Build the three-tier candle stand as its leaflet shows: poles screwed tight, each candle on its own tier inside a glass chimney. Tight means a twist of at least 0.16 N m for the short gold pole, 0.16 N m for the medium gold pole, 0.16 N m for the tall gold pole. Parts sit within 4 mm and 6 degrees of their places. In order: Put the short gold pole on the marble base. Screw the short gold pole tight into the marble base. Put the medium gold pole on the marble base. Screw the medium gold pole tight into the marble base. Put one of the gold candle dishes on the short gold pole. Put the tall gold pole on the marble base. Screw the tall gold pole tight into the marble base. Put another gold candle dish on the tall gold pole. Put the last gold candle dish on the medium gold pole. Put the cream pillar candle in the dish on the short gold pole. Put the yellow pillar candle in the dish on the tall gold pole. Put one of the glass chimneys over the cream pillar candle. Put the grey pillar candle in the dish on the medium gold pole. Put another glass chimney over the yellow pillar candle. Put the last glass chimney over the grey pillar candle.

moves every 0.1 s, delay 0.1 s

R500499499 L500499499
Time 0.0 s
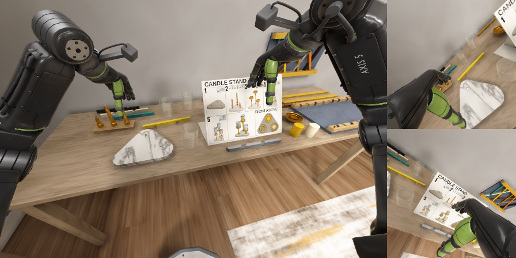C540 R545541341500600500493500600096t515488623i521606624m504606625r487607622l472604602e598544296 L439554346500600501508501400096t515512623i521394624m504394625r487393622l472396602e393557290

hold
R499499499500500501500
R497499499500501503500
R495499500501501506500e505500496
R494499500501502509500e507499494
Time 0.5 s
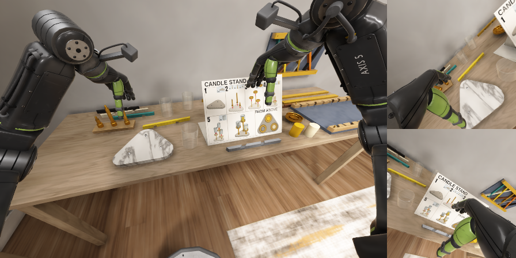C540 R544542341497600500494500600096t515488623i521606624m504606625r487607622l472604602e598545296 L439554346500600500507500400096t515512623i521394624m504394625r487393622l472396602e393557290

R493499499500503511500e508499493
R490499499499503513500e508500493
R489498499499503516500e510501491
R488497498499504519500e511503490
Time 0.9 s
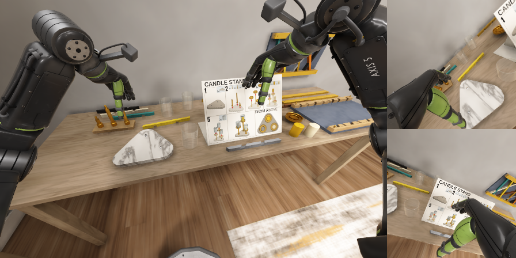C540 R539541341476597500498500600096t515488623i521606624m504606625r487607622l472604602e603544292 L439554346500600500507500400096t515512623i521394624m504394625r487393622l472396602e393557290

R487495497497505521500e512503489
R486493496495506524500e513502487
R485490495494507527500e515501484
R485488494492507530500e515502483
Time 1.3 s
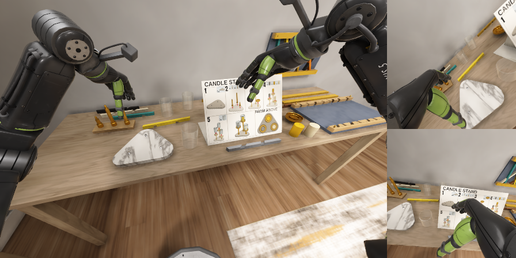C540 R532538340444583498506507600096t515488623i521606624m504606625r487607622l472604602e609545286 L439554346500600500507500400096t515512623i521394624m504394625r487393622l472396602e393557290

R486484492489507532500e515502482
R487481491486507535500e514503482
R487476490483507538500e514504481
R489472489479507541500e513504481
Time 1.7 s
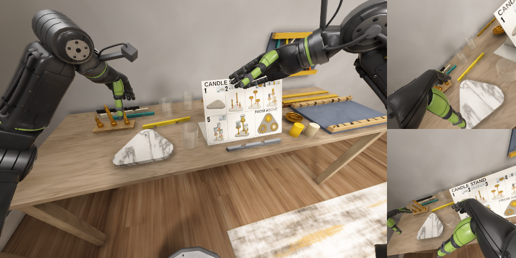C540 R524529336410543493507531595096t515488623i521606624m504606625r487607622l472604602e615546278 L439554346500600500507500400096t515512623i521394624m504394625r487393622l472396602e393557290

R492466489474506543500e512504482
R495463491470503545500e510501483
R499461495467501546500e509502485
R503462499465500545500e505503491
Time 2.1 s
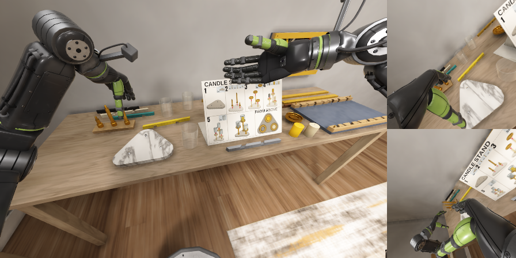C540 R521514333402484494485562577096t515488623i521606624m504606625r487607622l472604602e618547272 L439554346500600500507500400096t515512623i521394624m504394625r487393622l472396602e393557290

R507466505463499542500e504501493
R511471510462498541500e502501496
R514476516462498540500e501502498
R517485522461498539500e501501498
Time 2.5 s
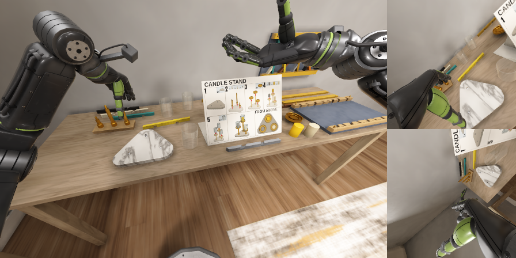C540 R527497339436427524434568532096t515488623i521606624m504606625r487607622l472604602e620548269 L439555346500600500507500400096t515512623i521394624m504394625r487393622l472396602e393557290

R520492527460499538500e500499499
R522501531459500537500
R523511533458500536500
R523522533457501535500
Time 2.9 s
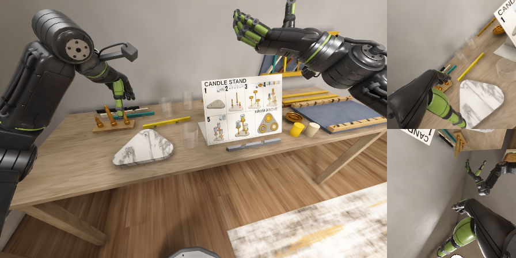C540 R537496352474429565407537503096t515488623i521606624m504606625r487607622l472604602e620548269 L439554346500600500507500400096t515512623i521394624m504394625r487393622l472396602e393557290

R522531531457502534500
R520539527457504533500e500501500
R517546523458505531500e500503501
R514552517458506529500
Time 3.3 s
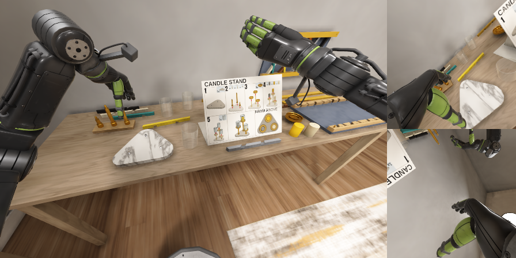C540 R549516368505486599402480502096t515488623i521606624m504606625r487607622l472604602e620548268 L439555346500600500507500400096t515512623i521394624m504394625r487393622l472396602e393557290

R512554511459507528500
R510555504460508526500
R509553498460510524500e500496499
R509549492461512521500e499495501
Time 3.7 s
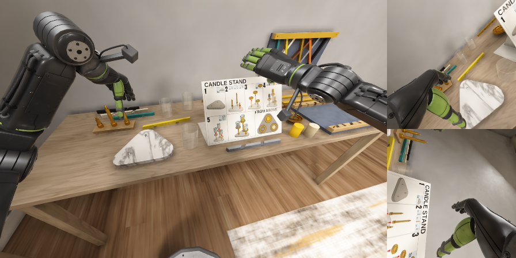C540 R554543370510548587419454536096t515488623i521606624m504606625r487607622l472604602e621548268 L439554346500600500508500400096t515512623i521394624m504394625r487393622l472396602e393557290

R509543488464513519500e499495501
R509539485466514517500e499495501
R510531482468515514500e499494501
R510522481472514511500e498493502
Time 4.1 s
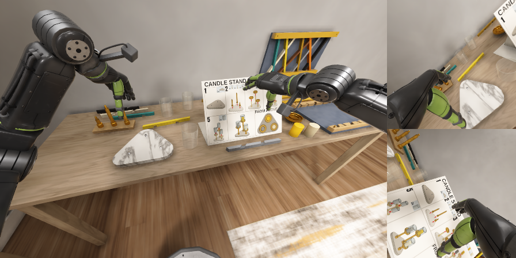C540 R558560364507584554439461569096t515488623i521606624m504606625r487607622l472604602e620546268 L439554346500600500508500400096t515512623i521394624m504394625r487393622l472396602e393557290

R510514482476513508500e498493502
R510509483480512506500e498494502
R509506485483511505500e498494502
R507503486485510504500e498493502
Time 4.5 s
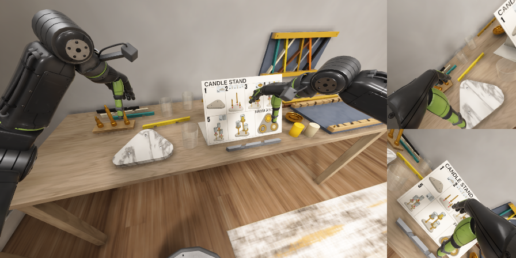C540 R563568355503598518461484591096t515488623i521606624m504606625r487607622l472604602e620543268 L439554346500600500507500400096t515512623i521394624m504394625r487393622l472396602e393557290

R506501487488508503500e498495502
R505500489490507502500e499494500
R503499492492505501500e498495502
R502499494495503500500
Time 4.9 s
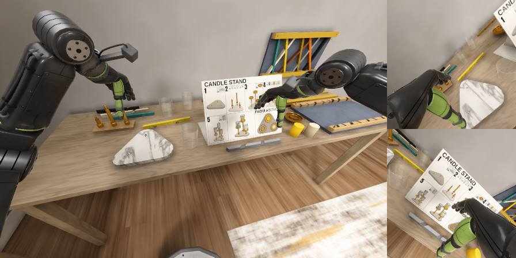C540 R565569350500600502471498596096t515488623i521606624m504606625r487607622l472604602e619541269 L439554346500600500507500400096t515512623i521394624m504394625r487393622l472396602e393557290

R501499496497502500500
hold
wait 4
R499498498
hold
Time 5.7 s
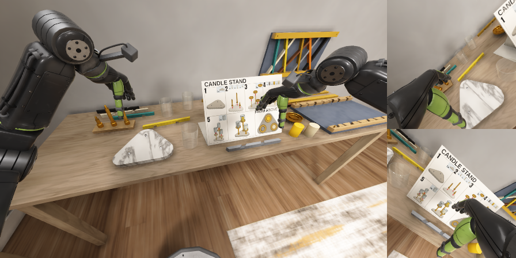C540 R566569349500600500473500596096t515488623i521606624m504606625r487607622l472604602e619541269 L439554346500600500507500400096t515512623i521394624m504394625r487393622l472396602e393557290

hold
R499498499
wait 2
Lr500501500
Li501500500m501500500r500518501l500505503
Li502500500r501547490l503533506
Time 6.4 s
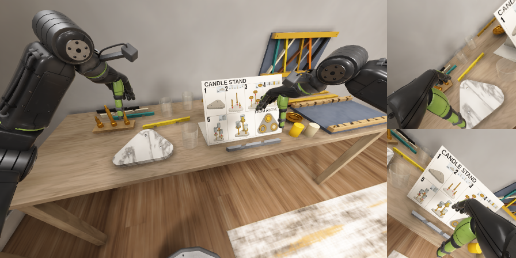C540 R566568349500600500473500596096t515488623i521606624m504606625r487607622l472604602e619541269 L439554346500600500507500400096t515512623i521394624m504394625r487394622l472396602e393557290

Li502500500m502500500r502562461l507560489
Lr502543450l507557460
Lr501517458l502528455
Ll501505473
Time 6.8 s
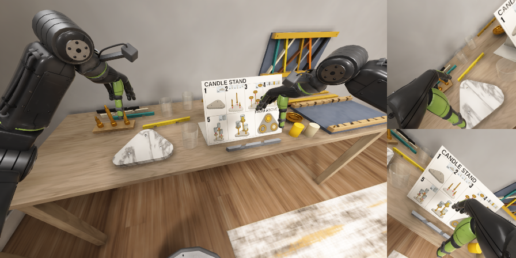C540 R565568349500600500473500596096t515488623i521606624m504606625r487607622l472604602e619541269 L439554346500600500507500400096t515512623i523394624m506394625r490459573l478463571e393557290

Lr501500494l501499492
R499498499 L498499499t500496501i500506501m500505500r501500498l501500495
R497488497 L489503501t500488501i500515501m500512500e488497491
R493477495 L477507503t500488501i501514501m500512500r500500499e477493482
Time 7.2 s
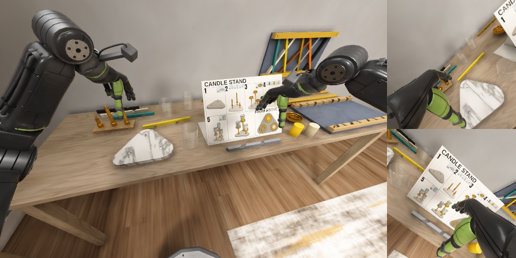C540 R565568349500600499473501596096t515488623i521606624m504606625r487607622l472604602e619541269 L439555346500600500507500400096t515510624i523399625m506397625r490460567l479461561e393557290

R490468493 L462512505t500487500i501511500m500512500e471496475
R490466493 L452515508t500488500i500511500m500512500
R492469494 L452515508t500487500i500511500m500512500
R494478496 L459513507t500487500i500511500m500512500
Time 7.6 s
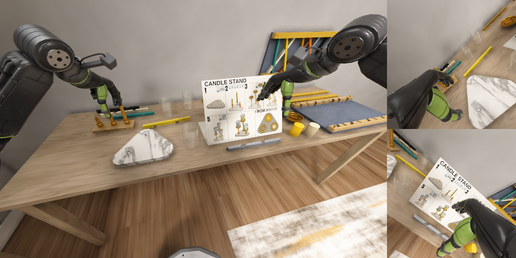C540 R562555347500600500473500596096t515488623i521606624m504606625r487607622l472604602e617536271 L422560349500600500507500400063t515493624i524416626m506414625r490460566l479461560e383556281

R497488497 L470510505500500500500t500489500i500505500m500511500
L480507503t500497500i500506500m500505500
L489503501t500498500m500504500
Li500502500m500501500
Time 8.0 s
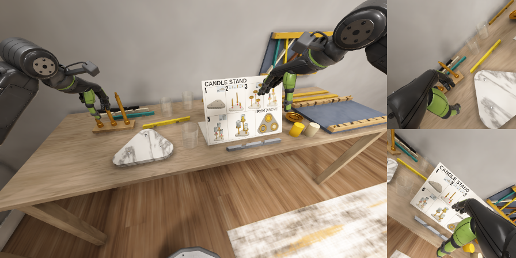C540 R561550346500600500473500596096t515488623i521606624m504606625r487607622l472604602e616534272 L410564352500600500507500400042t515482624i524426626m506425625r490460566l479461560e377559274

Lt500491499i499504499m500505499r500500498l500499499
Lt500498500i500502500m500502500r499500500l500499500
Li500499500m501500500r500500501
Lm500498500r500500501l500500501
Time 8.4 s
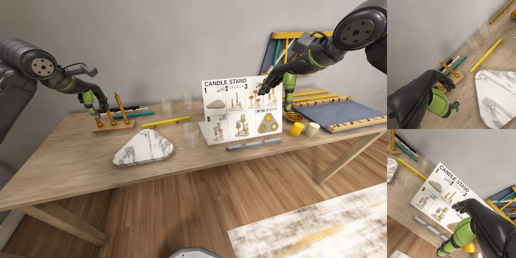C540 R561551346500600500473500596096t515488623i521606624m504606625r487607622l472604602e616534272 L410564352500600500507500400036t515479624i524427625m506428625r490460566l479460559e377559274

hold
L501498498
hold
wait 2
R500497499e501496498 L500497499e500497500
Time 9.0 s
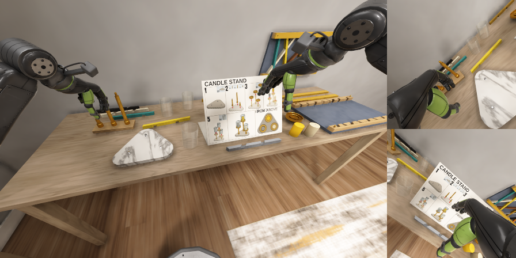C540 R561551346500600500473500596096t515488623i521606624m504606625r487607622l472604602e616534272 L410564351500600500507500400038t515480624i524426625m506427625r490460566l478461560e377559274

R500492499e501491498 L500492499e500492500
R499485499501500500500e501485499 L500485499e500485500
R499478499e500480500 L499479499e500479500
R500473499e499477501 L499473499e501476501
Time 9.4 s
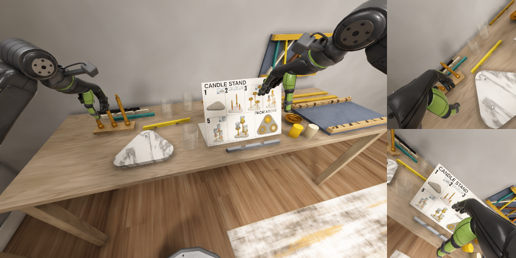C540 R561551346500600500473500596096t515488623i521606624m504606625r487607622l472604602e616532272 L410564351500600500507500400038t515480624i524426625m506427625r490460566l478461560e377558274

R500473499e499477501 L500473499e501476502
R500475499e499478501 L501475499e501477501
R500478499e500480501 L500479499e500479500
R500478499e500479500 L499478499e500479500
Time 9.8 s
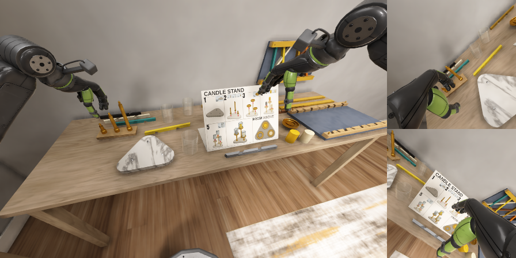C540 R561549346500600500473500596096t515488623i521606624m504606625r487607622l472604602e615532272 L410563351500600500507500400038t515480624i524426625m506427625r490460566l478461560e377557275

R500479499e500479500 L499478499e500479500
R500479499e500479500 L500478498e500479500
R500482498e501480499 L500482499e500481499
R500489498e501486499 L500489499e499487499
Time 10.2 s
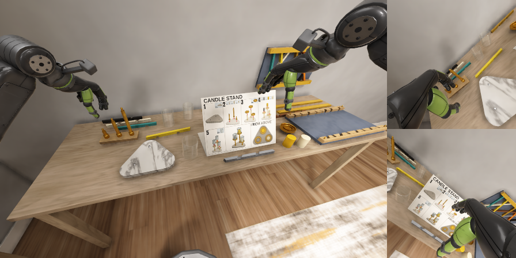C540 R561549346500600500473500596096t515488623i521606624m504606625r487607622l472604602e616533272 L410563351500600500507500400038t515480624i524426625m506427625r490460566l478461560e377558274

hold
hold
L500499499
hold
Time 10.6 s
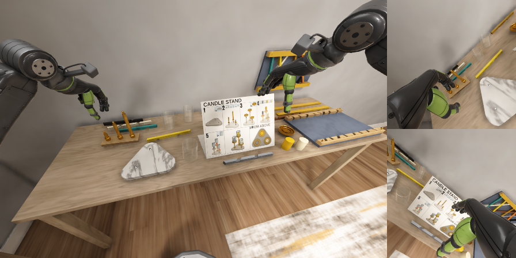C540 R561551346500600500473500596096t515488623i521606624m504606625r487607622l472604602e616533272 L410565351500600500507500400038t515480624i524426625m506427625r490460566l478461560e377559274

hold
B503498502
B513494508
B526488517
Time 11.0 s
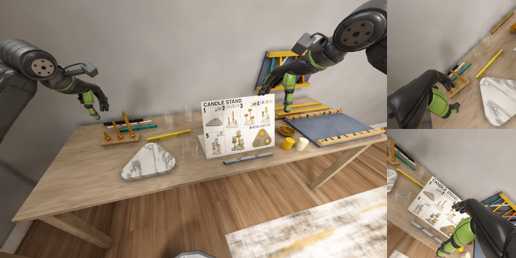C540 R561550346500600501473499596096t515488623i521606624m504606625r487607622l472604602e616533273 L410564352500600501507501400038t515480624i524426625m506427625r490460566l478461560e378559276

B539482525
B547478529
B551477531
B550478532
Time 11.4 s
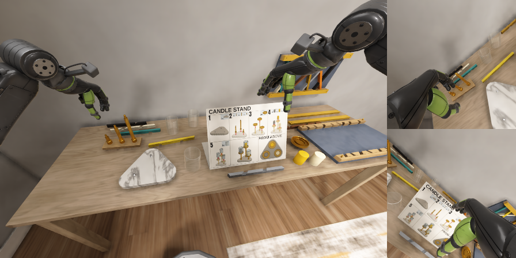C540 R561551346500600500473500596096t515488623i521606624m504606625r487607622l472604602e615533272 L410565352500600500507500400038t515480624i524426625m506427625r490460566l478461560e377559274

B545480529
B536484523
B523489515
B510496506
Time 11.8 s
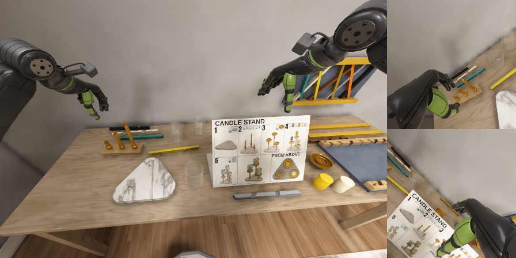C540 R561551345500600500473500596096t515488623i521606624m504606625r487607622l472604602e615533268 L410564350500600500507500400038t515480624i524426625m506427625r490460566l478461560e376559271

hold
R498497496
hold
hold
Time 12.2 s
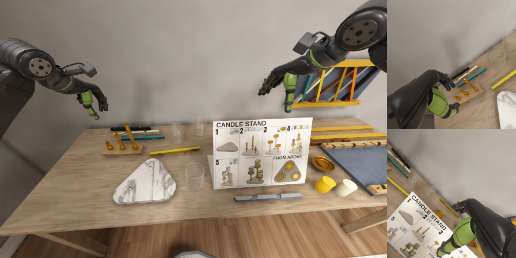C540 R561550345500600501473499596096t515488623i521606624m504606625r487607622l472604602e616533272 L410564351500600501508501400038t515480624i524426625m506427625r490460566l478461560e377559275

hold
hold
hold
hold
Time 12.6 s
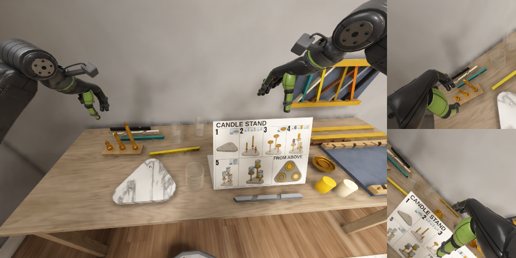C540 R561551346500600500473500596096t515488623i521606624m504606625r487607622l472604602e616533271 L410564351500600500507500400038t515480624i524426625m506427625r490460566l478461560e377559274

hold
L493509504
L486521509
L478533513
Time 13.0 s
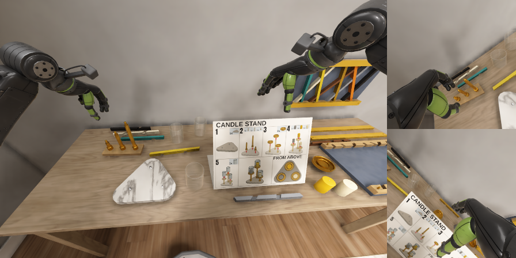C540 R561551346500600500473500596096t515488623i521606624m504606625r487607622l472604602e616533272 L407569353500600500507500400038t515480624i524426625m506427625r490460566l478461560e376561273

L471541517
L468545519
L468547519
L468547520
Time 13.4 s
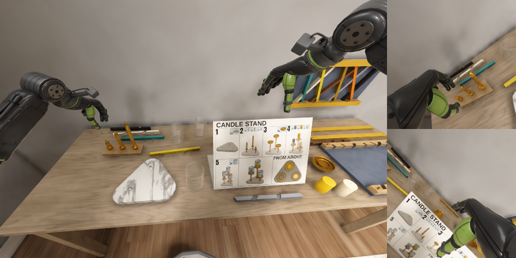C540 R561551346500600500473500596096t515488623i521606624m504606625r487607622l472604602e616533272 L394588362500600500507500400038t515480624i524426625m506426625r490460566l478461560e376568270

L468546520
L472541517
L477534514
L483525510
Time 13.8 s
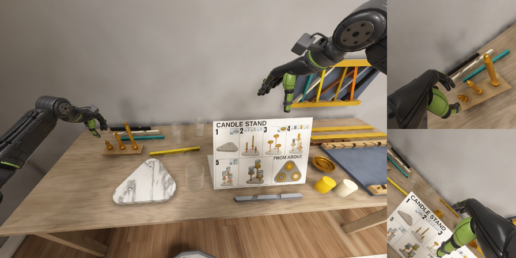C540 R561551346500600500473500596096t515488623i521606624m504606625r487607622l472604602e616533272 L382606370500600499507499400038t515480624i524426625m506426625r490460566l478461560e378574271

L489516507
L495508503
hold
hold
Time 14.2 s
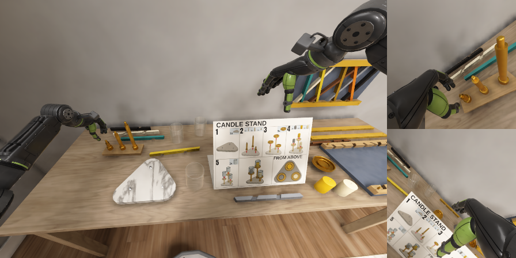C540 R561551346500600500473500596096t515488623i521606624m504606625r487607622l472604602e616533272 L379611372500600500507500400038t515480624i524426625m506426625r490460566l478461560e380575273

hold
L501509502500499500500
L501520505
L501527503e505507503
L501527500
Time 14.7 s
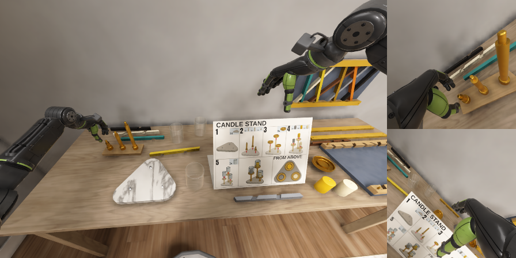C540 R561551346500600500473500596096t515488623i521606624m504606625r487607622l472604602e616533272 L379616373500600500508500400038t515480624i524426625m506426625r490460566l478461560e381577274

L500522499
L500517499
L500511499
L501507499
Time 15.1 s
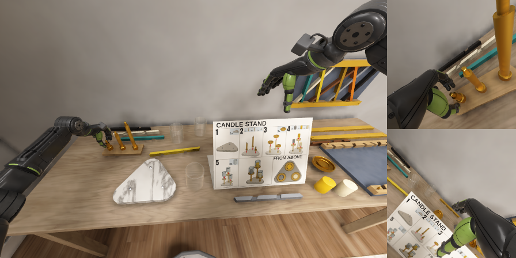C540 R561551346500600500473500596096t515488623i521606624m504606625r487607622l472604602e616533272 L379627373500600500508500400038t515480624i524426625m506426625r490460566l478461560e382580273

L501503499
hold
L500499499
hold
Lt500494500i500505500m500504500
hold
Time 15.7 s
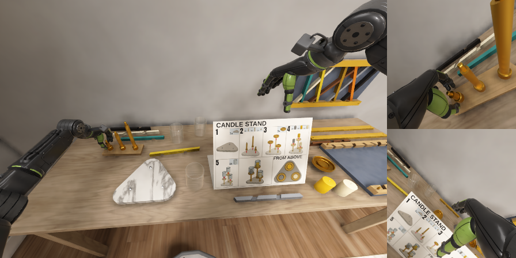C540 R561551346500600500473500596096t515488623i521606624m504606625r487607622l472604602e616533272 L379628373500600500508500400038t515480624i524426625m506427625r490460566l478461560e382581273

Li500505500m500504500
Lt500496500i500505500m500504500
Lt500496500i500505500m500504500
Lt500496500i500505500m500504500
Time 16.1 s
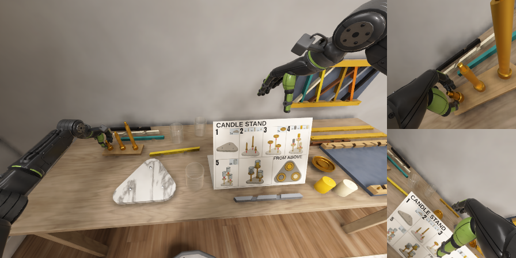C540 R561551346500600500473500596096t515488623i521606624m504606625r487607622l472604602e616533272 L379628373500600500508500400025t515473624i524433626m506432625r490460566l478461560e382581273

Lt500496500i500506500m500504500
Lt500496500i500506500m500504500
Lt500496500i500506500m500504500
Lt499500500i500506500m500504501
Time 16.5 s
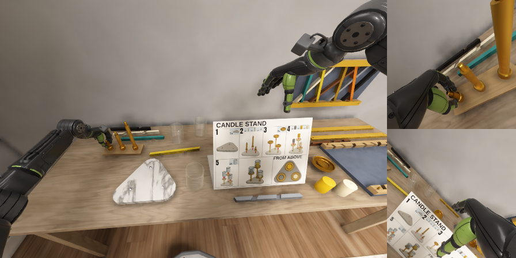C540 R561551346500600500473500596096t515488623i521606624m504606625r487607622l472604602e616533272 L379628373500600500508500400015t515469625i524440626m506437625r490460566l478461560e382581273

Li500501499m500504500
Lm500505500
Lm500505499
Lt501499500m500503500
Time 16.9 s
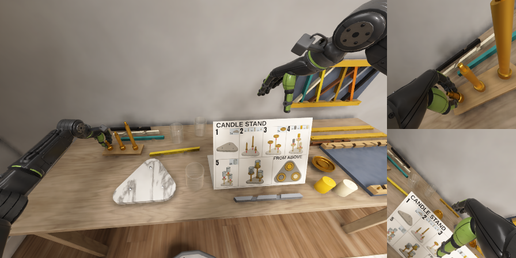C540 R561551346500600500473500596096t515488623i521606624m504606625r487607622l472604602e616533272 L379628373500600500508500400013t514470625i524441625m506442626r490460566l478461560e382581273

Lt501493499i499502500m500501499l501500499
Lt501489497i499504499m500503498r500500497l501500498
L500498499t501486496i499506498m500504497l501500497
L500494499t501490497r500500497
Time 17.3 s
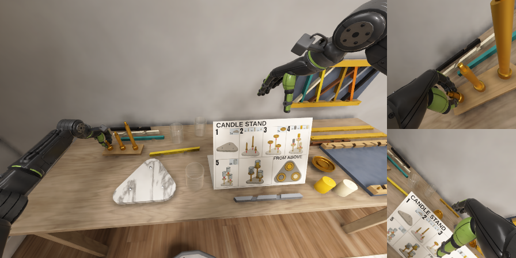C540 R561551346500600500473500596096t515488623i521606624m504606625r487607622l472604602e616533272 L379628373500600500508500400011t515468625i524441625m506442625r490460565l479461558e382581273

L500489499t500493498i499505499m500504498r500500497l500500497
L501482498500499500500i499504499r500500497
L504477493500497500500r500500497l500500498
L512476480500492500500t501492498r500500497l500499498
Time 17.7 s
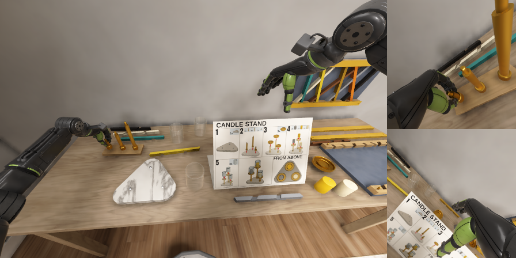C540 R561551346500600500473500596096t515488623i521606624m504606625r487607622l472604602e616533271 L380623373500600500509500400011t514468624i524442625m506442625r490460561l479461555e381579272

L521479466500487500500
L529487454500481500500t501491498r500499498l500499498
L535495449500477500500t501490497i499505498r500499498l500499498
L541499450499476500500t501489497m500505498e493503485
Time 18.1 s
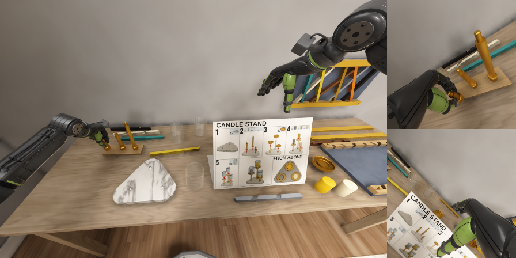C540 R561551346500600500473500596096t515488623i521606624m504606625r487607622l472604602e616533272 L390617357500600501531501405011t515468624i524442625m506442625r490459558l478459553e373579260

L545499455499475500500i499506498r499499499e501505499
L547500462499477500500r499499499l500499499
L547500468499481500500
L541500475499486500500r500499499
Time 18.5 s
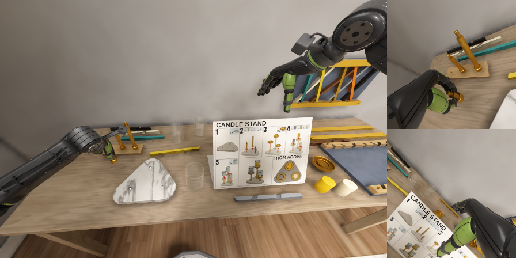C540 R561551346500600500473500596096t515488623i521606624m504606625r487607622l472604602e616533272 L408616339500600501562501421010t515468624i524442625m507442625r490458557l478458551e375583262

L538499479499491500500
L545500478
L554500475e521499529
L555499475e516472537
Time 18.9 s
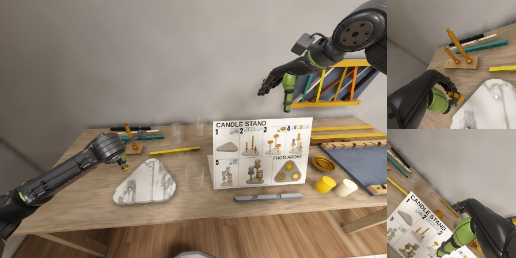C540 R561551346500600500473500596096t515488623i521606624m504606625r487607622l472604602e616533272 L427617329500600501570501429010t515468624i524442625m507442625r490458556l478458551e384587272

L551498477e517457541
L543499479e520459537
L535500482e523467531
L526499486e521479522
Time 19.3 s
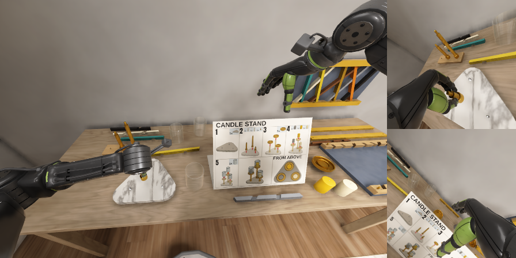C540 R561551346500600500473500596096t515488623i521606624m504606625r487607622l472604602e616533272 L447617320499600501570501429010t515468624i524442625m507442625r490458556l478458551e392571287

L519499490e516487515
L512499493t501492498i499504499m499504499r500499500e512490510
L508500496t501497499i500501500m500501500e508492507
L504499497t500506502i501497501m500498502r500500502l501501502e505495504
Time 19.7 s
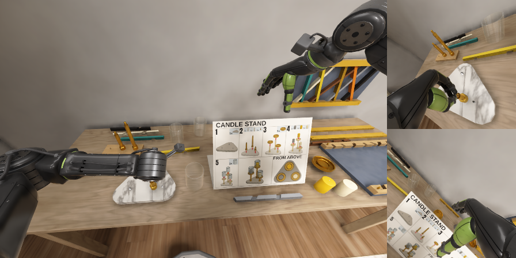C540 R561551346500600500473500596096t515488623i521606624m504606625r487607622l472604602e616533272 L455617316499600500570501429000t515459622i523447624m506447623r490458556l478458551e397567291

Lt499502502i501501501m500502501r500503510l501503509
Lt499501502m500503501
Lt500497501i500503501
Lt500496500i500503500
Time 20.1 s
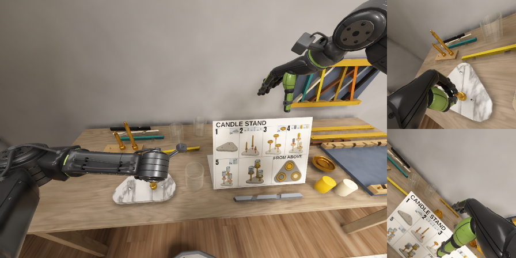C540 R561551346500600500473500596096t515488623i521606624m504606625r487607622l472604602e615533272 L456616316500600500570500429000t515461624i524447625m506448625r490460565l479461559e398565292

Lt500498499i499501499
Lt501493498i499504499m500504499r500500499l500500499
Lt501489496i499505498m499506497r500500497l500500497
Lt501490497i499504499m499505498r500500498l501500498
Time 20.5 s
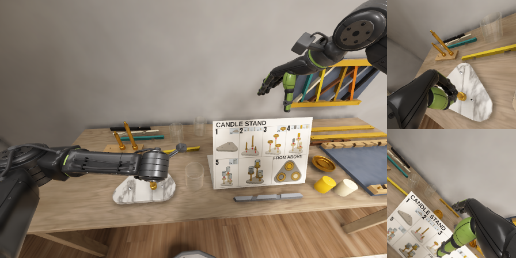C540 R561551346500600500473500596096t515488623i521606624m504606625r487607622l472604602e616533272 L456617316500600500570500429000t515458624i524449625m506450625r490460565l479461559e398565292

L498498500t500501499i501494500m500495499e498495500
L497498500t500515501i502482502m501484501r500500502l500500502e497491500
L495497501t500522501i501482501m501480501e495489499
L494497501i499485500m500482501e494490498
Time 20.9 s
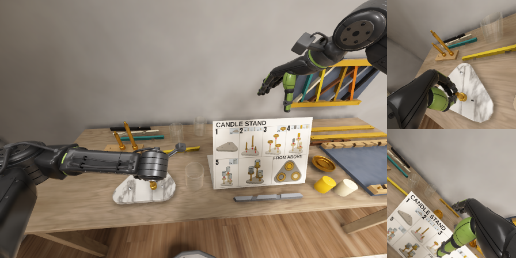C540 R561551346500600500473500596096t515488623i521606624m504606625r487607622l472604602e615533272 L455616316500600500570500429019t515469625i525435627m507436626r490460565l479461559e397562292

L494498501i498492499e494491498
L495499501r500500501e497491499
L496500501e496491499
L496501501e497493499
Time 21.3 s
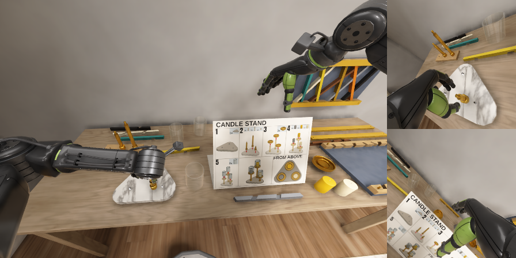C540 R561551346500600500473500596096t515488623i521606624m504606625r487607622l472604602e616533272 L453616317500600500570500429037t515479625i523427626m506426626r490460566l479461560e396558292

L498504500e498495500
L499508499e500497501
L500510499e502497502
L499512499e503499502
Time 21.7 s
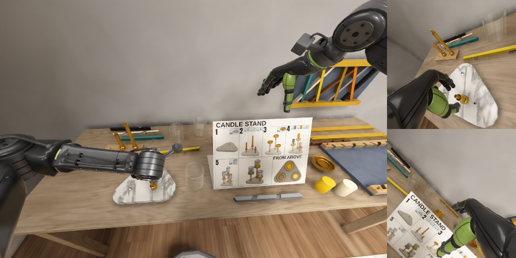C540 R561551346500600500473500596096t515488623i521606624m504606625r487607622l472604602e616533272 L453620317500600500570500429038t515479625i523427626m506426626r490460566l479461560e396557292

L499513499e501503501
L499512499
L499511499
L499510499
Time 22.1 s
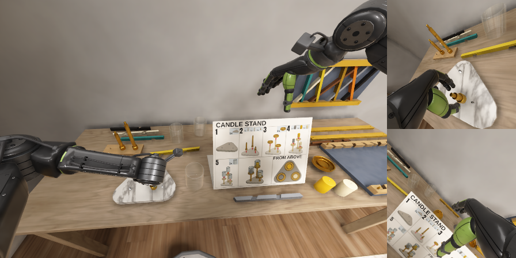C540 R561551346500600500473500596096t515488623i521606624m504606625r487607622l472604602e616533272 L453625317500600500570500429038t515479625i523427626m506426626r490460566l479461560e397559292

L499507499
L500505499
hold
hold
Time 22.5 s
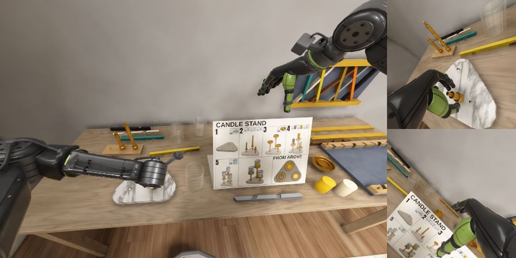C540 R561551346500600500473500596096t515488623i521606624m504606625r487607622l472604602e616533272 L453628317500600500570500429038t515479625i523427626m506426626r490460566l479461560e397561293

L499499499
hold
hold
hold
L498499499
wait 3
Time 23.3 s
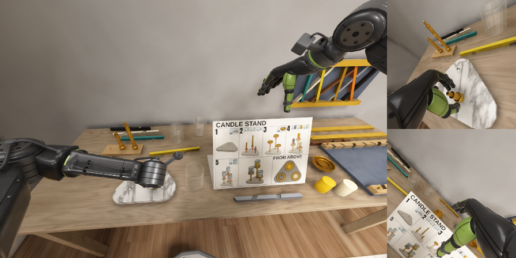C540 R561551346500600500473500596096t515488623i521606624m504606625r487607622l472604602e616533272 L452628317500600500570500429038t515479625i523427626m506426626r490460566l479461560e397561292

Lt500493500i500505500m500506500
hold
Lt500494500i500505500m500506500
Lt500495500i500506500m500506500
Lt500495500i500506500m500506500
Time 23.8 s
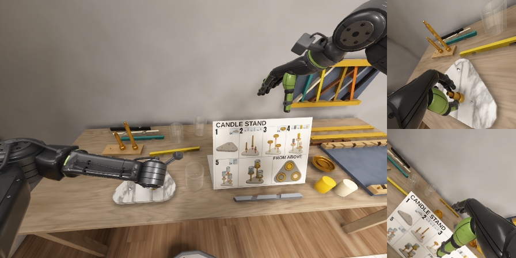C540 R561551346500600500473500596096t515488623i521606624m504606625r487607622l472604602e616533272 L452628317500600500570500429023t515472625i523433626m506434626r490460566l479461560e397561292

Lt500495500i500506500m500506500
Lt500495500i500506500m500506500
Lt500495500i500506500m500506500
Lt500500499i500501500m500506500
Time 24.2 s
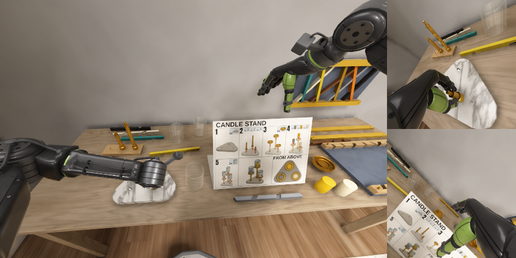C540 R561551346500600500473500596096t515488623i521606624m504606625r487607622l472604602e616533272 L452628317500600500570500429013t515468625i524439626m506440626r490460566l479461560e397561292

Lt500496499i500502499m500502499
Lt501491497i500504498m500502498r500500499l500500499
Lt501487497i499505499m500503498r500500497l501500497
L499497499t501489497i499505499
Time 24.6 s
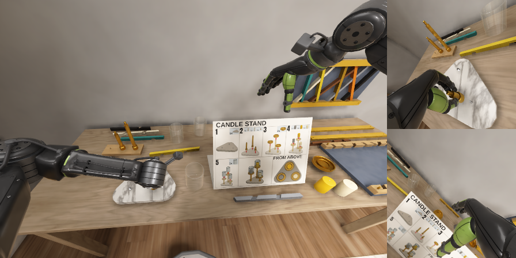C540 R561551346500600500473500596096t515488623i521606624m504606625r487607622l472604602e616533272 L452628317500600500570500429011t515467624i524440626m506442626r490460565l479461558e397561292

L499491499i499506498m500504498r500500497l501499497
L500485499r500500497l501500498
L501480498501500499500r500500497l500500498e501484501
L504479498r500500497l500500498e502480503
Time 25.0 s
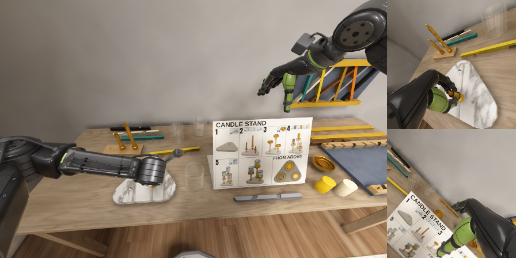C540 R561551346500600500473500596096t515488623i521606624m504606625r487607622l472604602e616533272 L453622317500600500570500429010t515467625i524441626m506442625r490460561l479460555e397557292

Re500500500 L506482497t501490497r500500497l500500498e507482504
L507488497l500499498e510487505
L507494497t501489497r500499498l500499498e510490505
L505497498i498507498m499505498e508491504
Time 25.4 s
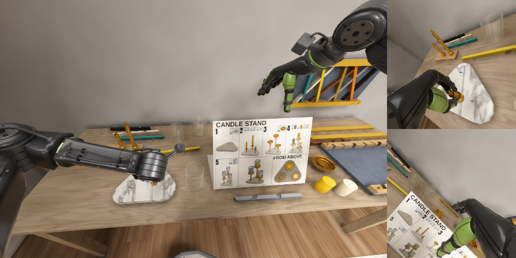C540 R561551346500600500473500596096t515488623i521606624m504606625r487607622l472604602e615533272 L456617316500600501570500429010t515467624i524441626m506442625r490460558l479460553e400550294

Lr500499499l500499499
Lr500499499l500499499
L499499499t501488497
Lr499499499
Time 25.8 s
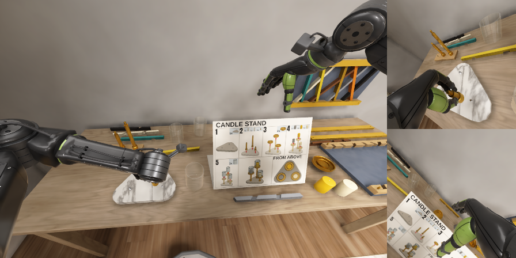C540 R561551346500600500473500596096t515488623i521606624m504606625r487607622l472604602e616533272 L456617316500600500570500429010t515466625i524440626m506443625r490459557l478458551e401549295

L502501500t501488496i499508497r499499499
L510506501502500500500
L514511501503500500500r500498499
L510512500503500500500
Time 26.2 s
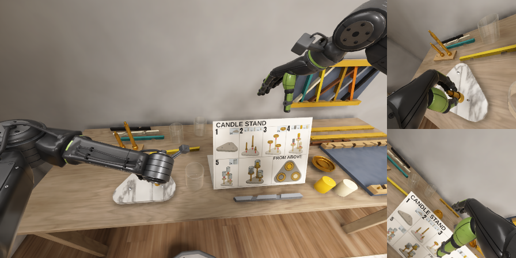C540 R561551346500600500473500596096t515488623i521606624m504606625r487607622l472604602e616533272 L459619317501600502570501429009t515466624i524441626m506443625r490458556l478458551e403550296

L504510500
L501505499
hold
hold
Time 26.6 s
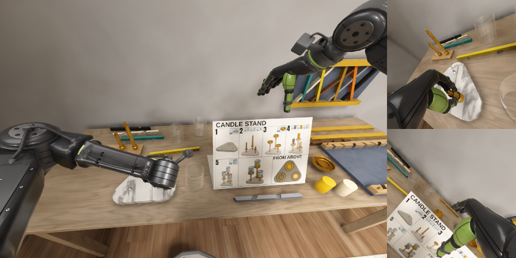C540 R561551346500600500473500596096t515488623i521606624m504606625r487607622l472604602e616533272 L461623317500600504570503429009t515466624i525441625m506443625r490457556l478458551e407554298

hold
L499501499
L499503499
L498504499
L499504499
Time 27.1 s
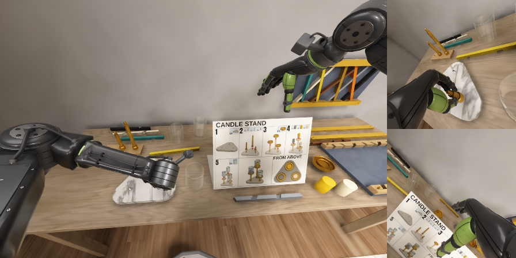C540 R561551346500600500473500596096t515488623i521606624m504606625r487607622l472604602e615533272 L461624317500600504570503429009t515466624i525441625m506443625r490457556l478458551e406554298

L499505499
L499505499
L499505499
L500504499
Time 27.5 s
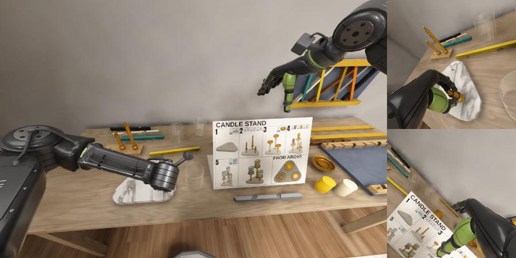C540 R561551346500600500473500596096t515488623i521606624m504606625r487607622l472604602e615533272 L461626317500600504570503429009t515466624i525441625m506443625r490457556l478458551e407556298

hold
hold
L498500499
hold
L499500499500503500500
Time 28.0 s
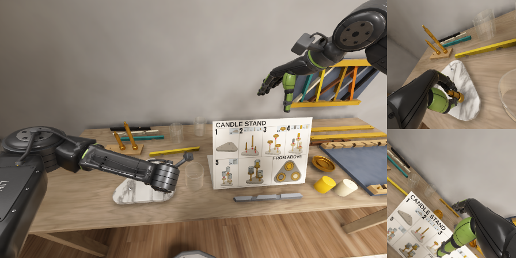C540 R561551346500600500473500596096t515488623i521606624m504606625r487607622l472604602e615533272 L461627317501600504570503429009t515467624i525441625m506444625r490457556l478458551e407557298

L498500499500517500500e489491495
L498500500500533500500t502487496i497509497m501503499
L498500500500546500500e464483479
L498500500500553499500e457482470
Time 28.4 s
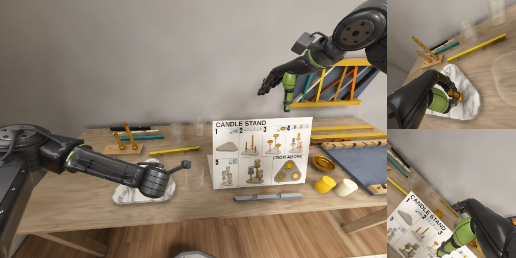C540 R561551346500600500473500596096t515488623i521606624m504606625r487607622l472604602e615533272 L461627317502600503534503406009t516467624i524441625m506444625r490457556l478458551e397551293

L498500500500556499500
L499500500500556500500e464480466
L499501499500553500500
L500501499500550499500t499487496i499509497m500501499e495468487
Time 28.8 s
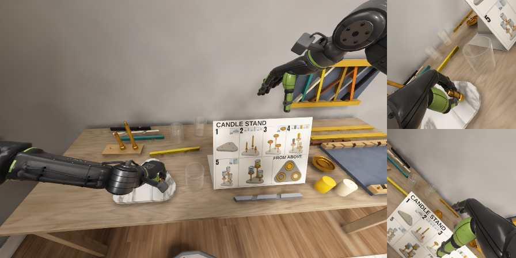C540 R561551346500600500473500596096t515488623i521606624m504606625r487607622l472604602e616533272 L461627318503600501455502411009t517467624i523440626m506444625r490457556l478458551e383542280

L499500499500538499500
L499500499500522499500e508481502
L499500499500512499500
L499500498500510500500e509491504
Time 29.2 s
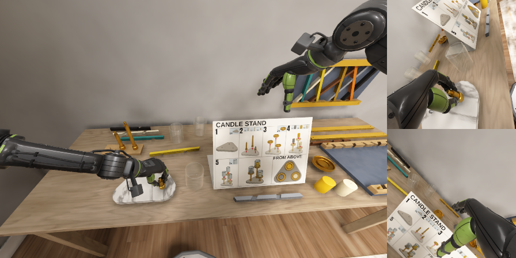C540 R561551346500600500473500596096t515488623i521606624m504606625r487607622l472604602e616533272 L461627318504600499424503435009t516466624i524440626m506443625r490457556l478458551e386533280

L499500498500510500500e509491504
L499500498500510500500e508492504
L499500498500510500500t499489497m500504499e505496503
L499500499500509500500e502500502
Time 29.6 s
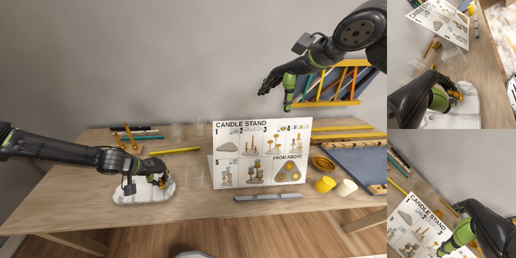C540 R561551346500600500473500596096t515488623i521606624m504606625r487607622l472604602e616533272 L461627318504600499415503447009t516465624i524440626m506442625r490457556l478458551e388529281

L499501499500509500500
L500500499500510500500e496510500
L500500499500510500500
L500501499500514500500
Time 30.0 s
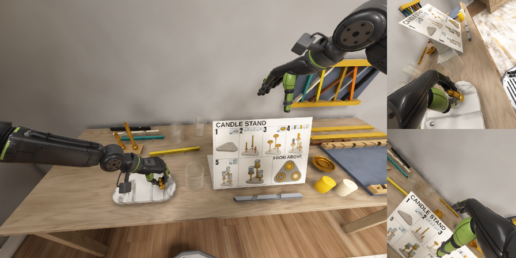C540 R561551346500600500473500596096t515488623i521606624m504606625r487607622l472604602e616533272 L461627318504600499409503459009t516466625i524440626m506443625r490457556l478458551e386533280

L499501499499522500500
L499501499499530500500e493539501
L499501498500535500500
L500501498500543500500
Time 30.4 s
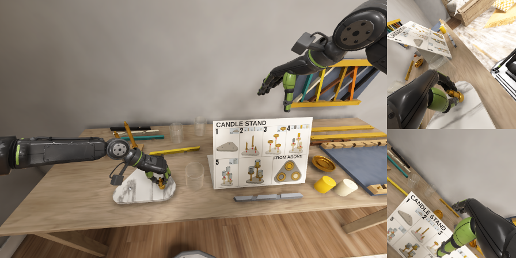C540 R561550346500600500473500596096t515488623i521606624m504606625r487607622l472604602e616533272 L462627318502600498400502499009t516466625i524440626m506443625r490457556l478458551e382548280

L500500498499551500500e527520527
L500500498499556500500
L500500498499557500500e543509532
L500500497500556500500
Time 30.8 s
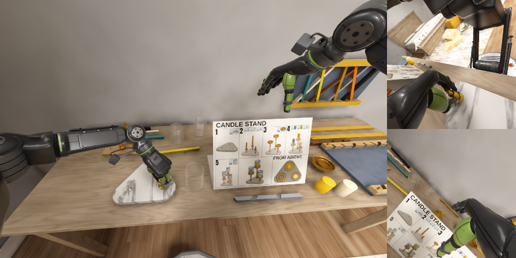C540 R561551346500600500473500596096t515488623i521606624m504606625r487607622l472604602e616533271 L462627318500600496429503570009t515466625i524440626m506443625r490457556l478458551e396555292

L500500497500555500500e544500524
L499500497500550500500
L499500498500542501500e534494515
L499500498500525501500
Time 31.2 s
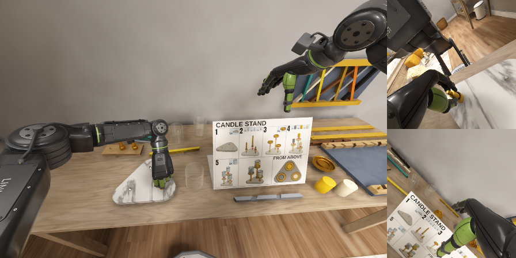C540 R561551346500600500473500596096t515488623i521606624m504606625r487607622l472604602e615533271 L462627317499600497487503599009t515467625i524441625m506444625r490457556l478458551e409556299

L498500499500509501500
L498500499t501487496m500502499
hold
Lt501490497i498506498m500501499
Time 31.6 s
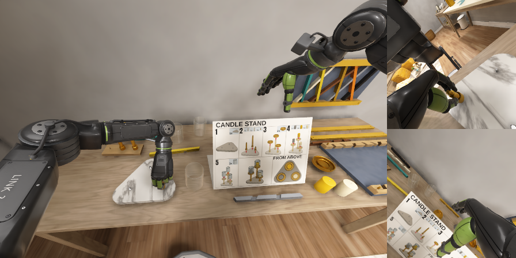C540 R561551346500600500473500596096t515488623i521606624m504606625r487607622l472604602e615533272 L462627317497600497502503600010t515467625i524441625m506443625r490457556l478458551e414554301

Lt500497499i499502499m500501500
Lt500501500i500499500m500499500
Lt500503500i500497500m500497500
L498500499500497500500t500505500i500495500m500495500
L498499499501483500500t500508500i500492500m500489500r500502504l501502502e489500497
L499499500501466500500t500505500i500494500r500501503l500502505
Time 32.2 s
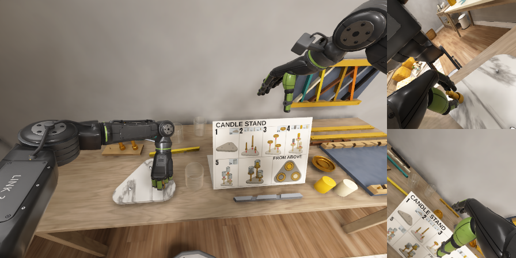C540 R561551346500600500473500596096t515488623i521606624m504606625r487607622l472604602e615533272 L462628317497600497497503600018t515471625i524437625m506439625r490457556l478458551e414554301

L499499500501454500500t500502500m500495500r500502507l501502505e466500486
L498499499501448500500r500501504l500501502
Re499500501 L498498499501445500500r500500504l500500502e457495474
L499499499501444499500r500500502l500500502
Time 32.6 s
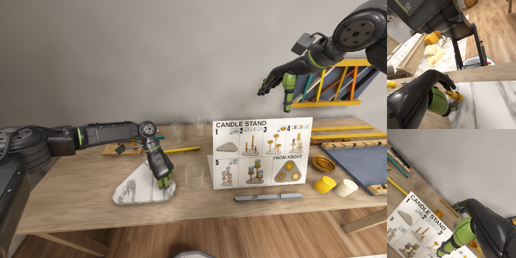C540 R561551346500600500473500596096t515488623i521606624m504606625r487607622l472604602e616533271 L462627317499600497426501568028t514475625i524432625m506432625r490459563l478461556e396553292

L499499499501444499500r500500502e463487470
L498498499501446500500r500500502l501500502
L499498499501454500500r500500502
L500498499501462500500r500501501e493472489
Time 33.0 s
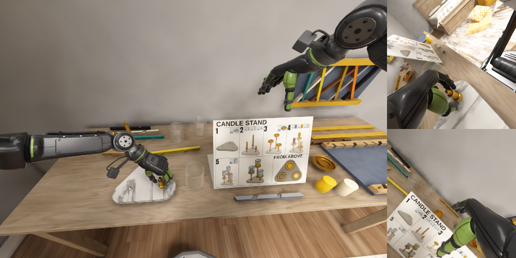C540 R561550346500600500473500596096t515488623i521606624m504606625r487607622l472604602e616533272 L461627318501600498400501497028t515475625i524432625m506432625r490459565l479461559e383545281

L500499499501467500500l500500501
L500499500501474500500
L500499499501483500500e521465507
L500498498500488500500e512480503
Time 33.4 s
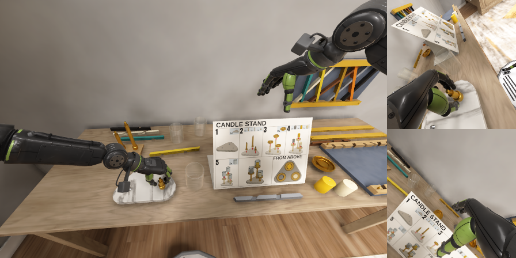C540 R561551346500600500473500596096t515488623i521606624m504606625r487607622l472604602e616533272 L461628318501600499409501459028t515475625i524432625m506432625r490460566l479461560e389530282

L499499498499490500500e501496499
L500499498500491500500
L500499499500491500500
L500499499500490500500
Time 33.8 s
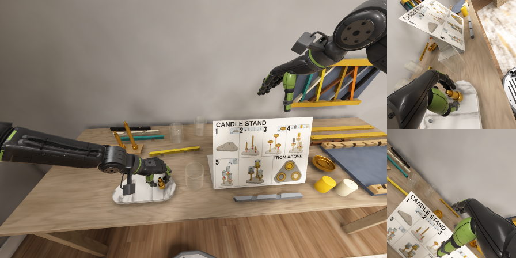C540 R561550346500600500473500596096t515488623i521606624m504606625r487607622l472604602e616533272 L462627317501600499414501449028t515475625i524432625m506432625r490460566l479461560e388530281

L499499500501490500500
L499499500501490500500
L499499500500490500500
L500499499500491500500
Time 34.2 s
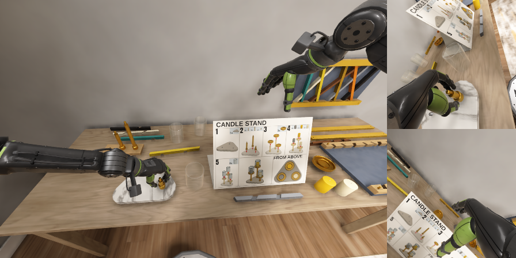C540 R561550346500600500473500596096t515488623i521606624m504606625r487607622l472604602e616533272 L461627318502600499424501435028t515475625i524432625m506432625r490460566l479461560e381541277

L500500499500489500500
L500500498500476501500
L499499498500462501500
L499498499501452501500e513527517
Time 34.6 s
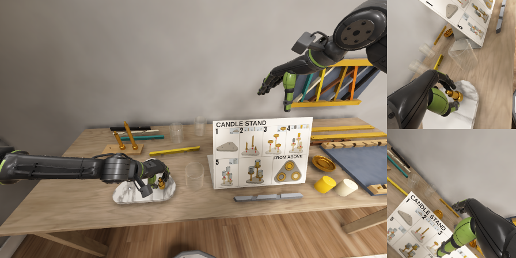C540 R561550346500600500473500596096t515488623i521606624m504606625r487607622l472604602e616533272 L461627317501600499452500413028t515475625i524432625m506432625r490460566l479461560e380551277

L501499500501447501500e528520530
L502499500501445501500e540516537
L501499499500444501500e547512537
L500499498499448501500
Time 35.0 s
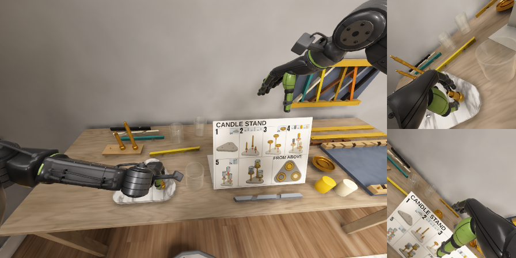C540 R561551346500600500473500596096t515488623i521606624m504606625r487607622l472604602e616533272 L461627318501600500530500405028t515475625i524432625m506432625r490460566l479461560e394558291

L500500498499454501500e540510523
L500500498499468501500
L500499498500486501500
hold
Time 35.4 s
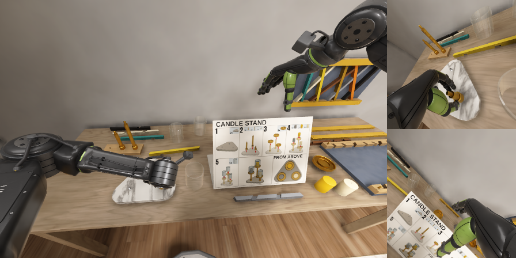C540 R561550346500600500473500596096t515488623i521606624m504606625r487607622l472604602e615533272 L461627317501600500570500429028t515475625i524432625m506432625r490460566l479461560e405561297

L499499499
Lt500497500i500501500
Lt500493500i500505500m500504501
Li500505500m500504500
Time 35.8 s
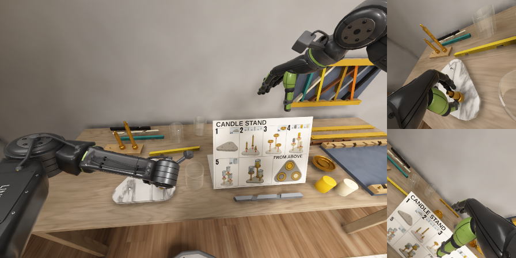C540 R561550346500600500473500596096t515488623i521606624m504606625r487607622l472604602e615533272 L461627317500600500570500429024t515472625i524433625m506433625r490460566l479461560e405561297

Lt500494500i500505500m500505500
Lt500494500i500505500m500506500
Lt500499500i500505500
Li500506500m500505500
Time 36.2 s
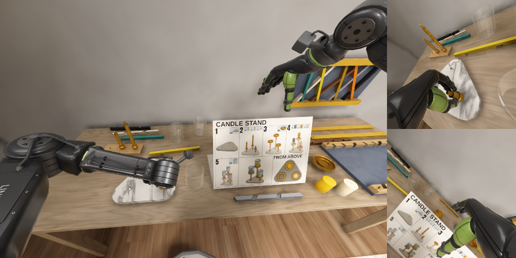C540 R561550346500600500473500596096t515488623i521606624m504606625r487607622l472604602e615533272 L461627317500600500570500429013t514468625i524439626m506440626r490460566l479461560e405561297

Li500501500m500506500
hold
Lt501494499i499504499m500501499
Lt501489497i499507498m500502498r500500499l500500499
Lt501488497m500503498r500500497l501500497
Lm500504498
L499499499500510500500r500500497l501499497e495491498
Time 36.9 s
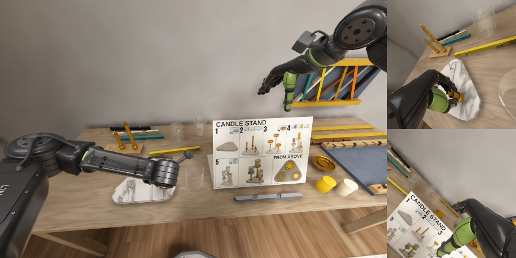C540 R561550346500600500473500596096t515488623i521606624m504606625r487607622l472604602e615533272 L461627317500600500570500429010t515467625i525441626m506443626r490460565l479461558e405561297

L499500500500527500500r500500497l500500498
L499500500500542500500l500500498
L499499499500550500500r500500497l500500498e461483476
L499500499500554499500t501489496i498507498l500499498
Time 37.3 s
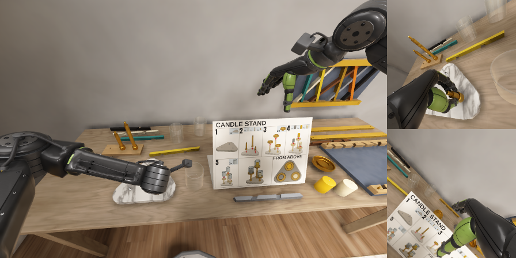C540 R561551346500600500473500596096t515488623i521606624m504606625r487607622l472604602e615533272 L461627317500600500532500405010t515467625i525442626m506443625r490460561l479461555e394555291

L499500499499556499500t501487496m500504498r500499497l500499498e461483466
L499500499499555499500i498508497l500499498
L500500498500553499500t500487496i498509497m500505498l500499498e483474479
L500500498500543499500r499499499
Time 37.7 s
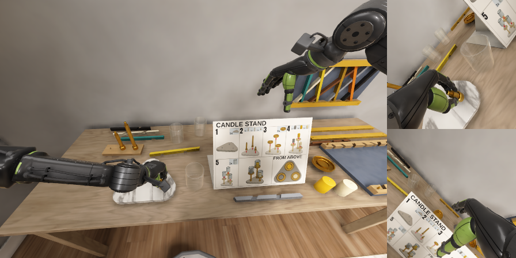C540 R561551346500600500473500596096t515488623i521606624m504606625r487607622l472604602e616533272 L462628318499600499453499412010t516467625i524441626m506443625r490459558l478459552e382546279

L499499498500527499500l500499499
L500499498500515499500
L500500498500511499500r500499499
L500500498499511500500
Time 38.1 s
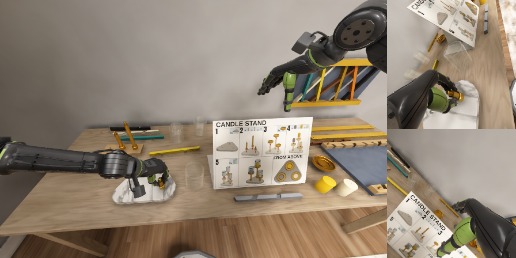C540 R561550346500600500473500596096t515488623i521606624m504606625r487607622l472604602e616533272 L462627317500600500423500436010t515466624i524441626m507443625r490459557l478458551e383538279

L500500498499510500500
L500500498499510500500
L499500497499510500500e520476509
L499500498500510500500e512488506
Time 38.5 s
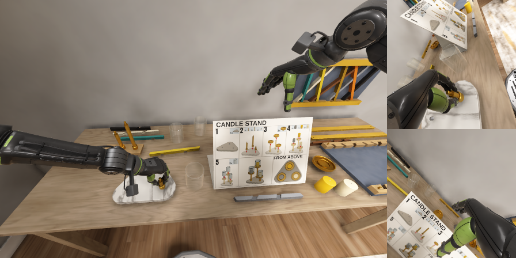C540 R561550346500600500473500596096t515488623i521606624m504606625r487607622l472604602e616533272 L462627317500600500414500449010t515466624i524441626m507443625r490458556l478458551e390528282

L499500499500510501500
L499500498500512501500e491515498
L500500498500518500500t500489497r500499499
L499500498499525499500t500490498i498508498m499504498
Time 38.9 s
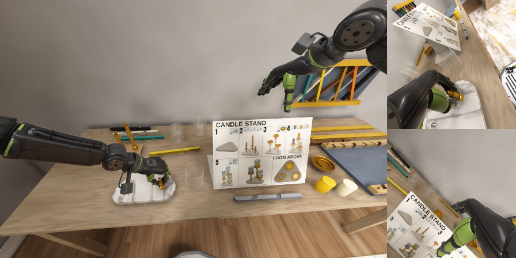C540 R561551346500600500473500596096t515488623i521606624m504606625r487607622l472604602e615533272 L461627318499600501406499465010t515467624i524441626m507443625r490458556l478458551e385536281

L499500498499529500500t500488497m499504498e485547496
L499500498500532500500t500488496i498509497m500505497e496541502
L499500498500541500500
L499500498500550500500m500506497
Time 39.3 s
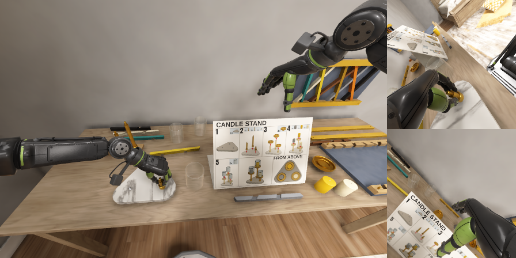C540 R561551346500600500473500596096t515488623i521606624m504606625r487607622l472604602e616533272 L462628318500600500400500509010t514466625i524441626m506442625r490457556l478458551e384554282

L499500498500555500500t501489497
L499500498500556500500e540508531
L499500498500556500500
L499500498500555500500t502489497i499507497m500505498e543500526
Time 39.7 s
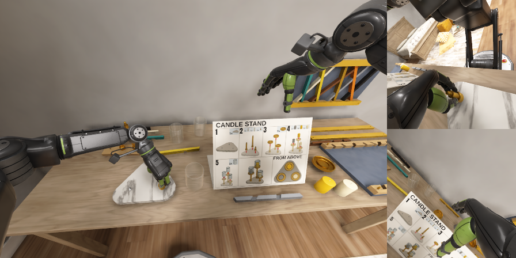C540 R561551346500600500473500596096t515488623i521606624m504606625r487607622l472604602e616533271 L462628317500600500430500571010t513467625i524442626m506443625r490457556l478458551e394558290

L499499498500549500500t502491498i499506498m500503499
L498499499500540501500t502489497i499506498m500503499e531494515
L498499499500523501500t501488497i498507498m500504499
Lt501489497m500503499
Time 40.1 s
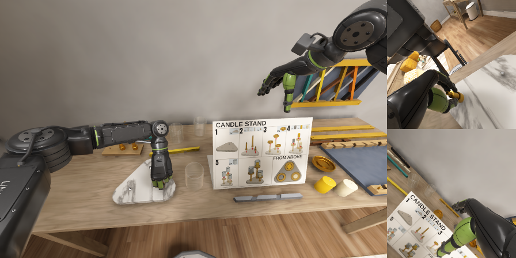C540 R561550346500600500473500596096t515488623i521606624m504606625r487607622l472604602e615533271 L462627317500600500499500600010t514467625i524442626m506443625r490457556l478458551e410556299

Lt501488496m500504498
Lt501486496i499508497
Lt501490497i499506498m500503498
Lt500497500i500501500m500501500
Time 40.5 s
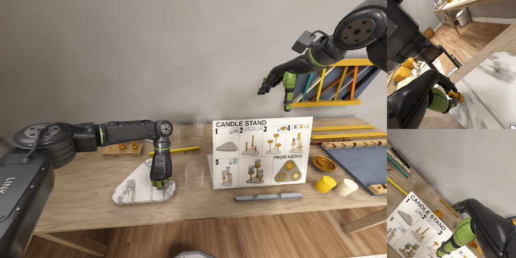C540 R561550346500600500473500596096t515488623i521606624m504606625r487607622l472604602e615533272 L462627317500600500502500600010t514467625i524442626m506443625r490457556l478458551e411556299

Lt500502500i499498500m500499500
Lt500504500i500496500m500497500
L498500499500496500500t501505500i500493500m500494500r500500501
L499500499500481500500t501508500i500491500m500489500r500501502l500501501
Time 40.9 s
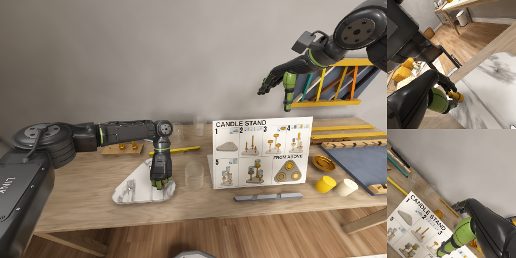C540 R561550346500600500473500596096t515488623i521606624m504606625r487607622l472604602e615533272 L461627317500600500501500600016t514471625i524439626m506441625r490457556l478458551e410556299

L500499499501465500500t501504500r500502506l501502505e476500489
L499499499501453500500t501501499i500497499m500496500r500501504l500502504
L499499500500447500500r500501506l501501506e461496478
L499499499500445500500r500501505
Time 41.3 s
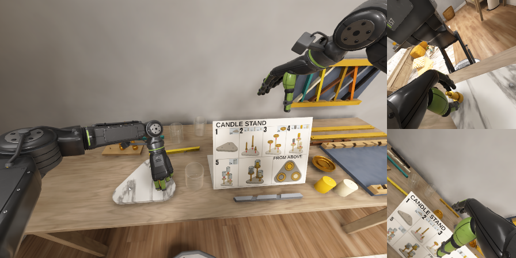C540 R561551346500600500473500596096t515488623i521606624m504606625r487607622l472604602e615533272 L462628317499600500448499585028t515475624i524432625m506432625r490459561l478460555e397556293

L499498499501444500500l501501504
L499498500501444499500r500500502l500500502e466489471
L499499500501447499500r500500501l500500501
L500498499501458499500
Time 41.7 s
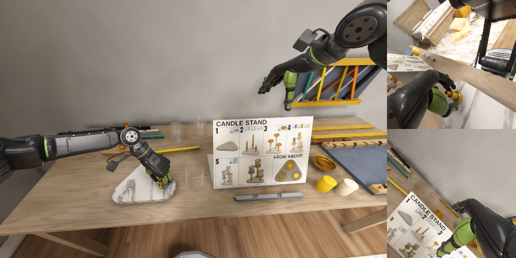C540 R561550346500600500473500596096t515488623i521606624m504606625r487607622l472604602e616533272 L461627317499600500405499530028t515475624i524432625m506432625r490460565l479461559e386553284

L501499498500469499500e492481490
L501499499500474500500
L500499500501475500500e508465502
L499499499501477500500e512466504
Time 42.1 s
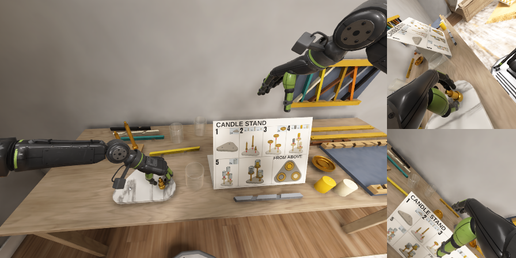C540 R561551346500600500473500596096t515488623i521606624m504606625r487607622l472604602e616533272 L462628318499600500404499473028t515475624i524432625m506432625r490460566l479461560e383541279

L499498498500480500500e506482501
L500499497499482500500e494507496
L500499499500481500500
L499499500501481500500
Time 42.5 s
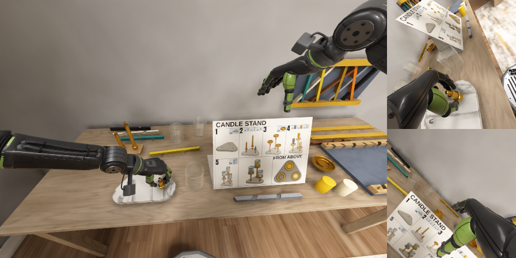C540 R561551346500600500473500596096t515488623i521606624m504606625r487607622l472604602e615533272 L461628317499600499416499446028t515475624i524432625m506432625r490460566l479461560e381541278

L499499500501481500500
L499499500500473500500
L500499500500462500500
L500499500500454500500
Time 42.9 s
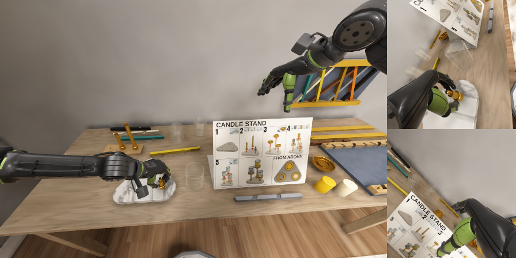C540 R561551346500600500473500596096t515488623i521606624m504606625r487607622l472604602e616533272 L461628317500600499435499424028t515475624i524432625m506432625r490460566l479461560e379549277

L500499500501449500500e526521526
L500499499501445501500
L500499499500444501500e543518535
L500499498500447501500
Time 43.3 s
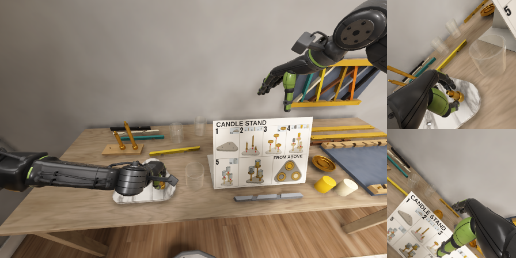C540 R561550346500600500473500596096t515488623i521606624m504606625r487607622l472604602e616533272 L461627317501600500514500401028t515475624i524432625m506432625r490460566l479461560e392560289

L500500498500452501500e543508526
L500500498499463501500e535496520
L500499498499481501500
hold
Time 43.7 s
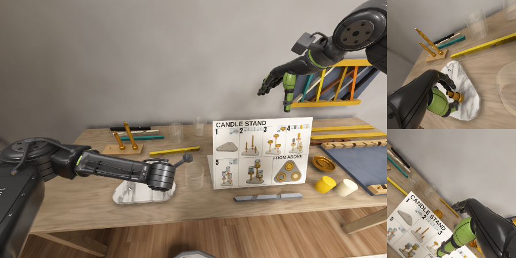C540 R561551346500600500473500596096t515488623i521606624m504606625r487607622l472604602e615533272 L461628317501600500567500426028t515475624i524432625m506432625r490460566l479461560e404563296

hold
hold
Lt500496500i500504500m500505500
hold
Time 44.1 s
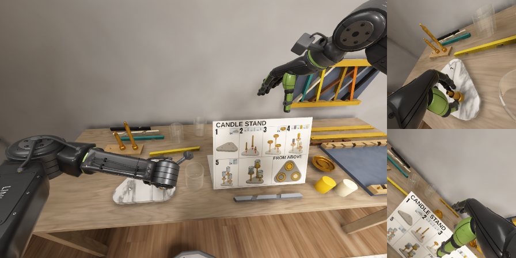C540 R561551346500600500473500596096t515488623i521606624m504606625r487607622l472604602e616533272 L461628317500600500570500429027t515474624i524432625m506432625r490460566l479461560e405562297

Lt500496500i500504500m500505500
Lt500497500i500504500m500505500
Lt500497500i500504500m500505500
Lt500497500i500504500m500505500
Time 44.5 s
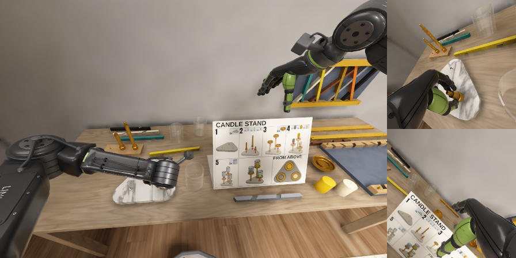C540 R561551346500600500473500596096t515488623i521606624m504606625r487607622l472604602e615533272 L461628317500600500570500429018t515470624i524437625m506438625r490460566l479461560e405562297

Lt500497500i500504500m501505500
Lt500501500i500505500m501505500
Lt500497499i499501499m500501499
Lt500492498i499502499m499503498r500500498l500500498
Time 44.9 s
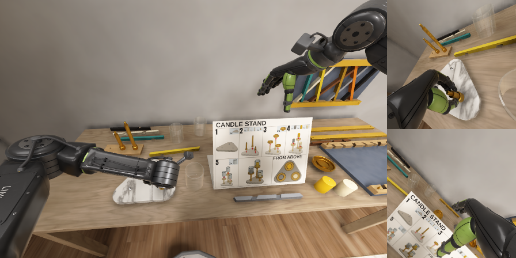C540 R561551346500600500473500596096t515488623i521606624m504606625r487607622l472604602e616533272 L461628317500600500570500429012t515469624i524441626m507443626r490460566l479461560e405562297

Lt501487496i498503498m499504497r500500497
Lt501489497i499504499r500500497l501500497
L499499500500506500500i499506498m500505497r500500497e497495499
L499499500500522500500r500500497l501499497
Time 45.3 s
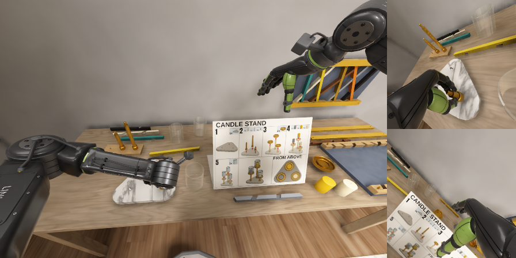C540 R561551346500600500473500596096t515488623i521606624m504606625r487607622l472604602e615533272 L461628317500600499568499426010t515467624i524440625m506444625r490460562l479461557e405562297

L499499500500537500500t501490497m500505498r500500497e474484487
L499499500500548499500r500500497l500500498
L499499500500554499500r500499497l500500498e458481470
L500499499500555499500
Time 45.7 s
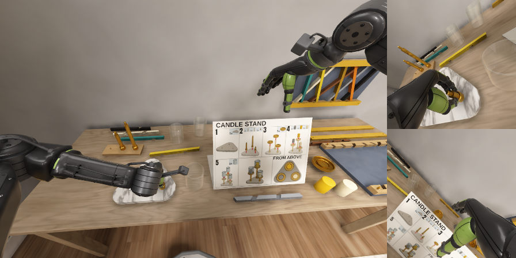C540 R561551346500600500473500596096t515488623i521606624m504606625r487607622l472604602e616533272 L461628318500600499508499400010t516467624i524441625m506444625r490460559l479460554e391554288

L500499499500554499500t499489497m500503499r500499498l500499498e467480469
L500500498500553499500
L500500498500548499500e491470487
L500499498500533499500t499490497m500504498r499499499l500499499
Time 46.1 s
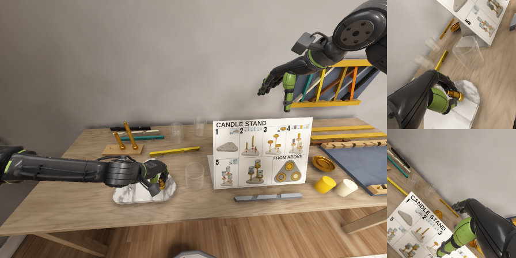C540 R561551346500600500473500596096t515488623i521606624m504606625r487607622l472604602e616533272 L462628318499600500436499424010t516466624i524440625m506443625r491459557l479459552e381544278

L500499498500518499500
L500500498500512499500
L500500498499511500500
L501500498499511500500
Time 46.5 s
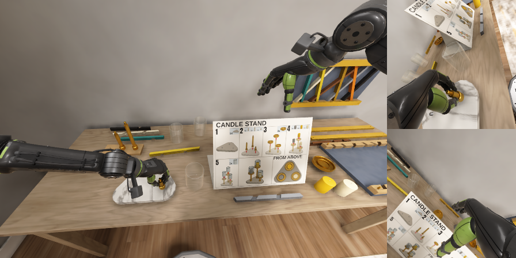C540 R561551346500600500473500596096t515488623i521606624m504606625r487607622l472604602e616533272 L462628317500600500420500441010t515466624i524440625m506443625r490458556l478458551e384537279

L501500498499511500500
L500500497499511500500e518478508
L500499498500510500500e511488505
L499500499500510501500
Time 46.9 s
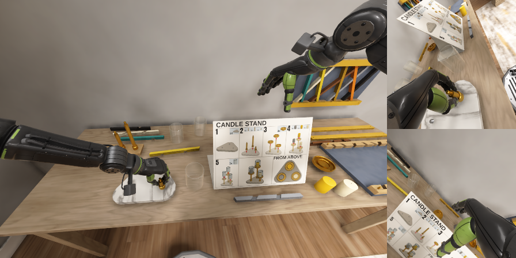C540 R561551346500600500473500596096t515488623i521606624m504606625r487607622l472604602e616533271 L461628317500600500411500454010t515466624i524440625m506443625r490458556l478458551e390528282

L500500498500513501500e490517498
L501500498500520500500
L500500498499526499500
L499499497499528499500e488545497
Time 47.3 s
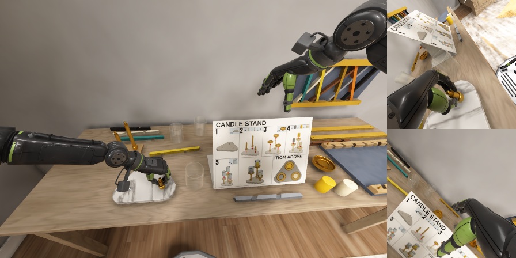C540 R561551346500600500473500596096t515488623i521606624m504606625r487607622l472604602e616533272 L462628318499600500403499475010t515467624i524441625m506444625r490458556l478458551e385537281

L499500497500532500500e498540503
L499500497500542500500
L499500497500551500500
L499500497500555500500
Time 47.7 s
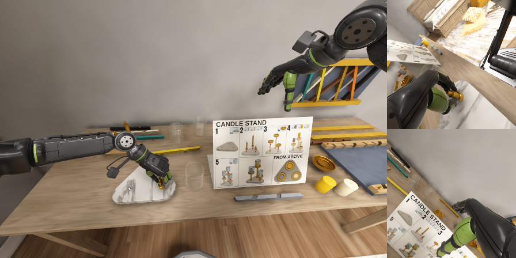C540 R561550346500600500473500596096t515488623i521606624m504606625r487607622l472604602e615533272 L462627318500600500404500529010t514466624i524440625m506443625r490458556l478458551e384553282

L499500497499556500500e538507529
L499500497499556500500
L499499497500555501500t502490497m500505498r500499499e541500524
L498499498500549501500e537495519
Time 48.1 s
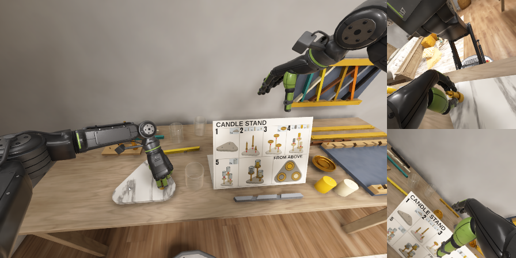C540 R561550345500600500473500596096t515488623i521606624m504606625r487607622l472604602e615533271 L462627317501600500466500594010t514468624i524441625m506444625r490458556l478458551e403558295

L498499498500539501500e530492514
L498499498500522501500
hold
L497499499
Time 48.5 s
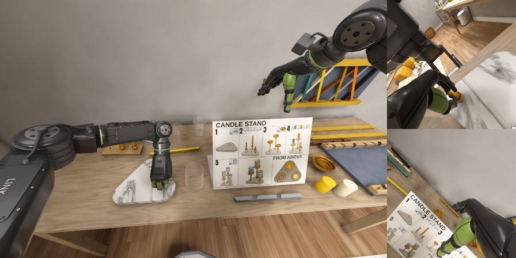C540 R561551345500600500473500596096t515488623i521606624m504606625r487607622l472604602e615533271 L462628317501600499501501600010t515468624i524441625m506445625r490457556l478458551e410557299

hold
Lt501492498i500502499m500502499
Lt500498500i500501500m500501500
Lt500502500i500498500m500498500
Lt500503500i500496500m500496500
L498500499501495501500t500506500i500493500m500491500r500500501l500500501
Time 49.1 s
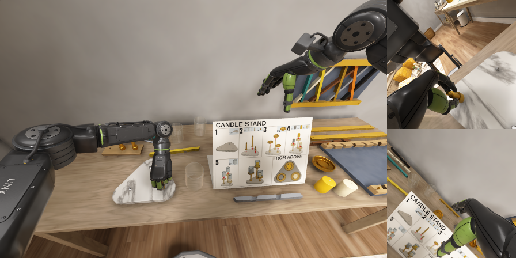C540 R561551346500600500473500596096t515488623i521606624m504606625r487607622l472604602e615533271 L462628317501600499501501600014t515470625i524440625m506443625r490457556l478458551e410557299

L499500500501480501500t500506500i500494501m500488500r500500503l501502503
L499500500501463501500t500503500i500495501m500492500r500503505l501503504e476499489
L499500500501452500500t500499500r500502506l500501503
L499499500500447500500t500499500r500501503l500500502e460498477
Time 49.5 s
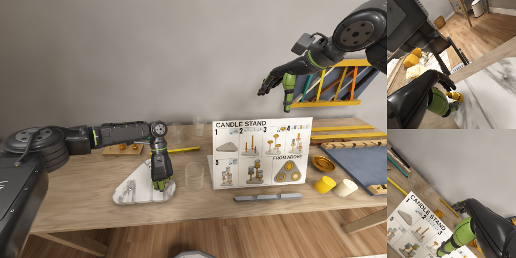C540 R561551346500600500473500596096t515488623i521606624m504606625r487607622l472604602e615533271 L462628317499600500464499593028t515476624i524433626m506432625r490459560l479461554e401557295

L499499499500445500500t500499500r500500502l500500502
L499498499500444500500r500500502e462492472
L499498500501444500500l500500502
L499499500501448500500r500500502
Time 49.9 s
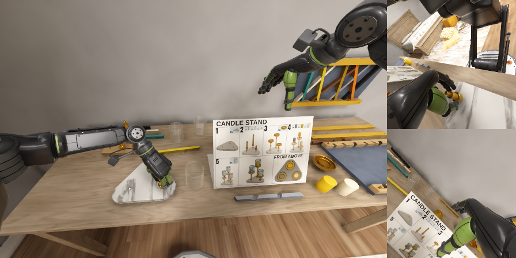C540 R561550346500600501473500596096t515488623i521606624m504606625r487607622l472604602e616533272 L462628317499600499407499537027t515474624i524432626m506432625r490460563l478461557e386553284

L500500499501459499500r500500502l501500502e483482482
L500498500501470499500r500500502
L500498500501475500500e502474498
L500499499500475500500l500500501e510465503
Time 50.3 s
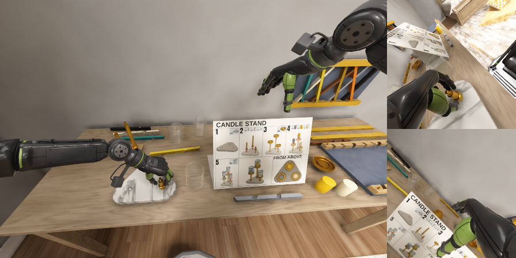C540 R561551346500600500473500596096t515488623i521606624m504606625r487607622l472604602e616533272 L462628318500600500402500481027t515474624i524432626m506432625r490460565l479461559e382544279

L499499499500477500500e513468505
L499499498500480500500e505485501
L500499498500482500500
L500499499500481500500e485526491
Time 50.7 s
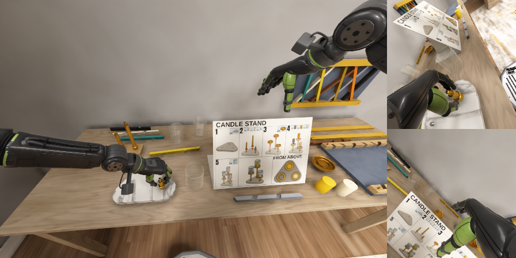C540 R561551346500600500473500596096t515488623i521606624m504606625r487607622l472604602e615533272 L461628317500600500411500454027t515474624i524432626m506432625r490460566l478461560e384536280

L499499500500481500500
L498499500500480500500
L499499499500472501500
L500500499501461501500
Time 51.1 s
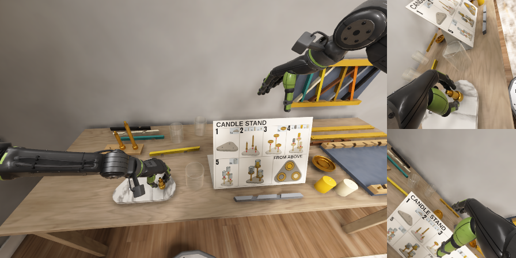C540 R561550346500600500473500596096t515488623i521606624m504606625r487607622l472604602e616533272 L461628317500600499431499427027t515474624i524432626m506432625r490460566l478461560e379549277

Re500499500 L500499500501453500500e513525515
L500498500501449500500
L500499500501446500500e537518533
L500500499500444501500
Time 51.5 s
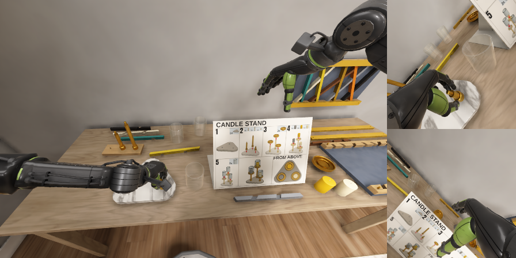C540 R561551346500600500473500596096t515488623i521606624m504606625r487607622l472604602e616533272 L461628318500600499485499401027t515474624i524432626m506432625r490460566l478461560e384557282

L500499499500447501500
L500500497500453501500e541508525
L500500497499465501500e533491520
L500499498499482501500
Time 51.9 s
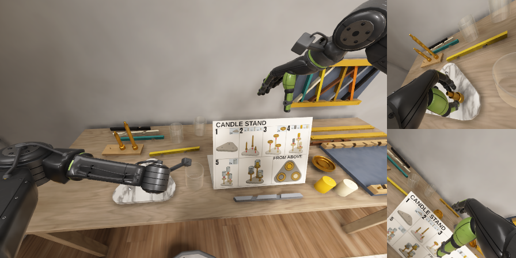C540 R561551346500600500473500596096t515488623i521606624m504606625r487607622l472604602e615533272 L461628317501600500558500419027t515474624i524432626m506432625r490460566l478461560e401564294

hold
hold
hold
Lt500495500i500506500m500504500
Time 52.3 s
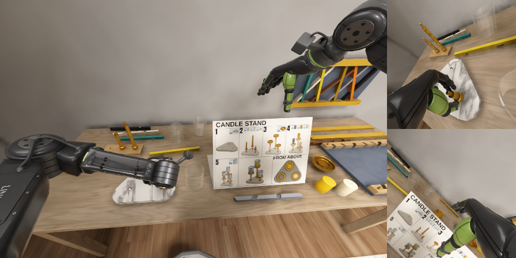C540 R561551346500600500473500596096t515488623i521606624m504606625r487607622l472604602e615533272 L461628317501600500571499429027t515474624i524432626m506432625r490460566l478461560e405562297

hold
Lt500495500i500507500m500504500
Lt500496500i500507500m500504500
Lt500496500i500507500m500504500
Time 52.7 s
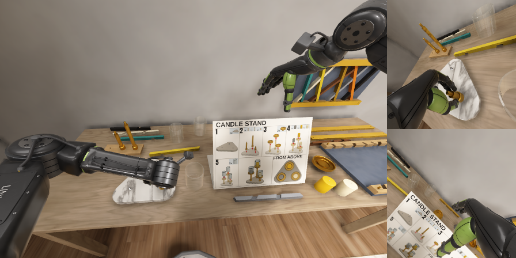C540 R561551346500600500473500596096t515488623i521606624m504606625r487607622l472604602e615533272 L461628317500600500570499429017t515469625i524439626m506436625r490460566l478461560e405562297

Lt500500499i500502499m500504500
Lt500501500i499501499m500505500
Lm500505500
L499499499m500505500
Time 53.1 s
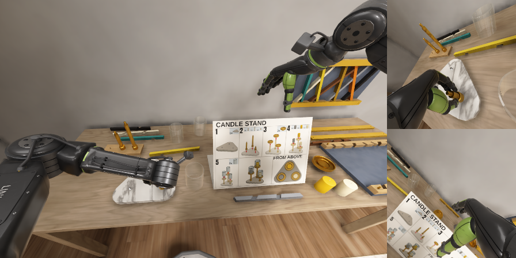C540 R561551346500600500473500596096t515488623i521606624m504606625r487607622l472604602e615533272 L461628317500600500570499429014t515470625i524441626m506442625r490460566l478461560e405562297

Lt500497499i500503499m500500499
Lt500493498i499505498m500501498r500500499l500500499
Lt501489497i499506498m500503498r500500497l501500497
L499499499500508500500t501492498
L499499500500524500500r500500497l501499497
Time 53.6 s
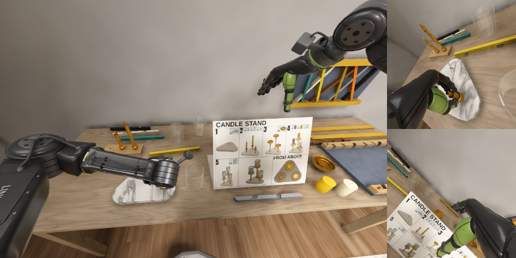C540 R561551346500600500473500596096t515488623i521606624m504606625r487607622l472604602e615533272 L461628317500600499567499426010t515468624i524441626m506444624r490460563l479461557e404561296

L499499500500539500500r500500497l501500498e473484486
L499499500500549499500t500492498l500500498
L499499499500554499500r500500497l500500498e458481470
L500499499500555499500t499490497i499506498l500500498
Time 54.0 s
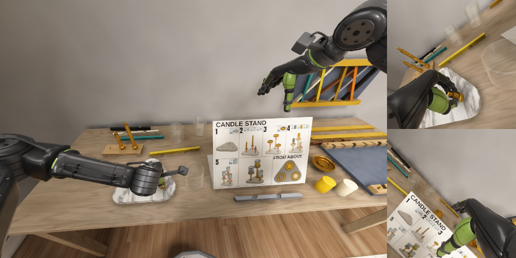C540 R561550346500600500473500596096t515488623i521606624m504606625r487607622l472604602e616533272 L461628318500600499506499400010t516468624i524441626m506444624r490460560l479460554e390554288

L500499499500554499500t499489497i499507498r500499497l500499498e469480470
L500500498500553499500m500503499l500499498
L500500498500547499500e492471488
L500499499500531498500i498508497r500499499l500499499
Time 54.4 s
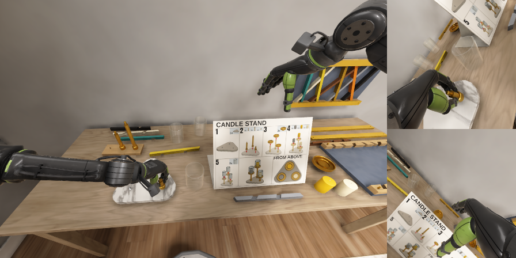C540 R561550346500600500473500596096t515488623i521606624m504606625r487607622l472604602e616533272 L462628318499600500435499424009t516467624i525441626m506443625r490459558l478459552e382544279

L500499499500517499500m500504498l500499499
L500499498500512500500t499493498i498507498m500503499r499499499
L500499498500511500500t499494498i498506498m500502499r499499499
L500500498499511499500t500493498i498507498m500503499
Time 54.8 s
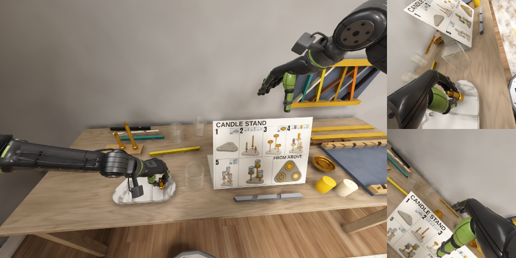C540 R561551346500600500473500596096t515488623i521606624m504606625r487607622l472604602e616533272 L462628317499600500419500441010t515467624i524441626m506443625r490458557l478458551e384537279

L500500498499511499500t500492498r500499499
L499499498500510500500t500490497i498508497m500504498e518477508
L499499498500510501500e512487505
L499500499500511501500
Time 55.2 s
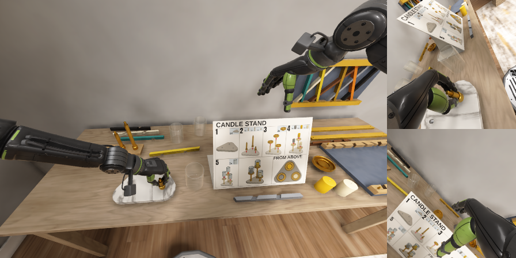C540 R561551346500600500473500596096t515488623i521606624m504606625r487607622l472604602e615533271 L462628317500600500411500454010t515467624i524441626m506443625r490457556l478458551e390529282

L499500499500513500500e490516498
L500500498500519500500
L499500498500525500500t500493498i499507498m500502499
L498499498500528500500i499506498m501502500
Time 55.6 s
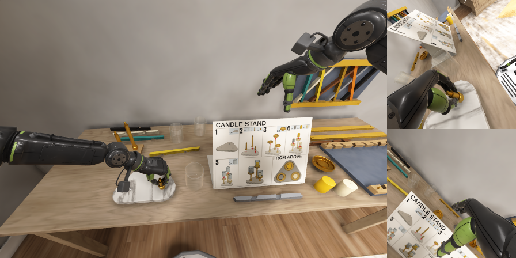C540 R561551346500600500473500596096t515488623i521606624m504606625r487607622l472604602e616533272 L462628318499600500402499480010t515467624i524441626m506443624r490457556l478458551e384542280

L499499498500532500500t500492498i499507498
L499500498499542500500i498508497m500504498
L499500498499551500500t500491497i498509497m500505498e523521523
L499500497500556499500e533512528
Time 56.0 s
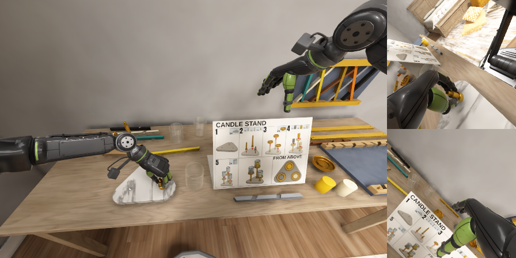C540 R561551346500600500473500596096t515488623i521606624m504606625r487607622l472604602e616533271 L462628317499600500408499539010t515467624i524441626m506443625r490457556l478458551e388553285

L499500497500556499500
L498499498500556500500t501491498i499507498m500503499e541504527
L498499498500554501500t501489497m500503499
L498499498500549501500t501490498e538499519
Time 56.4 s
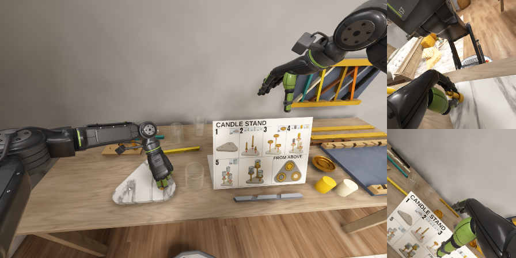C540 R561551346500600500473500596096t515488623i521606624m504606625r487607622l472604602e615533271 L462628317501600500466500594010t514468624i524443626m506444625r490457556l478458551e404555296

L498499498500539501500t501492498i499505498m500502499
L498499499500521501500t502491498
Lt502489497i498506498m500502499
Lm500503499
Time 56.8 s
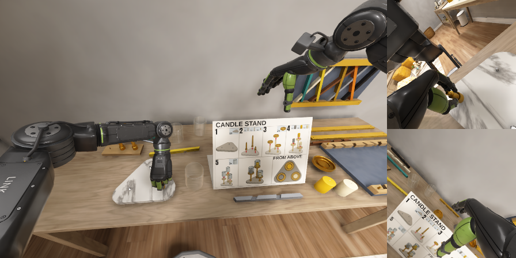C540 R561551346500600500473500596096t515488623i521606624m504606625r487607622l472604602e615533271 L462628317500600500502500600010t515468624i524443625m506444625r490457556l478458551e411555300

hold
Lt501492498i499504498m500502499
Lt500498500i500501500m500501500
Lt500502500i500498500m500498500
Lt500504500i500496500m500496500
L498500499501495500500t500506500i500491500m500491500r500500501l500500501
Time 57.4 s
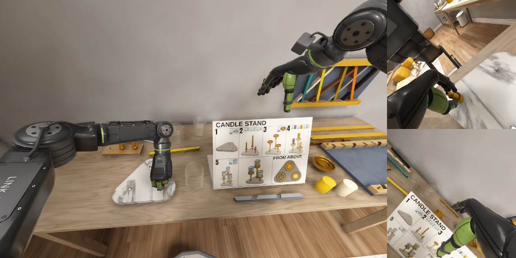C540 R561551346500600500473500596096t515488623i521606624m504606625r487607622l472604602e615533272 L461628317499600500502500600015t514471625i523441626m506442625r490457556l478458551e411555300

L499500499501479500500t501507500i500491500m500489500r500500503l501502503
L500499499500463499500t501502500i500494500m500493500r500501503l500501503e476500490
L499499499500452499500i500498500r500502506l501502505
L499499500501447500500r500501504l500501503
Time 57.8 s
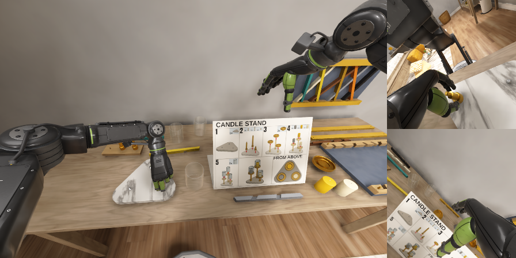C540 R561551346500600500473500596096t515488623i521606624m504606625r487607622l472604602e615533271 L462628317500600500455500589028t515475625i523432626m506432625r490459560l478460555e402555295

L499499500500445500500r500500504l500500503e460496475
L500499499500444500500r500500502l500500502
L500498500501444500500r500500502e467487472
L500498499501448499500r500500502l501500501e474481475
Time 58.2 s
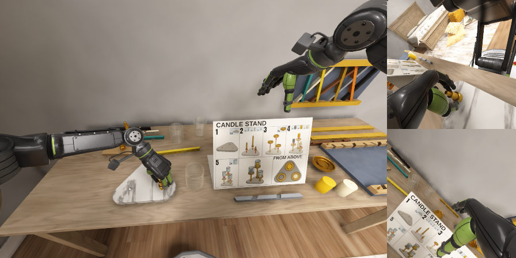C540 R561551346500600500473500596096t515488623i521606624m504606625r487607622l472604602e616533271 L462629317498600500404498528028t515475625i524432626m506432625r490459564l478461558e386552284

L500498499501459499500r500500502l501500501
L500499499501470499500r500501501
L499499500501474500500r500501501e503473498
L499499500500475500500l500500501
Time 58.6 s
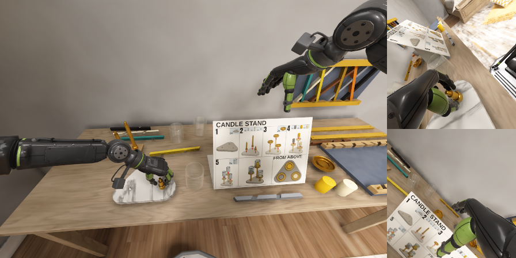C540 R561551346500600500473500596096t515488623i521606624m504606625r487607622l472604602e616533272 L462628318499600500403499477028t515475625i523432626m506432625r490460566l479461559e383542280

L500498500500479500500
L500499498500484500500e517470506
L500499497500487500500e505491501
L500499498499487500500
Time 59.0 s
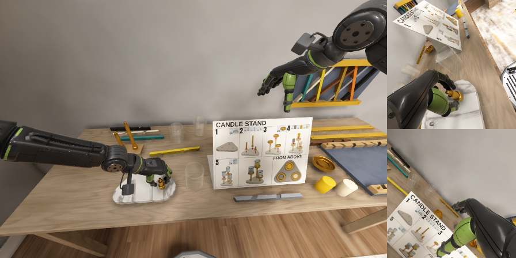C540 R561551346500600500473500596096t515488623i521606624m504606625r487607622l472604602e615533272 L461628317499600500412499453028t515475625i523432626m506432625r490460566l479461560e388531282

L499499500500486500500
L498499500501486500500
L499499500501487500500
L500499500500487500500
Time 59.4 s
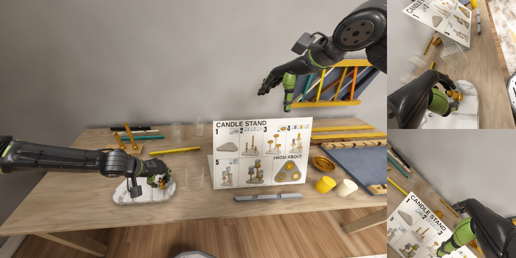C540 R561551346500600500473500596096t515488623i521606624m504606625r487607622l472604602e616533272 L462628317500600500423500436028t515475625i523432626m506432625r490460566l479461560e382542278

L500500499500482500500
L499500499500467500500e499526502
L499499499500454500500
L500498500501448500500e521523524
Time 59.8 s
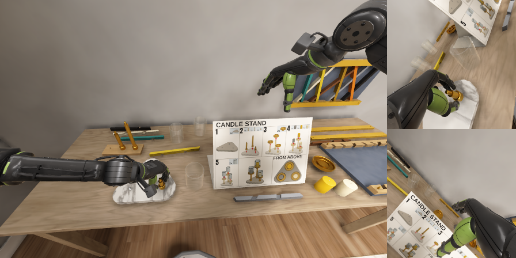C540 R561551346500600500473500596096t515488623i521606624m504606625r487607622l472604602e616533272 L461628317500600499451499413028t515475625i524432626m506432625r490460566l479461560e380549278

L501499499501445501500
L501499499500445501500e543517535
L500499499500446501500e544512532
L499499498500451501500e540511525
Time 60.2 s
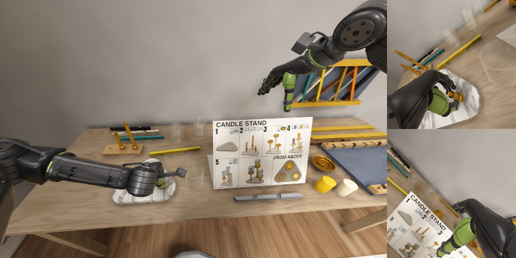C540 R561551346500600500473500596096t515488623i521606624m504606625r487607622l472604602e615533272 L461628318501600500539499408028t515475625i524432626m506432625r490460566l479461560e397559292

L500499498500460501500e535506519
L500500498499477501500
hold
hold
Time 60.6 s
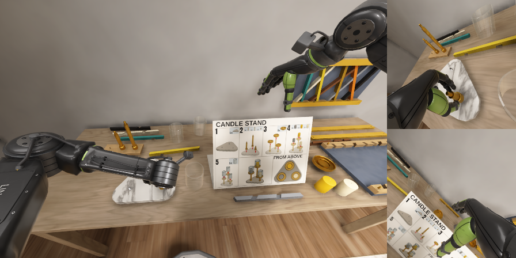C540 R561550346500600500473500596096t515488623i521606624m504606625r487607622l472604602e615533272 L461627317501600500570500429028t515475625i524432626m506432625r490460566l479461560e405561297

hold
L499500499500500500500t500494500i500506500m500504500
hold
Lt500494500i500506500m500504500
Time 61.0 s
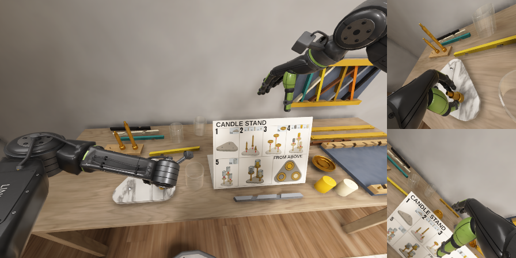C540 R561550346500600500473500596096t515488623i521606624m504606625r487607622l472604602e615533272 L461628317500600500570500429020t515471625i524436626m506435625r490460566l479461560e406561297

Lt500495500i500506500m500505500
Lt500500499i500506500
L499499499t500501499i500506499m500505500
Li500501499m500505500
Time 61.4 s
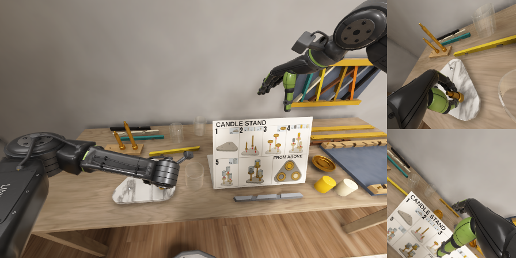C540 R561550346500600500473500596096t515488623i521606624m504606625r487607622l472604602e615533272 L461628317500600500570500429014t515470624i524441626m506440625r490460566l479461560e406561297

Lm500505500
Lm500505500
Lm501500500
Lt500495499i499503499m500502498r500500499l500500499
Lt501491498i499505498m500504497r500500497l500500497
L500499499500504500500t501490498l501500497
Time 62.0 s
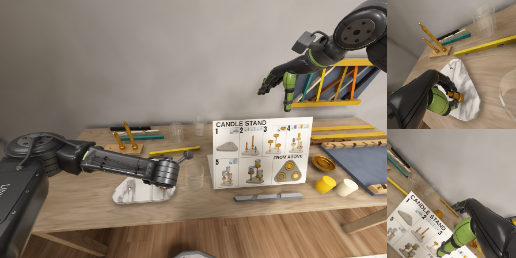C540 R561550346500600500473500596096t515488623i521606624m504606625r487607622l472604602e615533272 L461628317500600500570499429012t515470624i524441625m506444625r490460566l479461559e406561297

L500499499500519500500t501494499i499504499m500503499r500500497
L500499500500535500500r500500497l501499498e475486488
L499499500500546499500i499505499r500500497l500500498e465481480
L500499499500553499500t499494499r500500497l500500498
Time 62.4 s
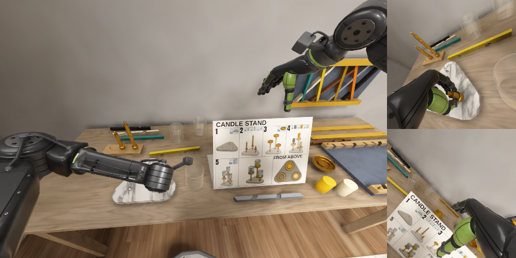C540 R561551346500600500473500596096t515488623i521606624m504606625r487607622l472604602e616533272 L461628318500600499541499409011t516469624i524441625m506444625r490460562l479460556e396556292

L500499499500555499500t499493498r500500497l500500498e460483468
L500500498500555499500t499492497l500499498e467481469
L500500498500554499500t499491497i499506498m500504498r500499498l500499498
L500500497500551499500i499507498r500499498l500499498e490472485
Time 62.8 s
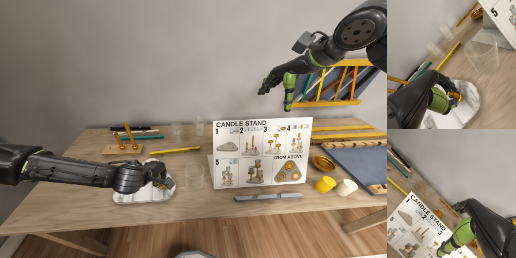C540 R561550346500600500473500596096t515488623i521606624m504606625r487607622l472604602e616533272 L462628318499600499461499408010t516468624i524441626m506444625r490460559l479460553e382547280

L500500498500536499500
L500499498500519499500r499499499l500499499
L500499497499511499500
L500500497499510500500
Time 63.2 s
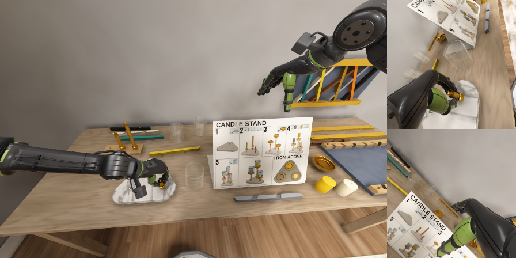C540 R561551346500600500473500596096t515488623i521606624m504606625r487607622l472604602e616533271 L462628318500600501424500435010t515468624i524441626m507444625r490459557l478458551e383538279

L500500497499510500500r500498499
L500500497499510500500
L499500497499510500500e519477509
L499500497499510501500e514485507
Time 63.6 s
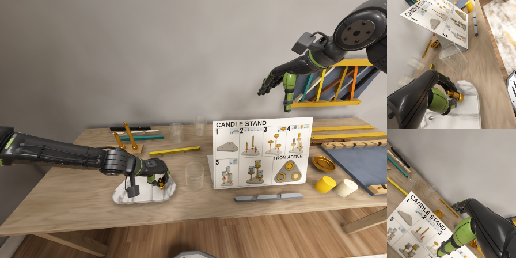C540 R561551346500600500473500596096t515488623i521606624m504606625r487607622l472604602e616533271 L462628317500600500415500448010t514468624i524441626m507443625r490457556l478458551e389530282

L499500498500510501500e507496504
L499500498500510500500
L500500498499513500500e487523497
L500500497499519500500
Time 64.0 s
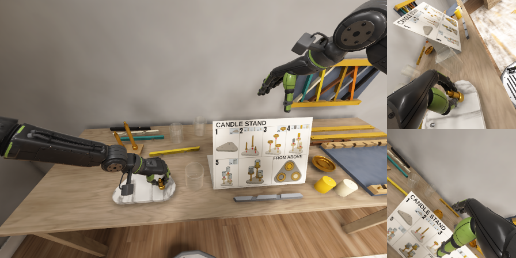C540 R561551346500600500473500596096t515488623i521606624m504606625r487607622l472604602e615533271 L462628318500600501409500459010t515468624i524441626m507444625r490457556l478458551e390530282

L499500497499523500500t501494498m499504498
L498500497499524500500t502492498
L499500497499526500500m500505498
L499500497500536500500t501492498i498507497e510521512
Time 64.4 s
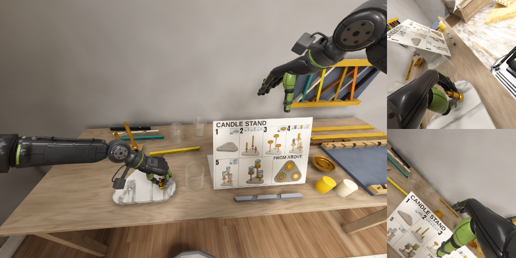C540 R561551346500600500473500596096t515488623i521606624m504606625r487607622l472604602e616533271 L462628318500600500400500494010t515468624i524441626m506444625r490457556l478458551e383548281

L499500497500548500500
L499500496499555500500e531516528
L498500497499556501500e537510530
L498500497499556501500
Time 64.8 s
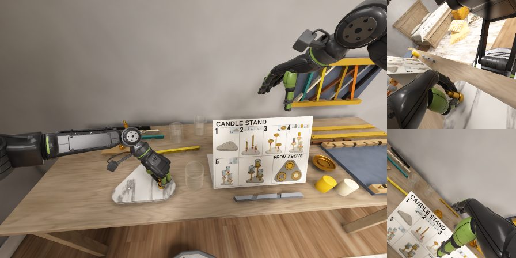C540 R561550346500600500473500596096t515488623i521606624m504606625r487607622l472604602e615533272 L462627317500600501414500552010t515468624i523441625m506444625r490457556l478458551e390552288

L497500497499556501500e541504524
L496499497499551501500t498491498m500502499
L496499498500544501500e532496515
L496499498500527501500
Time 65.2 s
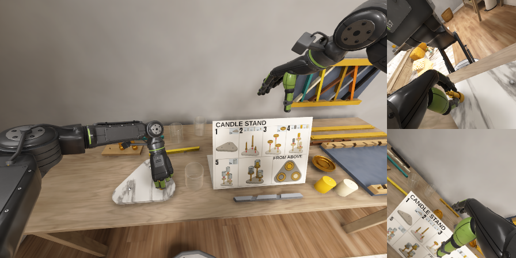C540 R561551345500600500473500596096t515488623i521606624m504606625r487607622l472604602e615533271 L462628317501600500485500599010t518469624i523442625m506445625r490457556l478458551e409555299

L497499499500511502500
Lt496491497i500504499
Lt497490497i500504499
Lt497492497i500503499
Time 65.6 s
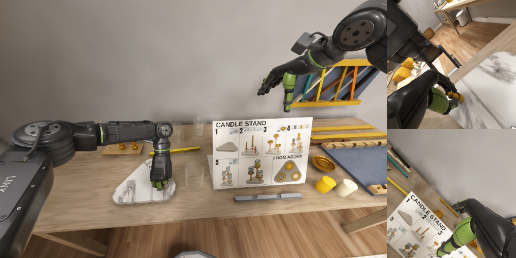C540 R561551346500600500473500596096t515488623i521606624m504606625r487607622l472604602e615533272 L462628317500600500502500600010t516469624i524443625m506444625r490457556l478458551e411554300

Lt499497499i499501499m500501499
Lt500501500i499499500m500499500
Lt500503500i500497500m500497500
L499500499500498501500t500505500i500495500m500495500
L501500500499486508500t500515500i500484500m500485499r500500503l500500502
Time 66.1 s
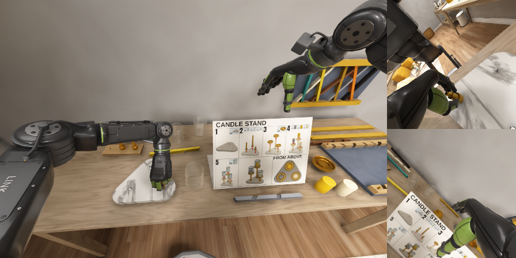C540 R561551346500600500473500596096t515488623i521606624m504606625r487607622l472604602e615533272 L461628317500600500502500600015t516471624i523441625m506441625r490457556l478458551e411554300

L503499501498472517500t499510500m500482500r500501504l501502505
L504499502495462522500m500488500r500502507l500501503e513500505
L503500503492456522500i501496501r500501504l501502505e510503503
L501501504490452518500t499500500r500500503
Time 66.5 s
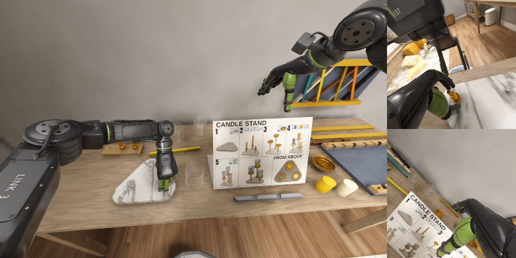C540 R561551346500600500473500596096t515488623i521606624m504606625r487607622l472604602e615533272 L462628317477597488458501591042t516482624i523426625m506425625r490459562l478459555e415554301

L499502503489451513500r500500502
L496503502491449508500r500500502l500500502
L495503502494449503500
L496503500498456501500r500501501l500500501
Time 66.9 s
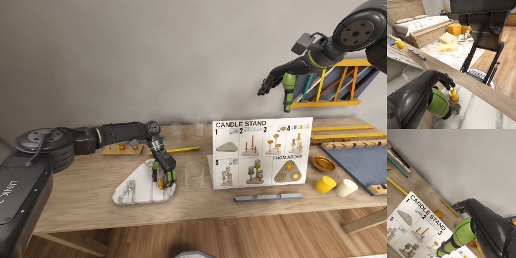C540 R561551346500600500473500596096t515488623i521606624m504606625r487607622l472604602e615533271 L462629318482588457407499538042t515482624i524425626m506425625r490459565l479461559e409559298

L497503499500465500500r500501501e461506476
L498503499501475499500
L498504499500483499500
L499506499500491500500
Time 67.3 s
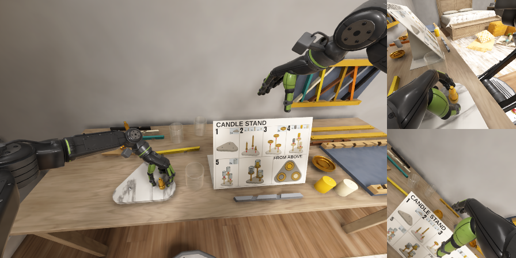C540 R561550346500600500473500596096t515488623i521606624m504606625r487607622l472604602e616533272 L462631318505588452401500488042t515482624i524425626m506425625r490460566l478461560e391561288

L499509499500496500500
L499507499
L499502499
Lm500500501
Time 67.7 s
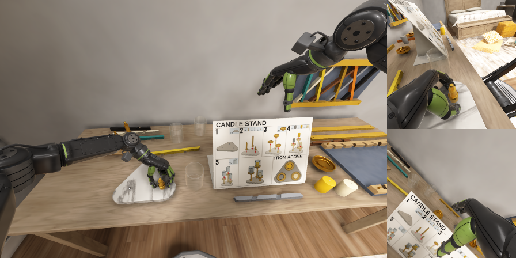C540 R561551346500600500473500596096t515488623i521606624m504606625r487607622l472604602e616533272 L462634318507587452401500485042t515482624i524425626m507425624r490460566l478461560e391563288

hold
hold
Lm500499501
L499501500m499499501
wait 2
Lm499498501
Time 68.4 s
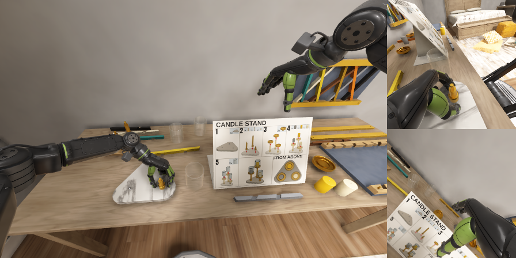C540 R561550346500600500473500596096t515488623i521606624m504606625r487607622l472604602e616533272 L462634318508587452401500485042t515482624i524425626m507426625r490460566l478461560e391563288

hold
Lt500495500i500506500m499504501
Lm500505500
Lt500495500i500507499m500505500
Lt500496500i500507499m500506499
Lt500496500i500506500m499506500
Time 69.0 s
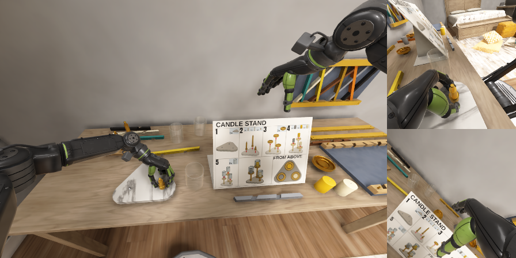C540 R561551346500600500473500596096t515488623i521606624m504606625r487607622l472604602e615533272 L462634319508587452401500485032t515477624i524432625m507428625r490460566l478461560e391563288

Lt500496500
Lt500496500i500505500m499505500
Lt500501500i500501500m500506500
Lm500506500
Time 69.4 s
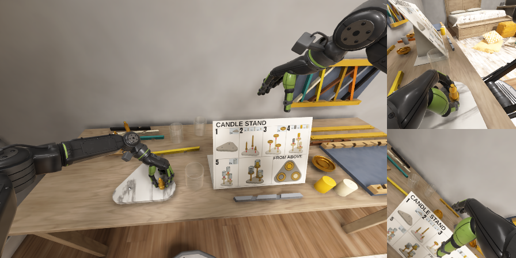C540 R561551346500600500473500596096t515488623i521606624m504606625r487607622l472604602e615533272 L462633319508588452401500485026t515475625i524437626m507432626r490460566l478461560e391563288

Lm500505500
Lm499506500
Lm499506500
Lt501494499i499504499m499503499
Lt502481495i498510497m499508496r500500498l501500498
Lt503470490i497515495m499514493r500500497
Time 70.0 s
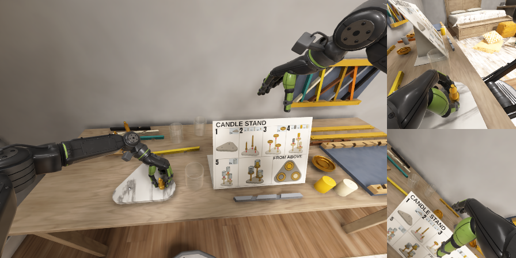C540 R561551346500600500473500596096t515488623i521606624m504606625r487607622l472604602e615533272 L462633319508588452401500485023t515475624i524437626m506437626r490460566l478461559e391563288

Lt503467487i497517493m499516492l501500497
Li497518493r500500497
Lm499516492r500500497l501500497
hold
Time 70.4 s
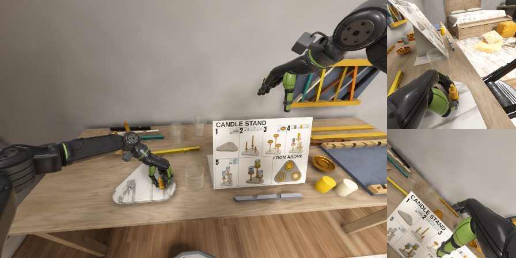C540 R561551346500600500473500596096t515488623i521606624m504606625r487607622l472604602e615533272 L462634318508587452401500485019t514473624i523438625m506438625r490460561l479461556e391563288

L498501499500504501500r500500497l500500498
L499501499501508501500m500516493l500500498
L500501499500513501500
L500501499500517500500r500499498l500499498
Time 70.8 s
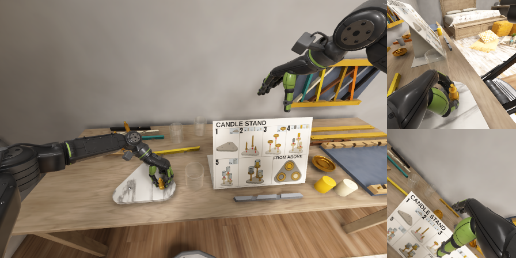C540 R561551346500600500473500596096t515488623i521606624m504606625r487607622l472604602e616533272 L462634319502588452400500495020t516473624i523438625m506438625r490460559l479461553e394564290

L501500498500520500500
L501500497500521501500
L501500497500520501500t500467487m499515494r499499499l500499499e525500515
L501500497500520500500
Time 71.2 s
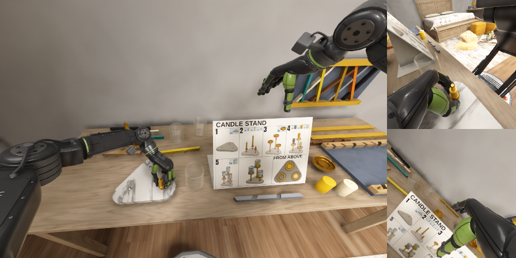C540 R561550346500600500473500596096t515488623i521606624m504606625r487607622l472604602e615533271 L463634318489588454403500523020t518474624i523438625m507439624r490459557l479459552e403565295

L500500497500518501500
L500500497500515501500t498466486m499513494r500498499l500499499
L499500497499510501500
hold
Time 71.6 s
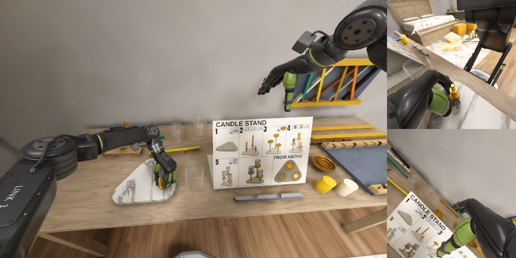C540 R561550346500600500473500596096t515488623i521606624m504606625r487607622l472604602e615533271 L463633318480588457409500542020t519474624i523438625m506440624r490457556l478458551e409565298

Lt496466486m499513495
hold
L499500498500502501500
L499500498501509501500
L500500498501517500500
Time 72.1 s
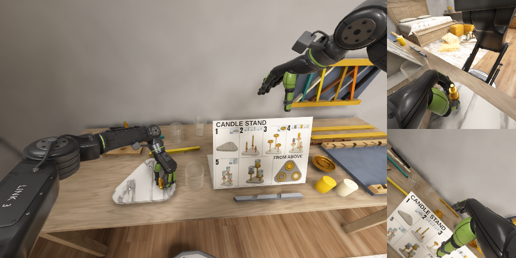C540 R561550346500600500473500596096t515488623i521606624m504606625r487607622l472604602e615533272 L463633318479588457410500543019t517474624i523439625m505440624r490457556l478458550e410565298

L500500498500514501500t496466486m501512496
Le511497504
Lt493466486
hold
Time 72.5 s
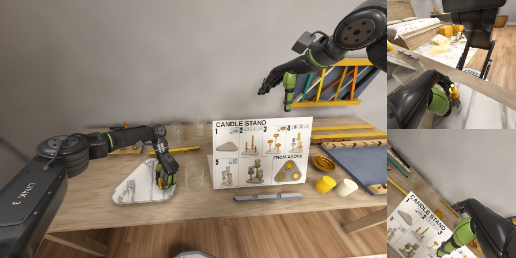C540 R561551346500600500473500596096t515488623i521606624m504606625r487607622l472604602e615533271 L463634318473588461418500557020t519474624i523439625m505440624r490457556l478458550e415565300

Lt497473491i499514495m501509497
Lt497489497i500505498m500504499
Lt500501500i500499500m500499500
Lt500503500i499497500m500497500
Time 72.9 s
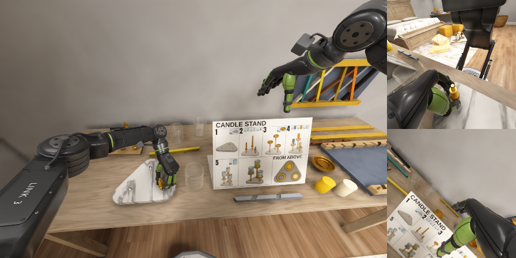C540 R561551346500600500473500596096t515488623i521606624m504606625r487607622l472604602e615533271 L463634318473588461418500557021t519475625i524438625m505440624r490457556l478458550e415565300

L498500499500501500500t500504499i499495500m500494500
Lt498509499i500487500m500485501r500501502l500501501
Lt497506500i500489500m501483502r500502506l501502505
Lt497503500m502484502r500502504l500502504
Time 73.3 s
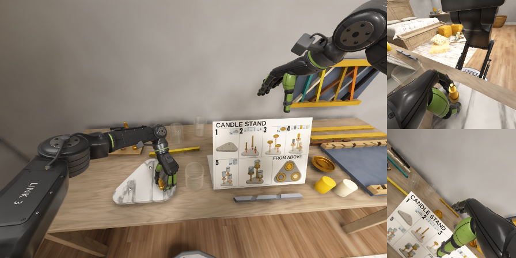C540 R561551346500600500473500596096t515488623i521606624m504606625r487607622l472604602e616533271 L462634318472588461418500558040t517483624i523426625m505429623r490458558l478459552e415565300

L500500499500499500500t498499500m502487502r500503504l501501506
L498500500500488500500r500502504
L496500501500474500500m501494502l501501504
L495501501500465500500l500500502e461498483
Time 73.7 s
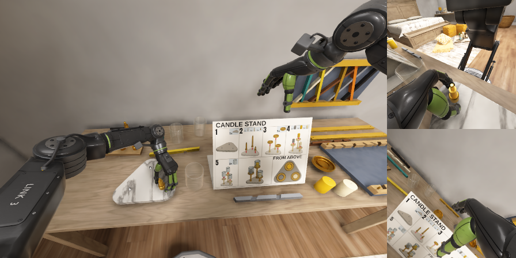C540 R561551346500600500473500596096t515488623i521606624m504606625r487607622l472604602e615533271 L462634318480588456409500542046t516482624i523424625m508418625r490461564l479461558e409566298

L495501501501461500500m499500501r500499502l500500501e457496479
L496500501501466501500m498503501e463496479
L497500501500475501500m498505501e474497483
L498501500500482500500m497506500
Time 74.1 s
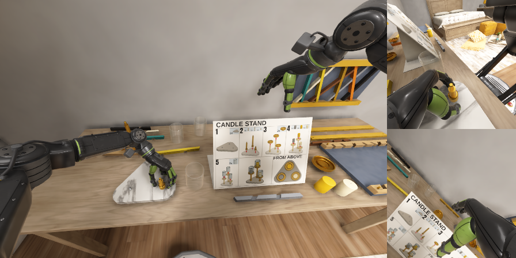C540 R561551346500600501473499596096t515488623i521606624m504606625r487607622l472604602e616533272 L462634318501587452400500497046t516482624i523424625m508419626r490460566l479461559e395564290

L498501500501487500500m497506500
hold
L498501500500497501500m497505500
Lm498505499
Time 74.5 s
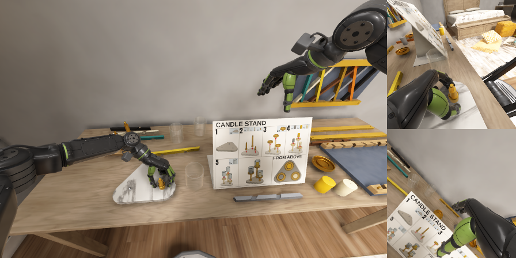C540 R561551346500600500473500596096t515488623i521606624m504606625r487607622l472604602e616533272 L462634318507588452401500486044t515482624i523424625m507422626r490460566l479461559e391564288

Lm498505499
Lt500496500i500504500m499507499
Lm500505500
Li500504500
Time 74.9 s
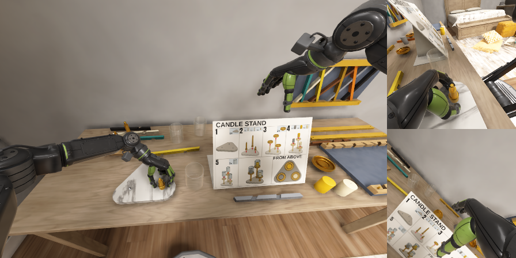C540 R561551346500600500473500596096t515488623i521606624m504606625r487607622l472604602e615533272 L462634318507588452401500485038t516479624i523427625m506426625r490460566l479461559e391563287

Lt499497500i500504500m500504500
Lt499497500i500504500m500505500
L499501499500500500500t500497500i500504500
Lt500497500i500504500m500505500
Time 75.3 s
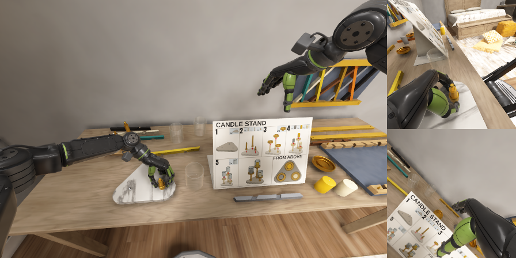C540 R561551346500600500473500596096t515488623i521606624m504606625r487607622l472604602e616533272 L462634318507588452401500485031t515476624i523432625m506429625r490460566l479461559e391564287

Lt500497500i500504500m500505500
Lt500496500i500504500m500505500
Lt500501500i500505500m500505500
Li501500500m500505500
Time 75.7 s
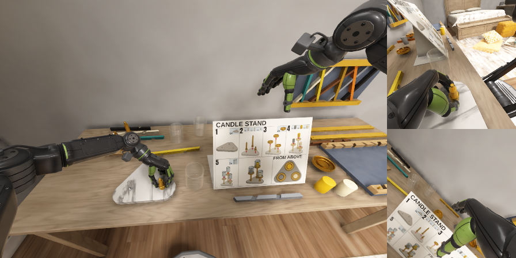C540 R561551346500600500473500596096t515488623i521606624m504606625r487607622l472604602e616533272 L462634318507588452401500485025t515474624i523435626m507433625r490460566l479461559e391564287

Li500499500m500505500
Lm499505500
Lt500495499i499504499m499502499
Lt502482496i499510497m499508497r500500498l500500498
Lt503471490i498516495m499513494r500500497
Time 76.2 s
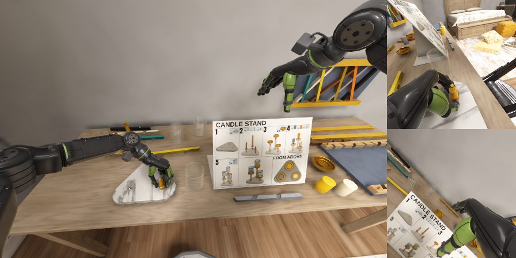C540 R561551346500600500473500596096t515488623i521606624m504606625r487607622l472604602e616533272 L462634318507588452401500485022t515474624i524437625m506436625r490460565l478461559e391564288

Lt503468488i498517494m499515493l501500497
Li497517494m499516493r500500497
Li497517494r500500497l501499498
L499501499500503500500m499515494l501499498
L500501500500508500500r500500497l500500498
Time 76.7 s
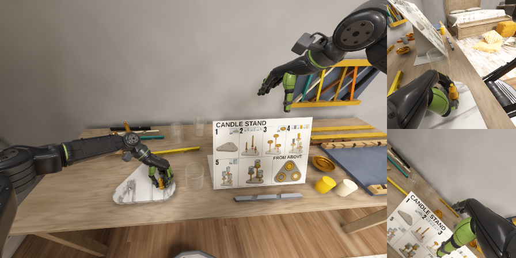C540 R561551346500600500473500596096t515488623i521606624m504606625r487607622l472604602e616533272 L462634318507588452401500486020t515472624i524437625m506437624r490460561l479460555e391564288

L501501500500513501500l500500498
L502501499500517501500e521500515
L502501499500519500500t501468487m500513495r500499498l500499498
L502500498500520500500
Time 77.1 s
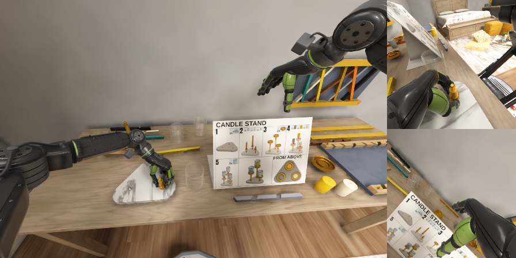C540 R561550346500600500473500596096t515488623i521606624m504606625r487607622l472604602e615533272 L462634319497588452400500506020t518473624i524438625m505439624r490460558l479460553e399564293

L502500497500519500500
L501500497500517500500t498467487m501511496r499499499l500499499
L500500496500511501500
hold
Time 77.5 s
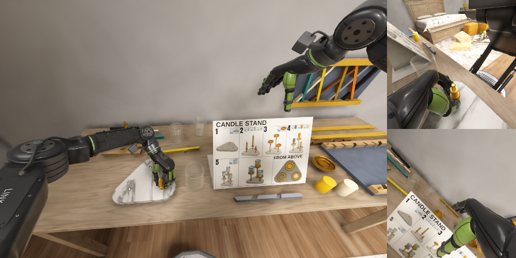C540 R561550346500600500473500596096t515488623i521606624m504606625r487607622l472604602e615533271 L463634319486588455405500530019t519473624i523438625m505441623r490459557l478458551e405565296

Lt497466486m500509497r500498499
hold
Lt498473491i498514495m500507498
L499500496t498489497i499505498m501503499r500501500
Lt500501500i500499500m500499500
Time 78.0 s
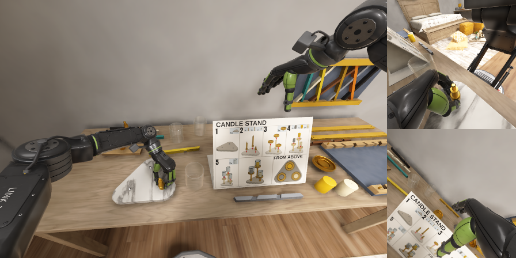C540 R561550345500600500473500596096t515488623i521606624m504606625r487607622l472604602e615533271 L463634319485588455405500531020t518474624i523437625m505441623r490457556l478458551e405565296

Lt500503500i500497500m500497500
Lt500504499i500495500m500495500
Lt499511499i500486500m501484501r500501504l500501501
Lt498509500i500488500m501481502l501502505
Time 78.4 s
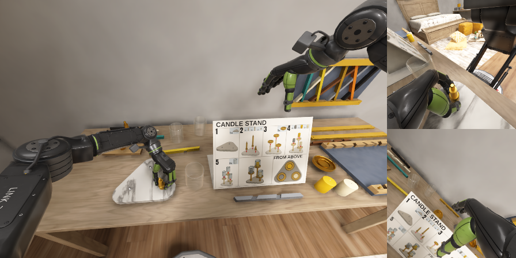C540 R561550346500600500473500596096t515488623i521606624m504606625r487607622l472604602e616533272 L463634318484588455405499532032t518480624i523430625m505435623r490459557l478458551e406565297

Lt498505500m501481502r500501507l500501504
L500499500t498500500m501485502l501502504
L501494502m501489502r500500504l501502503
L502487506r500500502l501501503
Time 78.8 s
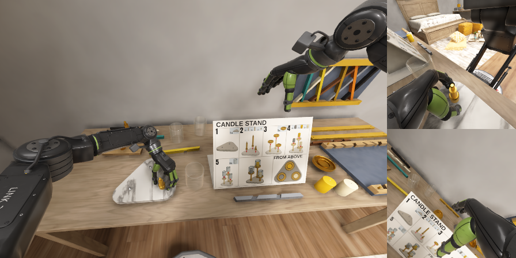C540 R561550346500600500473500596096t515488623i521606624m504606625r487607622l472604602e616533272 L463633319484588455405499532050t516484624i523422625m507415625r490460564l479461557e406565297

L504478511m500503501r500500502e508490505
L503472515m499508500e510484505
L492473520502494499500m499508500l500500501
L479478525505487498500
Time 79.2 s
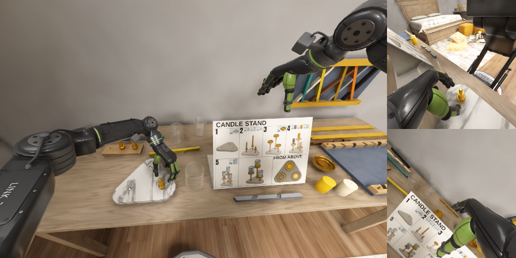C540 R561551346500600500473500596096t515488623i521606624m504606625r487607622l472604602e615533271 L463623325486588455404500529048t515484624i523422625m506421625r490460566l479461559e408560298

L463482526507481499500
L452481525508477499500
L447481522509475500500e460486475
L447482519509475501500e463486472
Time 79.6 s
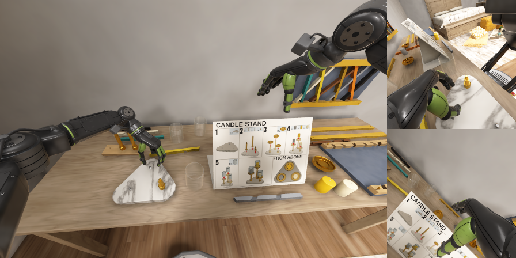C540 R561551346500600500473500596096t515488623i521606624m504606625r487607622l472604602e616533271 L445616337501593464400499496047t515484624i523422625m506422625r490460566l479461559e393555290

L447482518509475501500e468486474
L446482518508476502500
L447481518508476503500
L447482519508475504500
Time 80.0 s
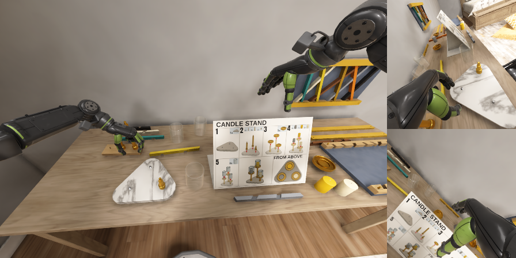C540 R561550346500600500473500596096t515488623i521606624m504606625r487607622l472604602e616533272 L422608346509597477408500460047t515484624i523422625m506422625r490460566l479461559e380550278

L448482520508475505500
L451481522507474506500e490488485
L460480529507472507500e497485494
L470480536507471507500e504484502
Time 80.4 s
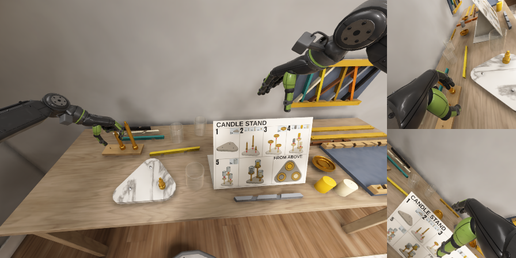C540 R561550346500600500473500596096t515488623i521606624m504606625r487607622l472604602e616533272 L402600357508599492431499427047t515484624i523422625m506422625r490460566l479461559e376545272

L483486536506475507500e509489510
L494492531504481506500e513490515
L500496524502487504500e513495514
L501497517502492503500e511496513
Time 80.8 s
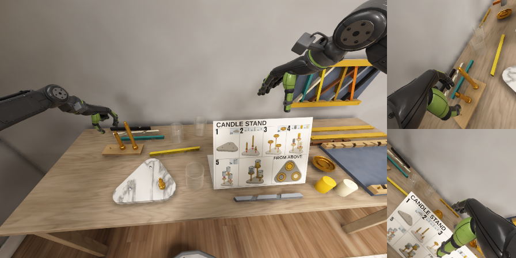C540 R561551346500600500473500596096t515488623i521606624m504606625r487607622l472604602e616533272 L396596370502600499455500411047t515484624i523422625m506422625r490460566l479461559e379542275

L501499508501496502500e506499506
L501498502e503499503
hold
hold
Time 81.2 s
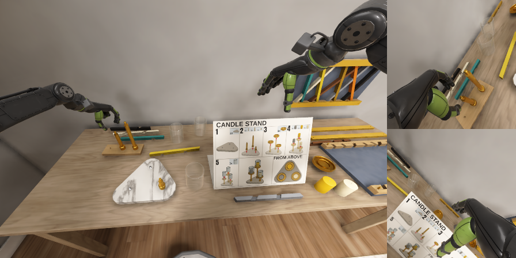C540 R561551346500600500473500596096t515488623i521606624m504606625r487607622l472604602e616533271 L397596374500600500459500409047t515484624i523422625m506422625r490460566l479461559e382541278

hold
hold
hold
L501499499
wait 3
L501510498m500501499
L501521498501500500500t500491500i500504500m500505499r500500499l500499499
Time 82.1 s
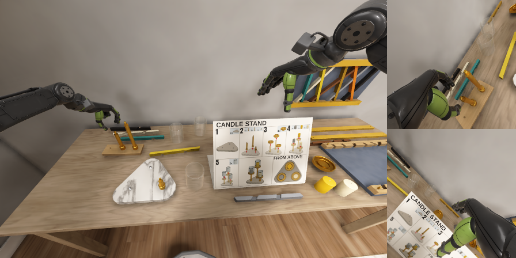C540 R561551346500600500473500596096t515488623i521606624m504606625r487607622l472604602e616533272 L397598374500600500459500409047t515484624i523422625m506423625r490460566l479461559e382541278

L500528498t500496500m500504500r500500501l500500501
L499527499t500491499i500504500m500504500r500500499l501500500
L500523499t501481495i499510498m500510497r500500497l500500498
L501517499t500496500i500502500m500502500r500500499l500499500
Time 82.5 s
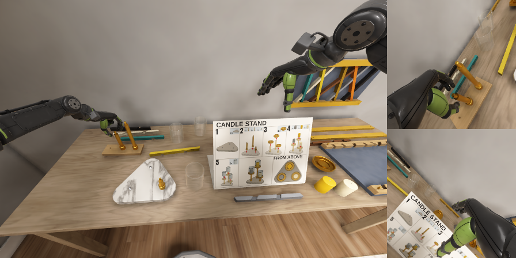C540 R561551346500600500473500596096t515488623i521606624m504606625r487607622l472604602e616533271 L397608373500600500459500409034t516476623i523427625m506428625r490460565l479461559e381546278

L501511498t499507502i501498501m500497501r500500501l500500501
L500507499i501495501
hold
L500500499r500500501
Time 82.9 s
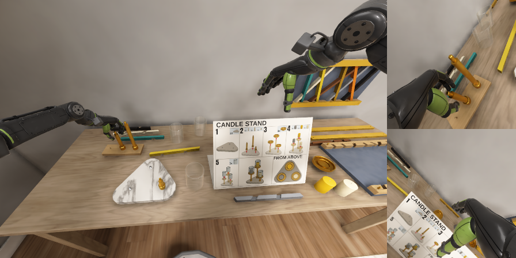C540 R561551346500600500473500596096t515488623i521606624m504606625r487607622l472604602e616533271 L397614373500600500459500409036t515478625i524427625m506427625r490460565l479461559e381549279

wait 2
L500499499
hold
Lt500493500i500504500m500505500
hold
Li500504500m500505500
Lt500494499i500504500m500505500
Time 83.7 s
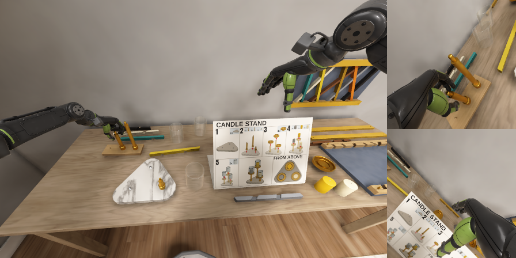C540 R561551346500600500473500596096t515488623i521606624m504606625r487607622l472604602e616533271 L397614374500600500459500409029t515474625i524430625m506430625r490460566l479461560e381549279

Lt500495500i500504500m500505500
Li500504500m500505500
Lt500497500i500505500m500505500
Lt500495500i500505500m500505500
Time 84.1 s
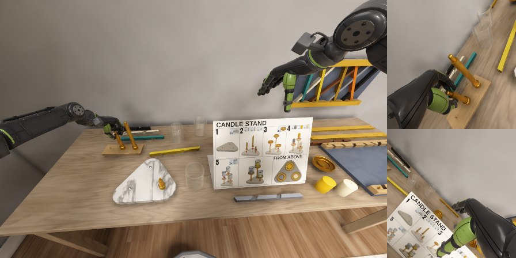C540 R561551346500600500473500596096t515488623i521606624m504606625r487607622l472604602e616533271 L397614374500600500459500409018t515469625i524434625m506436625r490460566l479461560e381549279

Lt500495500i500505500m500505500
Lt500500499i500505500m501500500
Lt500498499i500501500m500501499
Lt501492498i499501499m500503499r500500499
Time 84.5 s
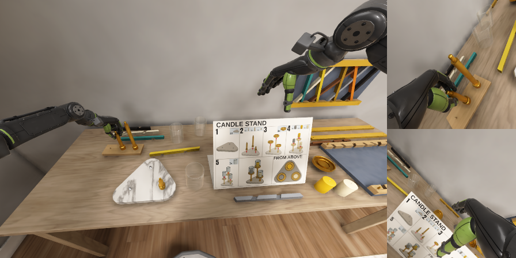C540 R561551346500600500473500596096t515488623i521606624m504606625r487607622l472604602e616533271 L397613374500600500459500409012t515467625i524440626m506440626r490460566l479461560e381549279

Lt501487497i499502499m499505498r500500497l500500498
Lt501489498i499503499l501500497
L500496499t501491498i499504499m500505498r500500497
L500492499i499505498r500500497l501499497
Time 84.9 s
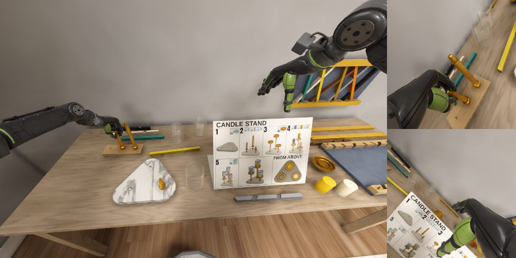C540 R561551346500600500473500596096t515488623i521606624m504606625r487607622l472604602e616533271 L397614374500600500459500409011t515465625i524439626m506440625r490460564l479461558e381549279

L500487499500499500500t500492497r500500497e501491500
L501483498500498500500
L503481495500493500500t500491497r500500497l500500498
L505482488500487501500t501490497m500505498l500500498
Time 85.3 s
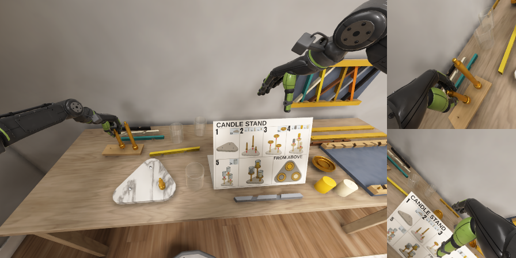C540 R561551346500600500473500596096t515488623i521606624m504606625r487607622l472604602e616533271 L397608373500600500462500408011t515465625i523439625m506440625r490460560l479460555e381544277

L507485482500482501500t501488497i499505499m500506498r500499497l500500498e491478483
L509489479500477500500t501488496l500499498e493477483
L510492477500474500500m499506497e495481486
L511493476500472500500i499506498m499507497r499499499e494493489
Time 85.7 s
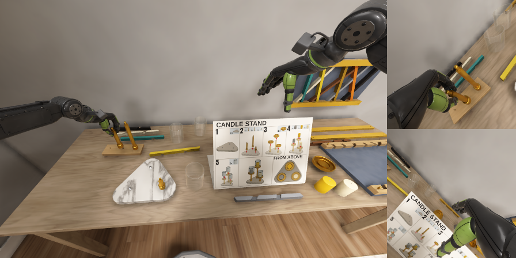C540 R561551346500600500473500596096t515488623i521606624m504606625r487607622l472604602e616533272 L401603366499600500490500400010t515465624i524439625m507440626r490459557l479459552e377535270

L510496476500469500500l500499499e493505492
L510497476500467500500e497503497
L511497473500464500500r500499499e504496504
L513497471500463500500e509491509
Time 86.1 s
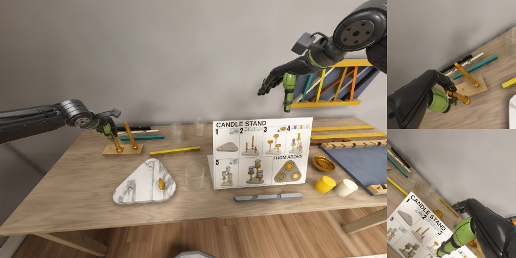C540 R561551346500600500473500596096t515488623i521606624m504606625r487607622l472604602e616533272 L405602355500600500536500407010t515465624i523439625m506441625r490458556l478458551e376535268

L514499470499464500500e511491512
L513499472499469500500e512492513
L510499476499477500500
L508499479499485500500
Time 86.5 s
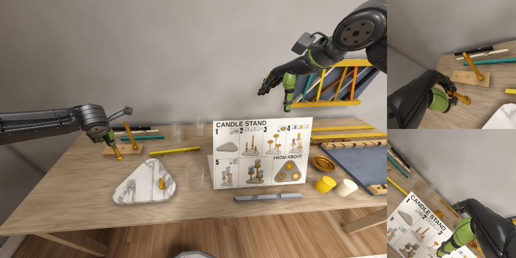C540 R561551346500600500473500596096t515488623i521606624m504606625r487607622l472604602e616533272 L410602343500600501575500434010t515465624i523439625m506441625r490458556l478458551e379531272

L508499480499491500500
L511499474499495500500
L517500460
L520499453t500489496r500499500e497496493
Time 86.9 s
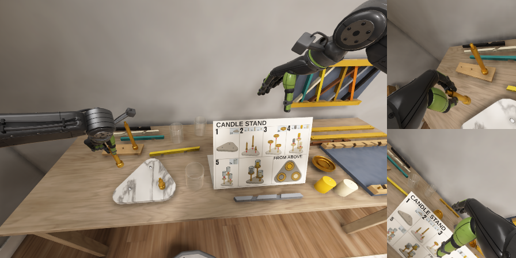C540 R561551346500600500473500596096t515488623i521606624m504606625r487607622l472604602e616533272 L414602335500600500583500444010t515465624i523439625m506441625r490458556l478458551e380531272

L518499459e498494495
L513499470
L509500479
L506499485
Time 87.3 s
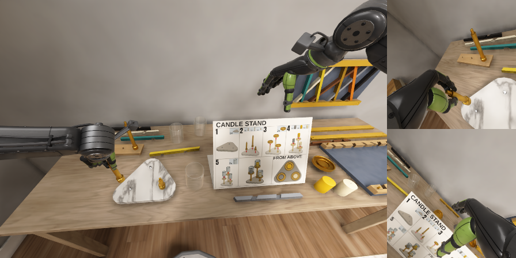C540 R561551346500600500473500596096t515488623i521606624m504606625r487607622l472604602e616533272 L421602318500600500583500444010t515465624i523439625m506441625r490457556l478458551e378530270

L504499490
L502499493
hold
L500499498
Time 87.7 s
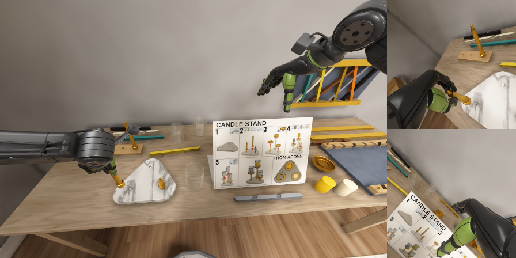C540 R561551346500600500473500596096t515488623i521606624m504606625r487607622l472604602e616533272 L423602313500600500583500444010t515465624i523439625m506441625r490457556l478458551e378530269

hold
hold
L505502501501500501500
L511506502
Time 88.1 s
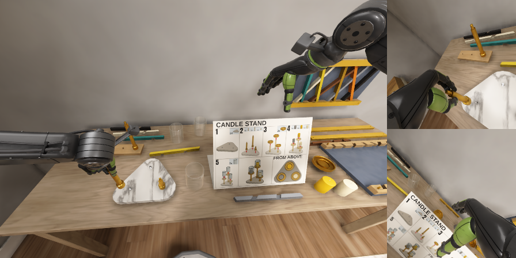C540 R561551346500600500473500596096t515488623i521606624m504606625r487607622l472604602e616533272 L423602313500600500583500444010t515465624i523439625m506441625r490457556l478458551e378530269

L512509503501500501500
L509510502502500501500
L505509500
L502507500t499489497
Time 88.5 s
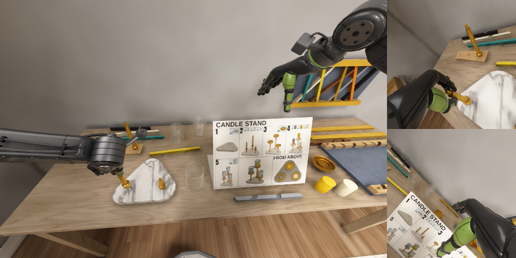C540 R561551346500600500473500596096t515488623i521606624m504606625r487607622l472604602e616533272 L428606315498600502583503444010t515465624i523439625m506441625r490457556l478458551e383531276

L500504499
hold
hold
hold
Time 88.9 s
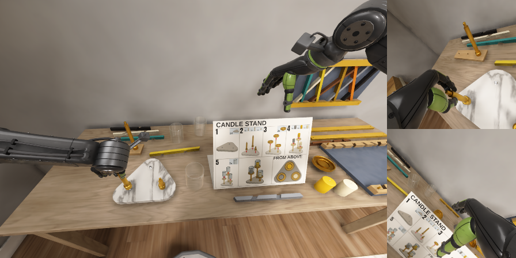C540 R561551346500600500473500596096t515488623i521606624m504606625r487607622l472604602e616533272 L428608315498600502583503444010t514465624i523440625m506441625r490457556l478458551e384532277

hold
hold
L499499500
hold
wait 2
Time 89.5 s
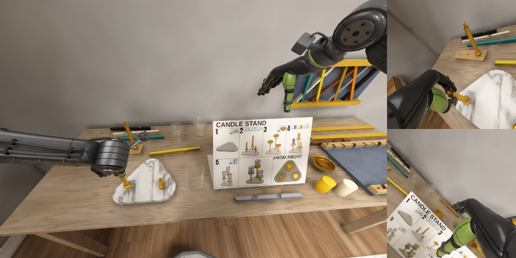C540 R561551346500600500473500596096t515488623i521606624m504606625r487607622l472604602e616533272 L428608315498600502583503444010t514465624i523440625m506441625r490457556l478458551e383532277

L500501498
L500503498e503498502
L500504498
L500503499
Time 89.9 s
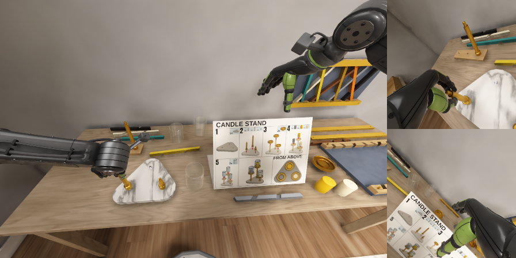C540 R561551346500600500473500596096t515488623i521606624m504606625r487607622l472604602e616533272 L428609315498600502583503444010t514465624i523440625m506441625r490457556l478458551e384532278

L500504499
L499504499
L499504499t501489497
L500504499
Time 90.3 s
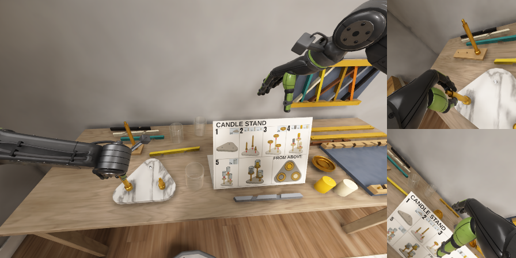C540 R561551346500600500473500596096t515488623i521606624m504606625r487607622l472604602e616533272 L428611315498600502583503444010t514465624i523440625m506441625r490457556l478458551e384533278

hold
hold
hold
L499501498500517500500
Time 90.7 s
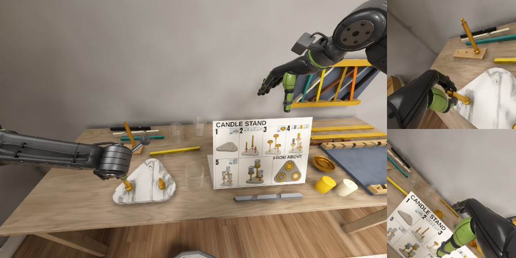C540 R561551346500600500473500596096t515488623i521606624m504606625r487607622l472604602e616533272 L428612315498600502583503444010t515465624i524440625m506441625r490457556l478458551e384533279

L499501498500535500500e469516469
L498501498500547500500e459527452
L497501499500552500500
L498501499500551500500
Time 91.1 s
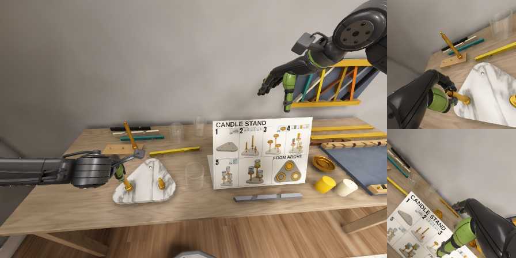C540 R561551346500600500473500596096t515488623i521606624m504606625r487607622l472604602e616533272 L428612315499600502543503410010t515465624i523440625m506441625r490457556l478458551e374539267

L498501499500548499500
L499501499500543499500
L499501499500537499500
L499501499500534499500e496501483
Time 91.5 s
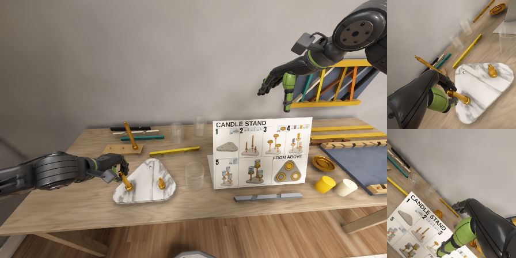C540 R561551346500600500473500596096t515488623i521606624m504606625r487607622l472604602e616533272 L428612315501600502472502404010t515465624i523439625m506441625r490457556l478458551e363546244

L499501499500532499500
L499501499501531499500e500506497
L499501499500531500500e499511501
L499501499500531500500
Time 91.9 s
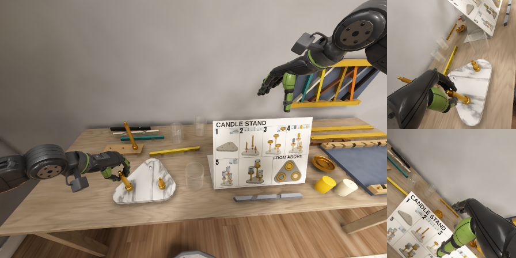C540 R561551346500600500473500596096t515488623i521606624m504606625r487607622l472604602e616533272 L428612315502600502436503423010t515465624i523439625m506441625r490457556l478458551e362546241

L500501499500534499500t498489497m500505498e502508513
L500501499500538499500
L500501499500541499500
L500501500500546499500
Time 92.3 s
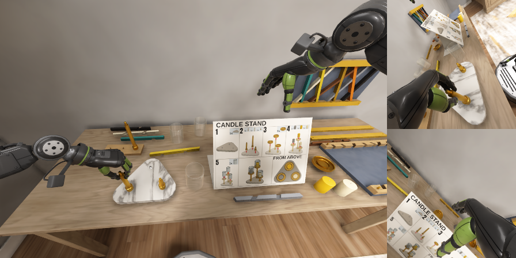C540 R561551346500600500473500596096t515488623i521606624m504606625r487607622l472604602e616533272 L428612315502600501406503465010t515465625i523439625m506441625r490457556l478458551e363549246

L501501500499552500500e518497545
L501501499499555500500
L501500499499556499500
L501501499499556499500e530499546
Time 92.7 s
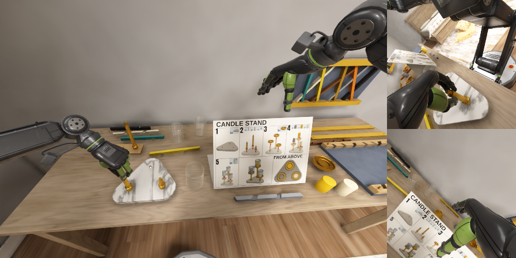C540 R561550346500600500473500596096t515488623i521606624m504606625r487607622l472604602e616533272 L428612316502600499408502539010t515465625i523439625m506441625r490457556l478458551e370548263

L501501498500556500500
L502500498500553500500
L501500498499547500500e526497527
L501500498499531500500
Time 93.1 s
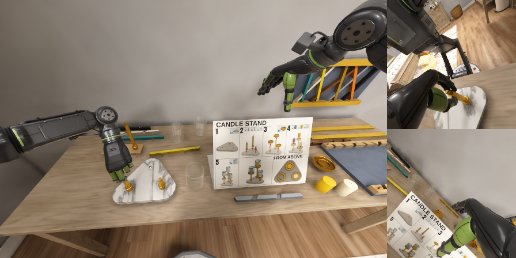C540 R561550346500600500473500596096t515488623i521606624m504606625r487607622l472604602e616533272 L428612315501600498463503593010t515466625i523440625m506441625r490457556l478458551e382548280

L500500498499513501500
L500500498
L500500498500501500500
hold
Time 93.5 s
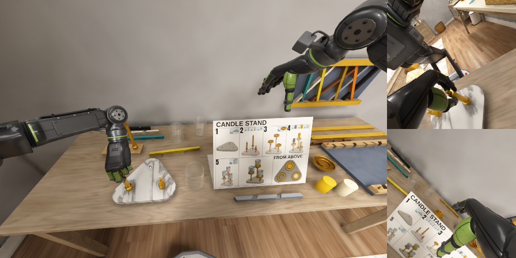C540 R561550346500600500473500596096t515488623i521606624m504606625r487607622l472604602e616533272 L428612315500600497482503598010t515466625i523440625m506441625r490457556l478458551e387547284

Lt499490497m500504499
Lt499495498i500502499m500502499
Lt500501500i500499500m500499500
Lt500502500i500497500m500497500
Lt500504500i500495500m500495500
L499500499500488500500t500509499i500492500m500492500r500501502l500501501
L499500499500470500500i500496500r500500504l501502505
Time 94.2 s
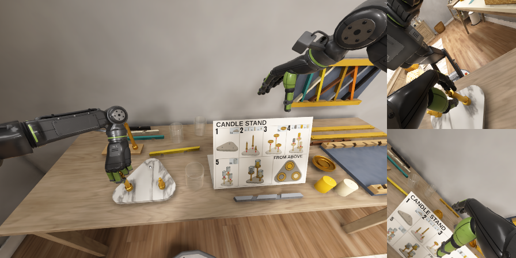C540 R561550346500600500473500596096t515488623i521606624m504606625r487607622l472604602e616533272 L428612315500600497480503598018t515470625i524436625m506437625r490457556l478458551e386548283

L498499499501456500500t500504499r500501503l500501504e478502478
L498499498501449500500m501499500r500502506l500501503
L499499498501446500500t500499500l500500502e471500462
L499499498501445500500r500500503
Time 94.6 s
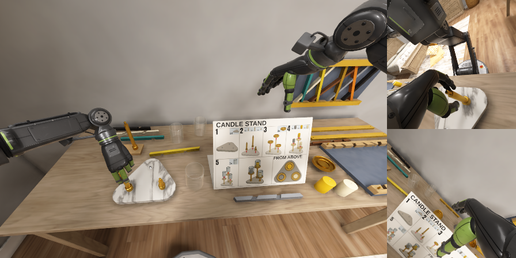C540 R561551346500600500473500596096t515488623i521606624m504606625r487607622l472604602e616533271 L428613315501600498431502572028t515475624i524433625m506432625r490459561l478460555e378549275

L499498499501444500500i500499500r500500502l500500502
L499498499501444500500r500500502e478499453
L500499498501449500500l500500502
L500499498501454500500
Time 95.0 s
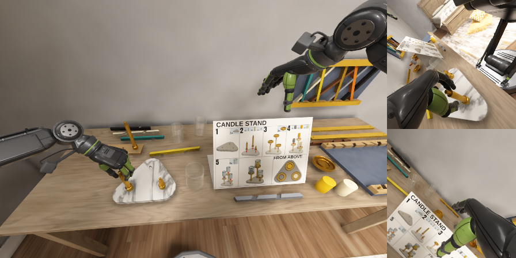C540 R561550346500600500473500596096t515488623i521606624m504606625r487607622l472604602e616533272 L428613315501600499401501488028t515475624i524432625m507432625r490459565l478460558e365548251

L500499499501458500500
L501498499500462500500
L502498498500465500500
L501499498500466501500l501501501
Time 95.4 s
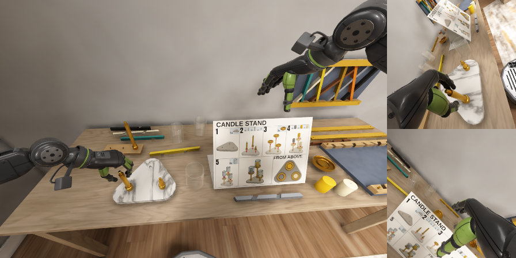C540 R561550346500600500473500596096t515488623i521606624m504606625r487607622l472604602e616533272 L428613315501600500421501439028t515475624i524432625m507432625r490459566l478460559e363549243

L501499499500466501500
L500498500500466500500
L500498500501465500500
L500499500500462501500
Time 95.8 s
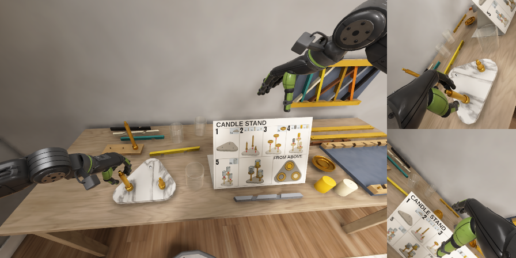C540 R561550346500600500473500596096t515488623i521606624m504606625r487607622l472604602e616533272 L428612315501600500466500406028t515475624i524432625m507432625r490459566l479461560e363550243

L501499500500458501500e510492535
L501499500500454500500
L501499500500449500500e524490555
L501500500500447501500
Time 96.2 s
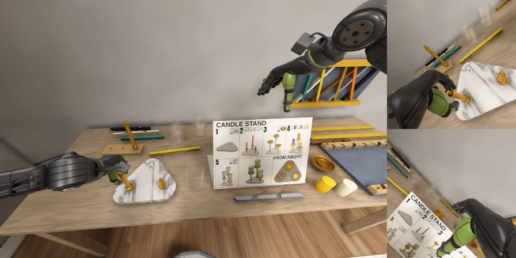C540 R561551346500600500473500596096t515488623i521606624m504606625r487607622l472604602e616533272 L428613315501600500520500402028t515475624i524432625m507432625r490459566l479461560e366548255

L501499500499450501500
L501499499499459501500e528499539
L500499499499477501500
L499499499499492501500
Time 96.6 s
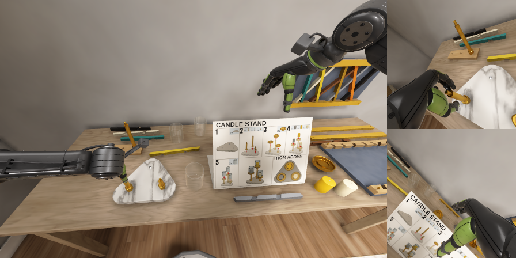C540 R561551346500600500473500596096t515488623i521606624m504606625r487607622l472604602e615533272 L428612315500600501582500442028t515475624i524432625m507432625r490459566l479461560e379546276

L499499498
hold
hold
hold
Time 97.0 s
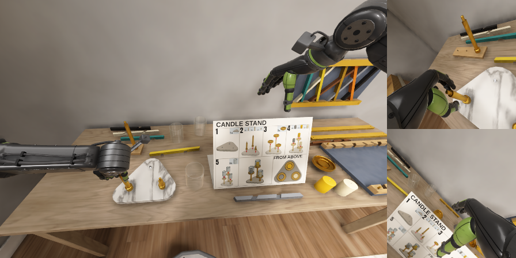C540 R561550346500600500473500596096t515488623i521606624m504606625r487607622l472604602e616533272 L428612315500600500583500445028t515475624i524432625m507432625r490459566l479461560e380546277

hold
L500500499
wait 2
Lm500501500
Lt500496500i500503500m500505500
hold
Lt500496500i500504500m500505500
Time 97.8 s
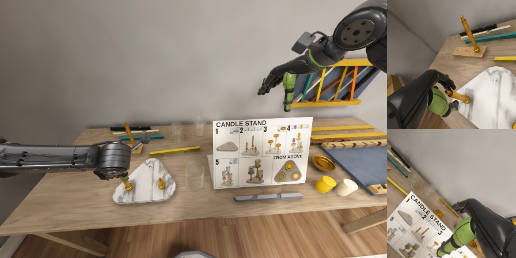C540 R561550346500600500473500596096t515488623i521606624m504606625r487607622l472604602e616533272 L428612315500600500583500445022t515472624i524434625m507436625r490459566l479461560e380546277

Lt500497500i500504500m500505500
Lt500497500m500505500
Lt500497500i500504500m499500500
Lt500497500i500504500
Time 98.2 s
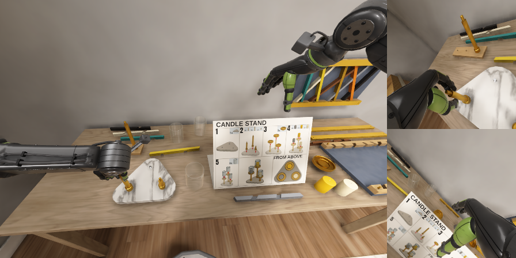C540 R561550346500600500473500596096t515488623i521606624m504606625r487607622l472604602e616533272 L428612315500600500583500445015t515468624i524438625m506440626r490459566l479461560e380546277

Lt500497500i500504500m500499499
Lt500496500i500499500
Lt500499500i500501500m500501500
Lt501495498i499504498m500504499r500500499l500500499
Lt501494498i499506498r500500497l501500497
L499500499500511500500t501493498i499506498m500504498
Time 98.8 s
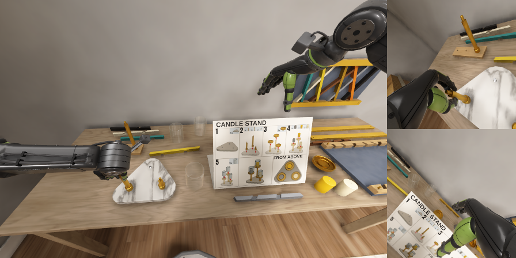C540 R561550346500600500473500596096t515488623i521606624m504606625r487607622l472604602e616533272 L428612315500600500583500445012t515466624i524439625m506440625r490459565l479461559e380546277

L499499499500528500500i499505499m500504499r500500497l501500497
L499499499500542499500m500503499r500500497l500500497e473500461
L499500499500550499500
L499500499500552499500r500500497l500500498
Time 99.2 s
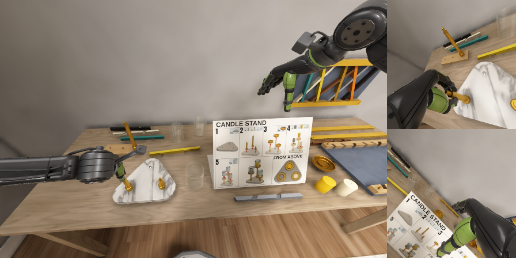C540 R561550346500600500473500596096t515488623i521606624m504606625r487607622l472604602e616533272 L428613315500600499541499409011t516466624i524440625m506441625r490460561l479461555e370546262

L499500499500549499500t499491497i499505498m500503499l500499498e479506449
L500500498500546499500t499490497i499506498r500499497e486502458
L500500498500542499500l500499498
L500500499500538499500m500504498
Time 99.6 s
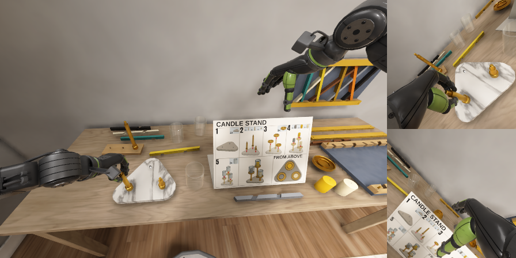C540 R561550346500600500473500596096t515488623i521606624m504606625r487607622l472604602e616533272 L428612315499600499474499404010t516465624i524440625m506441625r491459558l479460552e363548245

L500500499500535499500r499499499l500499499
L500500499500535499500r499499499e499497497
L500500499500535500500
L500500499501535500500
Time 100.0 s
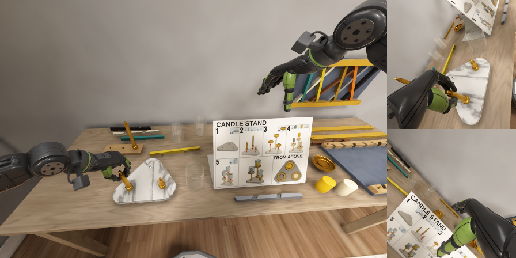C540 R561550346500600500473500596096t515488623i521606624m504606625r487607622l472604602e616533272 L428613315500600499429499429010t515465624i524440625m506441624r490458557l478459551e363548243

L500500499500537500500m500504499r500499499l500499500
L500500499500540500500
L500500499500544499500
L500500499500549499500
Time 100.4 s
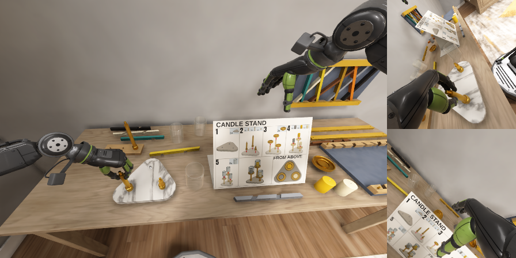C540 R561551346500600500473500596096t515488623i521606624m504606625r487607622l472604602e616533272 L428613315499600500404500472010t515465624i524440625m506441625r490457556l478458551e364548249

L501500499500554500500
L501500499500556500500
L501499499499556500500e527498545
L501499498499556500500
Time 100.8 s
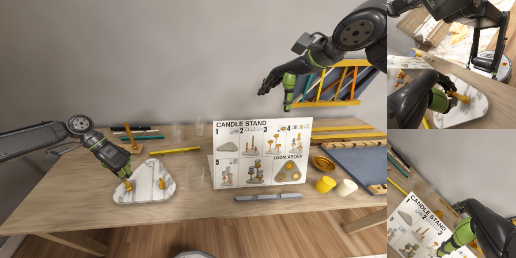C540 R561551346500600500473500596096t515488623i521606624m504606625r487607622l472604602e616533272 L428613316501600501413500549010t516466624i524440625m506441625r490457556l478458551e371549265

L501499498500554501500
L500499498500549501500e526498530
L500499498500540501500t498490497
L500499499500522501500
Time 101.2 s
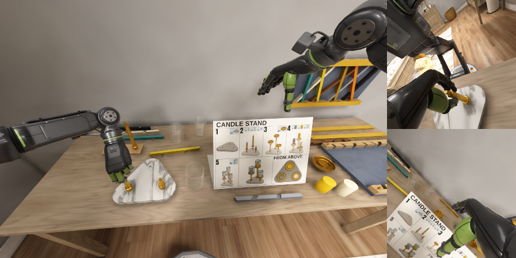C540 R561551346500600500473500596096t515488623i521606624m504606625r487607622l472604602e616533271 L428613315501600500475500597010t516466624i524440625m506441625r490457556l478458551e384548282

L500499499500507501500
hold
hold
Lt498493498i499503499m500502499
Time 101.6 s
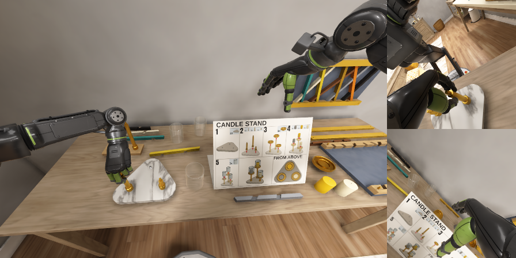C540 R561551346500600500473500596096t515488623i521606624m504606625r487607622l472604602e616533271 L428613315501600500481500598011t515466624i524440625m506441625r490457556l478458551e385548283

Lt500498500i500501500m500501500
Lt500502500i500498500m500498500
L499499498500497501500t500503500i500496500m500496500
L499500499500483501500t500506500i500493500m500492500r500500501l500500501e494499494
L499500499501466500500t500507500m500493500r500500503l501502503
L498499499501454500500t500505500r500501503l501503504
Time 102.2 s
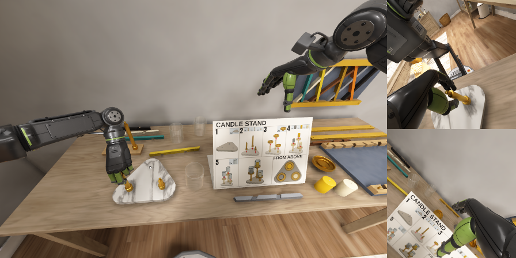C540 R561551346500600500473500596096t515488623i521606624m504606625r487607622l472604602e615533271 L428613315500600500457500590024t515473624i524434625m506434625r490457557l478459552e382548279

L498499499500448500500t500502500r500502506l500501504e474501468
L498499499500445500500r500501504l500500503
L499499499500445500500t500499500r500500504l500500503
L499499499501444500500r500500502e476500455
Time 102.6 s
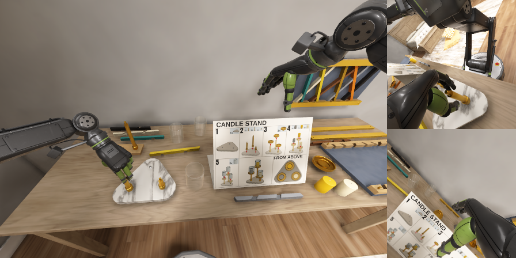C540 R561550346500600500473500596096t515488623i521606624m504606625r487607622l472604602e616533272 L428613315500600499405500532027t515475624i524433625m506433625r490459563l478460557e371549264

L499499499501445501500r500500502
L500498499501451500500l501500501
L500499499501456500500r500500502l501500501
L500499499501459500500r500501501
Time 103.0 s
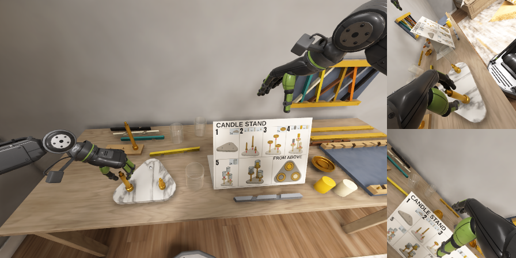C540 R561551346500600500473500596096t515488623i521606624m504606625r487607622l472604602e616533272 L427614316499600500409499459026t515474624i524433625m506433625r490459565l479461559e364550248

L501499498501462500500r500501501l500500501e495497480
L501498498500465500500
L501498499500466500500
L500499499500465500500
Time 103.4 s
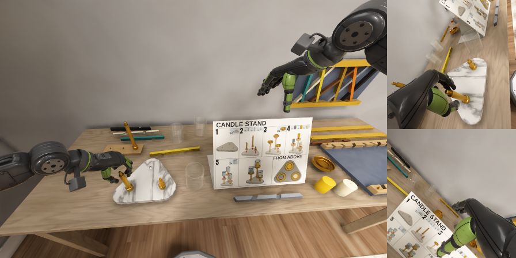C540 R561551346500600500473500596096t515488623i521606624m504606625r487607622l472604602e616533272 L428613315500600499442499418026t515474624i524433625m506433625r490460566l478461559e362549242

L500499499500464500500
L500499500500463500500
L500499500501459501500
L501499500501455501500
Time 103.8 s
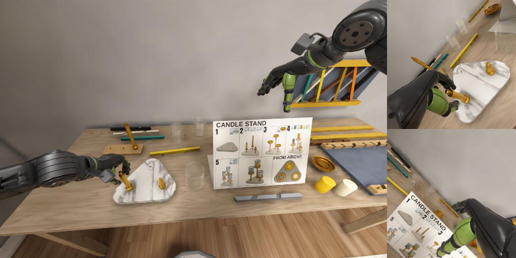C540 R561551346500600500473500596096t515488623i521606624m504606625r487607622l472604602e616533272 L428613315500600499495499400026t515474624i524433625m506433625r490460566l478461559e364549248

L501499500501451500500e518493548
L501499500500448500500
L500499500499449501500
L501499500499453501500e531498547
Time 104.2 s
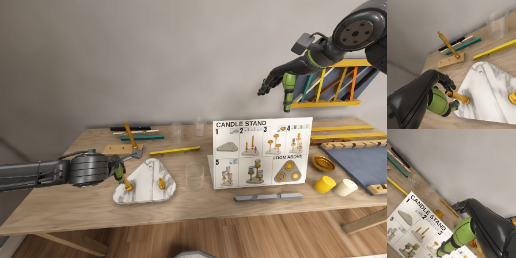C540 R561551346500600500473500596096t515488623i521606624m504606625r487607622l472604602e616533272 L428613315501600500564500423026t515474624i524433625m506433625r490460566l478461559e374547269

L500499499499467501500
L500499498499486501500
L499500498499497501500
hold
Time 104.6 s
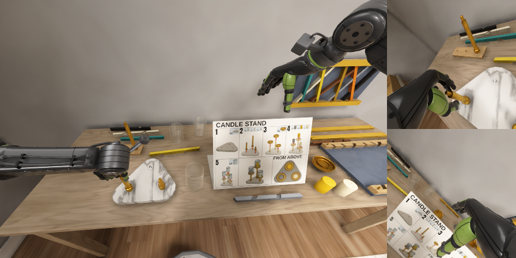C540 R561551346500600500473500596096t515488623i521606624m504606625r487607622l472604602e616533272 L428613315500600500583500445026t515474624i524433625m506433625r490460566l478461559e379547277

Lt500499500i500501500
L500499499500500500500t500495500i500505500m500504500
hold
Lt499495500i500505500m500504500
Lt499496500i500505500m500504500
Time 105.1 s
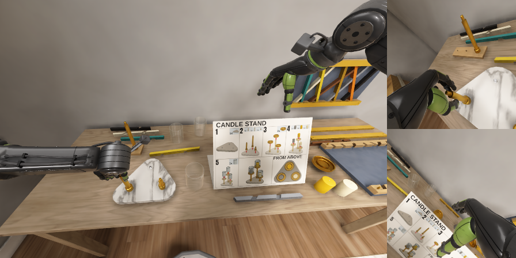C540 R561551346500600500473500596096t515488623i521606624m504606625r487607622l472604602e616533272 L428613315500600500583500445019t516470624i524436625m506435625r490460566l478461559e379547277

Lt500496500i500505500m500504500
Lt500501500i500505500m500504501
Li500501500m500504501
Lm500505500
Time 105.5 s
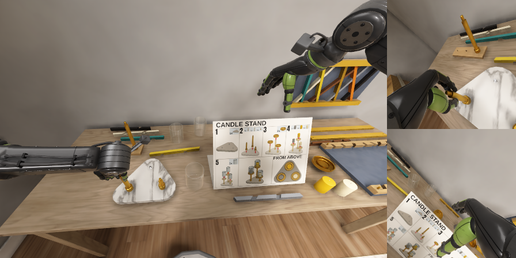C540 R561551346500600500473500596096t515488623i521606624m504606625r487607622l472604602e616533272 L428613315500600500583500445013t515469625i524441626m506440626r490460566l478461559e379547277

Lt500497499i499503499m500501499
Lt500492498i499505499m500502498r500500499l500500499
Lt501488497i499507498m500504497r500500497l500500497
Lt501491498i499506498m500504498l501500497
L500499499500511500500r500500497
L500500499500528500500r500500497l501499498
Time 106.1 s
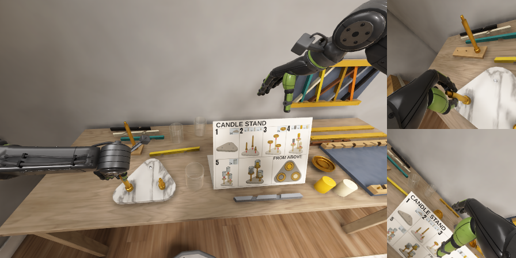C540 R561551346500600500473500596096t515488623i521606624m504606625r487607622l472604602e616533272 L428613315500600500582500443011t515468624i524442626m506442625r490460563l479461557e378547275

L499500499500542499500l500500498e475499462
L499499498500550499500r500500497l500500498
L499499498500552499500t500491497r500500497l500500498
L499500499500549499500t499490497i498507498m500504499l500499498e479505449
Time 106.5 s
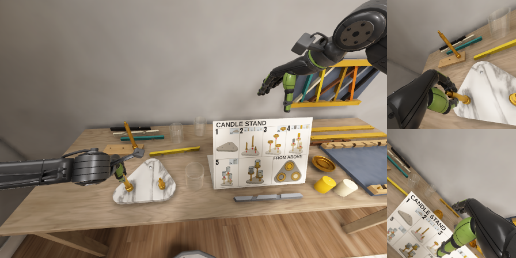C540 R561551346500600500473500596096t515488623i521606624m504606625r487607622l472604602e616533272 L428613315500600499541500409010t516468624i524442626m506442625r490460561l479460555e370547262

L500500499500546499500t499489497i498508497m500505498r500499498l500499498
L500500498500541499500r500499498l500499498
L499500498500537499500e496500481
L499500498500536499500r500499499l500499499
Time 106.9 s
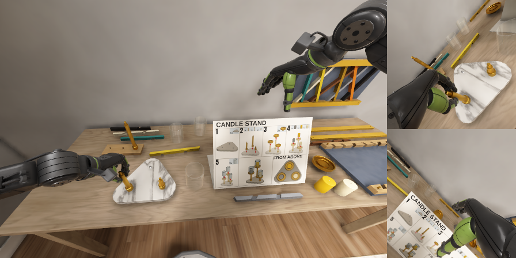C540 R561550346500600500473500596096t515488623i521606624m504606625r487607622l472604602e616533272 L428613315500600499474499403010t516467624i524442626m506442625r490459558l478459552e363549245

L499500498500535499500
L499500499500534500500
L499500499500535500500t499490497r499499499
L499500499499537499500
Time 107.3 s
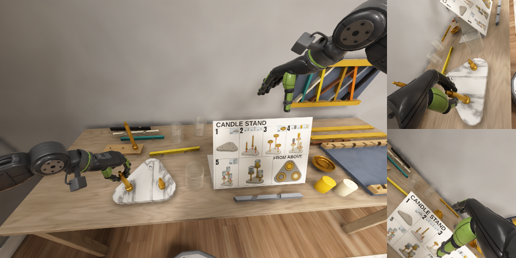C540 R561551346500600500473500596096t515488623i521606624m504606625r487607622l472604602e616533272 L428613316499600501425500434010t516467624i524441626m507442625r490459557l478458551e363548244

L499500499499540499500
L499500499499543499500
L499500499499549500500
L500500498499554500500
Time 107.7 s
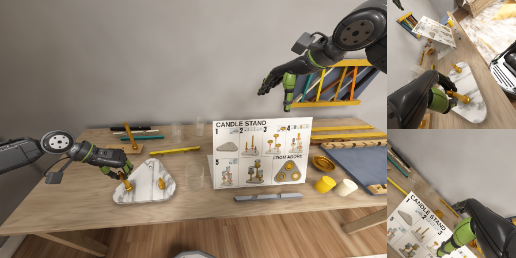C540 R561551346500600500473500596096t515488623i521606624m504606625r487607622l472604602e616533272 L428613316500600501401500489010t516466624i524441626m507442625r490458556l478458551e367549256

L500500498499555500500
L499500499499556500500e526500544
L499500499499556500500
L499500499499554500500e529497537
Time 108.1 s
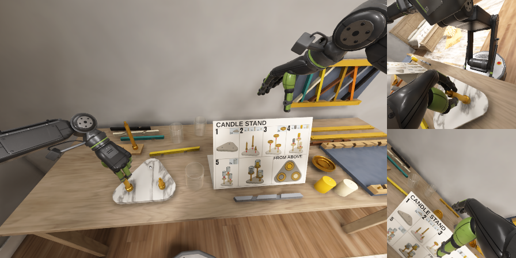C540 R561551346500600500473500596096t515488623i521606624m504606625r487607622l472604602e616533272 L428613316500600501425500566010t516466624i524441626m507441625r490458556l478458551e377549274

L499499499499549501500
L499499499499539501500
L499499499499521501500t498491497m499505498r500499500
Lt498494498i499507498m500503499
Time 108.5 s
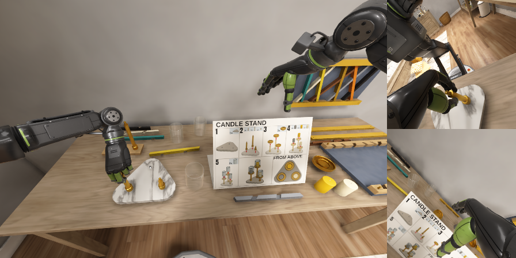C540 R561551346500600500473500596096t515488623i521606624m504606625r487607622l472604602e615533272 L428613315500600500476500597010t515467624i524442626m507442625r490458556l478458551e384549282

L499499499500501500500
Lt499493498
Lt500491497m500504498
Lt500494499i499504499m500503499
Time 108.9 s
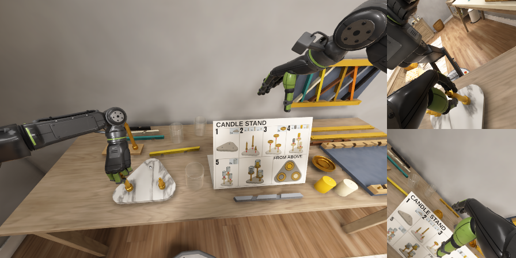C540 R561550346500600500473500596096t515488623i521606624m504606625r487607622l472604602e616533272 L428613315500600500482500598010t514467624i525443626m507441625r490457556l478458551e385549283

Lt500499500i500501500m500501500
Lt500502500i500499500m500499500
Lt500504500i500497500m500496500
L499500499500495500500t500507500i501491500m500492500r500500501l500500501
L499500499500479500500i499490499m500491499r500501502l501502503e491499491
L500499499501463500500t501503500i499493500m500494500r500502506l501503504
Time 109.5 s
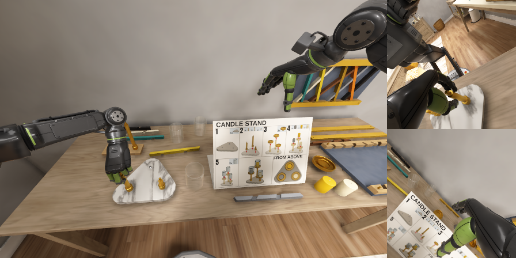C540 R561550346500600500473500596096t515488623i521606624m504606625r487607622l472604602e616533272 L428613315500600500479500598019t514471624i525438626m507437625r490457556l478458551e385549283

L499499498501453500500i499498500m500498500r500501504l500501504
L499500498500447500500l500500503e473503466
L499499499500445500500m500501500r500500502l500500503
L500498499501445500500e475499458
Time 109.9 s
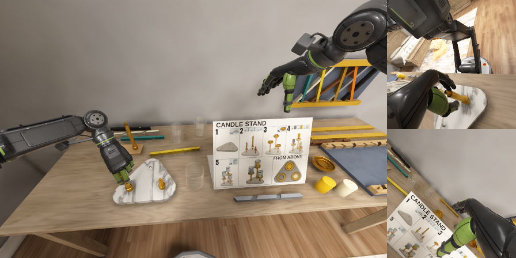C540 R561551346500600500473500596096t515488623i521606624m504606625r487607622l472604602e616533271 L428614315499600500424500564028t515475624i524432626m507431625r490459561l478460556e376550272

L500499498501444500500r500500502
L501499498501446499500r500500502l501500502
L501498499501452499500r500500502e487498464
L500499499501457500500
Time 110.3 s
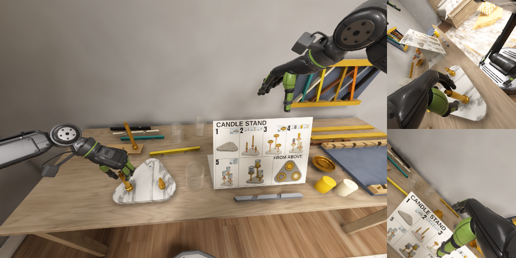C540 R561550346500600500473500596096t515488623i521606624m504606625r487607622l472604602e616533272 L428613315500600500402499479027t515475624i524432626m507432625r490459564l479461559e365549250

L501499499500460500500r500501501
L501499499500463500500r500501501
L501499499500465500500
L501499498501465500500
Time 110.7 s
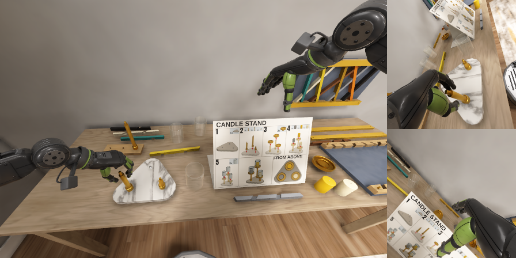C540 R561551346500600500473500596096t515488623i521606624m504606625r487607622l472604602e616533272 L428613315500600499430499429027t515475624i524432626m507432625r490460566l479461560e362549243

L500499499501464500500
L500498500500464500500
L500498500500463500500
L501499500500458501500
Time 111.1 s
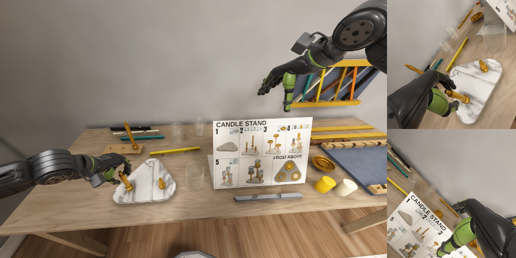C540 R561550346500600500473500596096t515488623i521606624m504606625r487607622l472604602e616533272 L428613315500600499475499403027t515475624i524432626m507432625r490460566l479461560e363550246

L501499500501453501500e514492543
L500499501501449501500
L500499501500446501500
L500499500500449501500e530498552
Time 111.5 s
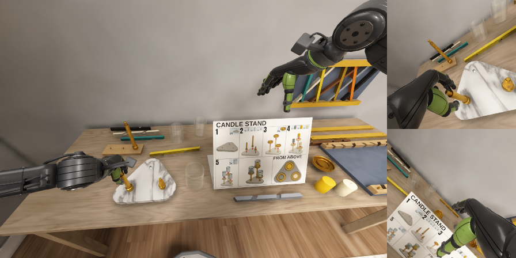C540 R561551346500600500473500596096t515488623i521606624m504606625r487607622l472604602e616533272 L428614316500600500544500410027t515475624i524432626m507432625r490460566l479461560e372548266

L500499499500457501500
L500499498499473501500
hold
hold
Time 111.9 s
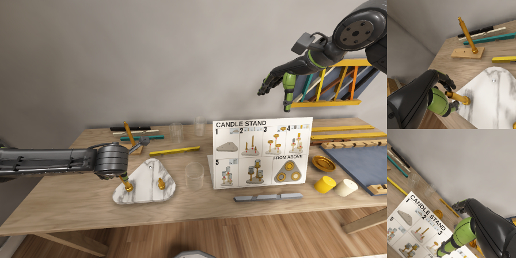C540 R561551346500600500473500596096t515488623i521606624m504606625r487607622l472604602e615533272 L428613315500600501582501443027t515475624i524432626m507432625r490460566l479461560e379548276

hold
Lt500495500i499506500m500505500
hold
Lt500495500i500506500m500505500
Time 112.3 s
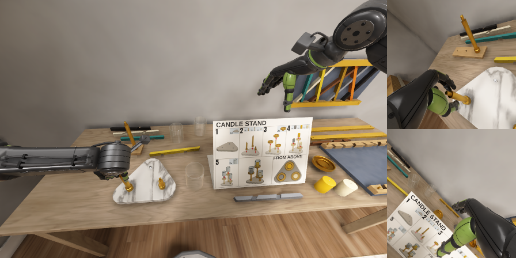C540 R561551346500600500473500596096t515488623i521606624m504606625r487607622l472604602e616533272 L428613315500600500583500444022t515472624i524435626m507435625r490460566l479461560e379548277

Lt500496500i500506500m500505500
Lt500496500i500506500m500505500
Lt500501500i500507500m500505500
Lt500501500i500502499m500505500
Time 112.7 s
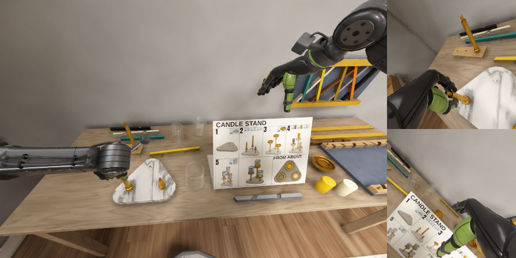C540 R561551346500600500473500596096t515488623i521606624m504606625r487607622l472604602e616533272 L428613315500600500583500444013t515469625i524441626m507440626r490460566l479461560e379548277

Lt500495499i499503499m500501499
Lt501489497i499504498m499502498r500500498l500500498
Lt501489497i499505498r500500497
L500499499500502500500m500503498r500500497l501500497
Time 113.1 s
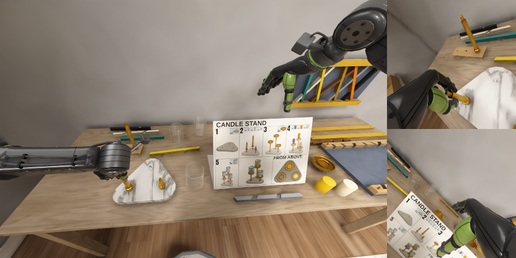C540 R561551346500600500473500596096t515488623i521606624m504606625r487607622l472604602e616533272 L428613315500600500583500444012t515468625i524442626m506442625r490460565l479460559e379548277

L500499499500515500500i499506498m500503499r500500497
L499499500500532499500r500500497l501499498e479496472
L499499499500545499500r500500497l500500498
L499499499500551499500t500490497m500503499r500500497l500500498
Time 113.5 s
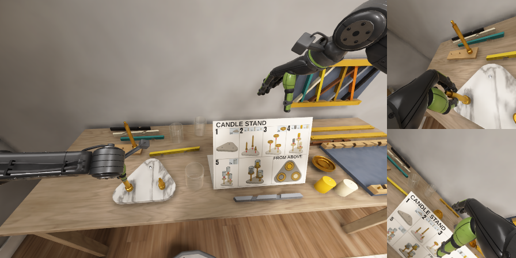C540 R561551346500600500473500596096t515488623i521606624m504606625r487607622l472604602e616533272 L428613315500600499561499421010t516468624i524443626m506442625r490460561l479460556e372548266

L499500499501551499500t500489497i498507498l500500498
L499500499501549499500t500488497m500504499r500499497l500499498e481501451
L499500499500545499500l500499498
L499500499500540499500t499489497i498508497m500504498l500499498
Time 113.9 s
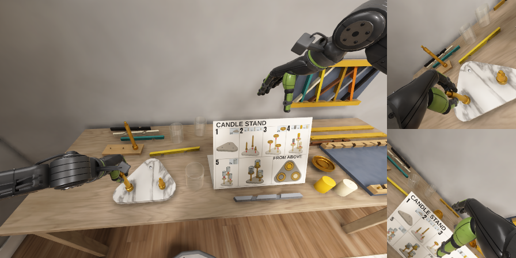C540 R561551346500600501473500596096t515488623i521606624m504606625r487607622l472604602e616533272 L428614316499600499492499400010t516467624i524442626m506442625r490460558l479459553e364549247

L499500499500537499500r500499499
L499500499500536499500
L499500499500535499500
L499500499500534499500r499498499l500499499
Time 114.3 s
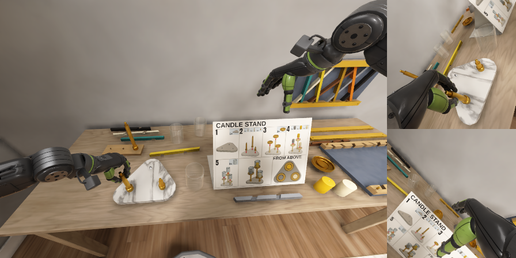C540 R561552346500600500473500596096t515488623i521606624m504606625r487607622l472604602e616533272 L428614315499600500446499416010t516467624i524442626m506442625r490459557l478459551e362550243

L499500499500535500500
L499500499500538500500
L500500499499540499500
L500500499499544499500
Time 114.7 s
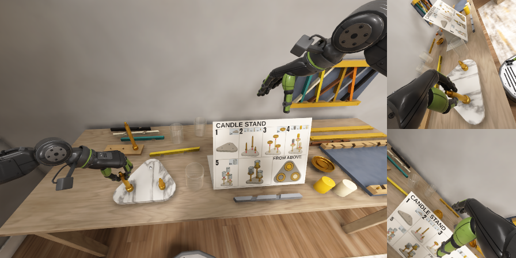C540 R561551346500600500473500596096t515488623i521606624m504606625r487607622l472604602e616533272 L428614315499600501407500462010t516466624i524442626m506442625r490457556l478458551e364550250

L500500499499551499500
L500500499499555500500
L500500499499556500500e524500545
L500499499499556500500
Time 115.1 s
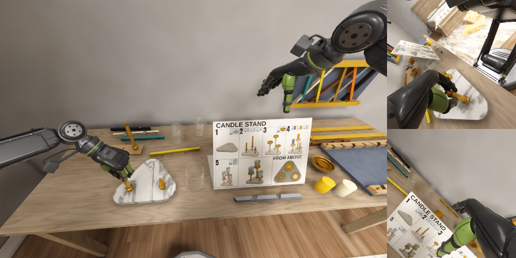C540 R561551346500600500473500596096t515488623i521606624m504606625r487607622l472604602e616533272 L428614315500600500403500526010t515466624i524442626m506441625r490457556l478458551e369551262

L500499499500555500500e528497539
L500500499500552500500
L500499499499547500500e525498528
L500499499499534500500
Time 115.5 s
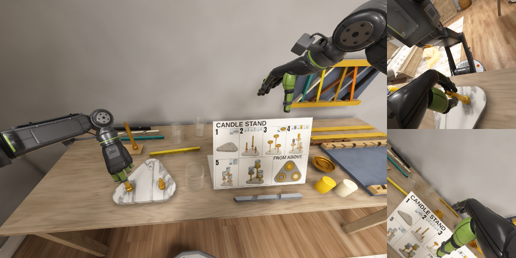C540 R561551346500600500473500596096t515488623i521606624m504606625r487607622l472604602e616533272 L428614315500600501453500588010t515466624i524442626m506441625r490457556l478458551e381550278

L499499499500516500500
hold
hold
hold
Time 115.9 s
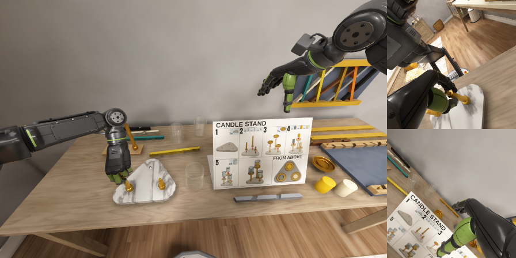C540 R561551346500600500473500596096t515488623i521606624m504606625r487607622l472604602e616533271 L428614315501600500482500598010t515467624i524442626m506442625r490457556l478458551e385550283

Lt500495498i499504498m500502499
Lt501500500i500501500m500501500
Lt500502500i500498500m500498500
L500499499500497500500t500504500i500496500m500496500
L500500499500483500500t500508500i501489500m500491500r500501502l500501501
L499500499500466500500i500490500m500492500r501503504l501503503e485499484
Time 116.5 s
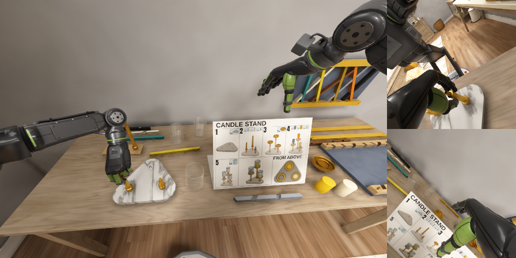C540 R561551346500600500473500596096t515488623i521606624m504606625r487607622l472604602e616533272 L428614315500600500477500597016t515470624i524439626m506438625r490457556l478458551e384550282

L499499499500454500500t500503500i499495500m500495500r500501505l501502506
L499498499501448500500r500501503l501501503
L500499498501445500500r500499504l500500502e472502461
L500499498500444500500r500499503l500500502
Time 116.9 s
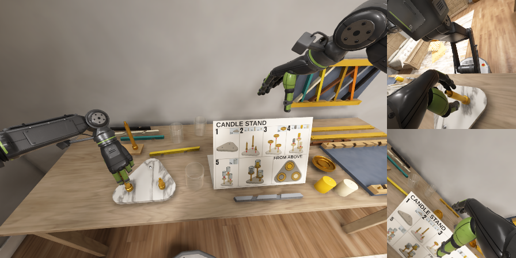C540 R561550346500600500473500596096t515488623i521606624m504606625r487607622l472604602e616533272 L428614315500600500420500560028t515475624i524432626m506432625r490459561l478460555e373550268

L500499499500445500500r500499503e477498456
L500499500501446500500r500500502
L501498499501450500500l500500502
L501498499501456500500r500501501
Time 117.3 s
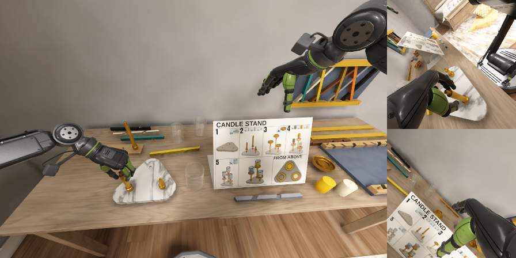C540 R561551346500600500473500596096t515488623i521606624m504606625r487607622l472604602e616533272 L428614315499600499400499492028t515475624i524432626m506432625r490458564l478460557e366550255

L500499499501460500500r500501501
L501499499501462500500l501500501
L501499499500464500500r500501501
L501499499500465500500
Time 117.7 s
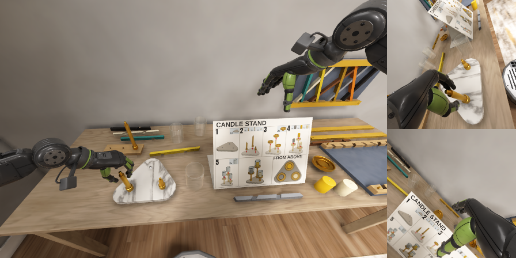C540 R561551346500600500473500596096t515488623i521606624m504606625r487607622l472604602e616533272 L428614315499600500428499430028t515475624i524432626m506432625r490459565l479460559e362550243

L500499499500465500500
L500499500501464500500
L500499500501463500500
L501498500501459500500e509495528
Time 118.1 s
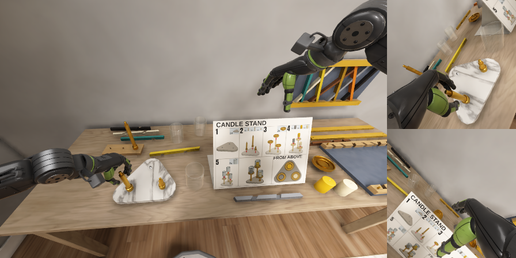C540 R561551346500600500473500596096t515488623i521606624m504606625r487607622l472604602e616533272 L428614315500600500473500404028t515475624i524432626m506432625r490460566l479460559e363551245

L501498500500454501500
L500499501500450501500
L500499501500447501500e529495558
L500499500500449501500
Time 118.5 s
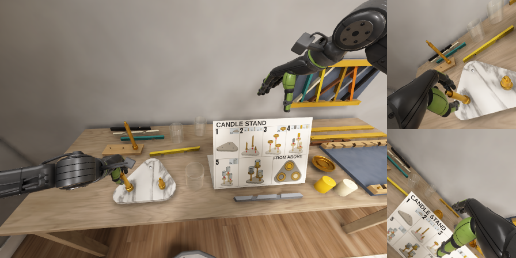C540 R561551346500600500473500596096t515488623i521606624m504606625r487607622l472604602e616533272 L428614315501600500541500409028t515475624i524432626m506432625r490460566l479460559e371549265

L500499499500454501500
L500499498499469501500e521500528
L500499498499487501500
hold
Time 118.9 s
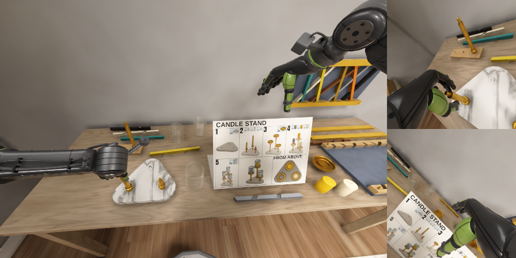C540 R561551346500600500473500596096t515488623i521606624m504606625r487607622l472604602e616533272 L428613315500600501583500444028t515475624i524432626m506432625r490460566l479460559e379548276

hold
hold
hold
Lt500495500i500506500m500504500
hold
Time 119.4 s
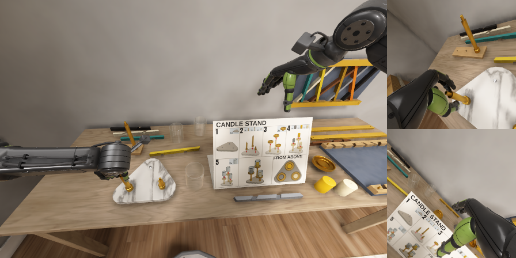C540 R561551346500600500473500596096t515488623i521606624m504606625r487607622l472604602e616533272 L428613315500600500583500445028t515475624i524432626m506432625r490460566l479460559e379548277

Lt500495500i500507499m500504500
Lt500496500i500507499m500504500
Lt500496500m500504500
Lt500498500i500504500m500504500
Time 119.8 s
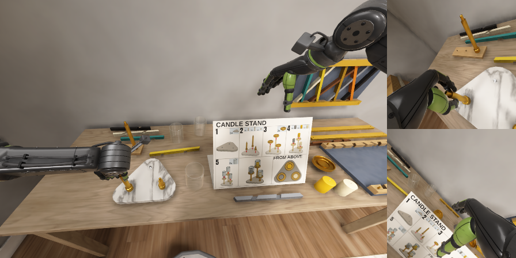C540 R561551346500600500473500596096t515488623i521606624m504606625r487607622l472604602e616533272 L428613315500600500583500445015t515469625i524441625m506438625r490460566l479460559e379548277

Lt500501500i500499500m500504500
Lm500504500
Lm500502500
Lt500494498i499503499m500501499
Lt500490498i499505499m500502498r500500497l500500498
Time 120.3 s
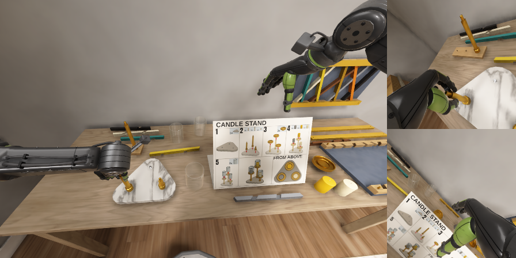C540 R561551346500600500473500596096t515488623i521606624m504606625r487607622l472604602e616533272 L428613315500600500583500445013t515469624i524441625m506441625r490460566l479460559e379548277

Lt500493499m500502499
L500499499500505500500t500493499m500503499r500500497l500500497
L500500499500520500500t501492498r500500497
L499500499500536499500i499505499r500500497l501499498
L499500499500548499500r500500497l501499498e470499453
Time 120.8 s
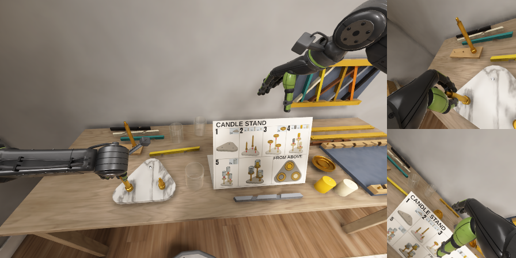C540 R561551346500600500473500596096t515488623i521606624m504606625r487607622l472604602e616533272 L428613315499600500575500434011t515467625i524442625m506441625r490460562l479460556e377548274

L499500499500553499500t500491497i499506498m500504498r500500497l500499498
L499500499500552499500t499490497l500500498
L499500499500549499500t499489496m500504498r500499498l500500498e483503453
L499500499500544499500t499489497i499506498r500499498l500499498
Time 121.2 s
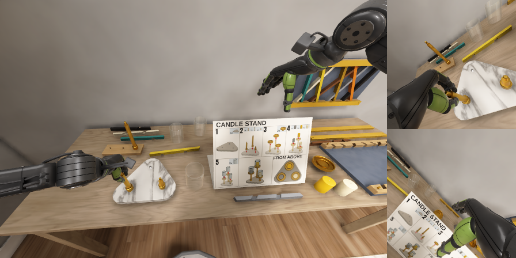C540 R561551346500600500473500596096t515488623i521606624m504606625r487607622l472604602e616533272 L428614316500600499512499401010t517467624i524442625m506442625r490460559l479459554e366549254

L500500499501539499500l500499498
L499500499501536499500r499499499
L499500499500535499500
L499500499500535499500e501495502
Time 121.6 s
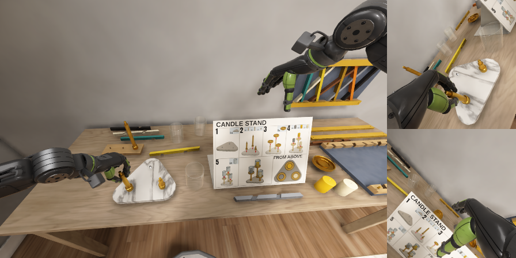C540 R561550346500600500473500596096t515488623i521606624m504606625r487607622l472604602e616533272 L428613315500600500453500412010t516467624i524442625m506442625r490459557l478458552e362550243

L499500500500535500500t498490497r500499499
L499500500500536500500e503503514
L499500499500539499500
L500500499500542499500
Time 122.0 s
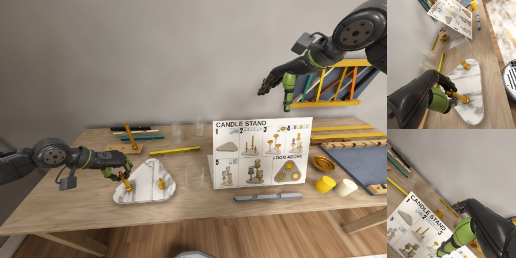C540 R561551346500600500473500596096t515488623i521606624m504606625r487607622l472604602e616533272 L428614315499600500415499447010t516466624i524442626m506441625r490458556l478458551e363549246

L500500500499547500500
L500500499499552500500e517500542
L500500499500555499500
L500500499500556500500e526498546
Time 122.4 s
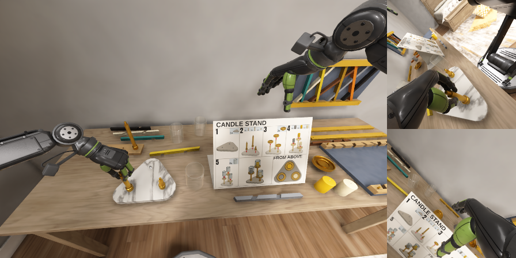C540 R561551346500600500473500596096t515488623i521606624m504606625r487607622l472604602e616533272 L428614315500600500401500513010t516466624i524442626m506441625r490458556l478458551e368550259

L500500499499557500500
L500499499499556501500
L500499499500551501500e526498531
L500499499500543501500
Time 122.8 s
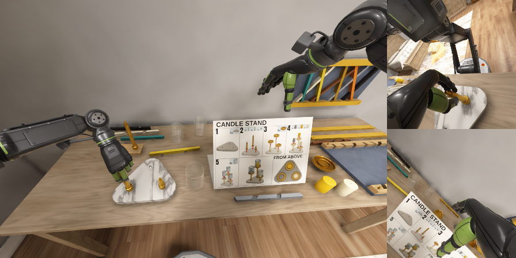C540 R561550346500600500473500596096t515488623i521606624m504606625r487607622l472604602e616533272 L428613315501600500443500582010t517466624i524442626m506441625r490458556l478458551e379550276

L500499499499527501500t495491497i498507497m500503499r500499500
hold
L500499499500502500500
hold
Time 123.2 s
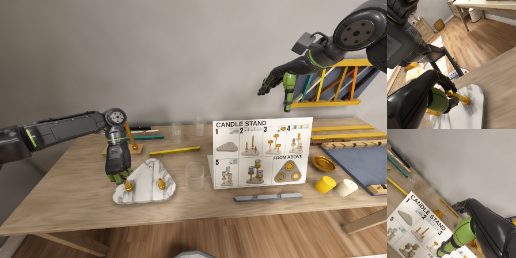C540 R561551346500600500473500596096t515488623i521606624m504606625r487607622l472604602e616533271 L428614315500600500481500598010t518467624i523442625m506442625r490457556l478458551e385550283

Lt496492497i499505498
Lt498497499i500502499m500501499
Lt500501500i500499500m500499500
Lt500503500i500497500m500497500
L500499499500499501500t500505500i500495500m500495500
L501499500498488507500t499515500i501485500m500484500r500502504l500501503
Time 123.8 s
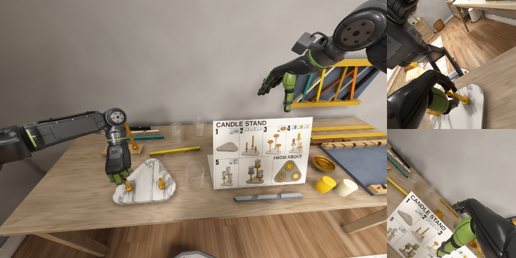C540 R561551346500600500473500596096t515488623i521606624m504606625r487607622l472604602e616533272 L428614315500600500481500598016t517470624i524439625m506438625r490457556l478458551e385550283

L502500501495474515500t498512500i500485500m500486500r500501503e507496506
L502500502492464518500r500503504l501502506
L502500503489459518500i500497500r500501505
L500501503487456515500l500500503e503502503
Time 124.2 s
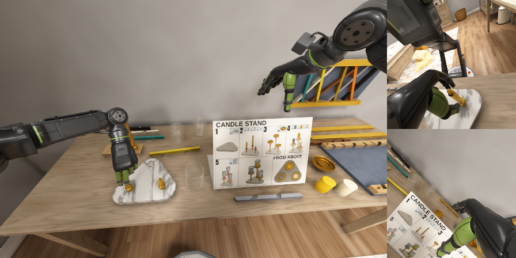C540 R561551346500600500473500596096t515488623i521606624m504606625r487607622l472604602e616533272 L428614316482597487443501582042t516482624i524425625m506425625r490460561l479460556e387549285

L499502504487454512500r500499503l500500502
L498504505489453507500r500500502
L496508504491453503500r500500502e480509481
L494511503495454501500l500500501e474504472
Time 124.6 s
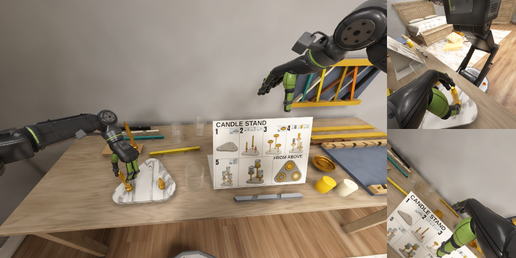C540 R561550346500600500473500596096t515488623i521606624m504606625r487607622l472604602e616533271 L428615317488589456404500527042t515482624i524425625m506424625r490460565l479461559e385551283

L494514502499457501500e471504465
L494515500500465500500e476505468
L496514499501475500500
L498514499501483500500
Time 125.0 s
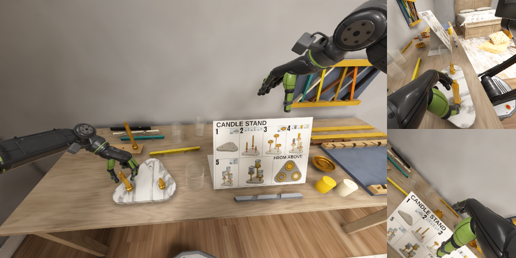C540 R561550346500600500473500596096t515488623i521606624m504606625r487607622l472604602e616533272 L427622318516588455406500466042t515482624i524425625m506424625r490460566l478461560e374554269

L499516497501489500500
L500519496500494500500
L501521495
L502518495
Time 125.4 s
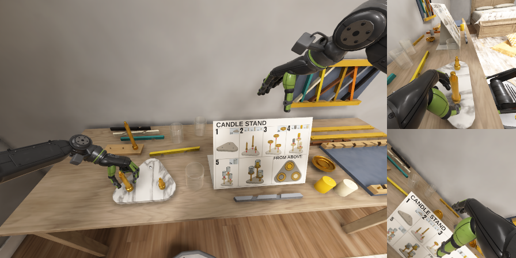C540 R561551346500600500473500596096t515488623i521606624m504606625r487607622l472604602e616533272 L427630317521587456410499456042t515482624i524425625m506424625r490460566l478461560e372558266

L502512496e500510499
L501506498
hold
L500501498m500500501
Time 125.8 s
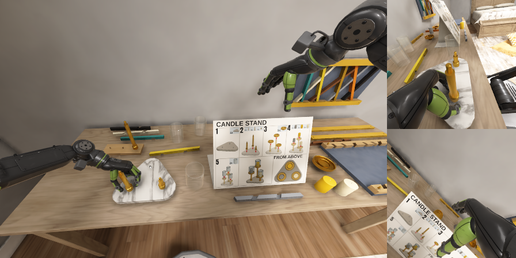C540 R561550346500600500473500596096t515488623i521606624m504606625r487607622l472604602e616533272 L428633316521588457410500456042t515482624i524425625m506425624r490460566l478461560e372560266

hold
Lm501499502
hold
L499501499
Lm500498502
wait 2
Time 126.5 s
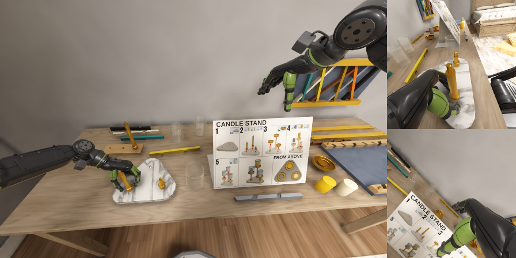C540 R561550346500600500473500596096t515488623i521606624m504606625r487607622l472604602e616533272 L428633317521588457410500456042t515482624i524425625m507426625r490460566l478461560e372560266

Lt500495500i500504500m499505500
hold
Lt500495500i500504500m499506500
Lt500496500i500504500m499506500
Lt500496500i500504500m499506500
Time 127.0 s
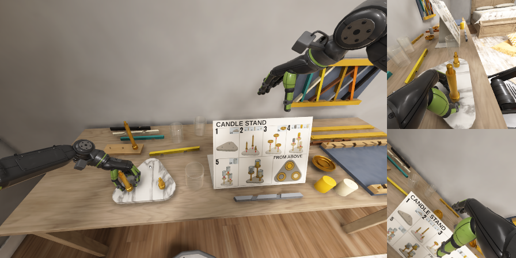C540 R561550346500600500473500596096t515488623i521606624m504606625r487607622l472604602e615533272 L428633317521588457410500456032t516477624i524430625m507429626r490460566l478461560e372560266

Lt499496500i500504500m500506500
Lt499501500i500504500m500506499
Lt500501500i500504500m500506499
Li500504500m499506500
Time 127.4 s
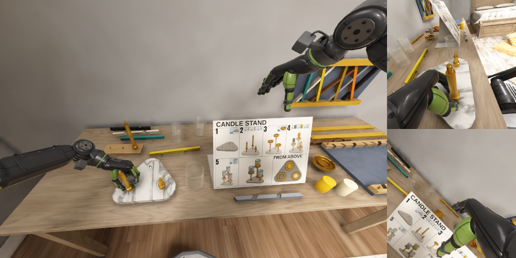C540 R561550346500600500473500596096t515488623i521606624m504606625r487607622l472604602e616533272 L428633317521588457410500456026t515476624i524435625m507434625r490460566l478461560e372560266

Li499500500
Lm499505500
Lm500506500
hold
Lt500493499i500502500m500503499
Lt501481495i499509498m499508496r500500498l501500498
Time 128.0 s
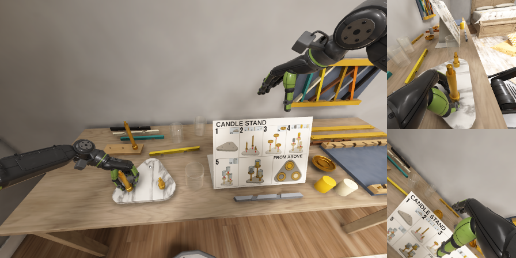C540 R561550346500600500473500596096t515488623i521606624m504606625r487607622l472604602e615533272 L428633317521588457410500456024t515476624i523435625m507438626r490460566l478461560e372560266

Lt503470489i498514495m498514492r500500497
Lt503467487i498516494m498516492l501500497
Li498516494m499517492r500500497
L499501499500502501500r500500497l500500498
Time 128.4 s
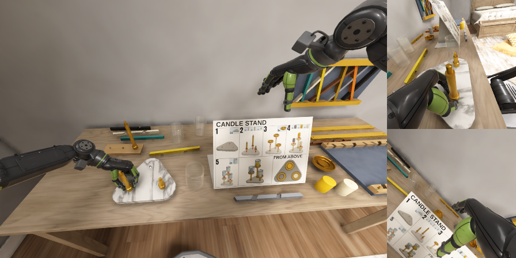C540 R561550346500600500473500596096t515488623i521606624m504606625r487607622l472604602e615533272 L428633317521588457410500456020t514472624i523437625m506438625r490460563l479460557e372560267

L499501499500506501500r500500497l500500498
L500501499500510500500r500500497l500500498
L501501499500515500500
L502501498500519500500r500499497l500499498
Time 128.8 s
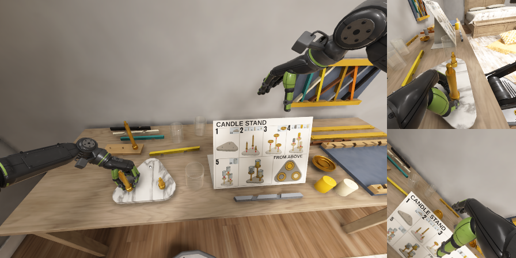C540 R561550346500600500473500596096t515488623i521606624m504606625r487607622l472604602e616533272 L428633317515588455405501468020t516473624i523437625m506439625r490460559l479460554e375561270

L502501498499520501500
L503501497499520501500
L502501496499520500500m499515493r499499499l500499498e518500521
L502500496499519500500
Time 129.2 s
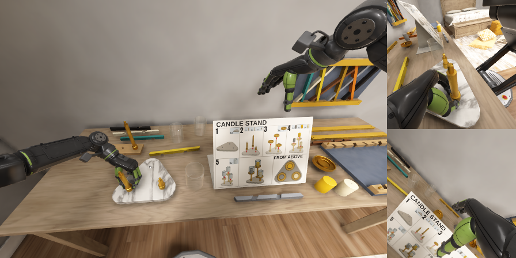C540 R561550346500600500473500596096t515488623i521606624m504606625r487607622l472604602e616533271 L429633317504588453400500492019t516473624i523437625m506440624r490459557l479459553e379562276

L501500496499517501500t502467487m499514495r500499499
L501500495500513501500
hold
L499501496499503500500
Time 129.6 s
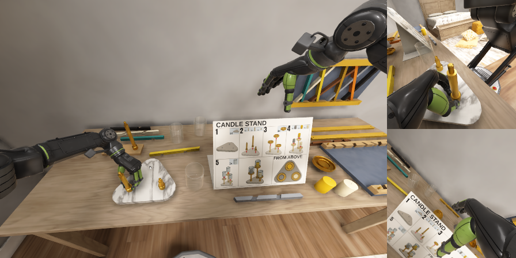C540 R561551345500600500473500596096t515488623i521606624m504606625r487607622l472604602e616533271 L429634317494588453401500513019t517474624i523438625m505441624r490458556l478459551e385562282

Lt501466486m500511495r499499499
L499501496499502501500
hold
Lt499480494i499509497m501506497
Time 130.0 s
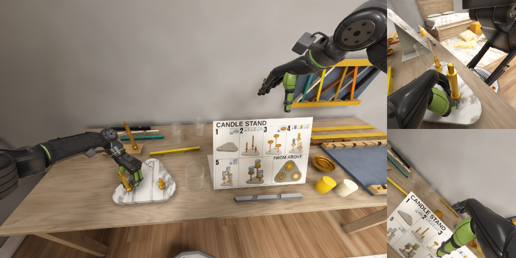C540 R561551345500600500473500596096t515488623i521606624m504606625r487607622l472604602e616533271 L429634317494588453401501514019t517473624i523438625m505441624r490457556l478459551e385562283

Lt500498500i500501500m500501500
Lt500502500i500498500m500498500
Lt500503500i500496500m500496501
Lt499507499i500490500m500487501r500501502l500501501
Lt499509500i500488501m501482502r500501504l500501504
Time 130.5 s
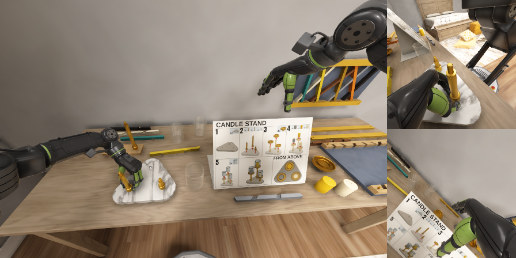C540 R561551346500600500473500596096t515488623i521606624m504606625r487607622l472604602e616533271 L429634317493588453401500514028t517478625i523432625m505438623r490458556l478459551e385563283

L499500498t499505500i501493501m501480502r501503505l500501503
Lt499501500m502483502r500501506l501501505
L498500499500492500500m501487502r500500504
L496501499500477501500m501491502r500500504l500499503
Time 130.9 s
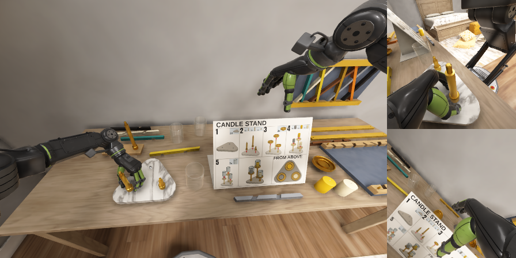C540 R561551346500600500473500596096t515488623i521606624m504606625r487607622l472604602e616533272 L429634316495588452401500510045t515483624i524425626m507421624r490460563l478460557e384563282

L494501498500467501500t500499500r500500502l500500502
L495501498500467500500m499498502r500500502l501501502e474496468
L496501499500472500500m498501501l501501502e480494473
L497501500500480501500m498504501r500500501
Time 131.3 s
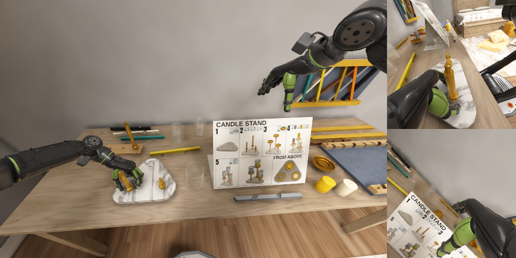C540 R561550346500600500473500596096t515488623i521606624m504606625r487607622l472604602e616533272 L428634316515587454404500470046t515482624i524425626m509416626r490460565l479461559e376561273

L498501500500488501500m497505501
Lm497506500
L498501499500498501500m497506500
Lm497507499
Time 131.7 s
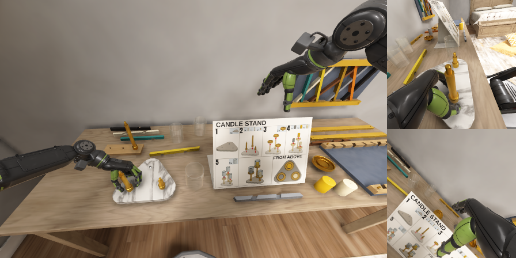C540 R561551346500600500473500596096t515488623i521606624m504606625r487607622l472604602e616533272 L428633317522588457410501457044t515482624i524425626m507420626r490460566l479461560e372561267

Lm498507499
L498502499t500496500i500506499m499507499
Li500506500m500506500
Lt500496500i500506500
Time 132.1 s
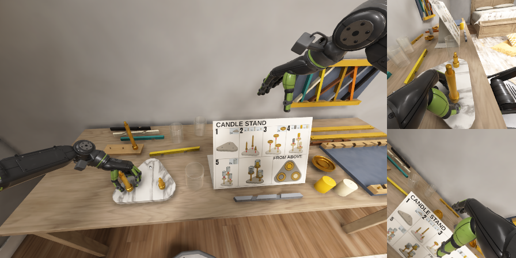C540 R561551346500600500473500596096t515488623i521606624m504606625r487607622l472604602e616533272 L428634317522588457410501456037t515479624i524430625m506425625r490460566l479461560e372561266

Lt500496500i500505500m500505500
Lt500496500i500506500m500505500
Lt500496500i500506500m500505500
Lt500496500i500505500m500505500
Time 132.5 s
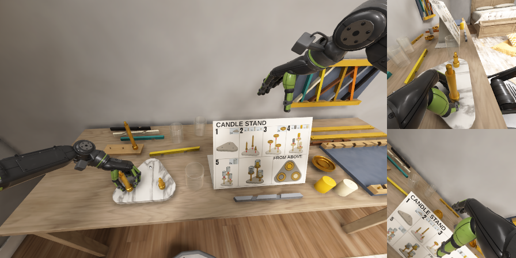C540 R561551346500600500473500596096t515488623i521606624m504606625r487607622l472604602e616533272 L428634317522588457410500456029t515475625i524436626m507428625r490460566l479461560e372560266

Lt500501500i500501500m500505500
Lm499506500
Lm499506500
Lm499506500
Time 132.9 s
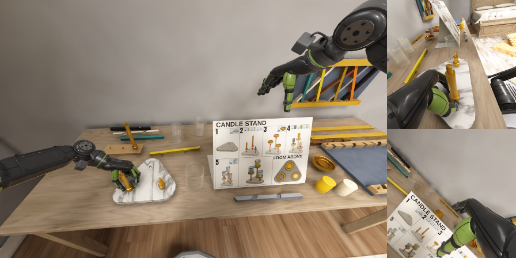C540 R561551346500600500473500596096t515488623i521606624m504606625r487607622l472604602e616533272 L428633317521588457410500456027t515476625i524436626m507432626r490460566l479461560e372560266

Lm500506500
Lm500506500
Lm500506500
Lm499506500
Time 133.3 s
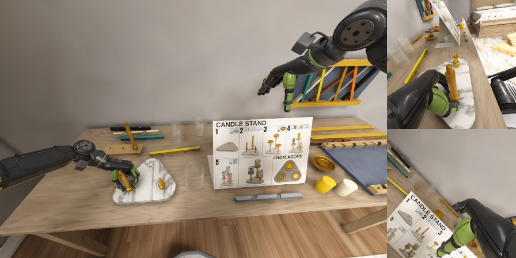C540 R561551346500600500473500596096t515488623i521606624m504606625r487607622l472604602e616533272 L428633317521588457410500456025t515477625i524436626m507437626r490460566l479461560e372560266

Lt500498499i500502499m499502499
Lt501487497i499508498m499506497r500500499l500500499
Lt502474493i498513496m499512494r500500497l500500497
Lt503466488i497518494m499517492
Li497518493r500500497l501500497
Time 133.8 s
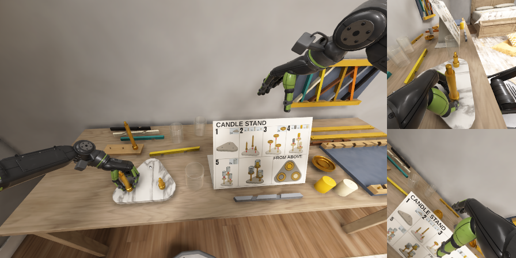C540 R561551346500600500473500596096t515488623i521606624m504606625r487607622l472604602e616533272 L428634317521588457410500456020t515473624i524438626m506438625r490460564l479461558e372560266

Li497518493m499518492r500500497l501499498
Ll501499498
L498501498500502501500t504468487r500500497l500500498
L499501498500506500500
L500501499500511500500i496518493r500499497l500500498
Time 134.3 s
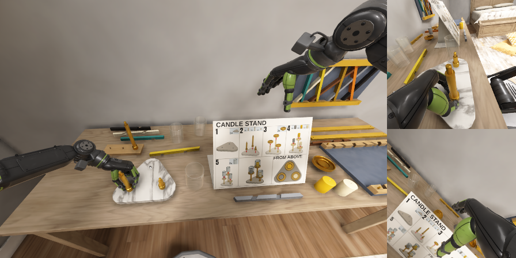C540 R561551346500600500473500596096t515488623i521606624m504606625r487607622l472604602e616533272 L428634317520588457409501459020t515473624i525438626m507438625r490460560l479460554e372561267

L500501499499515501500
L501501499499518501500
L501500498499520501500m499516493r500499498l500499498
L501500497500520500500e516501521
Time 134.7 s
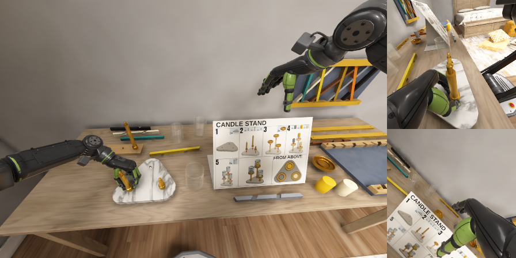C540 R561551346500600500473500596096t515488623i521606624m504606625r487607622l472604602e616533272 L428634317511588454402500478020t519474625i523438625m506440624r490459558l479460553e376562272

L501500497500519500500
L500500497499515501500t497466486m499514494r499499499l500499500
hold
hold
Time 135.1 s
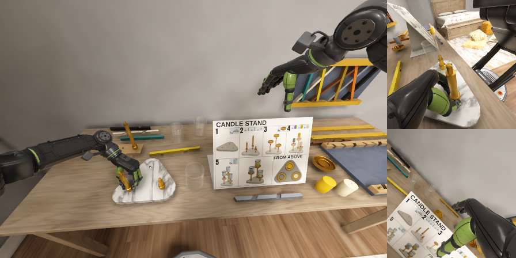C540 R561550346500600500473500596096t515488623i521606624m504606625r487607622l472604602e616533271 L429634317500588453400501501020t521474625i523439625m505441624r490458556l478458551e382562279

Lt495466486m500513495r500499500
hold
Lt494466486
Ri501500500r500494501l500499501
Ri502500500m501500500r500467498l502482507
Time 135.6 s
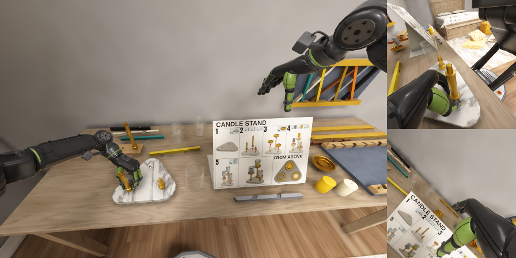C540 R561550346500600500473500596096t515488623i521606624m504606625r487607622l472604602e616533272 L429634317500588453400501501020t520474625i523439625m505440624r490457556l478458551e382562279

Rm502500500r502439474l505451500 Lt493466486m500512496
Ri502500500r502446453l507438474
Rr504471452l505458454
Rr502495473l503487461
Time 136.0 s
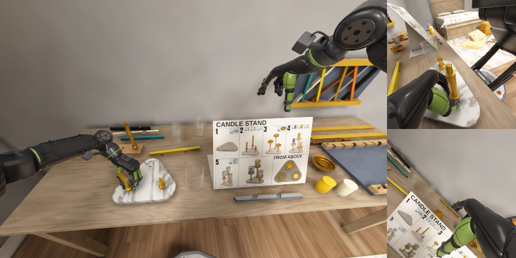C540 R561550346500600500473500596096t515488623i524605624m506606625r490542586l477543591e616533272 L429634317500588452400501501020t518474625i523439625m505440624r490457556l478458551e382562279

Rr500499492l501500483
Rr500500495l501500494 Lt493466486
Rl501500497 Lt496481494i499510497m500507498
Rr500500498l500500498 Lt500498500i500501500m500501500
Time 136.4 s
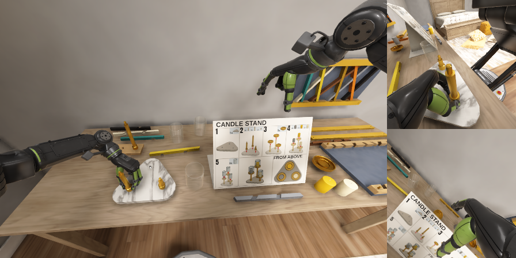C540 R561550346500600500473500596096t515488623i524605624m506606625r490540568l479539562e616533272 L429633317500588452400501501020t517474625i523439625m505440624r490457556l478458551e382562280

Rr500500499l500500499 Lt501502500i500498500m500498500
Lt500504500i500496500m500496500
Lt499507499i500490499m500489500r500501502l500501501
Lt498511499i500485499m501481501r500503503l501502503
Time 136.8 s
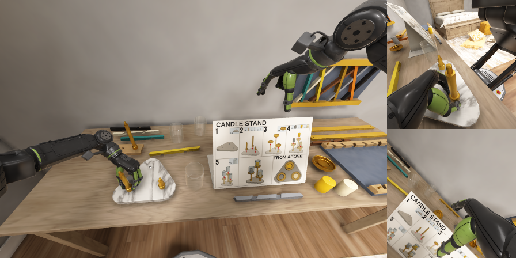C540 R561550346500600500473500596096t515488623i524605624m506606625r490540566l479539560e616533272 L428634316499588452400500502026t518477625i523435626m505439623r490457556l478458551e382562280

Lt498506500i500489500m501479502r500503504l501502506
Lt498502500m501482502r500501506l500500504
L501497501m501487501l500500502
L501491504t499499500m501491502r500501503l500500502
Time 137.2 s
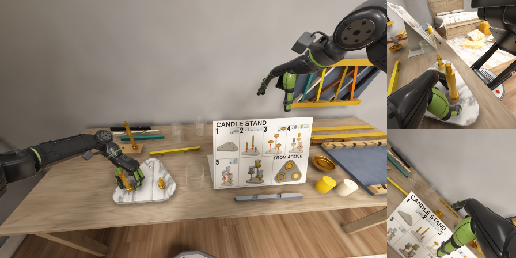C540 R561550346500600500473500596096t515488623i524605624m506606625r490540566l479539560e616533272 L428634316499588452400500502049t516485624i523422625m506420624r490460562l478460556e382562280

L500483509m500498501r500500502
L500474514m500507501r500500502
L497469516503500500500m499509500l500500501e504486506
L490468517510500500500r500500501e495481495
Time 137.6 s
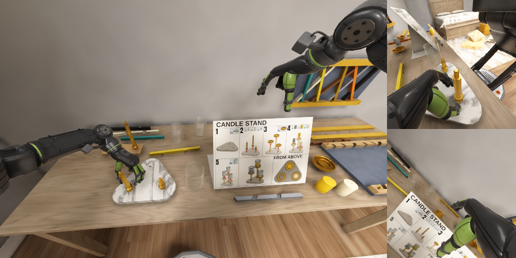C540 R561550346500600500473500596096t515488623i524605624m506606625r490540566l479539560e616533272 L429626321499588452400500502049t515484624i523422625m507418626r490460565l478460558e384558282

L481468516518500500500e485481484
L473466516524499500500e478482475
L471467515524499499500l501501501e479485473
L474473511520499499500e484488478
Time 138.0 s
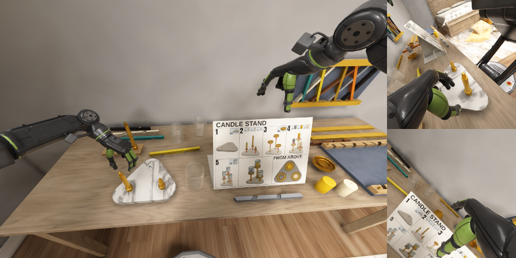C540 R561551346500600500473500596096t515488623i524605624m506606625r490540566l479539560e616533271 L421614329499597474400500501047t515484624i523422625m506422625r490460566l478460559e378552275

L480481507514500500500e489493483
L486486505510500500500
L491491503506500500500
hold
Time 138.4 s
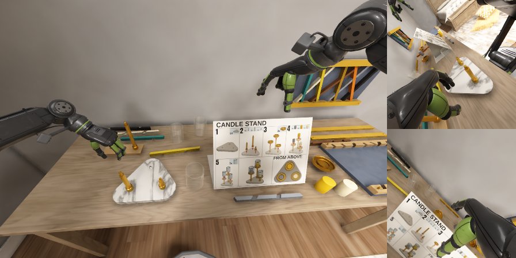C540 R561551346500600500473500596096t515488623i524605624m506606625r490540566l479539560e616533272 L412605334500600499400500501047t515484624i523422625m506422625r490460566l479461560e372549266

L500498500501500500500
hold
L500499499
hold
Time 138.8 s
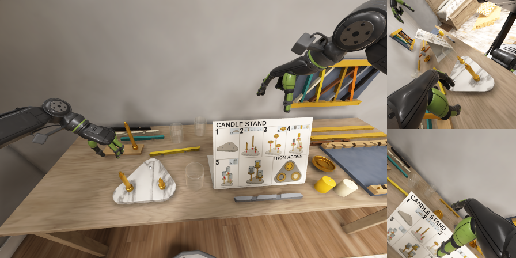C540 R561551346500600500473500596096t515488623i524605624m506606625r490540566l479539560e616533272 L411604334500600500400500501047t515484624i523422625m506422625r490460566l479461560e372549266

hold
L500499498
hold
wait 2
B502498500
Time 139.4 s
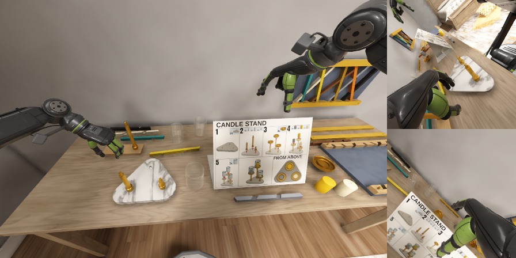C540 R561551346500600500473500596096t515488623i524605624m506606625r490540566l479539560e616533272 L411604334500600500400500501047t515484624i523422625m506422625r490460566l479461560e372549266

B508490500
B516479500
B525468501
B532460501
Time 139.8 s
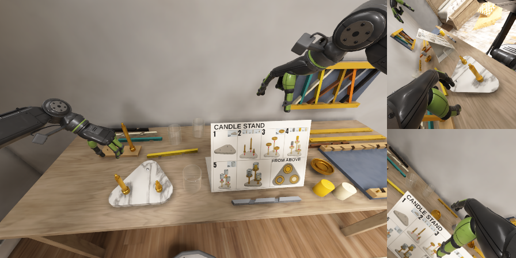C540 R562550346501600501473499596096t515488623i524605624m506606625r490540566l479539560e618533273 L412604335501600501400501501047t515484624i523422625m506422625r490460566l479461560e374549268

B536455501
B537454501
B535456501
B532459503
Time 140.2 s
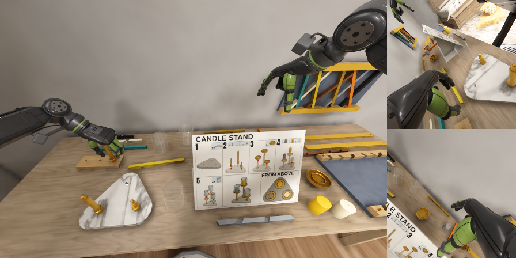C540 R562551345500600500473500596096t515488623i524605624m506606625r490540566l479539560e615533267 L412605333501600499400501501047t515484624i523422625m506422625r490460566l479461560e371549261

B525466502
B516477499
B507489499
hold
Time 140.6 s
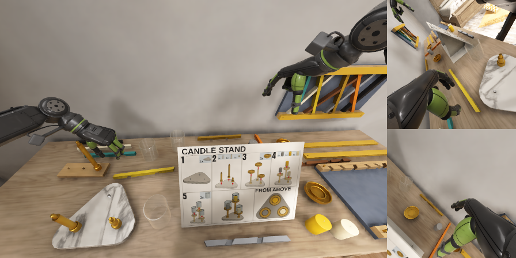C541 R564551342499600501473499596096t515488623i524605624m506606625r490540566l479539560e619535264 L414603330500600501400500501047t515484624i523422625m506422625r490460566l479461560e371548259

hold
L499502499
hold
hold
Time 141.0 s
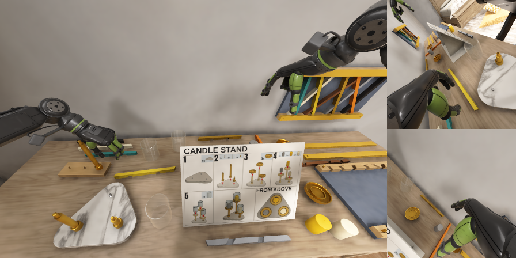C540 R565550342501600501473500596096t515488623i524605624m506606625r490540566l479539560e623535265 L415604331501600500400501501047t515484624i523422625m506422625r490460566l479461560e376548261

L505499499500500501500
hold
hold
hold
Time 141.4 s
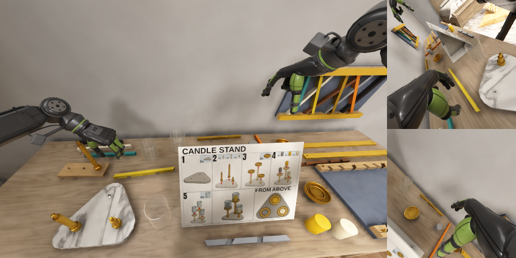C540 R564550342500600500473500596096t515488623i524605624m506606625r490540566l479539560e622535265 L415604331500600500400500501047t515484624i523422625m506422625r490460566l479461560e374548261

R509509503500501500500 L501487498500498500500t500497500i500504500m500504500
R520519508500502500500 L498473499500495500500t500495500i500502500m500503500
R530529513500504501500 L489462502500490501500t501485498i500507499m500507498r500499498l500499498
R536535516500506500500 L477458504500486501500t500496500i500502500m500502500r500499500l500499500
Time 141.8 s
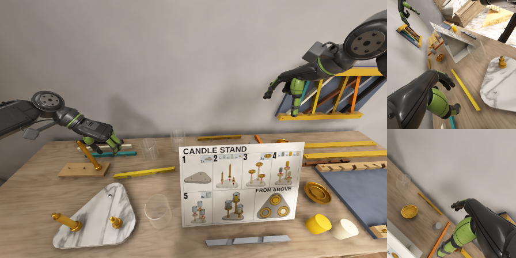C540 R569555345500600500475500597096t515488623i524605624m506606625r490540566l479539560e623537264 L413597331500600500400500495040t515480624i523425625m506425625r490460566l479461560e374546259

R538539518500507500500 L462463507500483500500t501488498i500508499m500507499r500500498l500500498e501491500
R539541520500508500500 L452474509500482500500t499506501i500499501m500499501r500500501l500501501e503492505
R540542520501509500500 L453485509500485500500i500498500
R541541520501510500500 L461492507500489501500
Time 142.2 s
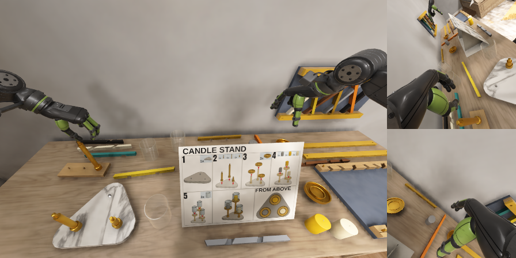C540 R585572354500600500486500599096t515488623i524605624m506606625r490540566l479539560e626543261 L395582336500600500404501471030t516474624i523429625m506429625r490460565l478461559e373541255

R542541520500510500500e494504515 L472496505500493501500
R541541520500510500500e493503516 L482498502500496501500
R540541520501510500500e491502520 L492500500
R540541520501510500500
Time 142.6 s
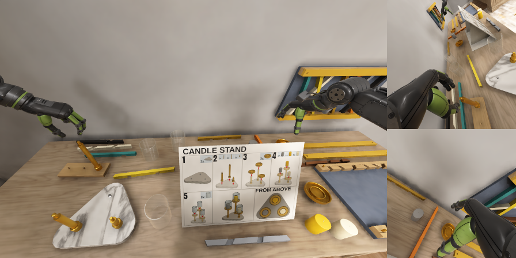C540 R603590362500600499501501600096t515488623i524605624m506606625r490540566l479539560e626548262 L384581338500600500408500462037t515479624i523427625m506427625r490460566l478461559e373541256

R540540520501509500500 L502500497
R539540520501508500500
R534535518501506500500
R528529514501505500500
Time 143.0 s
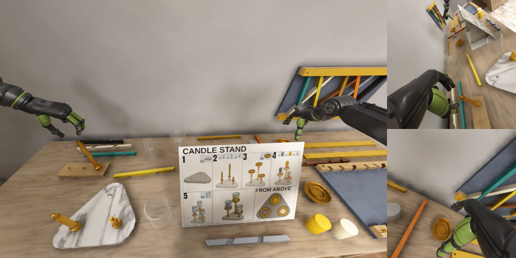C540 R621609372500600500514500599096t515488623i524605624m506606625r490540566l479539560e622552270 L383581338500600500408500462038t515479624i523427625m506427625r490460566l478461559e373541257

R521521510
R514515507501502500500
R507508504
hold
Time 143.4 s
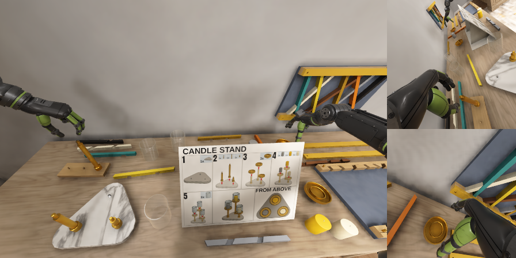C541 R628615375500600500517500598096t515488623i524605624m506606625r490540566l479539560e620555274 L383581338500600500408500462038t515479624i523427625m506427625r490460566l478461559e373541256

hold
hold
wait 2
R502502499 L503500498
R503503499 L504501499
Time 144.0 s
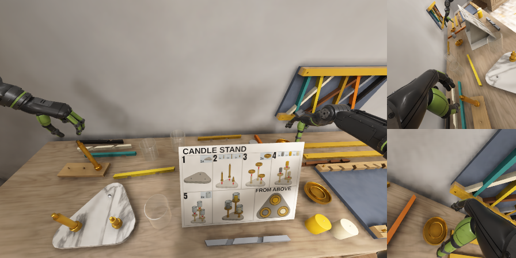C541 R628615376500600501517499598096t515488623i524605624m506606625r490540566l479539560e619555274 L383581338500600500408500462038t515479624i523427625m506427625r490460566l478461559e373541256

hold
hold
hold
R500514498 L503511496499499500500
R500527498499500500500 L503522496
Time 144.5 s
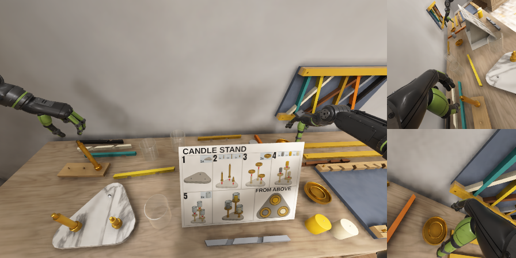C541 R628616376500600501517499598096t515488623i524605624m506606625r490540566l479539560e619556274 L384582339500600500408500462038t515479624i523427625m506427625r490460566l478461559e373542257

R500536499 L503529497
R499537499 L503529498
R500532499e486510516 L502524497
R501523498e488508515 L502517497
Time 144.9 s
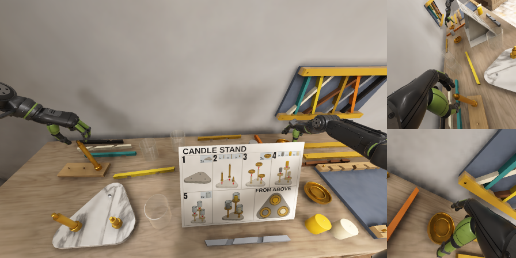C541 R627631375500600499517501598096t515488623i524605624m506606625r490540566l479539560e617562277 L384594338500600499408500461038t515479624i523427625m506427625r490460566l478461559e372546256

R501516499 L502512497
R501512498 L502509497
R501505499
R502503499
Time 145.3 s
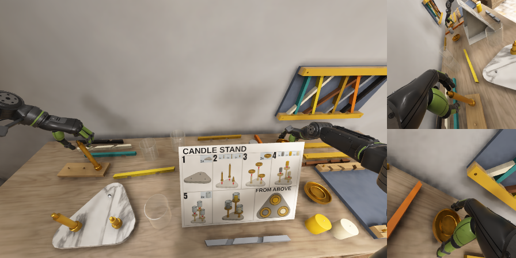C541 R627636375500600500517500598096t515488623i524605624m506606625r490540566l479539560e616564278 L384598338500600499408500461038t515479624i523427625m506427625r490460566l478461559e372548256

L502500497
R501501499
Rt500505501i500493501m500495500 Lt500494500i500504500m500505500
Ri500492501
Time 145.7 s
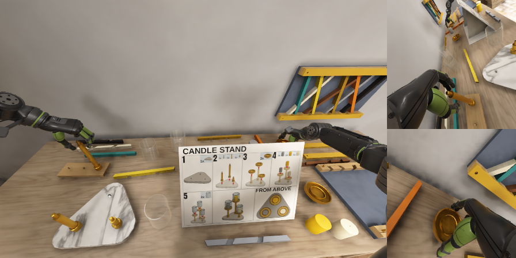C541 R627637375500600500517500598096t515489623i524603625m506605625r490540566l479539560e616564278 L384599338500600500408500461036t515478624i523428625m506428625r490460566l478461559e372548256

Rt500506501i500493501m500495500 Lt500494500i500504500m500505500
Rt500506500i500495500m500495500 Lt500495500i500504500m500505500
Rt500506500i500495500m500495500 Lt500496500i500504500m500505500
Rt500501500i500501500m500495500 Lt500496500i500504500m500505500
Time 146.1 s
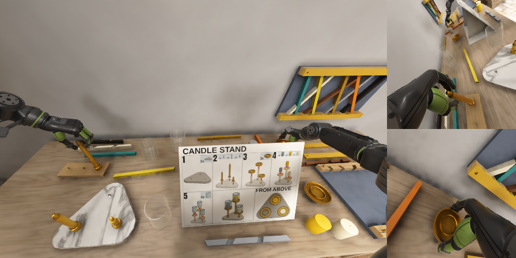C541 R628637375500600500517500598087t515495624i524596625m506599625r490540566l479539560e616564278 L384599338500600499408500461023t515472625i523432625m506434625r490460566l478461559e372548256

Rt500499500m500495500 Lt500496500i500504500m500505500
Rm500495500 Lt500495500i500504500m500505500
Rt500507501i500497500m500499500 Lt500495500i500504500m500505500
Rt500512501i499495500m500498500r500500498l500500498 Lt500500499i500504501m500501500
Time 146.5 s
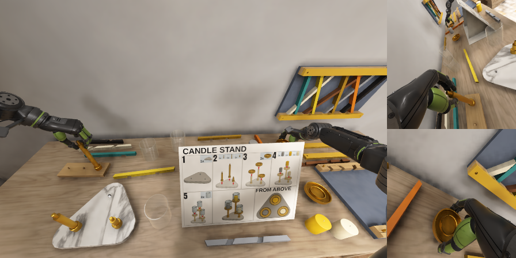C541 R628637375500600500517500598087t515494624i524598626m506595625r490540566l479539560e616564278 L384599338500600499408500461014t515468625i523437625m506440626r490460566l478461559e372548256

Rt500517502i499494501m500496500r500500497 Lt500501499i500504500
Rt500514501i499494501m500494500r500500497l501500497 Li500506500
Ri500492501m501493500r500500497 Lt500498500i500502499m500502499
Rr500500497l501501497 L503500498t501493499i500502499m500504499r500500499l501500499
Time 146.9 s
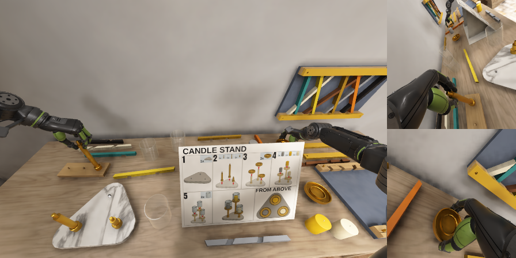C541 R628637375500600500517500598083t515498624i524597625m506596625r490540563l479539557e616564278 L384599338500600499408500461013t515469624i524442626m506441626r490460566l478461559e372548256

Rr500500497 Lt501488497i499503498m500506498r500500497l501500497
Lt501491498m500504499
R501500499i499493501m500493500r500500497l500500498 L502499497i499504499m500504498r500500497l501500497
R501495499 L502495497r500500497l501499497
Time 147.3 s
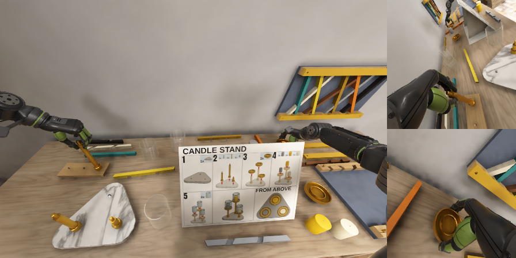C541 R628637375500600500517500598083t515498624i524596625m506596625r490540560l479540554e616564278 L384599338500600499408500461011t515467624i524441625m506442626r490460563l479461556e372548256

R500488499 L502490498
R499480497500497500500r500501498l500501498 L503483498500498500500r500500497l500500498
R496473496500494500500 L506478497500496500500l500500498e506492509
R490463495500489500500 L514474497501491500500t501490497i499505498m500505498r500499497
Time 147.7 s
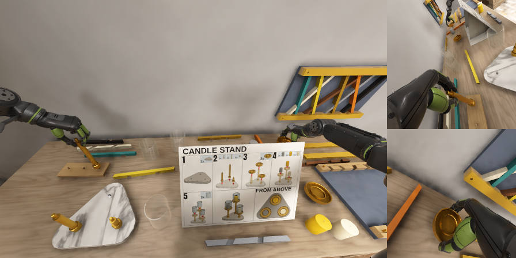C541 R626628375500600500513500599083t515498624i524596625m506596625r490541557l479541552e618560275 L385592338500600499409500458011t515467624i524441626m506442625r490460559l479461553e372545255

R483455492500483500500r499501499l500501499 L523471497501484500500t501489497
R478450490500479500500e502483499 L535470496500475501500t501488496i499506498m500506497l500499499
R476450490500477501500e498484502 L544469496500468501500r499499499
R476452490500476501500t501513501r500502499e495484508 L548472496500466500500r499499499l500499499
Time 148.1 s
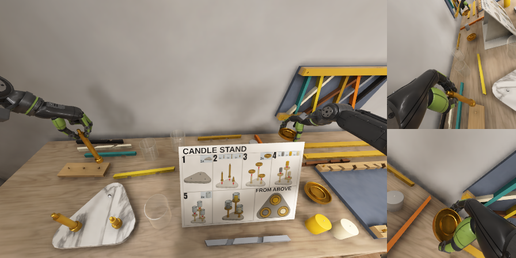C540 R617608372501600500484500599083t515498624i524596625m506596625r490542556l478542551e622554270 L398580338499600500429499430010t515467624i524441625m506442625r490459557l479460552e370540247

R476456490500476501500 L547476496500466499500l500499499
R476457491500478501500 L547477497500466500500
R476457491500480501500 L548477496500466500500r500499499
R480462492500484500500 L544479496501471499500
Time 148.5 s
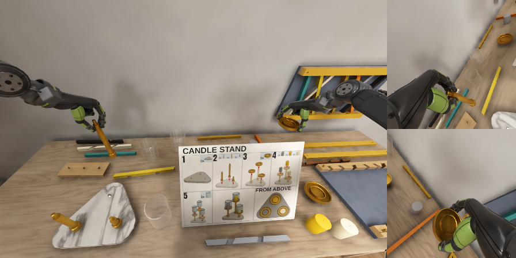C540 R608591369500600501457500590083t515498624i524596625m506596625r490543556l478542551e622550270 L415571337499600500465499406010t515467624i524441625m507442625r490458557l478459551e371535246

R485470493499489500500 L537482496501479499500
R489479494499493501500 L528487497500486500500
R492486496500495501500 L520491498499491500500e511487513
R495491497 L514493498499495499500
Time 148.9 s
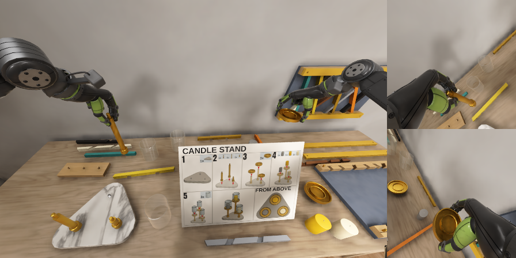C541 R601578366500600500443500582083t516498624i524596625m506596625r490543556l478542551e620546272 L429564336499600500494500400010t515467624i524441625m507442625r490457556l478459551e378523254

R496493497500498500500 L510495498500497499500
R498496497 L506497498500498500500
hold
hold
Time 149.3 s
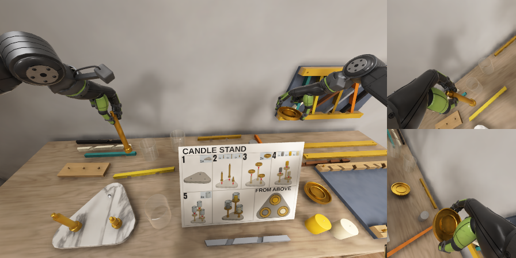C541 R600576366501600500441500581083t516498624i524596625m506596625r490543556l478542551e620545272 L432563335500600500498500400010t515467624i524441625m507442625r490457556l478459551e379521255

hold
hold
L503500498
hold
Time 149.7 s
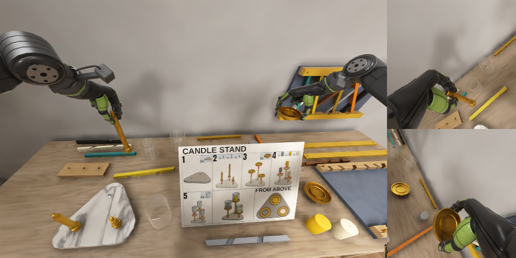C541 R600576366500600500441500581083t516498624i524596625m506596625r490543556l478542551e620545272 L432563335500600500498500400010t515467624i524441625m507442625r490457556l478459551e379521255

hold
L502500498
R501497499e492493512 L502497498e498503502
R501491499e492487512 L502490498e498496502
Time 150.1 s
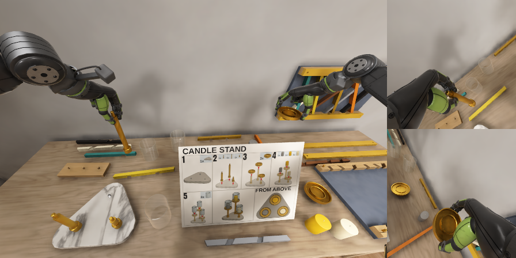C541 R600576366500600500441500581083t516498624i524596625m506596625r490543556l478542551e620545272 L432563335499600500498500400010t515467624i524441625m507442625r490457556l478459551e379521255

R501482499e492480512 L502482498e499488503
R502478498e491476512 L502476498e499483503
R502474498e491474513 L502473499e499482503
R501475498e491474513 L502474499e499482503
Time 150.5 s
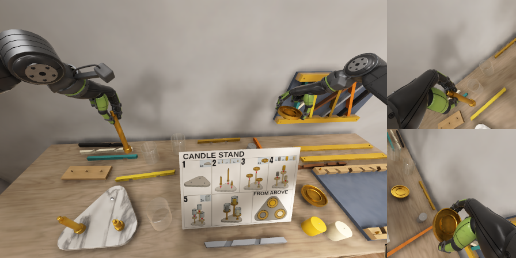C541 R600575366500600500441500581083t516498624i524596625m506596625r490543556l478542551e620545272 L432562335500600500498500400010t515467624i524441625m507442625r490457556l478459551e379521254

R501479498e491475513 L502478498e499483503
R501485498e492478512 L502483498e498486503
R502492498e492485512 Le498493503
hold
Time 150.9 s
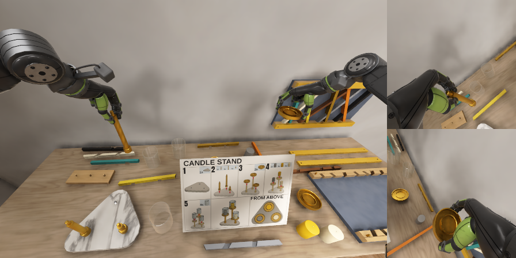C541 R600576366500600500441500581083t516498624i524596625m506596625r490543556l478542551e620546272 L432562335500600500498500400010t515467624i524441625m507442625r490457556l478459551e379522254

L502500498
hold
hold
R501500499
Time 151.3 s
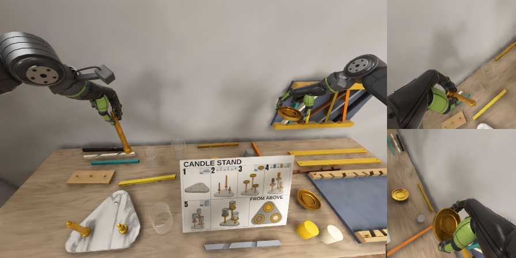C541 R600576365500600500441500581083t516498624i524596625m506596625r490543556l478542551e621545271 L432563335500600500498500400010t515467624i524441625m507442625r490457556l478459551e379521254

B497505500
B491517500
B484530500
B479541499
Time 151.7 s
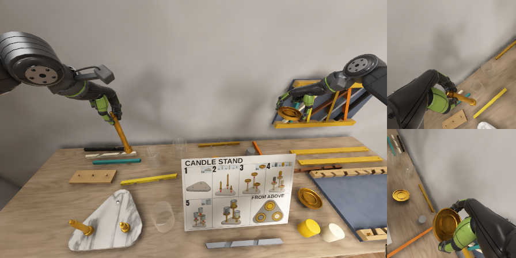C541 R599577365500600500441500581083t516498624i524596625m506596625r490543556l478542551e618545269 L431563334499600499498499400010t515467624i524441625m507442625r490457556l478459551e376521251

R494495493 B475549499
B474553498
L502500502 B474549500
B477542501
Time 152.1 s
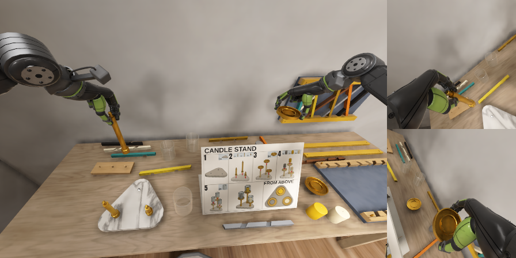C540 R597575367500600502441499581083t516498624i524596625m506596625r490543556l478542551e620545278 L429561336499600501498501400010t515467624i524441625m507442625r490457556l478459551e377522260

B483533501
B490521500
hold
hold
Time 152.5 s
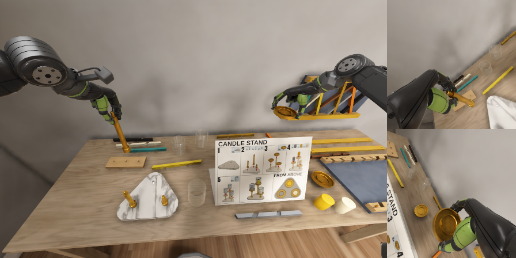C540 R597576370501600500441501581083t516498624i524596625m506596625r490543556l478542551e617544279 L429564339500600499498499400010t515467624i524441625m507442625r490457556l478459551e378523259

hold
hold
hold
hold
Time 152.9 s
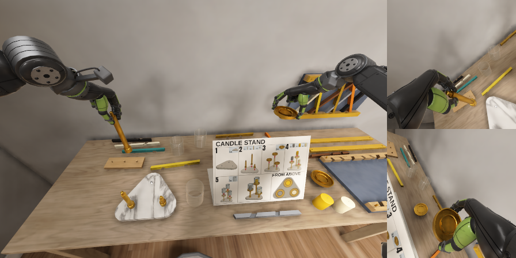C540 R596577369500600500441500581083t516498624i524596625m506596625r490543556l478542551e613544278 L428563338499600500498500400010t515467624i524441625m507442625r490457556l478459551e374522258

hold
hold
hold
L504509496500494500500
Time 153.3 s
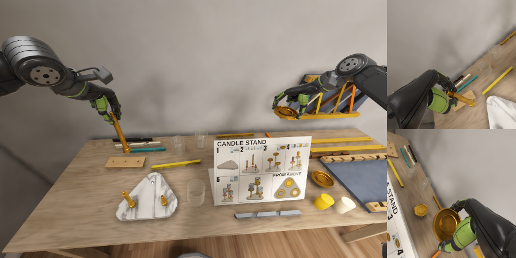C540 R596577369500600500441500581083t516498624i524596625m506596625r490543556l478542551e614544278 L429563338499600500498500400010t515467624i524441625m507442625r490457556l478459551e375523258

L506522493500487500500
L508533491500478500500
L510538490500470500500
R499498499 L510538490501465500500e524491529
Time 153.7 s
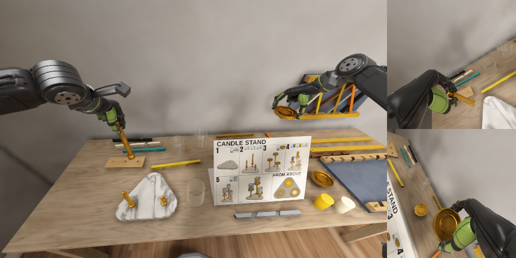C540 R596577369500600500441500581083t516498624i524596625m506596625r490543556l478542551e614544278 L432576335500600499528499404010t515467624i524441625m507442625r490457556l478459551e378522264

L510537491501464500500e529492533
L510536490500464500500
L510536490500466500500
L508531491501472501500
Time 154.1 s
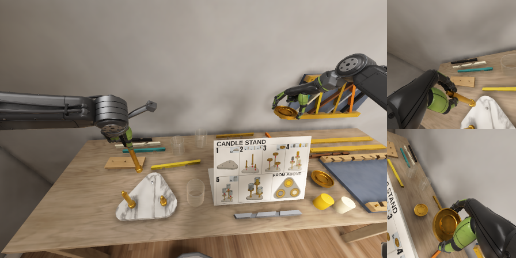C540 R596577369500600500441500581083t516498624i524596625m506596625r490543556l478542551e614544278 L436593331500600500573500431010t515467624i524441625m507442625r490457556l478459551e391521278

L506526493500479500500
L504519494500486500500
L503513495500492500500e512504511
L502508496500495500500
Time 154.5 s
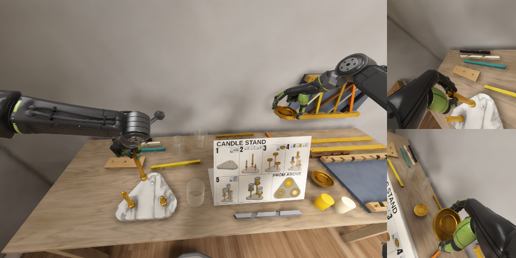C540 R596577369500600500441500581083t516498624i524596625m506596625r490543556l478542551e614544278 L439602329499600500586501449010t515467624i524441625m507442625r490457556l478459551e397524285

L502505498500497499500
hold
L499499499
L499499498500500500500
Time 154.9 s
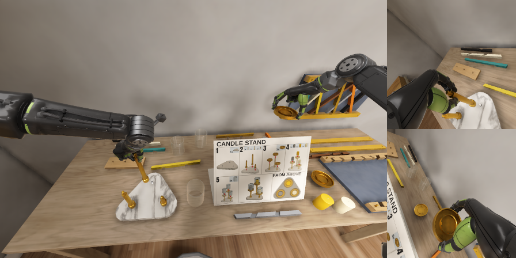C540 R596577369500600500441500581083t516498624i524596625m506596625r490543556l478542551e614544278 L440604329500600500588500452010t515467624i524441625m507442625r490457556l478459551e399525287

L499499498i499505499m499507497
L500499499
Rt499513501i500492501m499493500 L504502501
L509505503501500500500
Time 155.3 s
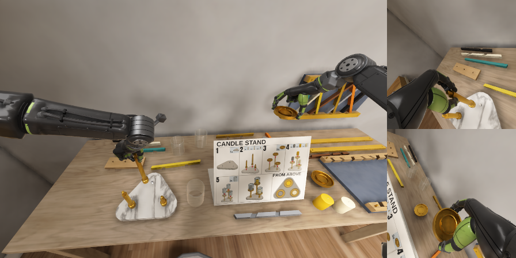C540 R596577369500600500441500581083t515498624i524596625m506596625r490543556l478542551e614544278 L440605329500600500588500452010t515467624i524441626m506442625r490457556l478459551e400526288

L510507503
L508508502501500499500
L505508501501500499500
L502507500
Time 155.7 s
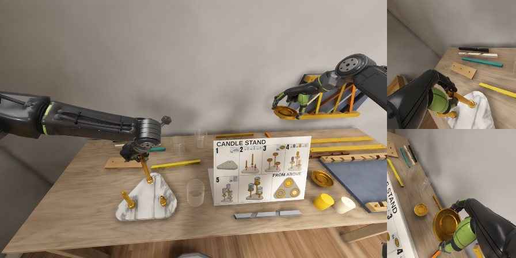C540 R596577369500600500441500581083t515498624i525596625m505596625r490543556l478542551e614544278 L444609331500600501588500452010t515467624i524441626m506442625r490457556l478459551e403528291

hold
L499500499
hold
hold
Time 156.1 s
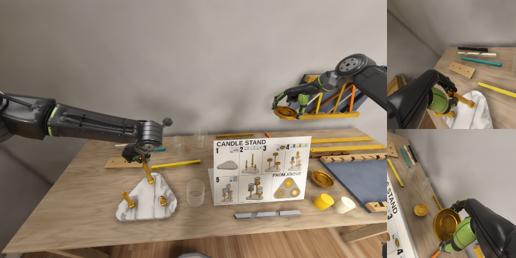C540 R596577369500600500441500581083t515498624i525596625m505596625r490543556l478542551e614544278 L444610331500600501588500453010t515467624i524441626m506442625r490457556l478459551e403529291

hold
Rt501512501i499492501
L497498499
L496498499
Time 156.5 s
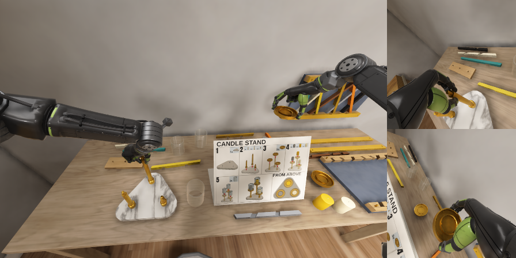C540 R596577369500600500441500581083t515497624i524596625m505595625r490543556l478542551e614544278 L444610331500600501588500453010t515467624i524441626m506442625r490457556l478459551e403529291

hold
L498498498
hold
hold
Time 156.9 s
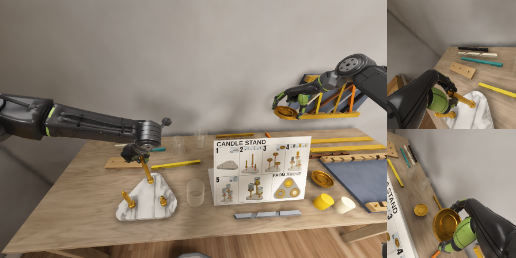C540 R596577369500600500441500581083t515497624i524596626m505595625r490543556l478542551e614544278 L444610331500600501588500452010t515467624i524441626m506442625r490457556l478459551e403529291

L500501502
L500504504
L500505502
L499504499
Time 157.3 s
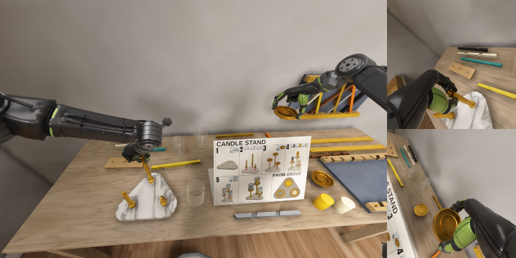C540 R596577369500600500441500581083t515497624i524596626m505595625r490543556l478542551e614544278 L444611332500600501588500453010t515467624i524441626m506442625r490457556l478459551e403530292

L499503499
L499503499
L499504499
L499505498
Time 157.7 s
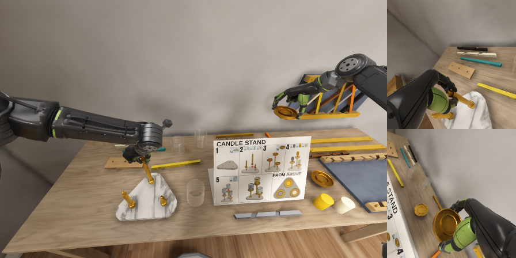C540 R596577369500600500441500581083t515497624i524596626m505595625r490543556l478542551e614544278 L444612332500600501588500453010t516466624i524441626m506442625r490457556l478459551e403531292

L499505498
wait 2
Li499506498m500506498
L499503498
Rt500513501m501494500 L499497498
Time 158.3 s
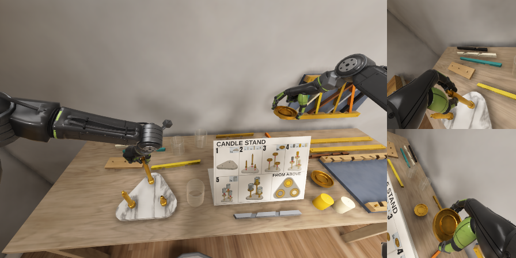C540 R596577369500600500441500581083t515497624i524596626m505595625r490543556l478542551e614544278 L444613333500600502588501453009t516466624i524441626m506442625r490457556l478459551e403531292

L498490498e501491497
L496482497e498488494
L493477494e493488491
L490482492
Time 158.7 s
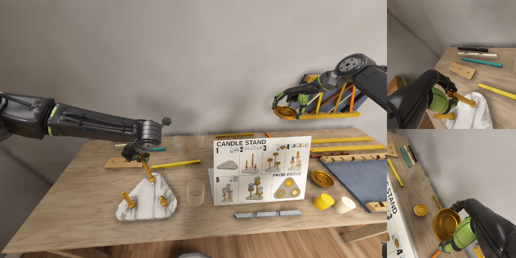C540 R596577369500600500441500581083t515497624i524596626m506595625r490543556l478542551e614544278 L443609332500600501588500453010t516466624i524441626m506442625r490457556l478459551e403528290

L488491492
L489496493
L492498495
L496499497
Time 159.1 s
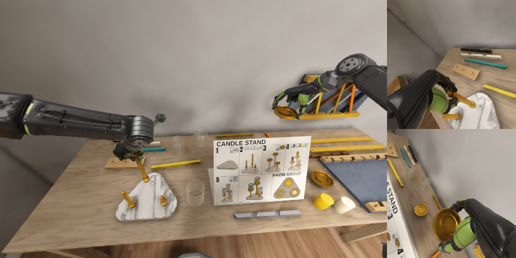C540 R596577369500600500441500581083t515497624i524596626m506595625r490543556l478542551e614544278 L439604329501600501588500453010t516466624i524441626m506442625r490457556l478459551e398526287

Lt500490497
hold
hold
L505502501501500501500
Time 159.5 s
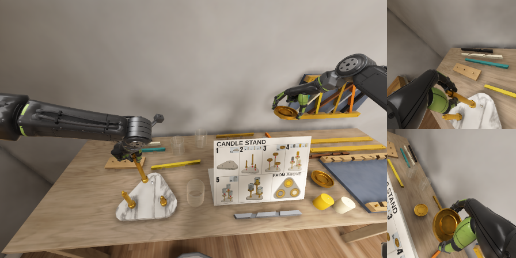C540 R596577369500600500441500581083t515497624i524596626m506595625r490543556l478542551e614544278 L438605329500600501588500453010t516467624i524441626m506442625r490457556l478459551e397526286

L511506503502500501500
L513508504502500501500
L511509503502500501500
L507509501502500501500
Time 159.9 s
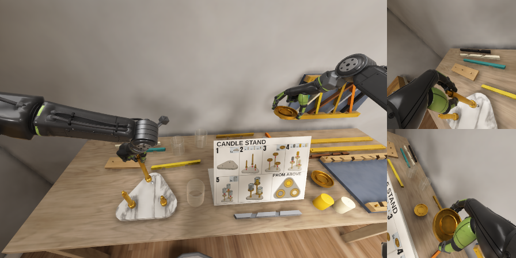C540 R596577369500600500441500581083t515497624i524596626m506595625r490543556l478542551e614544278 L443607331499600503588503453010t516467624i524441626m506442625r490457556l478459551e403528291

L503508499
hold
hold
hold
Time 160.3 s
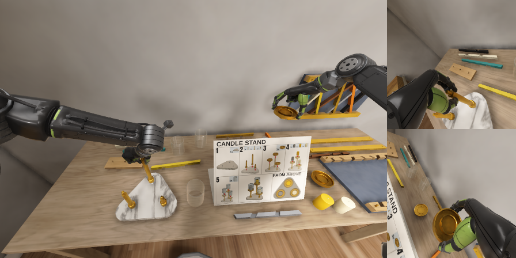C540 R596577369500600500441500581083t515497624i524596626m506595625r490543556l478542551e614544278 L444611331498600505588504453010t516467624i524441626m506442625r490457556l478459551e404529292

hold
L500501499
L500504499
L499505499
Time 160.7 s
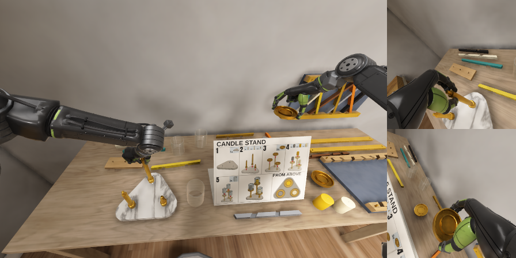C540 R596577369500600500441500581083t515497624i524596626m506595625r490543556l478542551e614544278 L444611331498600505588504453010t516467624i524441626m506442625r490457556l478459551e404530292

L499503499
L499503499
L499503498
L499504498e504501502
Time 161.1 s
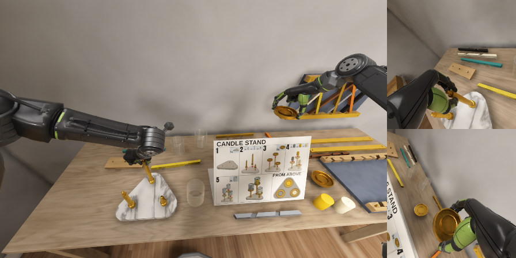C540 R596577369500600500441500581083t515497624i524596626m506595625r490543556l478542551e614544278 L444613331498600505588504453010t516467624i524441626m506442625r490457556l478459551e405531293

L500503499
Rt501513501i498492501 L500501499
Lt499490497i498507497
L499501499
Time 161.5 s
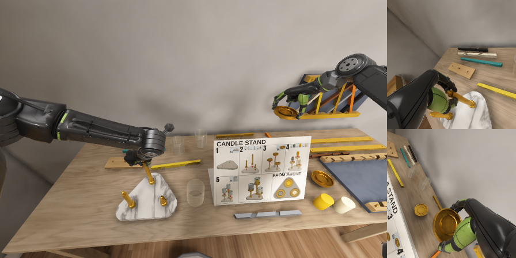C540 R596577369500600500441500581083t515497624i524595626m506595625r490543556l478542551e614544278 L445614331498600505588504453010t515466624i524441626m506442625r490457556l478459551e405531293

hold
L499501498500503500500
L499501498500517500500
L499501498500533499500
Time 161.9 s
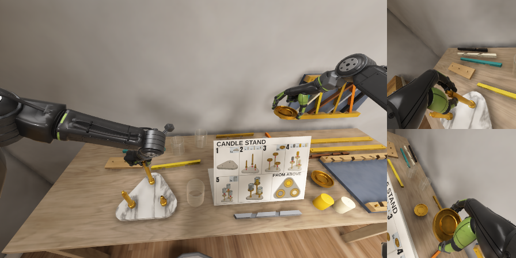C540 R596577369500600500441500581083t515497624i524596626m506595625r490543556l478542551e614544278 L444614331498600505586504448010t515466624i524441625m506442625r490457556l478459551e403531292

L499501498499546499500e460506476
L499501498499553499500e449518467
L499501498500556499500
L499501498501556499500
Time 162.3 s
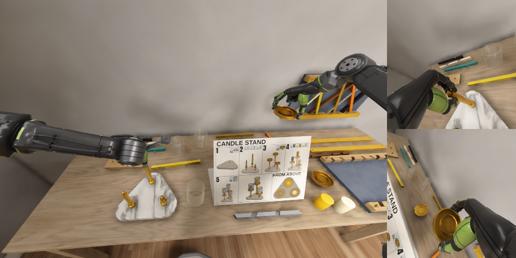C540 R596577369500600500441500581083t515497624i524596626m506595625r490543556l478542551e614544278 L444614331501600504543503410010t515467624i524441625m506442625r490457556l478459551e389533283

L499501498501551500500
L499501498500545500500e485493477
L499501498499538499500
L499501498500528499500
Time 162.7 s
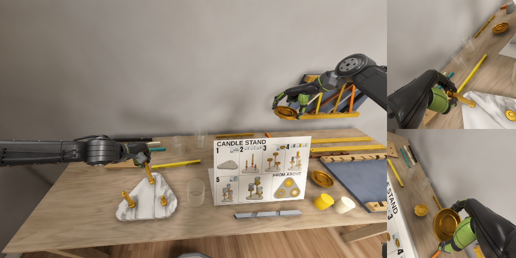C540 R596577369500600500441500581083t515497624i524596626m506595625r490543556l478542551e614544278 L445614331503600502470503405010t515467624i524441625m506442625r490457556l478459551e377534270

L500501498500521499500e508483502
L499501498500518499500
L499501498500516499500
L499501498500516500500
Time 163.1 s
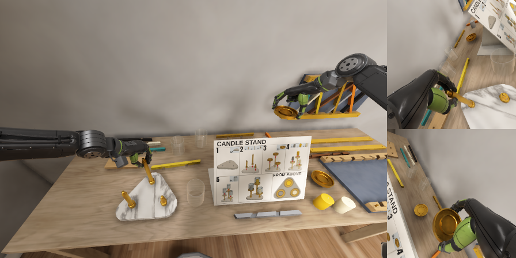C540 R596577369500600500441500581083t515497624i524596626m506595625r490543556l478542551e614544278 L445614331505600501439503421010t515467624i523442625m506442625r490457556l478459551e379526269

L500501498500516500500e486529497
Rt499513501 L499501498500520500500
L499501498500527499500e487546499
L499501498499533499500e493548504
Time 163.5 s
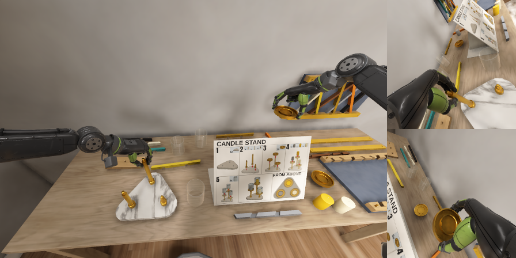C540 R596577369500600500441500581083t515497624i524596626m506595625r490543556l478542551e614544278 L445614331504600500421503439010t515467624i523442625m506443625r490457556l478459551e376535268

L499501498499537499500e503541513
L499501498500545499500
L500501498500553499500
L500501498499556499500
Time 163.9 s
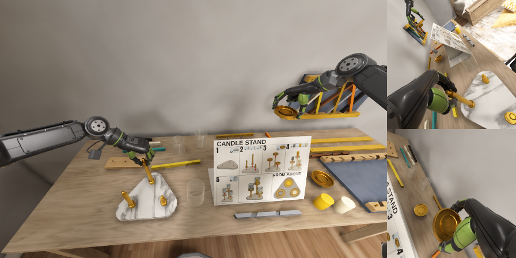C540 R596577369500600500441500581083t515497624i524596626m506595625r490543556l478542551e614544278 L444614331504600498401503490010t515467624i523442625m506443625r490457556l478459551e376551273

L500501498499556500500
L500501498499557500500e547503540
L500500498499555500500e546495534
L500500498500549500500
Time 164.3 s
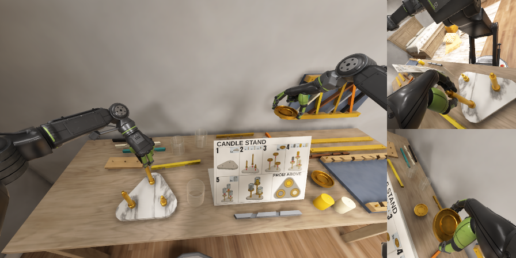C540 R596577369500600500441500581083t515497624i524596626m506595625r490543556l478542551e614544278 L444615331501600495425504566010t515467624i523442625m506443625r490457556l478459551e392555289

L500500498500540500500
L499500498499522500500
Lt500489497i499505499
hold
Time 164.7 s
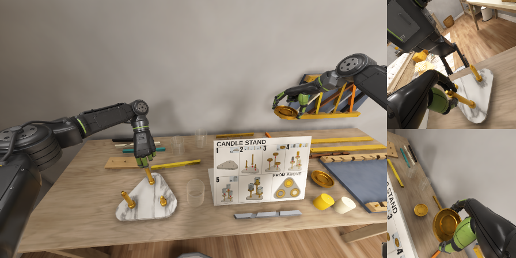C540 R596577369500600500441500581083t515497624i524596626m506595625r490543556l478542551e614544277 L444614331498600495471504596010t515467624i523442625m506443625r490457556l478459551e404554296

L499500498500501500500
hold
hold
Lt500493498i499504498m500503498
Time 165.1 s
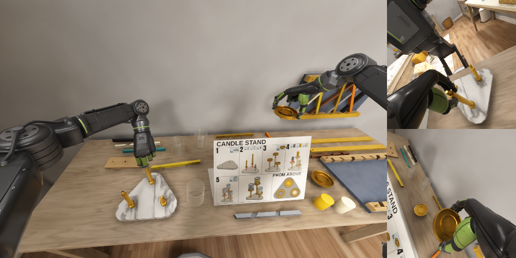C540 R596577369500600500441500581083t515497624i524596626m506595625r490543556l478542551e614544277 L444614331498600495472504596010t515468624i523442625m506443625r490457556l478459551e404554296

Lt500498500i500501500m500501500
Lt500502500i500498500m500498500
Rt501513501i500492501e499500501 L499500498500497500500t500503500i500496500m500496500e502498501
L499500499500483500500t500506500i500491500m500491500r500500501l500500501e491499496
L499499499501467500500t500507500m500491500r500500503l500500503
L498500498501454500500t500504500r500501503l500501503e465501479
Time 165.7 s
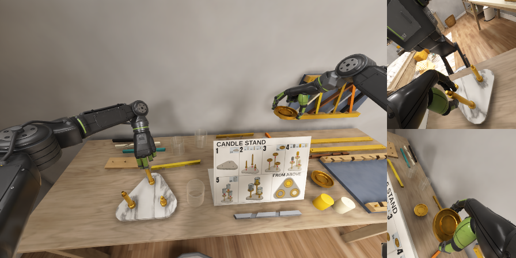C540 R596577369500600500441500581083t515497624i524595626m506595625r490543556l478542551e614545277 L444615331499600495456504590022t515473624i524435626m506436625r490457557l478459552e399554294

L497499498501447500500t500501500m501497500r500502506l501502505
Re499500501 L498498499501445500500t500499500r500502505l500501503e458496466
L499498498501445500500r500500504l500500503
L500498499501445500500r500500502l500500502e466491463
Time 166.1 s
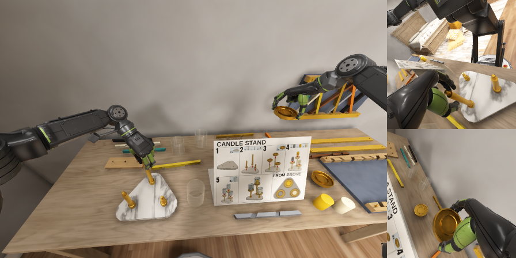C540 R596577369500600500441500581083t515497624i524595626m506595625r490543556l478542551e615545278 L445616331501600496406502534028t515475624i524432626m506432625r490460563l478460556e382553280

L499499499501447500500r500500502
L499498499502455500500l501500501e482483474
L500498499502463500500r500500502l501500501
L500498499501468500500e497476490
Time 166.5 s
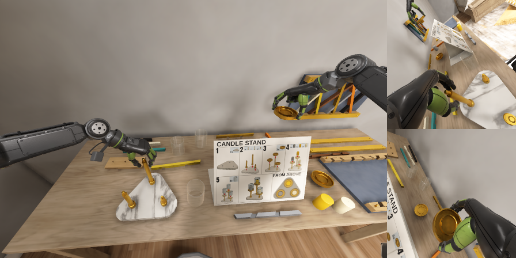C540 R596577369500600500441500581083t515497624i524595626m506595625r490543556l478542551e614545278 L444615331502600498405501469028t515475624i524432626m507432625r490460565l478460558e375548270

L500498499500470500500l500501501
L500498498500472500500e501485497
L500499498500473500500e499497498
L499499499500473500500
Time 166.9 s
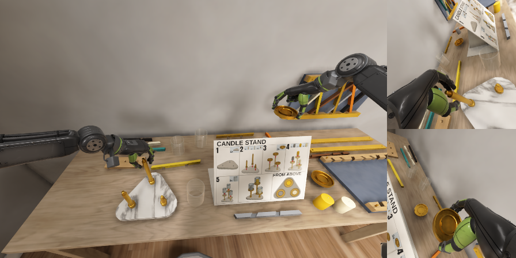C540 R596577369500600500441500581083t515497624i524595626m506595625r490543556l478542551e614545278 L444615331502600500431501427028t515475624i524432626m507432625r490459566l478461560e373540267

L499499499500472501500
L499499499500467501500
L500499500501463501500
L500499500501458501500e515503523
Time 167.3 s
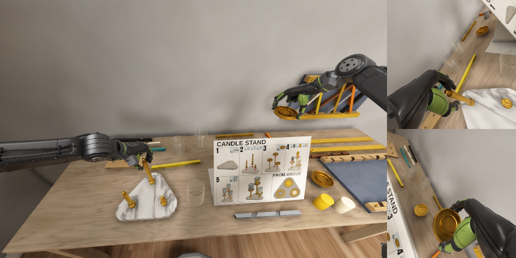C540 R596577369500600500441500581083t515497624i524595626m506595625r490543556l478542551e614545278 L444615331501600500464500407028t515475624i524432626m507432625r490459566l478461560e374541268

Rt502513501i498492501 L500499500500451501500
L500498500500446501500e535500540
L500499500500445501500e542500541
L500499499499447501500
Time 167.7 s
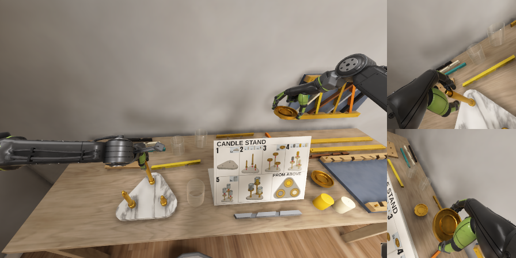C540 R596577369500600500441500581083t516497624i524596626m506595625r490543556l478542551e614545278 L444615331501600501542501409028t515475624i524432626m507432625r490459566l478461560e388542285

L500500498499451500500e535506528
L499499498499462500500
Rt499513501 L499499498499480501500
hold
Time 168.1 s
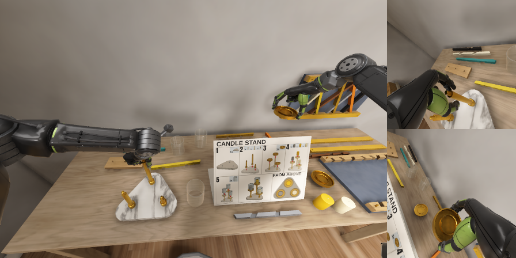C540 R596577369500600500441500581083t516497624i523596626m506595625r490543556l478542551e614545278 L444615331500600501587500451028t515475624i524432626m507432625r490459566l478461560e398544292

hold
hold
Lt500495500i500506499m500504500
hold
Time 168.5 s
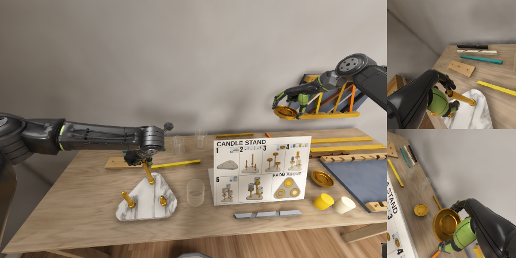C540 R596577369500600500441500581083t515497624i523596626m506595625r490543556l478542551e614545278 L444615331499600500588501453026t515474624i524433626m507433625r490459566l478461560e399544293

Lt500495500i500506500m500504500
Lt500496500i500504500m500505500
Lt500496500i500504500
Lt500496500i500505500m500505500
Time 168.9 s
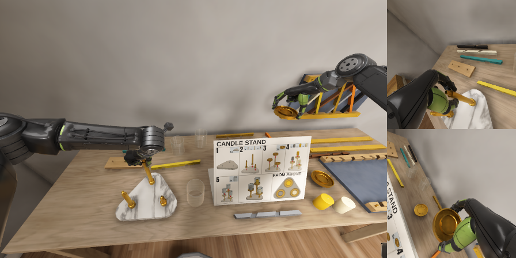C540 R596577369500600500441500581083t515497624i523596626m506595625r490543556l478542551e614545278 L444615331499600500588501453015t515468624i524439625m507438625r490459566l478461560e399544293

Lt499500500i499500500m500505500
Lt500498500i500501500m500501500
Lt500494498i499503499m500501499r500500499
Lt501490497i499506498m499502498r500500497l501500497
L499500499500506500500m499503498
L499500499500522500500m500504498r500500497
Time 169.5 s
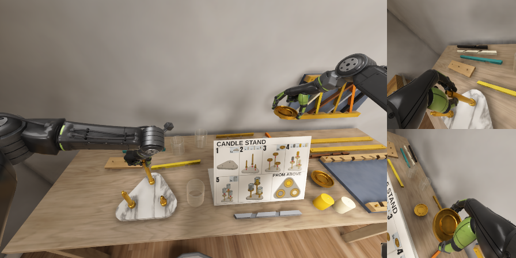C540 R596577369500600500441500581083t515497624i523596626m506595625r490543556l478542551e614545278 L444615331499600500588501452011t515466624i524441626m506440625r490460565l479461558e398544292

L498499499500538499500m500504499r500500497l501499497e474493481
Rt499513501i500492501 L498499499500548499500t500492498r500500497
L499499499500553499500e463497467
L499500499500555499500t499490497i499506498r500500497l500500498
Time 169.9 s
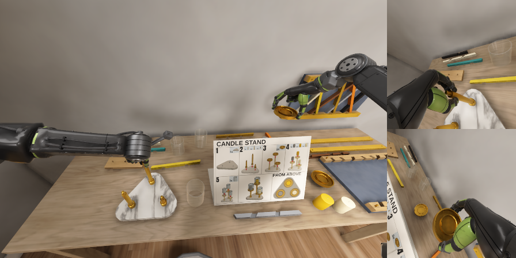C540 R596577369500600500441500581083t515497624i524595626m506595625r490543556l478542551e614545278 L444615331500600500546500411011t516466624i523441625m506441625r490460561l479460555e385542282

L499500499500554499500t499488496i499507498m500504498l500500498e468499463
L499500498500548499500r500499497l500500498
L499500498500543499500l500499498e488491480
L499500499500538499500t499489497
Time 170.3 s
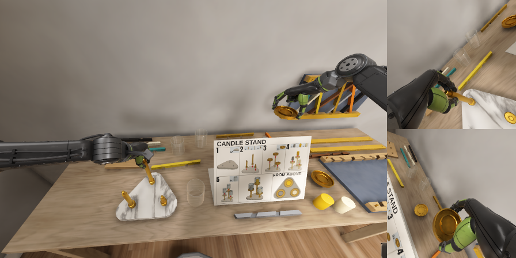C540 R596577369500600500441500581083t515497624i524595626m506595625r490543556l478542551e614545278 L445615331499600499480499402010t516466624i524441626m506441625r490460558l479460553e376542271

L500500499500532499500m500505498r499499499
L499500499500528499500
L499500499500527500500r500499499l500499500
L499500499501528500500e497518501
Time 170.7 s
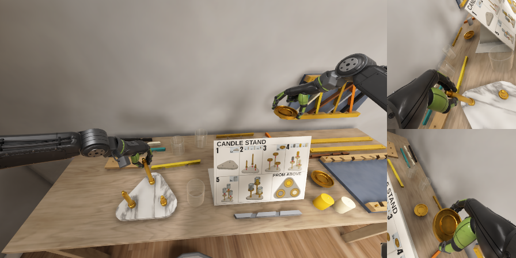C540 R596577369500600500441500581083t515497624i524595626m506595625r490543556l478542551e614545278 L445615331500600499436500423010t515466624i524441626m506441625r490458557l479459551e375538268

L500500499500530499500e495529501
L499500499500532499500t500489497i499506498m500504499r500499499
L499500499500534500500
L500500499500540500500
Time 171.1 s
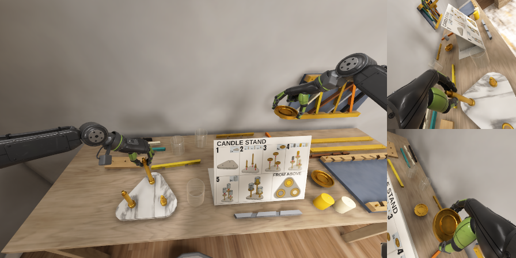C540 R596576369500600500441500581083t515497624i524595626m506595625r490543556l478542551e614545278 L444614331500600500409500458010t515466624i524441626m506441625r490458556l478458551e374546269

L500500498500547500500i499507498e520515528
Rt501513501 L500500498500552499500t499488496
L500500498499555500500e535507537
L500500498499556500500
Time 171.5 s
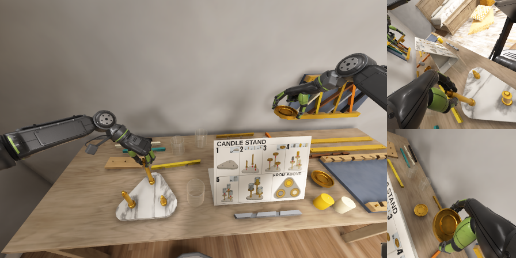C540 R596577369500600500441500581083t515497624i524595626m506595625r490543556l478542551e614545278 L444615331501600500405501532010t515466624i524442626m506441625r490457556l478458551e385553283

L500500498500556500500e543501535
L500499498500551500500
L500499498500545501500
L500499498500529501500
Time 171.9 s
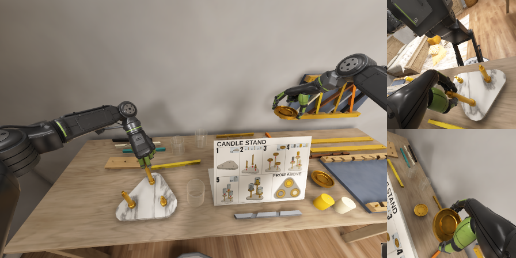C540 R596577369500600500441500581083t515497624i524595626m506595625r490543556l478542551e614545277 L444615331501600500455501589010t515467624i524442625m506441625r490457556l478458551e400554294

L500499498500512501500
hold
hold
Lt499490497i498504498
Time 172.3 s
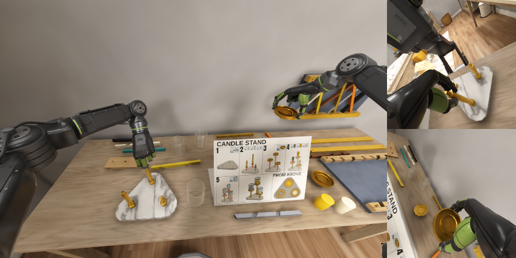C540 R596577369500600500441500581083t515497624i524595626m506595625r490543556l478542551e614545277 L445615331501600500472501596010t516467624i524442625m506442625r490457556l478458551e402554295

Lt500496499i499502499m500501499
Lt500501500i500499500m500499500
L500499498500498501500t500503500i501497500m500497500
L499499498500483501500t500504500i500495500m500495500e492499496
L499500499500466501500t499507499i500491500m500492500r500501504l500501501
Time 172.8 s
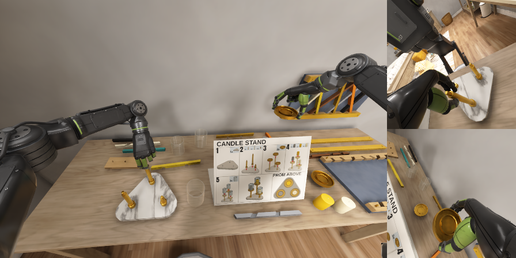C540 R596577369500600500441500581083t515497624i524595626m506595625r490543556l478542551e614545277 L445615331501600499468501595015t516470625i524440625m506440625r490457556l478458551e402554295

Rt502513502i498492501 L498500499500454501500l501502505
Re498501502 L497500498500448500500t499502500r500502507l500501504e463499473
L497498498501445500500l500501503
L499498498501444500500r499500503l500500502
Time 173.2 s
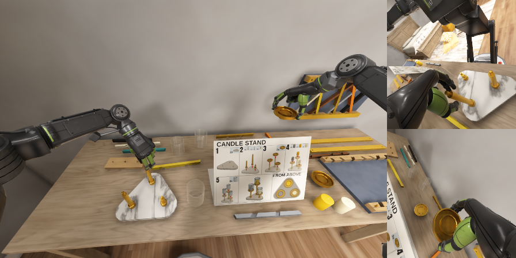C540 R596577369500600500441500581083t516497624i524595626m506595625r490543556l478542551e614544277 L444615331500600499415500552028t515475624i524432625m506433625r490459562l478460555e390554287

L500498499501445500500t500499500r500500502e469489465
Rt499513501i500493501 L499499499500447500500r500500502l500500502
L499498500501455500500e485482478
L499498499501464500500r500501501l500500502
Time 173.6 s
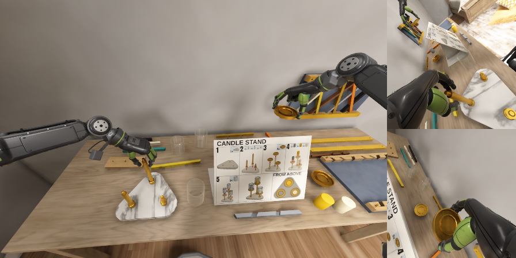C540 R596576369500600500441500581083t516497624i524595626m506595625r490543556l478542551e614544278 L445615331500600499405499468027t515474624i524432625m506433625r490459565l478460558e375548271

L499499499501469500500e497479491
L499500498500470500500r500500501
L500498498500471500500l501501501e499491496
L500498498500471500500
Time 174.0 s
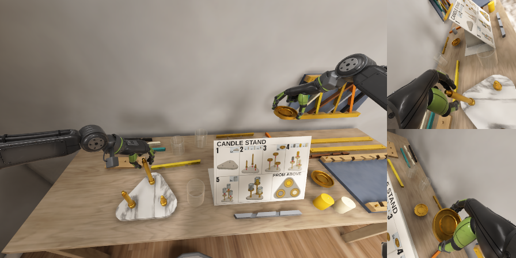C540 R596577369500600500441500581083t515497624i524595626m506595625r490543556l478542551e614544278 L444615331500600500428499430027t515474624i524432625m506433625r490460566l478460559e373541267

L499499499501471500500
L499499500501469500500
L500499500500464500500
L500499500500460500500
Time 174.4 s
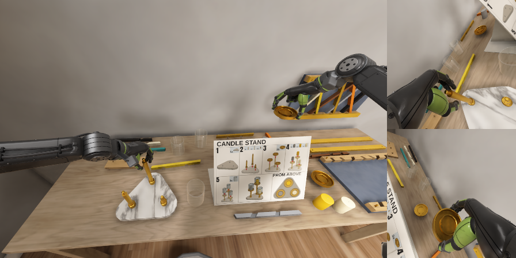C540 R596577369500600500441500581083t515497624i524595626m506595625r490543556l478542551e614544278 L444615331500600499468500405027t515474624i524432625m506433625r490460566l479461560e374542269

L500498500501454500500e520502527
L500498500501448501500
L500499500500445501500e536501540
L500499499500445500500
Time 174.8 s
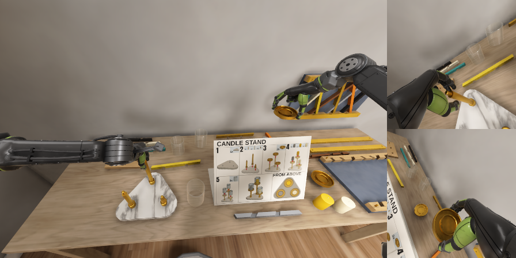C540 R596577369500600500441500581083t515497624i524595626m506595625r490543556l478542551e614544278 L444615331501600500540500408027t515474624i524432625m506433625r490460566l479461560e385543282

L499499499500448501500e540503533
L499500498499454501500
L499499498499470501500
L499500498499487500500
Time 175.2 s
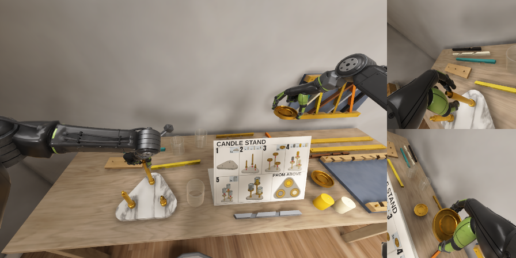C540 R596577369500600500441500581083t515497624i524595626m506595625r490543556l478542551e614544278 L444615331500600501587500451027t515474624i524432625m506433625r490460566l479461560e398546292

L499499498
hold
Lt500497500i499503500m500501500
Lt500495500i499505500m500504500
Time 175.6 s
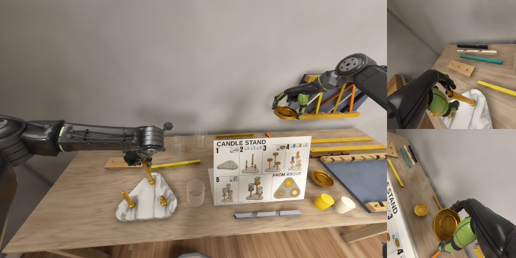C540 R596577369500600500441500581083t515497624i524595626m506595625r490543556l478542551e614544278 L444615331500600500588500453026t515474624i524432625m506433625r490460566l479461560e398546293

Lt500495500i500505500
Lt500495500i500505500m500504500
Lt500496500i500505500m500504500
Lt500496500i500505500m500504500
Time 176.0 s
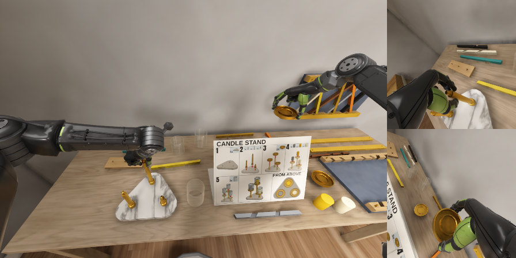C540 R596577369500600500441500581083t515497624i524595626m506595625r490543556l478542551e614544278 L444615331500600500588500453015t515468625i524439626m506438625r490460566l479461560e398546293

Lt500500499m500504500
Li500500499m500504500
Lt500497499i499503499m501500500
Lt501492499i499504499m500501499r500500499l500500499
L500499499500501500500t501489498i499506499m500502499r500500497l500500497
L499500499500512500500m500503499l501500497
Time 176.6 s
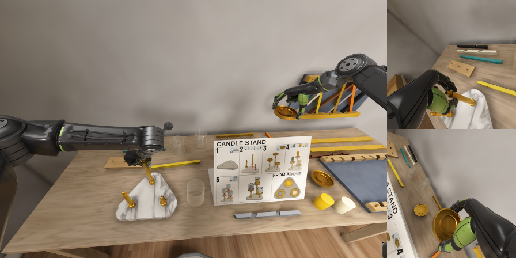C540 R596577369500600500441500581083t515497624i524595626m506595625r490543556l478542551e614544278 L444615331500600500588500453012t515467624i524440626m506440625r490460566l479461560e398546293

L499500499500529500500r500500497e483494488
L499500499500543500500m500503498r500500497l501499497
L499500499500551499500t500492498r500500497e464493470
L499500499500554499500r500500497l500500498
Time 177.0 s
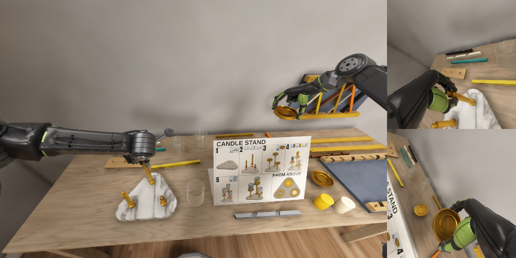C540 R596577369500600500441500581083t515497624i524595626m506595625r490543556l478542551e614544278 L444615331499600500564500423010t515466624i524441626m506441625r490460562l479461556e391544288

L499500499500555499500t500490497i499506498m500503499r500500497l500500498
L499500499500551499500t500489497m500504499l500500498e472500466
L499500498500546499500i499507498r500499497l500499498e482493474
L499500498500542499500
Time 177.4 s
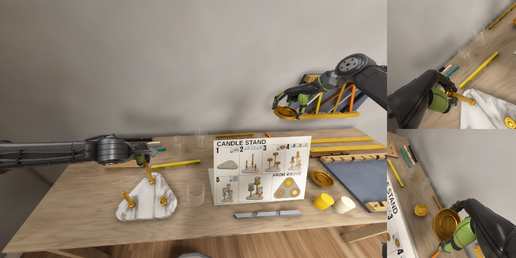C540 R596577369500600500441500581083t515497624i524595626m506595625r490543556l478542551e614544278 L445615331499600499482499402010t515466624i524441626m506441625r490460559l479460553e376542270

L500500499500536499500m500505498l500499499e496490491
L500500499500530499500r499499499l500499499
L500500499501528499500
L500500499501528500500t501490497i498506498m500504498r499499499e498513501
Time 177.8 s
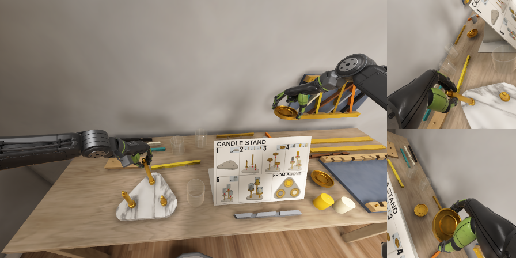C540 R596577369500600500441500581083t515497624i524595626m506595625r490543556l478542551e614544278 L445615331500600499440499420010t515466624i524441626m506441625r490459557l479459551e374539268

L499500499500529500500t501489496r500498499
L499500499500530500500
L500500498500531499500
L500500498500535499500t500489497
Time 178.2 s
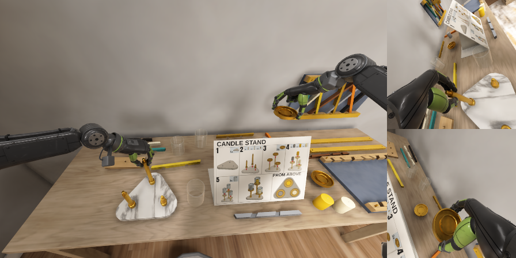C540 R596577369500600500441500581083t515497624i524595626m506595625r490543556l478542551e614544278 L444615331500600500413500452010t516466624i524441626m506441625r490457556l478459551e374545268

L500500498500543500500e516515524
Rt499513501i499492501 L500500498500550500500
L500500498500554500500e531511536
L500500498500555499500
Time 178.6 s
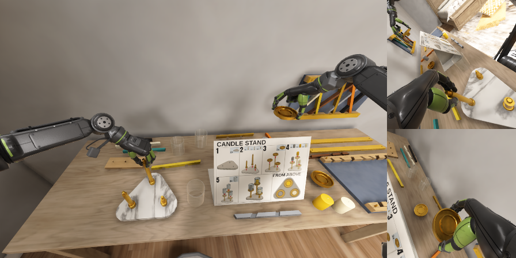C540 R596577369500600500441500581083t515497624i524595626m506595625r490543556l478542551e614544278 L444615331500600500402500521010t515466624i524441626m506441624r490457556l478459551e383553280

L500500498500555500500e541503536
L500500498500554501500
L500499498500549501500
L500499498499540501500e531498518
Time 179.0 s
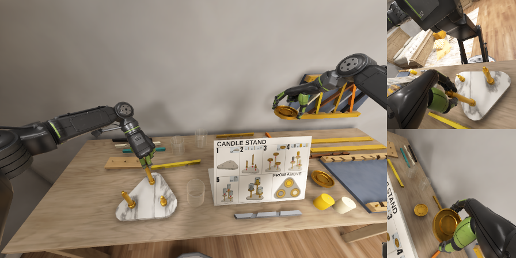C540 R596577369500600500441500581083t514497624i524595626m506595625r490543556l478542551e614544277 L444615331501600500439500580010t515466624i524442626m506441624r490457556l478459551e395553290

L500499498500522501500
L499499498500507501500
hold
hold
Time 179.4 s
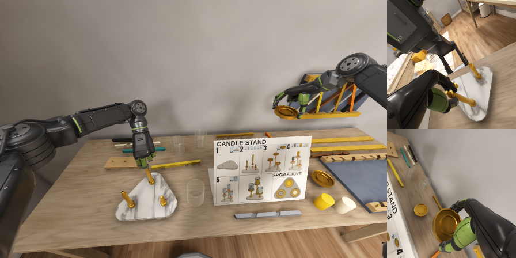C540 R596576369500600500441500581083t514497624i524595626m506595625r490543556l478542551e614544277 L444615331501600499472501596010t516467625i524442626m506441624r490457556l478459551e402552295

Lt499492498i500504499m500502500
Lt500498500i500501500m500501500
Rt501513501 Lt500502500i500498500m500498500
L499500498501497501500t500503500i500496500m500496500
L499500498501483501500t500505500i500491500m500492500r500501501l500500501
L499500499500467500500t499506499r500502504l500501503
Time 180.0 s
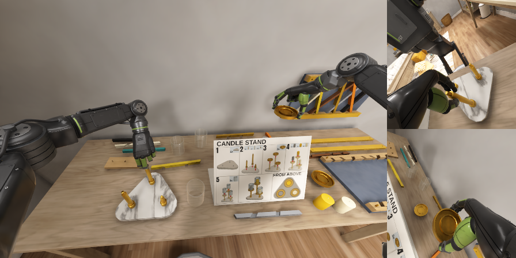C540 R596576369500600500441500581083t515497624i524595626m506595625r490543556l478542551e614544277 L445615331500600500468500595017t516471625i524439626m506439625r490457556l478459551e400553294

Re499500502 L498500499500454500500t499505499m500495500r500501503e469500480
L498499499501447500500t499501500m500498501r500502506l501502505
L498498499501445500500r500500504l500500503e462496468
L498499499500444500500t500499500i500500499r500500504l500500503
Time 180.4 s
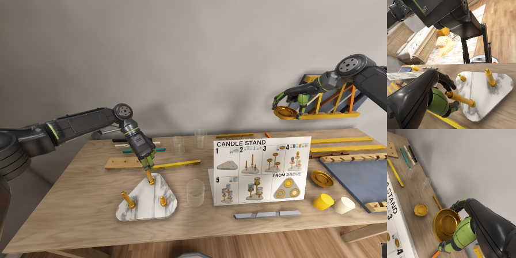C540 R596577369500600500441500581083t515497624i524595626m506595625r490543556l478542551e614545277 L445616331500600500414500552028t515475625i524432626m506432625r490459561l479461556e385553283

L499498499501445500500r500500502l500500502e468490464
L500499499501447500500r500500502
L500498499501455500500r500500502l501500501e485479477
L499498499501464500500r500500502l501500501
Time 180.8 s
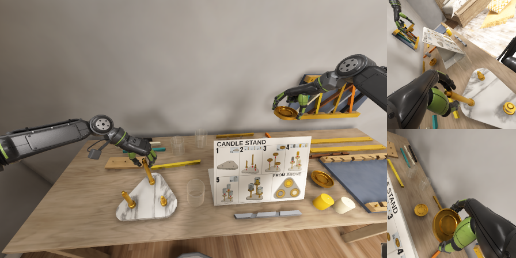C540 R596577369500600500441500581083t515497624i524595626m506595625r490543556l478542551e614545278 L445616331500600499403499475027t515475624i524432625m506432626r490459564l478460558e375547271

L499499499501468500500r500501501
L500499499501470500500l500501501
L500498499500471500500e500488497
Rt502513501 L500498498500472500500
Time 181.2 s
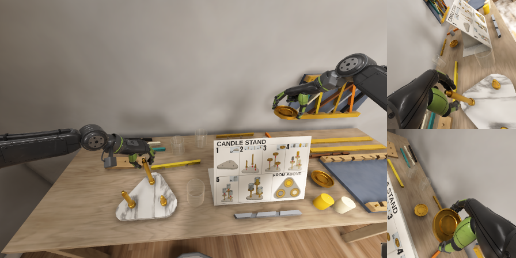C540 R596577369500600500441500581083t515497624i524595626m506595625r490543556l478542551e614545278 L444615331500600500422500438027t515475624i524432625m506432626r490460566l479461559e374540268

L499499499500472500500
L499499499501470500500
L500499499501465500500
L500499500501460500500
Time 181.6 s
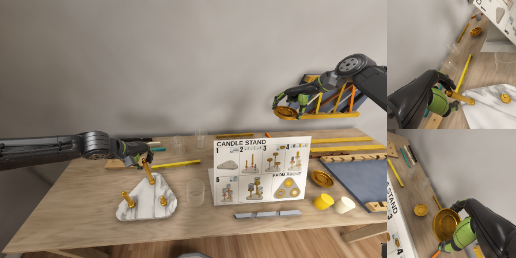C540 R596577369500600500441500581083t516497624i524595626m506595625r490543556l478542551e614545278 L444615331500600500454499411027t515475624i524432625m506432626r490460566l479461559e374540268

L500499501500455500500e520502527
L500499500500449500500
L500498500501446501500e536500539
L499499499500444501500
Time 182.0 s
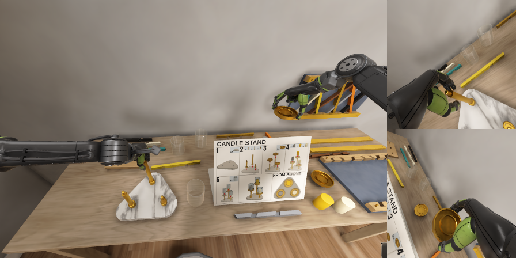C540 R596577369500600500441500581083t516497624i524595626m506595625r490543556l478542551e614545278 L445615331501600500519500402027t515475624i524432625m506432626r490460566l479461559e382542278

Rt499513501 L499499499500447501500e539503533
L499500498499454501500
L499500498499468501500
L499500498499485500500
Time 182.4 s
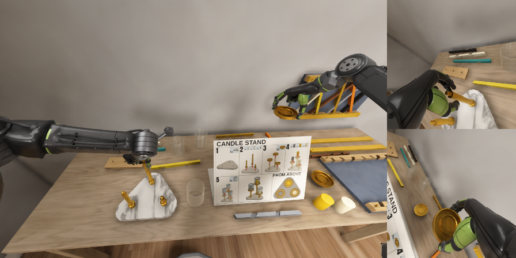C540 R596577369500600500441500581083t515497624i524595626m506595625r490543556l478542551e614545278 L444615331500600501585500447027t515475624i524432625m506432626r490460566l479461559e398544292

L499499498
L499499498500500500500
hold
Lt500499500m500502500
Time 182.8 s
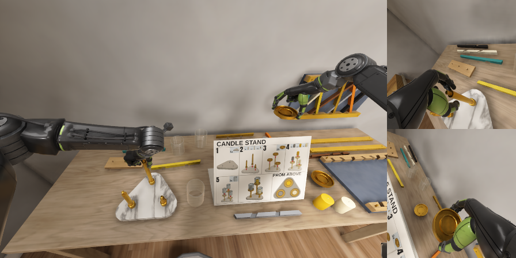C540 R596577369500600500441500581083t515497624i524595626m506595625r490543556l478542551e614545278 L444615331500600500588500453027t515475624i524432625m506432626r490460566l479461559e399544293

Lt500495500i500504500m500506500
hold
Lt500495500i500504500m500506500
Lt500496500i500504500m500506500
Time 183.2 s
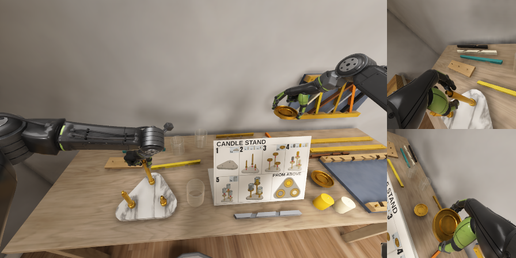C540 R596577369500600500441500581083t515497624i524595626m506595625r490543556l478542551e614545278 L444615331500600500588500453018t515470624i524436625m506438626r490460566l479461559e399544293

Lt500496500i500504500m500506500
Lt500496500i500504500m500501499
Lt500501500i500504500m500500499
Lt500498499i499500500m500503499
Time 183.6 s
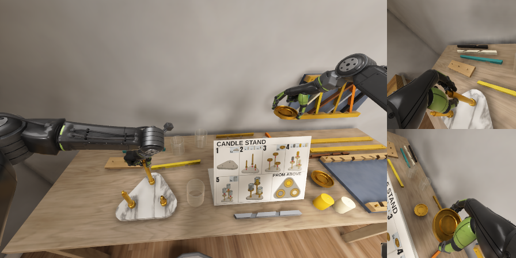C540 R596577369500600500441500581083t515497624i524595626m506595625r490543556l478542551e614545278 L444615331500600500588500453013t515468625i524440625m506441626r490460566l479461559e399544293

Lt500493498i499501499m500506498r500500499l500499499
Lt501490497i499503499m500507498r500500497l501500497
L500499499500511500500l501499497
L499499499500528500500r500500497e483493488
L499499499500542499500t500492498r500500497l500500498
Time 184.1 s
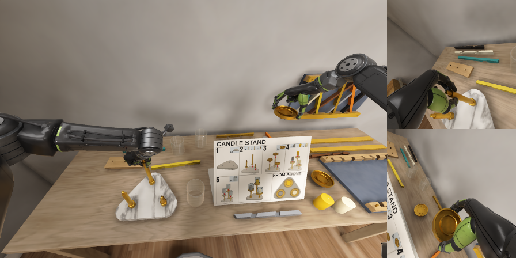C540 R596577369500600500441500581083t515497624i524595626m506595625r490543556l478542551e614545278 L444615331499600500578500437011t516467624i524440625m507442626r490460563l479460556e396543290

L499499499500550499500t499491498l500500498e465494471
L499500499500554499500i499504499r500500497l500500498
L500500499500555499500t498490497i499504498r500500497l500499498e465499463
L500500499500552499500t498489496i499505498m499506497l500499498
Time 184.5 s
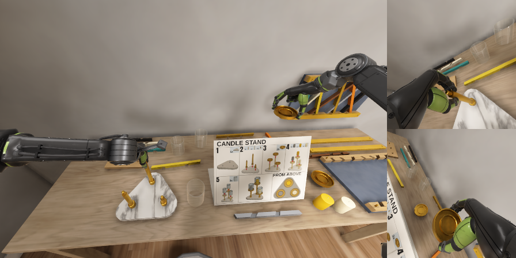C540 R596577369500600500441500581083t515497624i524595626m506595625r490543556l478542551e614545278 L444615331500600500521500402011t517467624i523440625m507442626r490460560l479460554e384542281

L500500498500546499500r500499498l500499498e480495473
L500500498500542499500l500499498
L500500498500536499500r500499498e497488491
L500500498500530499500
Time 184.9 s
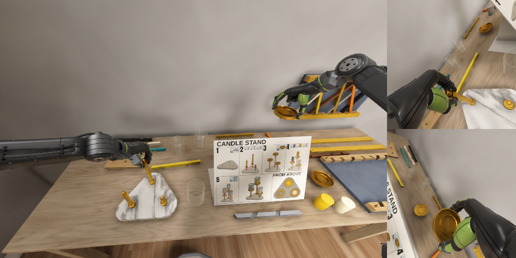C540 R596577369500600500441500581083t515497624i524595626m506595625r490543556l478542551e614545278 L444615331500600500450500413010t516466624i523440625m506442625r490459557l478459551e375538268

L500499498500527500500
L500499498500526500500r499498499e498511501
L500500498500528500500e494526500
L499500498500530499500
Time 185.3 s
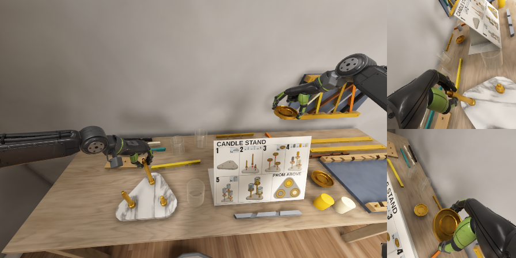C540 R596577369500600500441500581083t515497624i524595626m506595625r490543556l478542551e614545278 L444615331499600500420499440010t516466624i523440625m506442625r490458556l478459551e374542268

L499500498500532499500
L500499498500535500500
L500499498500542500500
L500500498500548499500
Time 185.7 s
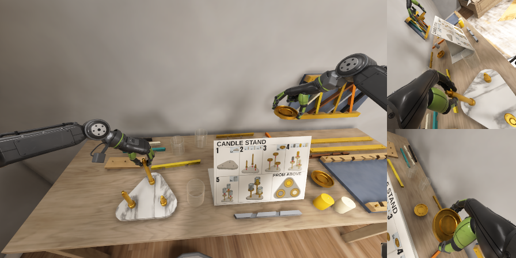C540 R596577369500600500441500581083t515497624i524595626m506595625r490543556l478542551e614545278 L444615331500600500401500489010t516466624i523440625m506442625r490457556l478459551e376550273

L500500498500552499500t498490497e529509534
L500499498500555500500
L499499498500556501500
L499499498500555500500e541502532
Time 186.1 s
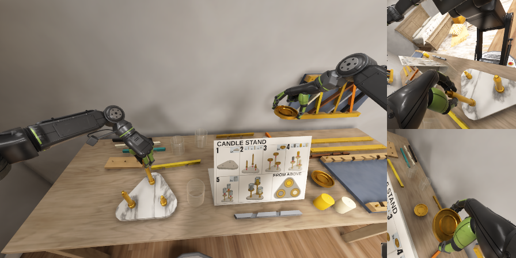C540 R596576369500600500441500581083t515497624i524595626m506595625r490543556l478542551e614545278 L445615331501600500416500555010t515467624i523441625m506443625r490457556l478459551e386553283

L499499498500550500500
L499499498500542501500
L499499498500525501500
hold
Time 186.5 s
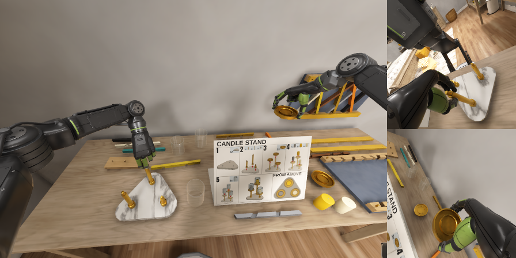C540 R596577369500600500441500581083t515497624i524595626m506595625r490543556l478542551e614545277 L444615331501600499471501596010t515468624i523441625m506443625r490457556l478459551e402554295

L498499498501502501500t498488497i500503499m500504499
hold
hold
Lt498491497i500502499m500503498
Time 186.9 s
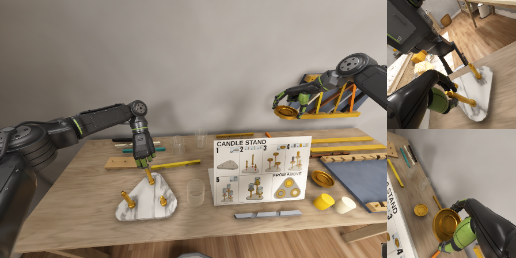C540 R596576369500600500441500581083t515497624i524595626m506595625r490543556l478542551e614545277 L444615331501600499473501596010t515468625i524442625m506443626r490457556l478459551e402554295

Lt500497499i500501500m500501499
Lt500501500i500499500m500499500
L499499499500497501500t500503500i500496500m500497500
Re498500503 L499500499501482501500t500504500i500494500m500495500e492498496
L498500500501466501500t500506500i500493501m500489500r500502504l500500503
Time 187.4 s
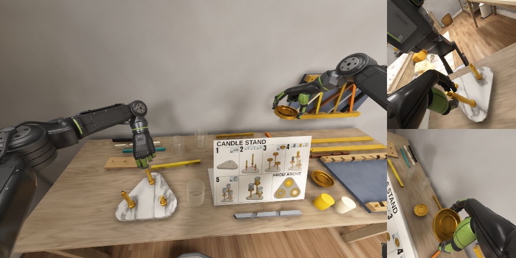C540 R596576369500600500441500581083t515497624i524595626m506595625r490543556l478542551e614545278 L445615331501600499468501595016t515471625i524439624m506441626r490457556l478459551e402554295

L497499500501454501500i500495501m500492500r500501504l500501503
L498499499500447500500t500501500r500502507l501502506e462499473
L498499499500444500500i500498500
Re499498500 L498499500501444500500r500500503l500500503e464492465
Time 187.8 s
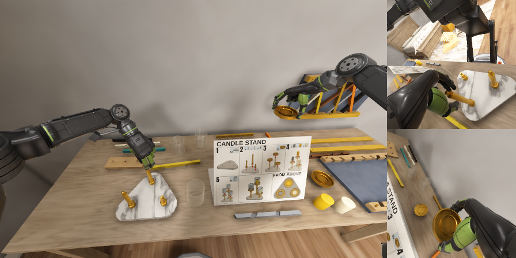C540 R596577369500600500441500581083t515497624i524595626m506595625r490543556l478542551e614545278 L444616331499600499410500543027t515475625i524433625m506432626r490460563l479461557e386554283

L499499499501445500500r500500502l500500502
L499498499501447500500r500500502e474486467
L499498499501455500500e484479476
L499498499501464500500r500500501l501500501
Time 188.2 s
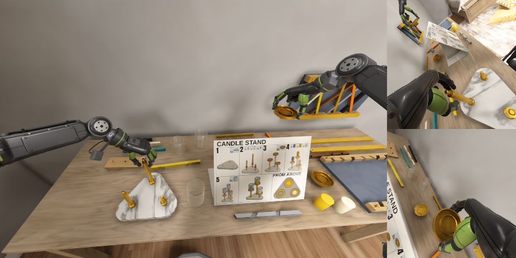C540 R596577369500600500441500581083t515497624i524595626m506595625r490543556l478542551e614544278 L444616331499600499403499475027t515474625i524432625m506432626r490460565l478461559e376549273

L499499499501469500500r500500501
L500499499501470500500
L500499498501471500500e500490497
L500498498500472499500
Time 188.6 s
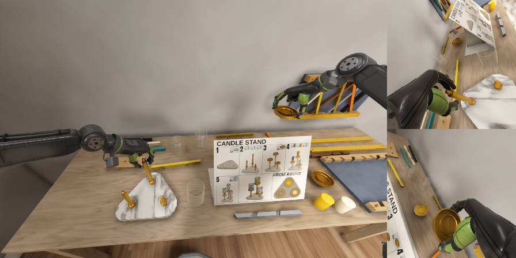C540 R596576369500600500441500581083t515497624i524595626m506595625r490543556l478542551e614544278 L444615331499600500425499434027t515474625i524432625m506432626r490460566l479461559e374541268

L499499499500472499500
L499499499500470500500
L500499499500465501500
L499499500501460501500
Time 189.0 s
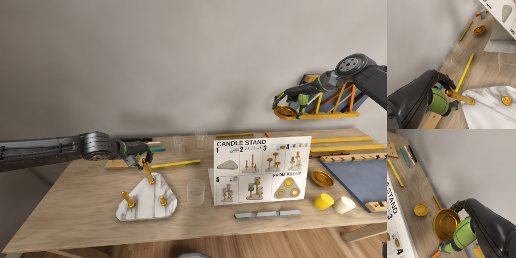C540 R596577369500600500441500581083t515497624i524595626m506595625r490543556l478542551e614544278 L444615331500600499467499406027t515474625i524432625m506432626r490460566l479461560e375542269

L499499500501455500500e518502525
L500499500501449500500
L500499500500445501500e536501540
L500499499500444501500
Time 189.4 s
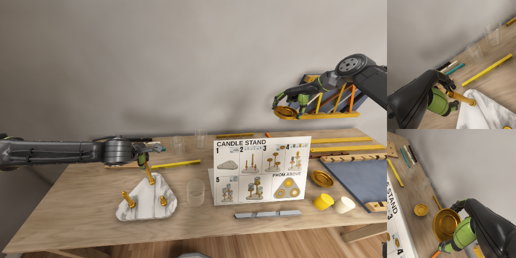C540 R596577369500600500441500581083t515497624i524595626m506595625r490543556l478542551e614544278 L444615331501600500528500404027t515474625i524432625m506432626r490460566l479461560e381543278

L500499498500448501500e539502533
L499499498499454501500
L499499498499468501500
L499500498499485500500
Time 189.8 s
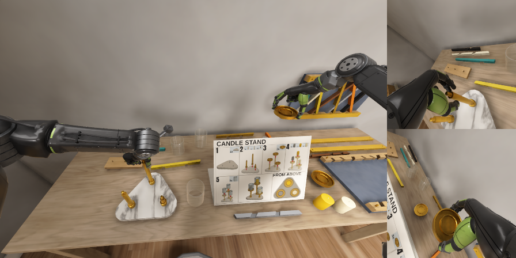C540 R596577369500600500441500581083t515497624i524595626m506595625r490543556l478542551e614544278 L444615331500600500587500450027t515474625i524432625m506432626r490460566l479461560e398545292

L499500498
hold
Lt500498500i500501500m500502500
Lt500494500i500505500m500505500
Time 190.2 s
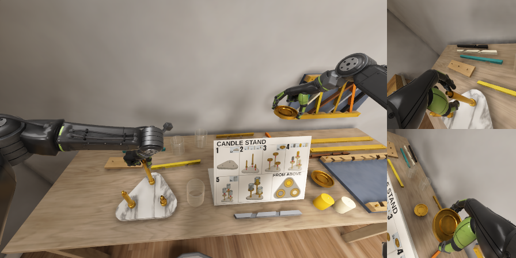C540 R596576369500600500441500581083t515497624i524595626m506595625r490543556l478542551e614544278 L444615331500600500588500453027t515474625i524432625m506432626r490460566l479461560e398545293

Lm500505500
Lt500495500i500505500m500505500
Lt500495500i500505500m500505500
Lt500500499i500505500m500505500
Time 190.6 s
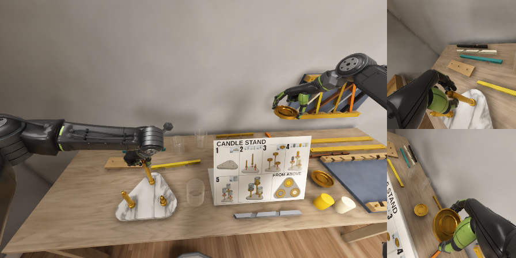C540 R596577369500600500441500581083t515497624i524595626m506595625r490543556l478542551e614544278 L444615331500600500588500453016t515469625i524438625m506438626r490460566l479461560e398545293

Li500505500m500506500
Li500501500m500506500
Lt500496499i499501499m500501499
Lt501491498i499503499m500501498r500500499l500500499
Lt501489498i499504499m500501498r500500497l500500497
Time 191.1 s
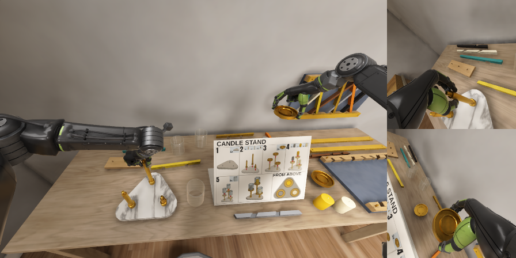C540 R596577369500600500441500581083t515497624i524595626m506595625r490543556l478542551e614544278 L444615331500600500588500453013t515470624i524441625m506444626r490460566l479461560e398545293

L499499499500511500500t501491498m500503498
L499499499500527500500r500500497l501500497
L498499500501541500500i499505498r500500497l501499498e474491480
L498499500501550499500t500492498l501499498
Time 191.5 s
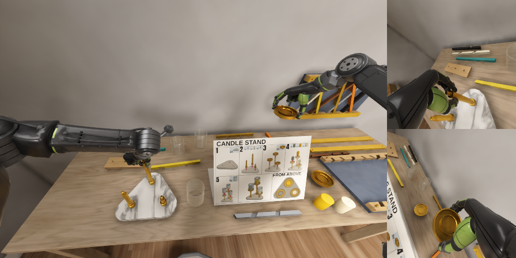C540 R596577369500600500441500581083t515497624i524595626m506595625r490543556l478542551e614544278 L444615331500600500573500431011t516467624i524441626m506443625r490460562l479460556e392543288

L499499499500554499500t499491498r500500497l500500498
L499499499500556499500t499490497i499505498m500503499l500500498e463499461
L499499499500552499500t499489497i499506498m500504499r500499497l500500498
L499499499500546499500i499507498l500499498e480494473
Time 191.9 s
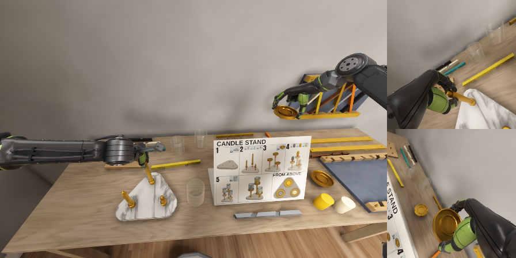C540 R596577369500600500441500581083t515497624i524595626m506595625r490543556l478542551e614544278 L444615331500600499501499400010t516467624i524441625m506443625r490460559l479460553e377542273

L499500499500542499500r500499498e489489482
L500500499500536499500
L499499498500530499500m500505498r500499499l500499499
L499499498500527499500
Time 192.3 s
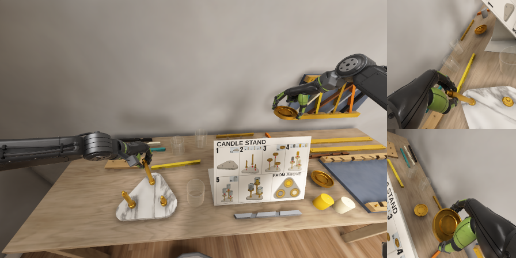C540 R596577369500600500441500581083t515497624i524595626m506595625r490543556l478542551e614544278 L444616331500600499446499416010t516467624i524441625m506443625r490459557l478459552e374538268

L499500499500527500500e498509500
L500500499500529500500r499499499e496523501
L499500498500531499500
L499500498500532499500
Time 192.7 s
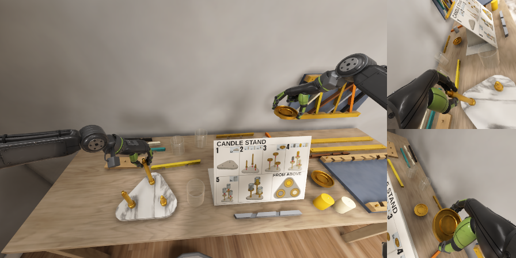C540 R596576369500600500441500581083t515497624i524595626m506595625r490543556l478542551e614544278 L444615331500600500416500445010t516467624i524441626m506443625r490458556l478458551e374545268

L499500498500535500500
L500500498500542500500
L500500498500549499500
L499500498500553499500e530510535
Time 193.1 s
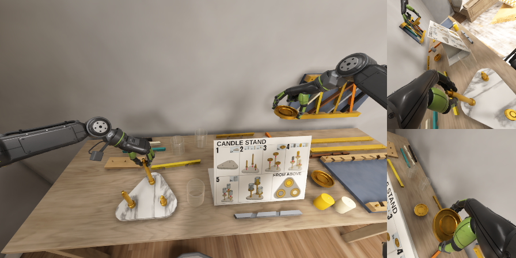C540 R596576369500600500441500581083t515497624i524595626m506595625r490543556l478542551e614544278 L444615331500600500400500499010t515467624i524441626m506443625r489457556l478458551e379552276

L499500498500555500500
L499499497500556500500e540503536
L499499497500554500500
L499499498500549501500
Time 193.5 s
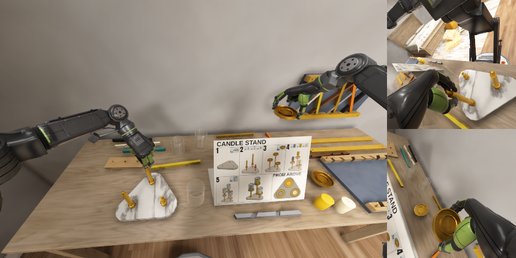C540 R596577369500600500441500581083t515497624i524595626m506595625r490543556l478542551e614544277 L444616331501600500424501565010t516467624i524441625m506443625r489457556l478458551e390554287

L498499498500541501500t496489496m500503498e530499519
L498499498500524501500
L498499498
Lt494489497i499505498
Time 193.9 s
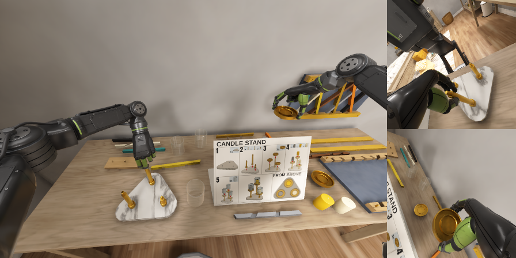C540 R596577369500600500441500581083t515497624i524595626m506595625r490543556l478542551e614544277 L444616331501600499471501596009t518467624i524442625m506444625r489457556l478458551e402554295

hold
Lt496492498i499503499m500503499
Lt500498499i500501500m500501499
Lt501501500i500498501m500499500
Lt501503500i500496500m500497500
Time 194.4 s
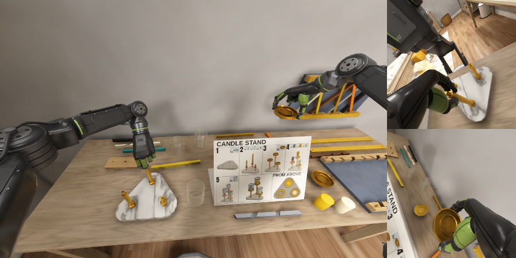C540 R596577369500600500441500581083t515497624i524595626m506595625r490543556l478542551e614544277 L444616331500600499472501596012t518469625i524442625m506442625r489457556l478458551e402554295

L499499499500497502500t500505500i500493500m500494500r500500501
L500499500497483508500t498516500i500484500m500483500r500502503l500500503
L501500501493467514500t498512500m500485500r500502506l501502505e505500503
L501500501489457516500t498507500m500491500r500501504l500501503
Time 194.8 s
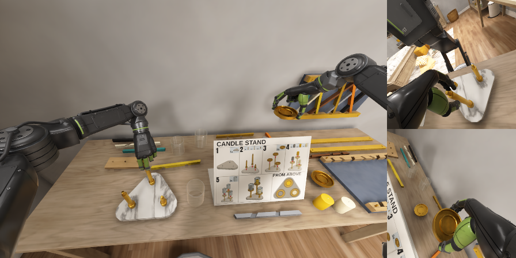C540 R596577369500600500441500581083t515497624i524595626m506595625r490543556l478542551e614544277 L444616331490599493449501586038t516481625i524428626m506427625r490459559l478459554e403554296

L500500503487453514500l501502504e499503499
L498501503486451511500r500500502
L497502503486450508500l501501503e484505491
L496505503487449504500r500500502l500500502
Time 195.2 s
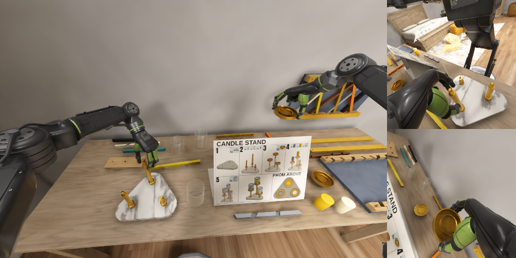C540 R596577369500600500441500581083t515497624i524595626m506595625r490543556l478542551e614544277 L444616332489592463405500530042t516482625i524425625m506425625r490460563l479461558e399556293

L494510502490449501500r500500502l500500502
L493516501495448500500r500500502
Rt501513501 L492521499498449500500r500500502
L493523498500454499500
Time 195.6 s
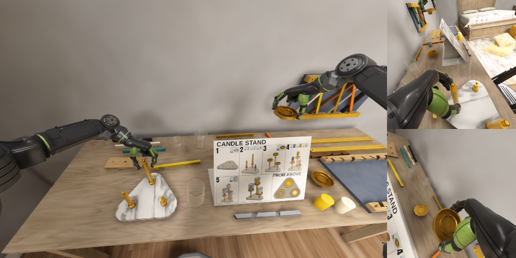C540 R596577369500600500441500581083t515497624i524595626m506595625r490543556l478542551e614544277 L443623333521588457411499455042t515482625i524425625m506425625r490460565l478461560e382559279

L495524497501462499500
L497523497501473500500
L498524496501482500500
L500530497501490500500e499508497
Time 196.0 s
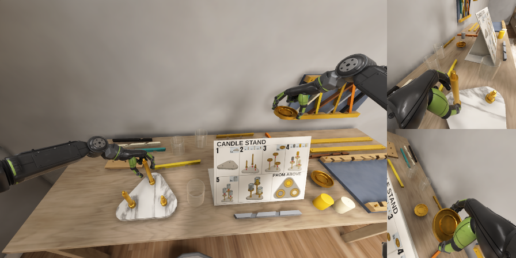C540 R596577369500600500441500581083t515497624i524595626m506595625r490543556l478542551e614544278 L442633333538587470438500421042t515482625i524425625m506425625r490459566l478461560e374562269

L501535496501495500500
L502532496
L503526496
L502519497
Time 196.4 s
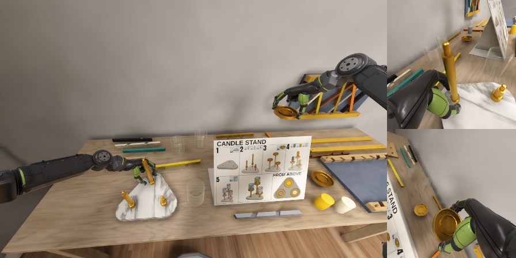C540 R596577369500600500441500581083t515497624i524595626m506595625r490543556l478542551e614544278 L443647332539588472442500419042t515482625i524425625m506425625r490459566l478461560e376568270

L501513498
L501506499
hold
Lm501499501
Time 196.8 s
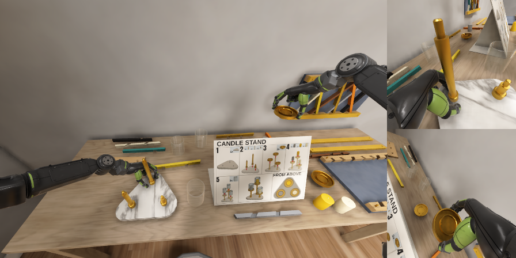C540 R596577369500600500441500581083t515497624i524595626m506595625r490543556l478542551e614544278 L444651332539588472442500419042t515482625i524425625m506426625r490459566l478461560e377571271

L499500498m501498501
hold
L500500499
L500499500
hold
Lm500498501
hold
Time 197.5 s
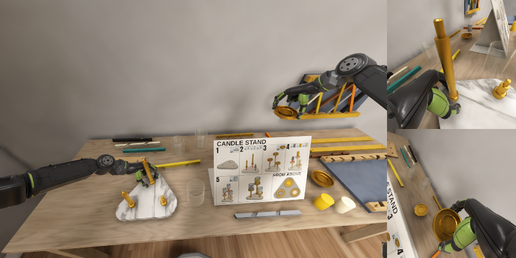C540 R596577369500600500441500581083t515497624i524595626m506595625r490543556l478542551e614544278 L444650332539588472442500419042t515482625i524425625m507425625r490459566l478461560e377571271

Lm499497501
Lt500494500i500505500m499504501
Lm500505500
L499500499t499494500i500505500m500506500
Lt499495500i500505500m500506500
Lt500495500i500505500m500506500
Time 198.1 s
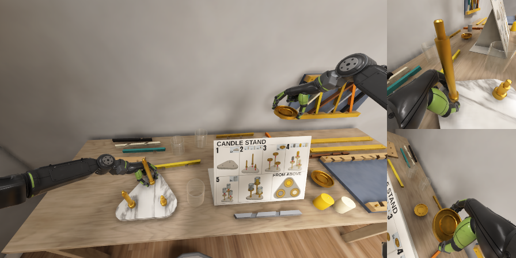C540 R596577369500600500441500581083t515497624i524595626m506595625r490543556l478542551e614544278 L444650332539588472442500419032t515476625i524430625m507429626r490459566l478461560e377571271

Lt500495500i500506500m500506500
Lt500499500i500506500m500506500
Li500501500m500506500
Lt501490497i499505498m499505498
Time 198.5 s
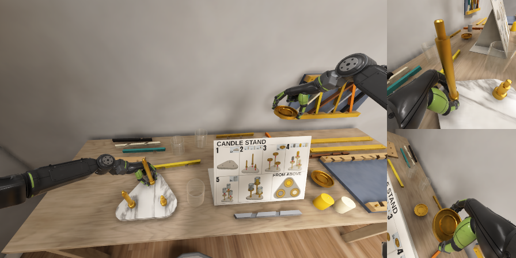C540 R596577369500600500441500581083t515497624i524595626m506595625r490543556l478542551e614544278 L444650332539588473442501419023t515474625i524435626m507436626r490459566l478461560e377571271

Lt502476492i498510496m499509495r500500497l501500497
Lt504466486i497516494m499514492
Lt504466486i497517494m499515493r500500497
Lm499516493r500500497l501500497
hold
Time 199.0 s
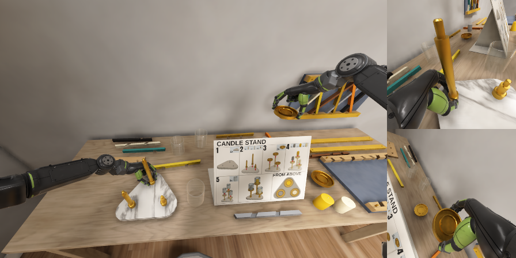C540 R596577369500600500441500581083t515497624i524595626m506595625r490543556l478542551e614544278 L444651332539588472442500419020t514470624i524436625m506436625r490460563l479461557e377571271

Lr500500497
L499499500500504500500r500499497l500500498
Rt499513501 L500500500500509500500
L500500501500513500500r500499497l500499498
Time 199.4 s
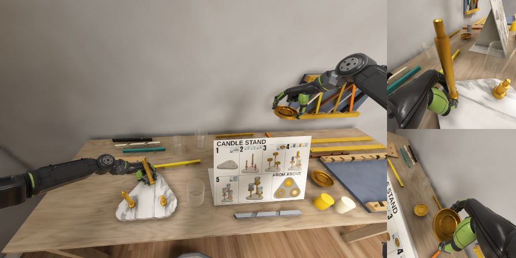C540 R596577369500600500441500581083t515497624i524595626m506595625r490543556l478542551e614544278 L444650332538588471438500421020t514470624i523436625m506436625r490459559l479461554e378572272

L501499501500517500500t504471488i498516495m500514494l500499498
L502499501500519500500t503467486i498517494m500515494r500499498e517505518
L502499500499520500500t501471488i498515495m500512495l500499499
L503498500499520500500t499476492i498512497m500509497r500499499
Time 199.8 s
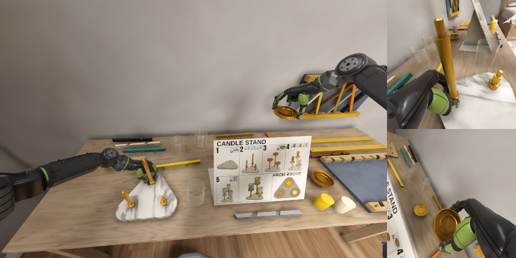C540 R596577369500600500441500581083t514497624i524595626m506595625r490543556l478542551e614544278 L444651332531588464423501436020t517471624i524436625m506437624r490459557l479460552e382574276

L503498499500519500500t499472489i498513495m500510496r500499499l500499499
L502498499500516500500t499469488i498515495m500511496
L502498499500513500500t499466485i498516494m500513495
Rt501513501 L501498499499508500500
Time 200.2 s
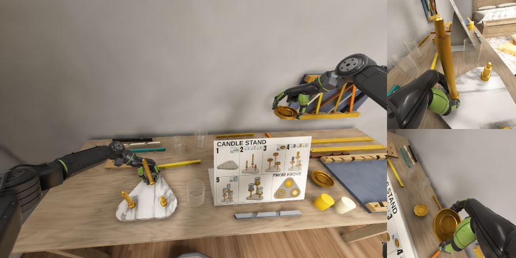C540 R596577369500600500441500581083t514497624i524595626m506595625r490543556l478542551e614544277 L444651332519588456408501461020t518472625i523437625m506438624r490457556l478458551e391577283

Lt498466485m500512495
hold
L500498498500501501500
Lt497466486
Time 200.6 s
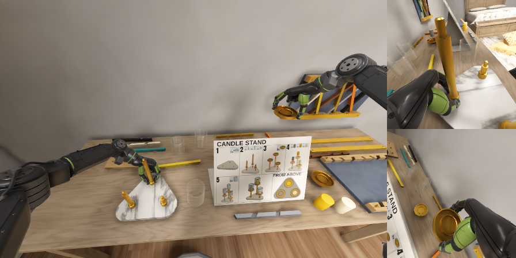C540 R596577369500600500441500581083t515497624i524595626m506595625r490543556l478542551e615544277 L444651332517588455406501465020t518472625i524437625m506438624r490457556l478458551e392577284

hold
L501498498500503500500
L501498498500511500500t496466485i498515495m500512496
L502498498499517500500
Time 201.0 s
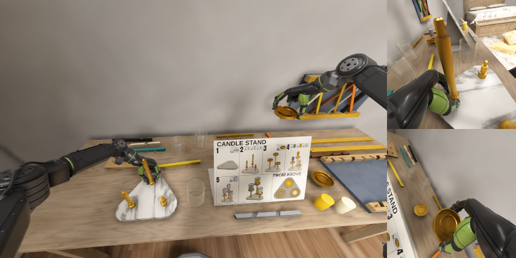C540 R596577369500600500441500581083t515497624i524595626m506595625r490543556l478542551e614544277 L444651332517588456406500466020t518472625i524437625m506438624r490457556l478458551e392577284

L501498499499513500500
hold
L500498498
Lt495466485m500511496
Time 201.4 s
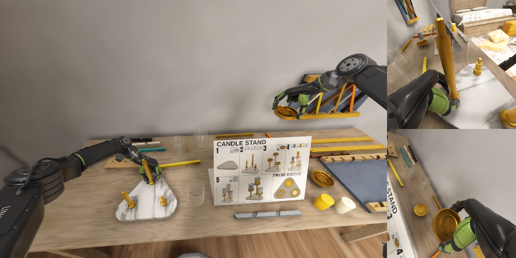C540 R596577369500600500441500581083t515497624i524595626m506595625r490543556l478542551e614544277 L444651332510588453402500481020t518472625i524437625m506438624r490457556l478458551e398578288

Lt497476491i498510496m500508497
Lt498493498i499503499m500503499
Lt500501500i500499500m500499500
Lt500503500i501497500m500496500
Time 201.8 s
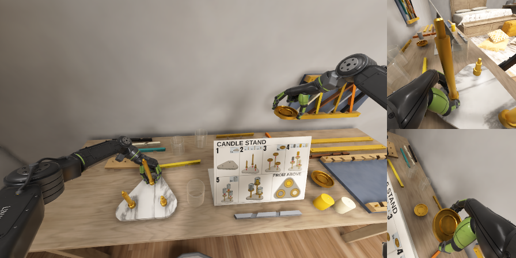C540 R596577369500600500441500581083t515497624i524595626m506595625r490543556l478542551e614544277 L445651332509588453402500481022t517474625i524437625m506437624r490457556l478458551e398578288

Lt500505499i501494500m500495500r500500501
Rt502513502 Lt499510499i500488500m500487500r500503503l500501501
Lt498508500i500491501m500491501r500502506l501502505
Lt498504500i499495500r500501504l500501504
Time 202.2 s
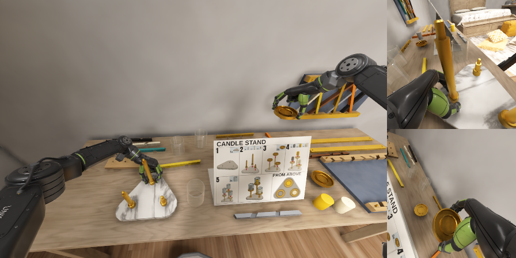C540 R596577369500600500441500581083t516497624i524595626m506595625r490543556l478542551e614544277 L445651332509588453402500482039t517481624i524427625m506427624r490459558l478459551e398578288

L499499499500497500500t499500500r500500506l501501506e499497501
L497500498500485500500t499498500e483494491
L495500498500472501500r500500504l501501504
L493500497500464501500l500500502
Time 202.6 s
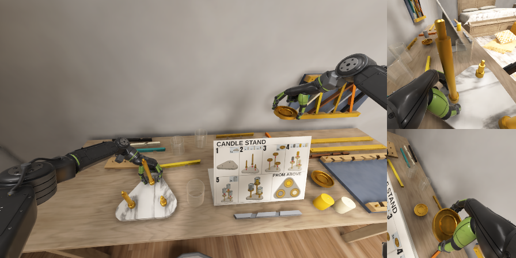C540 R596577369500600500441500581083t516497624i524595626m506595625r490543556l478542551e614544277 L444651332516588454406500467042t515482624i523425625m506425625r490460564l479461558e395576287

Rt499513501 L494500496501462500500
L496500497501469500500
L498500498500477500500
L499500499500484500500e491492491
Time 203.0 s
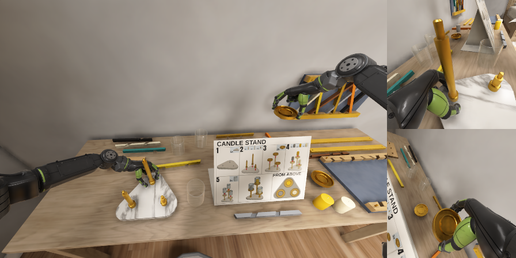C540 R596577369500600500441500581083t515497624i524595626m506595625r490543556l478542551e614544278 L444651332536588468434500425042t515482624i523425625m506425625r490460566l479461559e379573273

L498500498500490500500m500499501
L498500499500495500500
L499500499
hold
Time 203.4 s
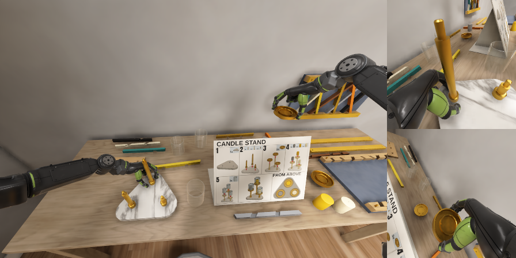C540 R596577369500600500441500581083t515497624i524595626m506595625r490543556l478542551e614544278 L444651332539588472442500418042t515482624i523425625m507425625r490460566l479461559e377571271

hold
Lt500495500i500504500m499505500
hold
Lt500495500i500504500m500506500
Lt500496500i500504500m500506500
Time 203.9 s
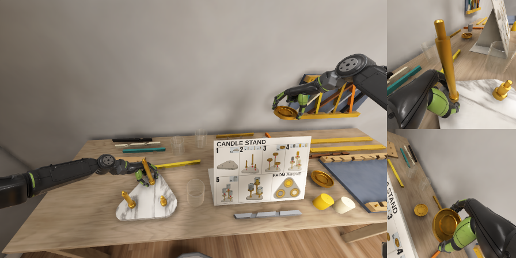C540 R596577369500600500441500581083t515497624i524595626m506595625r490543556l478542551e614544278 L444651332539588472442500418033t515477624i523429625m506429625r490460566l479461559e377571271

Lt500496500i500504500m500505500
L499500498500500500500t500496500i500504500m500506500
Lt500496500i500504500m500506500
Lt500501500i500504501m500506500
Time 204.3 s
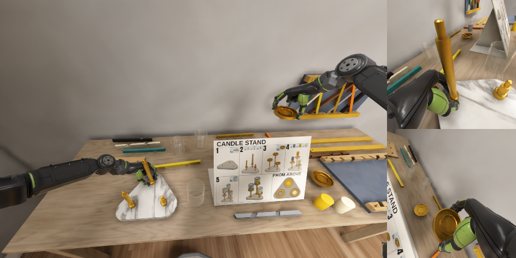C540 R596577369500600500441500581083t515497624i524595626m506595625r490543556l478542551e614544278 L444651332539588472442500418025t515474625i523433625m507434626r490460566l479461559e377571271

Lt500501500i500504501m500501500
Lt500491498i500502499m499504498
Lt502478493i499508496m499510495r500500498l500500498
Lt503467488i498514494m499516493r500500497l501500497
Lt504468487i498515495m499516493
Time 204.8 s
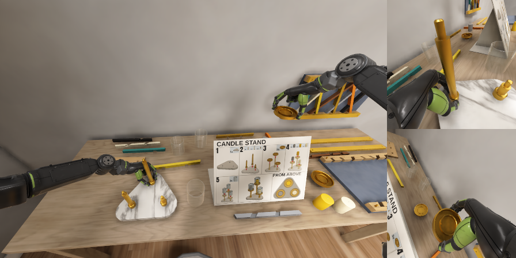C540 R596577369500600500441500581083t515497624i524595626m506595625r490543556l478542551e614544278 L444651332539588472442500418021t515472624i524435625m506436625r490460565l479461559e377571271

Lm499517493r500500497l501499497
L499499499500501500500r500500497
L500499499500504500500t504469487l500500498
L500500500500509500500i497515494r500500497l500500498
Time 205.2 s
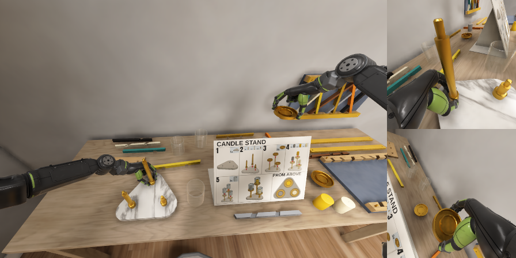C540 R596577369500600500441500581083t515497624i524595626m506595625r490543556l478542551e614544278 L444651332539588472441500419020t515471624i524436625m507436625r491460561l479460555e377571271

L501499500499514500500t502477492i498511496m499513495l500500498
L502499500499518500500t501478492m499512495r499499497l500499498
L502499500499519500500i499510497m500511496l500499498
L503499499500519500500t499473490i498512496m500512495
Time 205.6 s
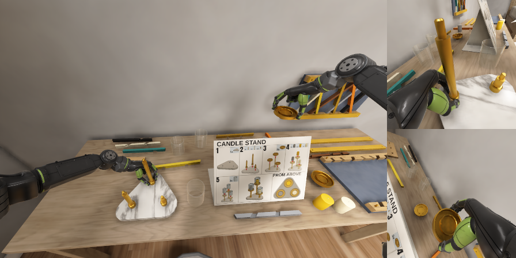C540 R596577369500600500441500581083t515497624i524595626m506595625r490543556l478542551e614544278 L444651332533588466428500431020t518472624i523436625m506437624r490459558l479460553e381574274

L503499499500519500500t498469488i498513496m500512495r500499499l500499499e519503519
L503498498499516500500t497466486i498514495m500513495
L501498498499510500500t495466486r500499499
Li499513496r500499499
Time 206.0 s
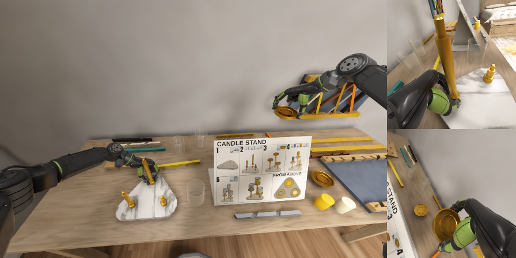C540 R596577369500600500441500581083t515497624i524595626m506595625r490543556l478542551e614544277 L444651332523588458412500453020t521473625i523437624m505438623r490458556l478458551e388575281

Lt494466485
hold
R496498497 Lt497476492i499509497m500509497
R487498493 Lt501493499i499503499m500503499
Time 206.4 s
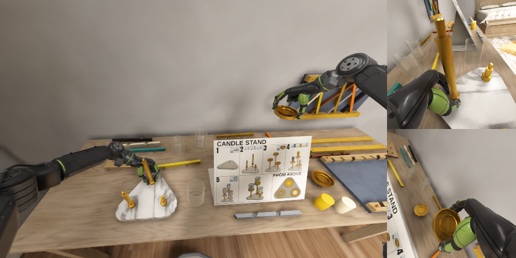C540 R596576369500600500441500581083t515497624i524595626m506595625r490543556l478542551e615544277 L444651332522588458411500454020t517472624i524436625m505438624r490458556l478458551e388575281

R474498489 Lt503502500i500499499m500499499
R460497483 L501499498t503504500i500497500m500497500
R450497479 Lt502506499i500495500m500494500r500500501
R445497477500501500500 Lt499518499i500482501m500481501r500501502l500500503
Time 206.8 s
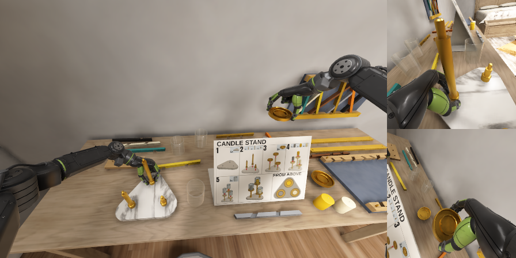C540 R583576364500600500441500581083t515497624i524595626m506595625r490543556l478542551e617544274 L444651332522588457411500455026t520476625i523434624m505436624r490458556l478458551e388576282

R443497477 Lt496526499i500472501m501472501r500502506l500501503
R442498477e496493505 Lt496528500i500469500m501465501r500501504l501502506
R442498477e493490509 L499498501t497519499m501475500l500501503
R443498477 L497492503t498511498r500500502l500500503
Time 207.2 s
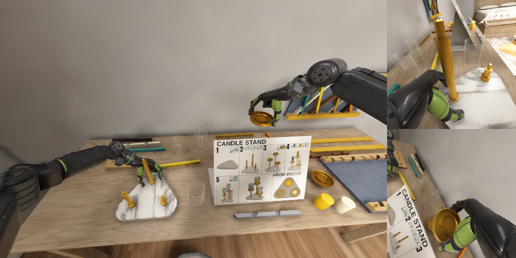C540 R562576356500600501442500581083t515497624i524595626m506595625r490543556l478542551e616543274 L445651332522588457411500455080t517501625i523406626m506407626r490459561l478460555e389576282

R443498477500501500500 L495483507i500495499l500500502
R443498476 L492473512r500500502
R443497476e479486522 L490466513502497501500r500500502
R443497477499501501500e474483524 L488461507507490505500r500500502l500501501
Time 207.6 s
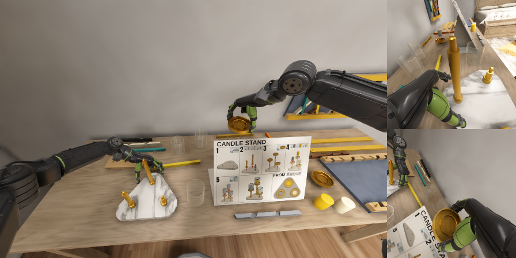C540 R534576345501600501443500582083t515497624i524595626m506595625r490543556l478542551e609538283 L442643337522588458411500454096t515512623i523394624m506394625r490459563l478460558e387571283

R444498477 L487458498512483509500r500500502
R447498477500501500500 L486454493515478512500r500500502e463454462
R451498479 L486451492516477513500l501500501e472450463
R451498479 L489454493514478513500
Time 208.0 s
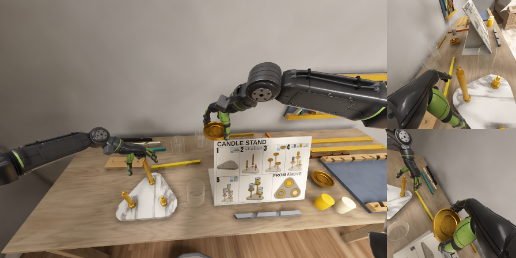C540 R513575337500600500443500582083t515497624i524595626m506595625r490543556l478542551e600533291 L437627337518595476424498435096t515512623i523394624m506394625r490459565l478461559e376557272

R448498479500501501500 L492460494511480512500
R445501478 L494469496508485510500
R445505478e446487518 L495477498506489508500
R449516480 L497487499503493505500
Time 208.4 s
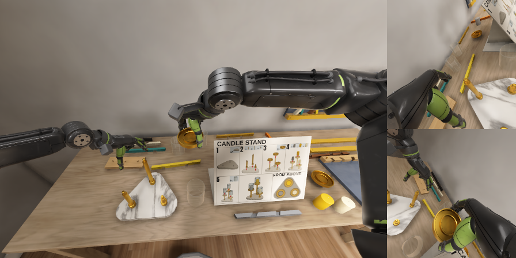C540 R487576327500600500444500583083t515497624i524595626m506595625r490543556l478542551e575526303 L432609336504600499447501415096t515512623i523394624m506394625r490459566l479461560e370540260

R456530482501501500500 L499494499
R470544486
R484553492
R495557496500500501500e487532511
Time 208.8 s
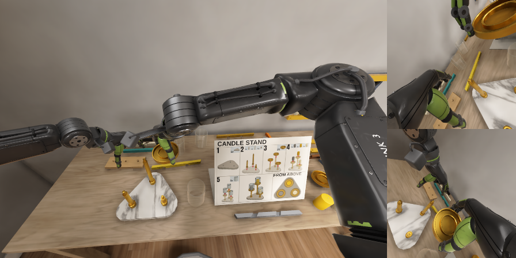C540 R470591320501600500445500584083t515497624i524595626m506595625r490543556l478542551e559532310 L431607336501600500451501413096t515512623i523394624m506394625r490459566l479461560e371540260

R500556498e490531508
R502548499e494528506
R502537499
R501525499
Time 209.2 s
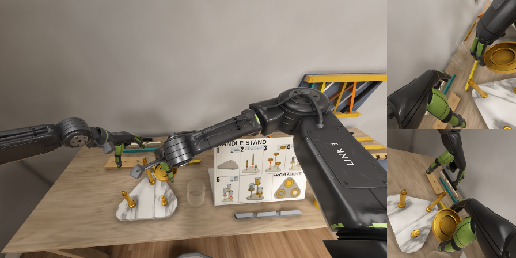C540 R469612320500600500445500584083t515497624i524595626m506595625r490543556l478542551e556542312 L431607336501600500450501413096t515512623i523394624m506394625r490459566l479461560e370540260

R501518499500501500500
R501511499
R502507500
R502503500
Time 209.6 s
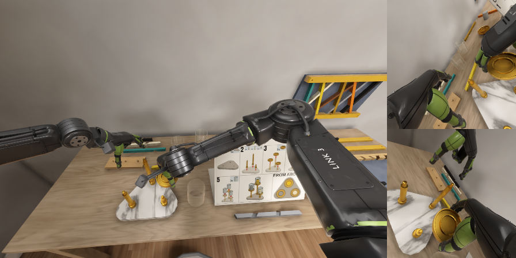C540 R469622320500600500446500584083t515497624i524595626m506595625r490543556l478542551e555549313 L431607336501600500450501413096t515512623i523394624m506394625r490459566l479461560e370540260

R501500500
hold
hold
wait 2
R501498499 L502499499
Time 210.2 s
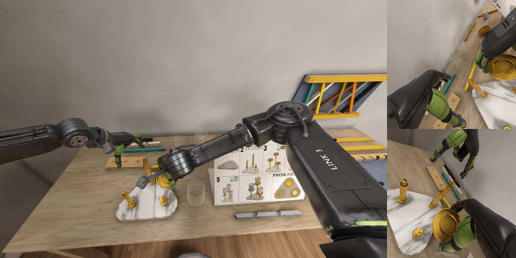C540 R469623320500600500446500584083t515497624i524595626m506595625r490543556l478542551e555550313 L431607336501600500450501413096t515512623i523394624m506394625r490459566l479461560e370540260

R501496499 L503499499
L503499498
hold
L501498499
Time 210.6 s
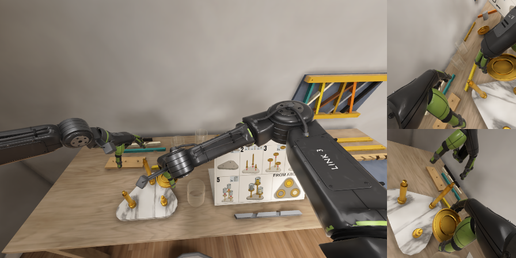C540 R469622320500600500446500584083t515497624i524595626m506595625r490543556l478542551e555549313 L432607336501600500450501413096t515512623i523394624m506394625r490459566l479461560e371540260

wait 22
R500499498
R498500491
R495503484500500501500
R493506479499500502500e490505501
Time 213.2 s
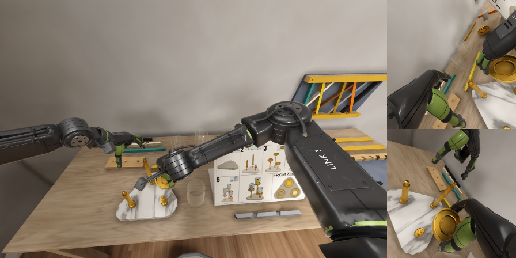C540 R468623317499600500446500584083t515497624i524595626m506595625r490543556l478542551e553551313 L432607336501600500450501413096t515512623i523394624m506394625r490459566l479461560e370540260

R492507476498500503500
R493508479
R495509484499500501500
R498507490499500501500
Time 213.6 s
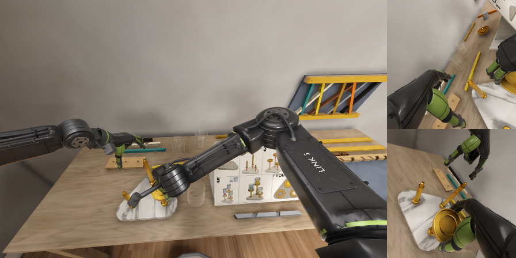C540 R464628308497600498446500584083t515497624i524595626m506595625r490543556l478542551e549555313 L432608336501600500450501413096t515512623i523394624m506394625r490459566l479461560e371540260

R499506494
R500506497
R501505499
R501504499
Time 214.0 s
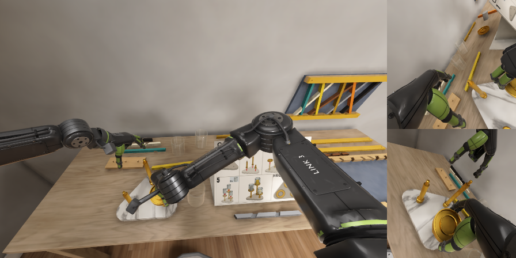C540 R464631307496600497446500584083t515497624i524595626m506595625r490543556l478542551e548558313 L432608336501600500450501413096t515512623i523394624m506394625r490459566l479461560e371540260

R501504499
R501504499
R501505499
R501505499
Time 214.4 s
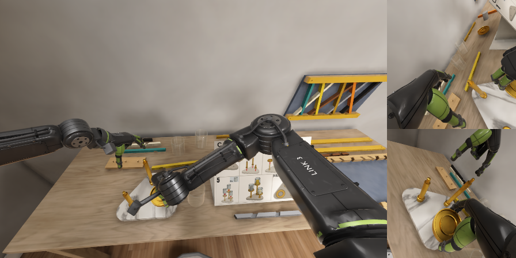C540 R464633307496600497446500584083t515497624i524595626m506595625r490543556l478542551e548560313 L432608336501600500450501413096t515512623i523394624m506394625r490459566l479461560e371540260

R501506499
R501506499
R501505499
R501502499
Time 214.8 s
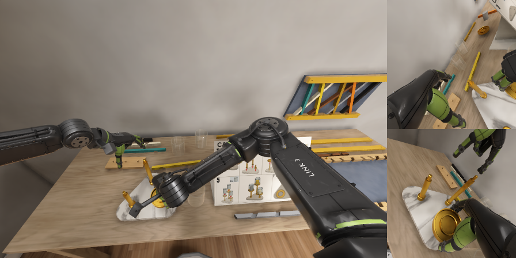C540 R464636307496600497446500584083t515497624i524595626m506595625r490543556l478542551e548562313 L432608336501600500450501413096t515512623i523394624m506394625r490459566l479461560e371540260

R501500499
hold
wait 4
Rt502512501i499493501 L500500500500501501500
Rt501506500i500497500m500497500 L495505508500508501500
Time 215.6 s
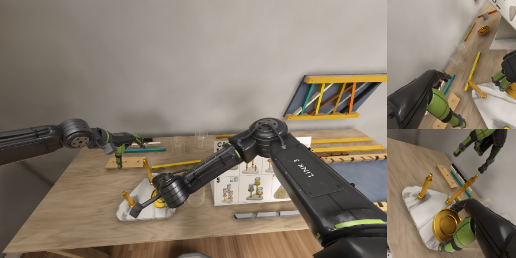C540 R464636307496600497446500584083t515497624i524595626m506595625r490543556l478542551e548562313 L432608336500600500450500413096t515512623i523394624m506394625r490459566l479461560e371540260

Rt500499500i500501500m500501500 L489511517500515500500
Rt499497500i500502500m500502500 L486513523500521500500e505522515
Rt499496500i500504500m500504500e499497501 L485514523500524501500e506532518
Rt500492499i500506500m500511500r500498502l500499502 L487513519500522500500e507531517
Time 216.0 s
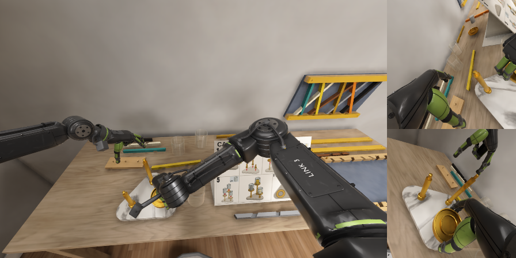C540 R464636307496600497446500584088t515494624i524598626m506597625r490543556l478542551e548562313 L427612344500600500431499428096t515512623i523394624m506394625r490459566l479461560e372544264

Rm500509500r500499504l500499503 L490510516501517500500e508519514
R501495499t501496499i500505499r500497504l501498506 L494506510501510500500
R502488499r500499506l500499504 L498502504501504500500
R502478500r500499503l500500503
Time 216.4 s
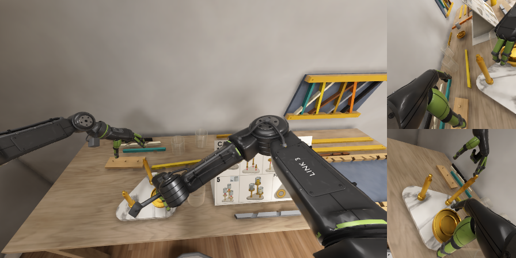C540 R464634307496600497446500584096t515487623i524605625m506606625r490541560l478540555e547560313 L423616350500600500417500444096t515512623i523394624m506394625r490459566l479461560e375552270

R503470501500499500500r500500502l500500502e505478501
R508461506500498500500r500500502e514469500
R516454513500498500500e526465498
R523452519500497499500r500500502l501500501e535466495
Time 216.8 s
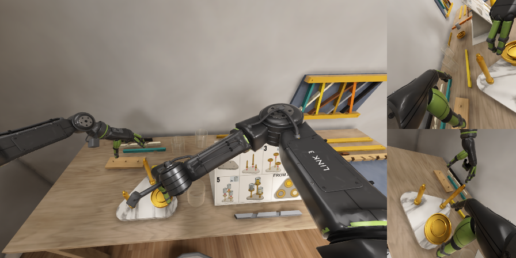C540 R467618310496600497444500583096t516487623i524606624m506606625r490540564l478540558e554547313 L422617350500600500417500444096t515512623i523394624m506394625r490459566l479461560e375553270

R527452523501495499500r500500502e539466491
R529454525501495499500 L502498499
R530455526501495499500l500499501
R530455526500495499500
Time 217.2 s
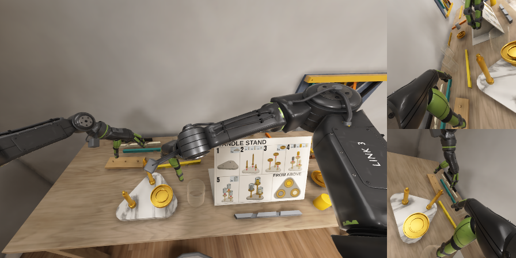C540 R479598321498600499438500579096t516487623i524606624m506606625r490540566l479540559e571535308 L422617350500600500417500444096t515512623i523394624m506394625r490459566l479461560e375553270

R530455526500495499500
R530455526501495499500
R530456526501495499500e525488484
R528459523501495499500e519490486
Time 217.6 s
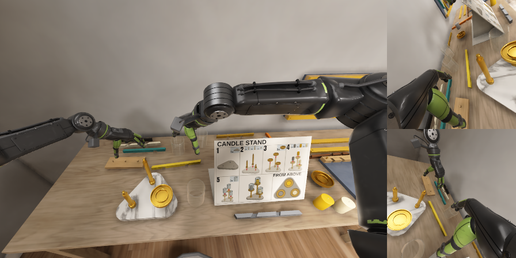C540 R492579333499600500433500574096t516487623i524606624m506606625r490540566l479539560e585528300 L422617350500600500417500444096t515512623i523394624m506394625r490459566l479461560e375553270

R523465519e513493490
R518473515500498500500e508497494
R514480511500498500500e505498496
R509488506
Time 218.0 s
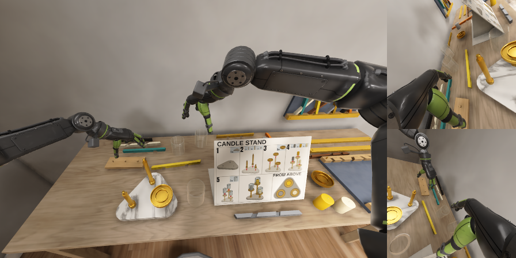C540 R500567340499600500430500571096t516487623i524606624m506606625r490540566l479539560e589526297 L422617350500600500417500444096t515512623i523394624m506394625r490459566l479461560e375553270

R504494502
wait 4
R501500499 L500499499
hold
R500500498 L500498500
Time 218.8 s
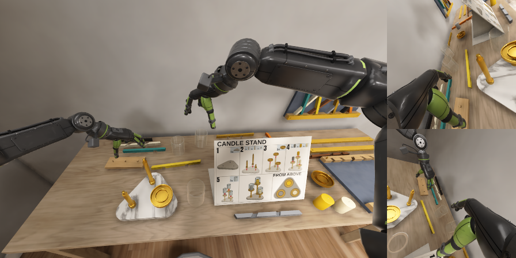C540 R501566341500600500430500571096t516487623i524606624m506606625r490540566l479539560e589526296 L422617350500600500417500444096t515512623i523394624m506394625r490459566l479461560e375553270

hold
hold
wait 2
B500500499
B502498493
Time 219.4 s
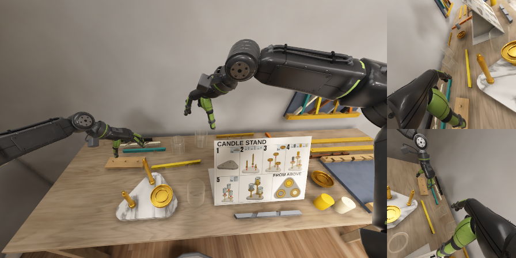C540 R501566341500600500430500571096t516487623i524606624m506606625r490540566l479539560e589526296 L422616351500600500417500444096t515512623i523394624m506394625r490459566l479461560e375553270

B504494482
B507490469
R505500501 B510487458
L503499500 B512483448
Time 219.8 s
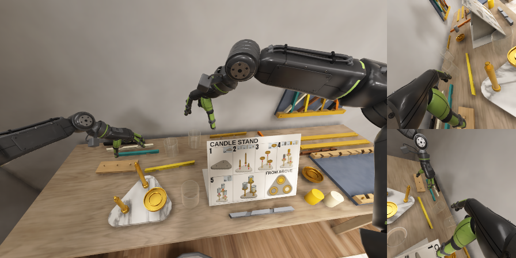C540 R501566341500600500430500571096t516487623i524606624m506606625r490540566l479539560e590526297 L423616351500600501417500444096t515512623i523394624m506394625r490459566l479461560e376553271

B513480439
B515478432
B516477427
B516475424
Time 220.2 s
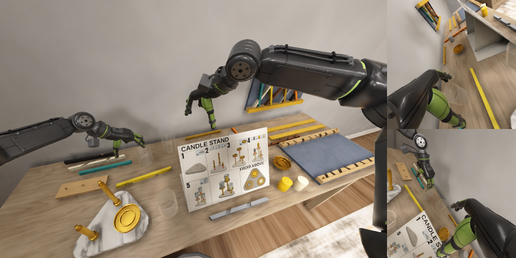C540 R501566341500600500430500571096t516487623i524606624m506606625r490540566l479539560e587526298 L422616351500600500417500444096t515512623i523394624m506394625r490459566l479461560e373553266

B517473421
B517472422
B516475427
B515478433
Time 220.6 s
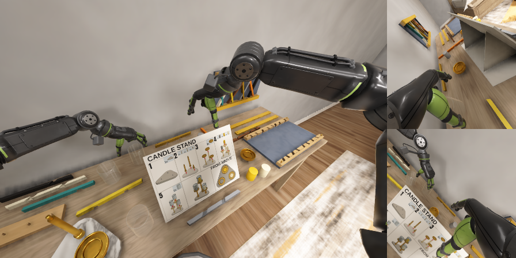C539 R505566345500600500430500571096t516487623i524606624m506606625r490540566l479539560e596529300 L426617354500600500417500444096t515512623i523394624m506394625r490459566l479461560e381553278

B513482440
B511485449
B508488460
L500501501500500500500 B506492471
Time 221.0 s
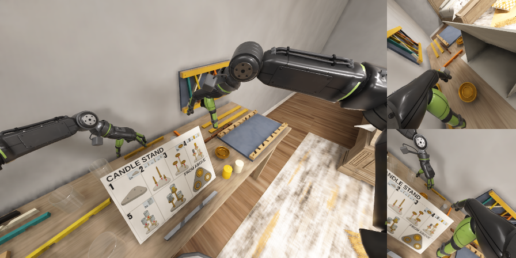C539 R504566343500600500430500571096t516487623i524606624m506606625r490540566l479539560e592528301 L425616353500600501417500444096t515512623i523394624m506394625r490459566l479461560e378553274

L503502503 B504495482
hold
hold
hold
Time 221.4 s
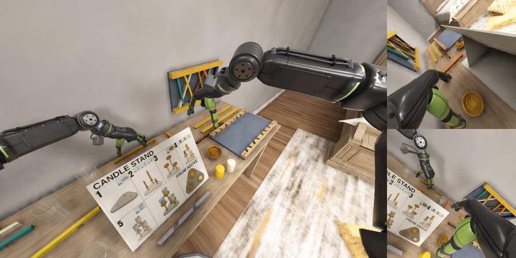C539 R504566344500600500430500571096t516487623i524606624m506606625r490540566l479539560e594529300 L425617354500600500417500444096t515512623i523394624m506394625r490459566l479461560e380553277

hold
hold
hold
hold
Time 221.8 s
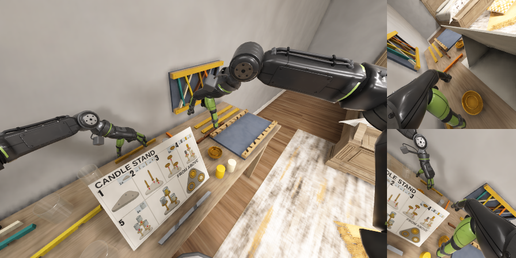C539 R504566344500600500430500571096t516487623i524606624m506606625r490540566l479539560e595529300 L425616354500600501417500444096t515512623i523394624m506394625r490459566l479461560e381553278

R502503503
R506509508
R512517517
R519526527 L501501501
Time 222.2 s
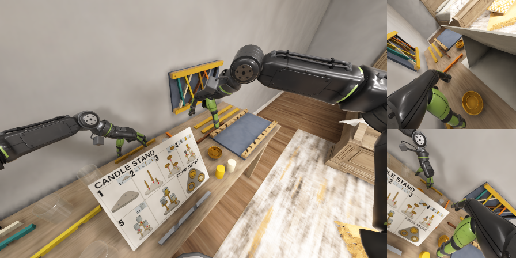C539 R507570347500600500430500571096t516487623i524606624m506606625r490540566l479539560e596531301 L425616354500600501417500444096t515512623i523394624m506394625r490459566l479461560e381553278

R525533534
R528538538
R528540539e499516505
R527542538e498516505
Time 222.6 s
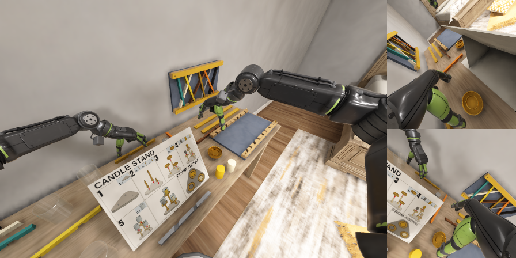C539 R516583360500600500430500571096t516487623i524606624m506606625r490540566l479539560e598539301 L425616354500600501417500444096t515512623i523394624m506394625r490459566l479461560e380553277

R525544535e496517506
R521549530e495519506
R518553525e494520506
R513557519500501500500
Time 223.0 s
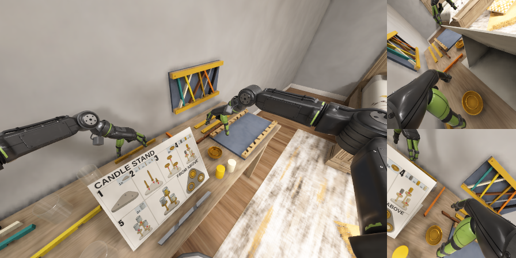C539 R527605374500600500430500571096t516487623i524606624m506606625r490540566l479539560e596551304 L425616354500600501417500444096t515512623i523394624m506394625r490459566l479461560e380553277

R509558513
R505552508
R503543505
R501532503
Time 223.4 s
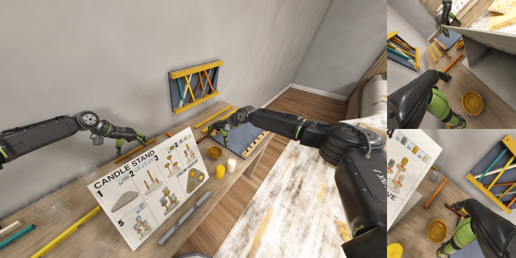C539 R529627377500600499430500572096t516487623i524606624m506606625r490540566l479539560e594563305 L425616354500600501417500444096t515512623i523394624m506394625r490459566l479461560e380553277

R501523503e496502502
R501513503
hold
hold
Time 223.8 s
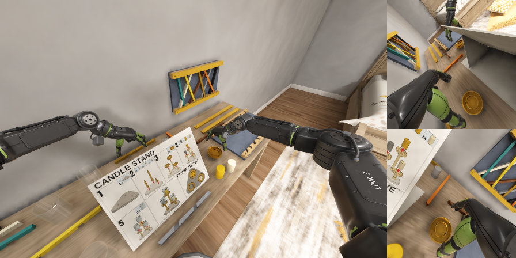C539 R529633377500600500430500572096t516487623i524606624m506606625r490540566l479539560e593565306 L425616354500600501417500444096t515512623i523394624m506394625r490459566l479461560e380553277

hold
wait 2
R502503504
R502504506
hold
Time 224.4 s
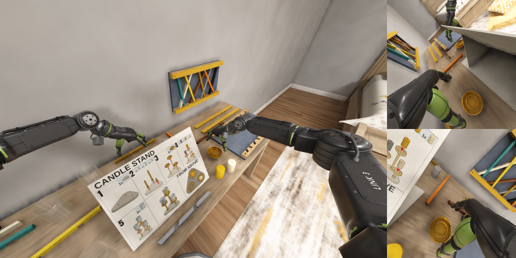C539 R529633378500600500430500572096t516487623i524606624m506606625r490540566l479539560e592566306 L425616354500600501417500444096t515512623i523394624m506394625r490459566l479461560e380553277

hold
hold
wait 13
R502514507 L501512502
R504527511 L501524502
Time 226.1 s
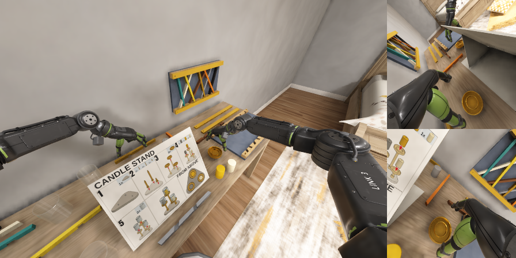C539 R529634378500600500430500572096t516487623i524606624m506606625r490540566l479539560e591567306 L425617354500600501417500444096t515512623i523394624m506394625r490459566l479461560e380554277

R504537513500500500500 L501536502
R503539514 L501542502
R503534510 L501547501e499520496
R502525506 L501546502e501520498
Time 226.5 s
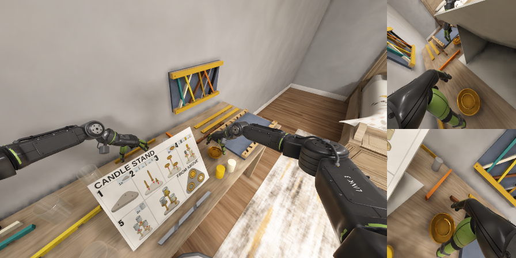C539 R530649382500600500430500572096t516487623i524606624m506606625r490540566l479539560e584577307 L425632354500600500417500444096t515512623i523394624m506394625r490459566l479461560e382562279

R502517504 L501540501500500500500e501520498
R501513504 L501533501e500518496
R501508504 L501524501500500500500
L501518501
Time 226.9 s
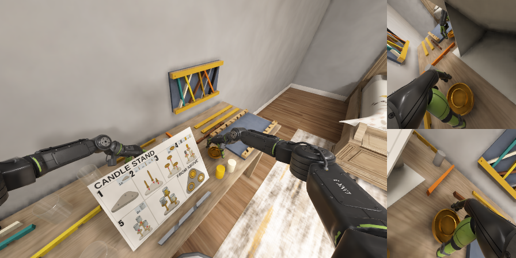C539 R530654382500600500430500572096t516487623i524606624m506606625r490540566l479539560e583580307 L425647354500600500417500444096t515512623i523394624m506394625r490459566l479461560e385568281

L501513501
L501509501
R502502504 L502505501
L501503501
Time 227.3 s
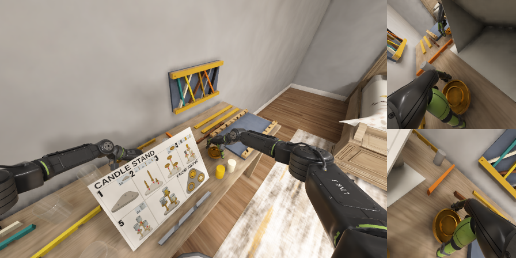C539 R530655382500600500430500572096t516487623i524606624m506606625r490540566l479539560e583580307 L425653354500600500417500444096t515512623i523394624m506394625r490459566l479461560e386572282

hold
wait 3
L501502502
R501503503 L502503503
hold
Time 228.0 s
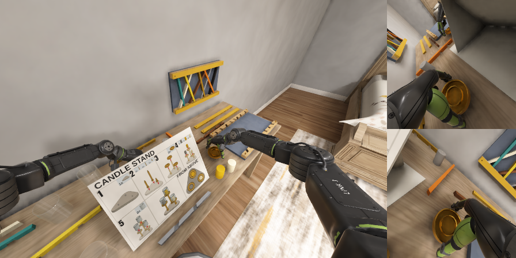C539 R530655382500600500430500572096t516487623i524606624m506606625r490540566l479539560e583580307 L425653354500600500417500444096t515512623i523394624m506394625r490459566l479461560e387573282

hold
L501502501
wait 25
Rt499509502i499496501m501495500 Lt500492502i500506501m500506500
Rt499510502i499495501 Lt500489502i500508501
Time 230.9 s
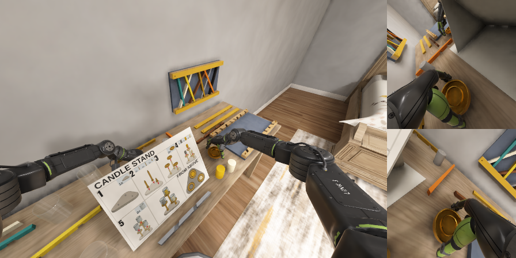C539 R530655382500600500430500572096t516487623i524606624m506606625r490540566l479539560e583580307 L426654355500600500417500444096t515512623i523394624m506394625r490459566l479461560e387573282

Rt500509501i500494501m500495500 Li500507500m500506500
Rt500505500i500495500m500495500 Lt500499500i500505500m500506500
Rt500498500i500495500m500495500 Li500501500m500506500
Ri500501500m500495500 Lm500506500
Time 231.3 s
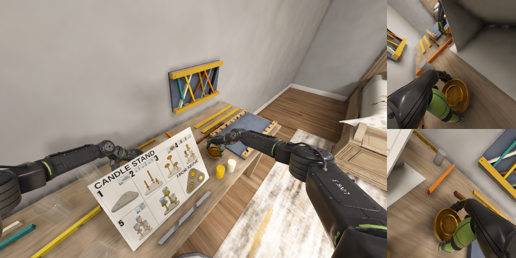C539 R530655382500600500430500572087t515497624i524599625m506600625r490540566l479539560e583580307 L426654355500600500417500444086t515503624i523402625m506401625r490459566l479461560e387573282

Rm500495500 Lt500496501i500503501m500501501
Ri501500500m499500500 Lt500491502i500505501m500502501r500500499l500500499
Rt500506501i500495500m500499500 Lt500486502i500507501m500504500r500500497l500500497
Rt500511502i500494501m500497500r500500497l501500498 Li500507501m500506500
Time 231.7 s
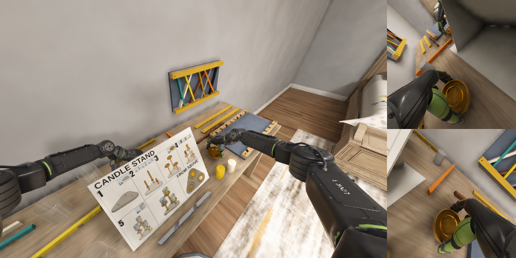C539 R530655382500600500430500572089t515494624i524598626m506596625r490540566l479539560e583580307 L426654355500600500417500444085t515504625i524404626m506404626r490459566l479461559e387573282

R501502504t500513502i499494501m500495500 L501501502r500500497l501500497
R501497504m500494500r500500497l501500497 L501495502r500500497l501499497
R502489504i499494501r500500497l501500497 L501488501
R502479503500499500500r500500497e511476502 L498479500r500500497l500500498
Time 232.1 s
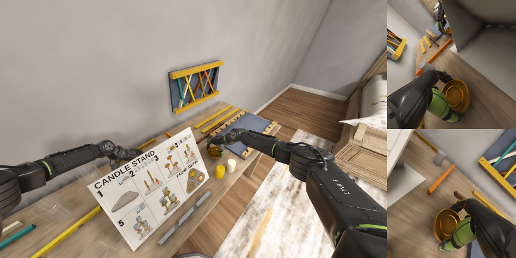C539 R530654382500600500430500572084t515497625i524596626m506596625r490540563l479539557e583580307 L426653355500600500417500444083t515503625i524404626m506404626r490459562l479460556e387572282

R501470502r500500497l500500498 L495470500r500500497l500500498
R501457502500498500500r500500497l500500498 L490458500e482476484
R501446502499497500500 L485449499t501488501r500499497l500499498e480473479
R501441503499497500500r500501498l500501498 L481445498e480474476
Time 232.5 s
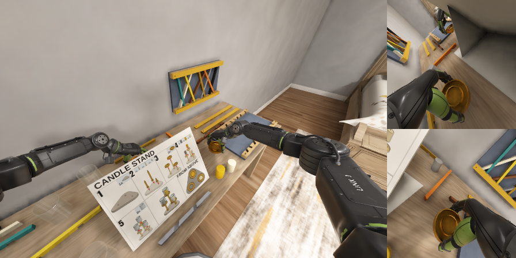C539 R530640382500600501429500571084t515497625i524596626m506596625r490540560l479539554e588571307 L423640354500600500417500444083t515503625i524404626m506404626r491459559l479460553e383565279

R501439503500497500500 L479447498
R500439502500496500500 L482456498i499507501r499499499l500499499
R500439501499496500500i500494501r499501499l500501499 L487466499
R496440496499496500500e502464498 L491477500
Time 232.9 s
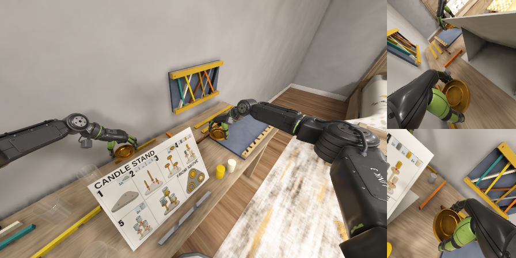C539 R530614382500600501426500567084t515497625i524596626m506596625r491541558l479540552e592558307 L414617353500600501417500444083t515503625i524404626m506404626r490458557l479459551e378555273

R491442490499496501500e501464498 L494483501
R483451478499495500500r500501499l500501499e503469495 L496489501
R474462468499495500500e503473494 L497493501
R466474462500496500500e500476496 L499498501
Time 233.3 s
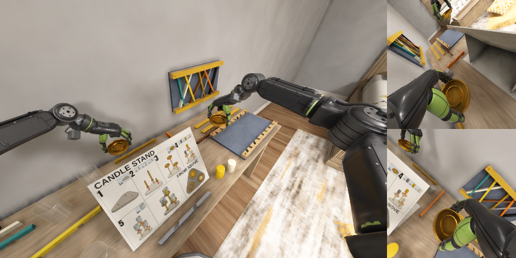C539 R526589376500600500422500562084t515497625i524596626m506596625r490541557l478541552e594546305 L411609352500600500417500444083t515503625i524404626m506404626r490458556l478458551e377553272

R460483461500496500500e493479500
R455489463499495500500e484481505
R451492467499495500500e475481509
R448492471499496501500e468480511
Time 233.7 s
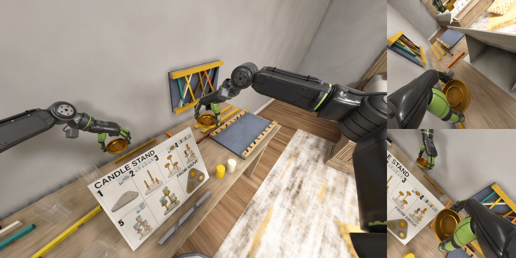C539 R508579359501600500418500557084t515497625i524596626m506596625r490542556l478542551e592539305 L411608352500600500417500444083t515503625i524404626m506404626r490458556l478458551e377552272

R446493473499496501500e461480512
R445493474500496500500 L501500501
R445494475500496500500
R446494476500497500500
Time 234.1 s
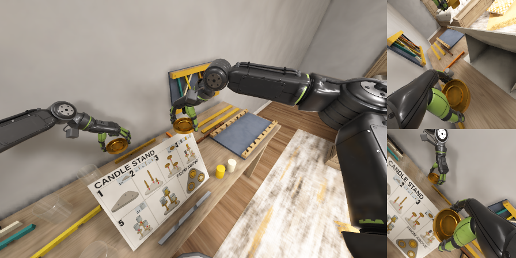C539 R482575345501600500414500551084t515497625i524596626m506596625r490542556l478542551e575532311 L411608352500600500417500444083t515503625i524404626m506404626r490458556l478458551e377552272

R448494477500497501500e446482505
R456495480e452483501
R467496486500498500500e459487499
R478498491e466490498
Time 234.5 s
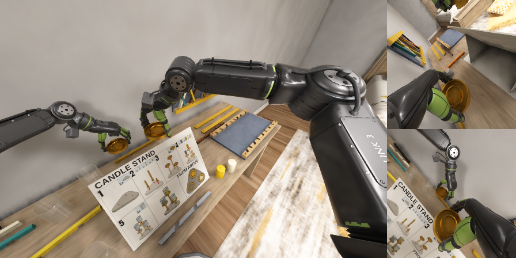C539 R461573335500600500412500548084t515497625i524596626m506596625r490542556l478542551e559528312 L411608352500600500417500444083t515503625i524404626m506404626r490458556l478458551e377552272

R485498494t501510501m500494500r500501499
R491499496
R494499498500500501500
R497500500
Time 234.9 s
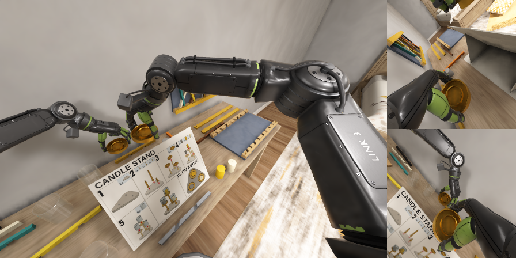C539 R455572332501600500412501547084t515497625i524596626m506596625r490543556l478542551e555527312 L411608352500600500417500444083t515503625i524404626m506404626r490458556l478458551e377552272

hold
hold
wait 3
R502500502
hold
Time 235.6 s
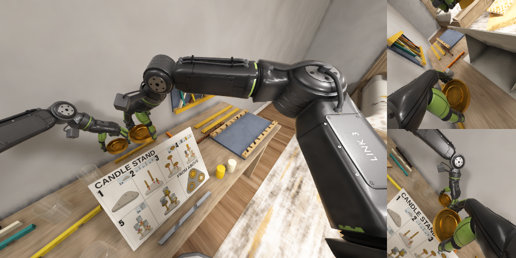C539 R454572332500600500412500547084t515497625i524596626m506596625r490543556l478542551e554527312 L411608352500600500417500444083t515503625i524404626m506404626r490458556l478458551e377552272

hold
hold
B499501502
B496505510
B491511522
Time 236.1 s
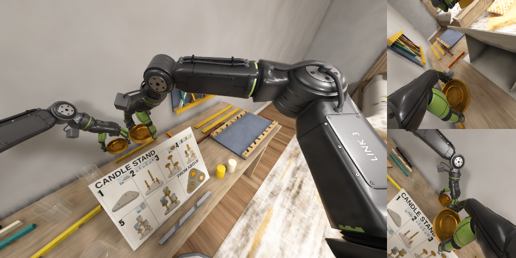C539 R454572332500600500412500547084t515497625i524596626m506596625r490543556l478542551e554527312 L411608352500600500417500444083t515503625i524404626m506404626r490458556l478458551e377552272

B485518535
B479524546
B475528555
B472531563
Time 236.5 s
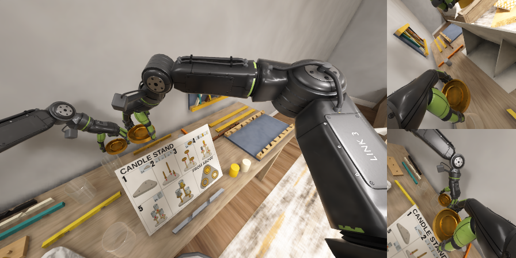C539 R453572331500600500412500547084t515497625i524596626m506596625r490543556l478542551e553527311 L410608351500600500417500444083t515503625i524404626m506404626r490458556l478458551e376552270

B469534570
B466536575
B465537577
Lt500489501i499508501m501506500r500499499 B466537576
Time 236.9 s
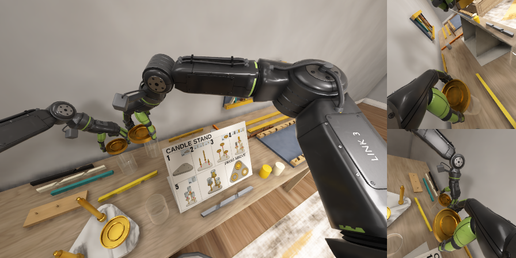C540 R452572330499600499412500547084t515497625i524596626m506596625r490543556l478542551e550525307 L409608350499600499417499444083t515503625i524404626m506404626r490458556l478458551e372551265

B467537575
B468535572
B470533566
R506498500 B474529557
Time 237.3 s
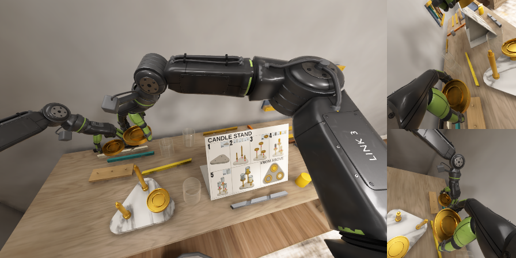C540 R450572328501600500412501547084t515497625i524596626m506596625r490543556l478542551e553524308 L408608349501600500417500444083t515503624i524405626m506405626r490457556l478458551e376552269

B479524547
B484518537
B489512525
B494506513
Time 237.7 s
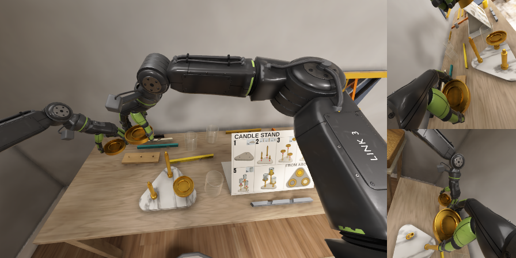C540 R451571329500600500412500547084t515497625i524596626m506596625r490543556l478542551e551525308 L408608349500600500417500444083t515503624i524405626m506405626r490457556l478458551e374552268

hold
hold
hold
hold
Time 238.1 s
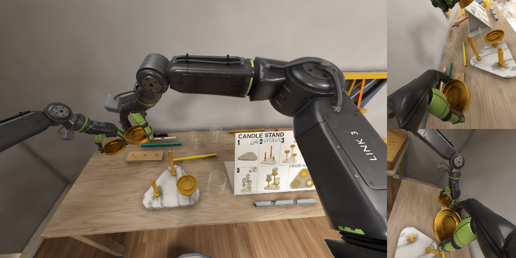C540 R450572329500600500412500547084t515497625i524596626m506596625r490543556l478542551e548525307 L408608349500600500417500444083t515503624i524405626m506405626r490457556l478458551e372552265

hold
R501510498
R503523499 L502498499
R504537501t499510501i500495500
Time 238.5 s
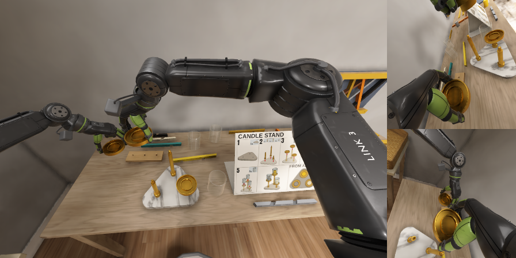C540 R450575329500600500412500547084t515497625i524596626m506596625r490543556l478542551e548525308 L407608349500600500417500444083t515503624i524405626m506405626r490457556l478458551e372552265

R504545501e501519506
R504548500
R503545499
R503537499
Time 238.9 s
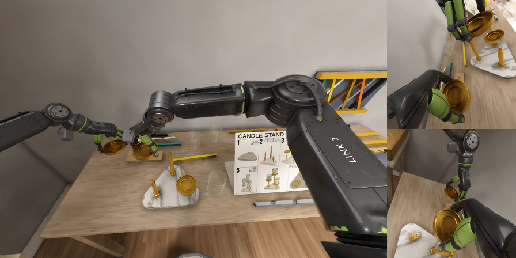C540 R451597329500600500412500547084t514497625i524596625m506596625r490543556l478542551e549536311 L408608349500600500417500444083t515503624i524405626m506405626r490457556l478458551e372552265

R503528499
R502518499
R502512499501500500500
R502508499
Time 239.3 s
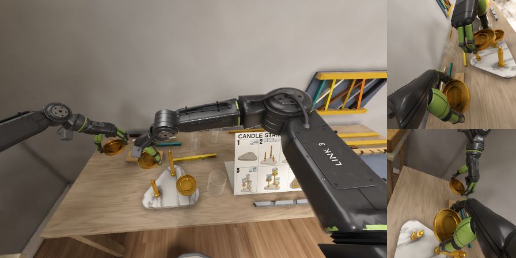C540 R452607329500600500412500547084t514497625i524596625m506596625r490543556l478542551e548541312 L408607349500600500417500444083t515503624i524405626m506405626r490457556l478458551e372552265

R501505499t501510501e497501500 Lt501488501
R501502499
hold
hold
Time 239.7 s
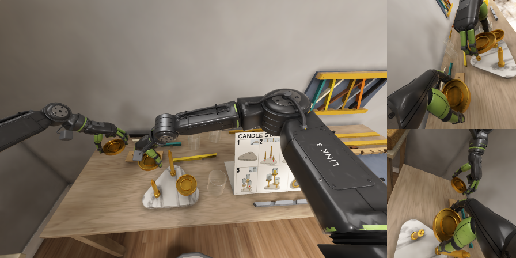C540 R452608329500600500412500547084t515497625i524596625m506596625r490543556l478542551e548542312 L408607349500600500417500444083t516503624i524405626m506405626r490457556l478458551e372552265

hold
hold
hold
R501496497
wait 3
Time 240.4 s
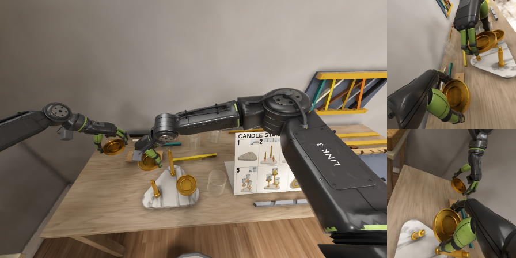C540 R452608329500600500412500547084t515497625i524596625m506596625r490543556l478542551e548541312 L408607349500600500417500444083t516503624i524405626m506405626r490457556l478458551e372552265

R504501488
R506504476
R507507471
R506509474501500500500
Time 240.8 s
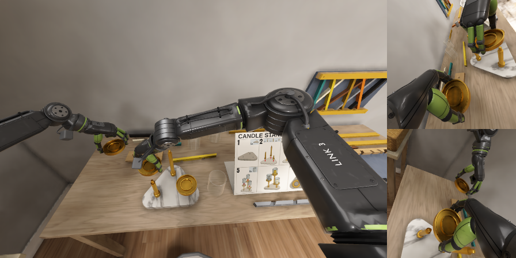C540 R453609322500600501412500547084t515497625i524596625m506596625r490543556l478542551e549541312 L408607349500600500417500444083t516503624i524405626m506405626r490457556l478458551e372552265

R504510481
R503509489
R502508495
R501506498
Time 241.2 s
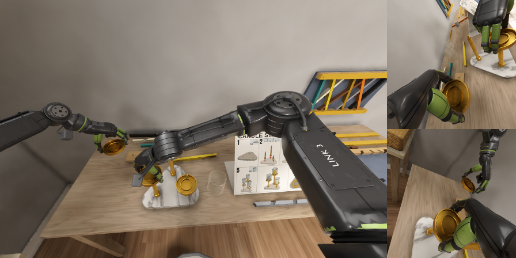C540 R454614316500600501412499547084t515497625i524596625m506596625r490543556l478542551e550543312 L408607349500600500417500444083t516503624i524405626m506405626r490457556l478458551e372552265

R501504498
R501503498e497500500
R501504499
R501504500
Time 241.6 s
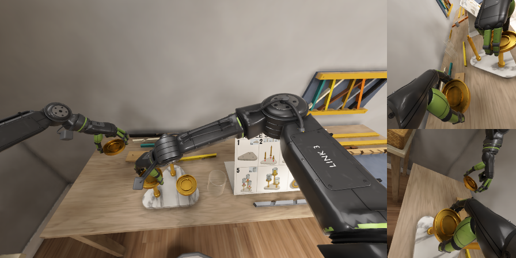C540 R454617316500600501412500547084t515497625i524596625m506596625r490543556l478542551e549545313 L408607349500600500417500444083t516503624i524405626m506405626r490457556l478458551e372552265

R502506499
R502506499
R501506499t501509502
R501505499
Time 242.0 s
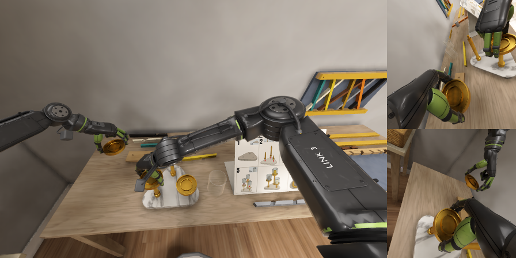C540 R454619316500600501412500547084t515497625i524596625m506596625r490543556l478542551e549546313 L408608349500600500417500444083t516503624i524405626m506405626r490457556l478458551e372552265

R501503499
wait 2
Rt500505501i500497501m500497500
Rt500500499i500499500m500499500
Rt500498500i500502500m500502500
Rt500496500i500504500m500504500
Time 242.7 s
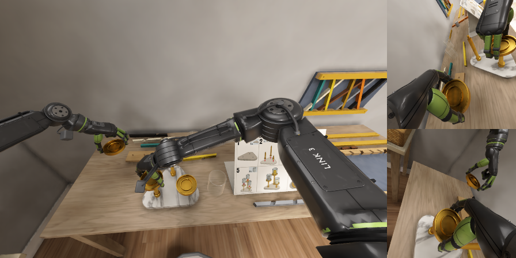C540 R454621316500600501412500547086t516495624i524596625m506596625r490543556l478542551e549548313 L408608349500600500417500444083t516503624i524405626m506405626r490457556l478458551e372552265

Rt500494499i500510499m500510500r500499502l500499501
R502497498r500498506l501497503
R501491498t500496499i499504499r500499504l501498505
R503484499m500501500r500499503
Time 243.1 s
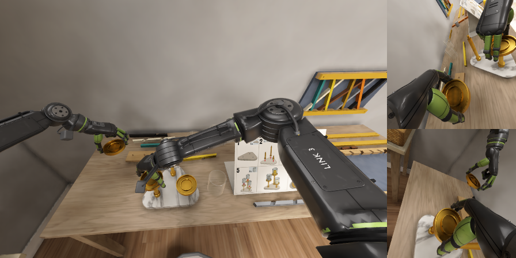C540 R454621316500600501412500547096t515490624i525606624m506605625r490541558l478540552e549548313 L408608349500600500417500444083t516503624i524405626m506405626r490457556l478458551e372552265

R512480499500499500500r500499505l500500502
R524480499500497500500l500500502e523482497
R542484500500495500500r500500504e541485495
R556491499500494500500l500500502e555491491
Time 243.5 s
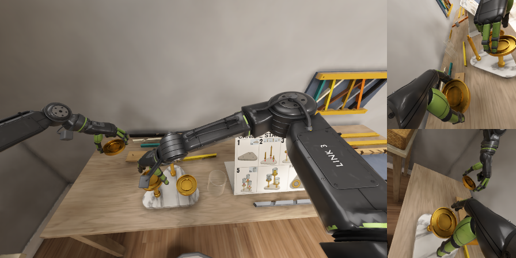C540 R461613316500600501410499544096t515488623i524606624m506606625r490540564l478539557e560541311 L408608349500600500417500444083t516503624i524405626m506405626r490457556l478458551e372552265

R563497498500495500500e561493485
R564500497499495500500l500500502e561495479
R563502497499495500500e560498474
R562504497500496500500l501500501e556500470
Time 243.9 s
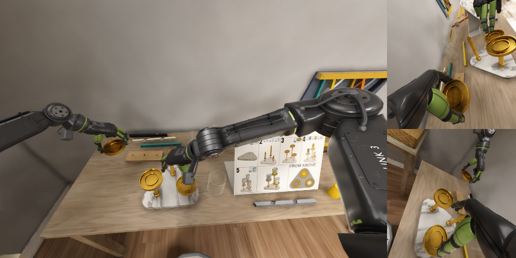C540 R487611315499600501407499537096t515488623i524606624m506606625r490540566l478539559e586539302 L407607349500600500417500444083t516503624i524405626m506405626r490457556l478458551e371552265

R562506497500496499500
R563507498499496499500
R563508497499496500500
R563507497500497500500
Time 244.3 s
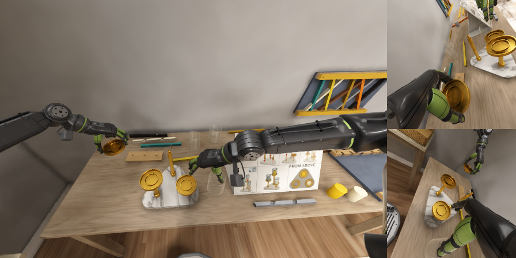C540 R514615314499600501405499532096t515488623i524606624m506606625r490540566l479539559e609542285 L407608349500600500417500444083t516503624i524405626m506405626r490457556l478458551e371552265

R563507497500497499500
R562507497499498499500
R562508498
R563507498
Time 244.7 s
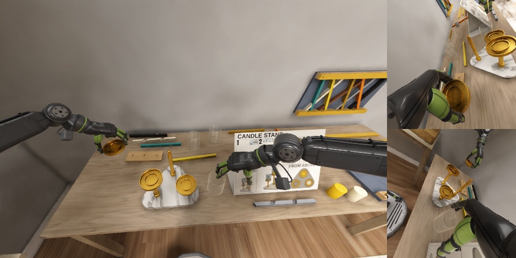C540 R537617314499600501404499529096t515488623i524606624m506606625r490540566l479539559e621548267 L407608349500600500417500444083t516503624i524405626m506405626r490457556l478458551e371552265

R563506498500502499500
R562506497500504499500
R562505497499507500500
R563504498499510500500
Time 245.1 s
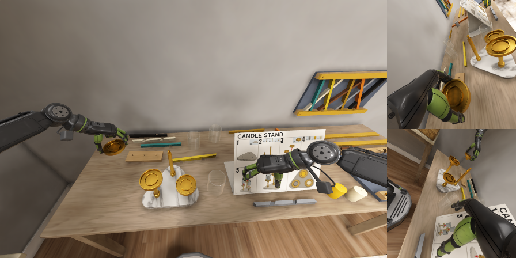C540 R567621313499600502406499533096t515488623i524606624m506606625r490540566l479539559e628556242 L407608349500600500417500444083t516503624i524405626m506405626r490457556l478458551e371552265

R562504498500512499500
R562503498500513499500e499511472
R562502498499514499500
R561503498499514499500
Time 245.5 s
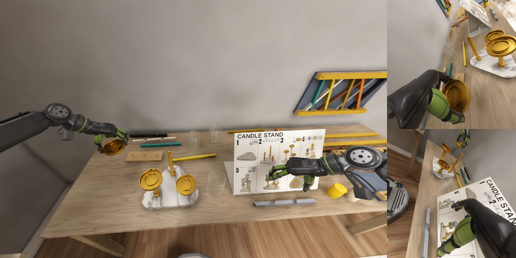C540 R594623312499600501413499550096t515488623i524606624m506606625r490540566l479539559e628561229 L407608349500600500417500444083t516503624i524405626m506405626r490457556l478458551e371552266

R561503497500514499500
R561503497500515500500
R562502498500517500500e499504495
R562502498500519499500
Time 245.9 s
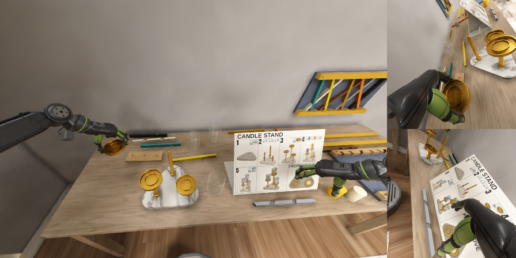C540 R621625311499600500426499568096t515488623i524606624m506606625r490540566l479539559e628562225 L407608349500600500417500444083t516503624i524405626m506405626r490457556l478458551e371552266

R561502499500523499500
R561502500500526499500
R559502502500531499500
R557502504499536499500
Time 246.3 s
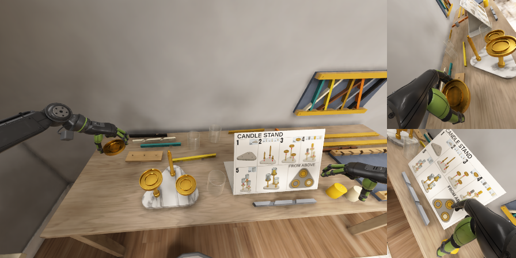C540 R648626311500600501455499589096t515488623i524606624m506606625r490540566l479539559e628561227 L407608349500600500417500444083t516503624i524405626m506405626r490457556l478458551e371552266

R553502507499538500500
R548502509500538499500
R540502510500535499500
R532501510500531499500
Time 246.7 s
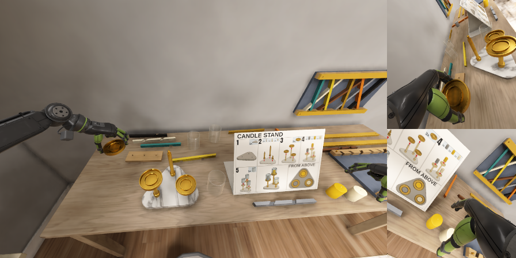C540 R671627313499600499509501600096t515488623i524606624m506606625r490540566l479539559e628558233 L407608349500600500417500444083t516503624i524405626m506405626r490457556l478458551e371552266

R522501508500524499500
R513500507501517499500
R505499504501509499500
hold
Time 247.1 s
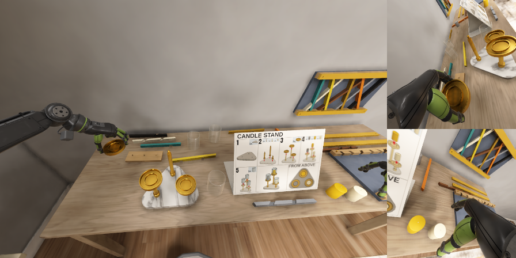C540 R680628317499600500540500592096t515488623i524606624m506606625r490540566l479539559e628557237 L407608349500600500417500444083t516503624i524405626m506405626r490457556l478458551e371552265

hold
hold
hold
R498499500
R497499500
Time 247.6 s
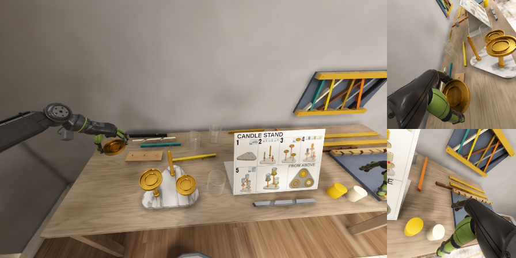C540 R680628317500600500541500591096t515488623i524606624m506606625r490540566l479539559e628557237 L407608349500600500417500444083t516503624i524405626m506405626r490457556l478458551e371552266

hold
hold
R500509495t500502501i500497501m500498500
R501521492t500511501i500484501m500488500
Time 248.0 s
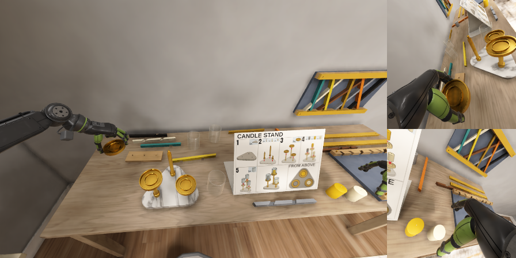C540 R679629317500600500540500591096t515488623i524606624m506606625r490540566l479539559e628557237 L407608349500600500417500444083t516503624i524405626m506405626r490457556l478458551e371552266

R501529493i500485501
R500530496500501500500t499513500i500489500m500488500
R500526497t499503500i500501500m500499500
R501518498t500508501i500498501m500496500r500500499l500500499
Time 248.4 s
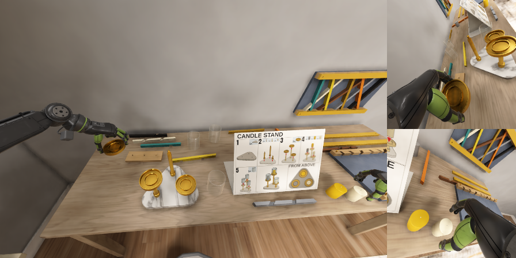C540 R680642315500600500541500591074t515502624i523590626m506593625r490540566l479539559e628557241 L407608349500600500417500444083t516503624i524405626m506405626r490457556l478458551e371552266

R500512499500500499500t500503500i500499500m500499500r500500501l500500501 Lt501487501m500505499
R499508499t500507500i500497500m500497500r500500499l500500499
Rt500509500i500496500m500496500r500500497l500500498
Rt500499500i500499500m500497500r499500500l500500501
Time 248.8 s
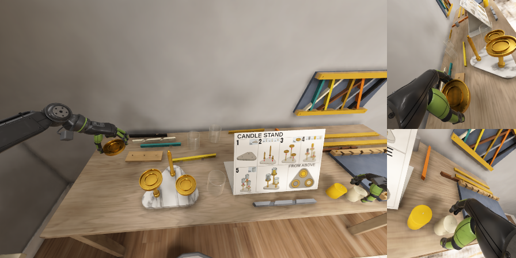C540 R680647314500600499541500591065t515509625i523588626m506590625r490540565l479539558e627558247 L407608349500600500417500444083t516503624i524405626m506405625r490457556l478458551e371552265

Rr500500502l500500501
Rr500500502
R499499499t500503500i500497500m500495500
Rt500503500
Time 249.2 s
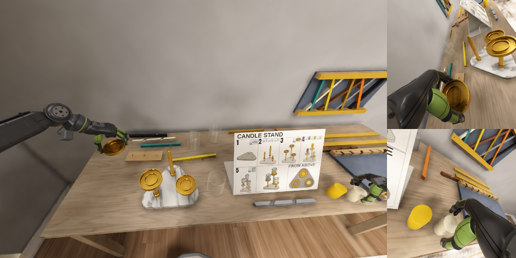C540 R680647314500600500541500591067t515506625i523588626m506588625r490540566l479539559e627558247 L407608349500600500417500444083t516503624i524405626m506405625r490457556l478458551e371552265

Rm500495500
Rt500503500i500497500m500495500
Rm500495500
Rt500503500i500497500m500495500
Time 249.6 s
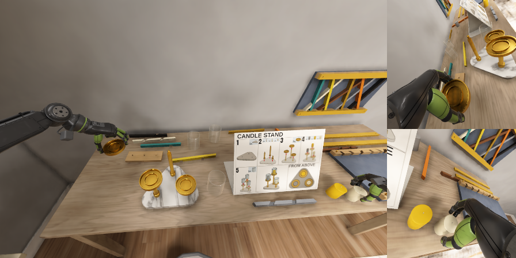C540 R680647314500600500541500591056t515511625i523583626m506580626r490540566l479539559e627558247 L407608349500600500417500444083t516503624i524405626m506405625r490457556l478458551e371552265

Rt500503500i500496500m500495500
Rt500503500i500496500m500495500
Rt500503500i500495500m500495500
Rt500504500i500495500m500495500
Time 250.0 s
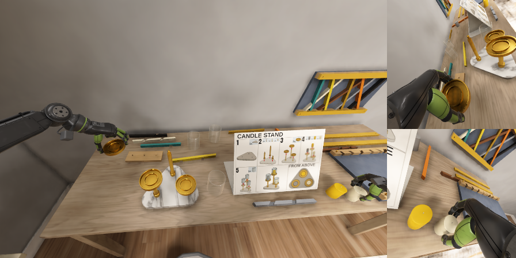C540 R680647314500600500541500591048t515514625i523579626m506575626r490540566l479539559e627558247 L407608349500600500417500444083t516503624i524405626m506405625r490457556l478458551e371552265

Rt500505500i500494500m500494500
Ri500493500m501500500
Rt500500499i500493499 Lt500488502
Rt500503499i500498499m500498499
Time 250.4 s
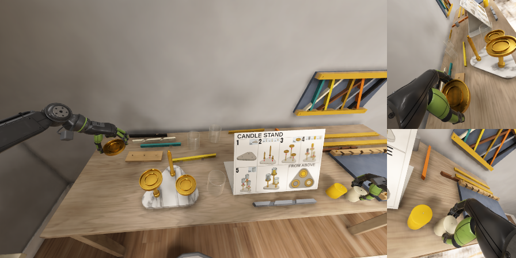C540 R680647314500600500541500591041t515517625i524573626m506572626r490540566l479539559e627558247 L407608349500600500417500444083t516503624i524405626m506405625r490457556l478458551e371552265

Rt500508499i500497499m500495499r500500499
Rt501514498i500496499m499493498r500500497l501500497
R499497499t501511499m500495499 L501498499
R499492499i499495499r500500497 L510496500
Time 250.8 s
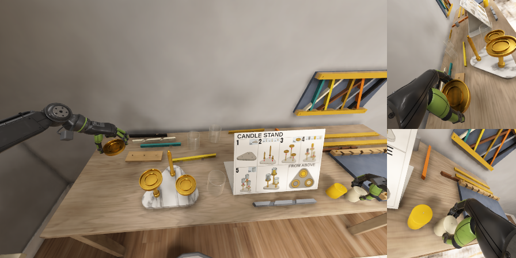C540 R680647314500600499541500591039t515518624i524572625m506571625r490540564l479539558e627558247 L407608349500600500417500444083t516503625i524405626m506405625r490457556l478458551e371552265

R498486501r500500497l501500498 L522494502
R496482512l500500498 L535490503500499500500
R492478525m500495498r500500497l500500498 L544488504
R488473538t501512498i499494499m500494498r500500497l500500498 L550487505501498500500e513488518
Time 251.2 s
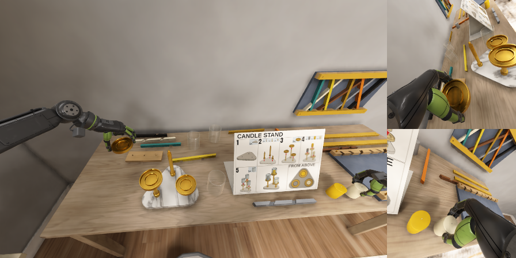C540 R678641320500600500541500591039t515517624i524572625m506571625r490540561l479539555e627557246 L421604351499600500418499443083t516503625i524405626m506405625r490457556l478458551e374550270

R486468545t501513498l500501498e496499521 L553487506e515486522
R484463546r500501498l500501498 L554486506500498499500e520486523
R484461542 L553486505500498499500e522486523
R484453539501500500500r500501498l500501499 L551485504
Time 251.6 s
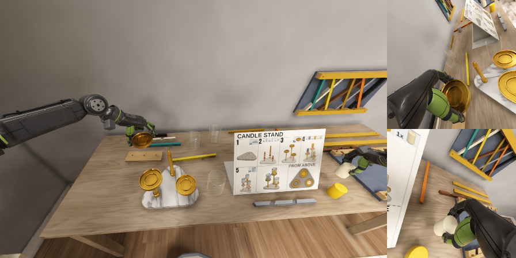C540 R672626339500600500541500591039t515518624i523572625m507571625r490541558l479540552e625555255 L445599353500600500419500441083t516503625i524405626m506405625r490457556l478458551e382544279

R484451533 L545487503501499500500
R483447528 L536490502
R483445523r499501499l500501499 L527492502
R483443518 L518494501500499499500
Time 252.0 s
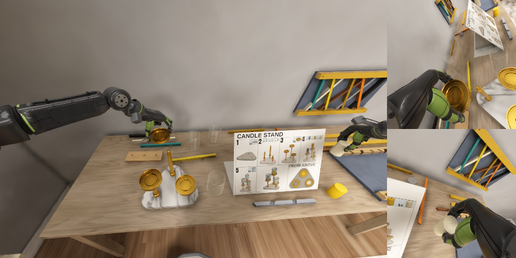C540 R666604353500600500541500591039t515518624i523572625m507571625r490541556l478541551e622550262 L461595355500600500420500440083t516503625i524405626m506405625r490457556l478458551e390540286

R482442516 L512496500
R481442516e489477519 L508497500
R478445517e486474520 L505497500
R470454518 L502497499
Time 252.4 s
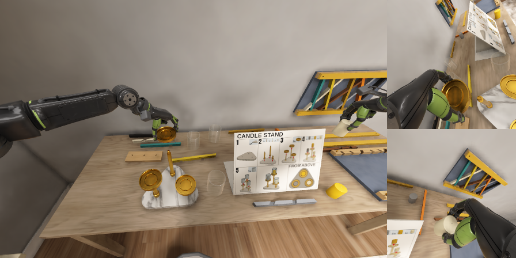C540 R658581361500600500541500591039t515518624i523572625m507571625r490542556l478542551e618541269 L466594355500600500420500440083t516503625i524405626m506405625r490457556l478458551e393540288

R459467520 L500498499
R451481522 Lt499487501
R445493522
R444505521
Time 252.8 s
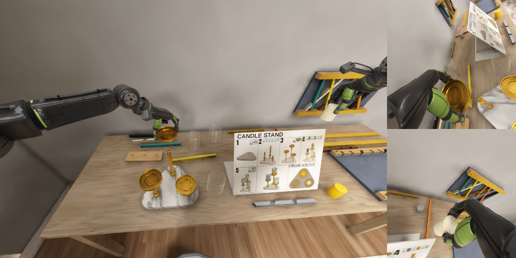C540 R638572371500600500541500591039t515518624i523572625m507571625r490542556l478542551e615536274 L466594356500600500420500440083t515503625i524405626m506405625r490457556l478458551e393539288

R445513519500500501500
R446521517e490499514
R449525514e490500514
R454526511e489500515
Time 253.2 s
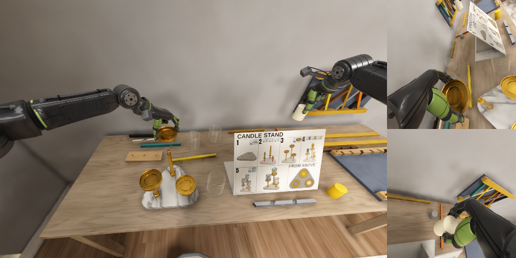C540 R616581379500600500541500591039t515518624i523572625m507571625r490542556l478542551e611535279 L467594355500600500420500440083t514503625i524405626m506405625r490457556l478458551e393539288

R460524509 Lt501488501
R470519506
R479513503
R486508501
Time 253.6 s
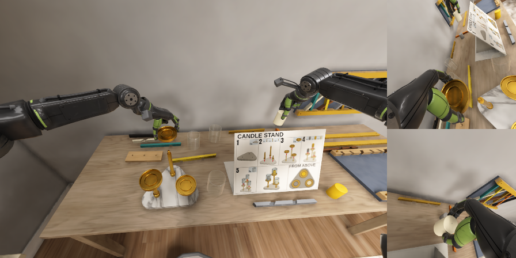C540 R602590382499600500541500591039t515518624i523572625m507571625r490542556l478542551e608536284 L467594355500600500420500440083t515503624i524405626m506405625r490457556l478458551e394539288

R490505501
R493503500
R494501500
R494501500
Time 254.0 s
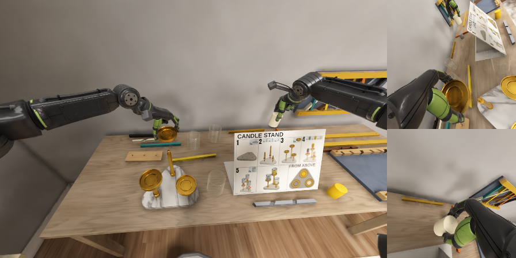C540 R599592383499600500541500591039t515518624i523572625m507571625r490542556l478542551e607537285 L467594355500600500420500440083t515503624i524405626m506405625r490457556l478458551e393539288

R495501499 Lt502488501
hold
hold
R499498499
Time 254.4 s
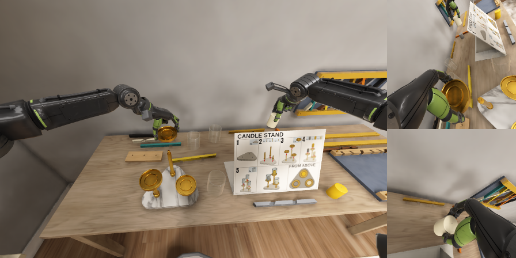C540 R598593383499600500541500591039t515518624i523572625m507571625r490542556l478542551e607537285 L467594355500600500420500440083t516503624i524405626m506405625r490457556l478458551e394539288

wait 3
L498498498
R499497498 L498497497
L498496497
hold
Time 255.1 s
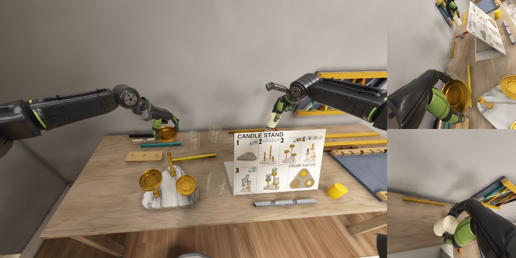C540 R598593383499600500541500591039t515518624i523572625m507571625r490542556l478542551e607537285 L466594355500600500420500440083t516503624i524405626m506405625r490457556l478458551e393539288

hold
L499499496
L501500487e497496497
L503502478499500499500t499488501e494494494
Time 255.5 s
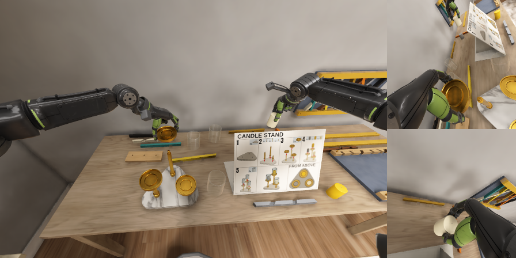C540 R598593383499600500541500591039t515518624i523572625m507571625r490542556l478542551e606537285 L466593354500600500420500440083t516503624i524405626m506405625r490457556l478458551e393539287

L504504474498500498500
L503506475498500498500
L502507482
L501508489499500500500
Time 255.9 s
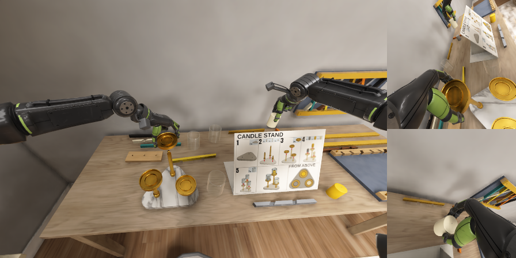C540 R598593383499600500541500591039t515518624i523572625m507571625r490542556l478542551e607537285 L468596344502600498420501440083t515503624i524405626m506405625r490457556l478458551e389538284

L500508494
L499506498
L499504499
L499503499t501488501
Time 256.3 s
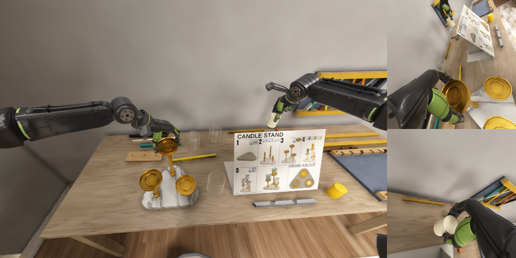C540 R598593383499600500541500591039t515518624i523572625m507571625r490542556l478542551e606537285 L468600342502600497420500439083t515503624i524405626m506405625r490457556l478458551e388539284

L499504498
L499505498
L499506499
L499507499
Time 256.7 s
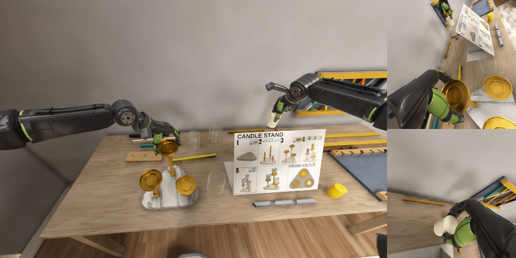C540 R598593383499600500541500591039t515518624i523572625m507571625r490542556l478542551e606537285 L469602342502600497420500439083t515503624i524405626m506404625r490457556l478458551e388540284

L499506499
Rm500493498r500501500 L499505498
L499503498
hold
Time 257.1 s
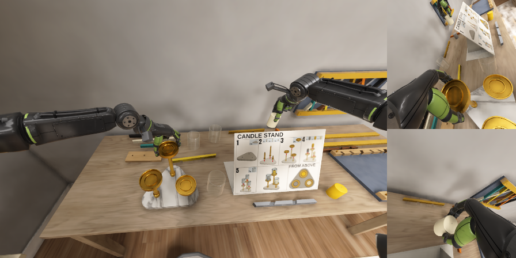C540 R598593383499600500541500591039t515518624i523572625m507571625r490542556l478542551e606537285 L469605342502600497420500439083t515503624i524405626m506404625r490457556l478458551e389541284

hold
R484498496500499499500 Lt501491501i499505500m500504500
R468497493500498499500 Lt500497500i500502500m500501500
R453497492500497500500 Lt500501500i500499500m500499500
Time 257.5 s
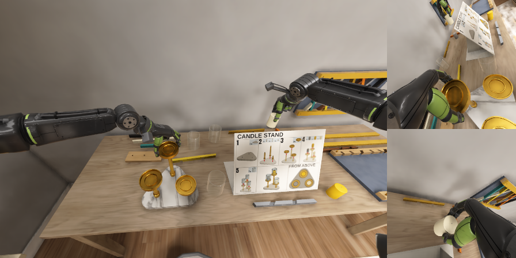C540 R594593382500600500540500592039t515518624i523572625m507571625r490543556l478542551e606536286 L468605342502600497420500439083t515503624i523404625m506404625r490457556l478458551e388542285

R445497490500497500500e487491510 Lt500503500i500497500m500497500
R441498489500497500500e483489512 Lt500505500i500496501m500495500e502497502
R440497489500497500500e481490514 L499498499t500509499i500492499m500489500r500502504l500502504
R440497489500497500500e478491516 L500493499t500506499m500492500r500501503l500501503
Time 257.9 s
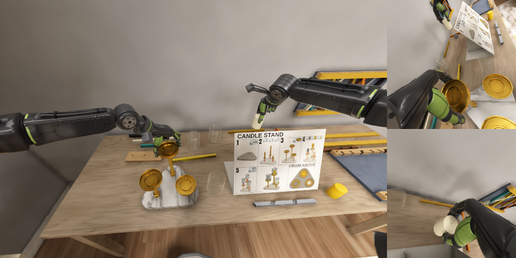C540 R571593379500600500536500593039t515518624i523572625m507571625r490543556l478542551e600532290 L469605342502600497420500439093t515508624i524399626m506400625r490457556l478458551e389540285

R440498489500497500500e475492517 L500487499m500496500r500502506l501502506
R441498487500496500500e474492516 L499480499l501501504
R442498483499496500500e473492515 L499476498l500500503
R445498476500496500500e476492512 L500473498501500501500r500500502l500500502
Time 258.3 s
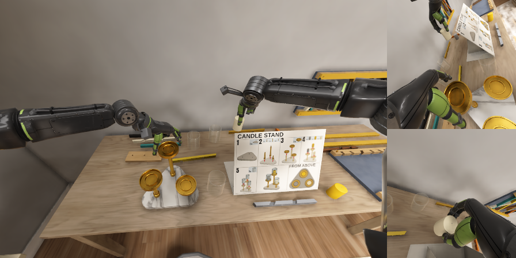C540 R545592374500600500531500595039t515518624i523572625m507571625r490543556l478542551e590528297 L468599342502600497420500439096t515512623i524396625m506393625r490460562l479461557e389537283

R449500468500497500500e479493509 L500473499502500502500r500500502
R455505462500497500500e482494507 L501477498502500502500r500500502
R460510458500496500500e483496507 L501483498r500500502l501500501
R464514456500496500500e482499508 L501490499r500500502
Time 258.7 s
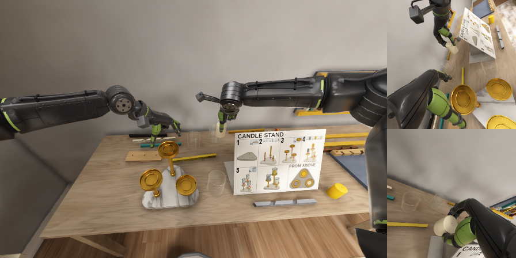C540 R524594360500600501526499596039t515518624i523572625m507571625r490543556l478542551e582525300 L469589342500600500420500439096t515512623i524396625m506393625r490460564l478461559e389533282

R467519454499497500500e481501509
R469522454499497500500e478503510
R470522455499497500500
R472521458500497500500
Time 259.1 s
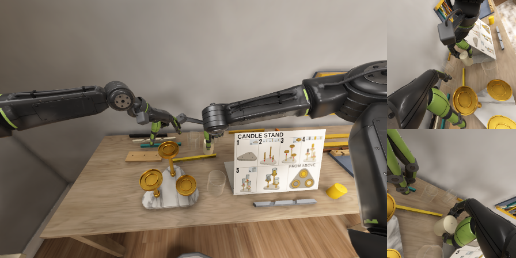C540 R509603341500600500522500598039t515518624i523572625m507571625r490543556l478542551e573526304 L469588342500600499420500439096t515512623i524396625m506393625r490460566l479461559e389533282

R475517463500497500500
R481513471
R486509480500498500500
R491505486e487502503
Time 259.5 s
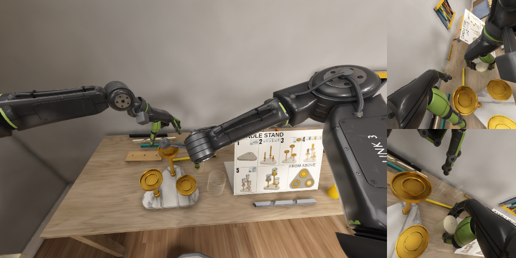C540 R499610327500600500518499598039t515518624i523572625m507570625r490543556l478542551e563529308 L469588342500600499420500439096t515512623i524396625m506393625r490460566l479461559e390533283

R494503490e489498501
R497502493499500500500e494501501
R498501495e496502501
R498500496
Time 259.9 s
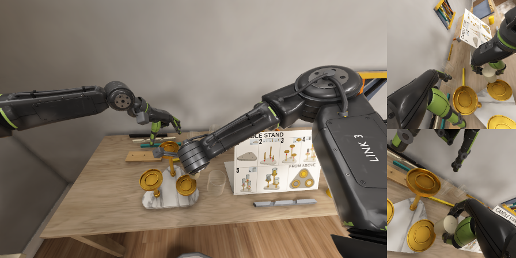C540 R496612323501600500517500599039t515518624i523572625m507571625r490543556l478542551e560529308 L469588342500600499420500439096t515512623i524396625m506393625r490460566l479461559e390532283

R498500496
R499500496
hold
R500499499
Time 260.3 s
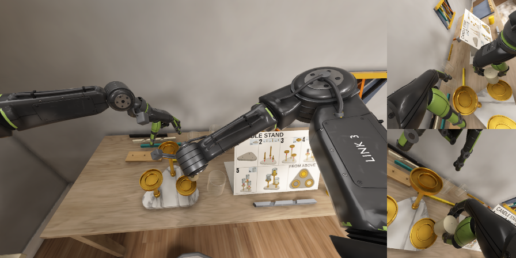C540 R496612322501600500517500598039t515518624i523572625m507571625r490543556l478542551e558529309 L469588342500600499420500439096t515512623i524396625m506393625r490460566l479461559e390533283

hold
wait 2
R502499499
R503499500 L502499500
hold
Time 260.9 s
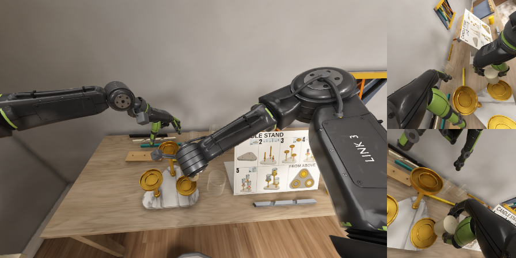C540 R496613322500600500517500598039t515518624i523572625m507571625r490543556l478542551e559530309 L469588343500600499420500439096t515512623i524396625m506393625r490460566l479461559e390533283

L502499499
hold
hold
R493502495
R485506491
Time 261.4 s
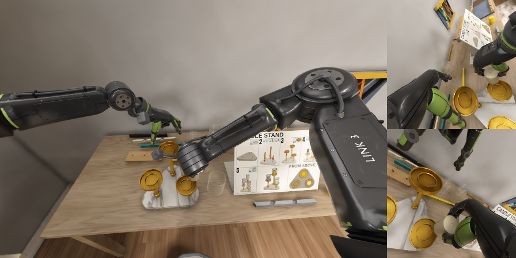C540 R496613322500600500517500598039t515518624i523572625m507571625r490543556l478542551e559530309 L469588342500600499420500439096t515512623i524396625m506393625r490460566l479461559e390533283

R483509490
R485510492
R491510494501500501500
R496509496
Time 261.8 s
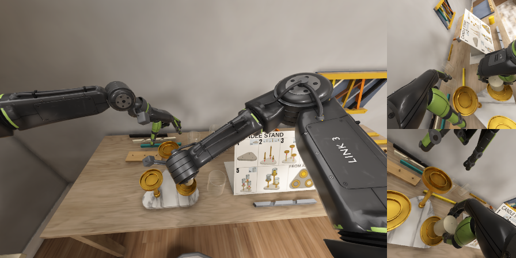C540 R489617319500600500517500599039t515518624i523572625m507570625r490543556l478542551e550534311 L469588343500600499420500439096t515512623i524396625m506393625r490460566l479461559e390533283

R499507498
R500505499
R501504499
R501504499e503508502
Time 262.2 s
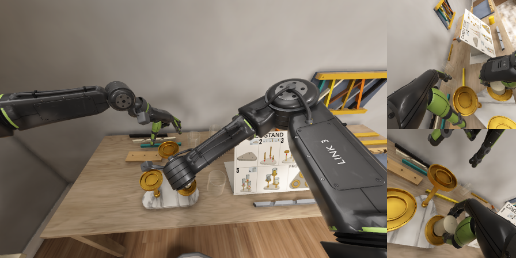C540 R488621318500600500517500599039t515518624i523572625m507570625r490543556l478542551e548536311 L469588342500600499420500439096t515512623i524396625m506393625r490460566l479461559e390533283

R501504499e505512503
R501504499e505513503
R501504499
R501504500
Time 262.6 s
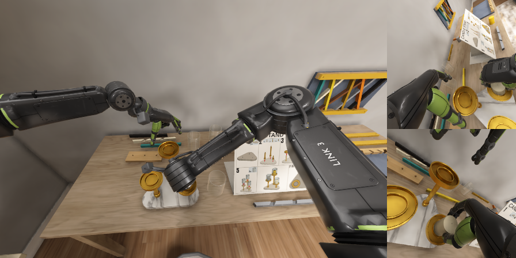C540 R488623318500600500517500599039t515518624i523572625m507570625r490543556l478542551e550541312 L469588343500600500420500439096t515512623i524396625m506393625r490460566l479461559e390533283

R501503499
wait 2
R501500499
Rt500510499i500496499m500494498
Rt500503500i500499500m500498500
Rt500499500i500501500m500501500
Rt500497500i500503500m500503500
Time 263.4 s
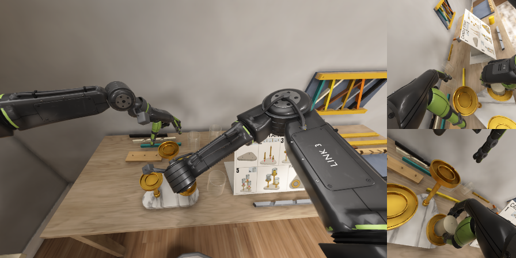C540 R488624318500600500517500599041t515516625i524573626m507571625r490543556l478542551e550542312 L469588343500600499420500439096t515512623i524396625m506393625r490460566l479461559e390533283

Rt500495500i500505500m500505500
Rt500486500i500516500m500519500r500500503l501498502
R501498499500499500500t500490500i500514500m500516500r500499504l500499503
R501491499t500494500i500509500m500510500r500498507l501498506
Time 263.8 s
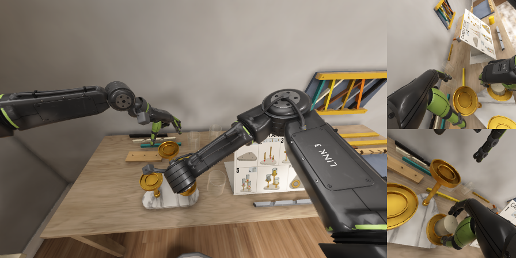C540 R488624318500600500517500599066t515505625i524586626m507587626r490542559l478541553e550542312 L469588343500600499420500439096t515512623i524396625m506393625r490460566l479461559e390533283

R501482499500500500500r500499504l500499504
R506472499500502500500t500501500r500501503
R513465501500503500500r500500502l500500502
R530466503500505500500r500500502e532476491
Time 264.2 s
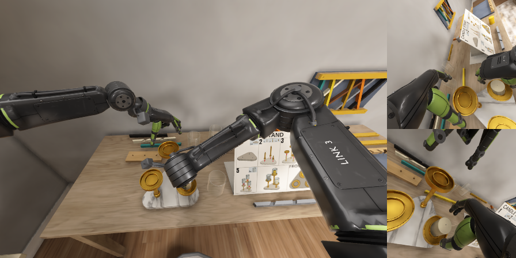C540 R490613318500600500519500598069t515505625i524589626m507589626r490542563l478539557e554535311 L469588342500600499420500439096t515512623i524396625m506393625r490460566l479461559e390533283

R547471505500508500500e545477487
R558476505500510500500r500499501l501500501
R561481506500512500500r500499501
R561484506500513499500l500500501
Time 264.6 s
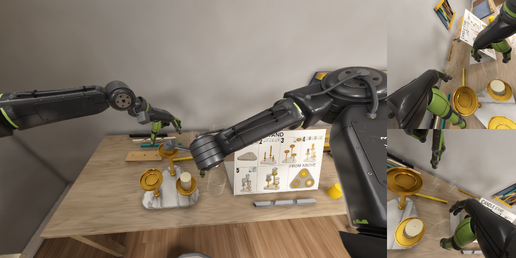C540 R510603321500600501530500595069t515505625i524589626m507589626r490541565l479539559e570529306 L469587343500600500420500439096t515512623i524396625m506393625r490460566l479461559e390533283

R560485506500514499500r500500501e552496473 L500499499
R559485506500514499500e550497469
R559484506500514500500e548502465
R560484506500515500500e545506463
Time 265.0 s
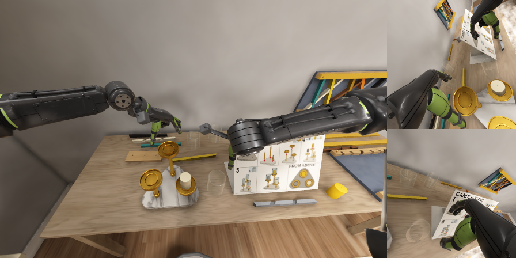C540 R535597324500600501549500587069t515505625i524589626m507589626r490540566l478539559e593527294 L469587343500600499420500439096t515512623i524396625m506393625r490460566l479461559e390533283

R560483506500515499500e540508462
R558480507500514499500e534509463
R555475507500513499500
R550467508500512499500
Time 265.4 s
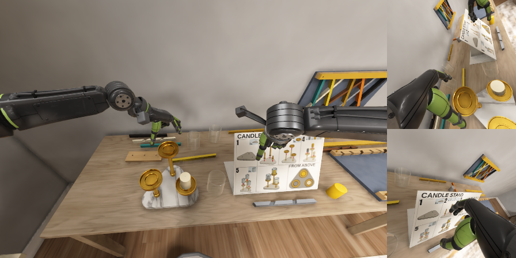C540 R561589327500600500567500574069t515505625i524589626m507589626r490540566l478539559e611531277 L469588343500600499420500439096t515512623i524396625m506393625r490460566l479461559e389533283

R543461509500511499500
R532459508500509500500
R522462506500507500500
R513469505500505499500e498490497
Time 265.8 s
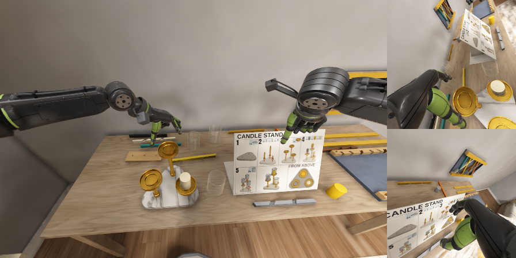C540 R578574331499600500577500564069t515505625i524589626m507589626r490540566l478539559e618533267 L469588343500600499420500439096t515512623i524396625m506393625r490460566l479461559e389533283

R507478503e497490499
R503488501
hold
R499498499501501500500
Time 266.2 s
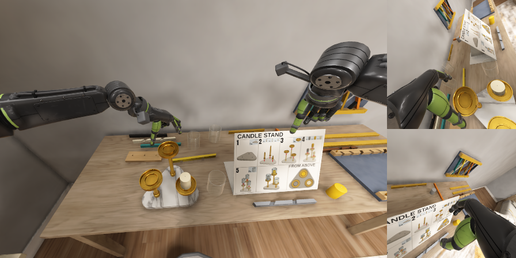C540 R582566332500600500579500561069t515505625i524589626m507589626r490540566l478539559e618530265 L469588343500600499420500439096t515512623i524396625m506393625r490460566l479461559e389533283

hold
hold
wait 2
R498499499
hold
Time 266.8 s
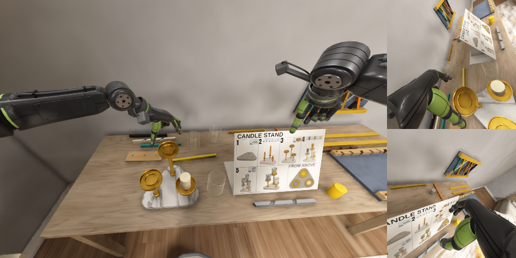C540 R582566332500600501580499560069t515505625i524589626m507589626r490540566l478539559e617530266 L469588343500600499420500439096t515512623i524396625m506393625r490460566l479461559e389533283

R498499498
hold
hold
hold
B502503500
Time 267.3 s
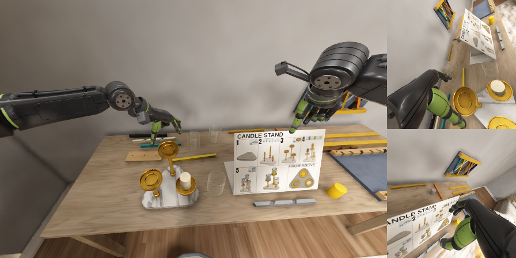C540 R581566332500600500580499560069t515505625i524589626m507589626r490540566l478539559e617530266 L469588343500600499420500439096t515512623i524396625m506393625r490460566l479461559e389533283

B508511500
B517522500
R494498502 B526533501
B532541501
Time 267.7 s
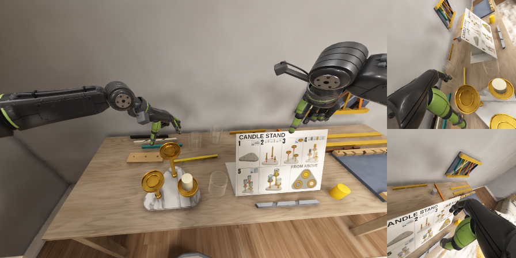C540 R580566333500600501580500560069t515505625i524589626m507589626r490540566l478539559e612529270 L468587343499600500420499439096t515512623i524396625m506393625r490460566l479461559e384533286

B535546501
L500500501500500500500 B536547501
R503500498500500500500 L503498498 B534544501
B529538501
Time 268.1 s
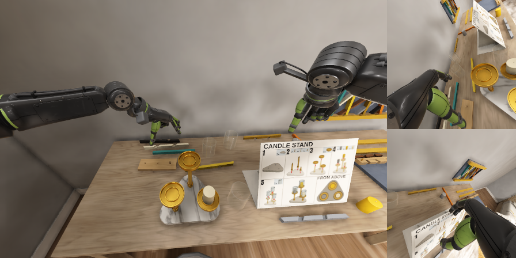C540 R581566332501600500580499561069t515505625i524589626m507589626r490540566l478539559e618529266 L469588343500600499420500439096t515512623i524396625m506393625r490460566l479461559e390533283

B523529501
B515518501
hold
hold
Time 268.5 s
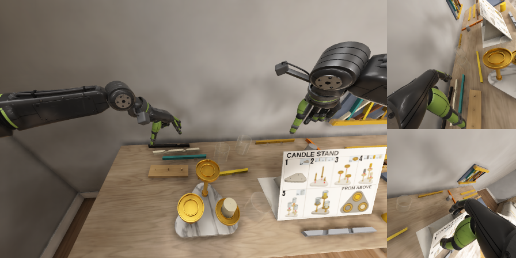C540 R582566331501600500580499561069t515505625i524589626m507589626r490540566l478539559e620530264 L470588342500600499420500439096t515512623i524396625m506393625r490460566l479461559e391532282

hold
hold
hold
hold
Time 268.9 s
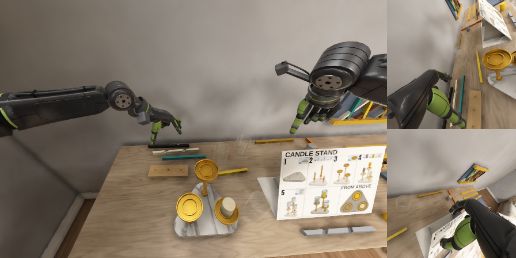C540 R581566332500600501580499561069t515505625i524589626m507589626r490540566l478539559e617530266 L469587343499600500420500439096t515512623i524396625m506393625r490460566l479461559e388532284

hold
hold
hold
hold
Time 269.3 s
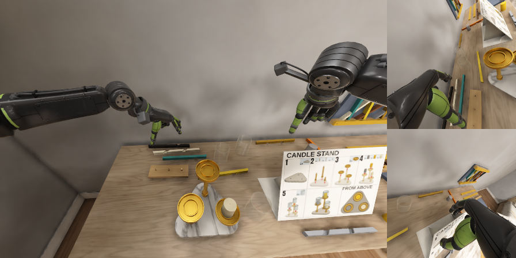C540 R581566332501600500580499561069t515505625i524589626m507589626r490540566l478539559e618530266 L469588343500600500420500439096t515512623i524396625m506393625r490460566l479461559e390532283

B500499498
B500495489
B501487474
B501478457
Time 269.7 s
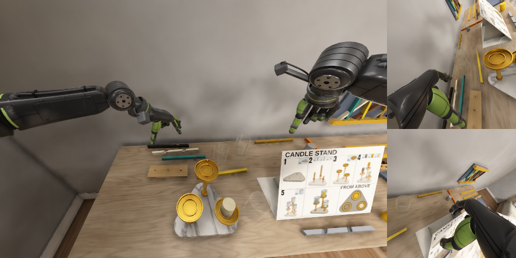C540 R582566332501600500580499561069t515505625i524589626m507589626r490540566l478539559e618530266 L469588343500600500420500439096t515512623i524396625m506393625r490460566l479461559e390533283

B501471444
B501467436
B501465434
B501468438
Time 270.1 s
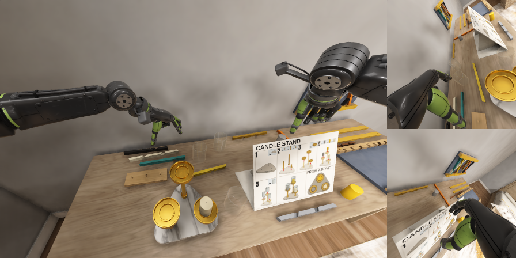C540 R582566332500600500580500560069t515505625i524589626m507589626r490540566l478539559e620530262 L469588343500600500420499439096t515512623i524396625m506393625r490460566l479461559e393532286

B500473447
B500480460
B500488477
hold
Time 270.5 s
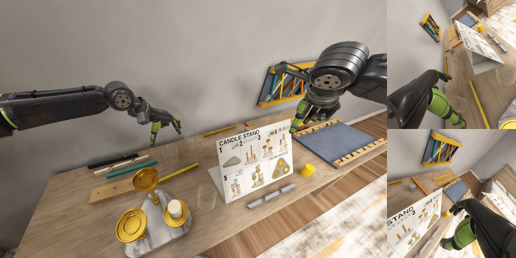C540 R581566332500600500580500561069t515505625i524589626m507589626r490540566l478539559e616529266 L468587342499600500420499439096t515512623i524396625m506393625r490460566l479461559e388532282

hold
hold
hold
hold
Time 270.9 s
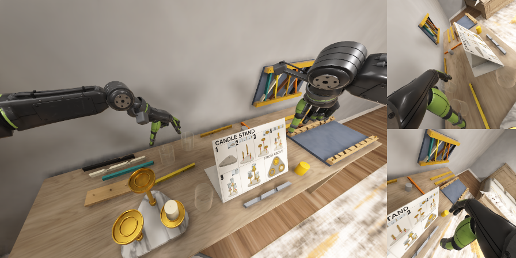C540 R581566332501600500579499561069t515505625i524589626m507589626r490540566l478539559e618529266 L469588343500600500421500439096t515512623i524396625m506393625r490460566l479461559e390533283

hold
hold
hold
hold
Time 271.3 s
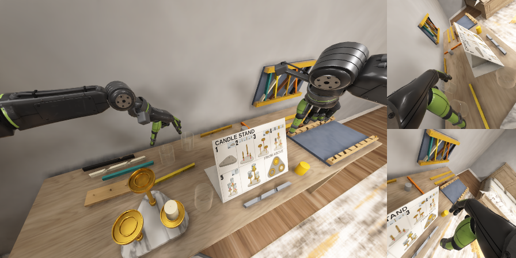C540 R581566332500600500580499561069t515505625i524589626m507589626r490540566l478539559e617530266 L469588343500600500420500439096t515512623i524396625m506393625r490460566l479461559e389532283

R510507506
R524517514500499500500
R536526521500497500500
R542530525500495500500
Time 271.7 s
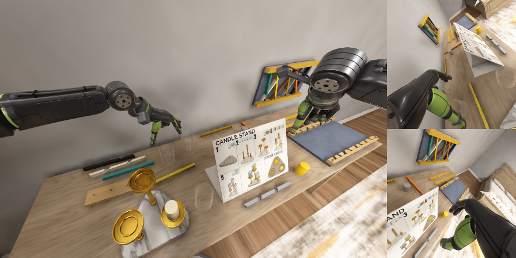C540 R588571337500600500579500562068t515505625i524589626m507589626r490540566l478539559e620535264 L469588343500600500420500439096t515512623i524396625m506393625r490460566l479461559e390533283

R545533527501492500500
R545534527501490500500
R545534526501488500500e505513493
R546533525501485500500e503509496
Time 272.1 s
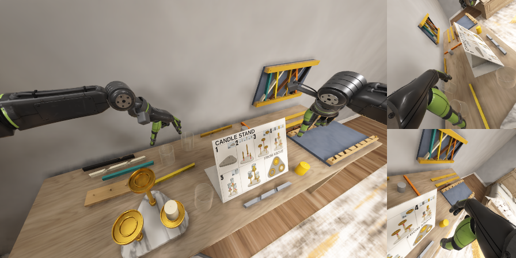C540 R605584347500600500572500570068t515505625i524589626m507589626r490540566l478539559e622541261 L469588343500600500420500439096t515512623i524396625m506393625r490460566l479461559e389533283

R546533523501482500500
R545535520501479500500
R539534512502475500500
R532532505502472500500
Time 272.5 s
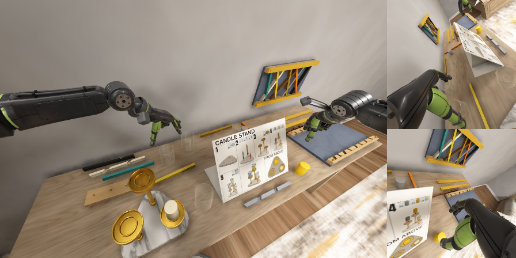C540 R625600357500600499551501586068t515505625i524589626m507589626r490540566l478539559e623546260 L469588343500600500420500439096t515512623i524396625m506393625r490460566l479461559e389533283

R525530498502471500500
R517529490502471500500
R511528484501470500500
R508528481501469500500
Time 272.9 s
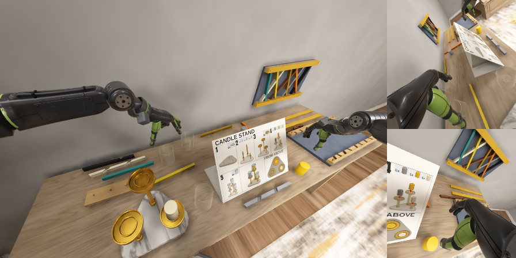C540 R637616356500600499506501600068t515505625i524589626m507589626r490540566l478539559e624552259 L469588343500600500420500439096t515512623i524396625m506393625r490460566l479461559e389533283

R506527480502469500500
R505521482502474500500
R503514487501481500500
R500506493501489499500
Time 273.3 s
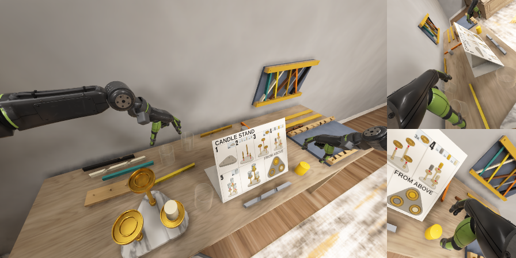C540 R640626349500600500469500595068t515505625i524589626m507589626r490540566l478539559e623556260 L469588343500600500420500439096t515512623i524396625m506393625r490460566l479461559e389533283

R499501497
R499498499500499500500
hold
hold
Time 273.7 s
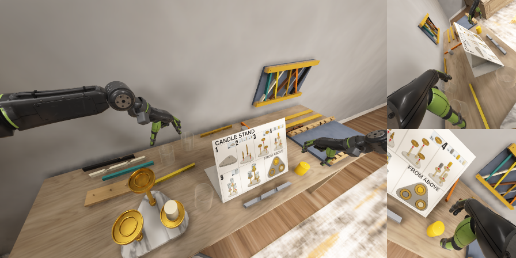C540 R641628347500600501460499592068t515505625i524589626m507589626r490540566l478539559e623557262 L469588343500600500420500439096t515512623i524396625m506393625r490460566l479461559e389533283

R499511499
R498524500
R498531500
R498532500
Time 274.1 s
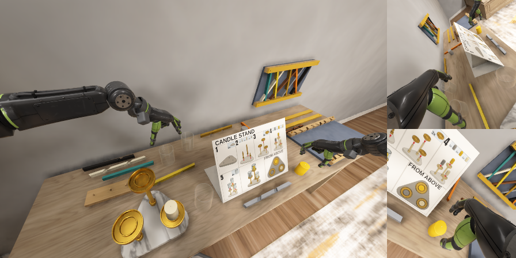C540 R640635348500600500460500591068t515505625i524589626m507589626r490540566l478539559e621560265 L469588343500600500420500439096t515512623i524396625m506393625r490460566l479461559e389533283

R499527499e494520510
R499520499e494518505
R499513498e496513504
R499507499e497510504
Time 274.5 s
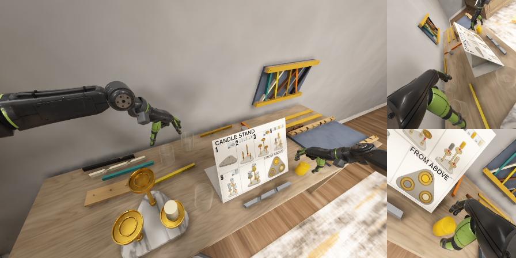C540 R640646348500600500460500591068t515505625i524589626m507589626r490540566l478539559e620566267 L469588343500600500420500439096t515512623i524396625m506393625r490460566l479461559e389533283

R499503499
hold
hold
hold
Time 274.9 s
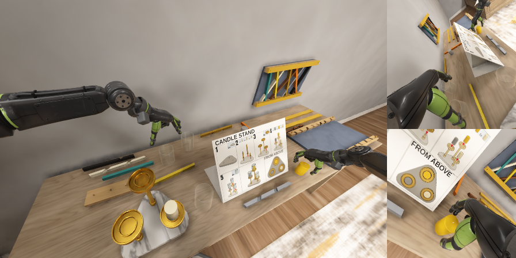C540 R640648348500600500460500591068t515505625i524589626m507589626r490540566l478539559e619569268 L469588343500600500420500439096t515512623i524396625m506393625r490460566l479461559e389533283

hold
hold
R499497499
R499497499499500500500
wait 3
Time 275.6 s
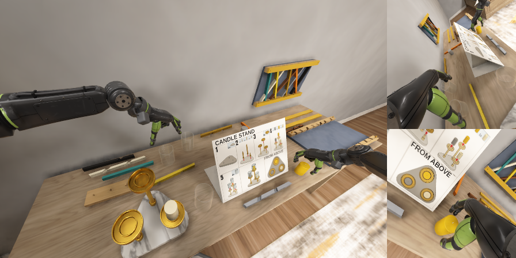C540 R640648348500600499460501591068t515505625i524589626m507589626r490540566l478539559e619568268 L469588343500600500420500439096t515512623i524396625m506393625r490460566l479461559e389533283

Rt500504500i500496500m500495500
hold
Ri500496500m500495500
Rt500503500i500496500m500495500
Rt500503500i500496500m500495500
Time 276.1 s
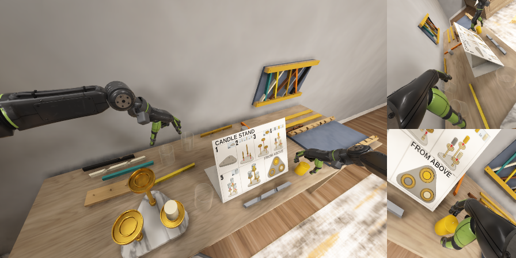C540 R640648348500600499460501591061t515509625i524585626m507584626r490540566l478539559e619568268 L469588343500600500420500439096t515512623i524396625m506393625r490460566l479461559e389533283

Rt500503500i500496500m500494500
Rt500503500i500495500m500494500
Rt500504500i500495500m500494500
Rt500504500i500495500m500494500
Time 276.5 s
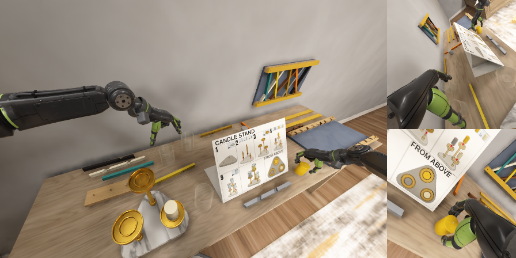C540 R640648348500600499460501591050t515513625i524579626m507576626r490540566l478539559e619568268 L469588343500600500420500439096t515512623i524396625m506393625r490460566l479461559e389533283

Rt500504500i500494500m500494500
Rt500504500i500494500m500500499
Rt500500499i500494500
hold
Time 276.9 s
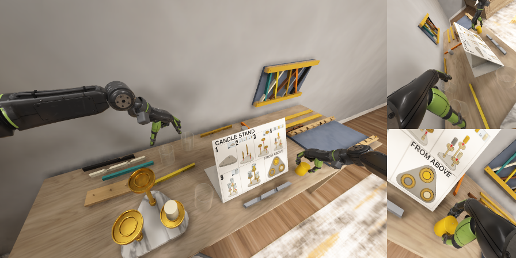C540 R640648348500600499460501591042t515516625i524572626m507573625r490540566l478539559e619568268 L469588343500600500420500439096t515512623i524396625m506393625r490460566l479461559e389533283

Rt500505499i500497499m500496499r500500499
Rt501511499i499497499m499493499r500500497l501500498
Rt501515499i499495499m499492499
R499495499t501513499m500495499r500500497l501501497 L493498498
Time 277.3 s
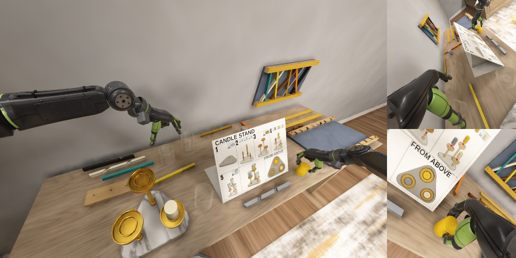C540 R640648348500600499460501591040t515516624i524571626m506571625r490540565l478539559e619568268 L469588343500600500420500439096t515512623i524396625m506393625r490460566l479461559e389533283

R499489499i499493499m500494499r500500497 L483496496
R497479500l500500498 L471493493
R494468503r500500497l500500498 L460491490
R492456505 L452489489e474506472
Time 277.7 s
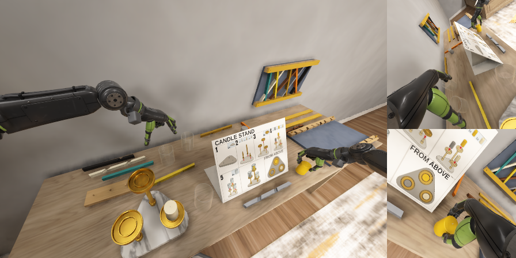C540 R640642348500600499460501591039t515517625i524571626m506571625r490540561l479540555e620564265 L460586341500600500420500439096t515512623i524396625m506393625r490460566l479461559e381535276

R489446507m500494498r500501497l500501498 L448488489e476504470
R488440508 L452489490
R487439508500499500500t500512498r500501498l500501498 L460492491
R486439508500498500500 L470493493500500500500
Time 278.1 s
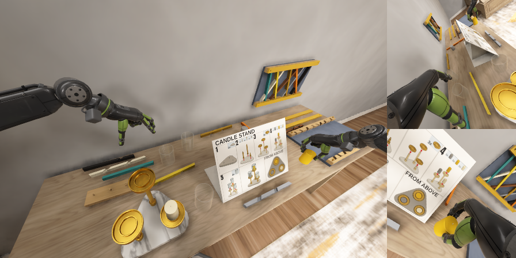C540 R636619352500600500460500591039t515517625i524571626m506570625r490541558l478541553e623556262 L440581337500600500420500439096t515512623i524396625m506393625r490460566l479461559e372537264

R483440507500497500500i500494498r500501498l500501498 L478495495
R479441505500495500500 L486496497
R473442502500494500500 L493498498
R467446499500494500500
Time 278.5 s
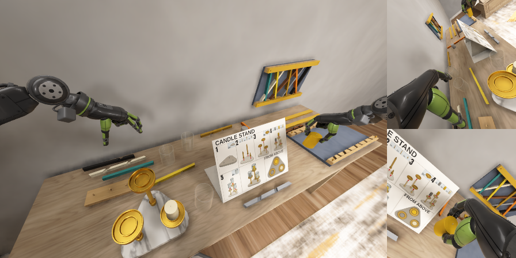C540 R629597355500600500456500590039t515517625i524570625m506570625r490542556l478542551e623552263 L432580336500600500420500439096t515512623i524396625m506393625r490460566l479461559e370539260

R460452497500493500500
R452462494500493500500
R445473491500493500500
R441483488500493501500e500495500
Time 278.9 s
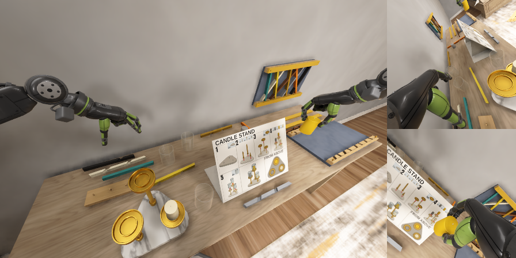C540 R610576354501600500446500584039t515517624i524570625m506570625r490542556l478542551e622548263 L431580336500600500420500439096t515512623i524396625m506393625r490460566l479461559e370539260

R439490487499493501500e499495501
R439494486500494500500e499498502
R439497485500494500500e498498504
R439498484500494501500e496495508
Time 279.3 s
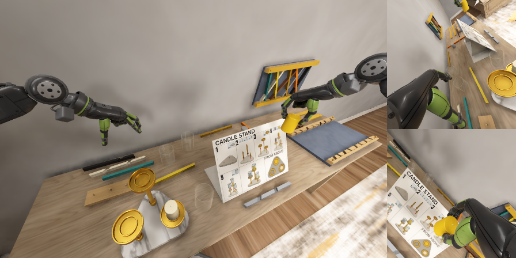C540 R584572349501600500438500579039t515517624i524570625m506570625r490542556l478542551e622547264 L432580336500600500420500439096t515512623i524396625m506393625r490460566l479461559e370539260

R439498484500494501500
R440498485500494500500
R440498485500493500500
R440498485500493501500
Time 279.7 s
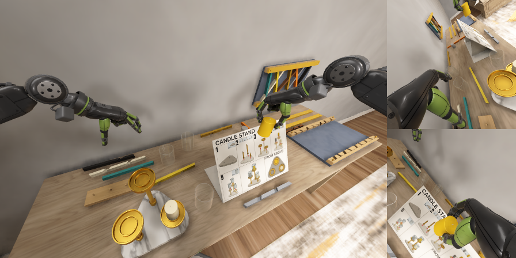C540 R557572343501600500431500573039t515517624i524570625m506570625r490542556l478542551e619544271 L432580336500600500420500439096t515512623i524396625m506393625r490460566l479461559e370539260

R440499484500494501500
R440499484500494500500e480487527
R440499484500494500500e476486529
R440499484500494500500e471487531
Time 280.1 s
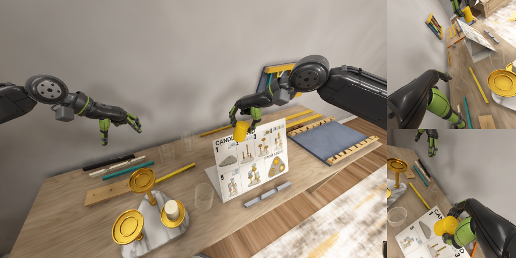C540 R531572336501600500424500566039t515517624i524570625m506570625r490542556l478542551e610540282 L432580336500600500420500439096t515512623i524396625m506393625r490460566l479461559e370539260

R440501484500494500500e468488531
R440503484500494501500e463489531
R441505485500494501500e461491529
R442508484500494500500e457493528
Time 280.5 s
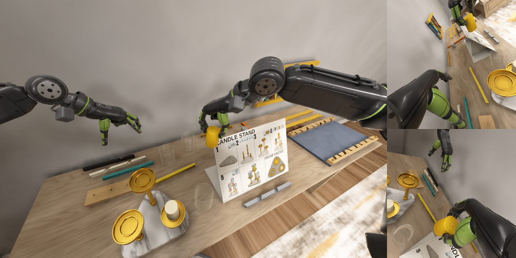C540 R505573330500600500419500558039t515517624i524570625m506570625r490542556l478542551e595535296 L432580336500600500420500439096t515512623i524396625m506393625r490460566l479461559e370539260

R442509484501493500500e454494526
R442509483501493501500e452496523
R442510483501494501500e450498520
R445511483500494501500e449500516
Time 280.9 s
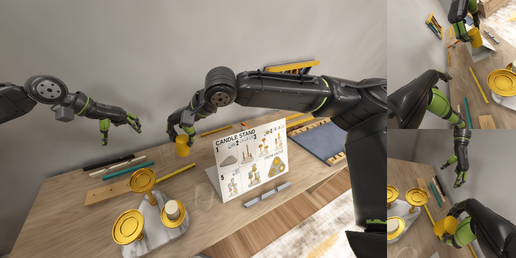C540 R483577324501600500414500551039t515517624i524570625m506570625r490542556l478542551e580533304 L432580336500600500420500439096t515512623i524396625m506393625r490460566l479461559e371539260

R449509484500494501500
R458507486501495500500
R469505489501497501500i499495499m500493497r499501500
R479504492500498501500
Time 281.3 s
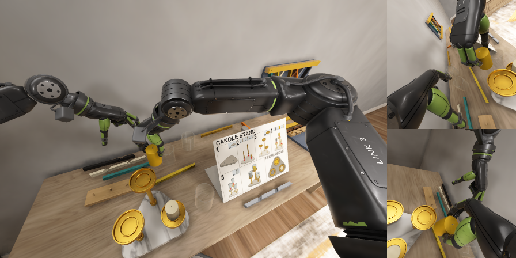C540 R460582318501600500410501543039t515517624i524570625m506570625r490542556l478542551e559532310 L432580335500600500421500439096t515512623i524396625m506393625r490460566l479461559e371539260

R487502495500498501500
R491500497
R494499498
R496499497500499500500
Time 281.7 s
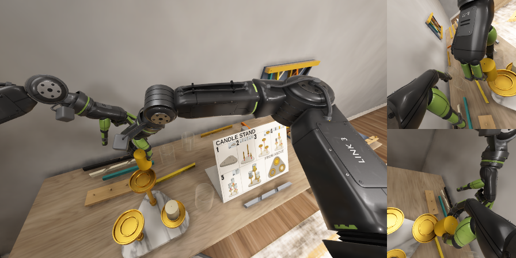C540 R452583316500600500409500541039t515517624i524570625m506570625r490543556l478542551e551534310 L432580335500600500420500439096t515512623i524396625m506393625r490460566l479461559e371539260

R496500497
R497500498
hold
hold
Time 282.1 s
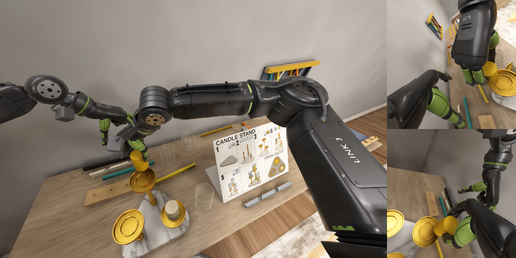C540 R450584315500600500408500540039t515517624i524570625m506570625r490543556l478542551e550534311 L432580335500600500420500439096t515512623i524396625m506393625r490460566l479461559e371539260

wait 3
R503499499
hold
R503499499
R502499499
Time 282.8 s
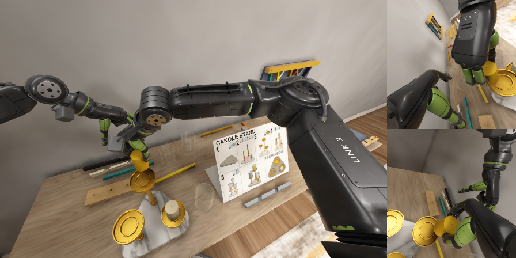C540 R451584315500600500408500540039t515517624i524570625m506570625r490543556l478542551e550534311 L432580335500600500420500439096t515512623i524396625m506393625r490460566l479461559e371539260

hold
hold
R501501493
R501503485
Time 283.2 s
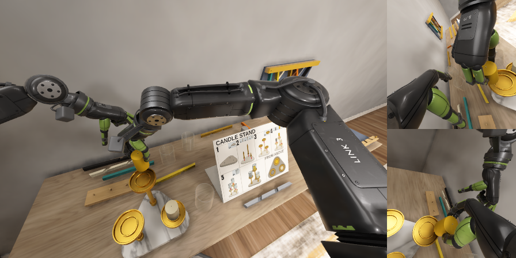C540 R451584315500600500408500540039t515517624i524570625m506570625r490543556l478542551e550534311 L432580335500600500420500439096t515512623i524396625m506393625r490460566l479461559e371539260

R501506482500500499500e496496499
R501508484
R501508489
R501508493
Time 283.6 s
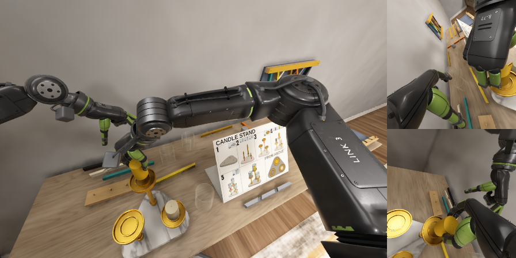C540 R451587309501600500408501540039t515517624i524570625m506570625r490543556l478542551e549533310 L432580336500600500420500439096t515512623i524396625m506393625r490460566l479461559e371539260

R501506497
R501505498
R501504499
R501504499
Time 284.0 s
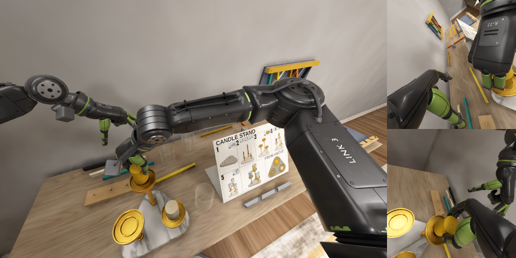C540 R451591308501600500408501540039t515517624i524570625m506570625r490543556l478542551e548535311 L432580336500600500421500439096t515512623i524396625m506393625r490460566l479461559e371539260

R501504499
R501504499
R502505499
R502505499
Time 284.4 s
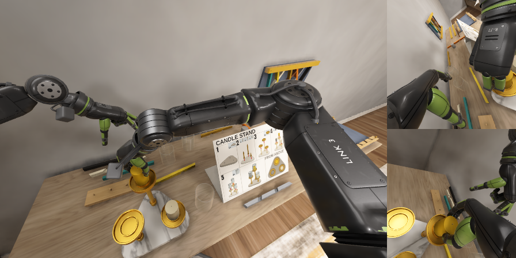C540 R451593308501600500408501540039t515517624i524570625m506570625r490543556l478542551e548537311 L432580336500600500420500439096t515512623i524396625m506393625r490460566l479461559e371539260

hold
hold
R501500499t500511499i499496500m500495499 L502506507500499500500
Rt500504500i499498500m500498500 L502514517500497500500
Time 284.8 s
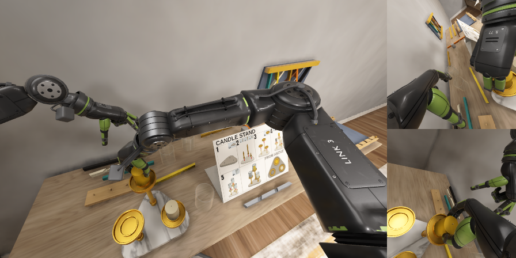C540 R451594308501600500408501540039t515517624i524570625m506570624r490543556l478542551e548537311 L432580336500600500421500439096t515512623i524396625m506393625r490460566l479461559e371539260

R501501499t500499500i500501500m500501500 L504523527500494500500e510502519
Rt500497500i500503500m500503500 L505529533500491500500e513503523
Rt500496500i500505500m500505500 L505532537500489501500e516505526
R501498499t500487500i500516500m500516500r500499502l501498502 L504532538501489501500e518507527
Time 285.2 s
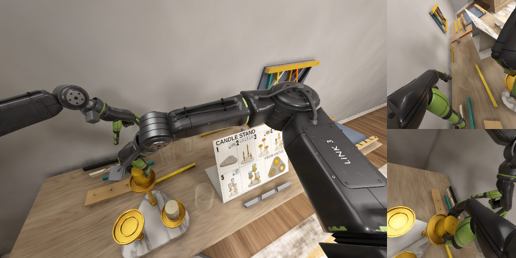C540 R451595308501600500408501540045t515513625i524573626m506573625r490543556l478542551e548537311 L433593351500600499429499430096t515512623i524396625m506393625r490460566l479461559e377540271

R501490498t500491500m500515500r500498506l500499503 L504528533501491500500
R502483500r500499505l501498506 L504523526501493500500
R509483508r500499503l500499503 L503516519501495500500
R518487519i500501500r500500502 L502510513
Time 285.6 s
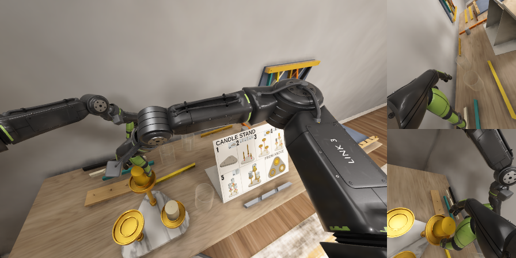C540 R452590309501600500408501540068t515505625i524588625m506588625r490541562l478540556e550535311 L435604363500600499437500423096t515512623i524396625m506393625r490460566l479461559e384544280

R529496533500501500500t500501500r500500502l500500502e529505500 L502504507
R538506543500502500500r500500502e537510499 L502501501
R543511546r500500502e538515498
R544512544500501501500r500500502l501500502e537517496
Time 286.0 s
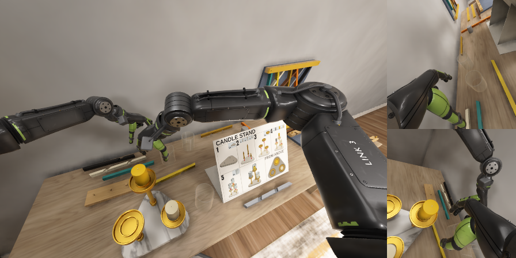C540 R467591326501600500409501542068t515505625i524588626m506588625r490541564l478540558e565539310 L435605365500600500437500422096t515512623i524396625m506393625r490460566l479461559e384545281

R544513544500502501500
R544514543
R544512543500501500500r500499501l500499501
R545512543500502500500
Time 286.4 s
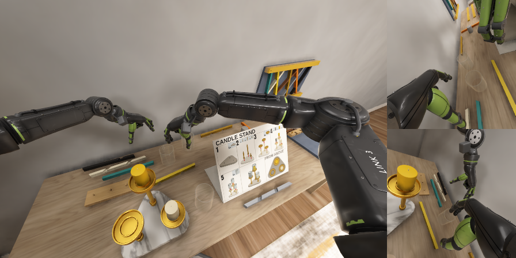C540 R485597345500600500410500544068t515505625i524588626m506588625r490541566l479539560e578547307 L434605365500600500437500422096t515512623i524396625m506393625r490460566l479461559e384545281

R545513543
R544513543501501500500e512513495
R543512542501501500500e507513497
R541511539501502500500e503512499
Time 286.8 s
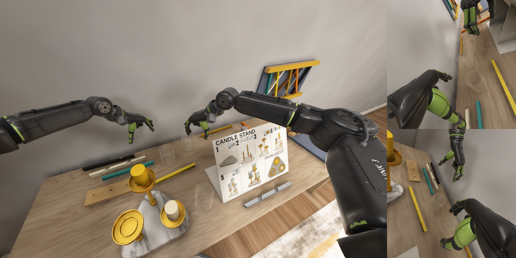C540 R504603364500600500411500546068t515505625i524588626m506588625r490540566l478539560e584553305 L434605365500600500437500422096t515512623i524396625m506393625r490460566l479461559e384545280

R534509531
R526507524500501500500
R517504516
R512502510
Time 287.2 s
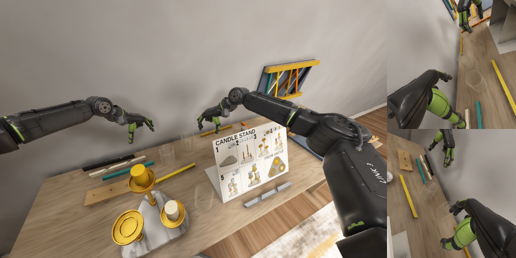C540 R516607376500600500412500547068t515505625i524588626m506588625r490540566l478539560e583556305 L434605365500600500437500422096t515512623i524396625m506393625r490460566l479461559e384545280

R506501505501500500500
hold
hold
hold
hold
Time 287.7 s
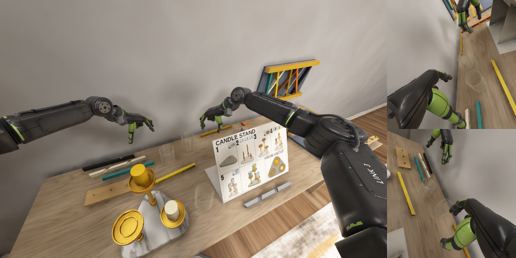C540 R518607377500600500412500547068t515505625i524588626m506588625r490540566l478539560e583557305 L434605365500600500437500422096t515512623i524396625m506393625r490460566l479461559e384545280

hold
hold
R500498498
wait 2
R500499499
hold
B501496502
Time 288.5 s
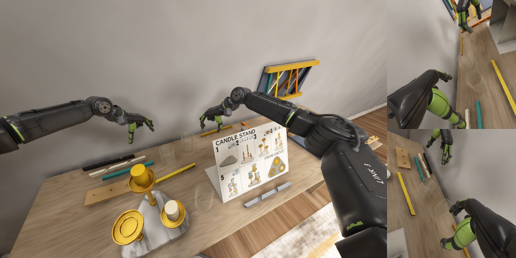C540 R518607377500600500412500547068t515505625i524588626m506588625r490540566l478539560e583557306 L434605365500600500437500422096t515512623i524396625m506393625r490460566l479461559e384545280

B502488505
B504479509
L505498500500499501500 B506471513
B508463516
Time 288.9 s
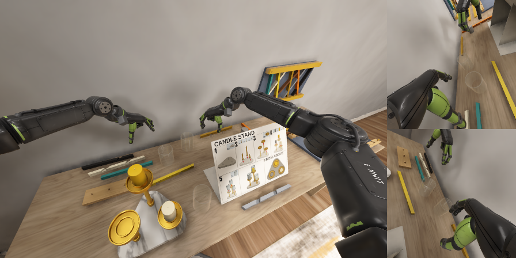C540 R519607377500600500412500547068t515505625i524588626m506588625r490540566l478539560e584557306 L435605365500600500438500422096t515512623i524396625m506393625r490460566l479461559e386545281

B509456519
B511450522
B512445525
B513441527
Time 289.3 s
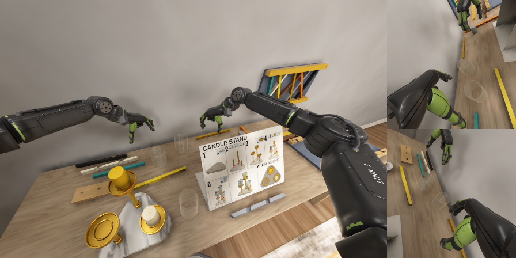C540 R518607377500600500412500547068t515505625i524588626m506588625r490540566l478539560e581557304 L435605365500600500438500422096t515512623i524396625m506393625r490460566l479461559e382545281

B514437528
B515434529
L501499499 B515433530
B515434530
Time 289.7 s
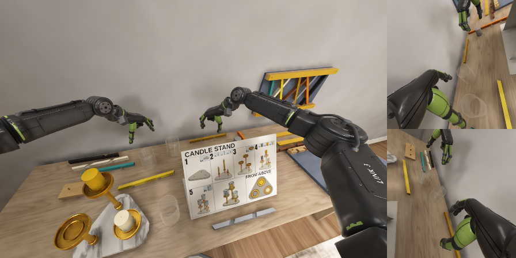C540 R518607377500600500412500547068t515505625i524588626m506588625r490540566l478539560e582557306 L434605365500600500438500422096t515512623i524396625m506393625r490460566l479461559e384545281

B515435529
B515435531
B514438529
B512443524
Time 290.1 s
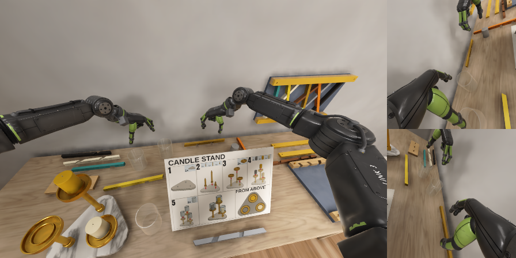C541 R521608373501600500412501547068t515505625i524588626m506588625r490540566l478539560e589557297 L438606361501600499438500422096t515512623i524396625m506393625r490460566l479461559e387543274

B510449521
B509456519
B508463517
L498502499 B507471514
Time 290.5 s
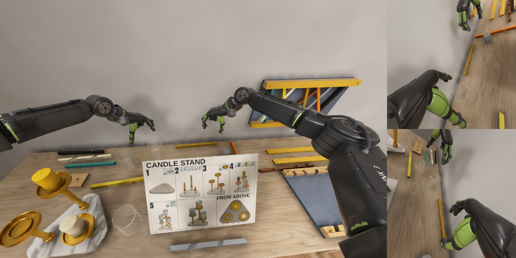C541 R520607374500600500412499547068t515505625i524588626m506588625r490540566l478539560e588557299 L437605362500600500438500422096t515512623i524396625m506393625r490460566l479461559e384543276

B505479510
B503486505
hold
hold
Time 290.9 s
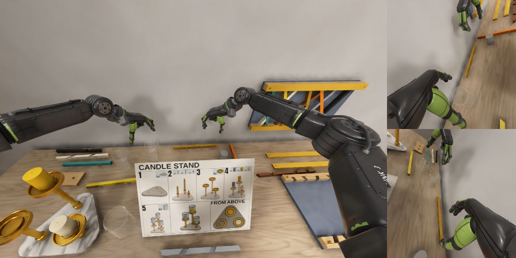C541 R521607373500600500412500547068t515505625i524588626m506588625r490540566l478539560e590556300 L438605361500600500438500422096t515512623i524396625m506393625r490460566l479461559e386543275

hold
hold
L504500498
R505501498
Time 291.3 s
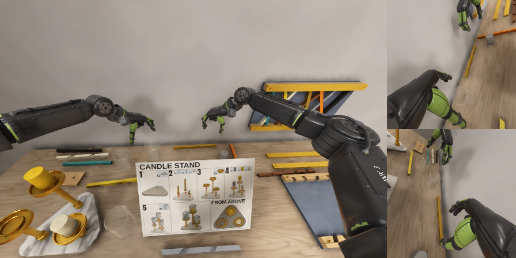C541 R522607374500600500412500547068t515505625i524588626m506588625r490540566l478539560e591557300 L438605361500600500438500422096t515512623i524396625m506393625r490460566l479461559e388543276

hold
hold
hold
R507509496 L502500497
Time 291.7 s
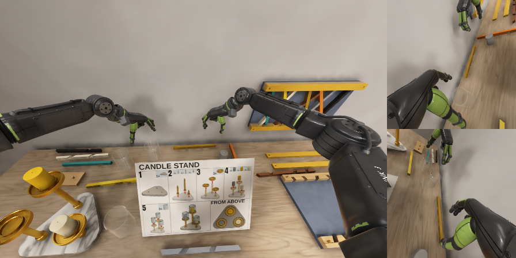C541 R522607374500600500412500547068t515505625i524588626m506588625r490540566l478539560e591557300 L438605361500600500438500422096t515512623i524396625m506393625r490460566l479461559e387543276

R515519494
R523529493
R526534492
R525534492
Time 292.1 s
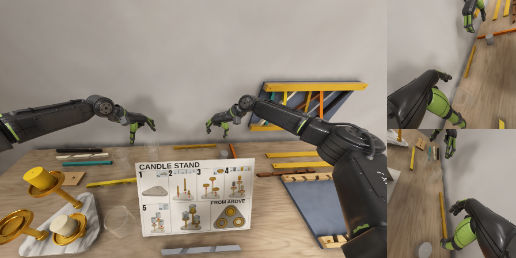C541 R530618371500600500412500547068t515505625i524588626m506588625r490540566l478539560e596563296 L439605361500600500438500422096t515512623i524396625m506393625r490460566l479461559e388543276

R521529493
R516521495 L501500498
R512515496500501500500
R507508497
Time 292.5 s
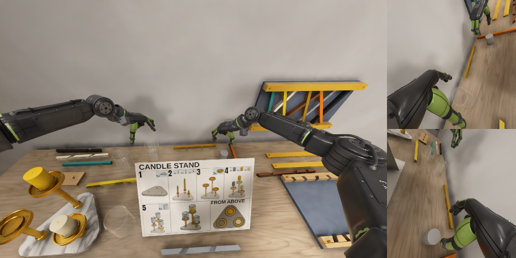C541 R537627370500600500412500548068t515505625i524588626m506588625r490540566l478539560e599567293 L438605361500600500438500422096t515512623i524396625m506393625r490460566l479461559e387543276

hold
hold
hold
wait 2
R502502498e485499510
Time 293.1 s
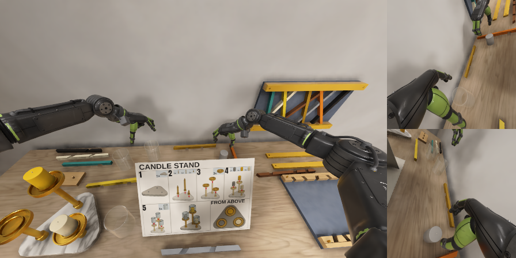C541 R537628370500600500412500548068t515505625i524588626m506588625r490540566l478539560e600568293 L438605361500600500438500422096t515512623i524396625m506393625r490460566l479461559e387543276

hold
hold
hold
R505512495 L502510503500502500500
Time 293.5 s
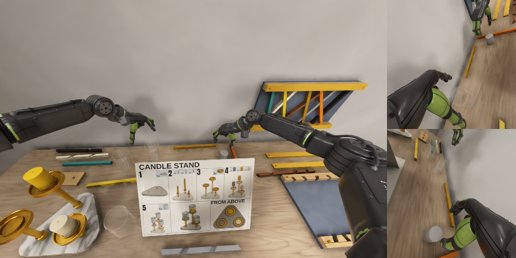C541 R537628370500600500412500548068t515505625i524588626m506588625r490540566l478539560e600567293 L438605361500600500438500422096t515512623i524396625m506393625r490460566l479461559e387543276

R509524493 L503521509500504500500
R510533493 L503531515500508500500
R508534495 L503535519501513501500
R504530496 L503536517500514501500
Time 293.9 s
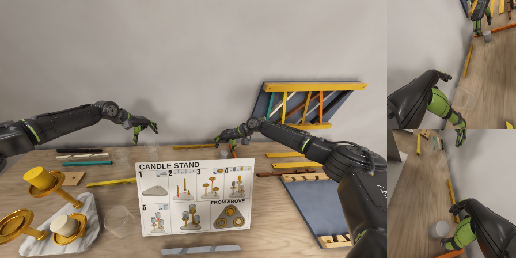C541 R540641368500600500412500548068t515505625i524588626m506588625r490540566l478539560e600573291 L439617368500600500429500430096t515512623i524396625m506393625r490460566l479461559e393553283

R502522497 L503533512500512500500
R501514498500499500500 L502531507501508500500
R501509498 L502529503501504500500
R501506497 L502523500
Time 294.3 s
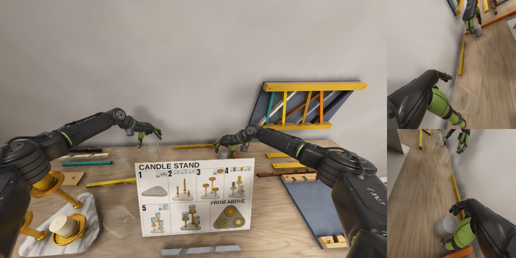C541 R541648367500600500412500547068t515505625i524588626m506588625r490540566l478539560e598577291 L439631374500600500420500440096t515512623i524396625m506393625r490460566l479461559e402564288

L502517497e518517507
L502511496501500501500e516512508
L502507497
hold
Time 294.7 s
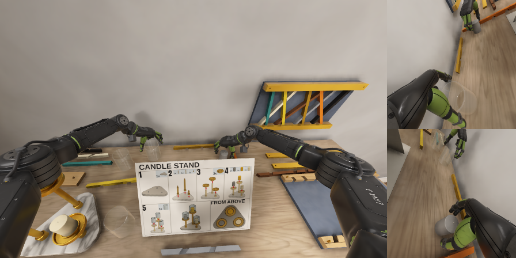C541 R541648367500600500412500547068t515505625i524588626m506588625r490540566l478539560e598577291 L439637374500600500420500440096t515512623i524396625m506393625r490460566l479461559e404567289

hold
L501498496
hold
hold
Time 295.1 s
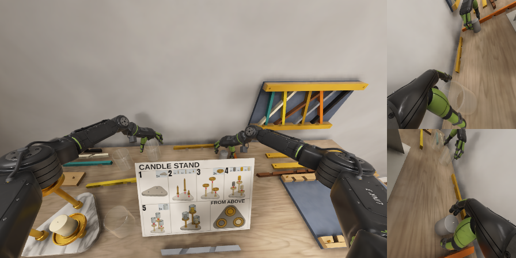C541 R541648367500600500412500547068t515505625i524588626m506588625r490540566l478539560e598577291 L439638374500600500420500440096t515512623i524396625m506393625r490460566l479461559e404567288

hold
L502499496
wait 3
Rt500504500i500496500m500495501 Lt500495501i500505500m500506500
hold
Ri500495500m500495500 Lt500494501m500506500
Rt500504500i500495500m500495500 Lt500493501m500506501
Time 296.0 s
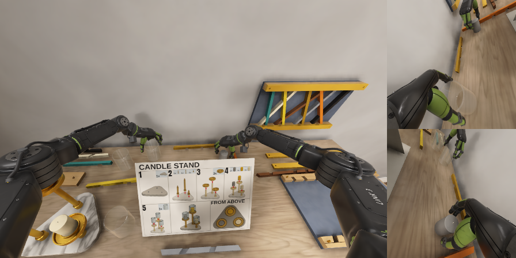C541 R541648367500600500412500547060t515509625i524584626m506583626r490540566l478539560e598577291 L439638374500600500420500440091t515507624i523403627m506399625r490460566l479461559e404568288

Ri500495500m500495500 Lt500494500i500493498m500506500
Rt500504500i500495500m500495500 L501499497t500495500m500505500
Rt500504500i500495500m500495500 Lt500496500m500505500
Rt500504500i500495500m500495500 Lt500495500m500505500
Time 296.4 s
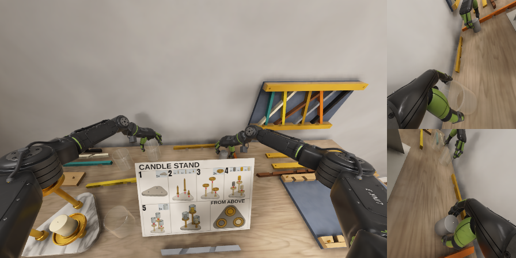C541 R541648367500600500412500547049t515513625i524578626m506577625r490540566l478539560e598577291 L439638374500600500420500440083t515501624i523398626m506406625r490460566l479461559e404568289

Rt500504500i500495500m500495500 L502498496t499500500m500505500
Rt500504500i500494500m500495500 Lt500501500m500505500
Rt500504500i500494500m500495500 Lt500494501i500501500m500503500r500500499
R501500498t500501500i500499500m500499500 Lt501485501i500504501m500505500r500500497l500500498
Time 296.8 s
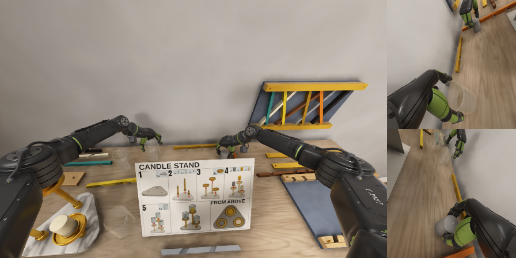C541 R541648367500600500412500547041t515516625i524572626m506572626r490540566l478539560e598577291 L439638374500600500420500440081t515500624i523399626m506410625r490460566l479461559e404568288

Rt501508499i499497499m500497499r500500499l501501499 Lt501479500i500506501m500507499
Rt501515497i499495498m500495497r500500497l501500497 Lm500508499r500500497l501500497
Rt501519496i499492498m500492497l501500497 Lm500509499r500500497
Rr500500497l501500497 Lr500500497l501500498
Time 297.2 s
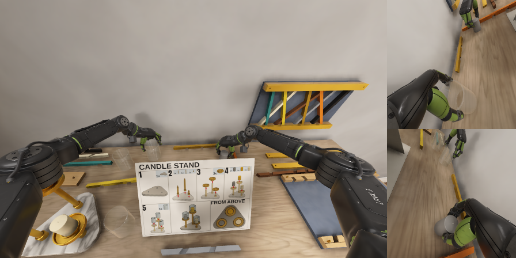C541 R541648367500600500412500547039t515518624i524572625m506571625r490540564l479539558e598577291 L439638374500600500420500440076t515498625i523403627m506409625r490460563l479461557e404568289

R501496498i499490499m500491498r500500497l501500497 L502495496r500500497l500500498
R501490498t501517497i499490498 L502489496r500500497l500500498
R499482498r500500497l500500498e489490511 L501480496
R493475496500499500500 L499472496r500499498l500499498
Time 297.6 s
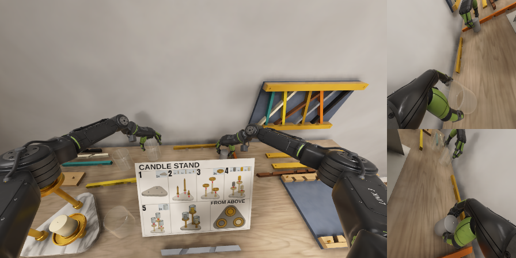C541 R541645367500600500412500547038t515518624i524572626m507571625r490540561l479539555e599576291 L439636374500600500420500440076t515498625i523403627m506409625r490460559l479461554e403567288

R483468494500496500500r500501497l500500498 L496461495
R471463491500494500500 L492451494
R461460489500493500500 L490445493r499499499l500499499e498478501
R456461488500491500500r500501498l500501499 L488444491
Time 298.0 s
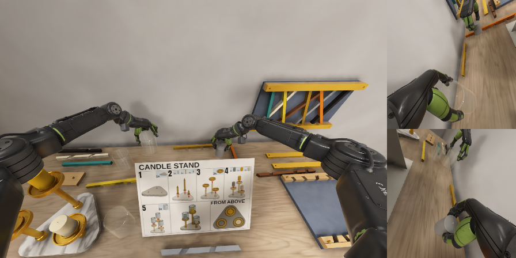C541 R531631365500600500409500541038t515518624i524571625m507571625r490540558l479539553e599570293 L436618373500600501420500440076t515498625i523403627m506409625r490459558l479460552e398559286

R455463487500491500500e465486523 L489449492
R456465487500492500500e462485523 L491461493r500499499l500499499
R462470489500493501500r500502499l500501499e463486521 L494473495
R470476491500495501500 L497481495
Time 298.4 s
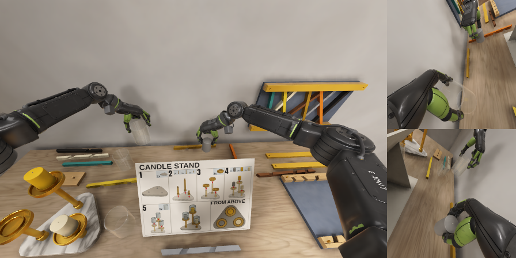C541 R511616360500600500404500530038t515518624i524571625m507571625r490541557l478540552e592562299 L431599371500600501420501440076t515498625i523403627m506409625r490458557l478458551e394548283

R479483492500497500500 L499486496
R485487494500498500500 L500489496
R491492496 L501494496
R495494497500499501500 L501497497
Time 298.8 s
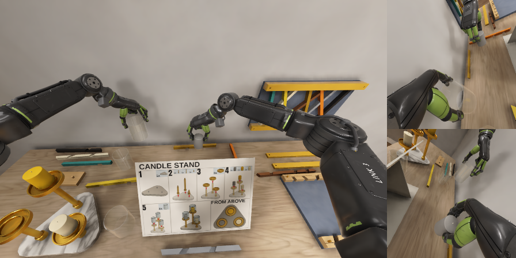C541 R502607358501600500403501525038t515518624i524571625m507571625r490543556l478541551e586557302 L430593370500600500420500440076t515498625i523403627m506409625r490458556l478458551e394545282

R497497497
hold
hold
hold
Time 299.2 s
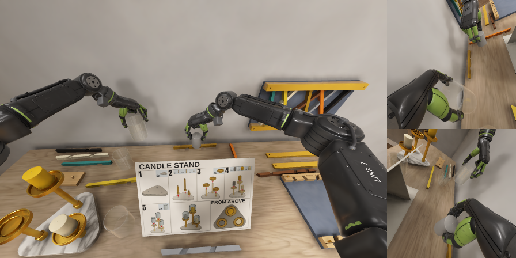C541 R500607358500600500403500524038t515518624i524571625m507571625r490543556l478541551e585556303 L430593370500600500420500440076t515498625i523403627m506409625r490458556l478458551e394545282

hold
hold
R503500498
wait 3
B500502500
B499507500
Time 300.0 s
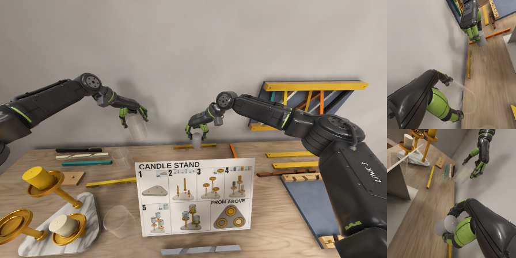C541 R501607358500600500403500524038t515518624i524571625m507571625r490543556l478541551e585557302 L430593370500600500420500440076t515498625i523403627m506409625r490458556l478458551e394545282

B497515500
B495524499
B494532499
B493538500
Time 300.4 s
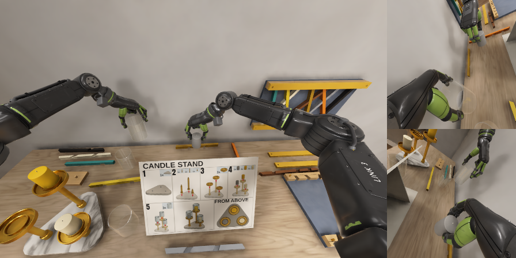C541 R500607357499600500403500524038t515518624i524571625m507571625r490543556l478541551e582556302 L428593370500600500420500440076t515498625i523403627m506409625r490458556l478458551e390545280

B491544500
B490550499
B490554499
B489558499
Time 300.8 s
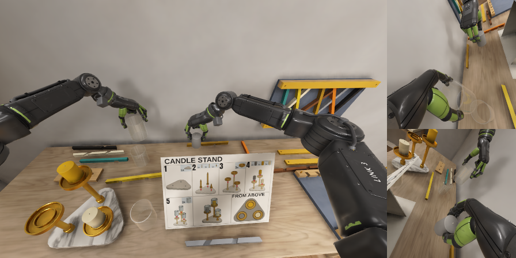C541 R500607358500600500403500524038t515518624i524571625m507571625r490543556l478541551e585556302 L429593370500600500420500440076t515498625i523403627m506409625r490458556l478458551e393545281

B488561499
B488562499
B488562500
L503499497 B488561499
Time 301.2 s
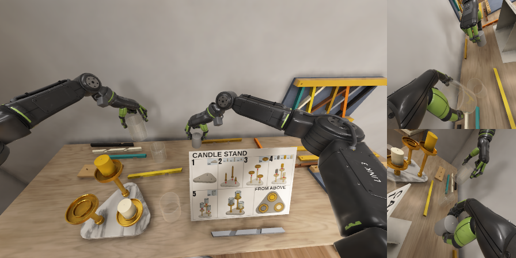C541 R500607358500600500403500524038t515518624i524571625m507571625r490543556l478541551e585556303 L429593370500600500420500440076t515498625i523403627m506409625r490458556l478458551e394545282

B488559499
B489556499
R492503506 B491553500
R497501503500500499500 L496502504 B492549499
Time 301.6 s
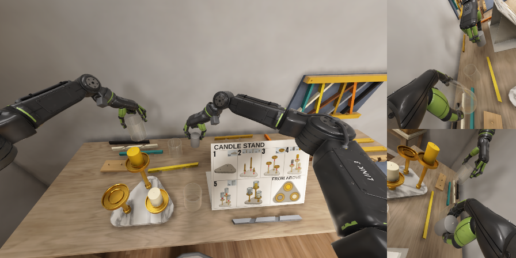C540 R496607362500600500403500524038t515518624i524571625m507571625r490543556l478541551e573557308 L426593373500600500420500440076t515498625i523403627m506409625r490458556l478458551e389547287

B492543499
B493536499
B494528500
B496521500
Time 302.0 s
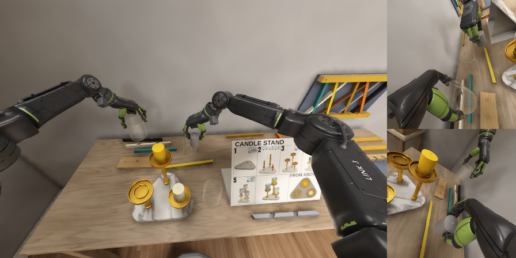C540 R498607361500600500403500524038t515518624i524571625m507571625r490543556l478541551e577557308 L426593373500600500420500440076t515498625i523403627m506409625r490458556l478458551e391547287

B498513500
hold
hold
L503497499
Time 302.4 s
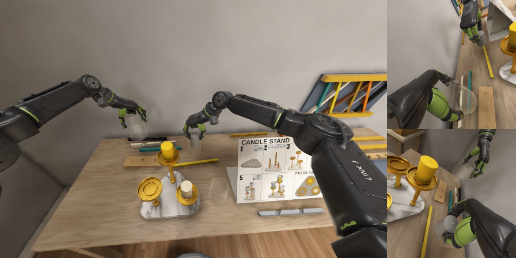C540 R497607362501600500403501524038t515518624i524571625m507571625r490543556l478541551e578557308 L426594374500600500420500440076t515498625i523403627m506409625r490458556l478458551e393547287

Lt499482500i499501500m501508500r500499499
hold
hold
hold
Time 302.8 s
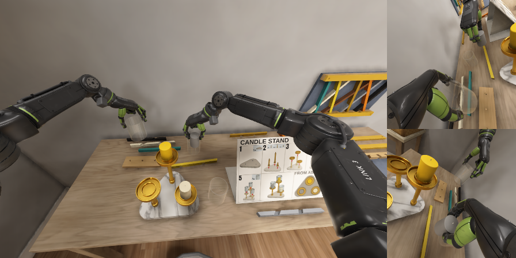C540 R497607361500600500403500524038t515518624i524571625m507571625r490543556l478541551e577557308 L425593374500600500420500440076t514497625i523403627m507409626r490457556l478458551e391547287

hold
hold
Lt502482500m500509499
R500497496
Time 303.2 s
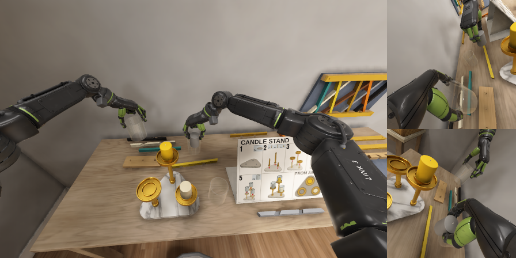C540 R497607361500600500403500524038t515518624i524571625m507571625r490543556l478541551e577557308 L425593374500600500420500440076t514497625i523403627m507409626r490457556l478458551e392547287

R498489485
R496480472
R493472458
R491466450e514477493
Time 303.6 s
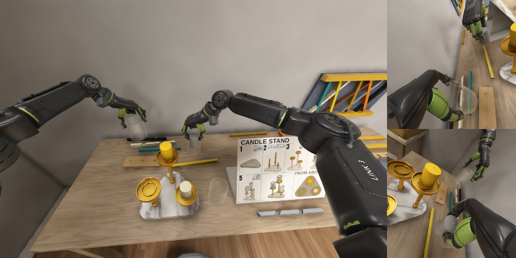C540 R495602353500600500403500525038t515518624i524571625m507571625r490543556l478541551e582553306 L425593374500600500420500440076t515498625i523403627m507409625r490457556l478458551e392547287

R488465446
R485467446
R479472446
R472478448
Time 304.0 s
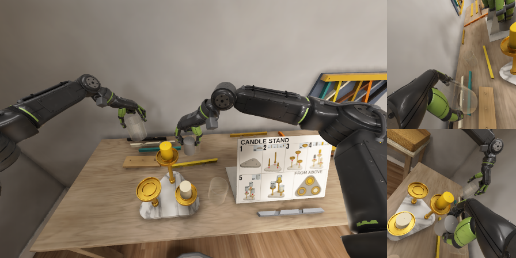C540 R489587331500600501403500525038t515518624i524571625m507571625r490543556l478541551e584542304 L425593374500600500420500440076t515498625i523403627m507409625r490457556l478458551e392547288

R460491456e469483510
R451504466500499500500e456488514
R447515477e450496514
R450521488
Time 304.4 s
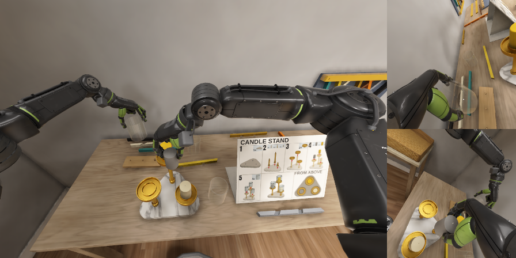C540 R473585315500600500403500524038t515518624i524571625m507571625r490543556l478541551e573537308 L425593374500600500420500440076t515498625i523403627m507409625r490457556l478458551e392547288

R462520497
R475517502
R485513503500500501500
R490509502
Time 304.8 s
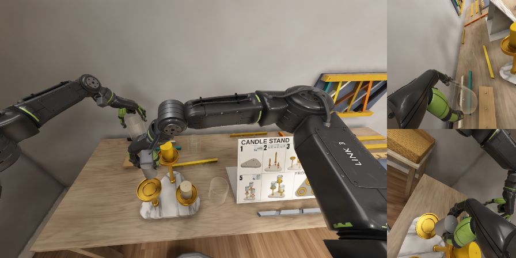C540 R456593313501600500403501523038t515518624i524571625m507571625r490543556l478541551e556540311 L426593374500600500420500440076t515498625i523403627m507409625r490457556l478458551e393547288

R494505501
R496503501
R497502501
R497502500
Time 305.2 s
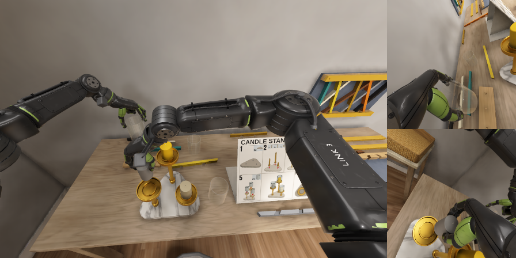C540 R452597314500600500403500523038t515518624i524571625m507571625r490543556l478541551e552543312 L426593374500600500420500440076t515498625i523403627m507409625r490457556l478458551e392547288

hold
hold
hold
hold
hold
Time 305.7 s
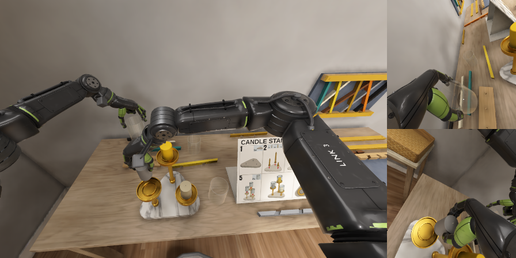C540 R451598314500600500403500523038t515518624i524571625m507571625r490543556l478541551e551543312 L426593374500600500420500440076t515498625i523403627m507409625r490457556l478458551e392547288

R500497499
Li501501500m499509499
R501497499
hold
hold
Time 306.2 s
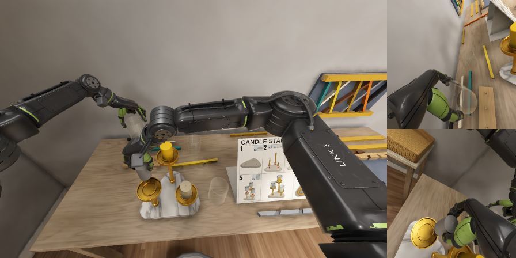C540 R451597314500600500403500523038t515518624i524571625m507571625r490543556l478541551e551543312 L426593374500600500420500440076t515498625i523403627m506409625r490457556l478458551e392547288

R504503491
R507507484
R508509482
R507510484
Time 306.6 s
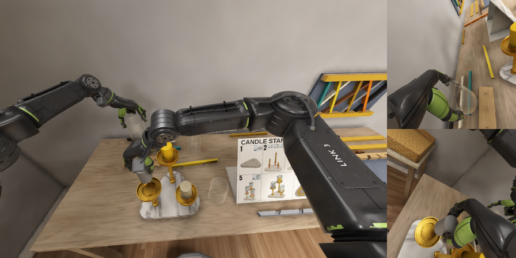C540 R453599310500600500403500523038t515518624i524571625m507571625r490543556l478541551e553543312 L426593374500600500420500440076t515498625i524403627m506409625r490457556l478458551e392547288

R505510489
R504509494e500502500
R502507497
R501505499
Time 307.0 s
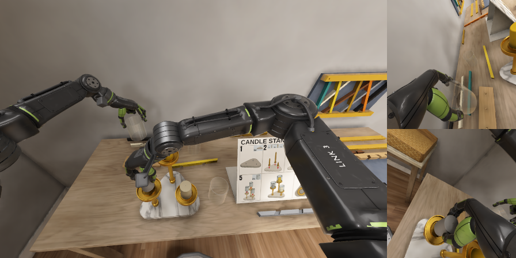C540 R454603306500600500403500523038t515518624i524571625m507571625r490543556l478541551e553544312 L426593374500600500420500440076t515498625i524403627m506409625r490457556l478458551e392547288

R501504499t502518496m499491497l500501500
R501503499
R501503499
R501504499
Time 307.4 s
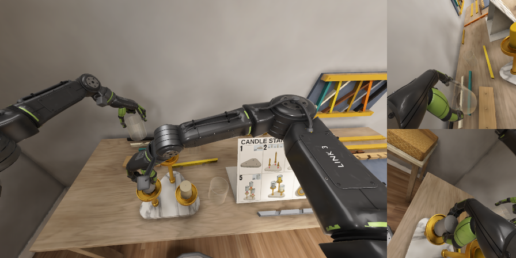C540 R454606306500600500403500523038t516518624i524571625m506571625r490543556l478542551e553546312 L426593374500600500420500440076t515498625i524403627m506409625r490457556l478458551e392547288

R501505499
R501504499
R502502499
hold
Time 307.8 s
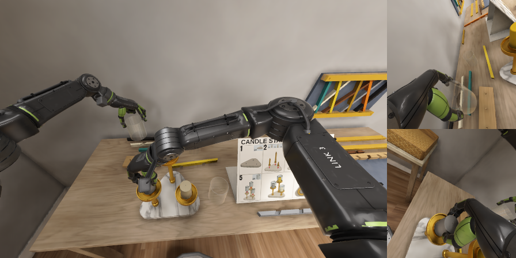C540 R454608306500600500403500523038t516518624i524571625m506571625r490543556l478542551e553547312 L426593374500600500420500440076t515498625i524403627m506409625r490457556l478458551e392547288

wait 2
Rt500509499i499495499m500496499
Rt500499500i500499500m500499500 Li499501500m501508500
Rt500498500i500502500m500502500
Rt500496500i500504500m500504500
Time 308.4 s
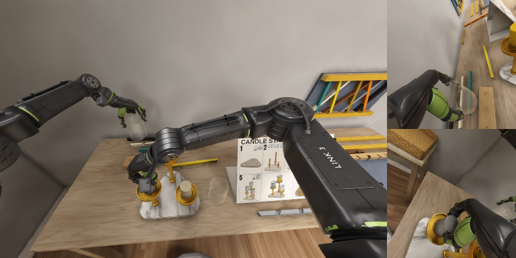C540 R454608306500600500403500523040t516516624i524572625m506571625r490543556l478542551e553547313 L426593374500600500420500440076t515498625i523403627m506409626r490457556l478458551e392547288

R501500499t500491500i500512500m500513500r500499502l500499501
R501498499t500480500i500523500m500524500r500497503l500500503
R501491498t500477499i500529499m500530500r500498506l500499503
R501483499t500482498r500499504l501498506
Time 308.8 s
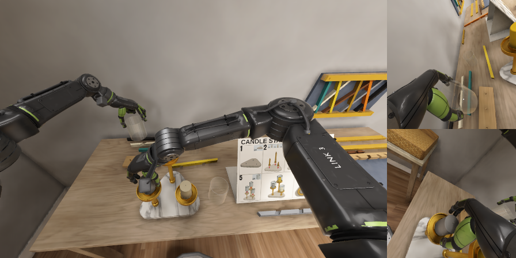C540 R454607306500600500403500523084t515497625i524597626m506596626r490540559l478541554e553546312 L426593374500600500420500440076t515498625i523403627m506409626r490457556l478458551e392547288

R504474503500504500500t500490498
R509467510500509500500r500500502l500500503
R517462521500516500500l500500502e515475495
R523461533500524500500r500500502
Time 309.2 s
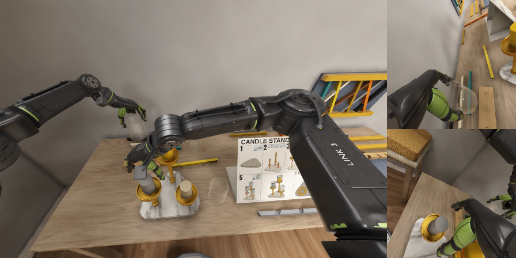C540 R458595312500600500407500536096t515488623i524606624m506606625r490540563l478540558e557539311 L426593374500600500420500440076t515498625i523403627m506409626r490457556l478458551e392547288

R527467543501529500500r500500502
R528477549501532500500r500500502l501500501
R529487553500533500500r500500502
R529497554500533500500e504495498
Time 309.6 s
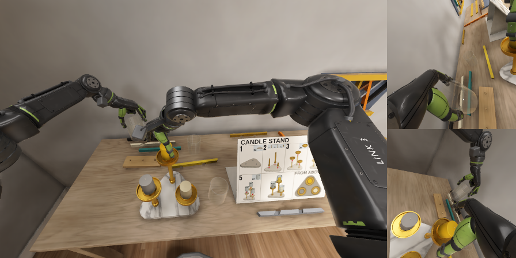C540 R468585330500600500429500570096t515488623i524606624m506606625r490540565l479539560e562533309 L426593374500600500420500440076t515498625i523403627m506409626r490457556l478458551e392547288

R528509553501532500500e499499500
R527519550501530499500
R526529547500528499500
R525534546501527500500
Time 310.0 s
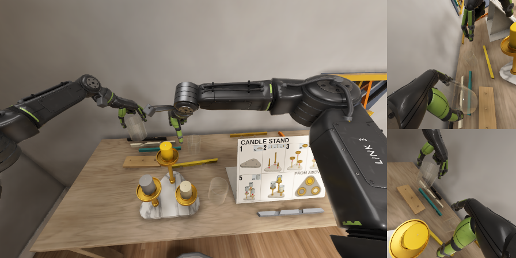C540 R481592355500600499473501596096t515488623i524606624m506606625r490540566l479539560e562535310 L425593374500600500420500440076t515498625i523403627m507409626r490457556l478458551e392547288

R524536545501527500500
R523536543501527500500
R523536542501526500500e475523506
R522535540501524500500
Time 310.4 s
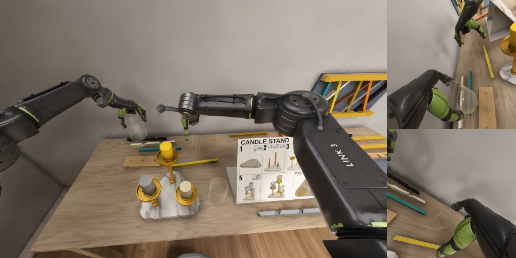C540 R491608374500600499513501599096t515488623i524606624m506606625r490540566l479539560e555545312 L425593374500600500420500440076t515498625i523403627m507409626r490457556l478458551e392547287

R518528533501520500500
R514523525501516499500
R509515517501511499500
R506510510500507500500
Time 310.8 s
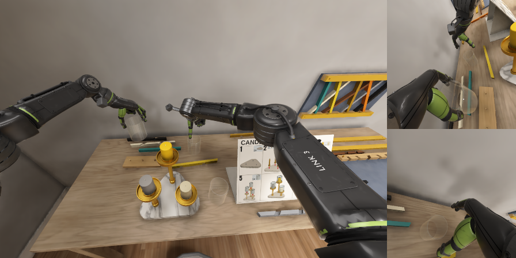C540 R498618387501600500538500593096t515488623i524606624m506606625r490540566l479539560e545553312 L426594374500600500420500440076t515498625i523403627m507409626r490457556l478458551e392547287

R504505505
R502501501501501500500
hold
R500499498 Lt502482500m499509499
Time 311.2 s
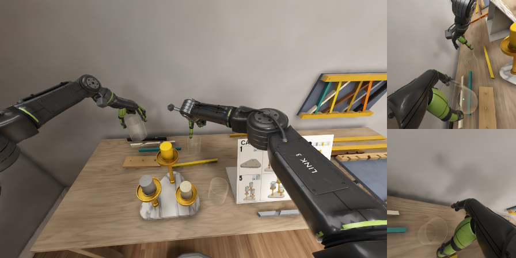C540 R498620388500600500541500591096t515488623i524606624m506606625r490540566l479539560e543555312 L426593374500600500420500440076t515498625i523403627m507409626r490457556l478458551e392547287

hold
hold
hold
R501500498
hold
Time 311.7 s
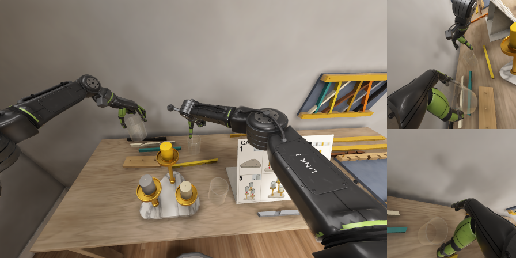C540 R498620388500600500540500591096t515488623i524606624m506606625r490540566l479539560e543555312 L426594374500600500420500440076t516498625i523403627m506410626r490457556l478458551e392547287

hold
Lt499482500i501500500
hold
hold
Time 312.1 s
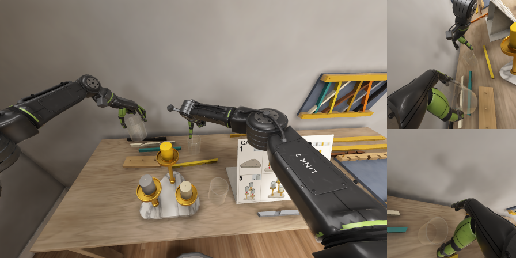C540 R498620388500600500540500591096t515488623i524606624m506606625r490540566l479539560e543555312 L426594374500600500420500440076t516497625i523403627m506409626r490457556l478458551e392547287

hold
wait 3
R499509498
R497521497
R497529497
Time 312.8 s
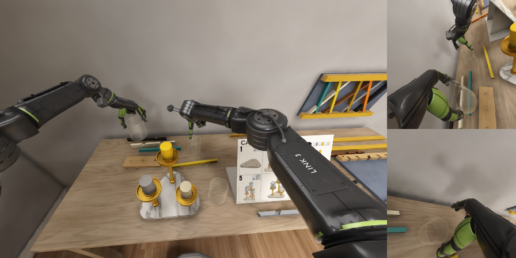C540 R498621388500600500540500591096t515488623i524606624m506606625r490540566l479539560e543556312 L426593374500600500420500440076t515497625i523403627m506409626r490457556l478458551e392547287

R498529498
R499524498
R501517498
R502511498e494506498
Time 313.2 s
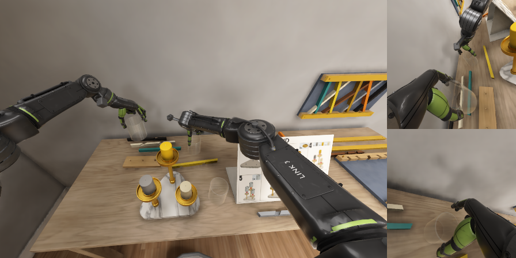C540 R496635388500600500540500591096t515488623i524606624m506606625r490540566l479539560e539565311 L426594374500600500420500440076t515497625i523403627m506409625r490457556l478458551e392547287

R502507498
R501503499
hold
hold
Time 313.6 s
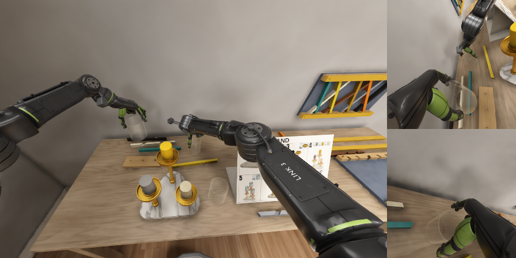C540 R496638388500600500540500592096t515488623i524606624m506606625r490540566l479539560e538565311 L426593374500600500420500440076t516497625i523402627m506409625r490457556l478458551e392547287

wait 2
Lt499483500i499502501m501509500
R502498498
hold
R502498499 Lt500485500m500512499
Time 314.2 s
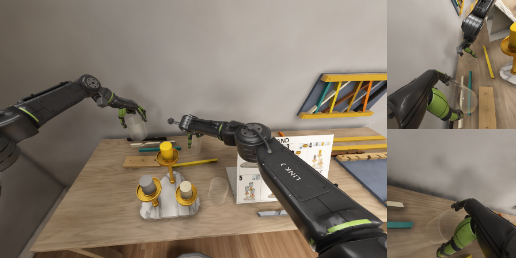C540 R497638388500600500540500591096t515488623i524606624m506606625r490540566l479539560e538565311 L426593374500600500420500440075t515496625i523403627m506407626r490457556l478458551e392547287

hold
hold
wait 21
Rt500504502i500498501m501498500
Rt500511502i500495501m501495500
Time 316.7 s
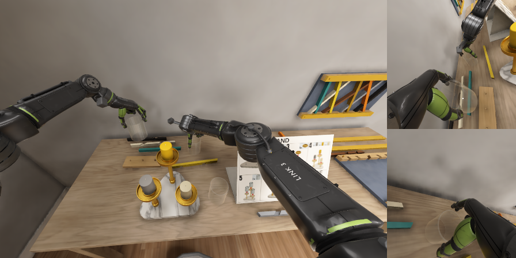C540 R497638388500600500540500591096t515488623i524606624m506606625r490540566l479539560e538565311 L426593374500600500420500440075t515496625i523403627m506407626r490457556l478458551e392547287

hold
Ri500494500m500495500
Rt499504500i500495500m500495500
Rt499503500i500495500m500495500
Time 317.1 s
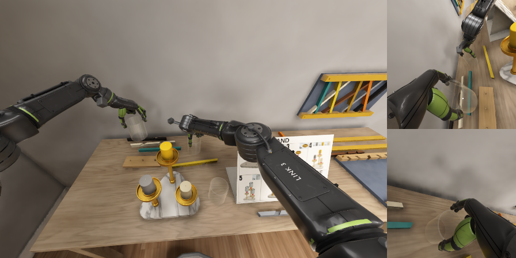C540 R497638388500600500540500591085t515499625i524597625m507599625r490540566l479539560e538565311 L426593374500600500420500440075t515496625i523403627m506407626r490457556l478458551e392547287

Rt500504500i500495500m500495500
Rt500498500i500495500m500495500
Rt500498500i500495500m500495500
Ri500495500m500495500
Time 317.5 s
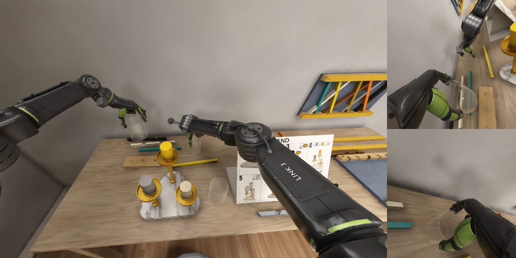C540 R497638388500600500540500591078t515498625i524591625m507592625r490540566l479539560e538565311 L426593374500600500420500440075t515496625i523403627m506407626r490457556l478458551e392547287

Ri500495500m500495500
Ri500501500m500495500
Ri500502500m500499500
Rt500506501i500496500m500498500l500500499
Rt500513501i499492500m500495499r500500497l500500497
Rt501519501i499489500m500491499
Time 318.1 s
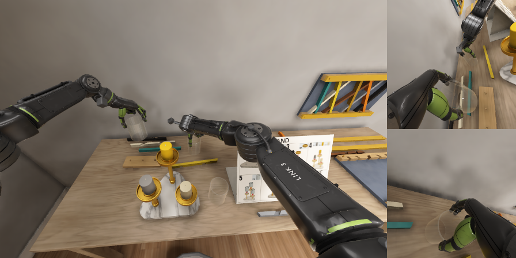C540 R497638388500600500540500591074t515499625i524588625m507589625r490540565l479539559e538565311 L426593374500600500420500440075t515496625i523403627m506407626r490457556l478458551e392547287

Ri499491500r500500497l501500497
R502494498i499490500m500491499r500500497l501501498 L501489498
R502487498l501501498 L501476498500501500500
R506479497r499500497l500500498 L502459498500503500500
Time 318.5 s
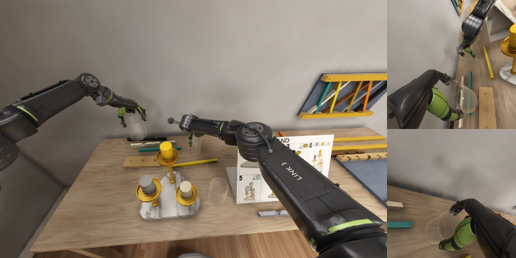C540 R497637387500600500540500591073t515500625i524588625m506588625r491540562l479540556e538565311 L425591373500600500420500440075t515496625i523403627m506407626r490457556l478458551e392546287

R511474493500500501500 L504448497500504500500i501502501
R524473488t500518500r500500497l500500498 L511442492500505500500e514474503
R535473483 L518444484500505500500e509473499
R538478482r500501498l500501498e544479498 L529453473500506500500e499478492
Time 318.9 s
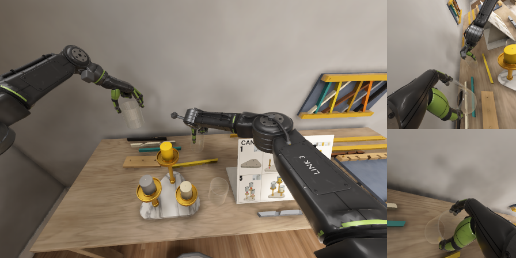C540 R506625383500600500540500591073t515500625i524587625m506588625r490540558l479540553e554555312 L429566370500600500416500446076t515496625i524403627m506408626r490457556l478458551e396535287

R532485483e534485496 L538467464500507500500e492485489
R522490487e523491496 L542481460500507500500e490489489
R515494491r500501499l500501499 L544491458500507500500
R511495495 L546496458499508500500
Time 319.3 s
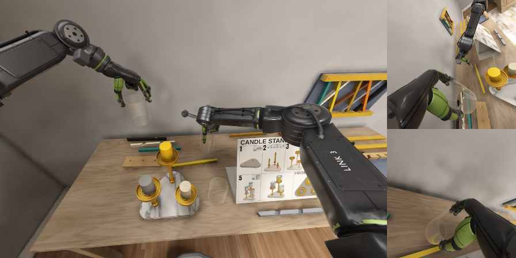C540 R515621378499600500540500592073t515500625i524587625m506588625r490541557l478541552e565551311 L444557357500600501411500454076t515496625i524403627m506408626r490457556l478458551e392530283

R509496496 L547497457499508499500
Rr499501499 L547496457500508499500e500493497
R502498498 L547496457500508499500e504490499
L547497457499508500500t501484500i499502501m500511499e508491502
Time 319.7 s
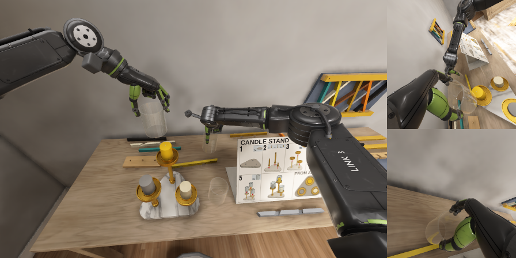C540 R518621377500600500540500591073t515500625i524587625m506588625r490542556l478542551e568550310 L466556336500600501406500467076t515496625i524403627m506408626r490457556l478458551e390526280

L546499457499507500500e511492505
L544509459500507499500e510495506
L540522462500507499500e510499508
L530537471499506500500e508508511
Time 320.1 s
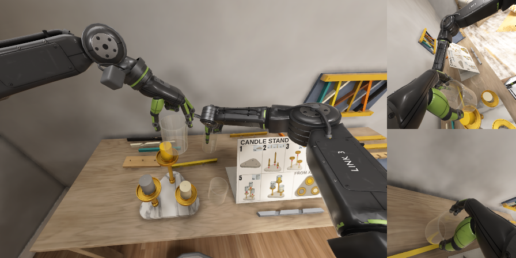C540 R518620377500600500540500591073t515500625i524587625m506588625r490542556l478542551e568550310 L483559321500600501403500476075t516496625i523403627m506408626r490457556l478458551e393523281

L519548482500505500500e504517512
R500498499 L509547491500504499500e501520510
L502538496500503499500e499518507
L500527498500502499500e499515505
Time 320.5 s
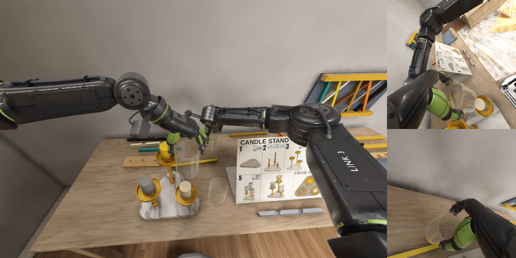C540 R518621377500600500540500591073t515500625i524587625m506588625r490542556l478542551e568550310 L490581314500600500401500483075t516496625i523403627m506408626r490457556l478458551e395530286

L500518498500502500500e500511504
L500511498e500506502
L500507499
L500504499
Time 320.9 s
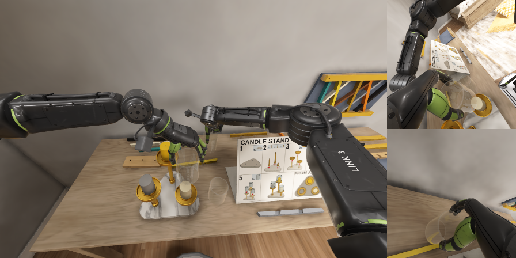C540 R518620377500600500540500591073t515500625i524587625m506588625r490542556l478542551e568549310 L490587314500600500401500485075t516496625i523403627m506408626r490457556l478458551e395533287

hold
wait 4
R499499499 L499497499
hold
R499498499
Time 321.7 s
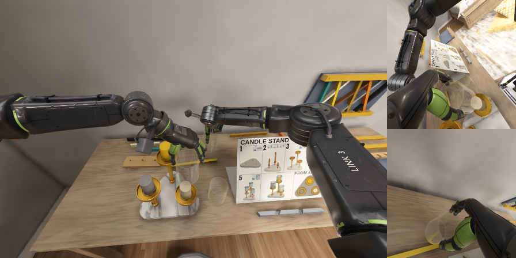C540 R518620377500600500540500591073t515500625i524587625m506588625r490542556l478542551e568550310 L490587314500600500401500485075t516496625i523403627m506408626r490457556l478458551e395533287

hold
hold
L497505489t499485500
L493513481
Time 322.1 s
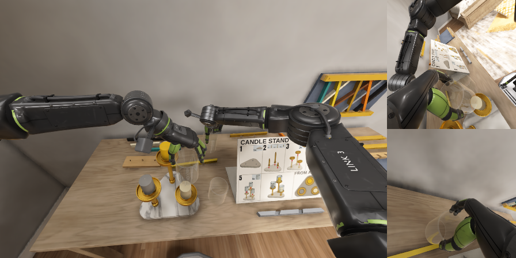C540 R518620377500600500540500591073t515500625i524587625m506588625r490542556l478542551e568550310 L489588312500600500401500485075t516496625i523403627m506408626r490457556l478458551e394533286

L494525483
L497535491e496514502
L499535496e501514505
L500529498e502513505
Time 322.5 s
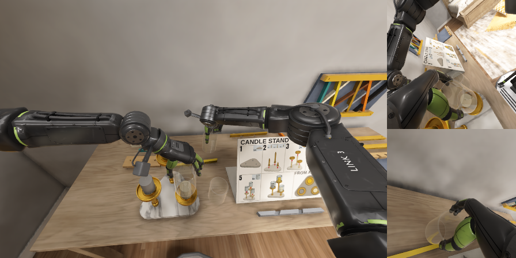C540 R518620378500600500540500591073t515500625i524587625m506588625r490542556l478542551e568550311 L488600308500600500401500485075t515496625i523403627m506408626r490457556l478458551e392537286

L501521498e502510504
L500514498
L500508498
L500505499
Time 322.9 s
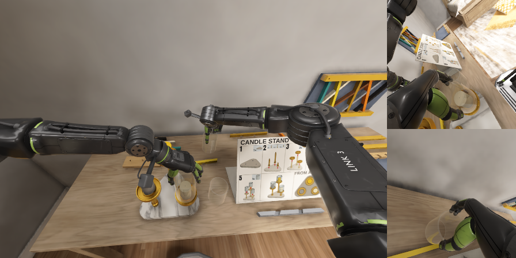C540 R518621377500600500540500591073t515500625i524587625m506588625r490542556l478542551e568550310 L487609308500600500401500485075t515496625i523403627m506408626r490457556l478458551e393541288

L500504499
L500503499
L500503499
L500503499501500500500
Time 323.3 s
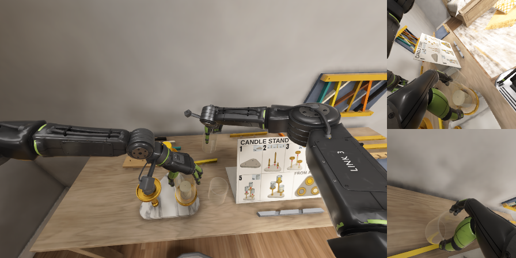C540 R518620377500600500540500591073t515500625i524587625m506588625r490542556l478542551e568550310 L487611308500600500401500485075t515496625i523403627m506408626r490457556l478458551e393543288

L500503498
L500503497501500500500
L500503497
L500502498501500499500
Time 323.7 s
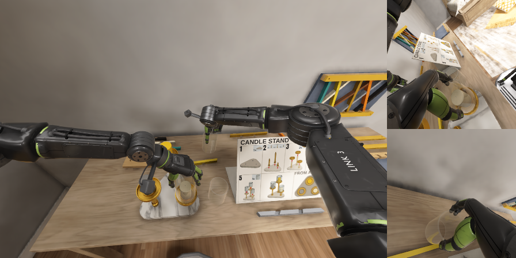C540 R518620377500600500540500591073t515500625i524587625m506588625r490542556l478542551e568550311 L487613308500600501401500485075t515496625i523403627m506408626r490457556l478458551e393544288

L500501499
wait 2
Lt499492500i500501500m500506499
Lt500501500i500501500m500501500
Lt500502500i500498499m500498500
Lt500504500i500496499m500496500
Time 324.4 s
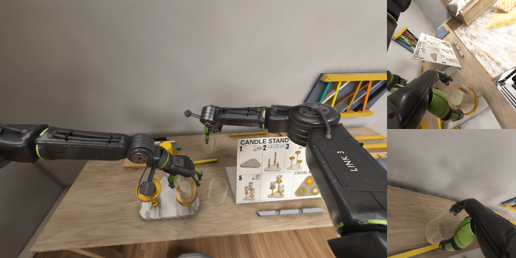C540 R518620377500600500540500591073t515500625i524587625m506588625r490542556l478542551e568550311 L487614308501600502401501485077t515498625i523404627m506407626r490457556l478458551e393544288

Lt500512499i500495499m500486500r500501502l500501501
L500498498t500513498i500495499r500502506l501502505
L500492498i500496499m500492499r500501504l500501503
L501484499i500497499r500501503l501502505
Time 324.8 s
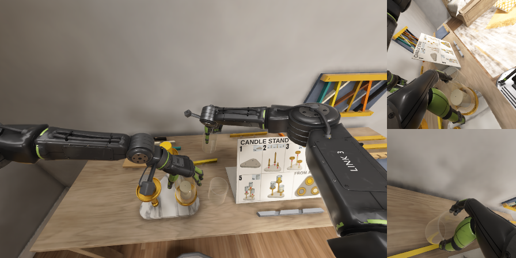C540 R518620377500600500540500591073t515500625i524587625m506588625r490542556l478542551e568550311 L487613308501600501401501485096t515510624i523397625m506394626r490459559l478460554e392544288

L501476499500497501500i500498499r500501505l500501504
L503470500500493501500e502479497
L511469502500485500500r500500504e510472500
L521474504500476500500l501500501e521474507
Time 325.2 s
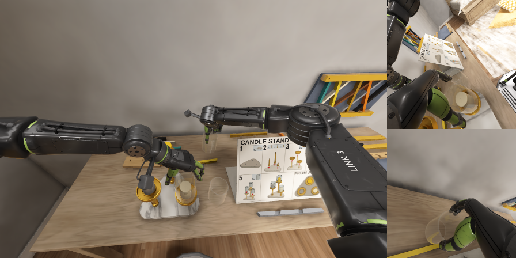C540 R518620377500600500540500591073t515500625i524587625m506588625r490542556l478542551e568550310 L488604308500600502402501480096t515512623i523398626m506393625r490460564l478461558e393539287

L529487506499471501500l501500501e530490517
L534500508499469500500e540503524
L535509508500470499500e545505524
L534512507500473499500
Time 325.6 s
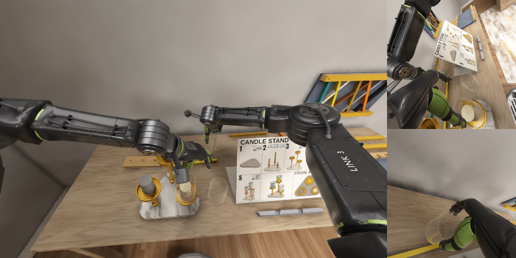C540 R518620378500600500540500591073t515500625i524587625m506588625r490542556l478542551e568550311 L501599311499600500421500439096t515512623i523399626m506393625r490460566l479461559e410533295

L534518507500481500500
L536525508500490500500
L532529507501496500500
L525530505
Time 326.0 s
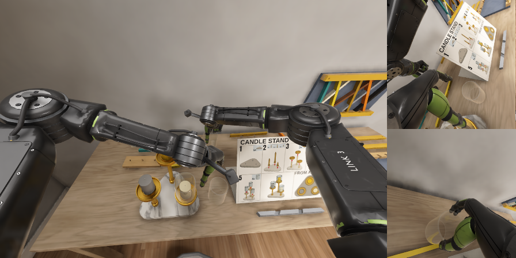C540 R518620377500600500540500591073t515500625i524587625m506588625r490542556l478542551e568550311 L514607315500600499437499422096t515512623i523399626m506393625r490460566l479461559e425538301

L516527503
L507521501500500499500e509515503
L502512499e505506501
L500504498e502502500
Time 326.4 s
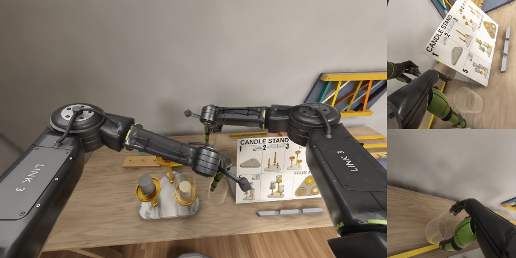C540 R518621377499600500540500591073t515500625i524587625m506588625r490542556l478542551e568550310 L522619316500600500438499422096t515512623i523399626m506393625r490460566l479461559e434547304

Le499502500
hold
hold
hold
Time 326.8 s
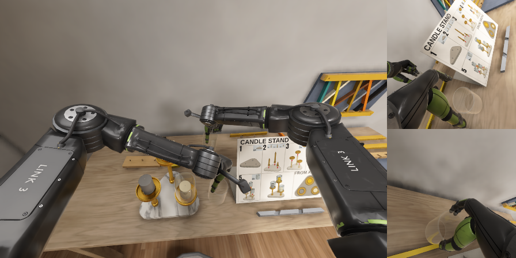C540 R518620377499600500540500591073t515500625i524587625m506588625r490542556l478542551e568550311 L522620316500600500438500422096t515512623i523399626m506393625r490460566l479461559e434547304

hold
L499499499
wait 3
L500510499
L500521499
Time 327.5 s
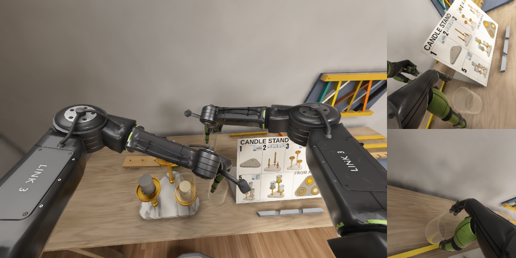C540 R518620377499600500540500591073t515500625i524587625m506588625r490542556l478542551e568550311 L522621317500600500438500422096t515512623i523399626m506393625r490460566l479461559e434548304

L500527499
L499527500
L500522499
L500517499e502510500
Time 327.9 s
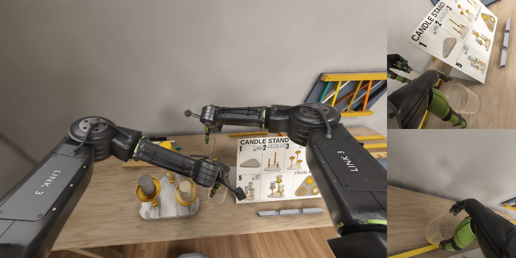C540 R518620377499600500540500591073t515500625i524587625m506588625r490542556l478542551e568549310 L523633317500600500438500422096t515512623i523399626m506393625r490460566l479461559e436557304

L499511498
L499507498
L499504499
hold
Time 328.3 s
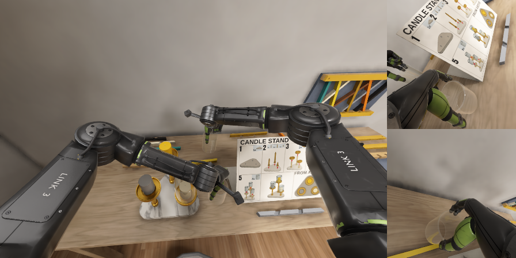C540 R518620377499600500540500591073t515500625i524587625m506588625r490542556l478542551e568550310 L523637317500600500438500422096t515512623i523399626m506393625r490460566l479461559e436559304

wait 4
L498498499
hold
hold
hold
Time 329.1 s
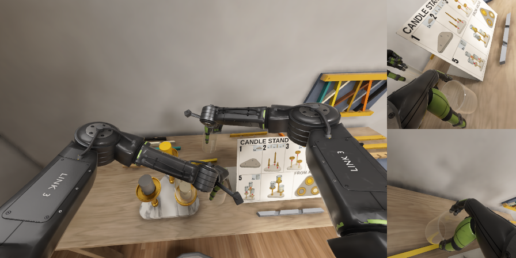C540 R518620377499600500540500591073t515500625i524587625m506588625r490542556l478542551e568550310 L522637317500600500438500422096t515512623i523399626m506393625r490460566l479461559e436559304

Li501496499
hold
hold
Li500498499
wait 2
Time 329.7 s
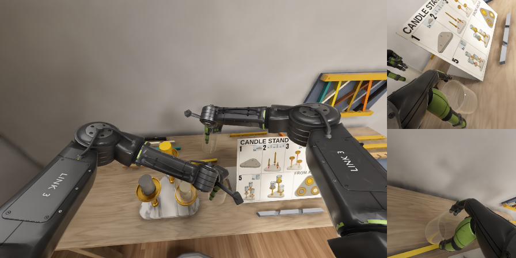C540 R518620377499600500540500591073t515500625i524587625m506588625r490542556l478542551e568550310 L522637317500600500438500422096t515512623i524396625m506393625r490460566l479461559e436559304

hold
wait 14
Lt500490501i500503500m500506500
Li500503500
Li500501499m500506500
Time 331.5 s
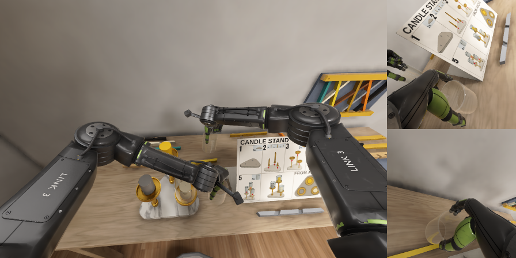C540 R518620377499600500540500591073t515500625i524587625m506588625r490542556l478542551e568550310 L522637317500600500438500422088t516504624i523403627m506398625r490460566l479461559e436559304

Lt499494500i500493498m500506500
Lt500493500m500506500
Lt500498500m500506500
Lm500505500
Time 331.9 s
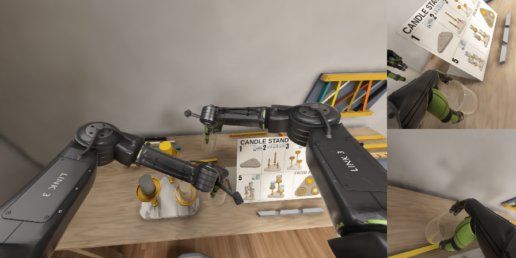C540 R518620377499600500540500591073t515500625i524587625m506588625r490542556l478542551e568550310 L522637317500600500438500422082t515498624i523398626m506404625r490460566l479461559e436559304

Lm500505500
Lm500505500
Lt500492500i500501500m500502500
L499499499t500485500i500505501m500505500r500500497l500500498
Lt500479500i500507502m500508500
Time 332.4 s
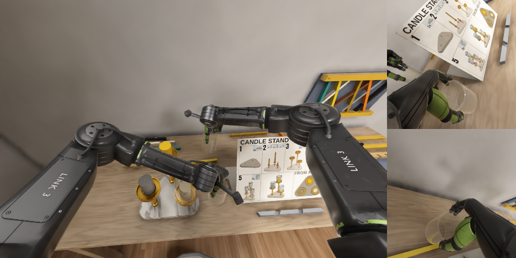C540 R518620377499600500540500591073t515500625i524587625m506588625r490542556l478542551e568550310 L522637317500600500438500422078t515497624i523401626m506408625r490460565l479461559e436559304

L499498499m500510499r500500497l501500497
Rt500517501i500491500m499491500r500501500 L500493499t501480500i500504501m500511499r500500497
L499485499m500512499r500500497l501499498
L497475497501504500500r500500497l500500498
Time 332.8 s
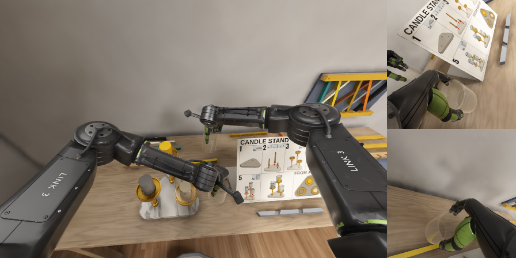C540 R518620377499600500540500591073t515500625i524587625m506588626r490543556l478542551e568550310 L522635317500600500438500422076t515495624i523402627m506407625r490460562l479461556e436559304

L494465494500508500500e486470499
L491453492500512500500t500482499r500500497l500500498e483459496
L489445491500515500500e477456493
L488441489500516500500e475457489
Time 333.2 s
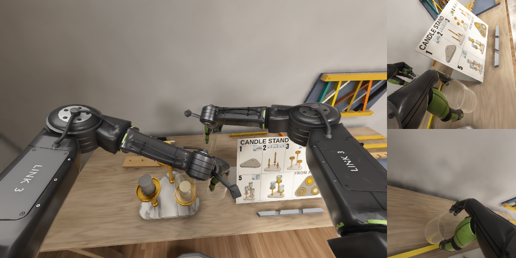C540 R518621377500600500540501591073t515500625i524587625m506588626r490543556l478542551e568550310 L519616314500600500426500433076t516496625i523402627m506408625r491460558l479460553e428542303

L488440490500516499500r499499498l500499498e475457485
L486442490499516500500
L482442492499516500500
L473450494499517500500r500498499l500499499
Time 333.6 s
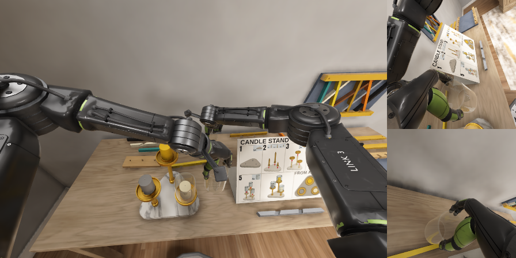C540 R518620377499600500540500591073t515500625i524587625m506588626r490543556l478542551e568550310 L513591310500600500412500452076t516495624i523402627m506408625r490459556l478459551e417526296

L462460496500517500500
L450471498500517499500
L443480500499517500500
L440485501499516500500e455523476
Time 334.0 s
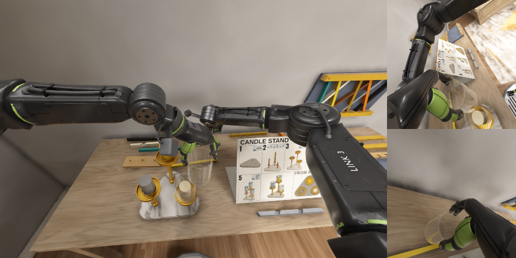C540 R518620377500600500540500591073t515500625i524587625m506588626r490543556l478542551e568550311 L493578310500600501403501476076t516495624i523402627m506408625r490457556l478458551e396530287

L441487502499516500500e461521475
L445489502499515500500e468518476
L450491502499514501500
L460493502499511501500
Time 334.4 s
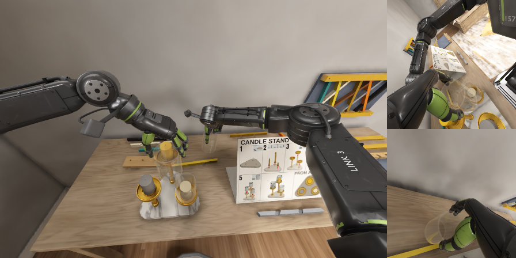C540 R518620377500600500540500591073t515500625i524587625m506588626r490543556l478542551e568550311 L470573311501600501400501498076t516495624i523402627m506408625r490457556l478458551e382537276

L471495501499508500500
L481496501499505501500
L487497501500503501500
L492498500500502501500
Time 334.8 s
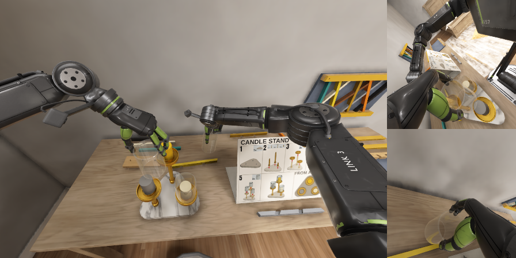C540 R518620377500600500540500591073t515500625i524587625m506588626r490543556l478542551e568550311 L461572312501600500400501506076t516495624i523402627m506408625r490457556l478458551e379540273

L495498499500502500500
L496498499t499482499
L496498499500501500500
hold
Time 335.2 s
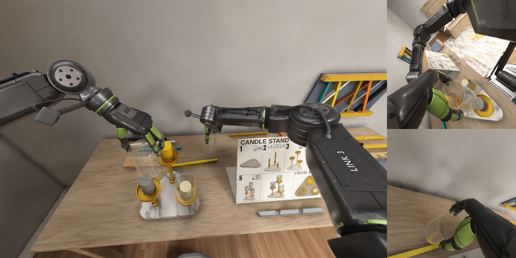C540 R518620377500600500540500591073t515500625i524587625m506588626r490543556l478542551e568550311 L458572312501600500400501509076t515495624i523402627m506408625r490457556l478458551e377541272

L500498499
hold
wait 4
L502499498
hold
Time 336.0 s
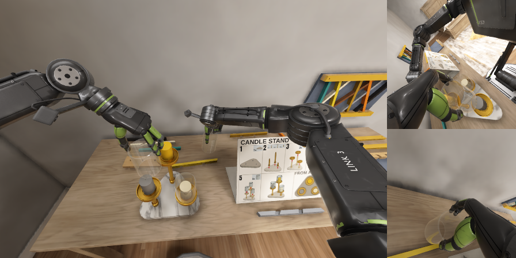C540 R518620377500600500540500591073t515500625i524587625m506588626r490543556l478542551e568550311 L458572312501600500400501509076t515495624i523402627m506408625r490457556l478458551e377541272

hold
L500499498
L496501492
L491505486
L490514485e490505486
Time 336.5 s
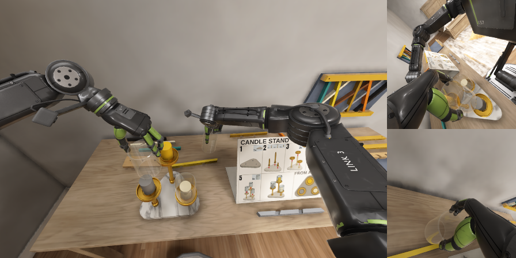C540 R518620377500600500540500591073t515500625i524587625m506588626r490543556l478542551e568550310 L457573310501600500400501509076t515495624i523402627m506408625r490457556l478458551e375542269

L492524488
L496529492
L499530497
L501525499
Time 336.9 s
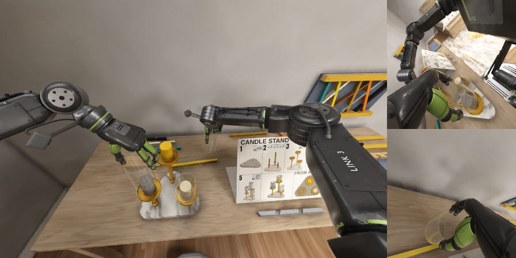C540 R518620378500600500540500591073t515500625i524587625m506588626r490543556l478542551e568550311 L454582306501600500400501509076t515495624i523402627m506408625r490457556l478458551e372545265

L501519499
L501514499
L501510498
L501506498
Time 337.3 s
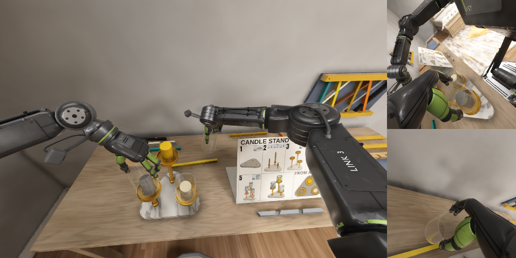C540 R518620377500600500540500591073t515500625i524587625m506588626r490543556l478542551e568550311 L454592306501600500400501509076t515495624i523402627m506408625r490457556l478458551e372550265

L501504499
Rt501517501i498491500m501491499 L501504499
L501503499
L501503499
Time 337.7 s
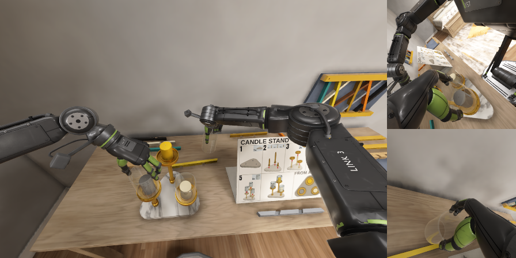C540 R518620377500600500540500591073t515500625i524587625m506588626r490543556l478542551e568550311 L454595306501600500400501509076t515495624i523402627m506408625r490457556l478458551e371550265

L501503499500500501500
L502503499
L502502499500500501500
L502502499500500501500e502497503
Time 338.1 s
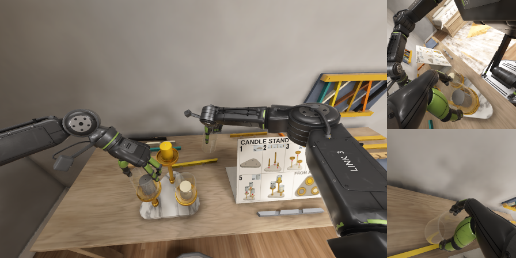C540 R518620377500600500540500591073t515500625i523587625m507588626r490543556l478542551e568550311 L454597306500600500400500509076t515495624i523402627m506408625r490457556l478458551e372551265

L502502498t501482499i499503500
L501501498
hold
L501499499
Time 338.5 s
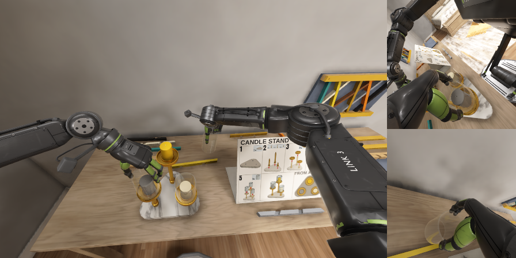C540 R518621377500600500540500591073t515500625i523587625m507588626r490543556l478542551e568550311 L454598306499600500400499509074t515495624i523404627m506407625r490457556l478458551e372551266

hold
R501496499 Lt500487500i500501501m501510500
R500486498500498500500 Lt500496500i500500501m500504500
R499472497500496500500 Lt500501500i500499500m500499500
R495457493500493500500 Lt500503500i500499500m500497500
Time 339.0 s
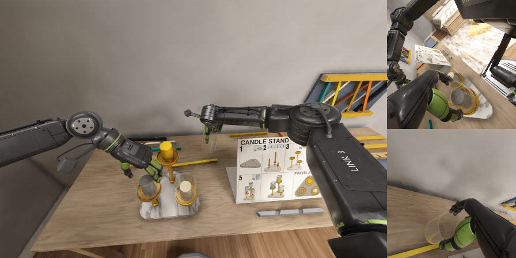C540 R518619377500600500539500592073t515500625i523587625m507588626r490543556l478542551e569549310 L454598306499600500400499509076t516495624i523402627m506407625r490457556l478458551e372551266

R490448489500490500500e507473494 Lt500504500i500497499m500494500
R483445483500488500500e504469493 Lt500516498i500494498m500488500r500500503l500502504
R477447477500486500500 L500498499i501494498r500501504l500501503
R472450473500485500500 L500491499t500510499r500502507l501502506
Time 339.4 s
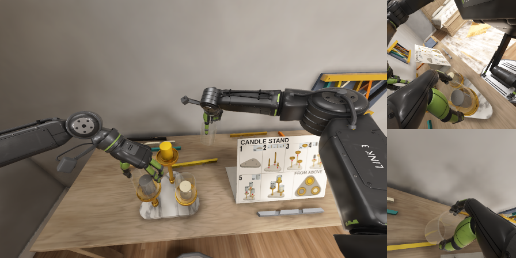C540 R511595372500600500524500597073t515500625i523587625m507588626r490543556l478542551e572535307 L454598306499600500400499509095t515507624i523398625m506397626r490458557l478460553e372551266

R469454471499484500500 L500484500t500502500r500501504l501500503
R467456469499483500500 L499474502500497500500i500499500r500500504l500500503
R467457468500483500500e491478494 L496469506500493500500r500500502l500500502
R467457468500483500500e489477494 L486471519500485500500r500500502
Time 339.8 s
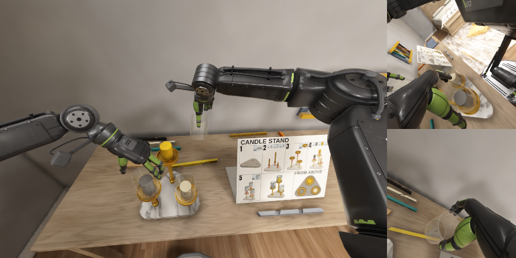C540 R500578361500600500503500600073t515500625i523587625m507588626r490543556l478542551e570528306 L454592307499600500400499507096t515513623i524395624m506394625r490459563l478460557e372549266

R467457468500484500500e486480495 L475477531500476500500r500500502
R467459468500486500500e483481495 L469484539500469500500l501500501
R468463469499488500500e481483495 L467489542500466500500r500501501
R473472473499491501500e482487496 L470492539500470500500
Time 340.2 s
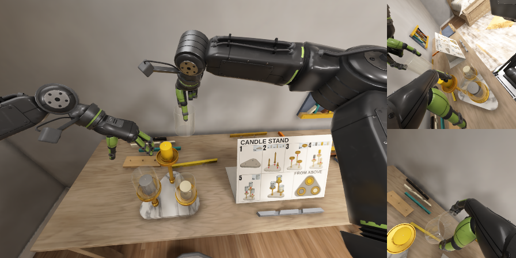C540 R483559346500600500477500597073t515500625i523587625m507588626r490543556l478542551e562517303 L442582321500600499405500468096t515513623i524394624m506394625r490459566l479460559e370545261

R479484478500493501500e486492497 L476494532501477501500
R487497486 L483496523501485501500
R493505491500498500500 L490497516501492501500
R498508495500498500500 L496498508
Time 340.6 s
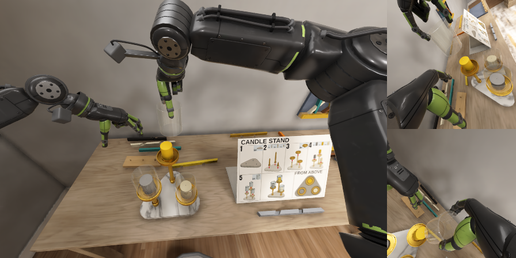C540 R475553339500600500469500595073t515500625i523587625m507588626r490543556l478542551e559514302 L433579333500600499418500442096t515513623i524394624m506394625r490460566l479460559e371544261

R500506498 L499499502500499500500
hold
R501500499
hold
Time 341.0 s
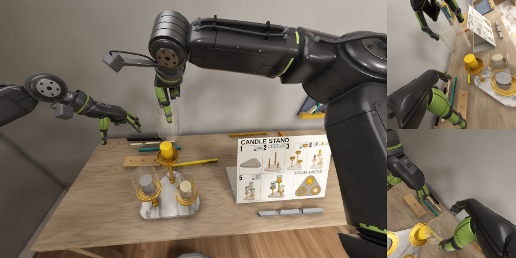C540 R474556338500600500467500594073t515500625i523587625m507588626r490543556l478542551e558516303 L431579336500600499420500440096t515513623i524394624m506394625r490460566l479460559e371544262

Rt500517500i500491500
hold
R502498499
R503498499 L502498499
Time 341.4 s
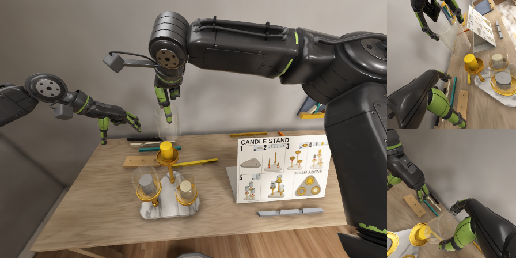C540 R474556338500600500467500594073t515500625i524587625m507588626r490543556l478542551e558516303 L431579336500600499420500440096t515513623i524394624m506394625r490460566l479460559e371544262

hold
hold
R502498499
hold
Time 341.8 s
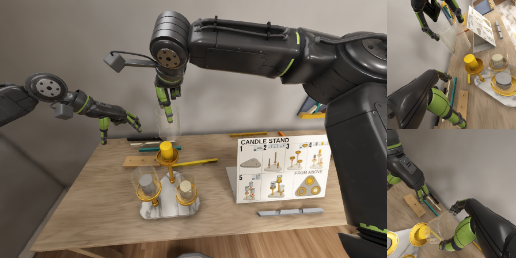C540 R474556338500600500467500594073t515500625i524587625m507588626r490543556l478542551e559516303 L432579336500600499420500440096t515513623i524394624m506394625r490460566l479460559e371544262

hold
R496503493
R491510488
R489519487 L501499499
R491526490
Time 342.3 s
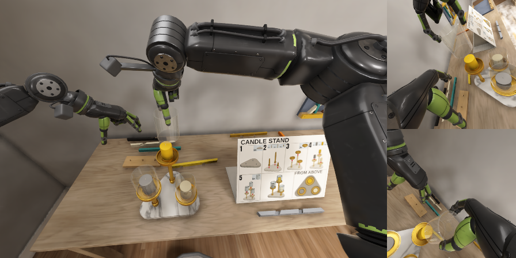C540 R471559335500600500467500594073t515500624i524587625m507588626r490543556l478542551e556517304 L432579336500600499420500440096t515513623i524394624m506394625r490460566l479460559e371544262

R496531494
R500531497e498511506
R502526499
R502520499
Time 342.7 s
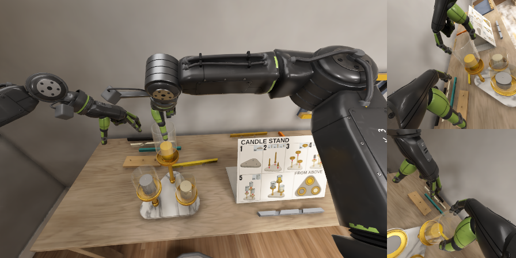C540 R469573333500600500467500594073t515500624i524587625m507588626r490543556l478542551e555522306 L432579336500600499420500440096t515513623i524394624m506394625r490460566l479460559e371544262

R501514499
R501510499
R501507498
R501504499
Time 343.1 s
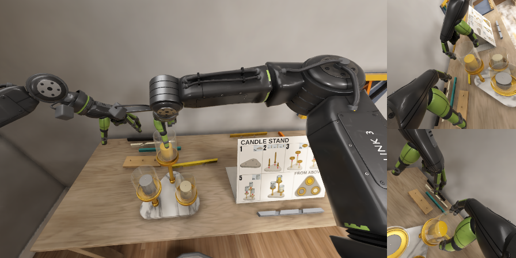C540 R469580333500600500467500594073t515500624i524587625m507588626r490543556l478542551e555525307 L432579336500600499420500440096t515513623i524394624m506394625r490460566l479460559e371544262

R501503499t502517501m499491499
R502503499
R502503499
R501503499
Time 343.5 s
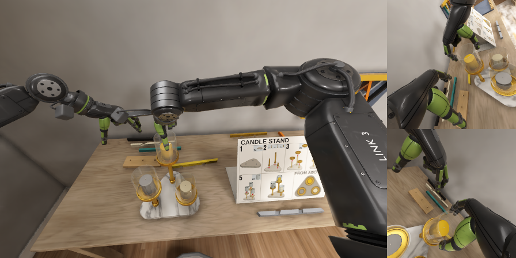C540 R470582333500600500467500594073t516500625i524587625m506588626r490543556l478542551e555526308 L432579336500600499420500440096t515513623i524394624m506394625r490460566l479460559e371544262

R500503498
R500502498501500499500
R501502498
R501502498t499518501m500492499
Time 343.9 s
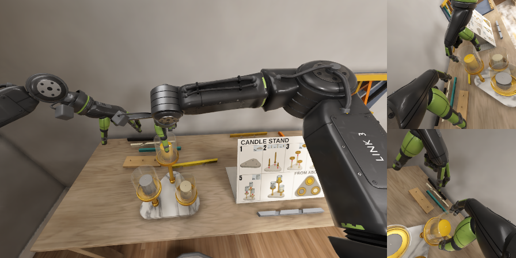C540 R469584333500600500467500594073t516500625i524587625m506588626r490543556l478542551e555526308 L432579336500600499420500440096t515513623i524394624m506394625r490460566l479460559e371544262

R501502499
R501502499
hold
hold
Rt500509501i500496500m500496500
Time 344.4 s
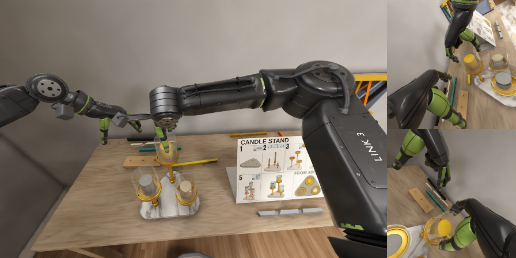C540 R469584333501600501467499594074t515499625i524587625m506588626r490543556l478542551e554527308 L432579336500600499420500440096t515513623i524394624m506394625r490460566l479460559e371544262

Rt501500500i500500501m500500501
Rt500498500i500502500m500502500
Rt500496500i500504500m500504500
Rt500491499i500514499m500514499r500499502l500499501
Rt500491498i500515499m500517499r500500504l500500503
R502492498i499510499m500512499r500499504l500499503
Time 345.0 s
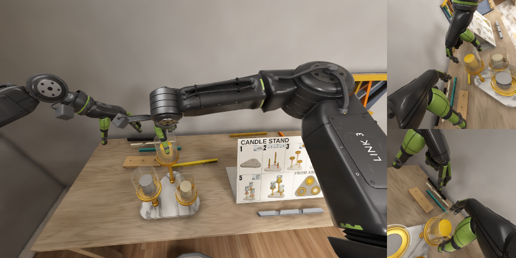C540 R469585333501600501467500594092t515492624i524598626m506598626r490542557l478541552e554527308 L432579336500600499420500440096t515513623i524394624m506394625r490460566l479460559e371544262

R503485499i500505499r500498506l501498506 L501497499500499500500
R508479501t500499500r500498505e506489495 L501489499501492500500
R516477503r500499504l500500503 L501480499501485501500
R532477506r500500502l500500502 L501475498500479501500e500486495
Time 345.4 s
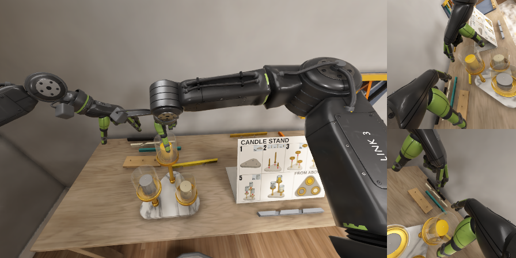C540 R470580333501600501467500594096t515487623i524606624m506606625r490540563l478539557e556524307 L432578336501600500423500436096t515513623i524394624m506394625r490460566l479460559e371543261

R546479510r500500502 L502475498500477501500e502483497
R550481512 L502478498500482501500
R546483510499500501500 L502483499500488500500
R536486508 L500491500500493500500
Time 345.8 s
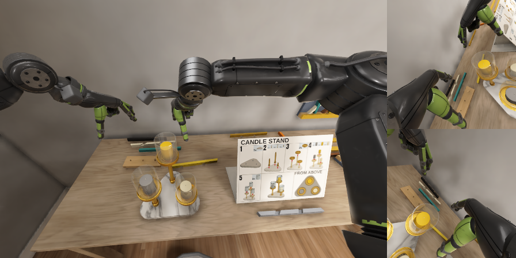C540 R487571337500600501467499595096t515488623i524606624m506606625r490540566l478539559e572522303 L431568336500600500445499416096t515513623i524394624m506394625r490460566l479460559e371537260

R526489506 L499496499
R519493504
R513495502
R508496500e505498496
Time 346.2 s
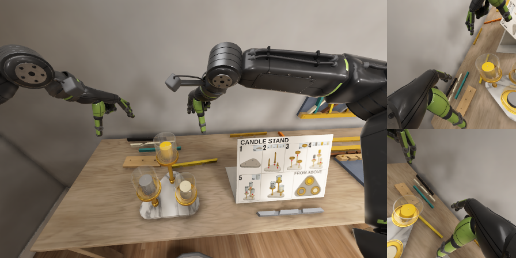C540 R499566340500600500467500594096t515488623i524606624m506606625r490540566l478539559e583524299 L431566336500600500451499413096t515513623i524394624m506394625r490460566l479460559e371536260

Re501497498
R501499499 L501499499
hold
hold
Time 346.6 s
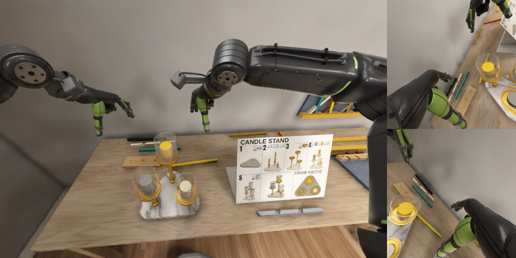C540 R501566341500600500467500594096t515488623i524606624m506606625r490540566l478539559e584523298 L431566336500600500450500413096t515513623i524394624m506394625r490460566l479460559e371536260

hold
hold
R500500499
hold
hold
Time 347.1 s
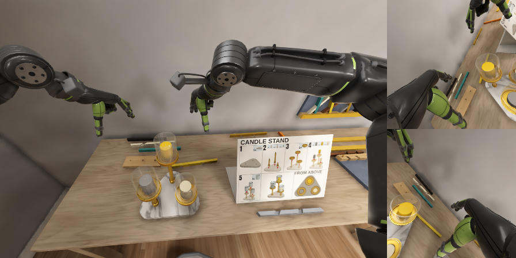C540 R501566341500600500467500594096t515488623i524606624m506606625r490540566l478539559e584523298 L431566336500600500450499413096t515513623i524394624m506394625r490460566l479460559e371536260

hold
hold
hold
hold
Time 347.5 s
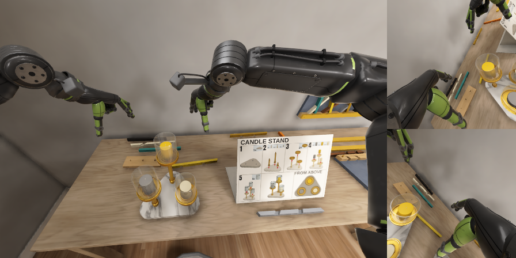C540 R501566341500600500467500595096t515488623i524606624m506606625r490540566l478539559e584523298 L431566336500600500450499413096t515513623i524394624m506394625r490460566l479460559e371536260

hold
hold
hold
hold
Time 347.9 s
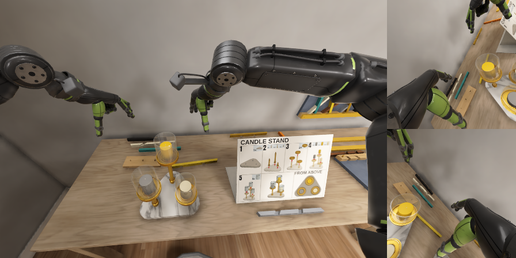C540 R501566341500600500467500595096t515488623i524606624m506606625r490540566l478539559e584523298 L431566336500600500450499413096t515513623i524394624m506394625r490460566l479460559e371536260

done
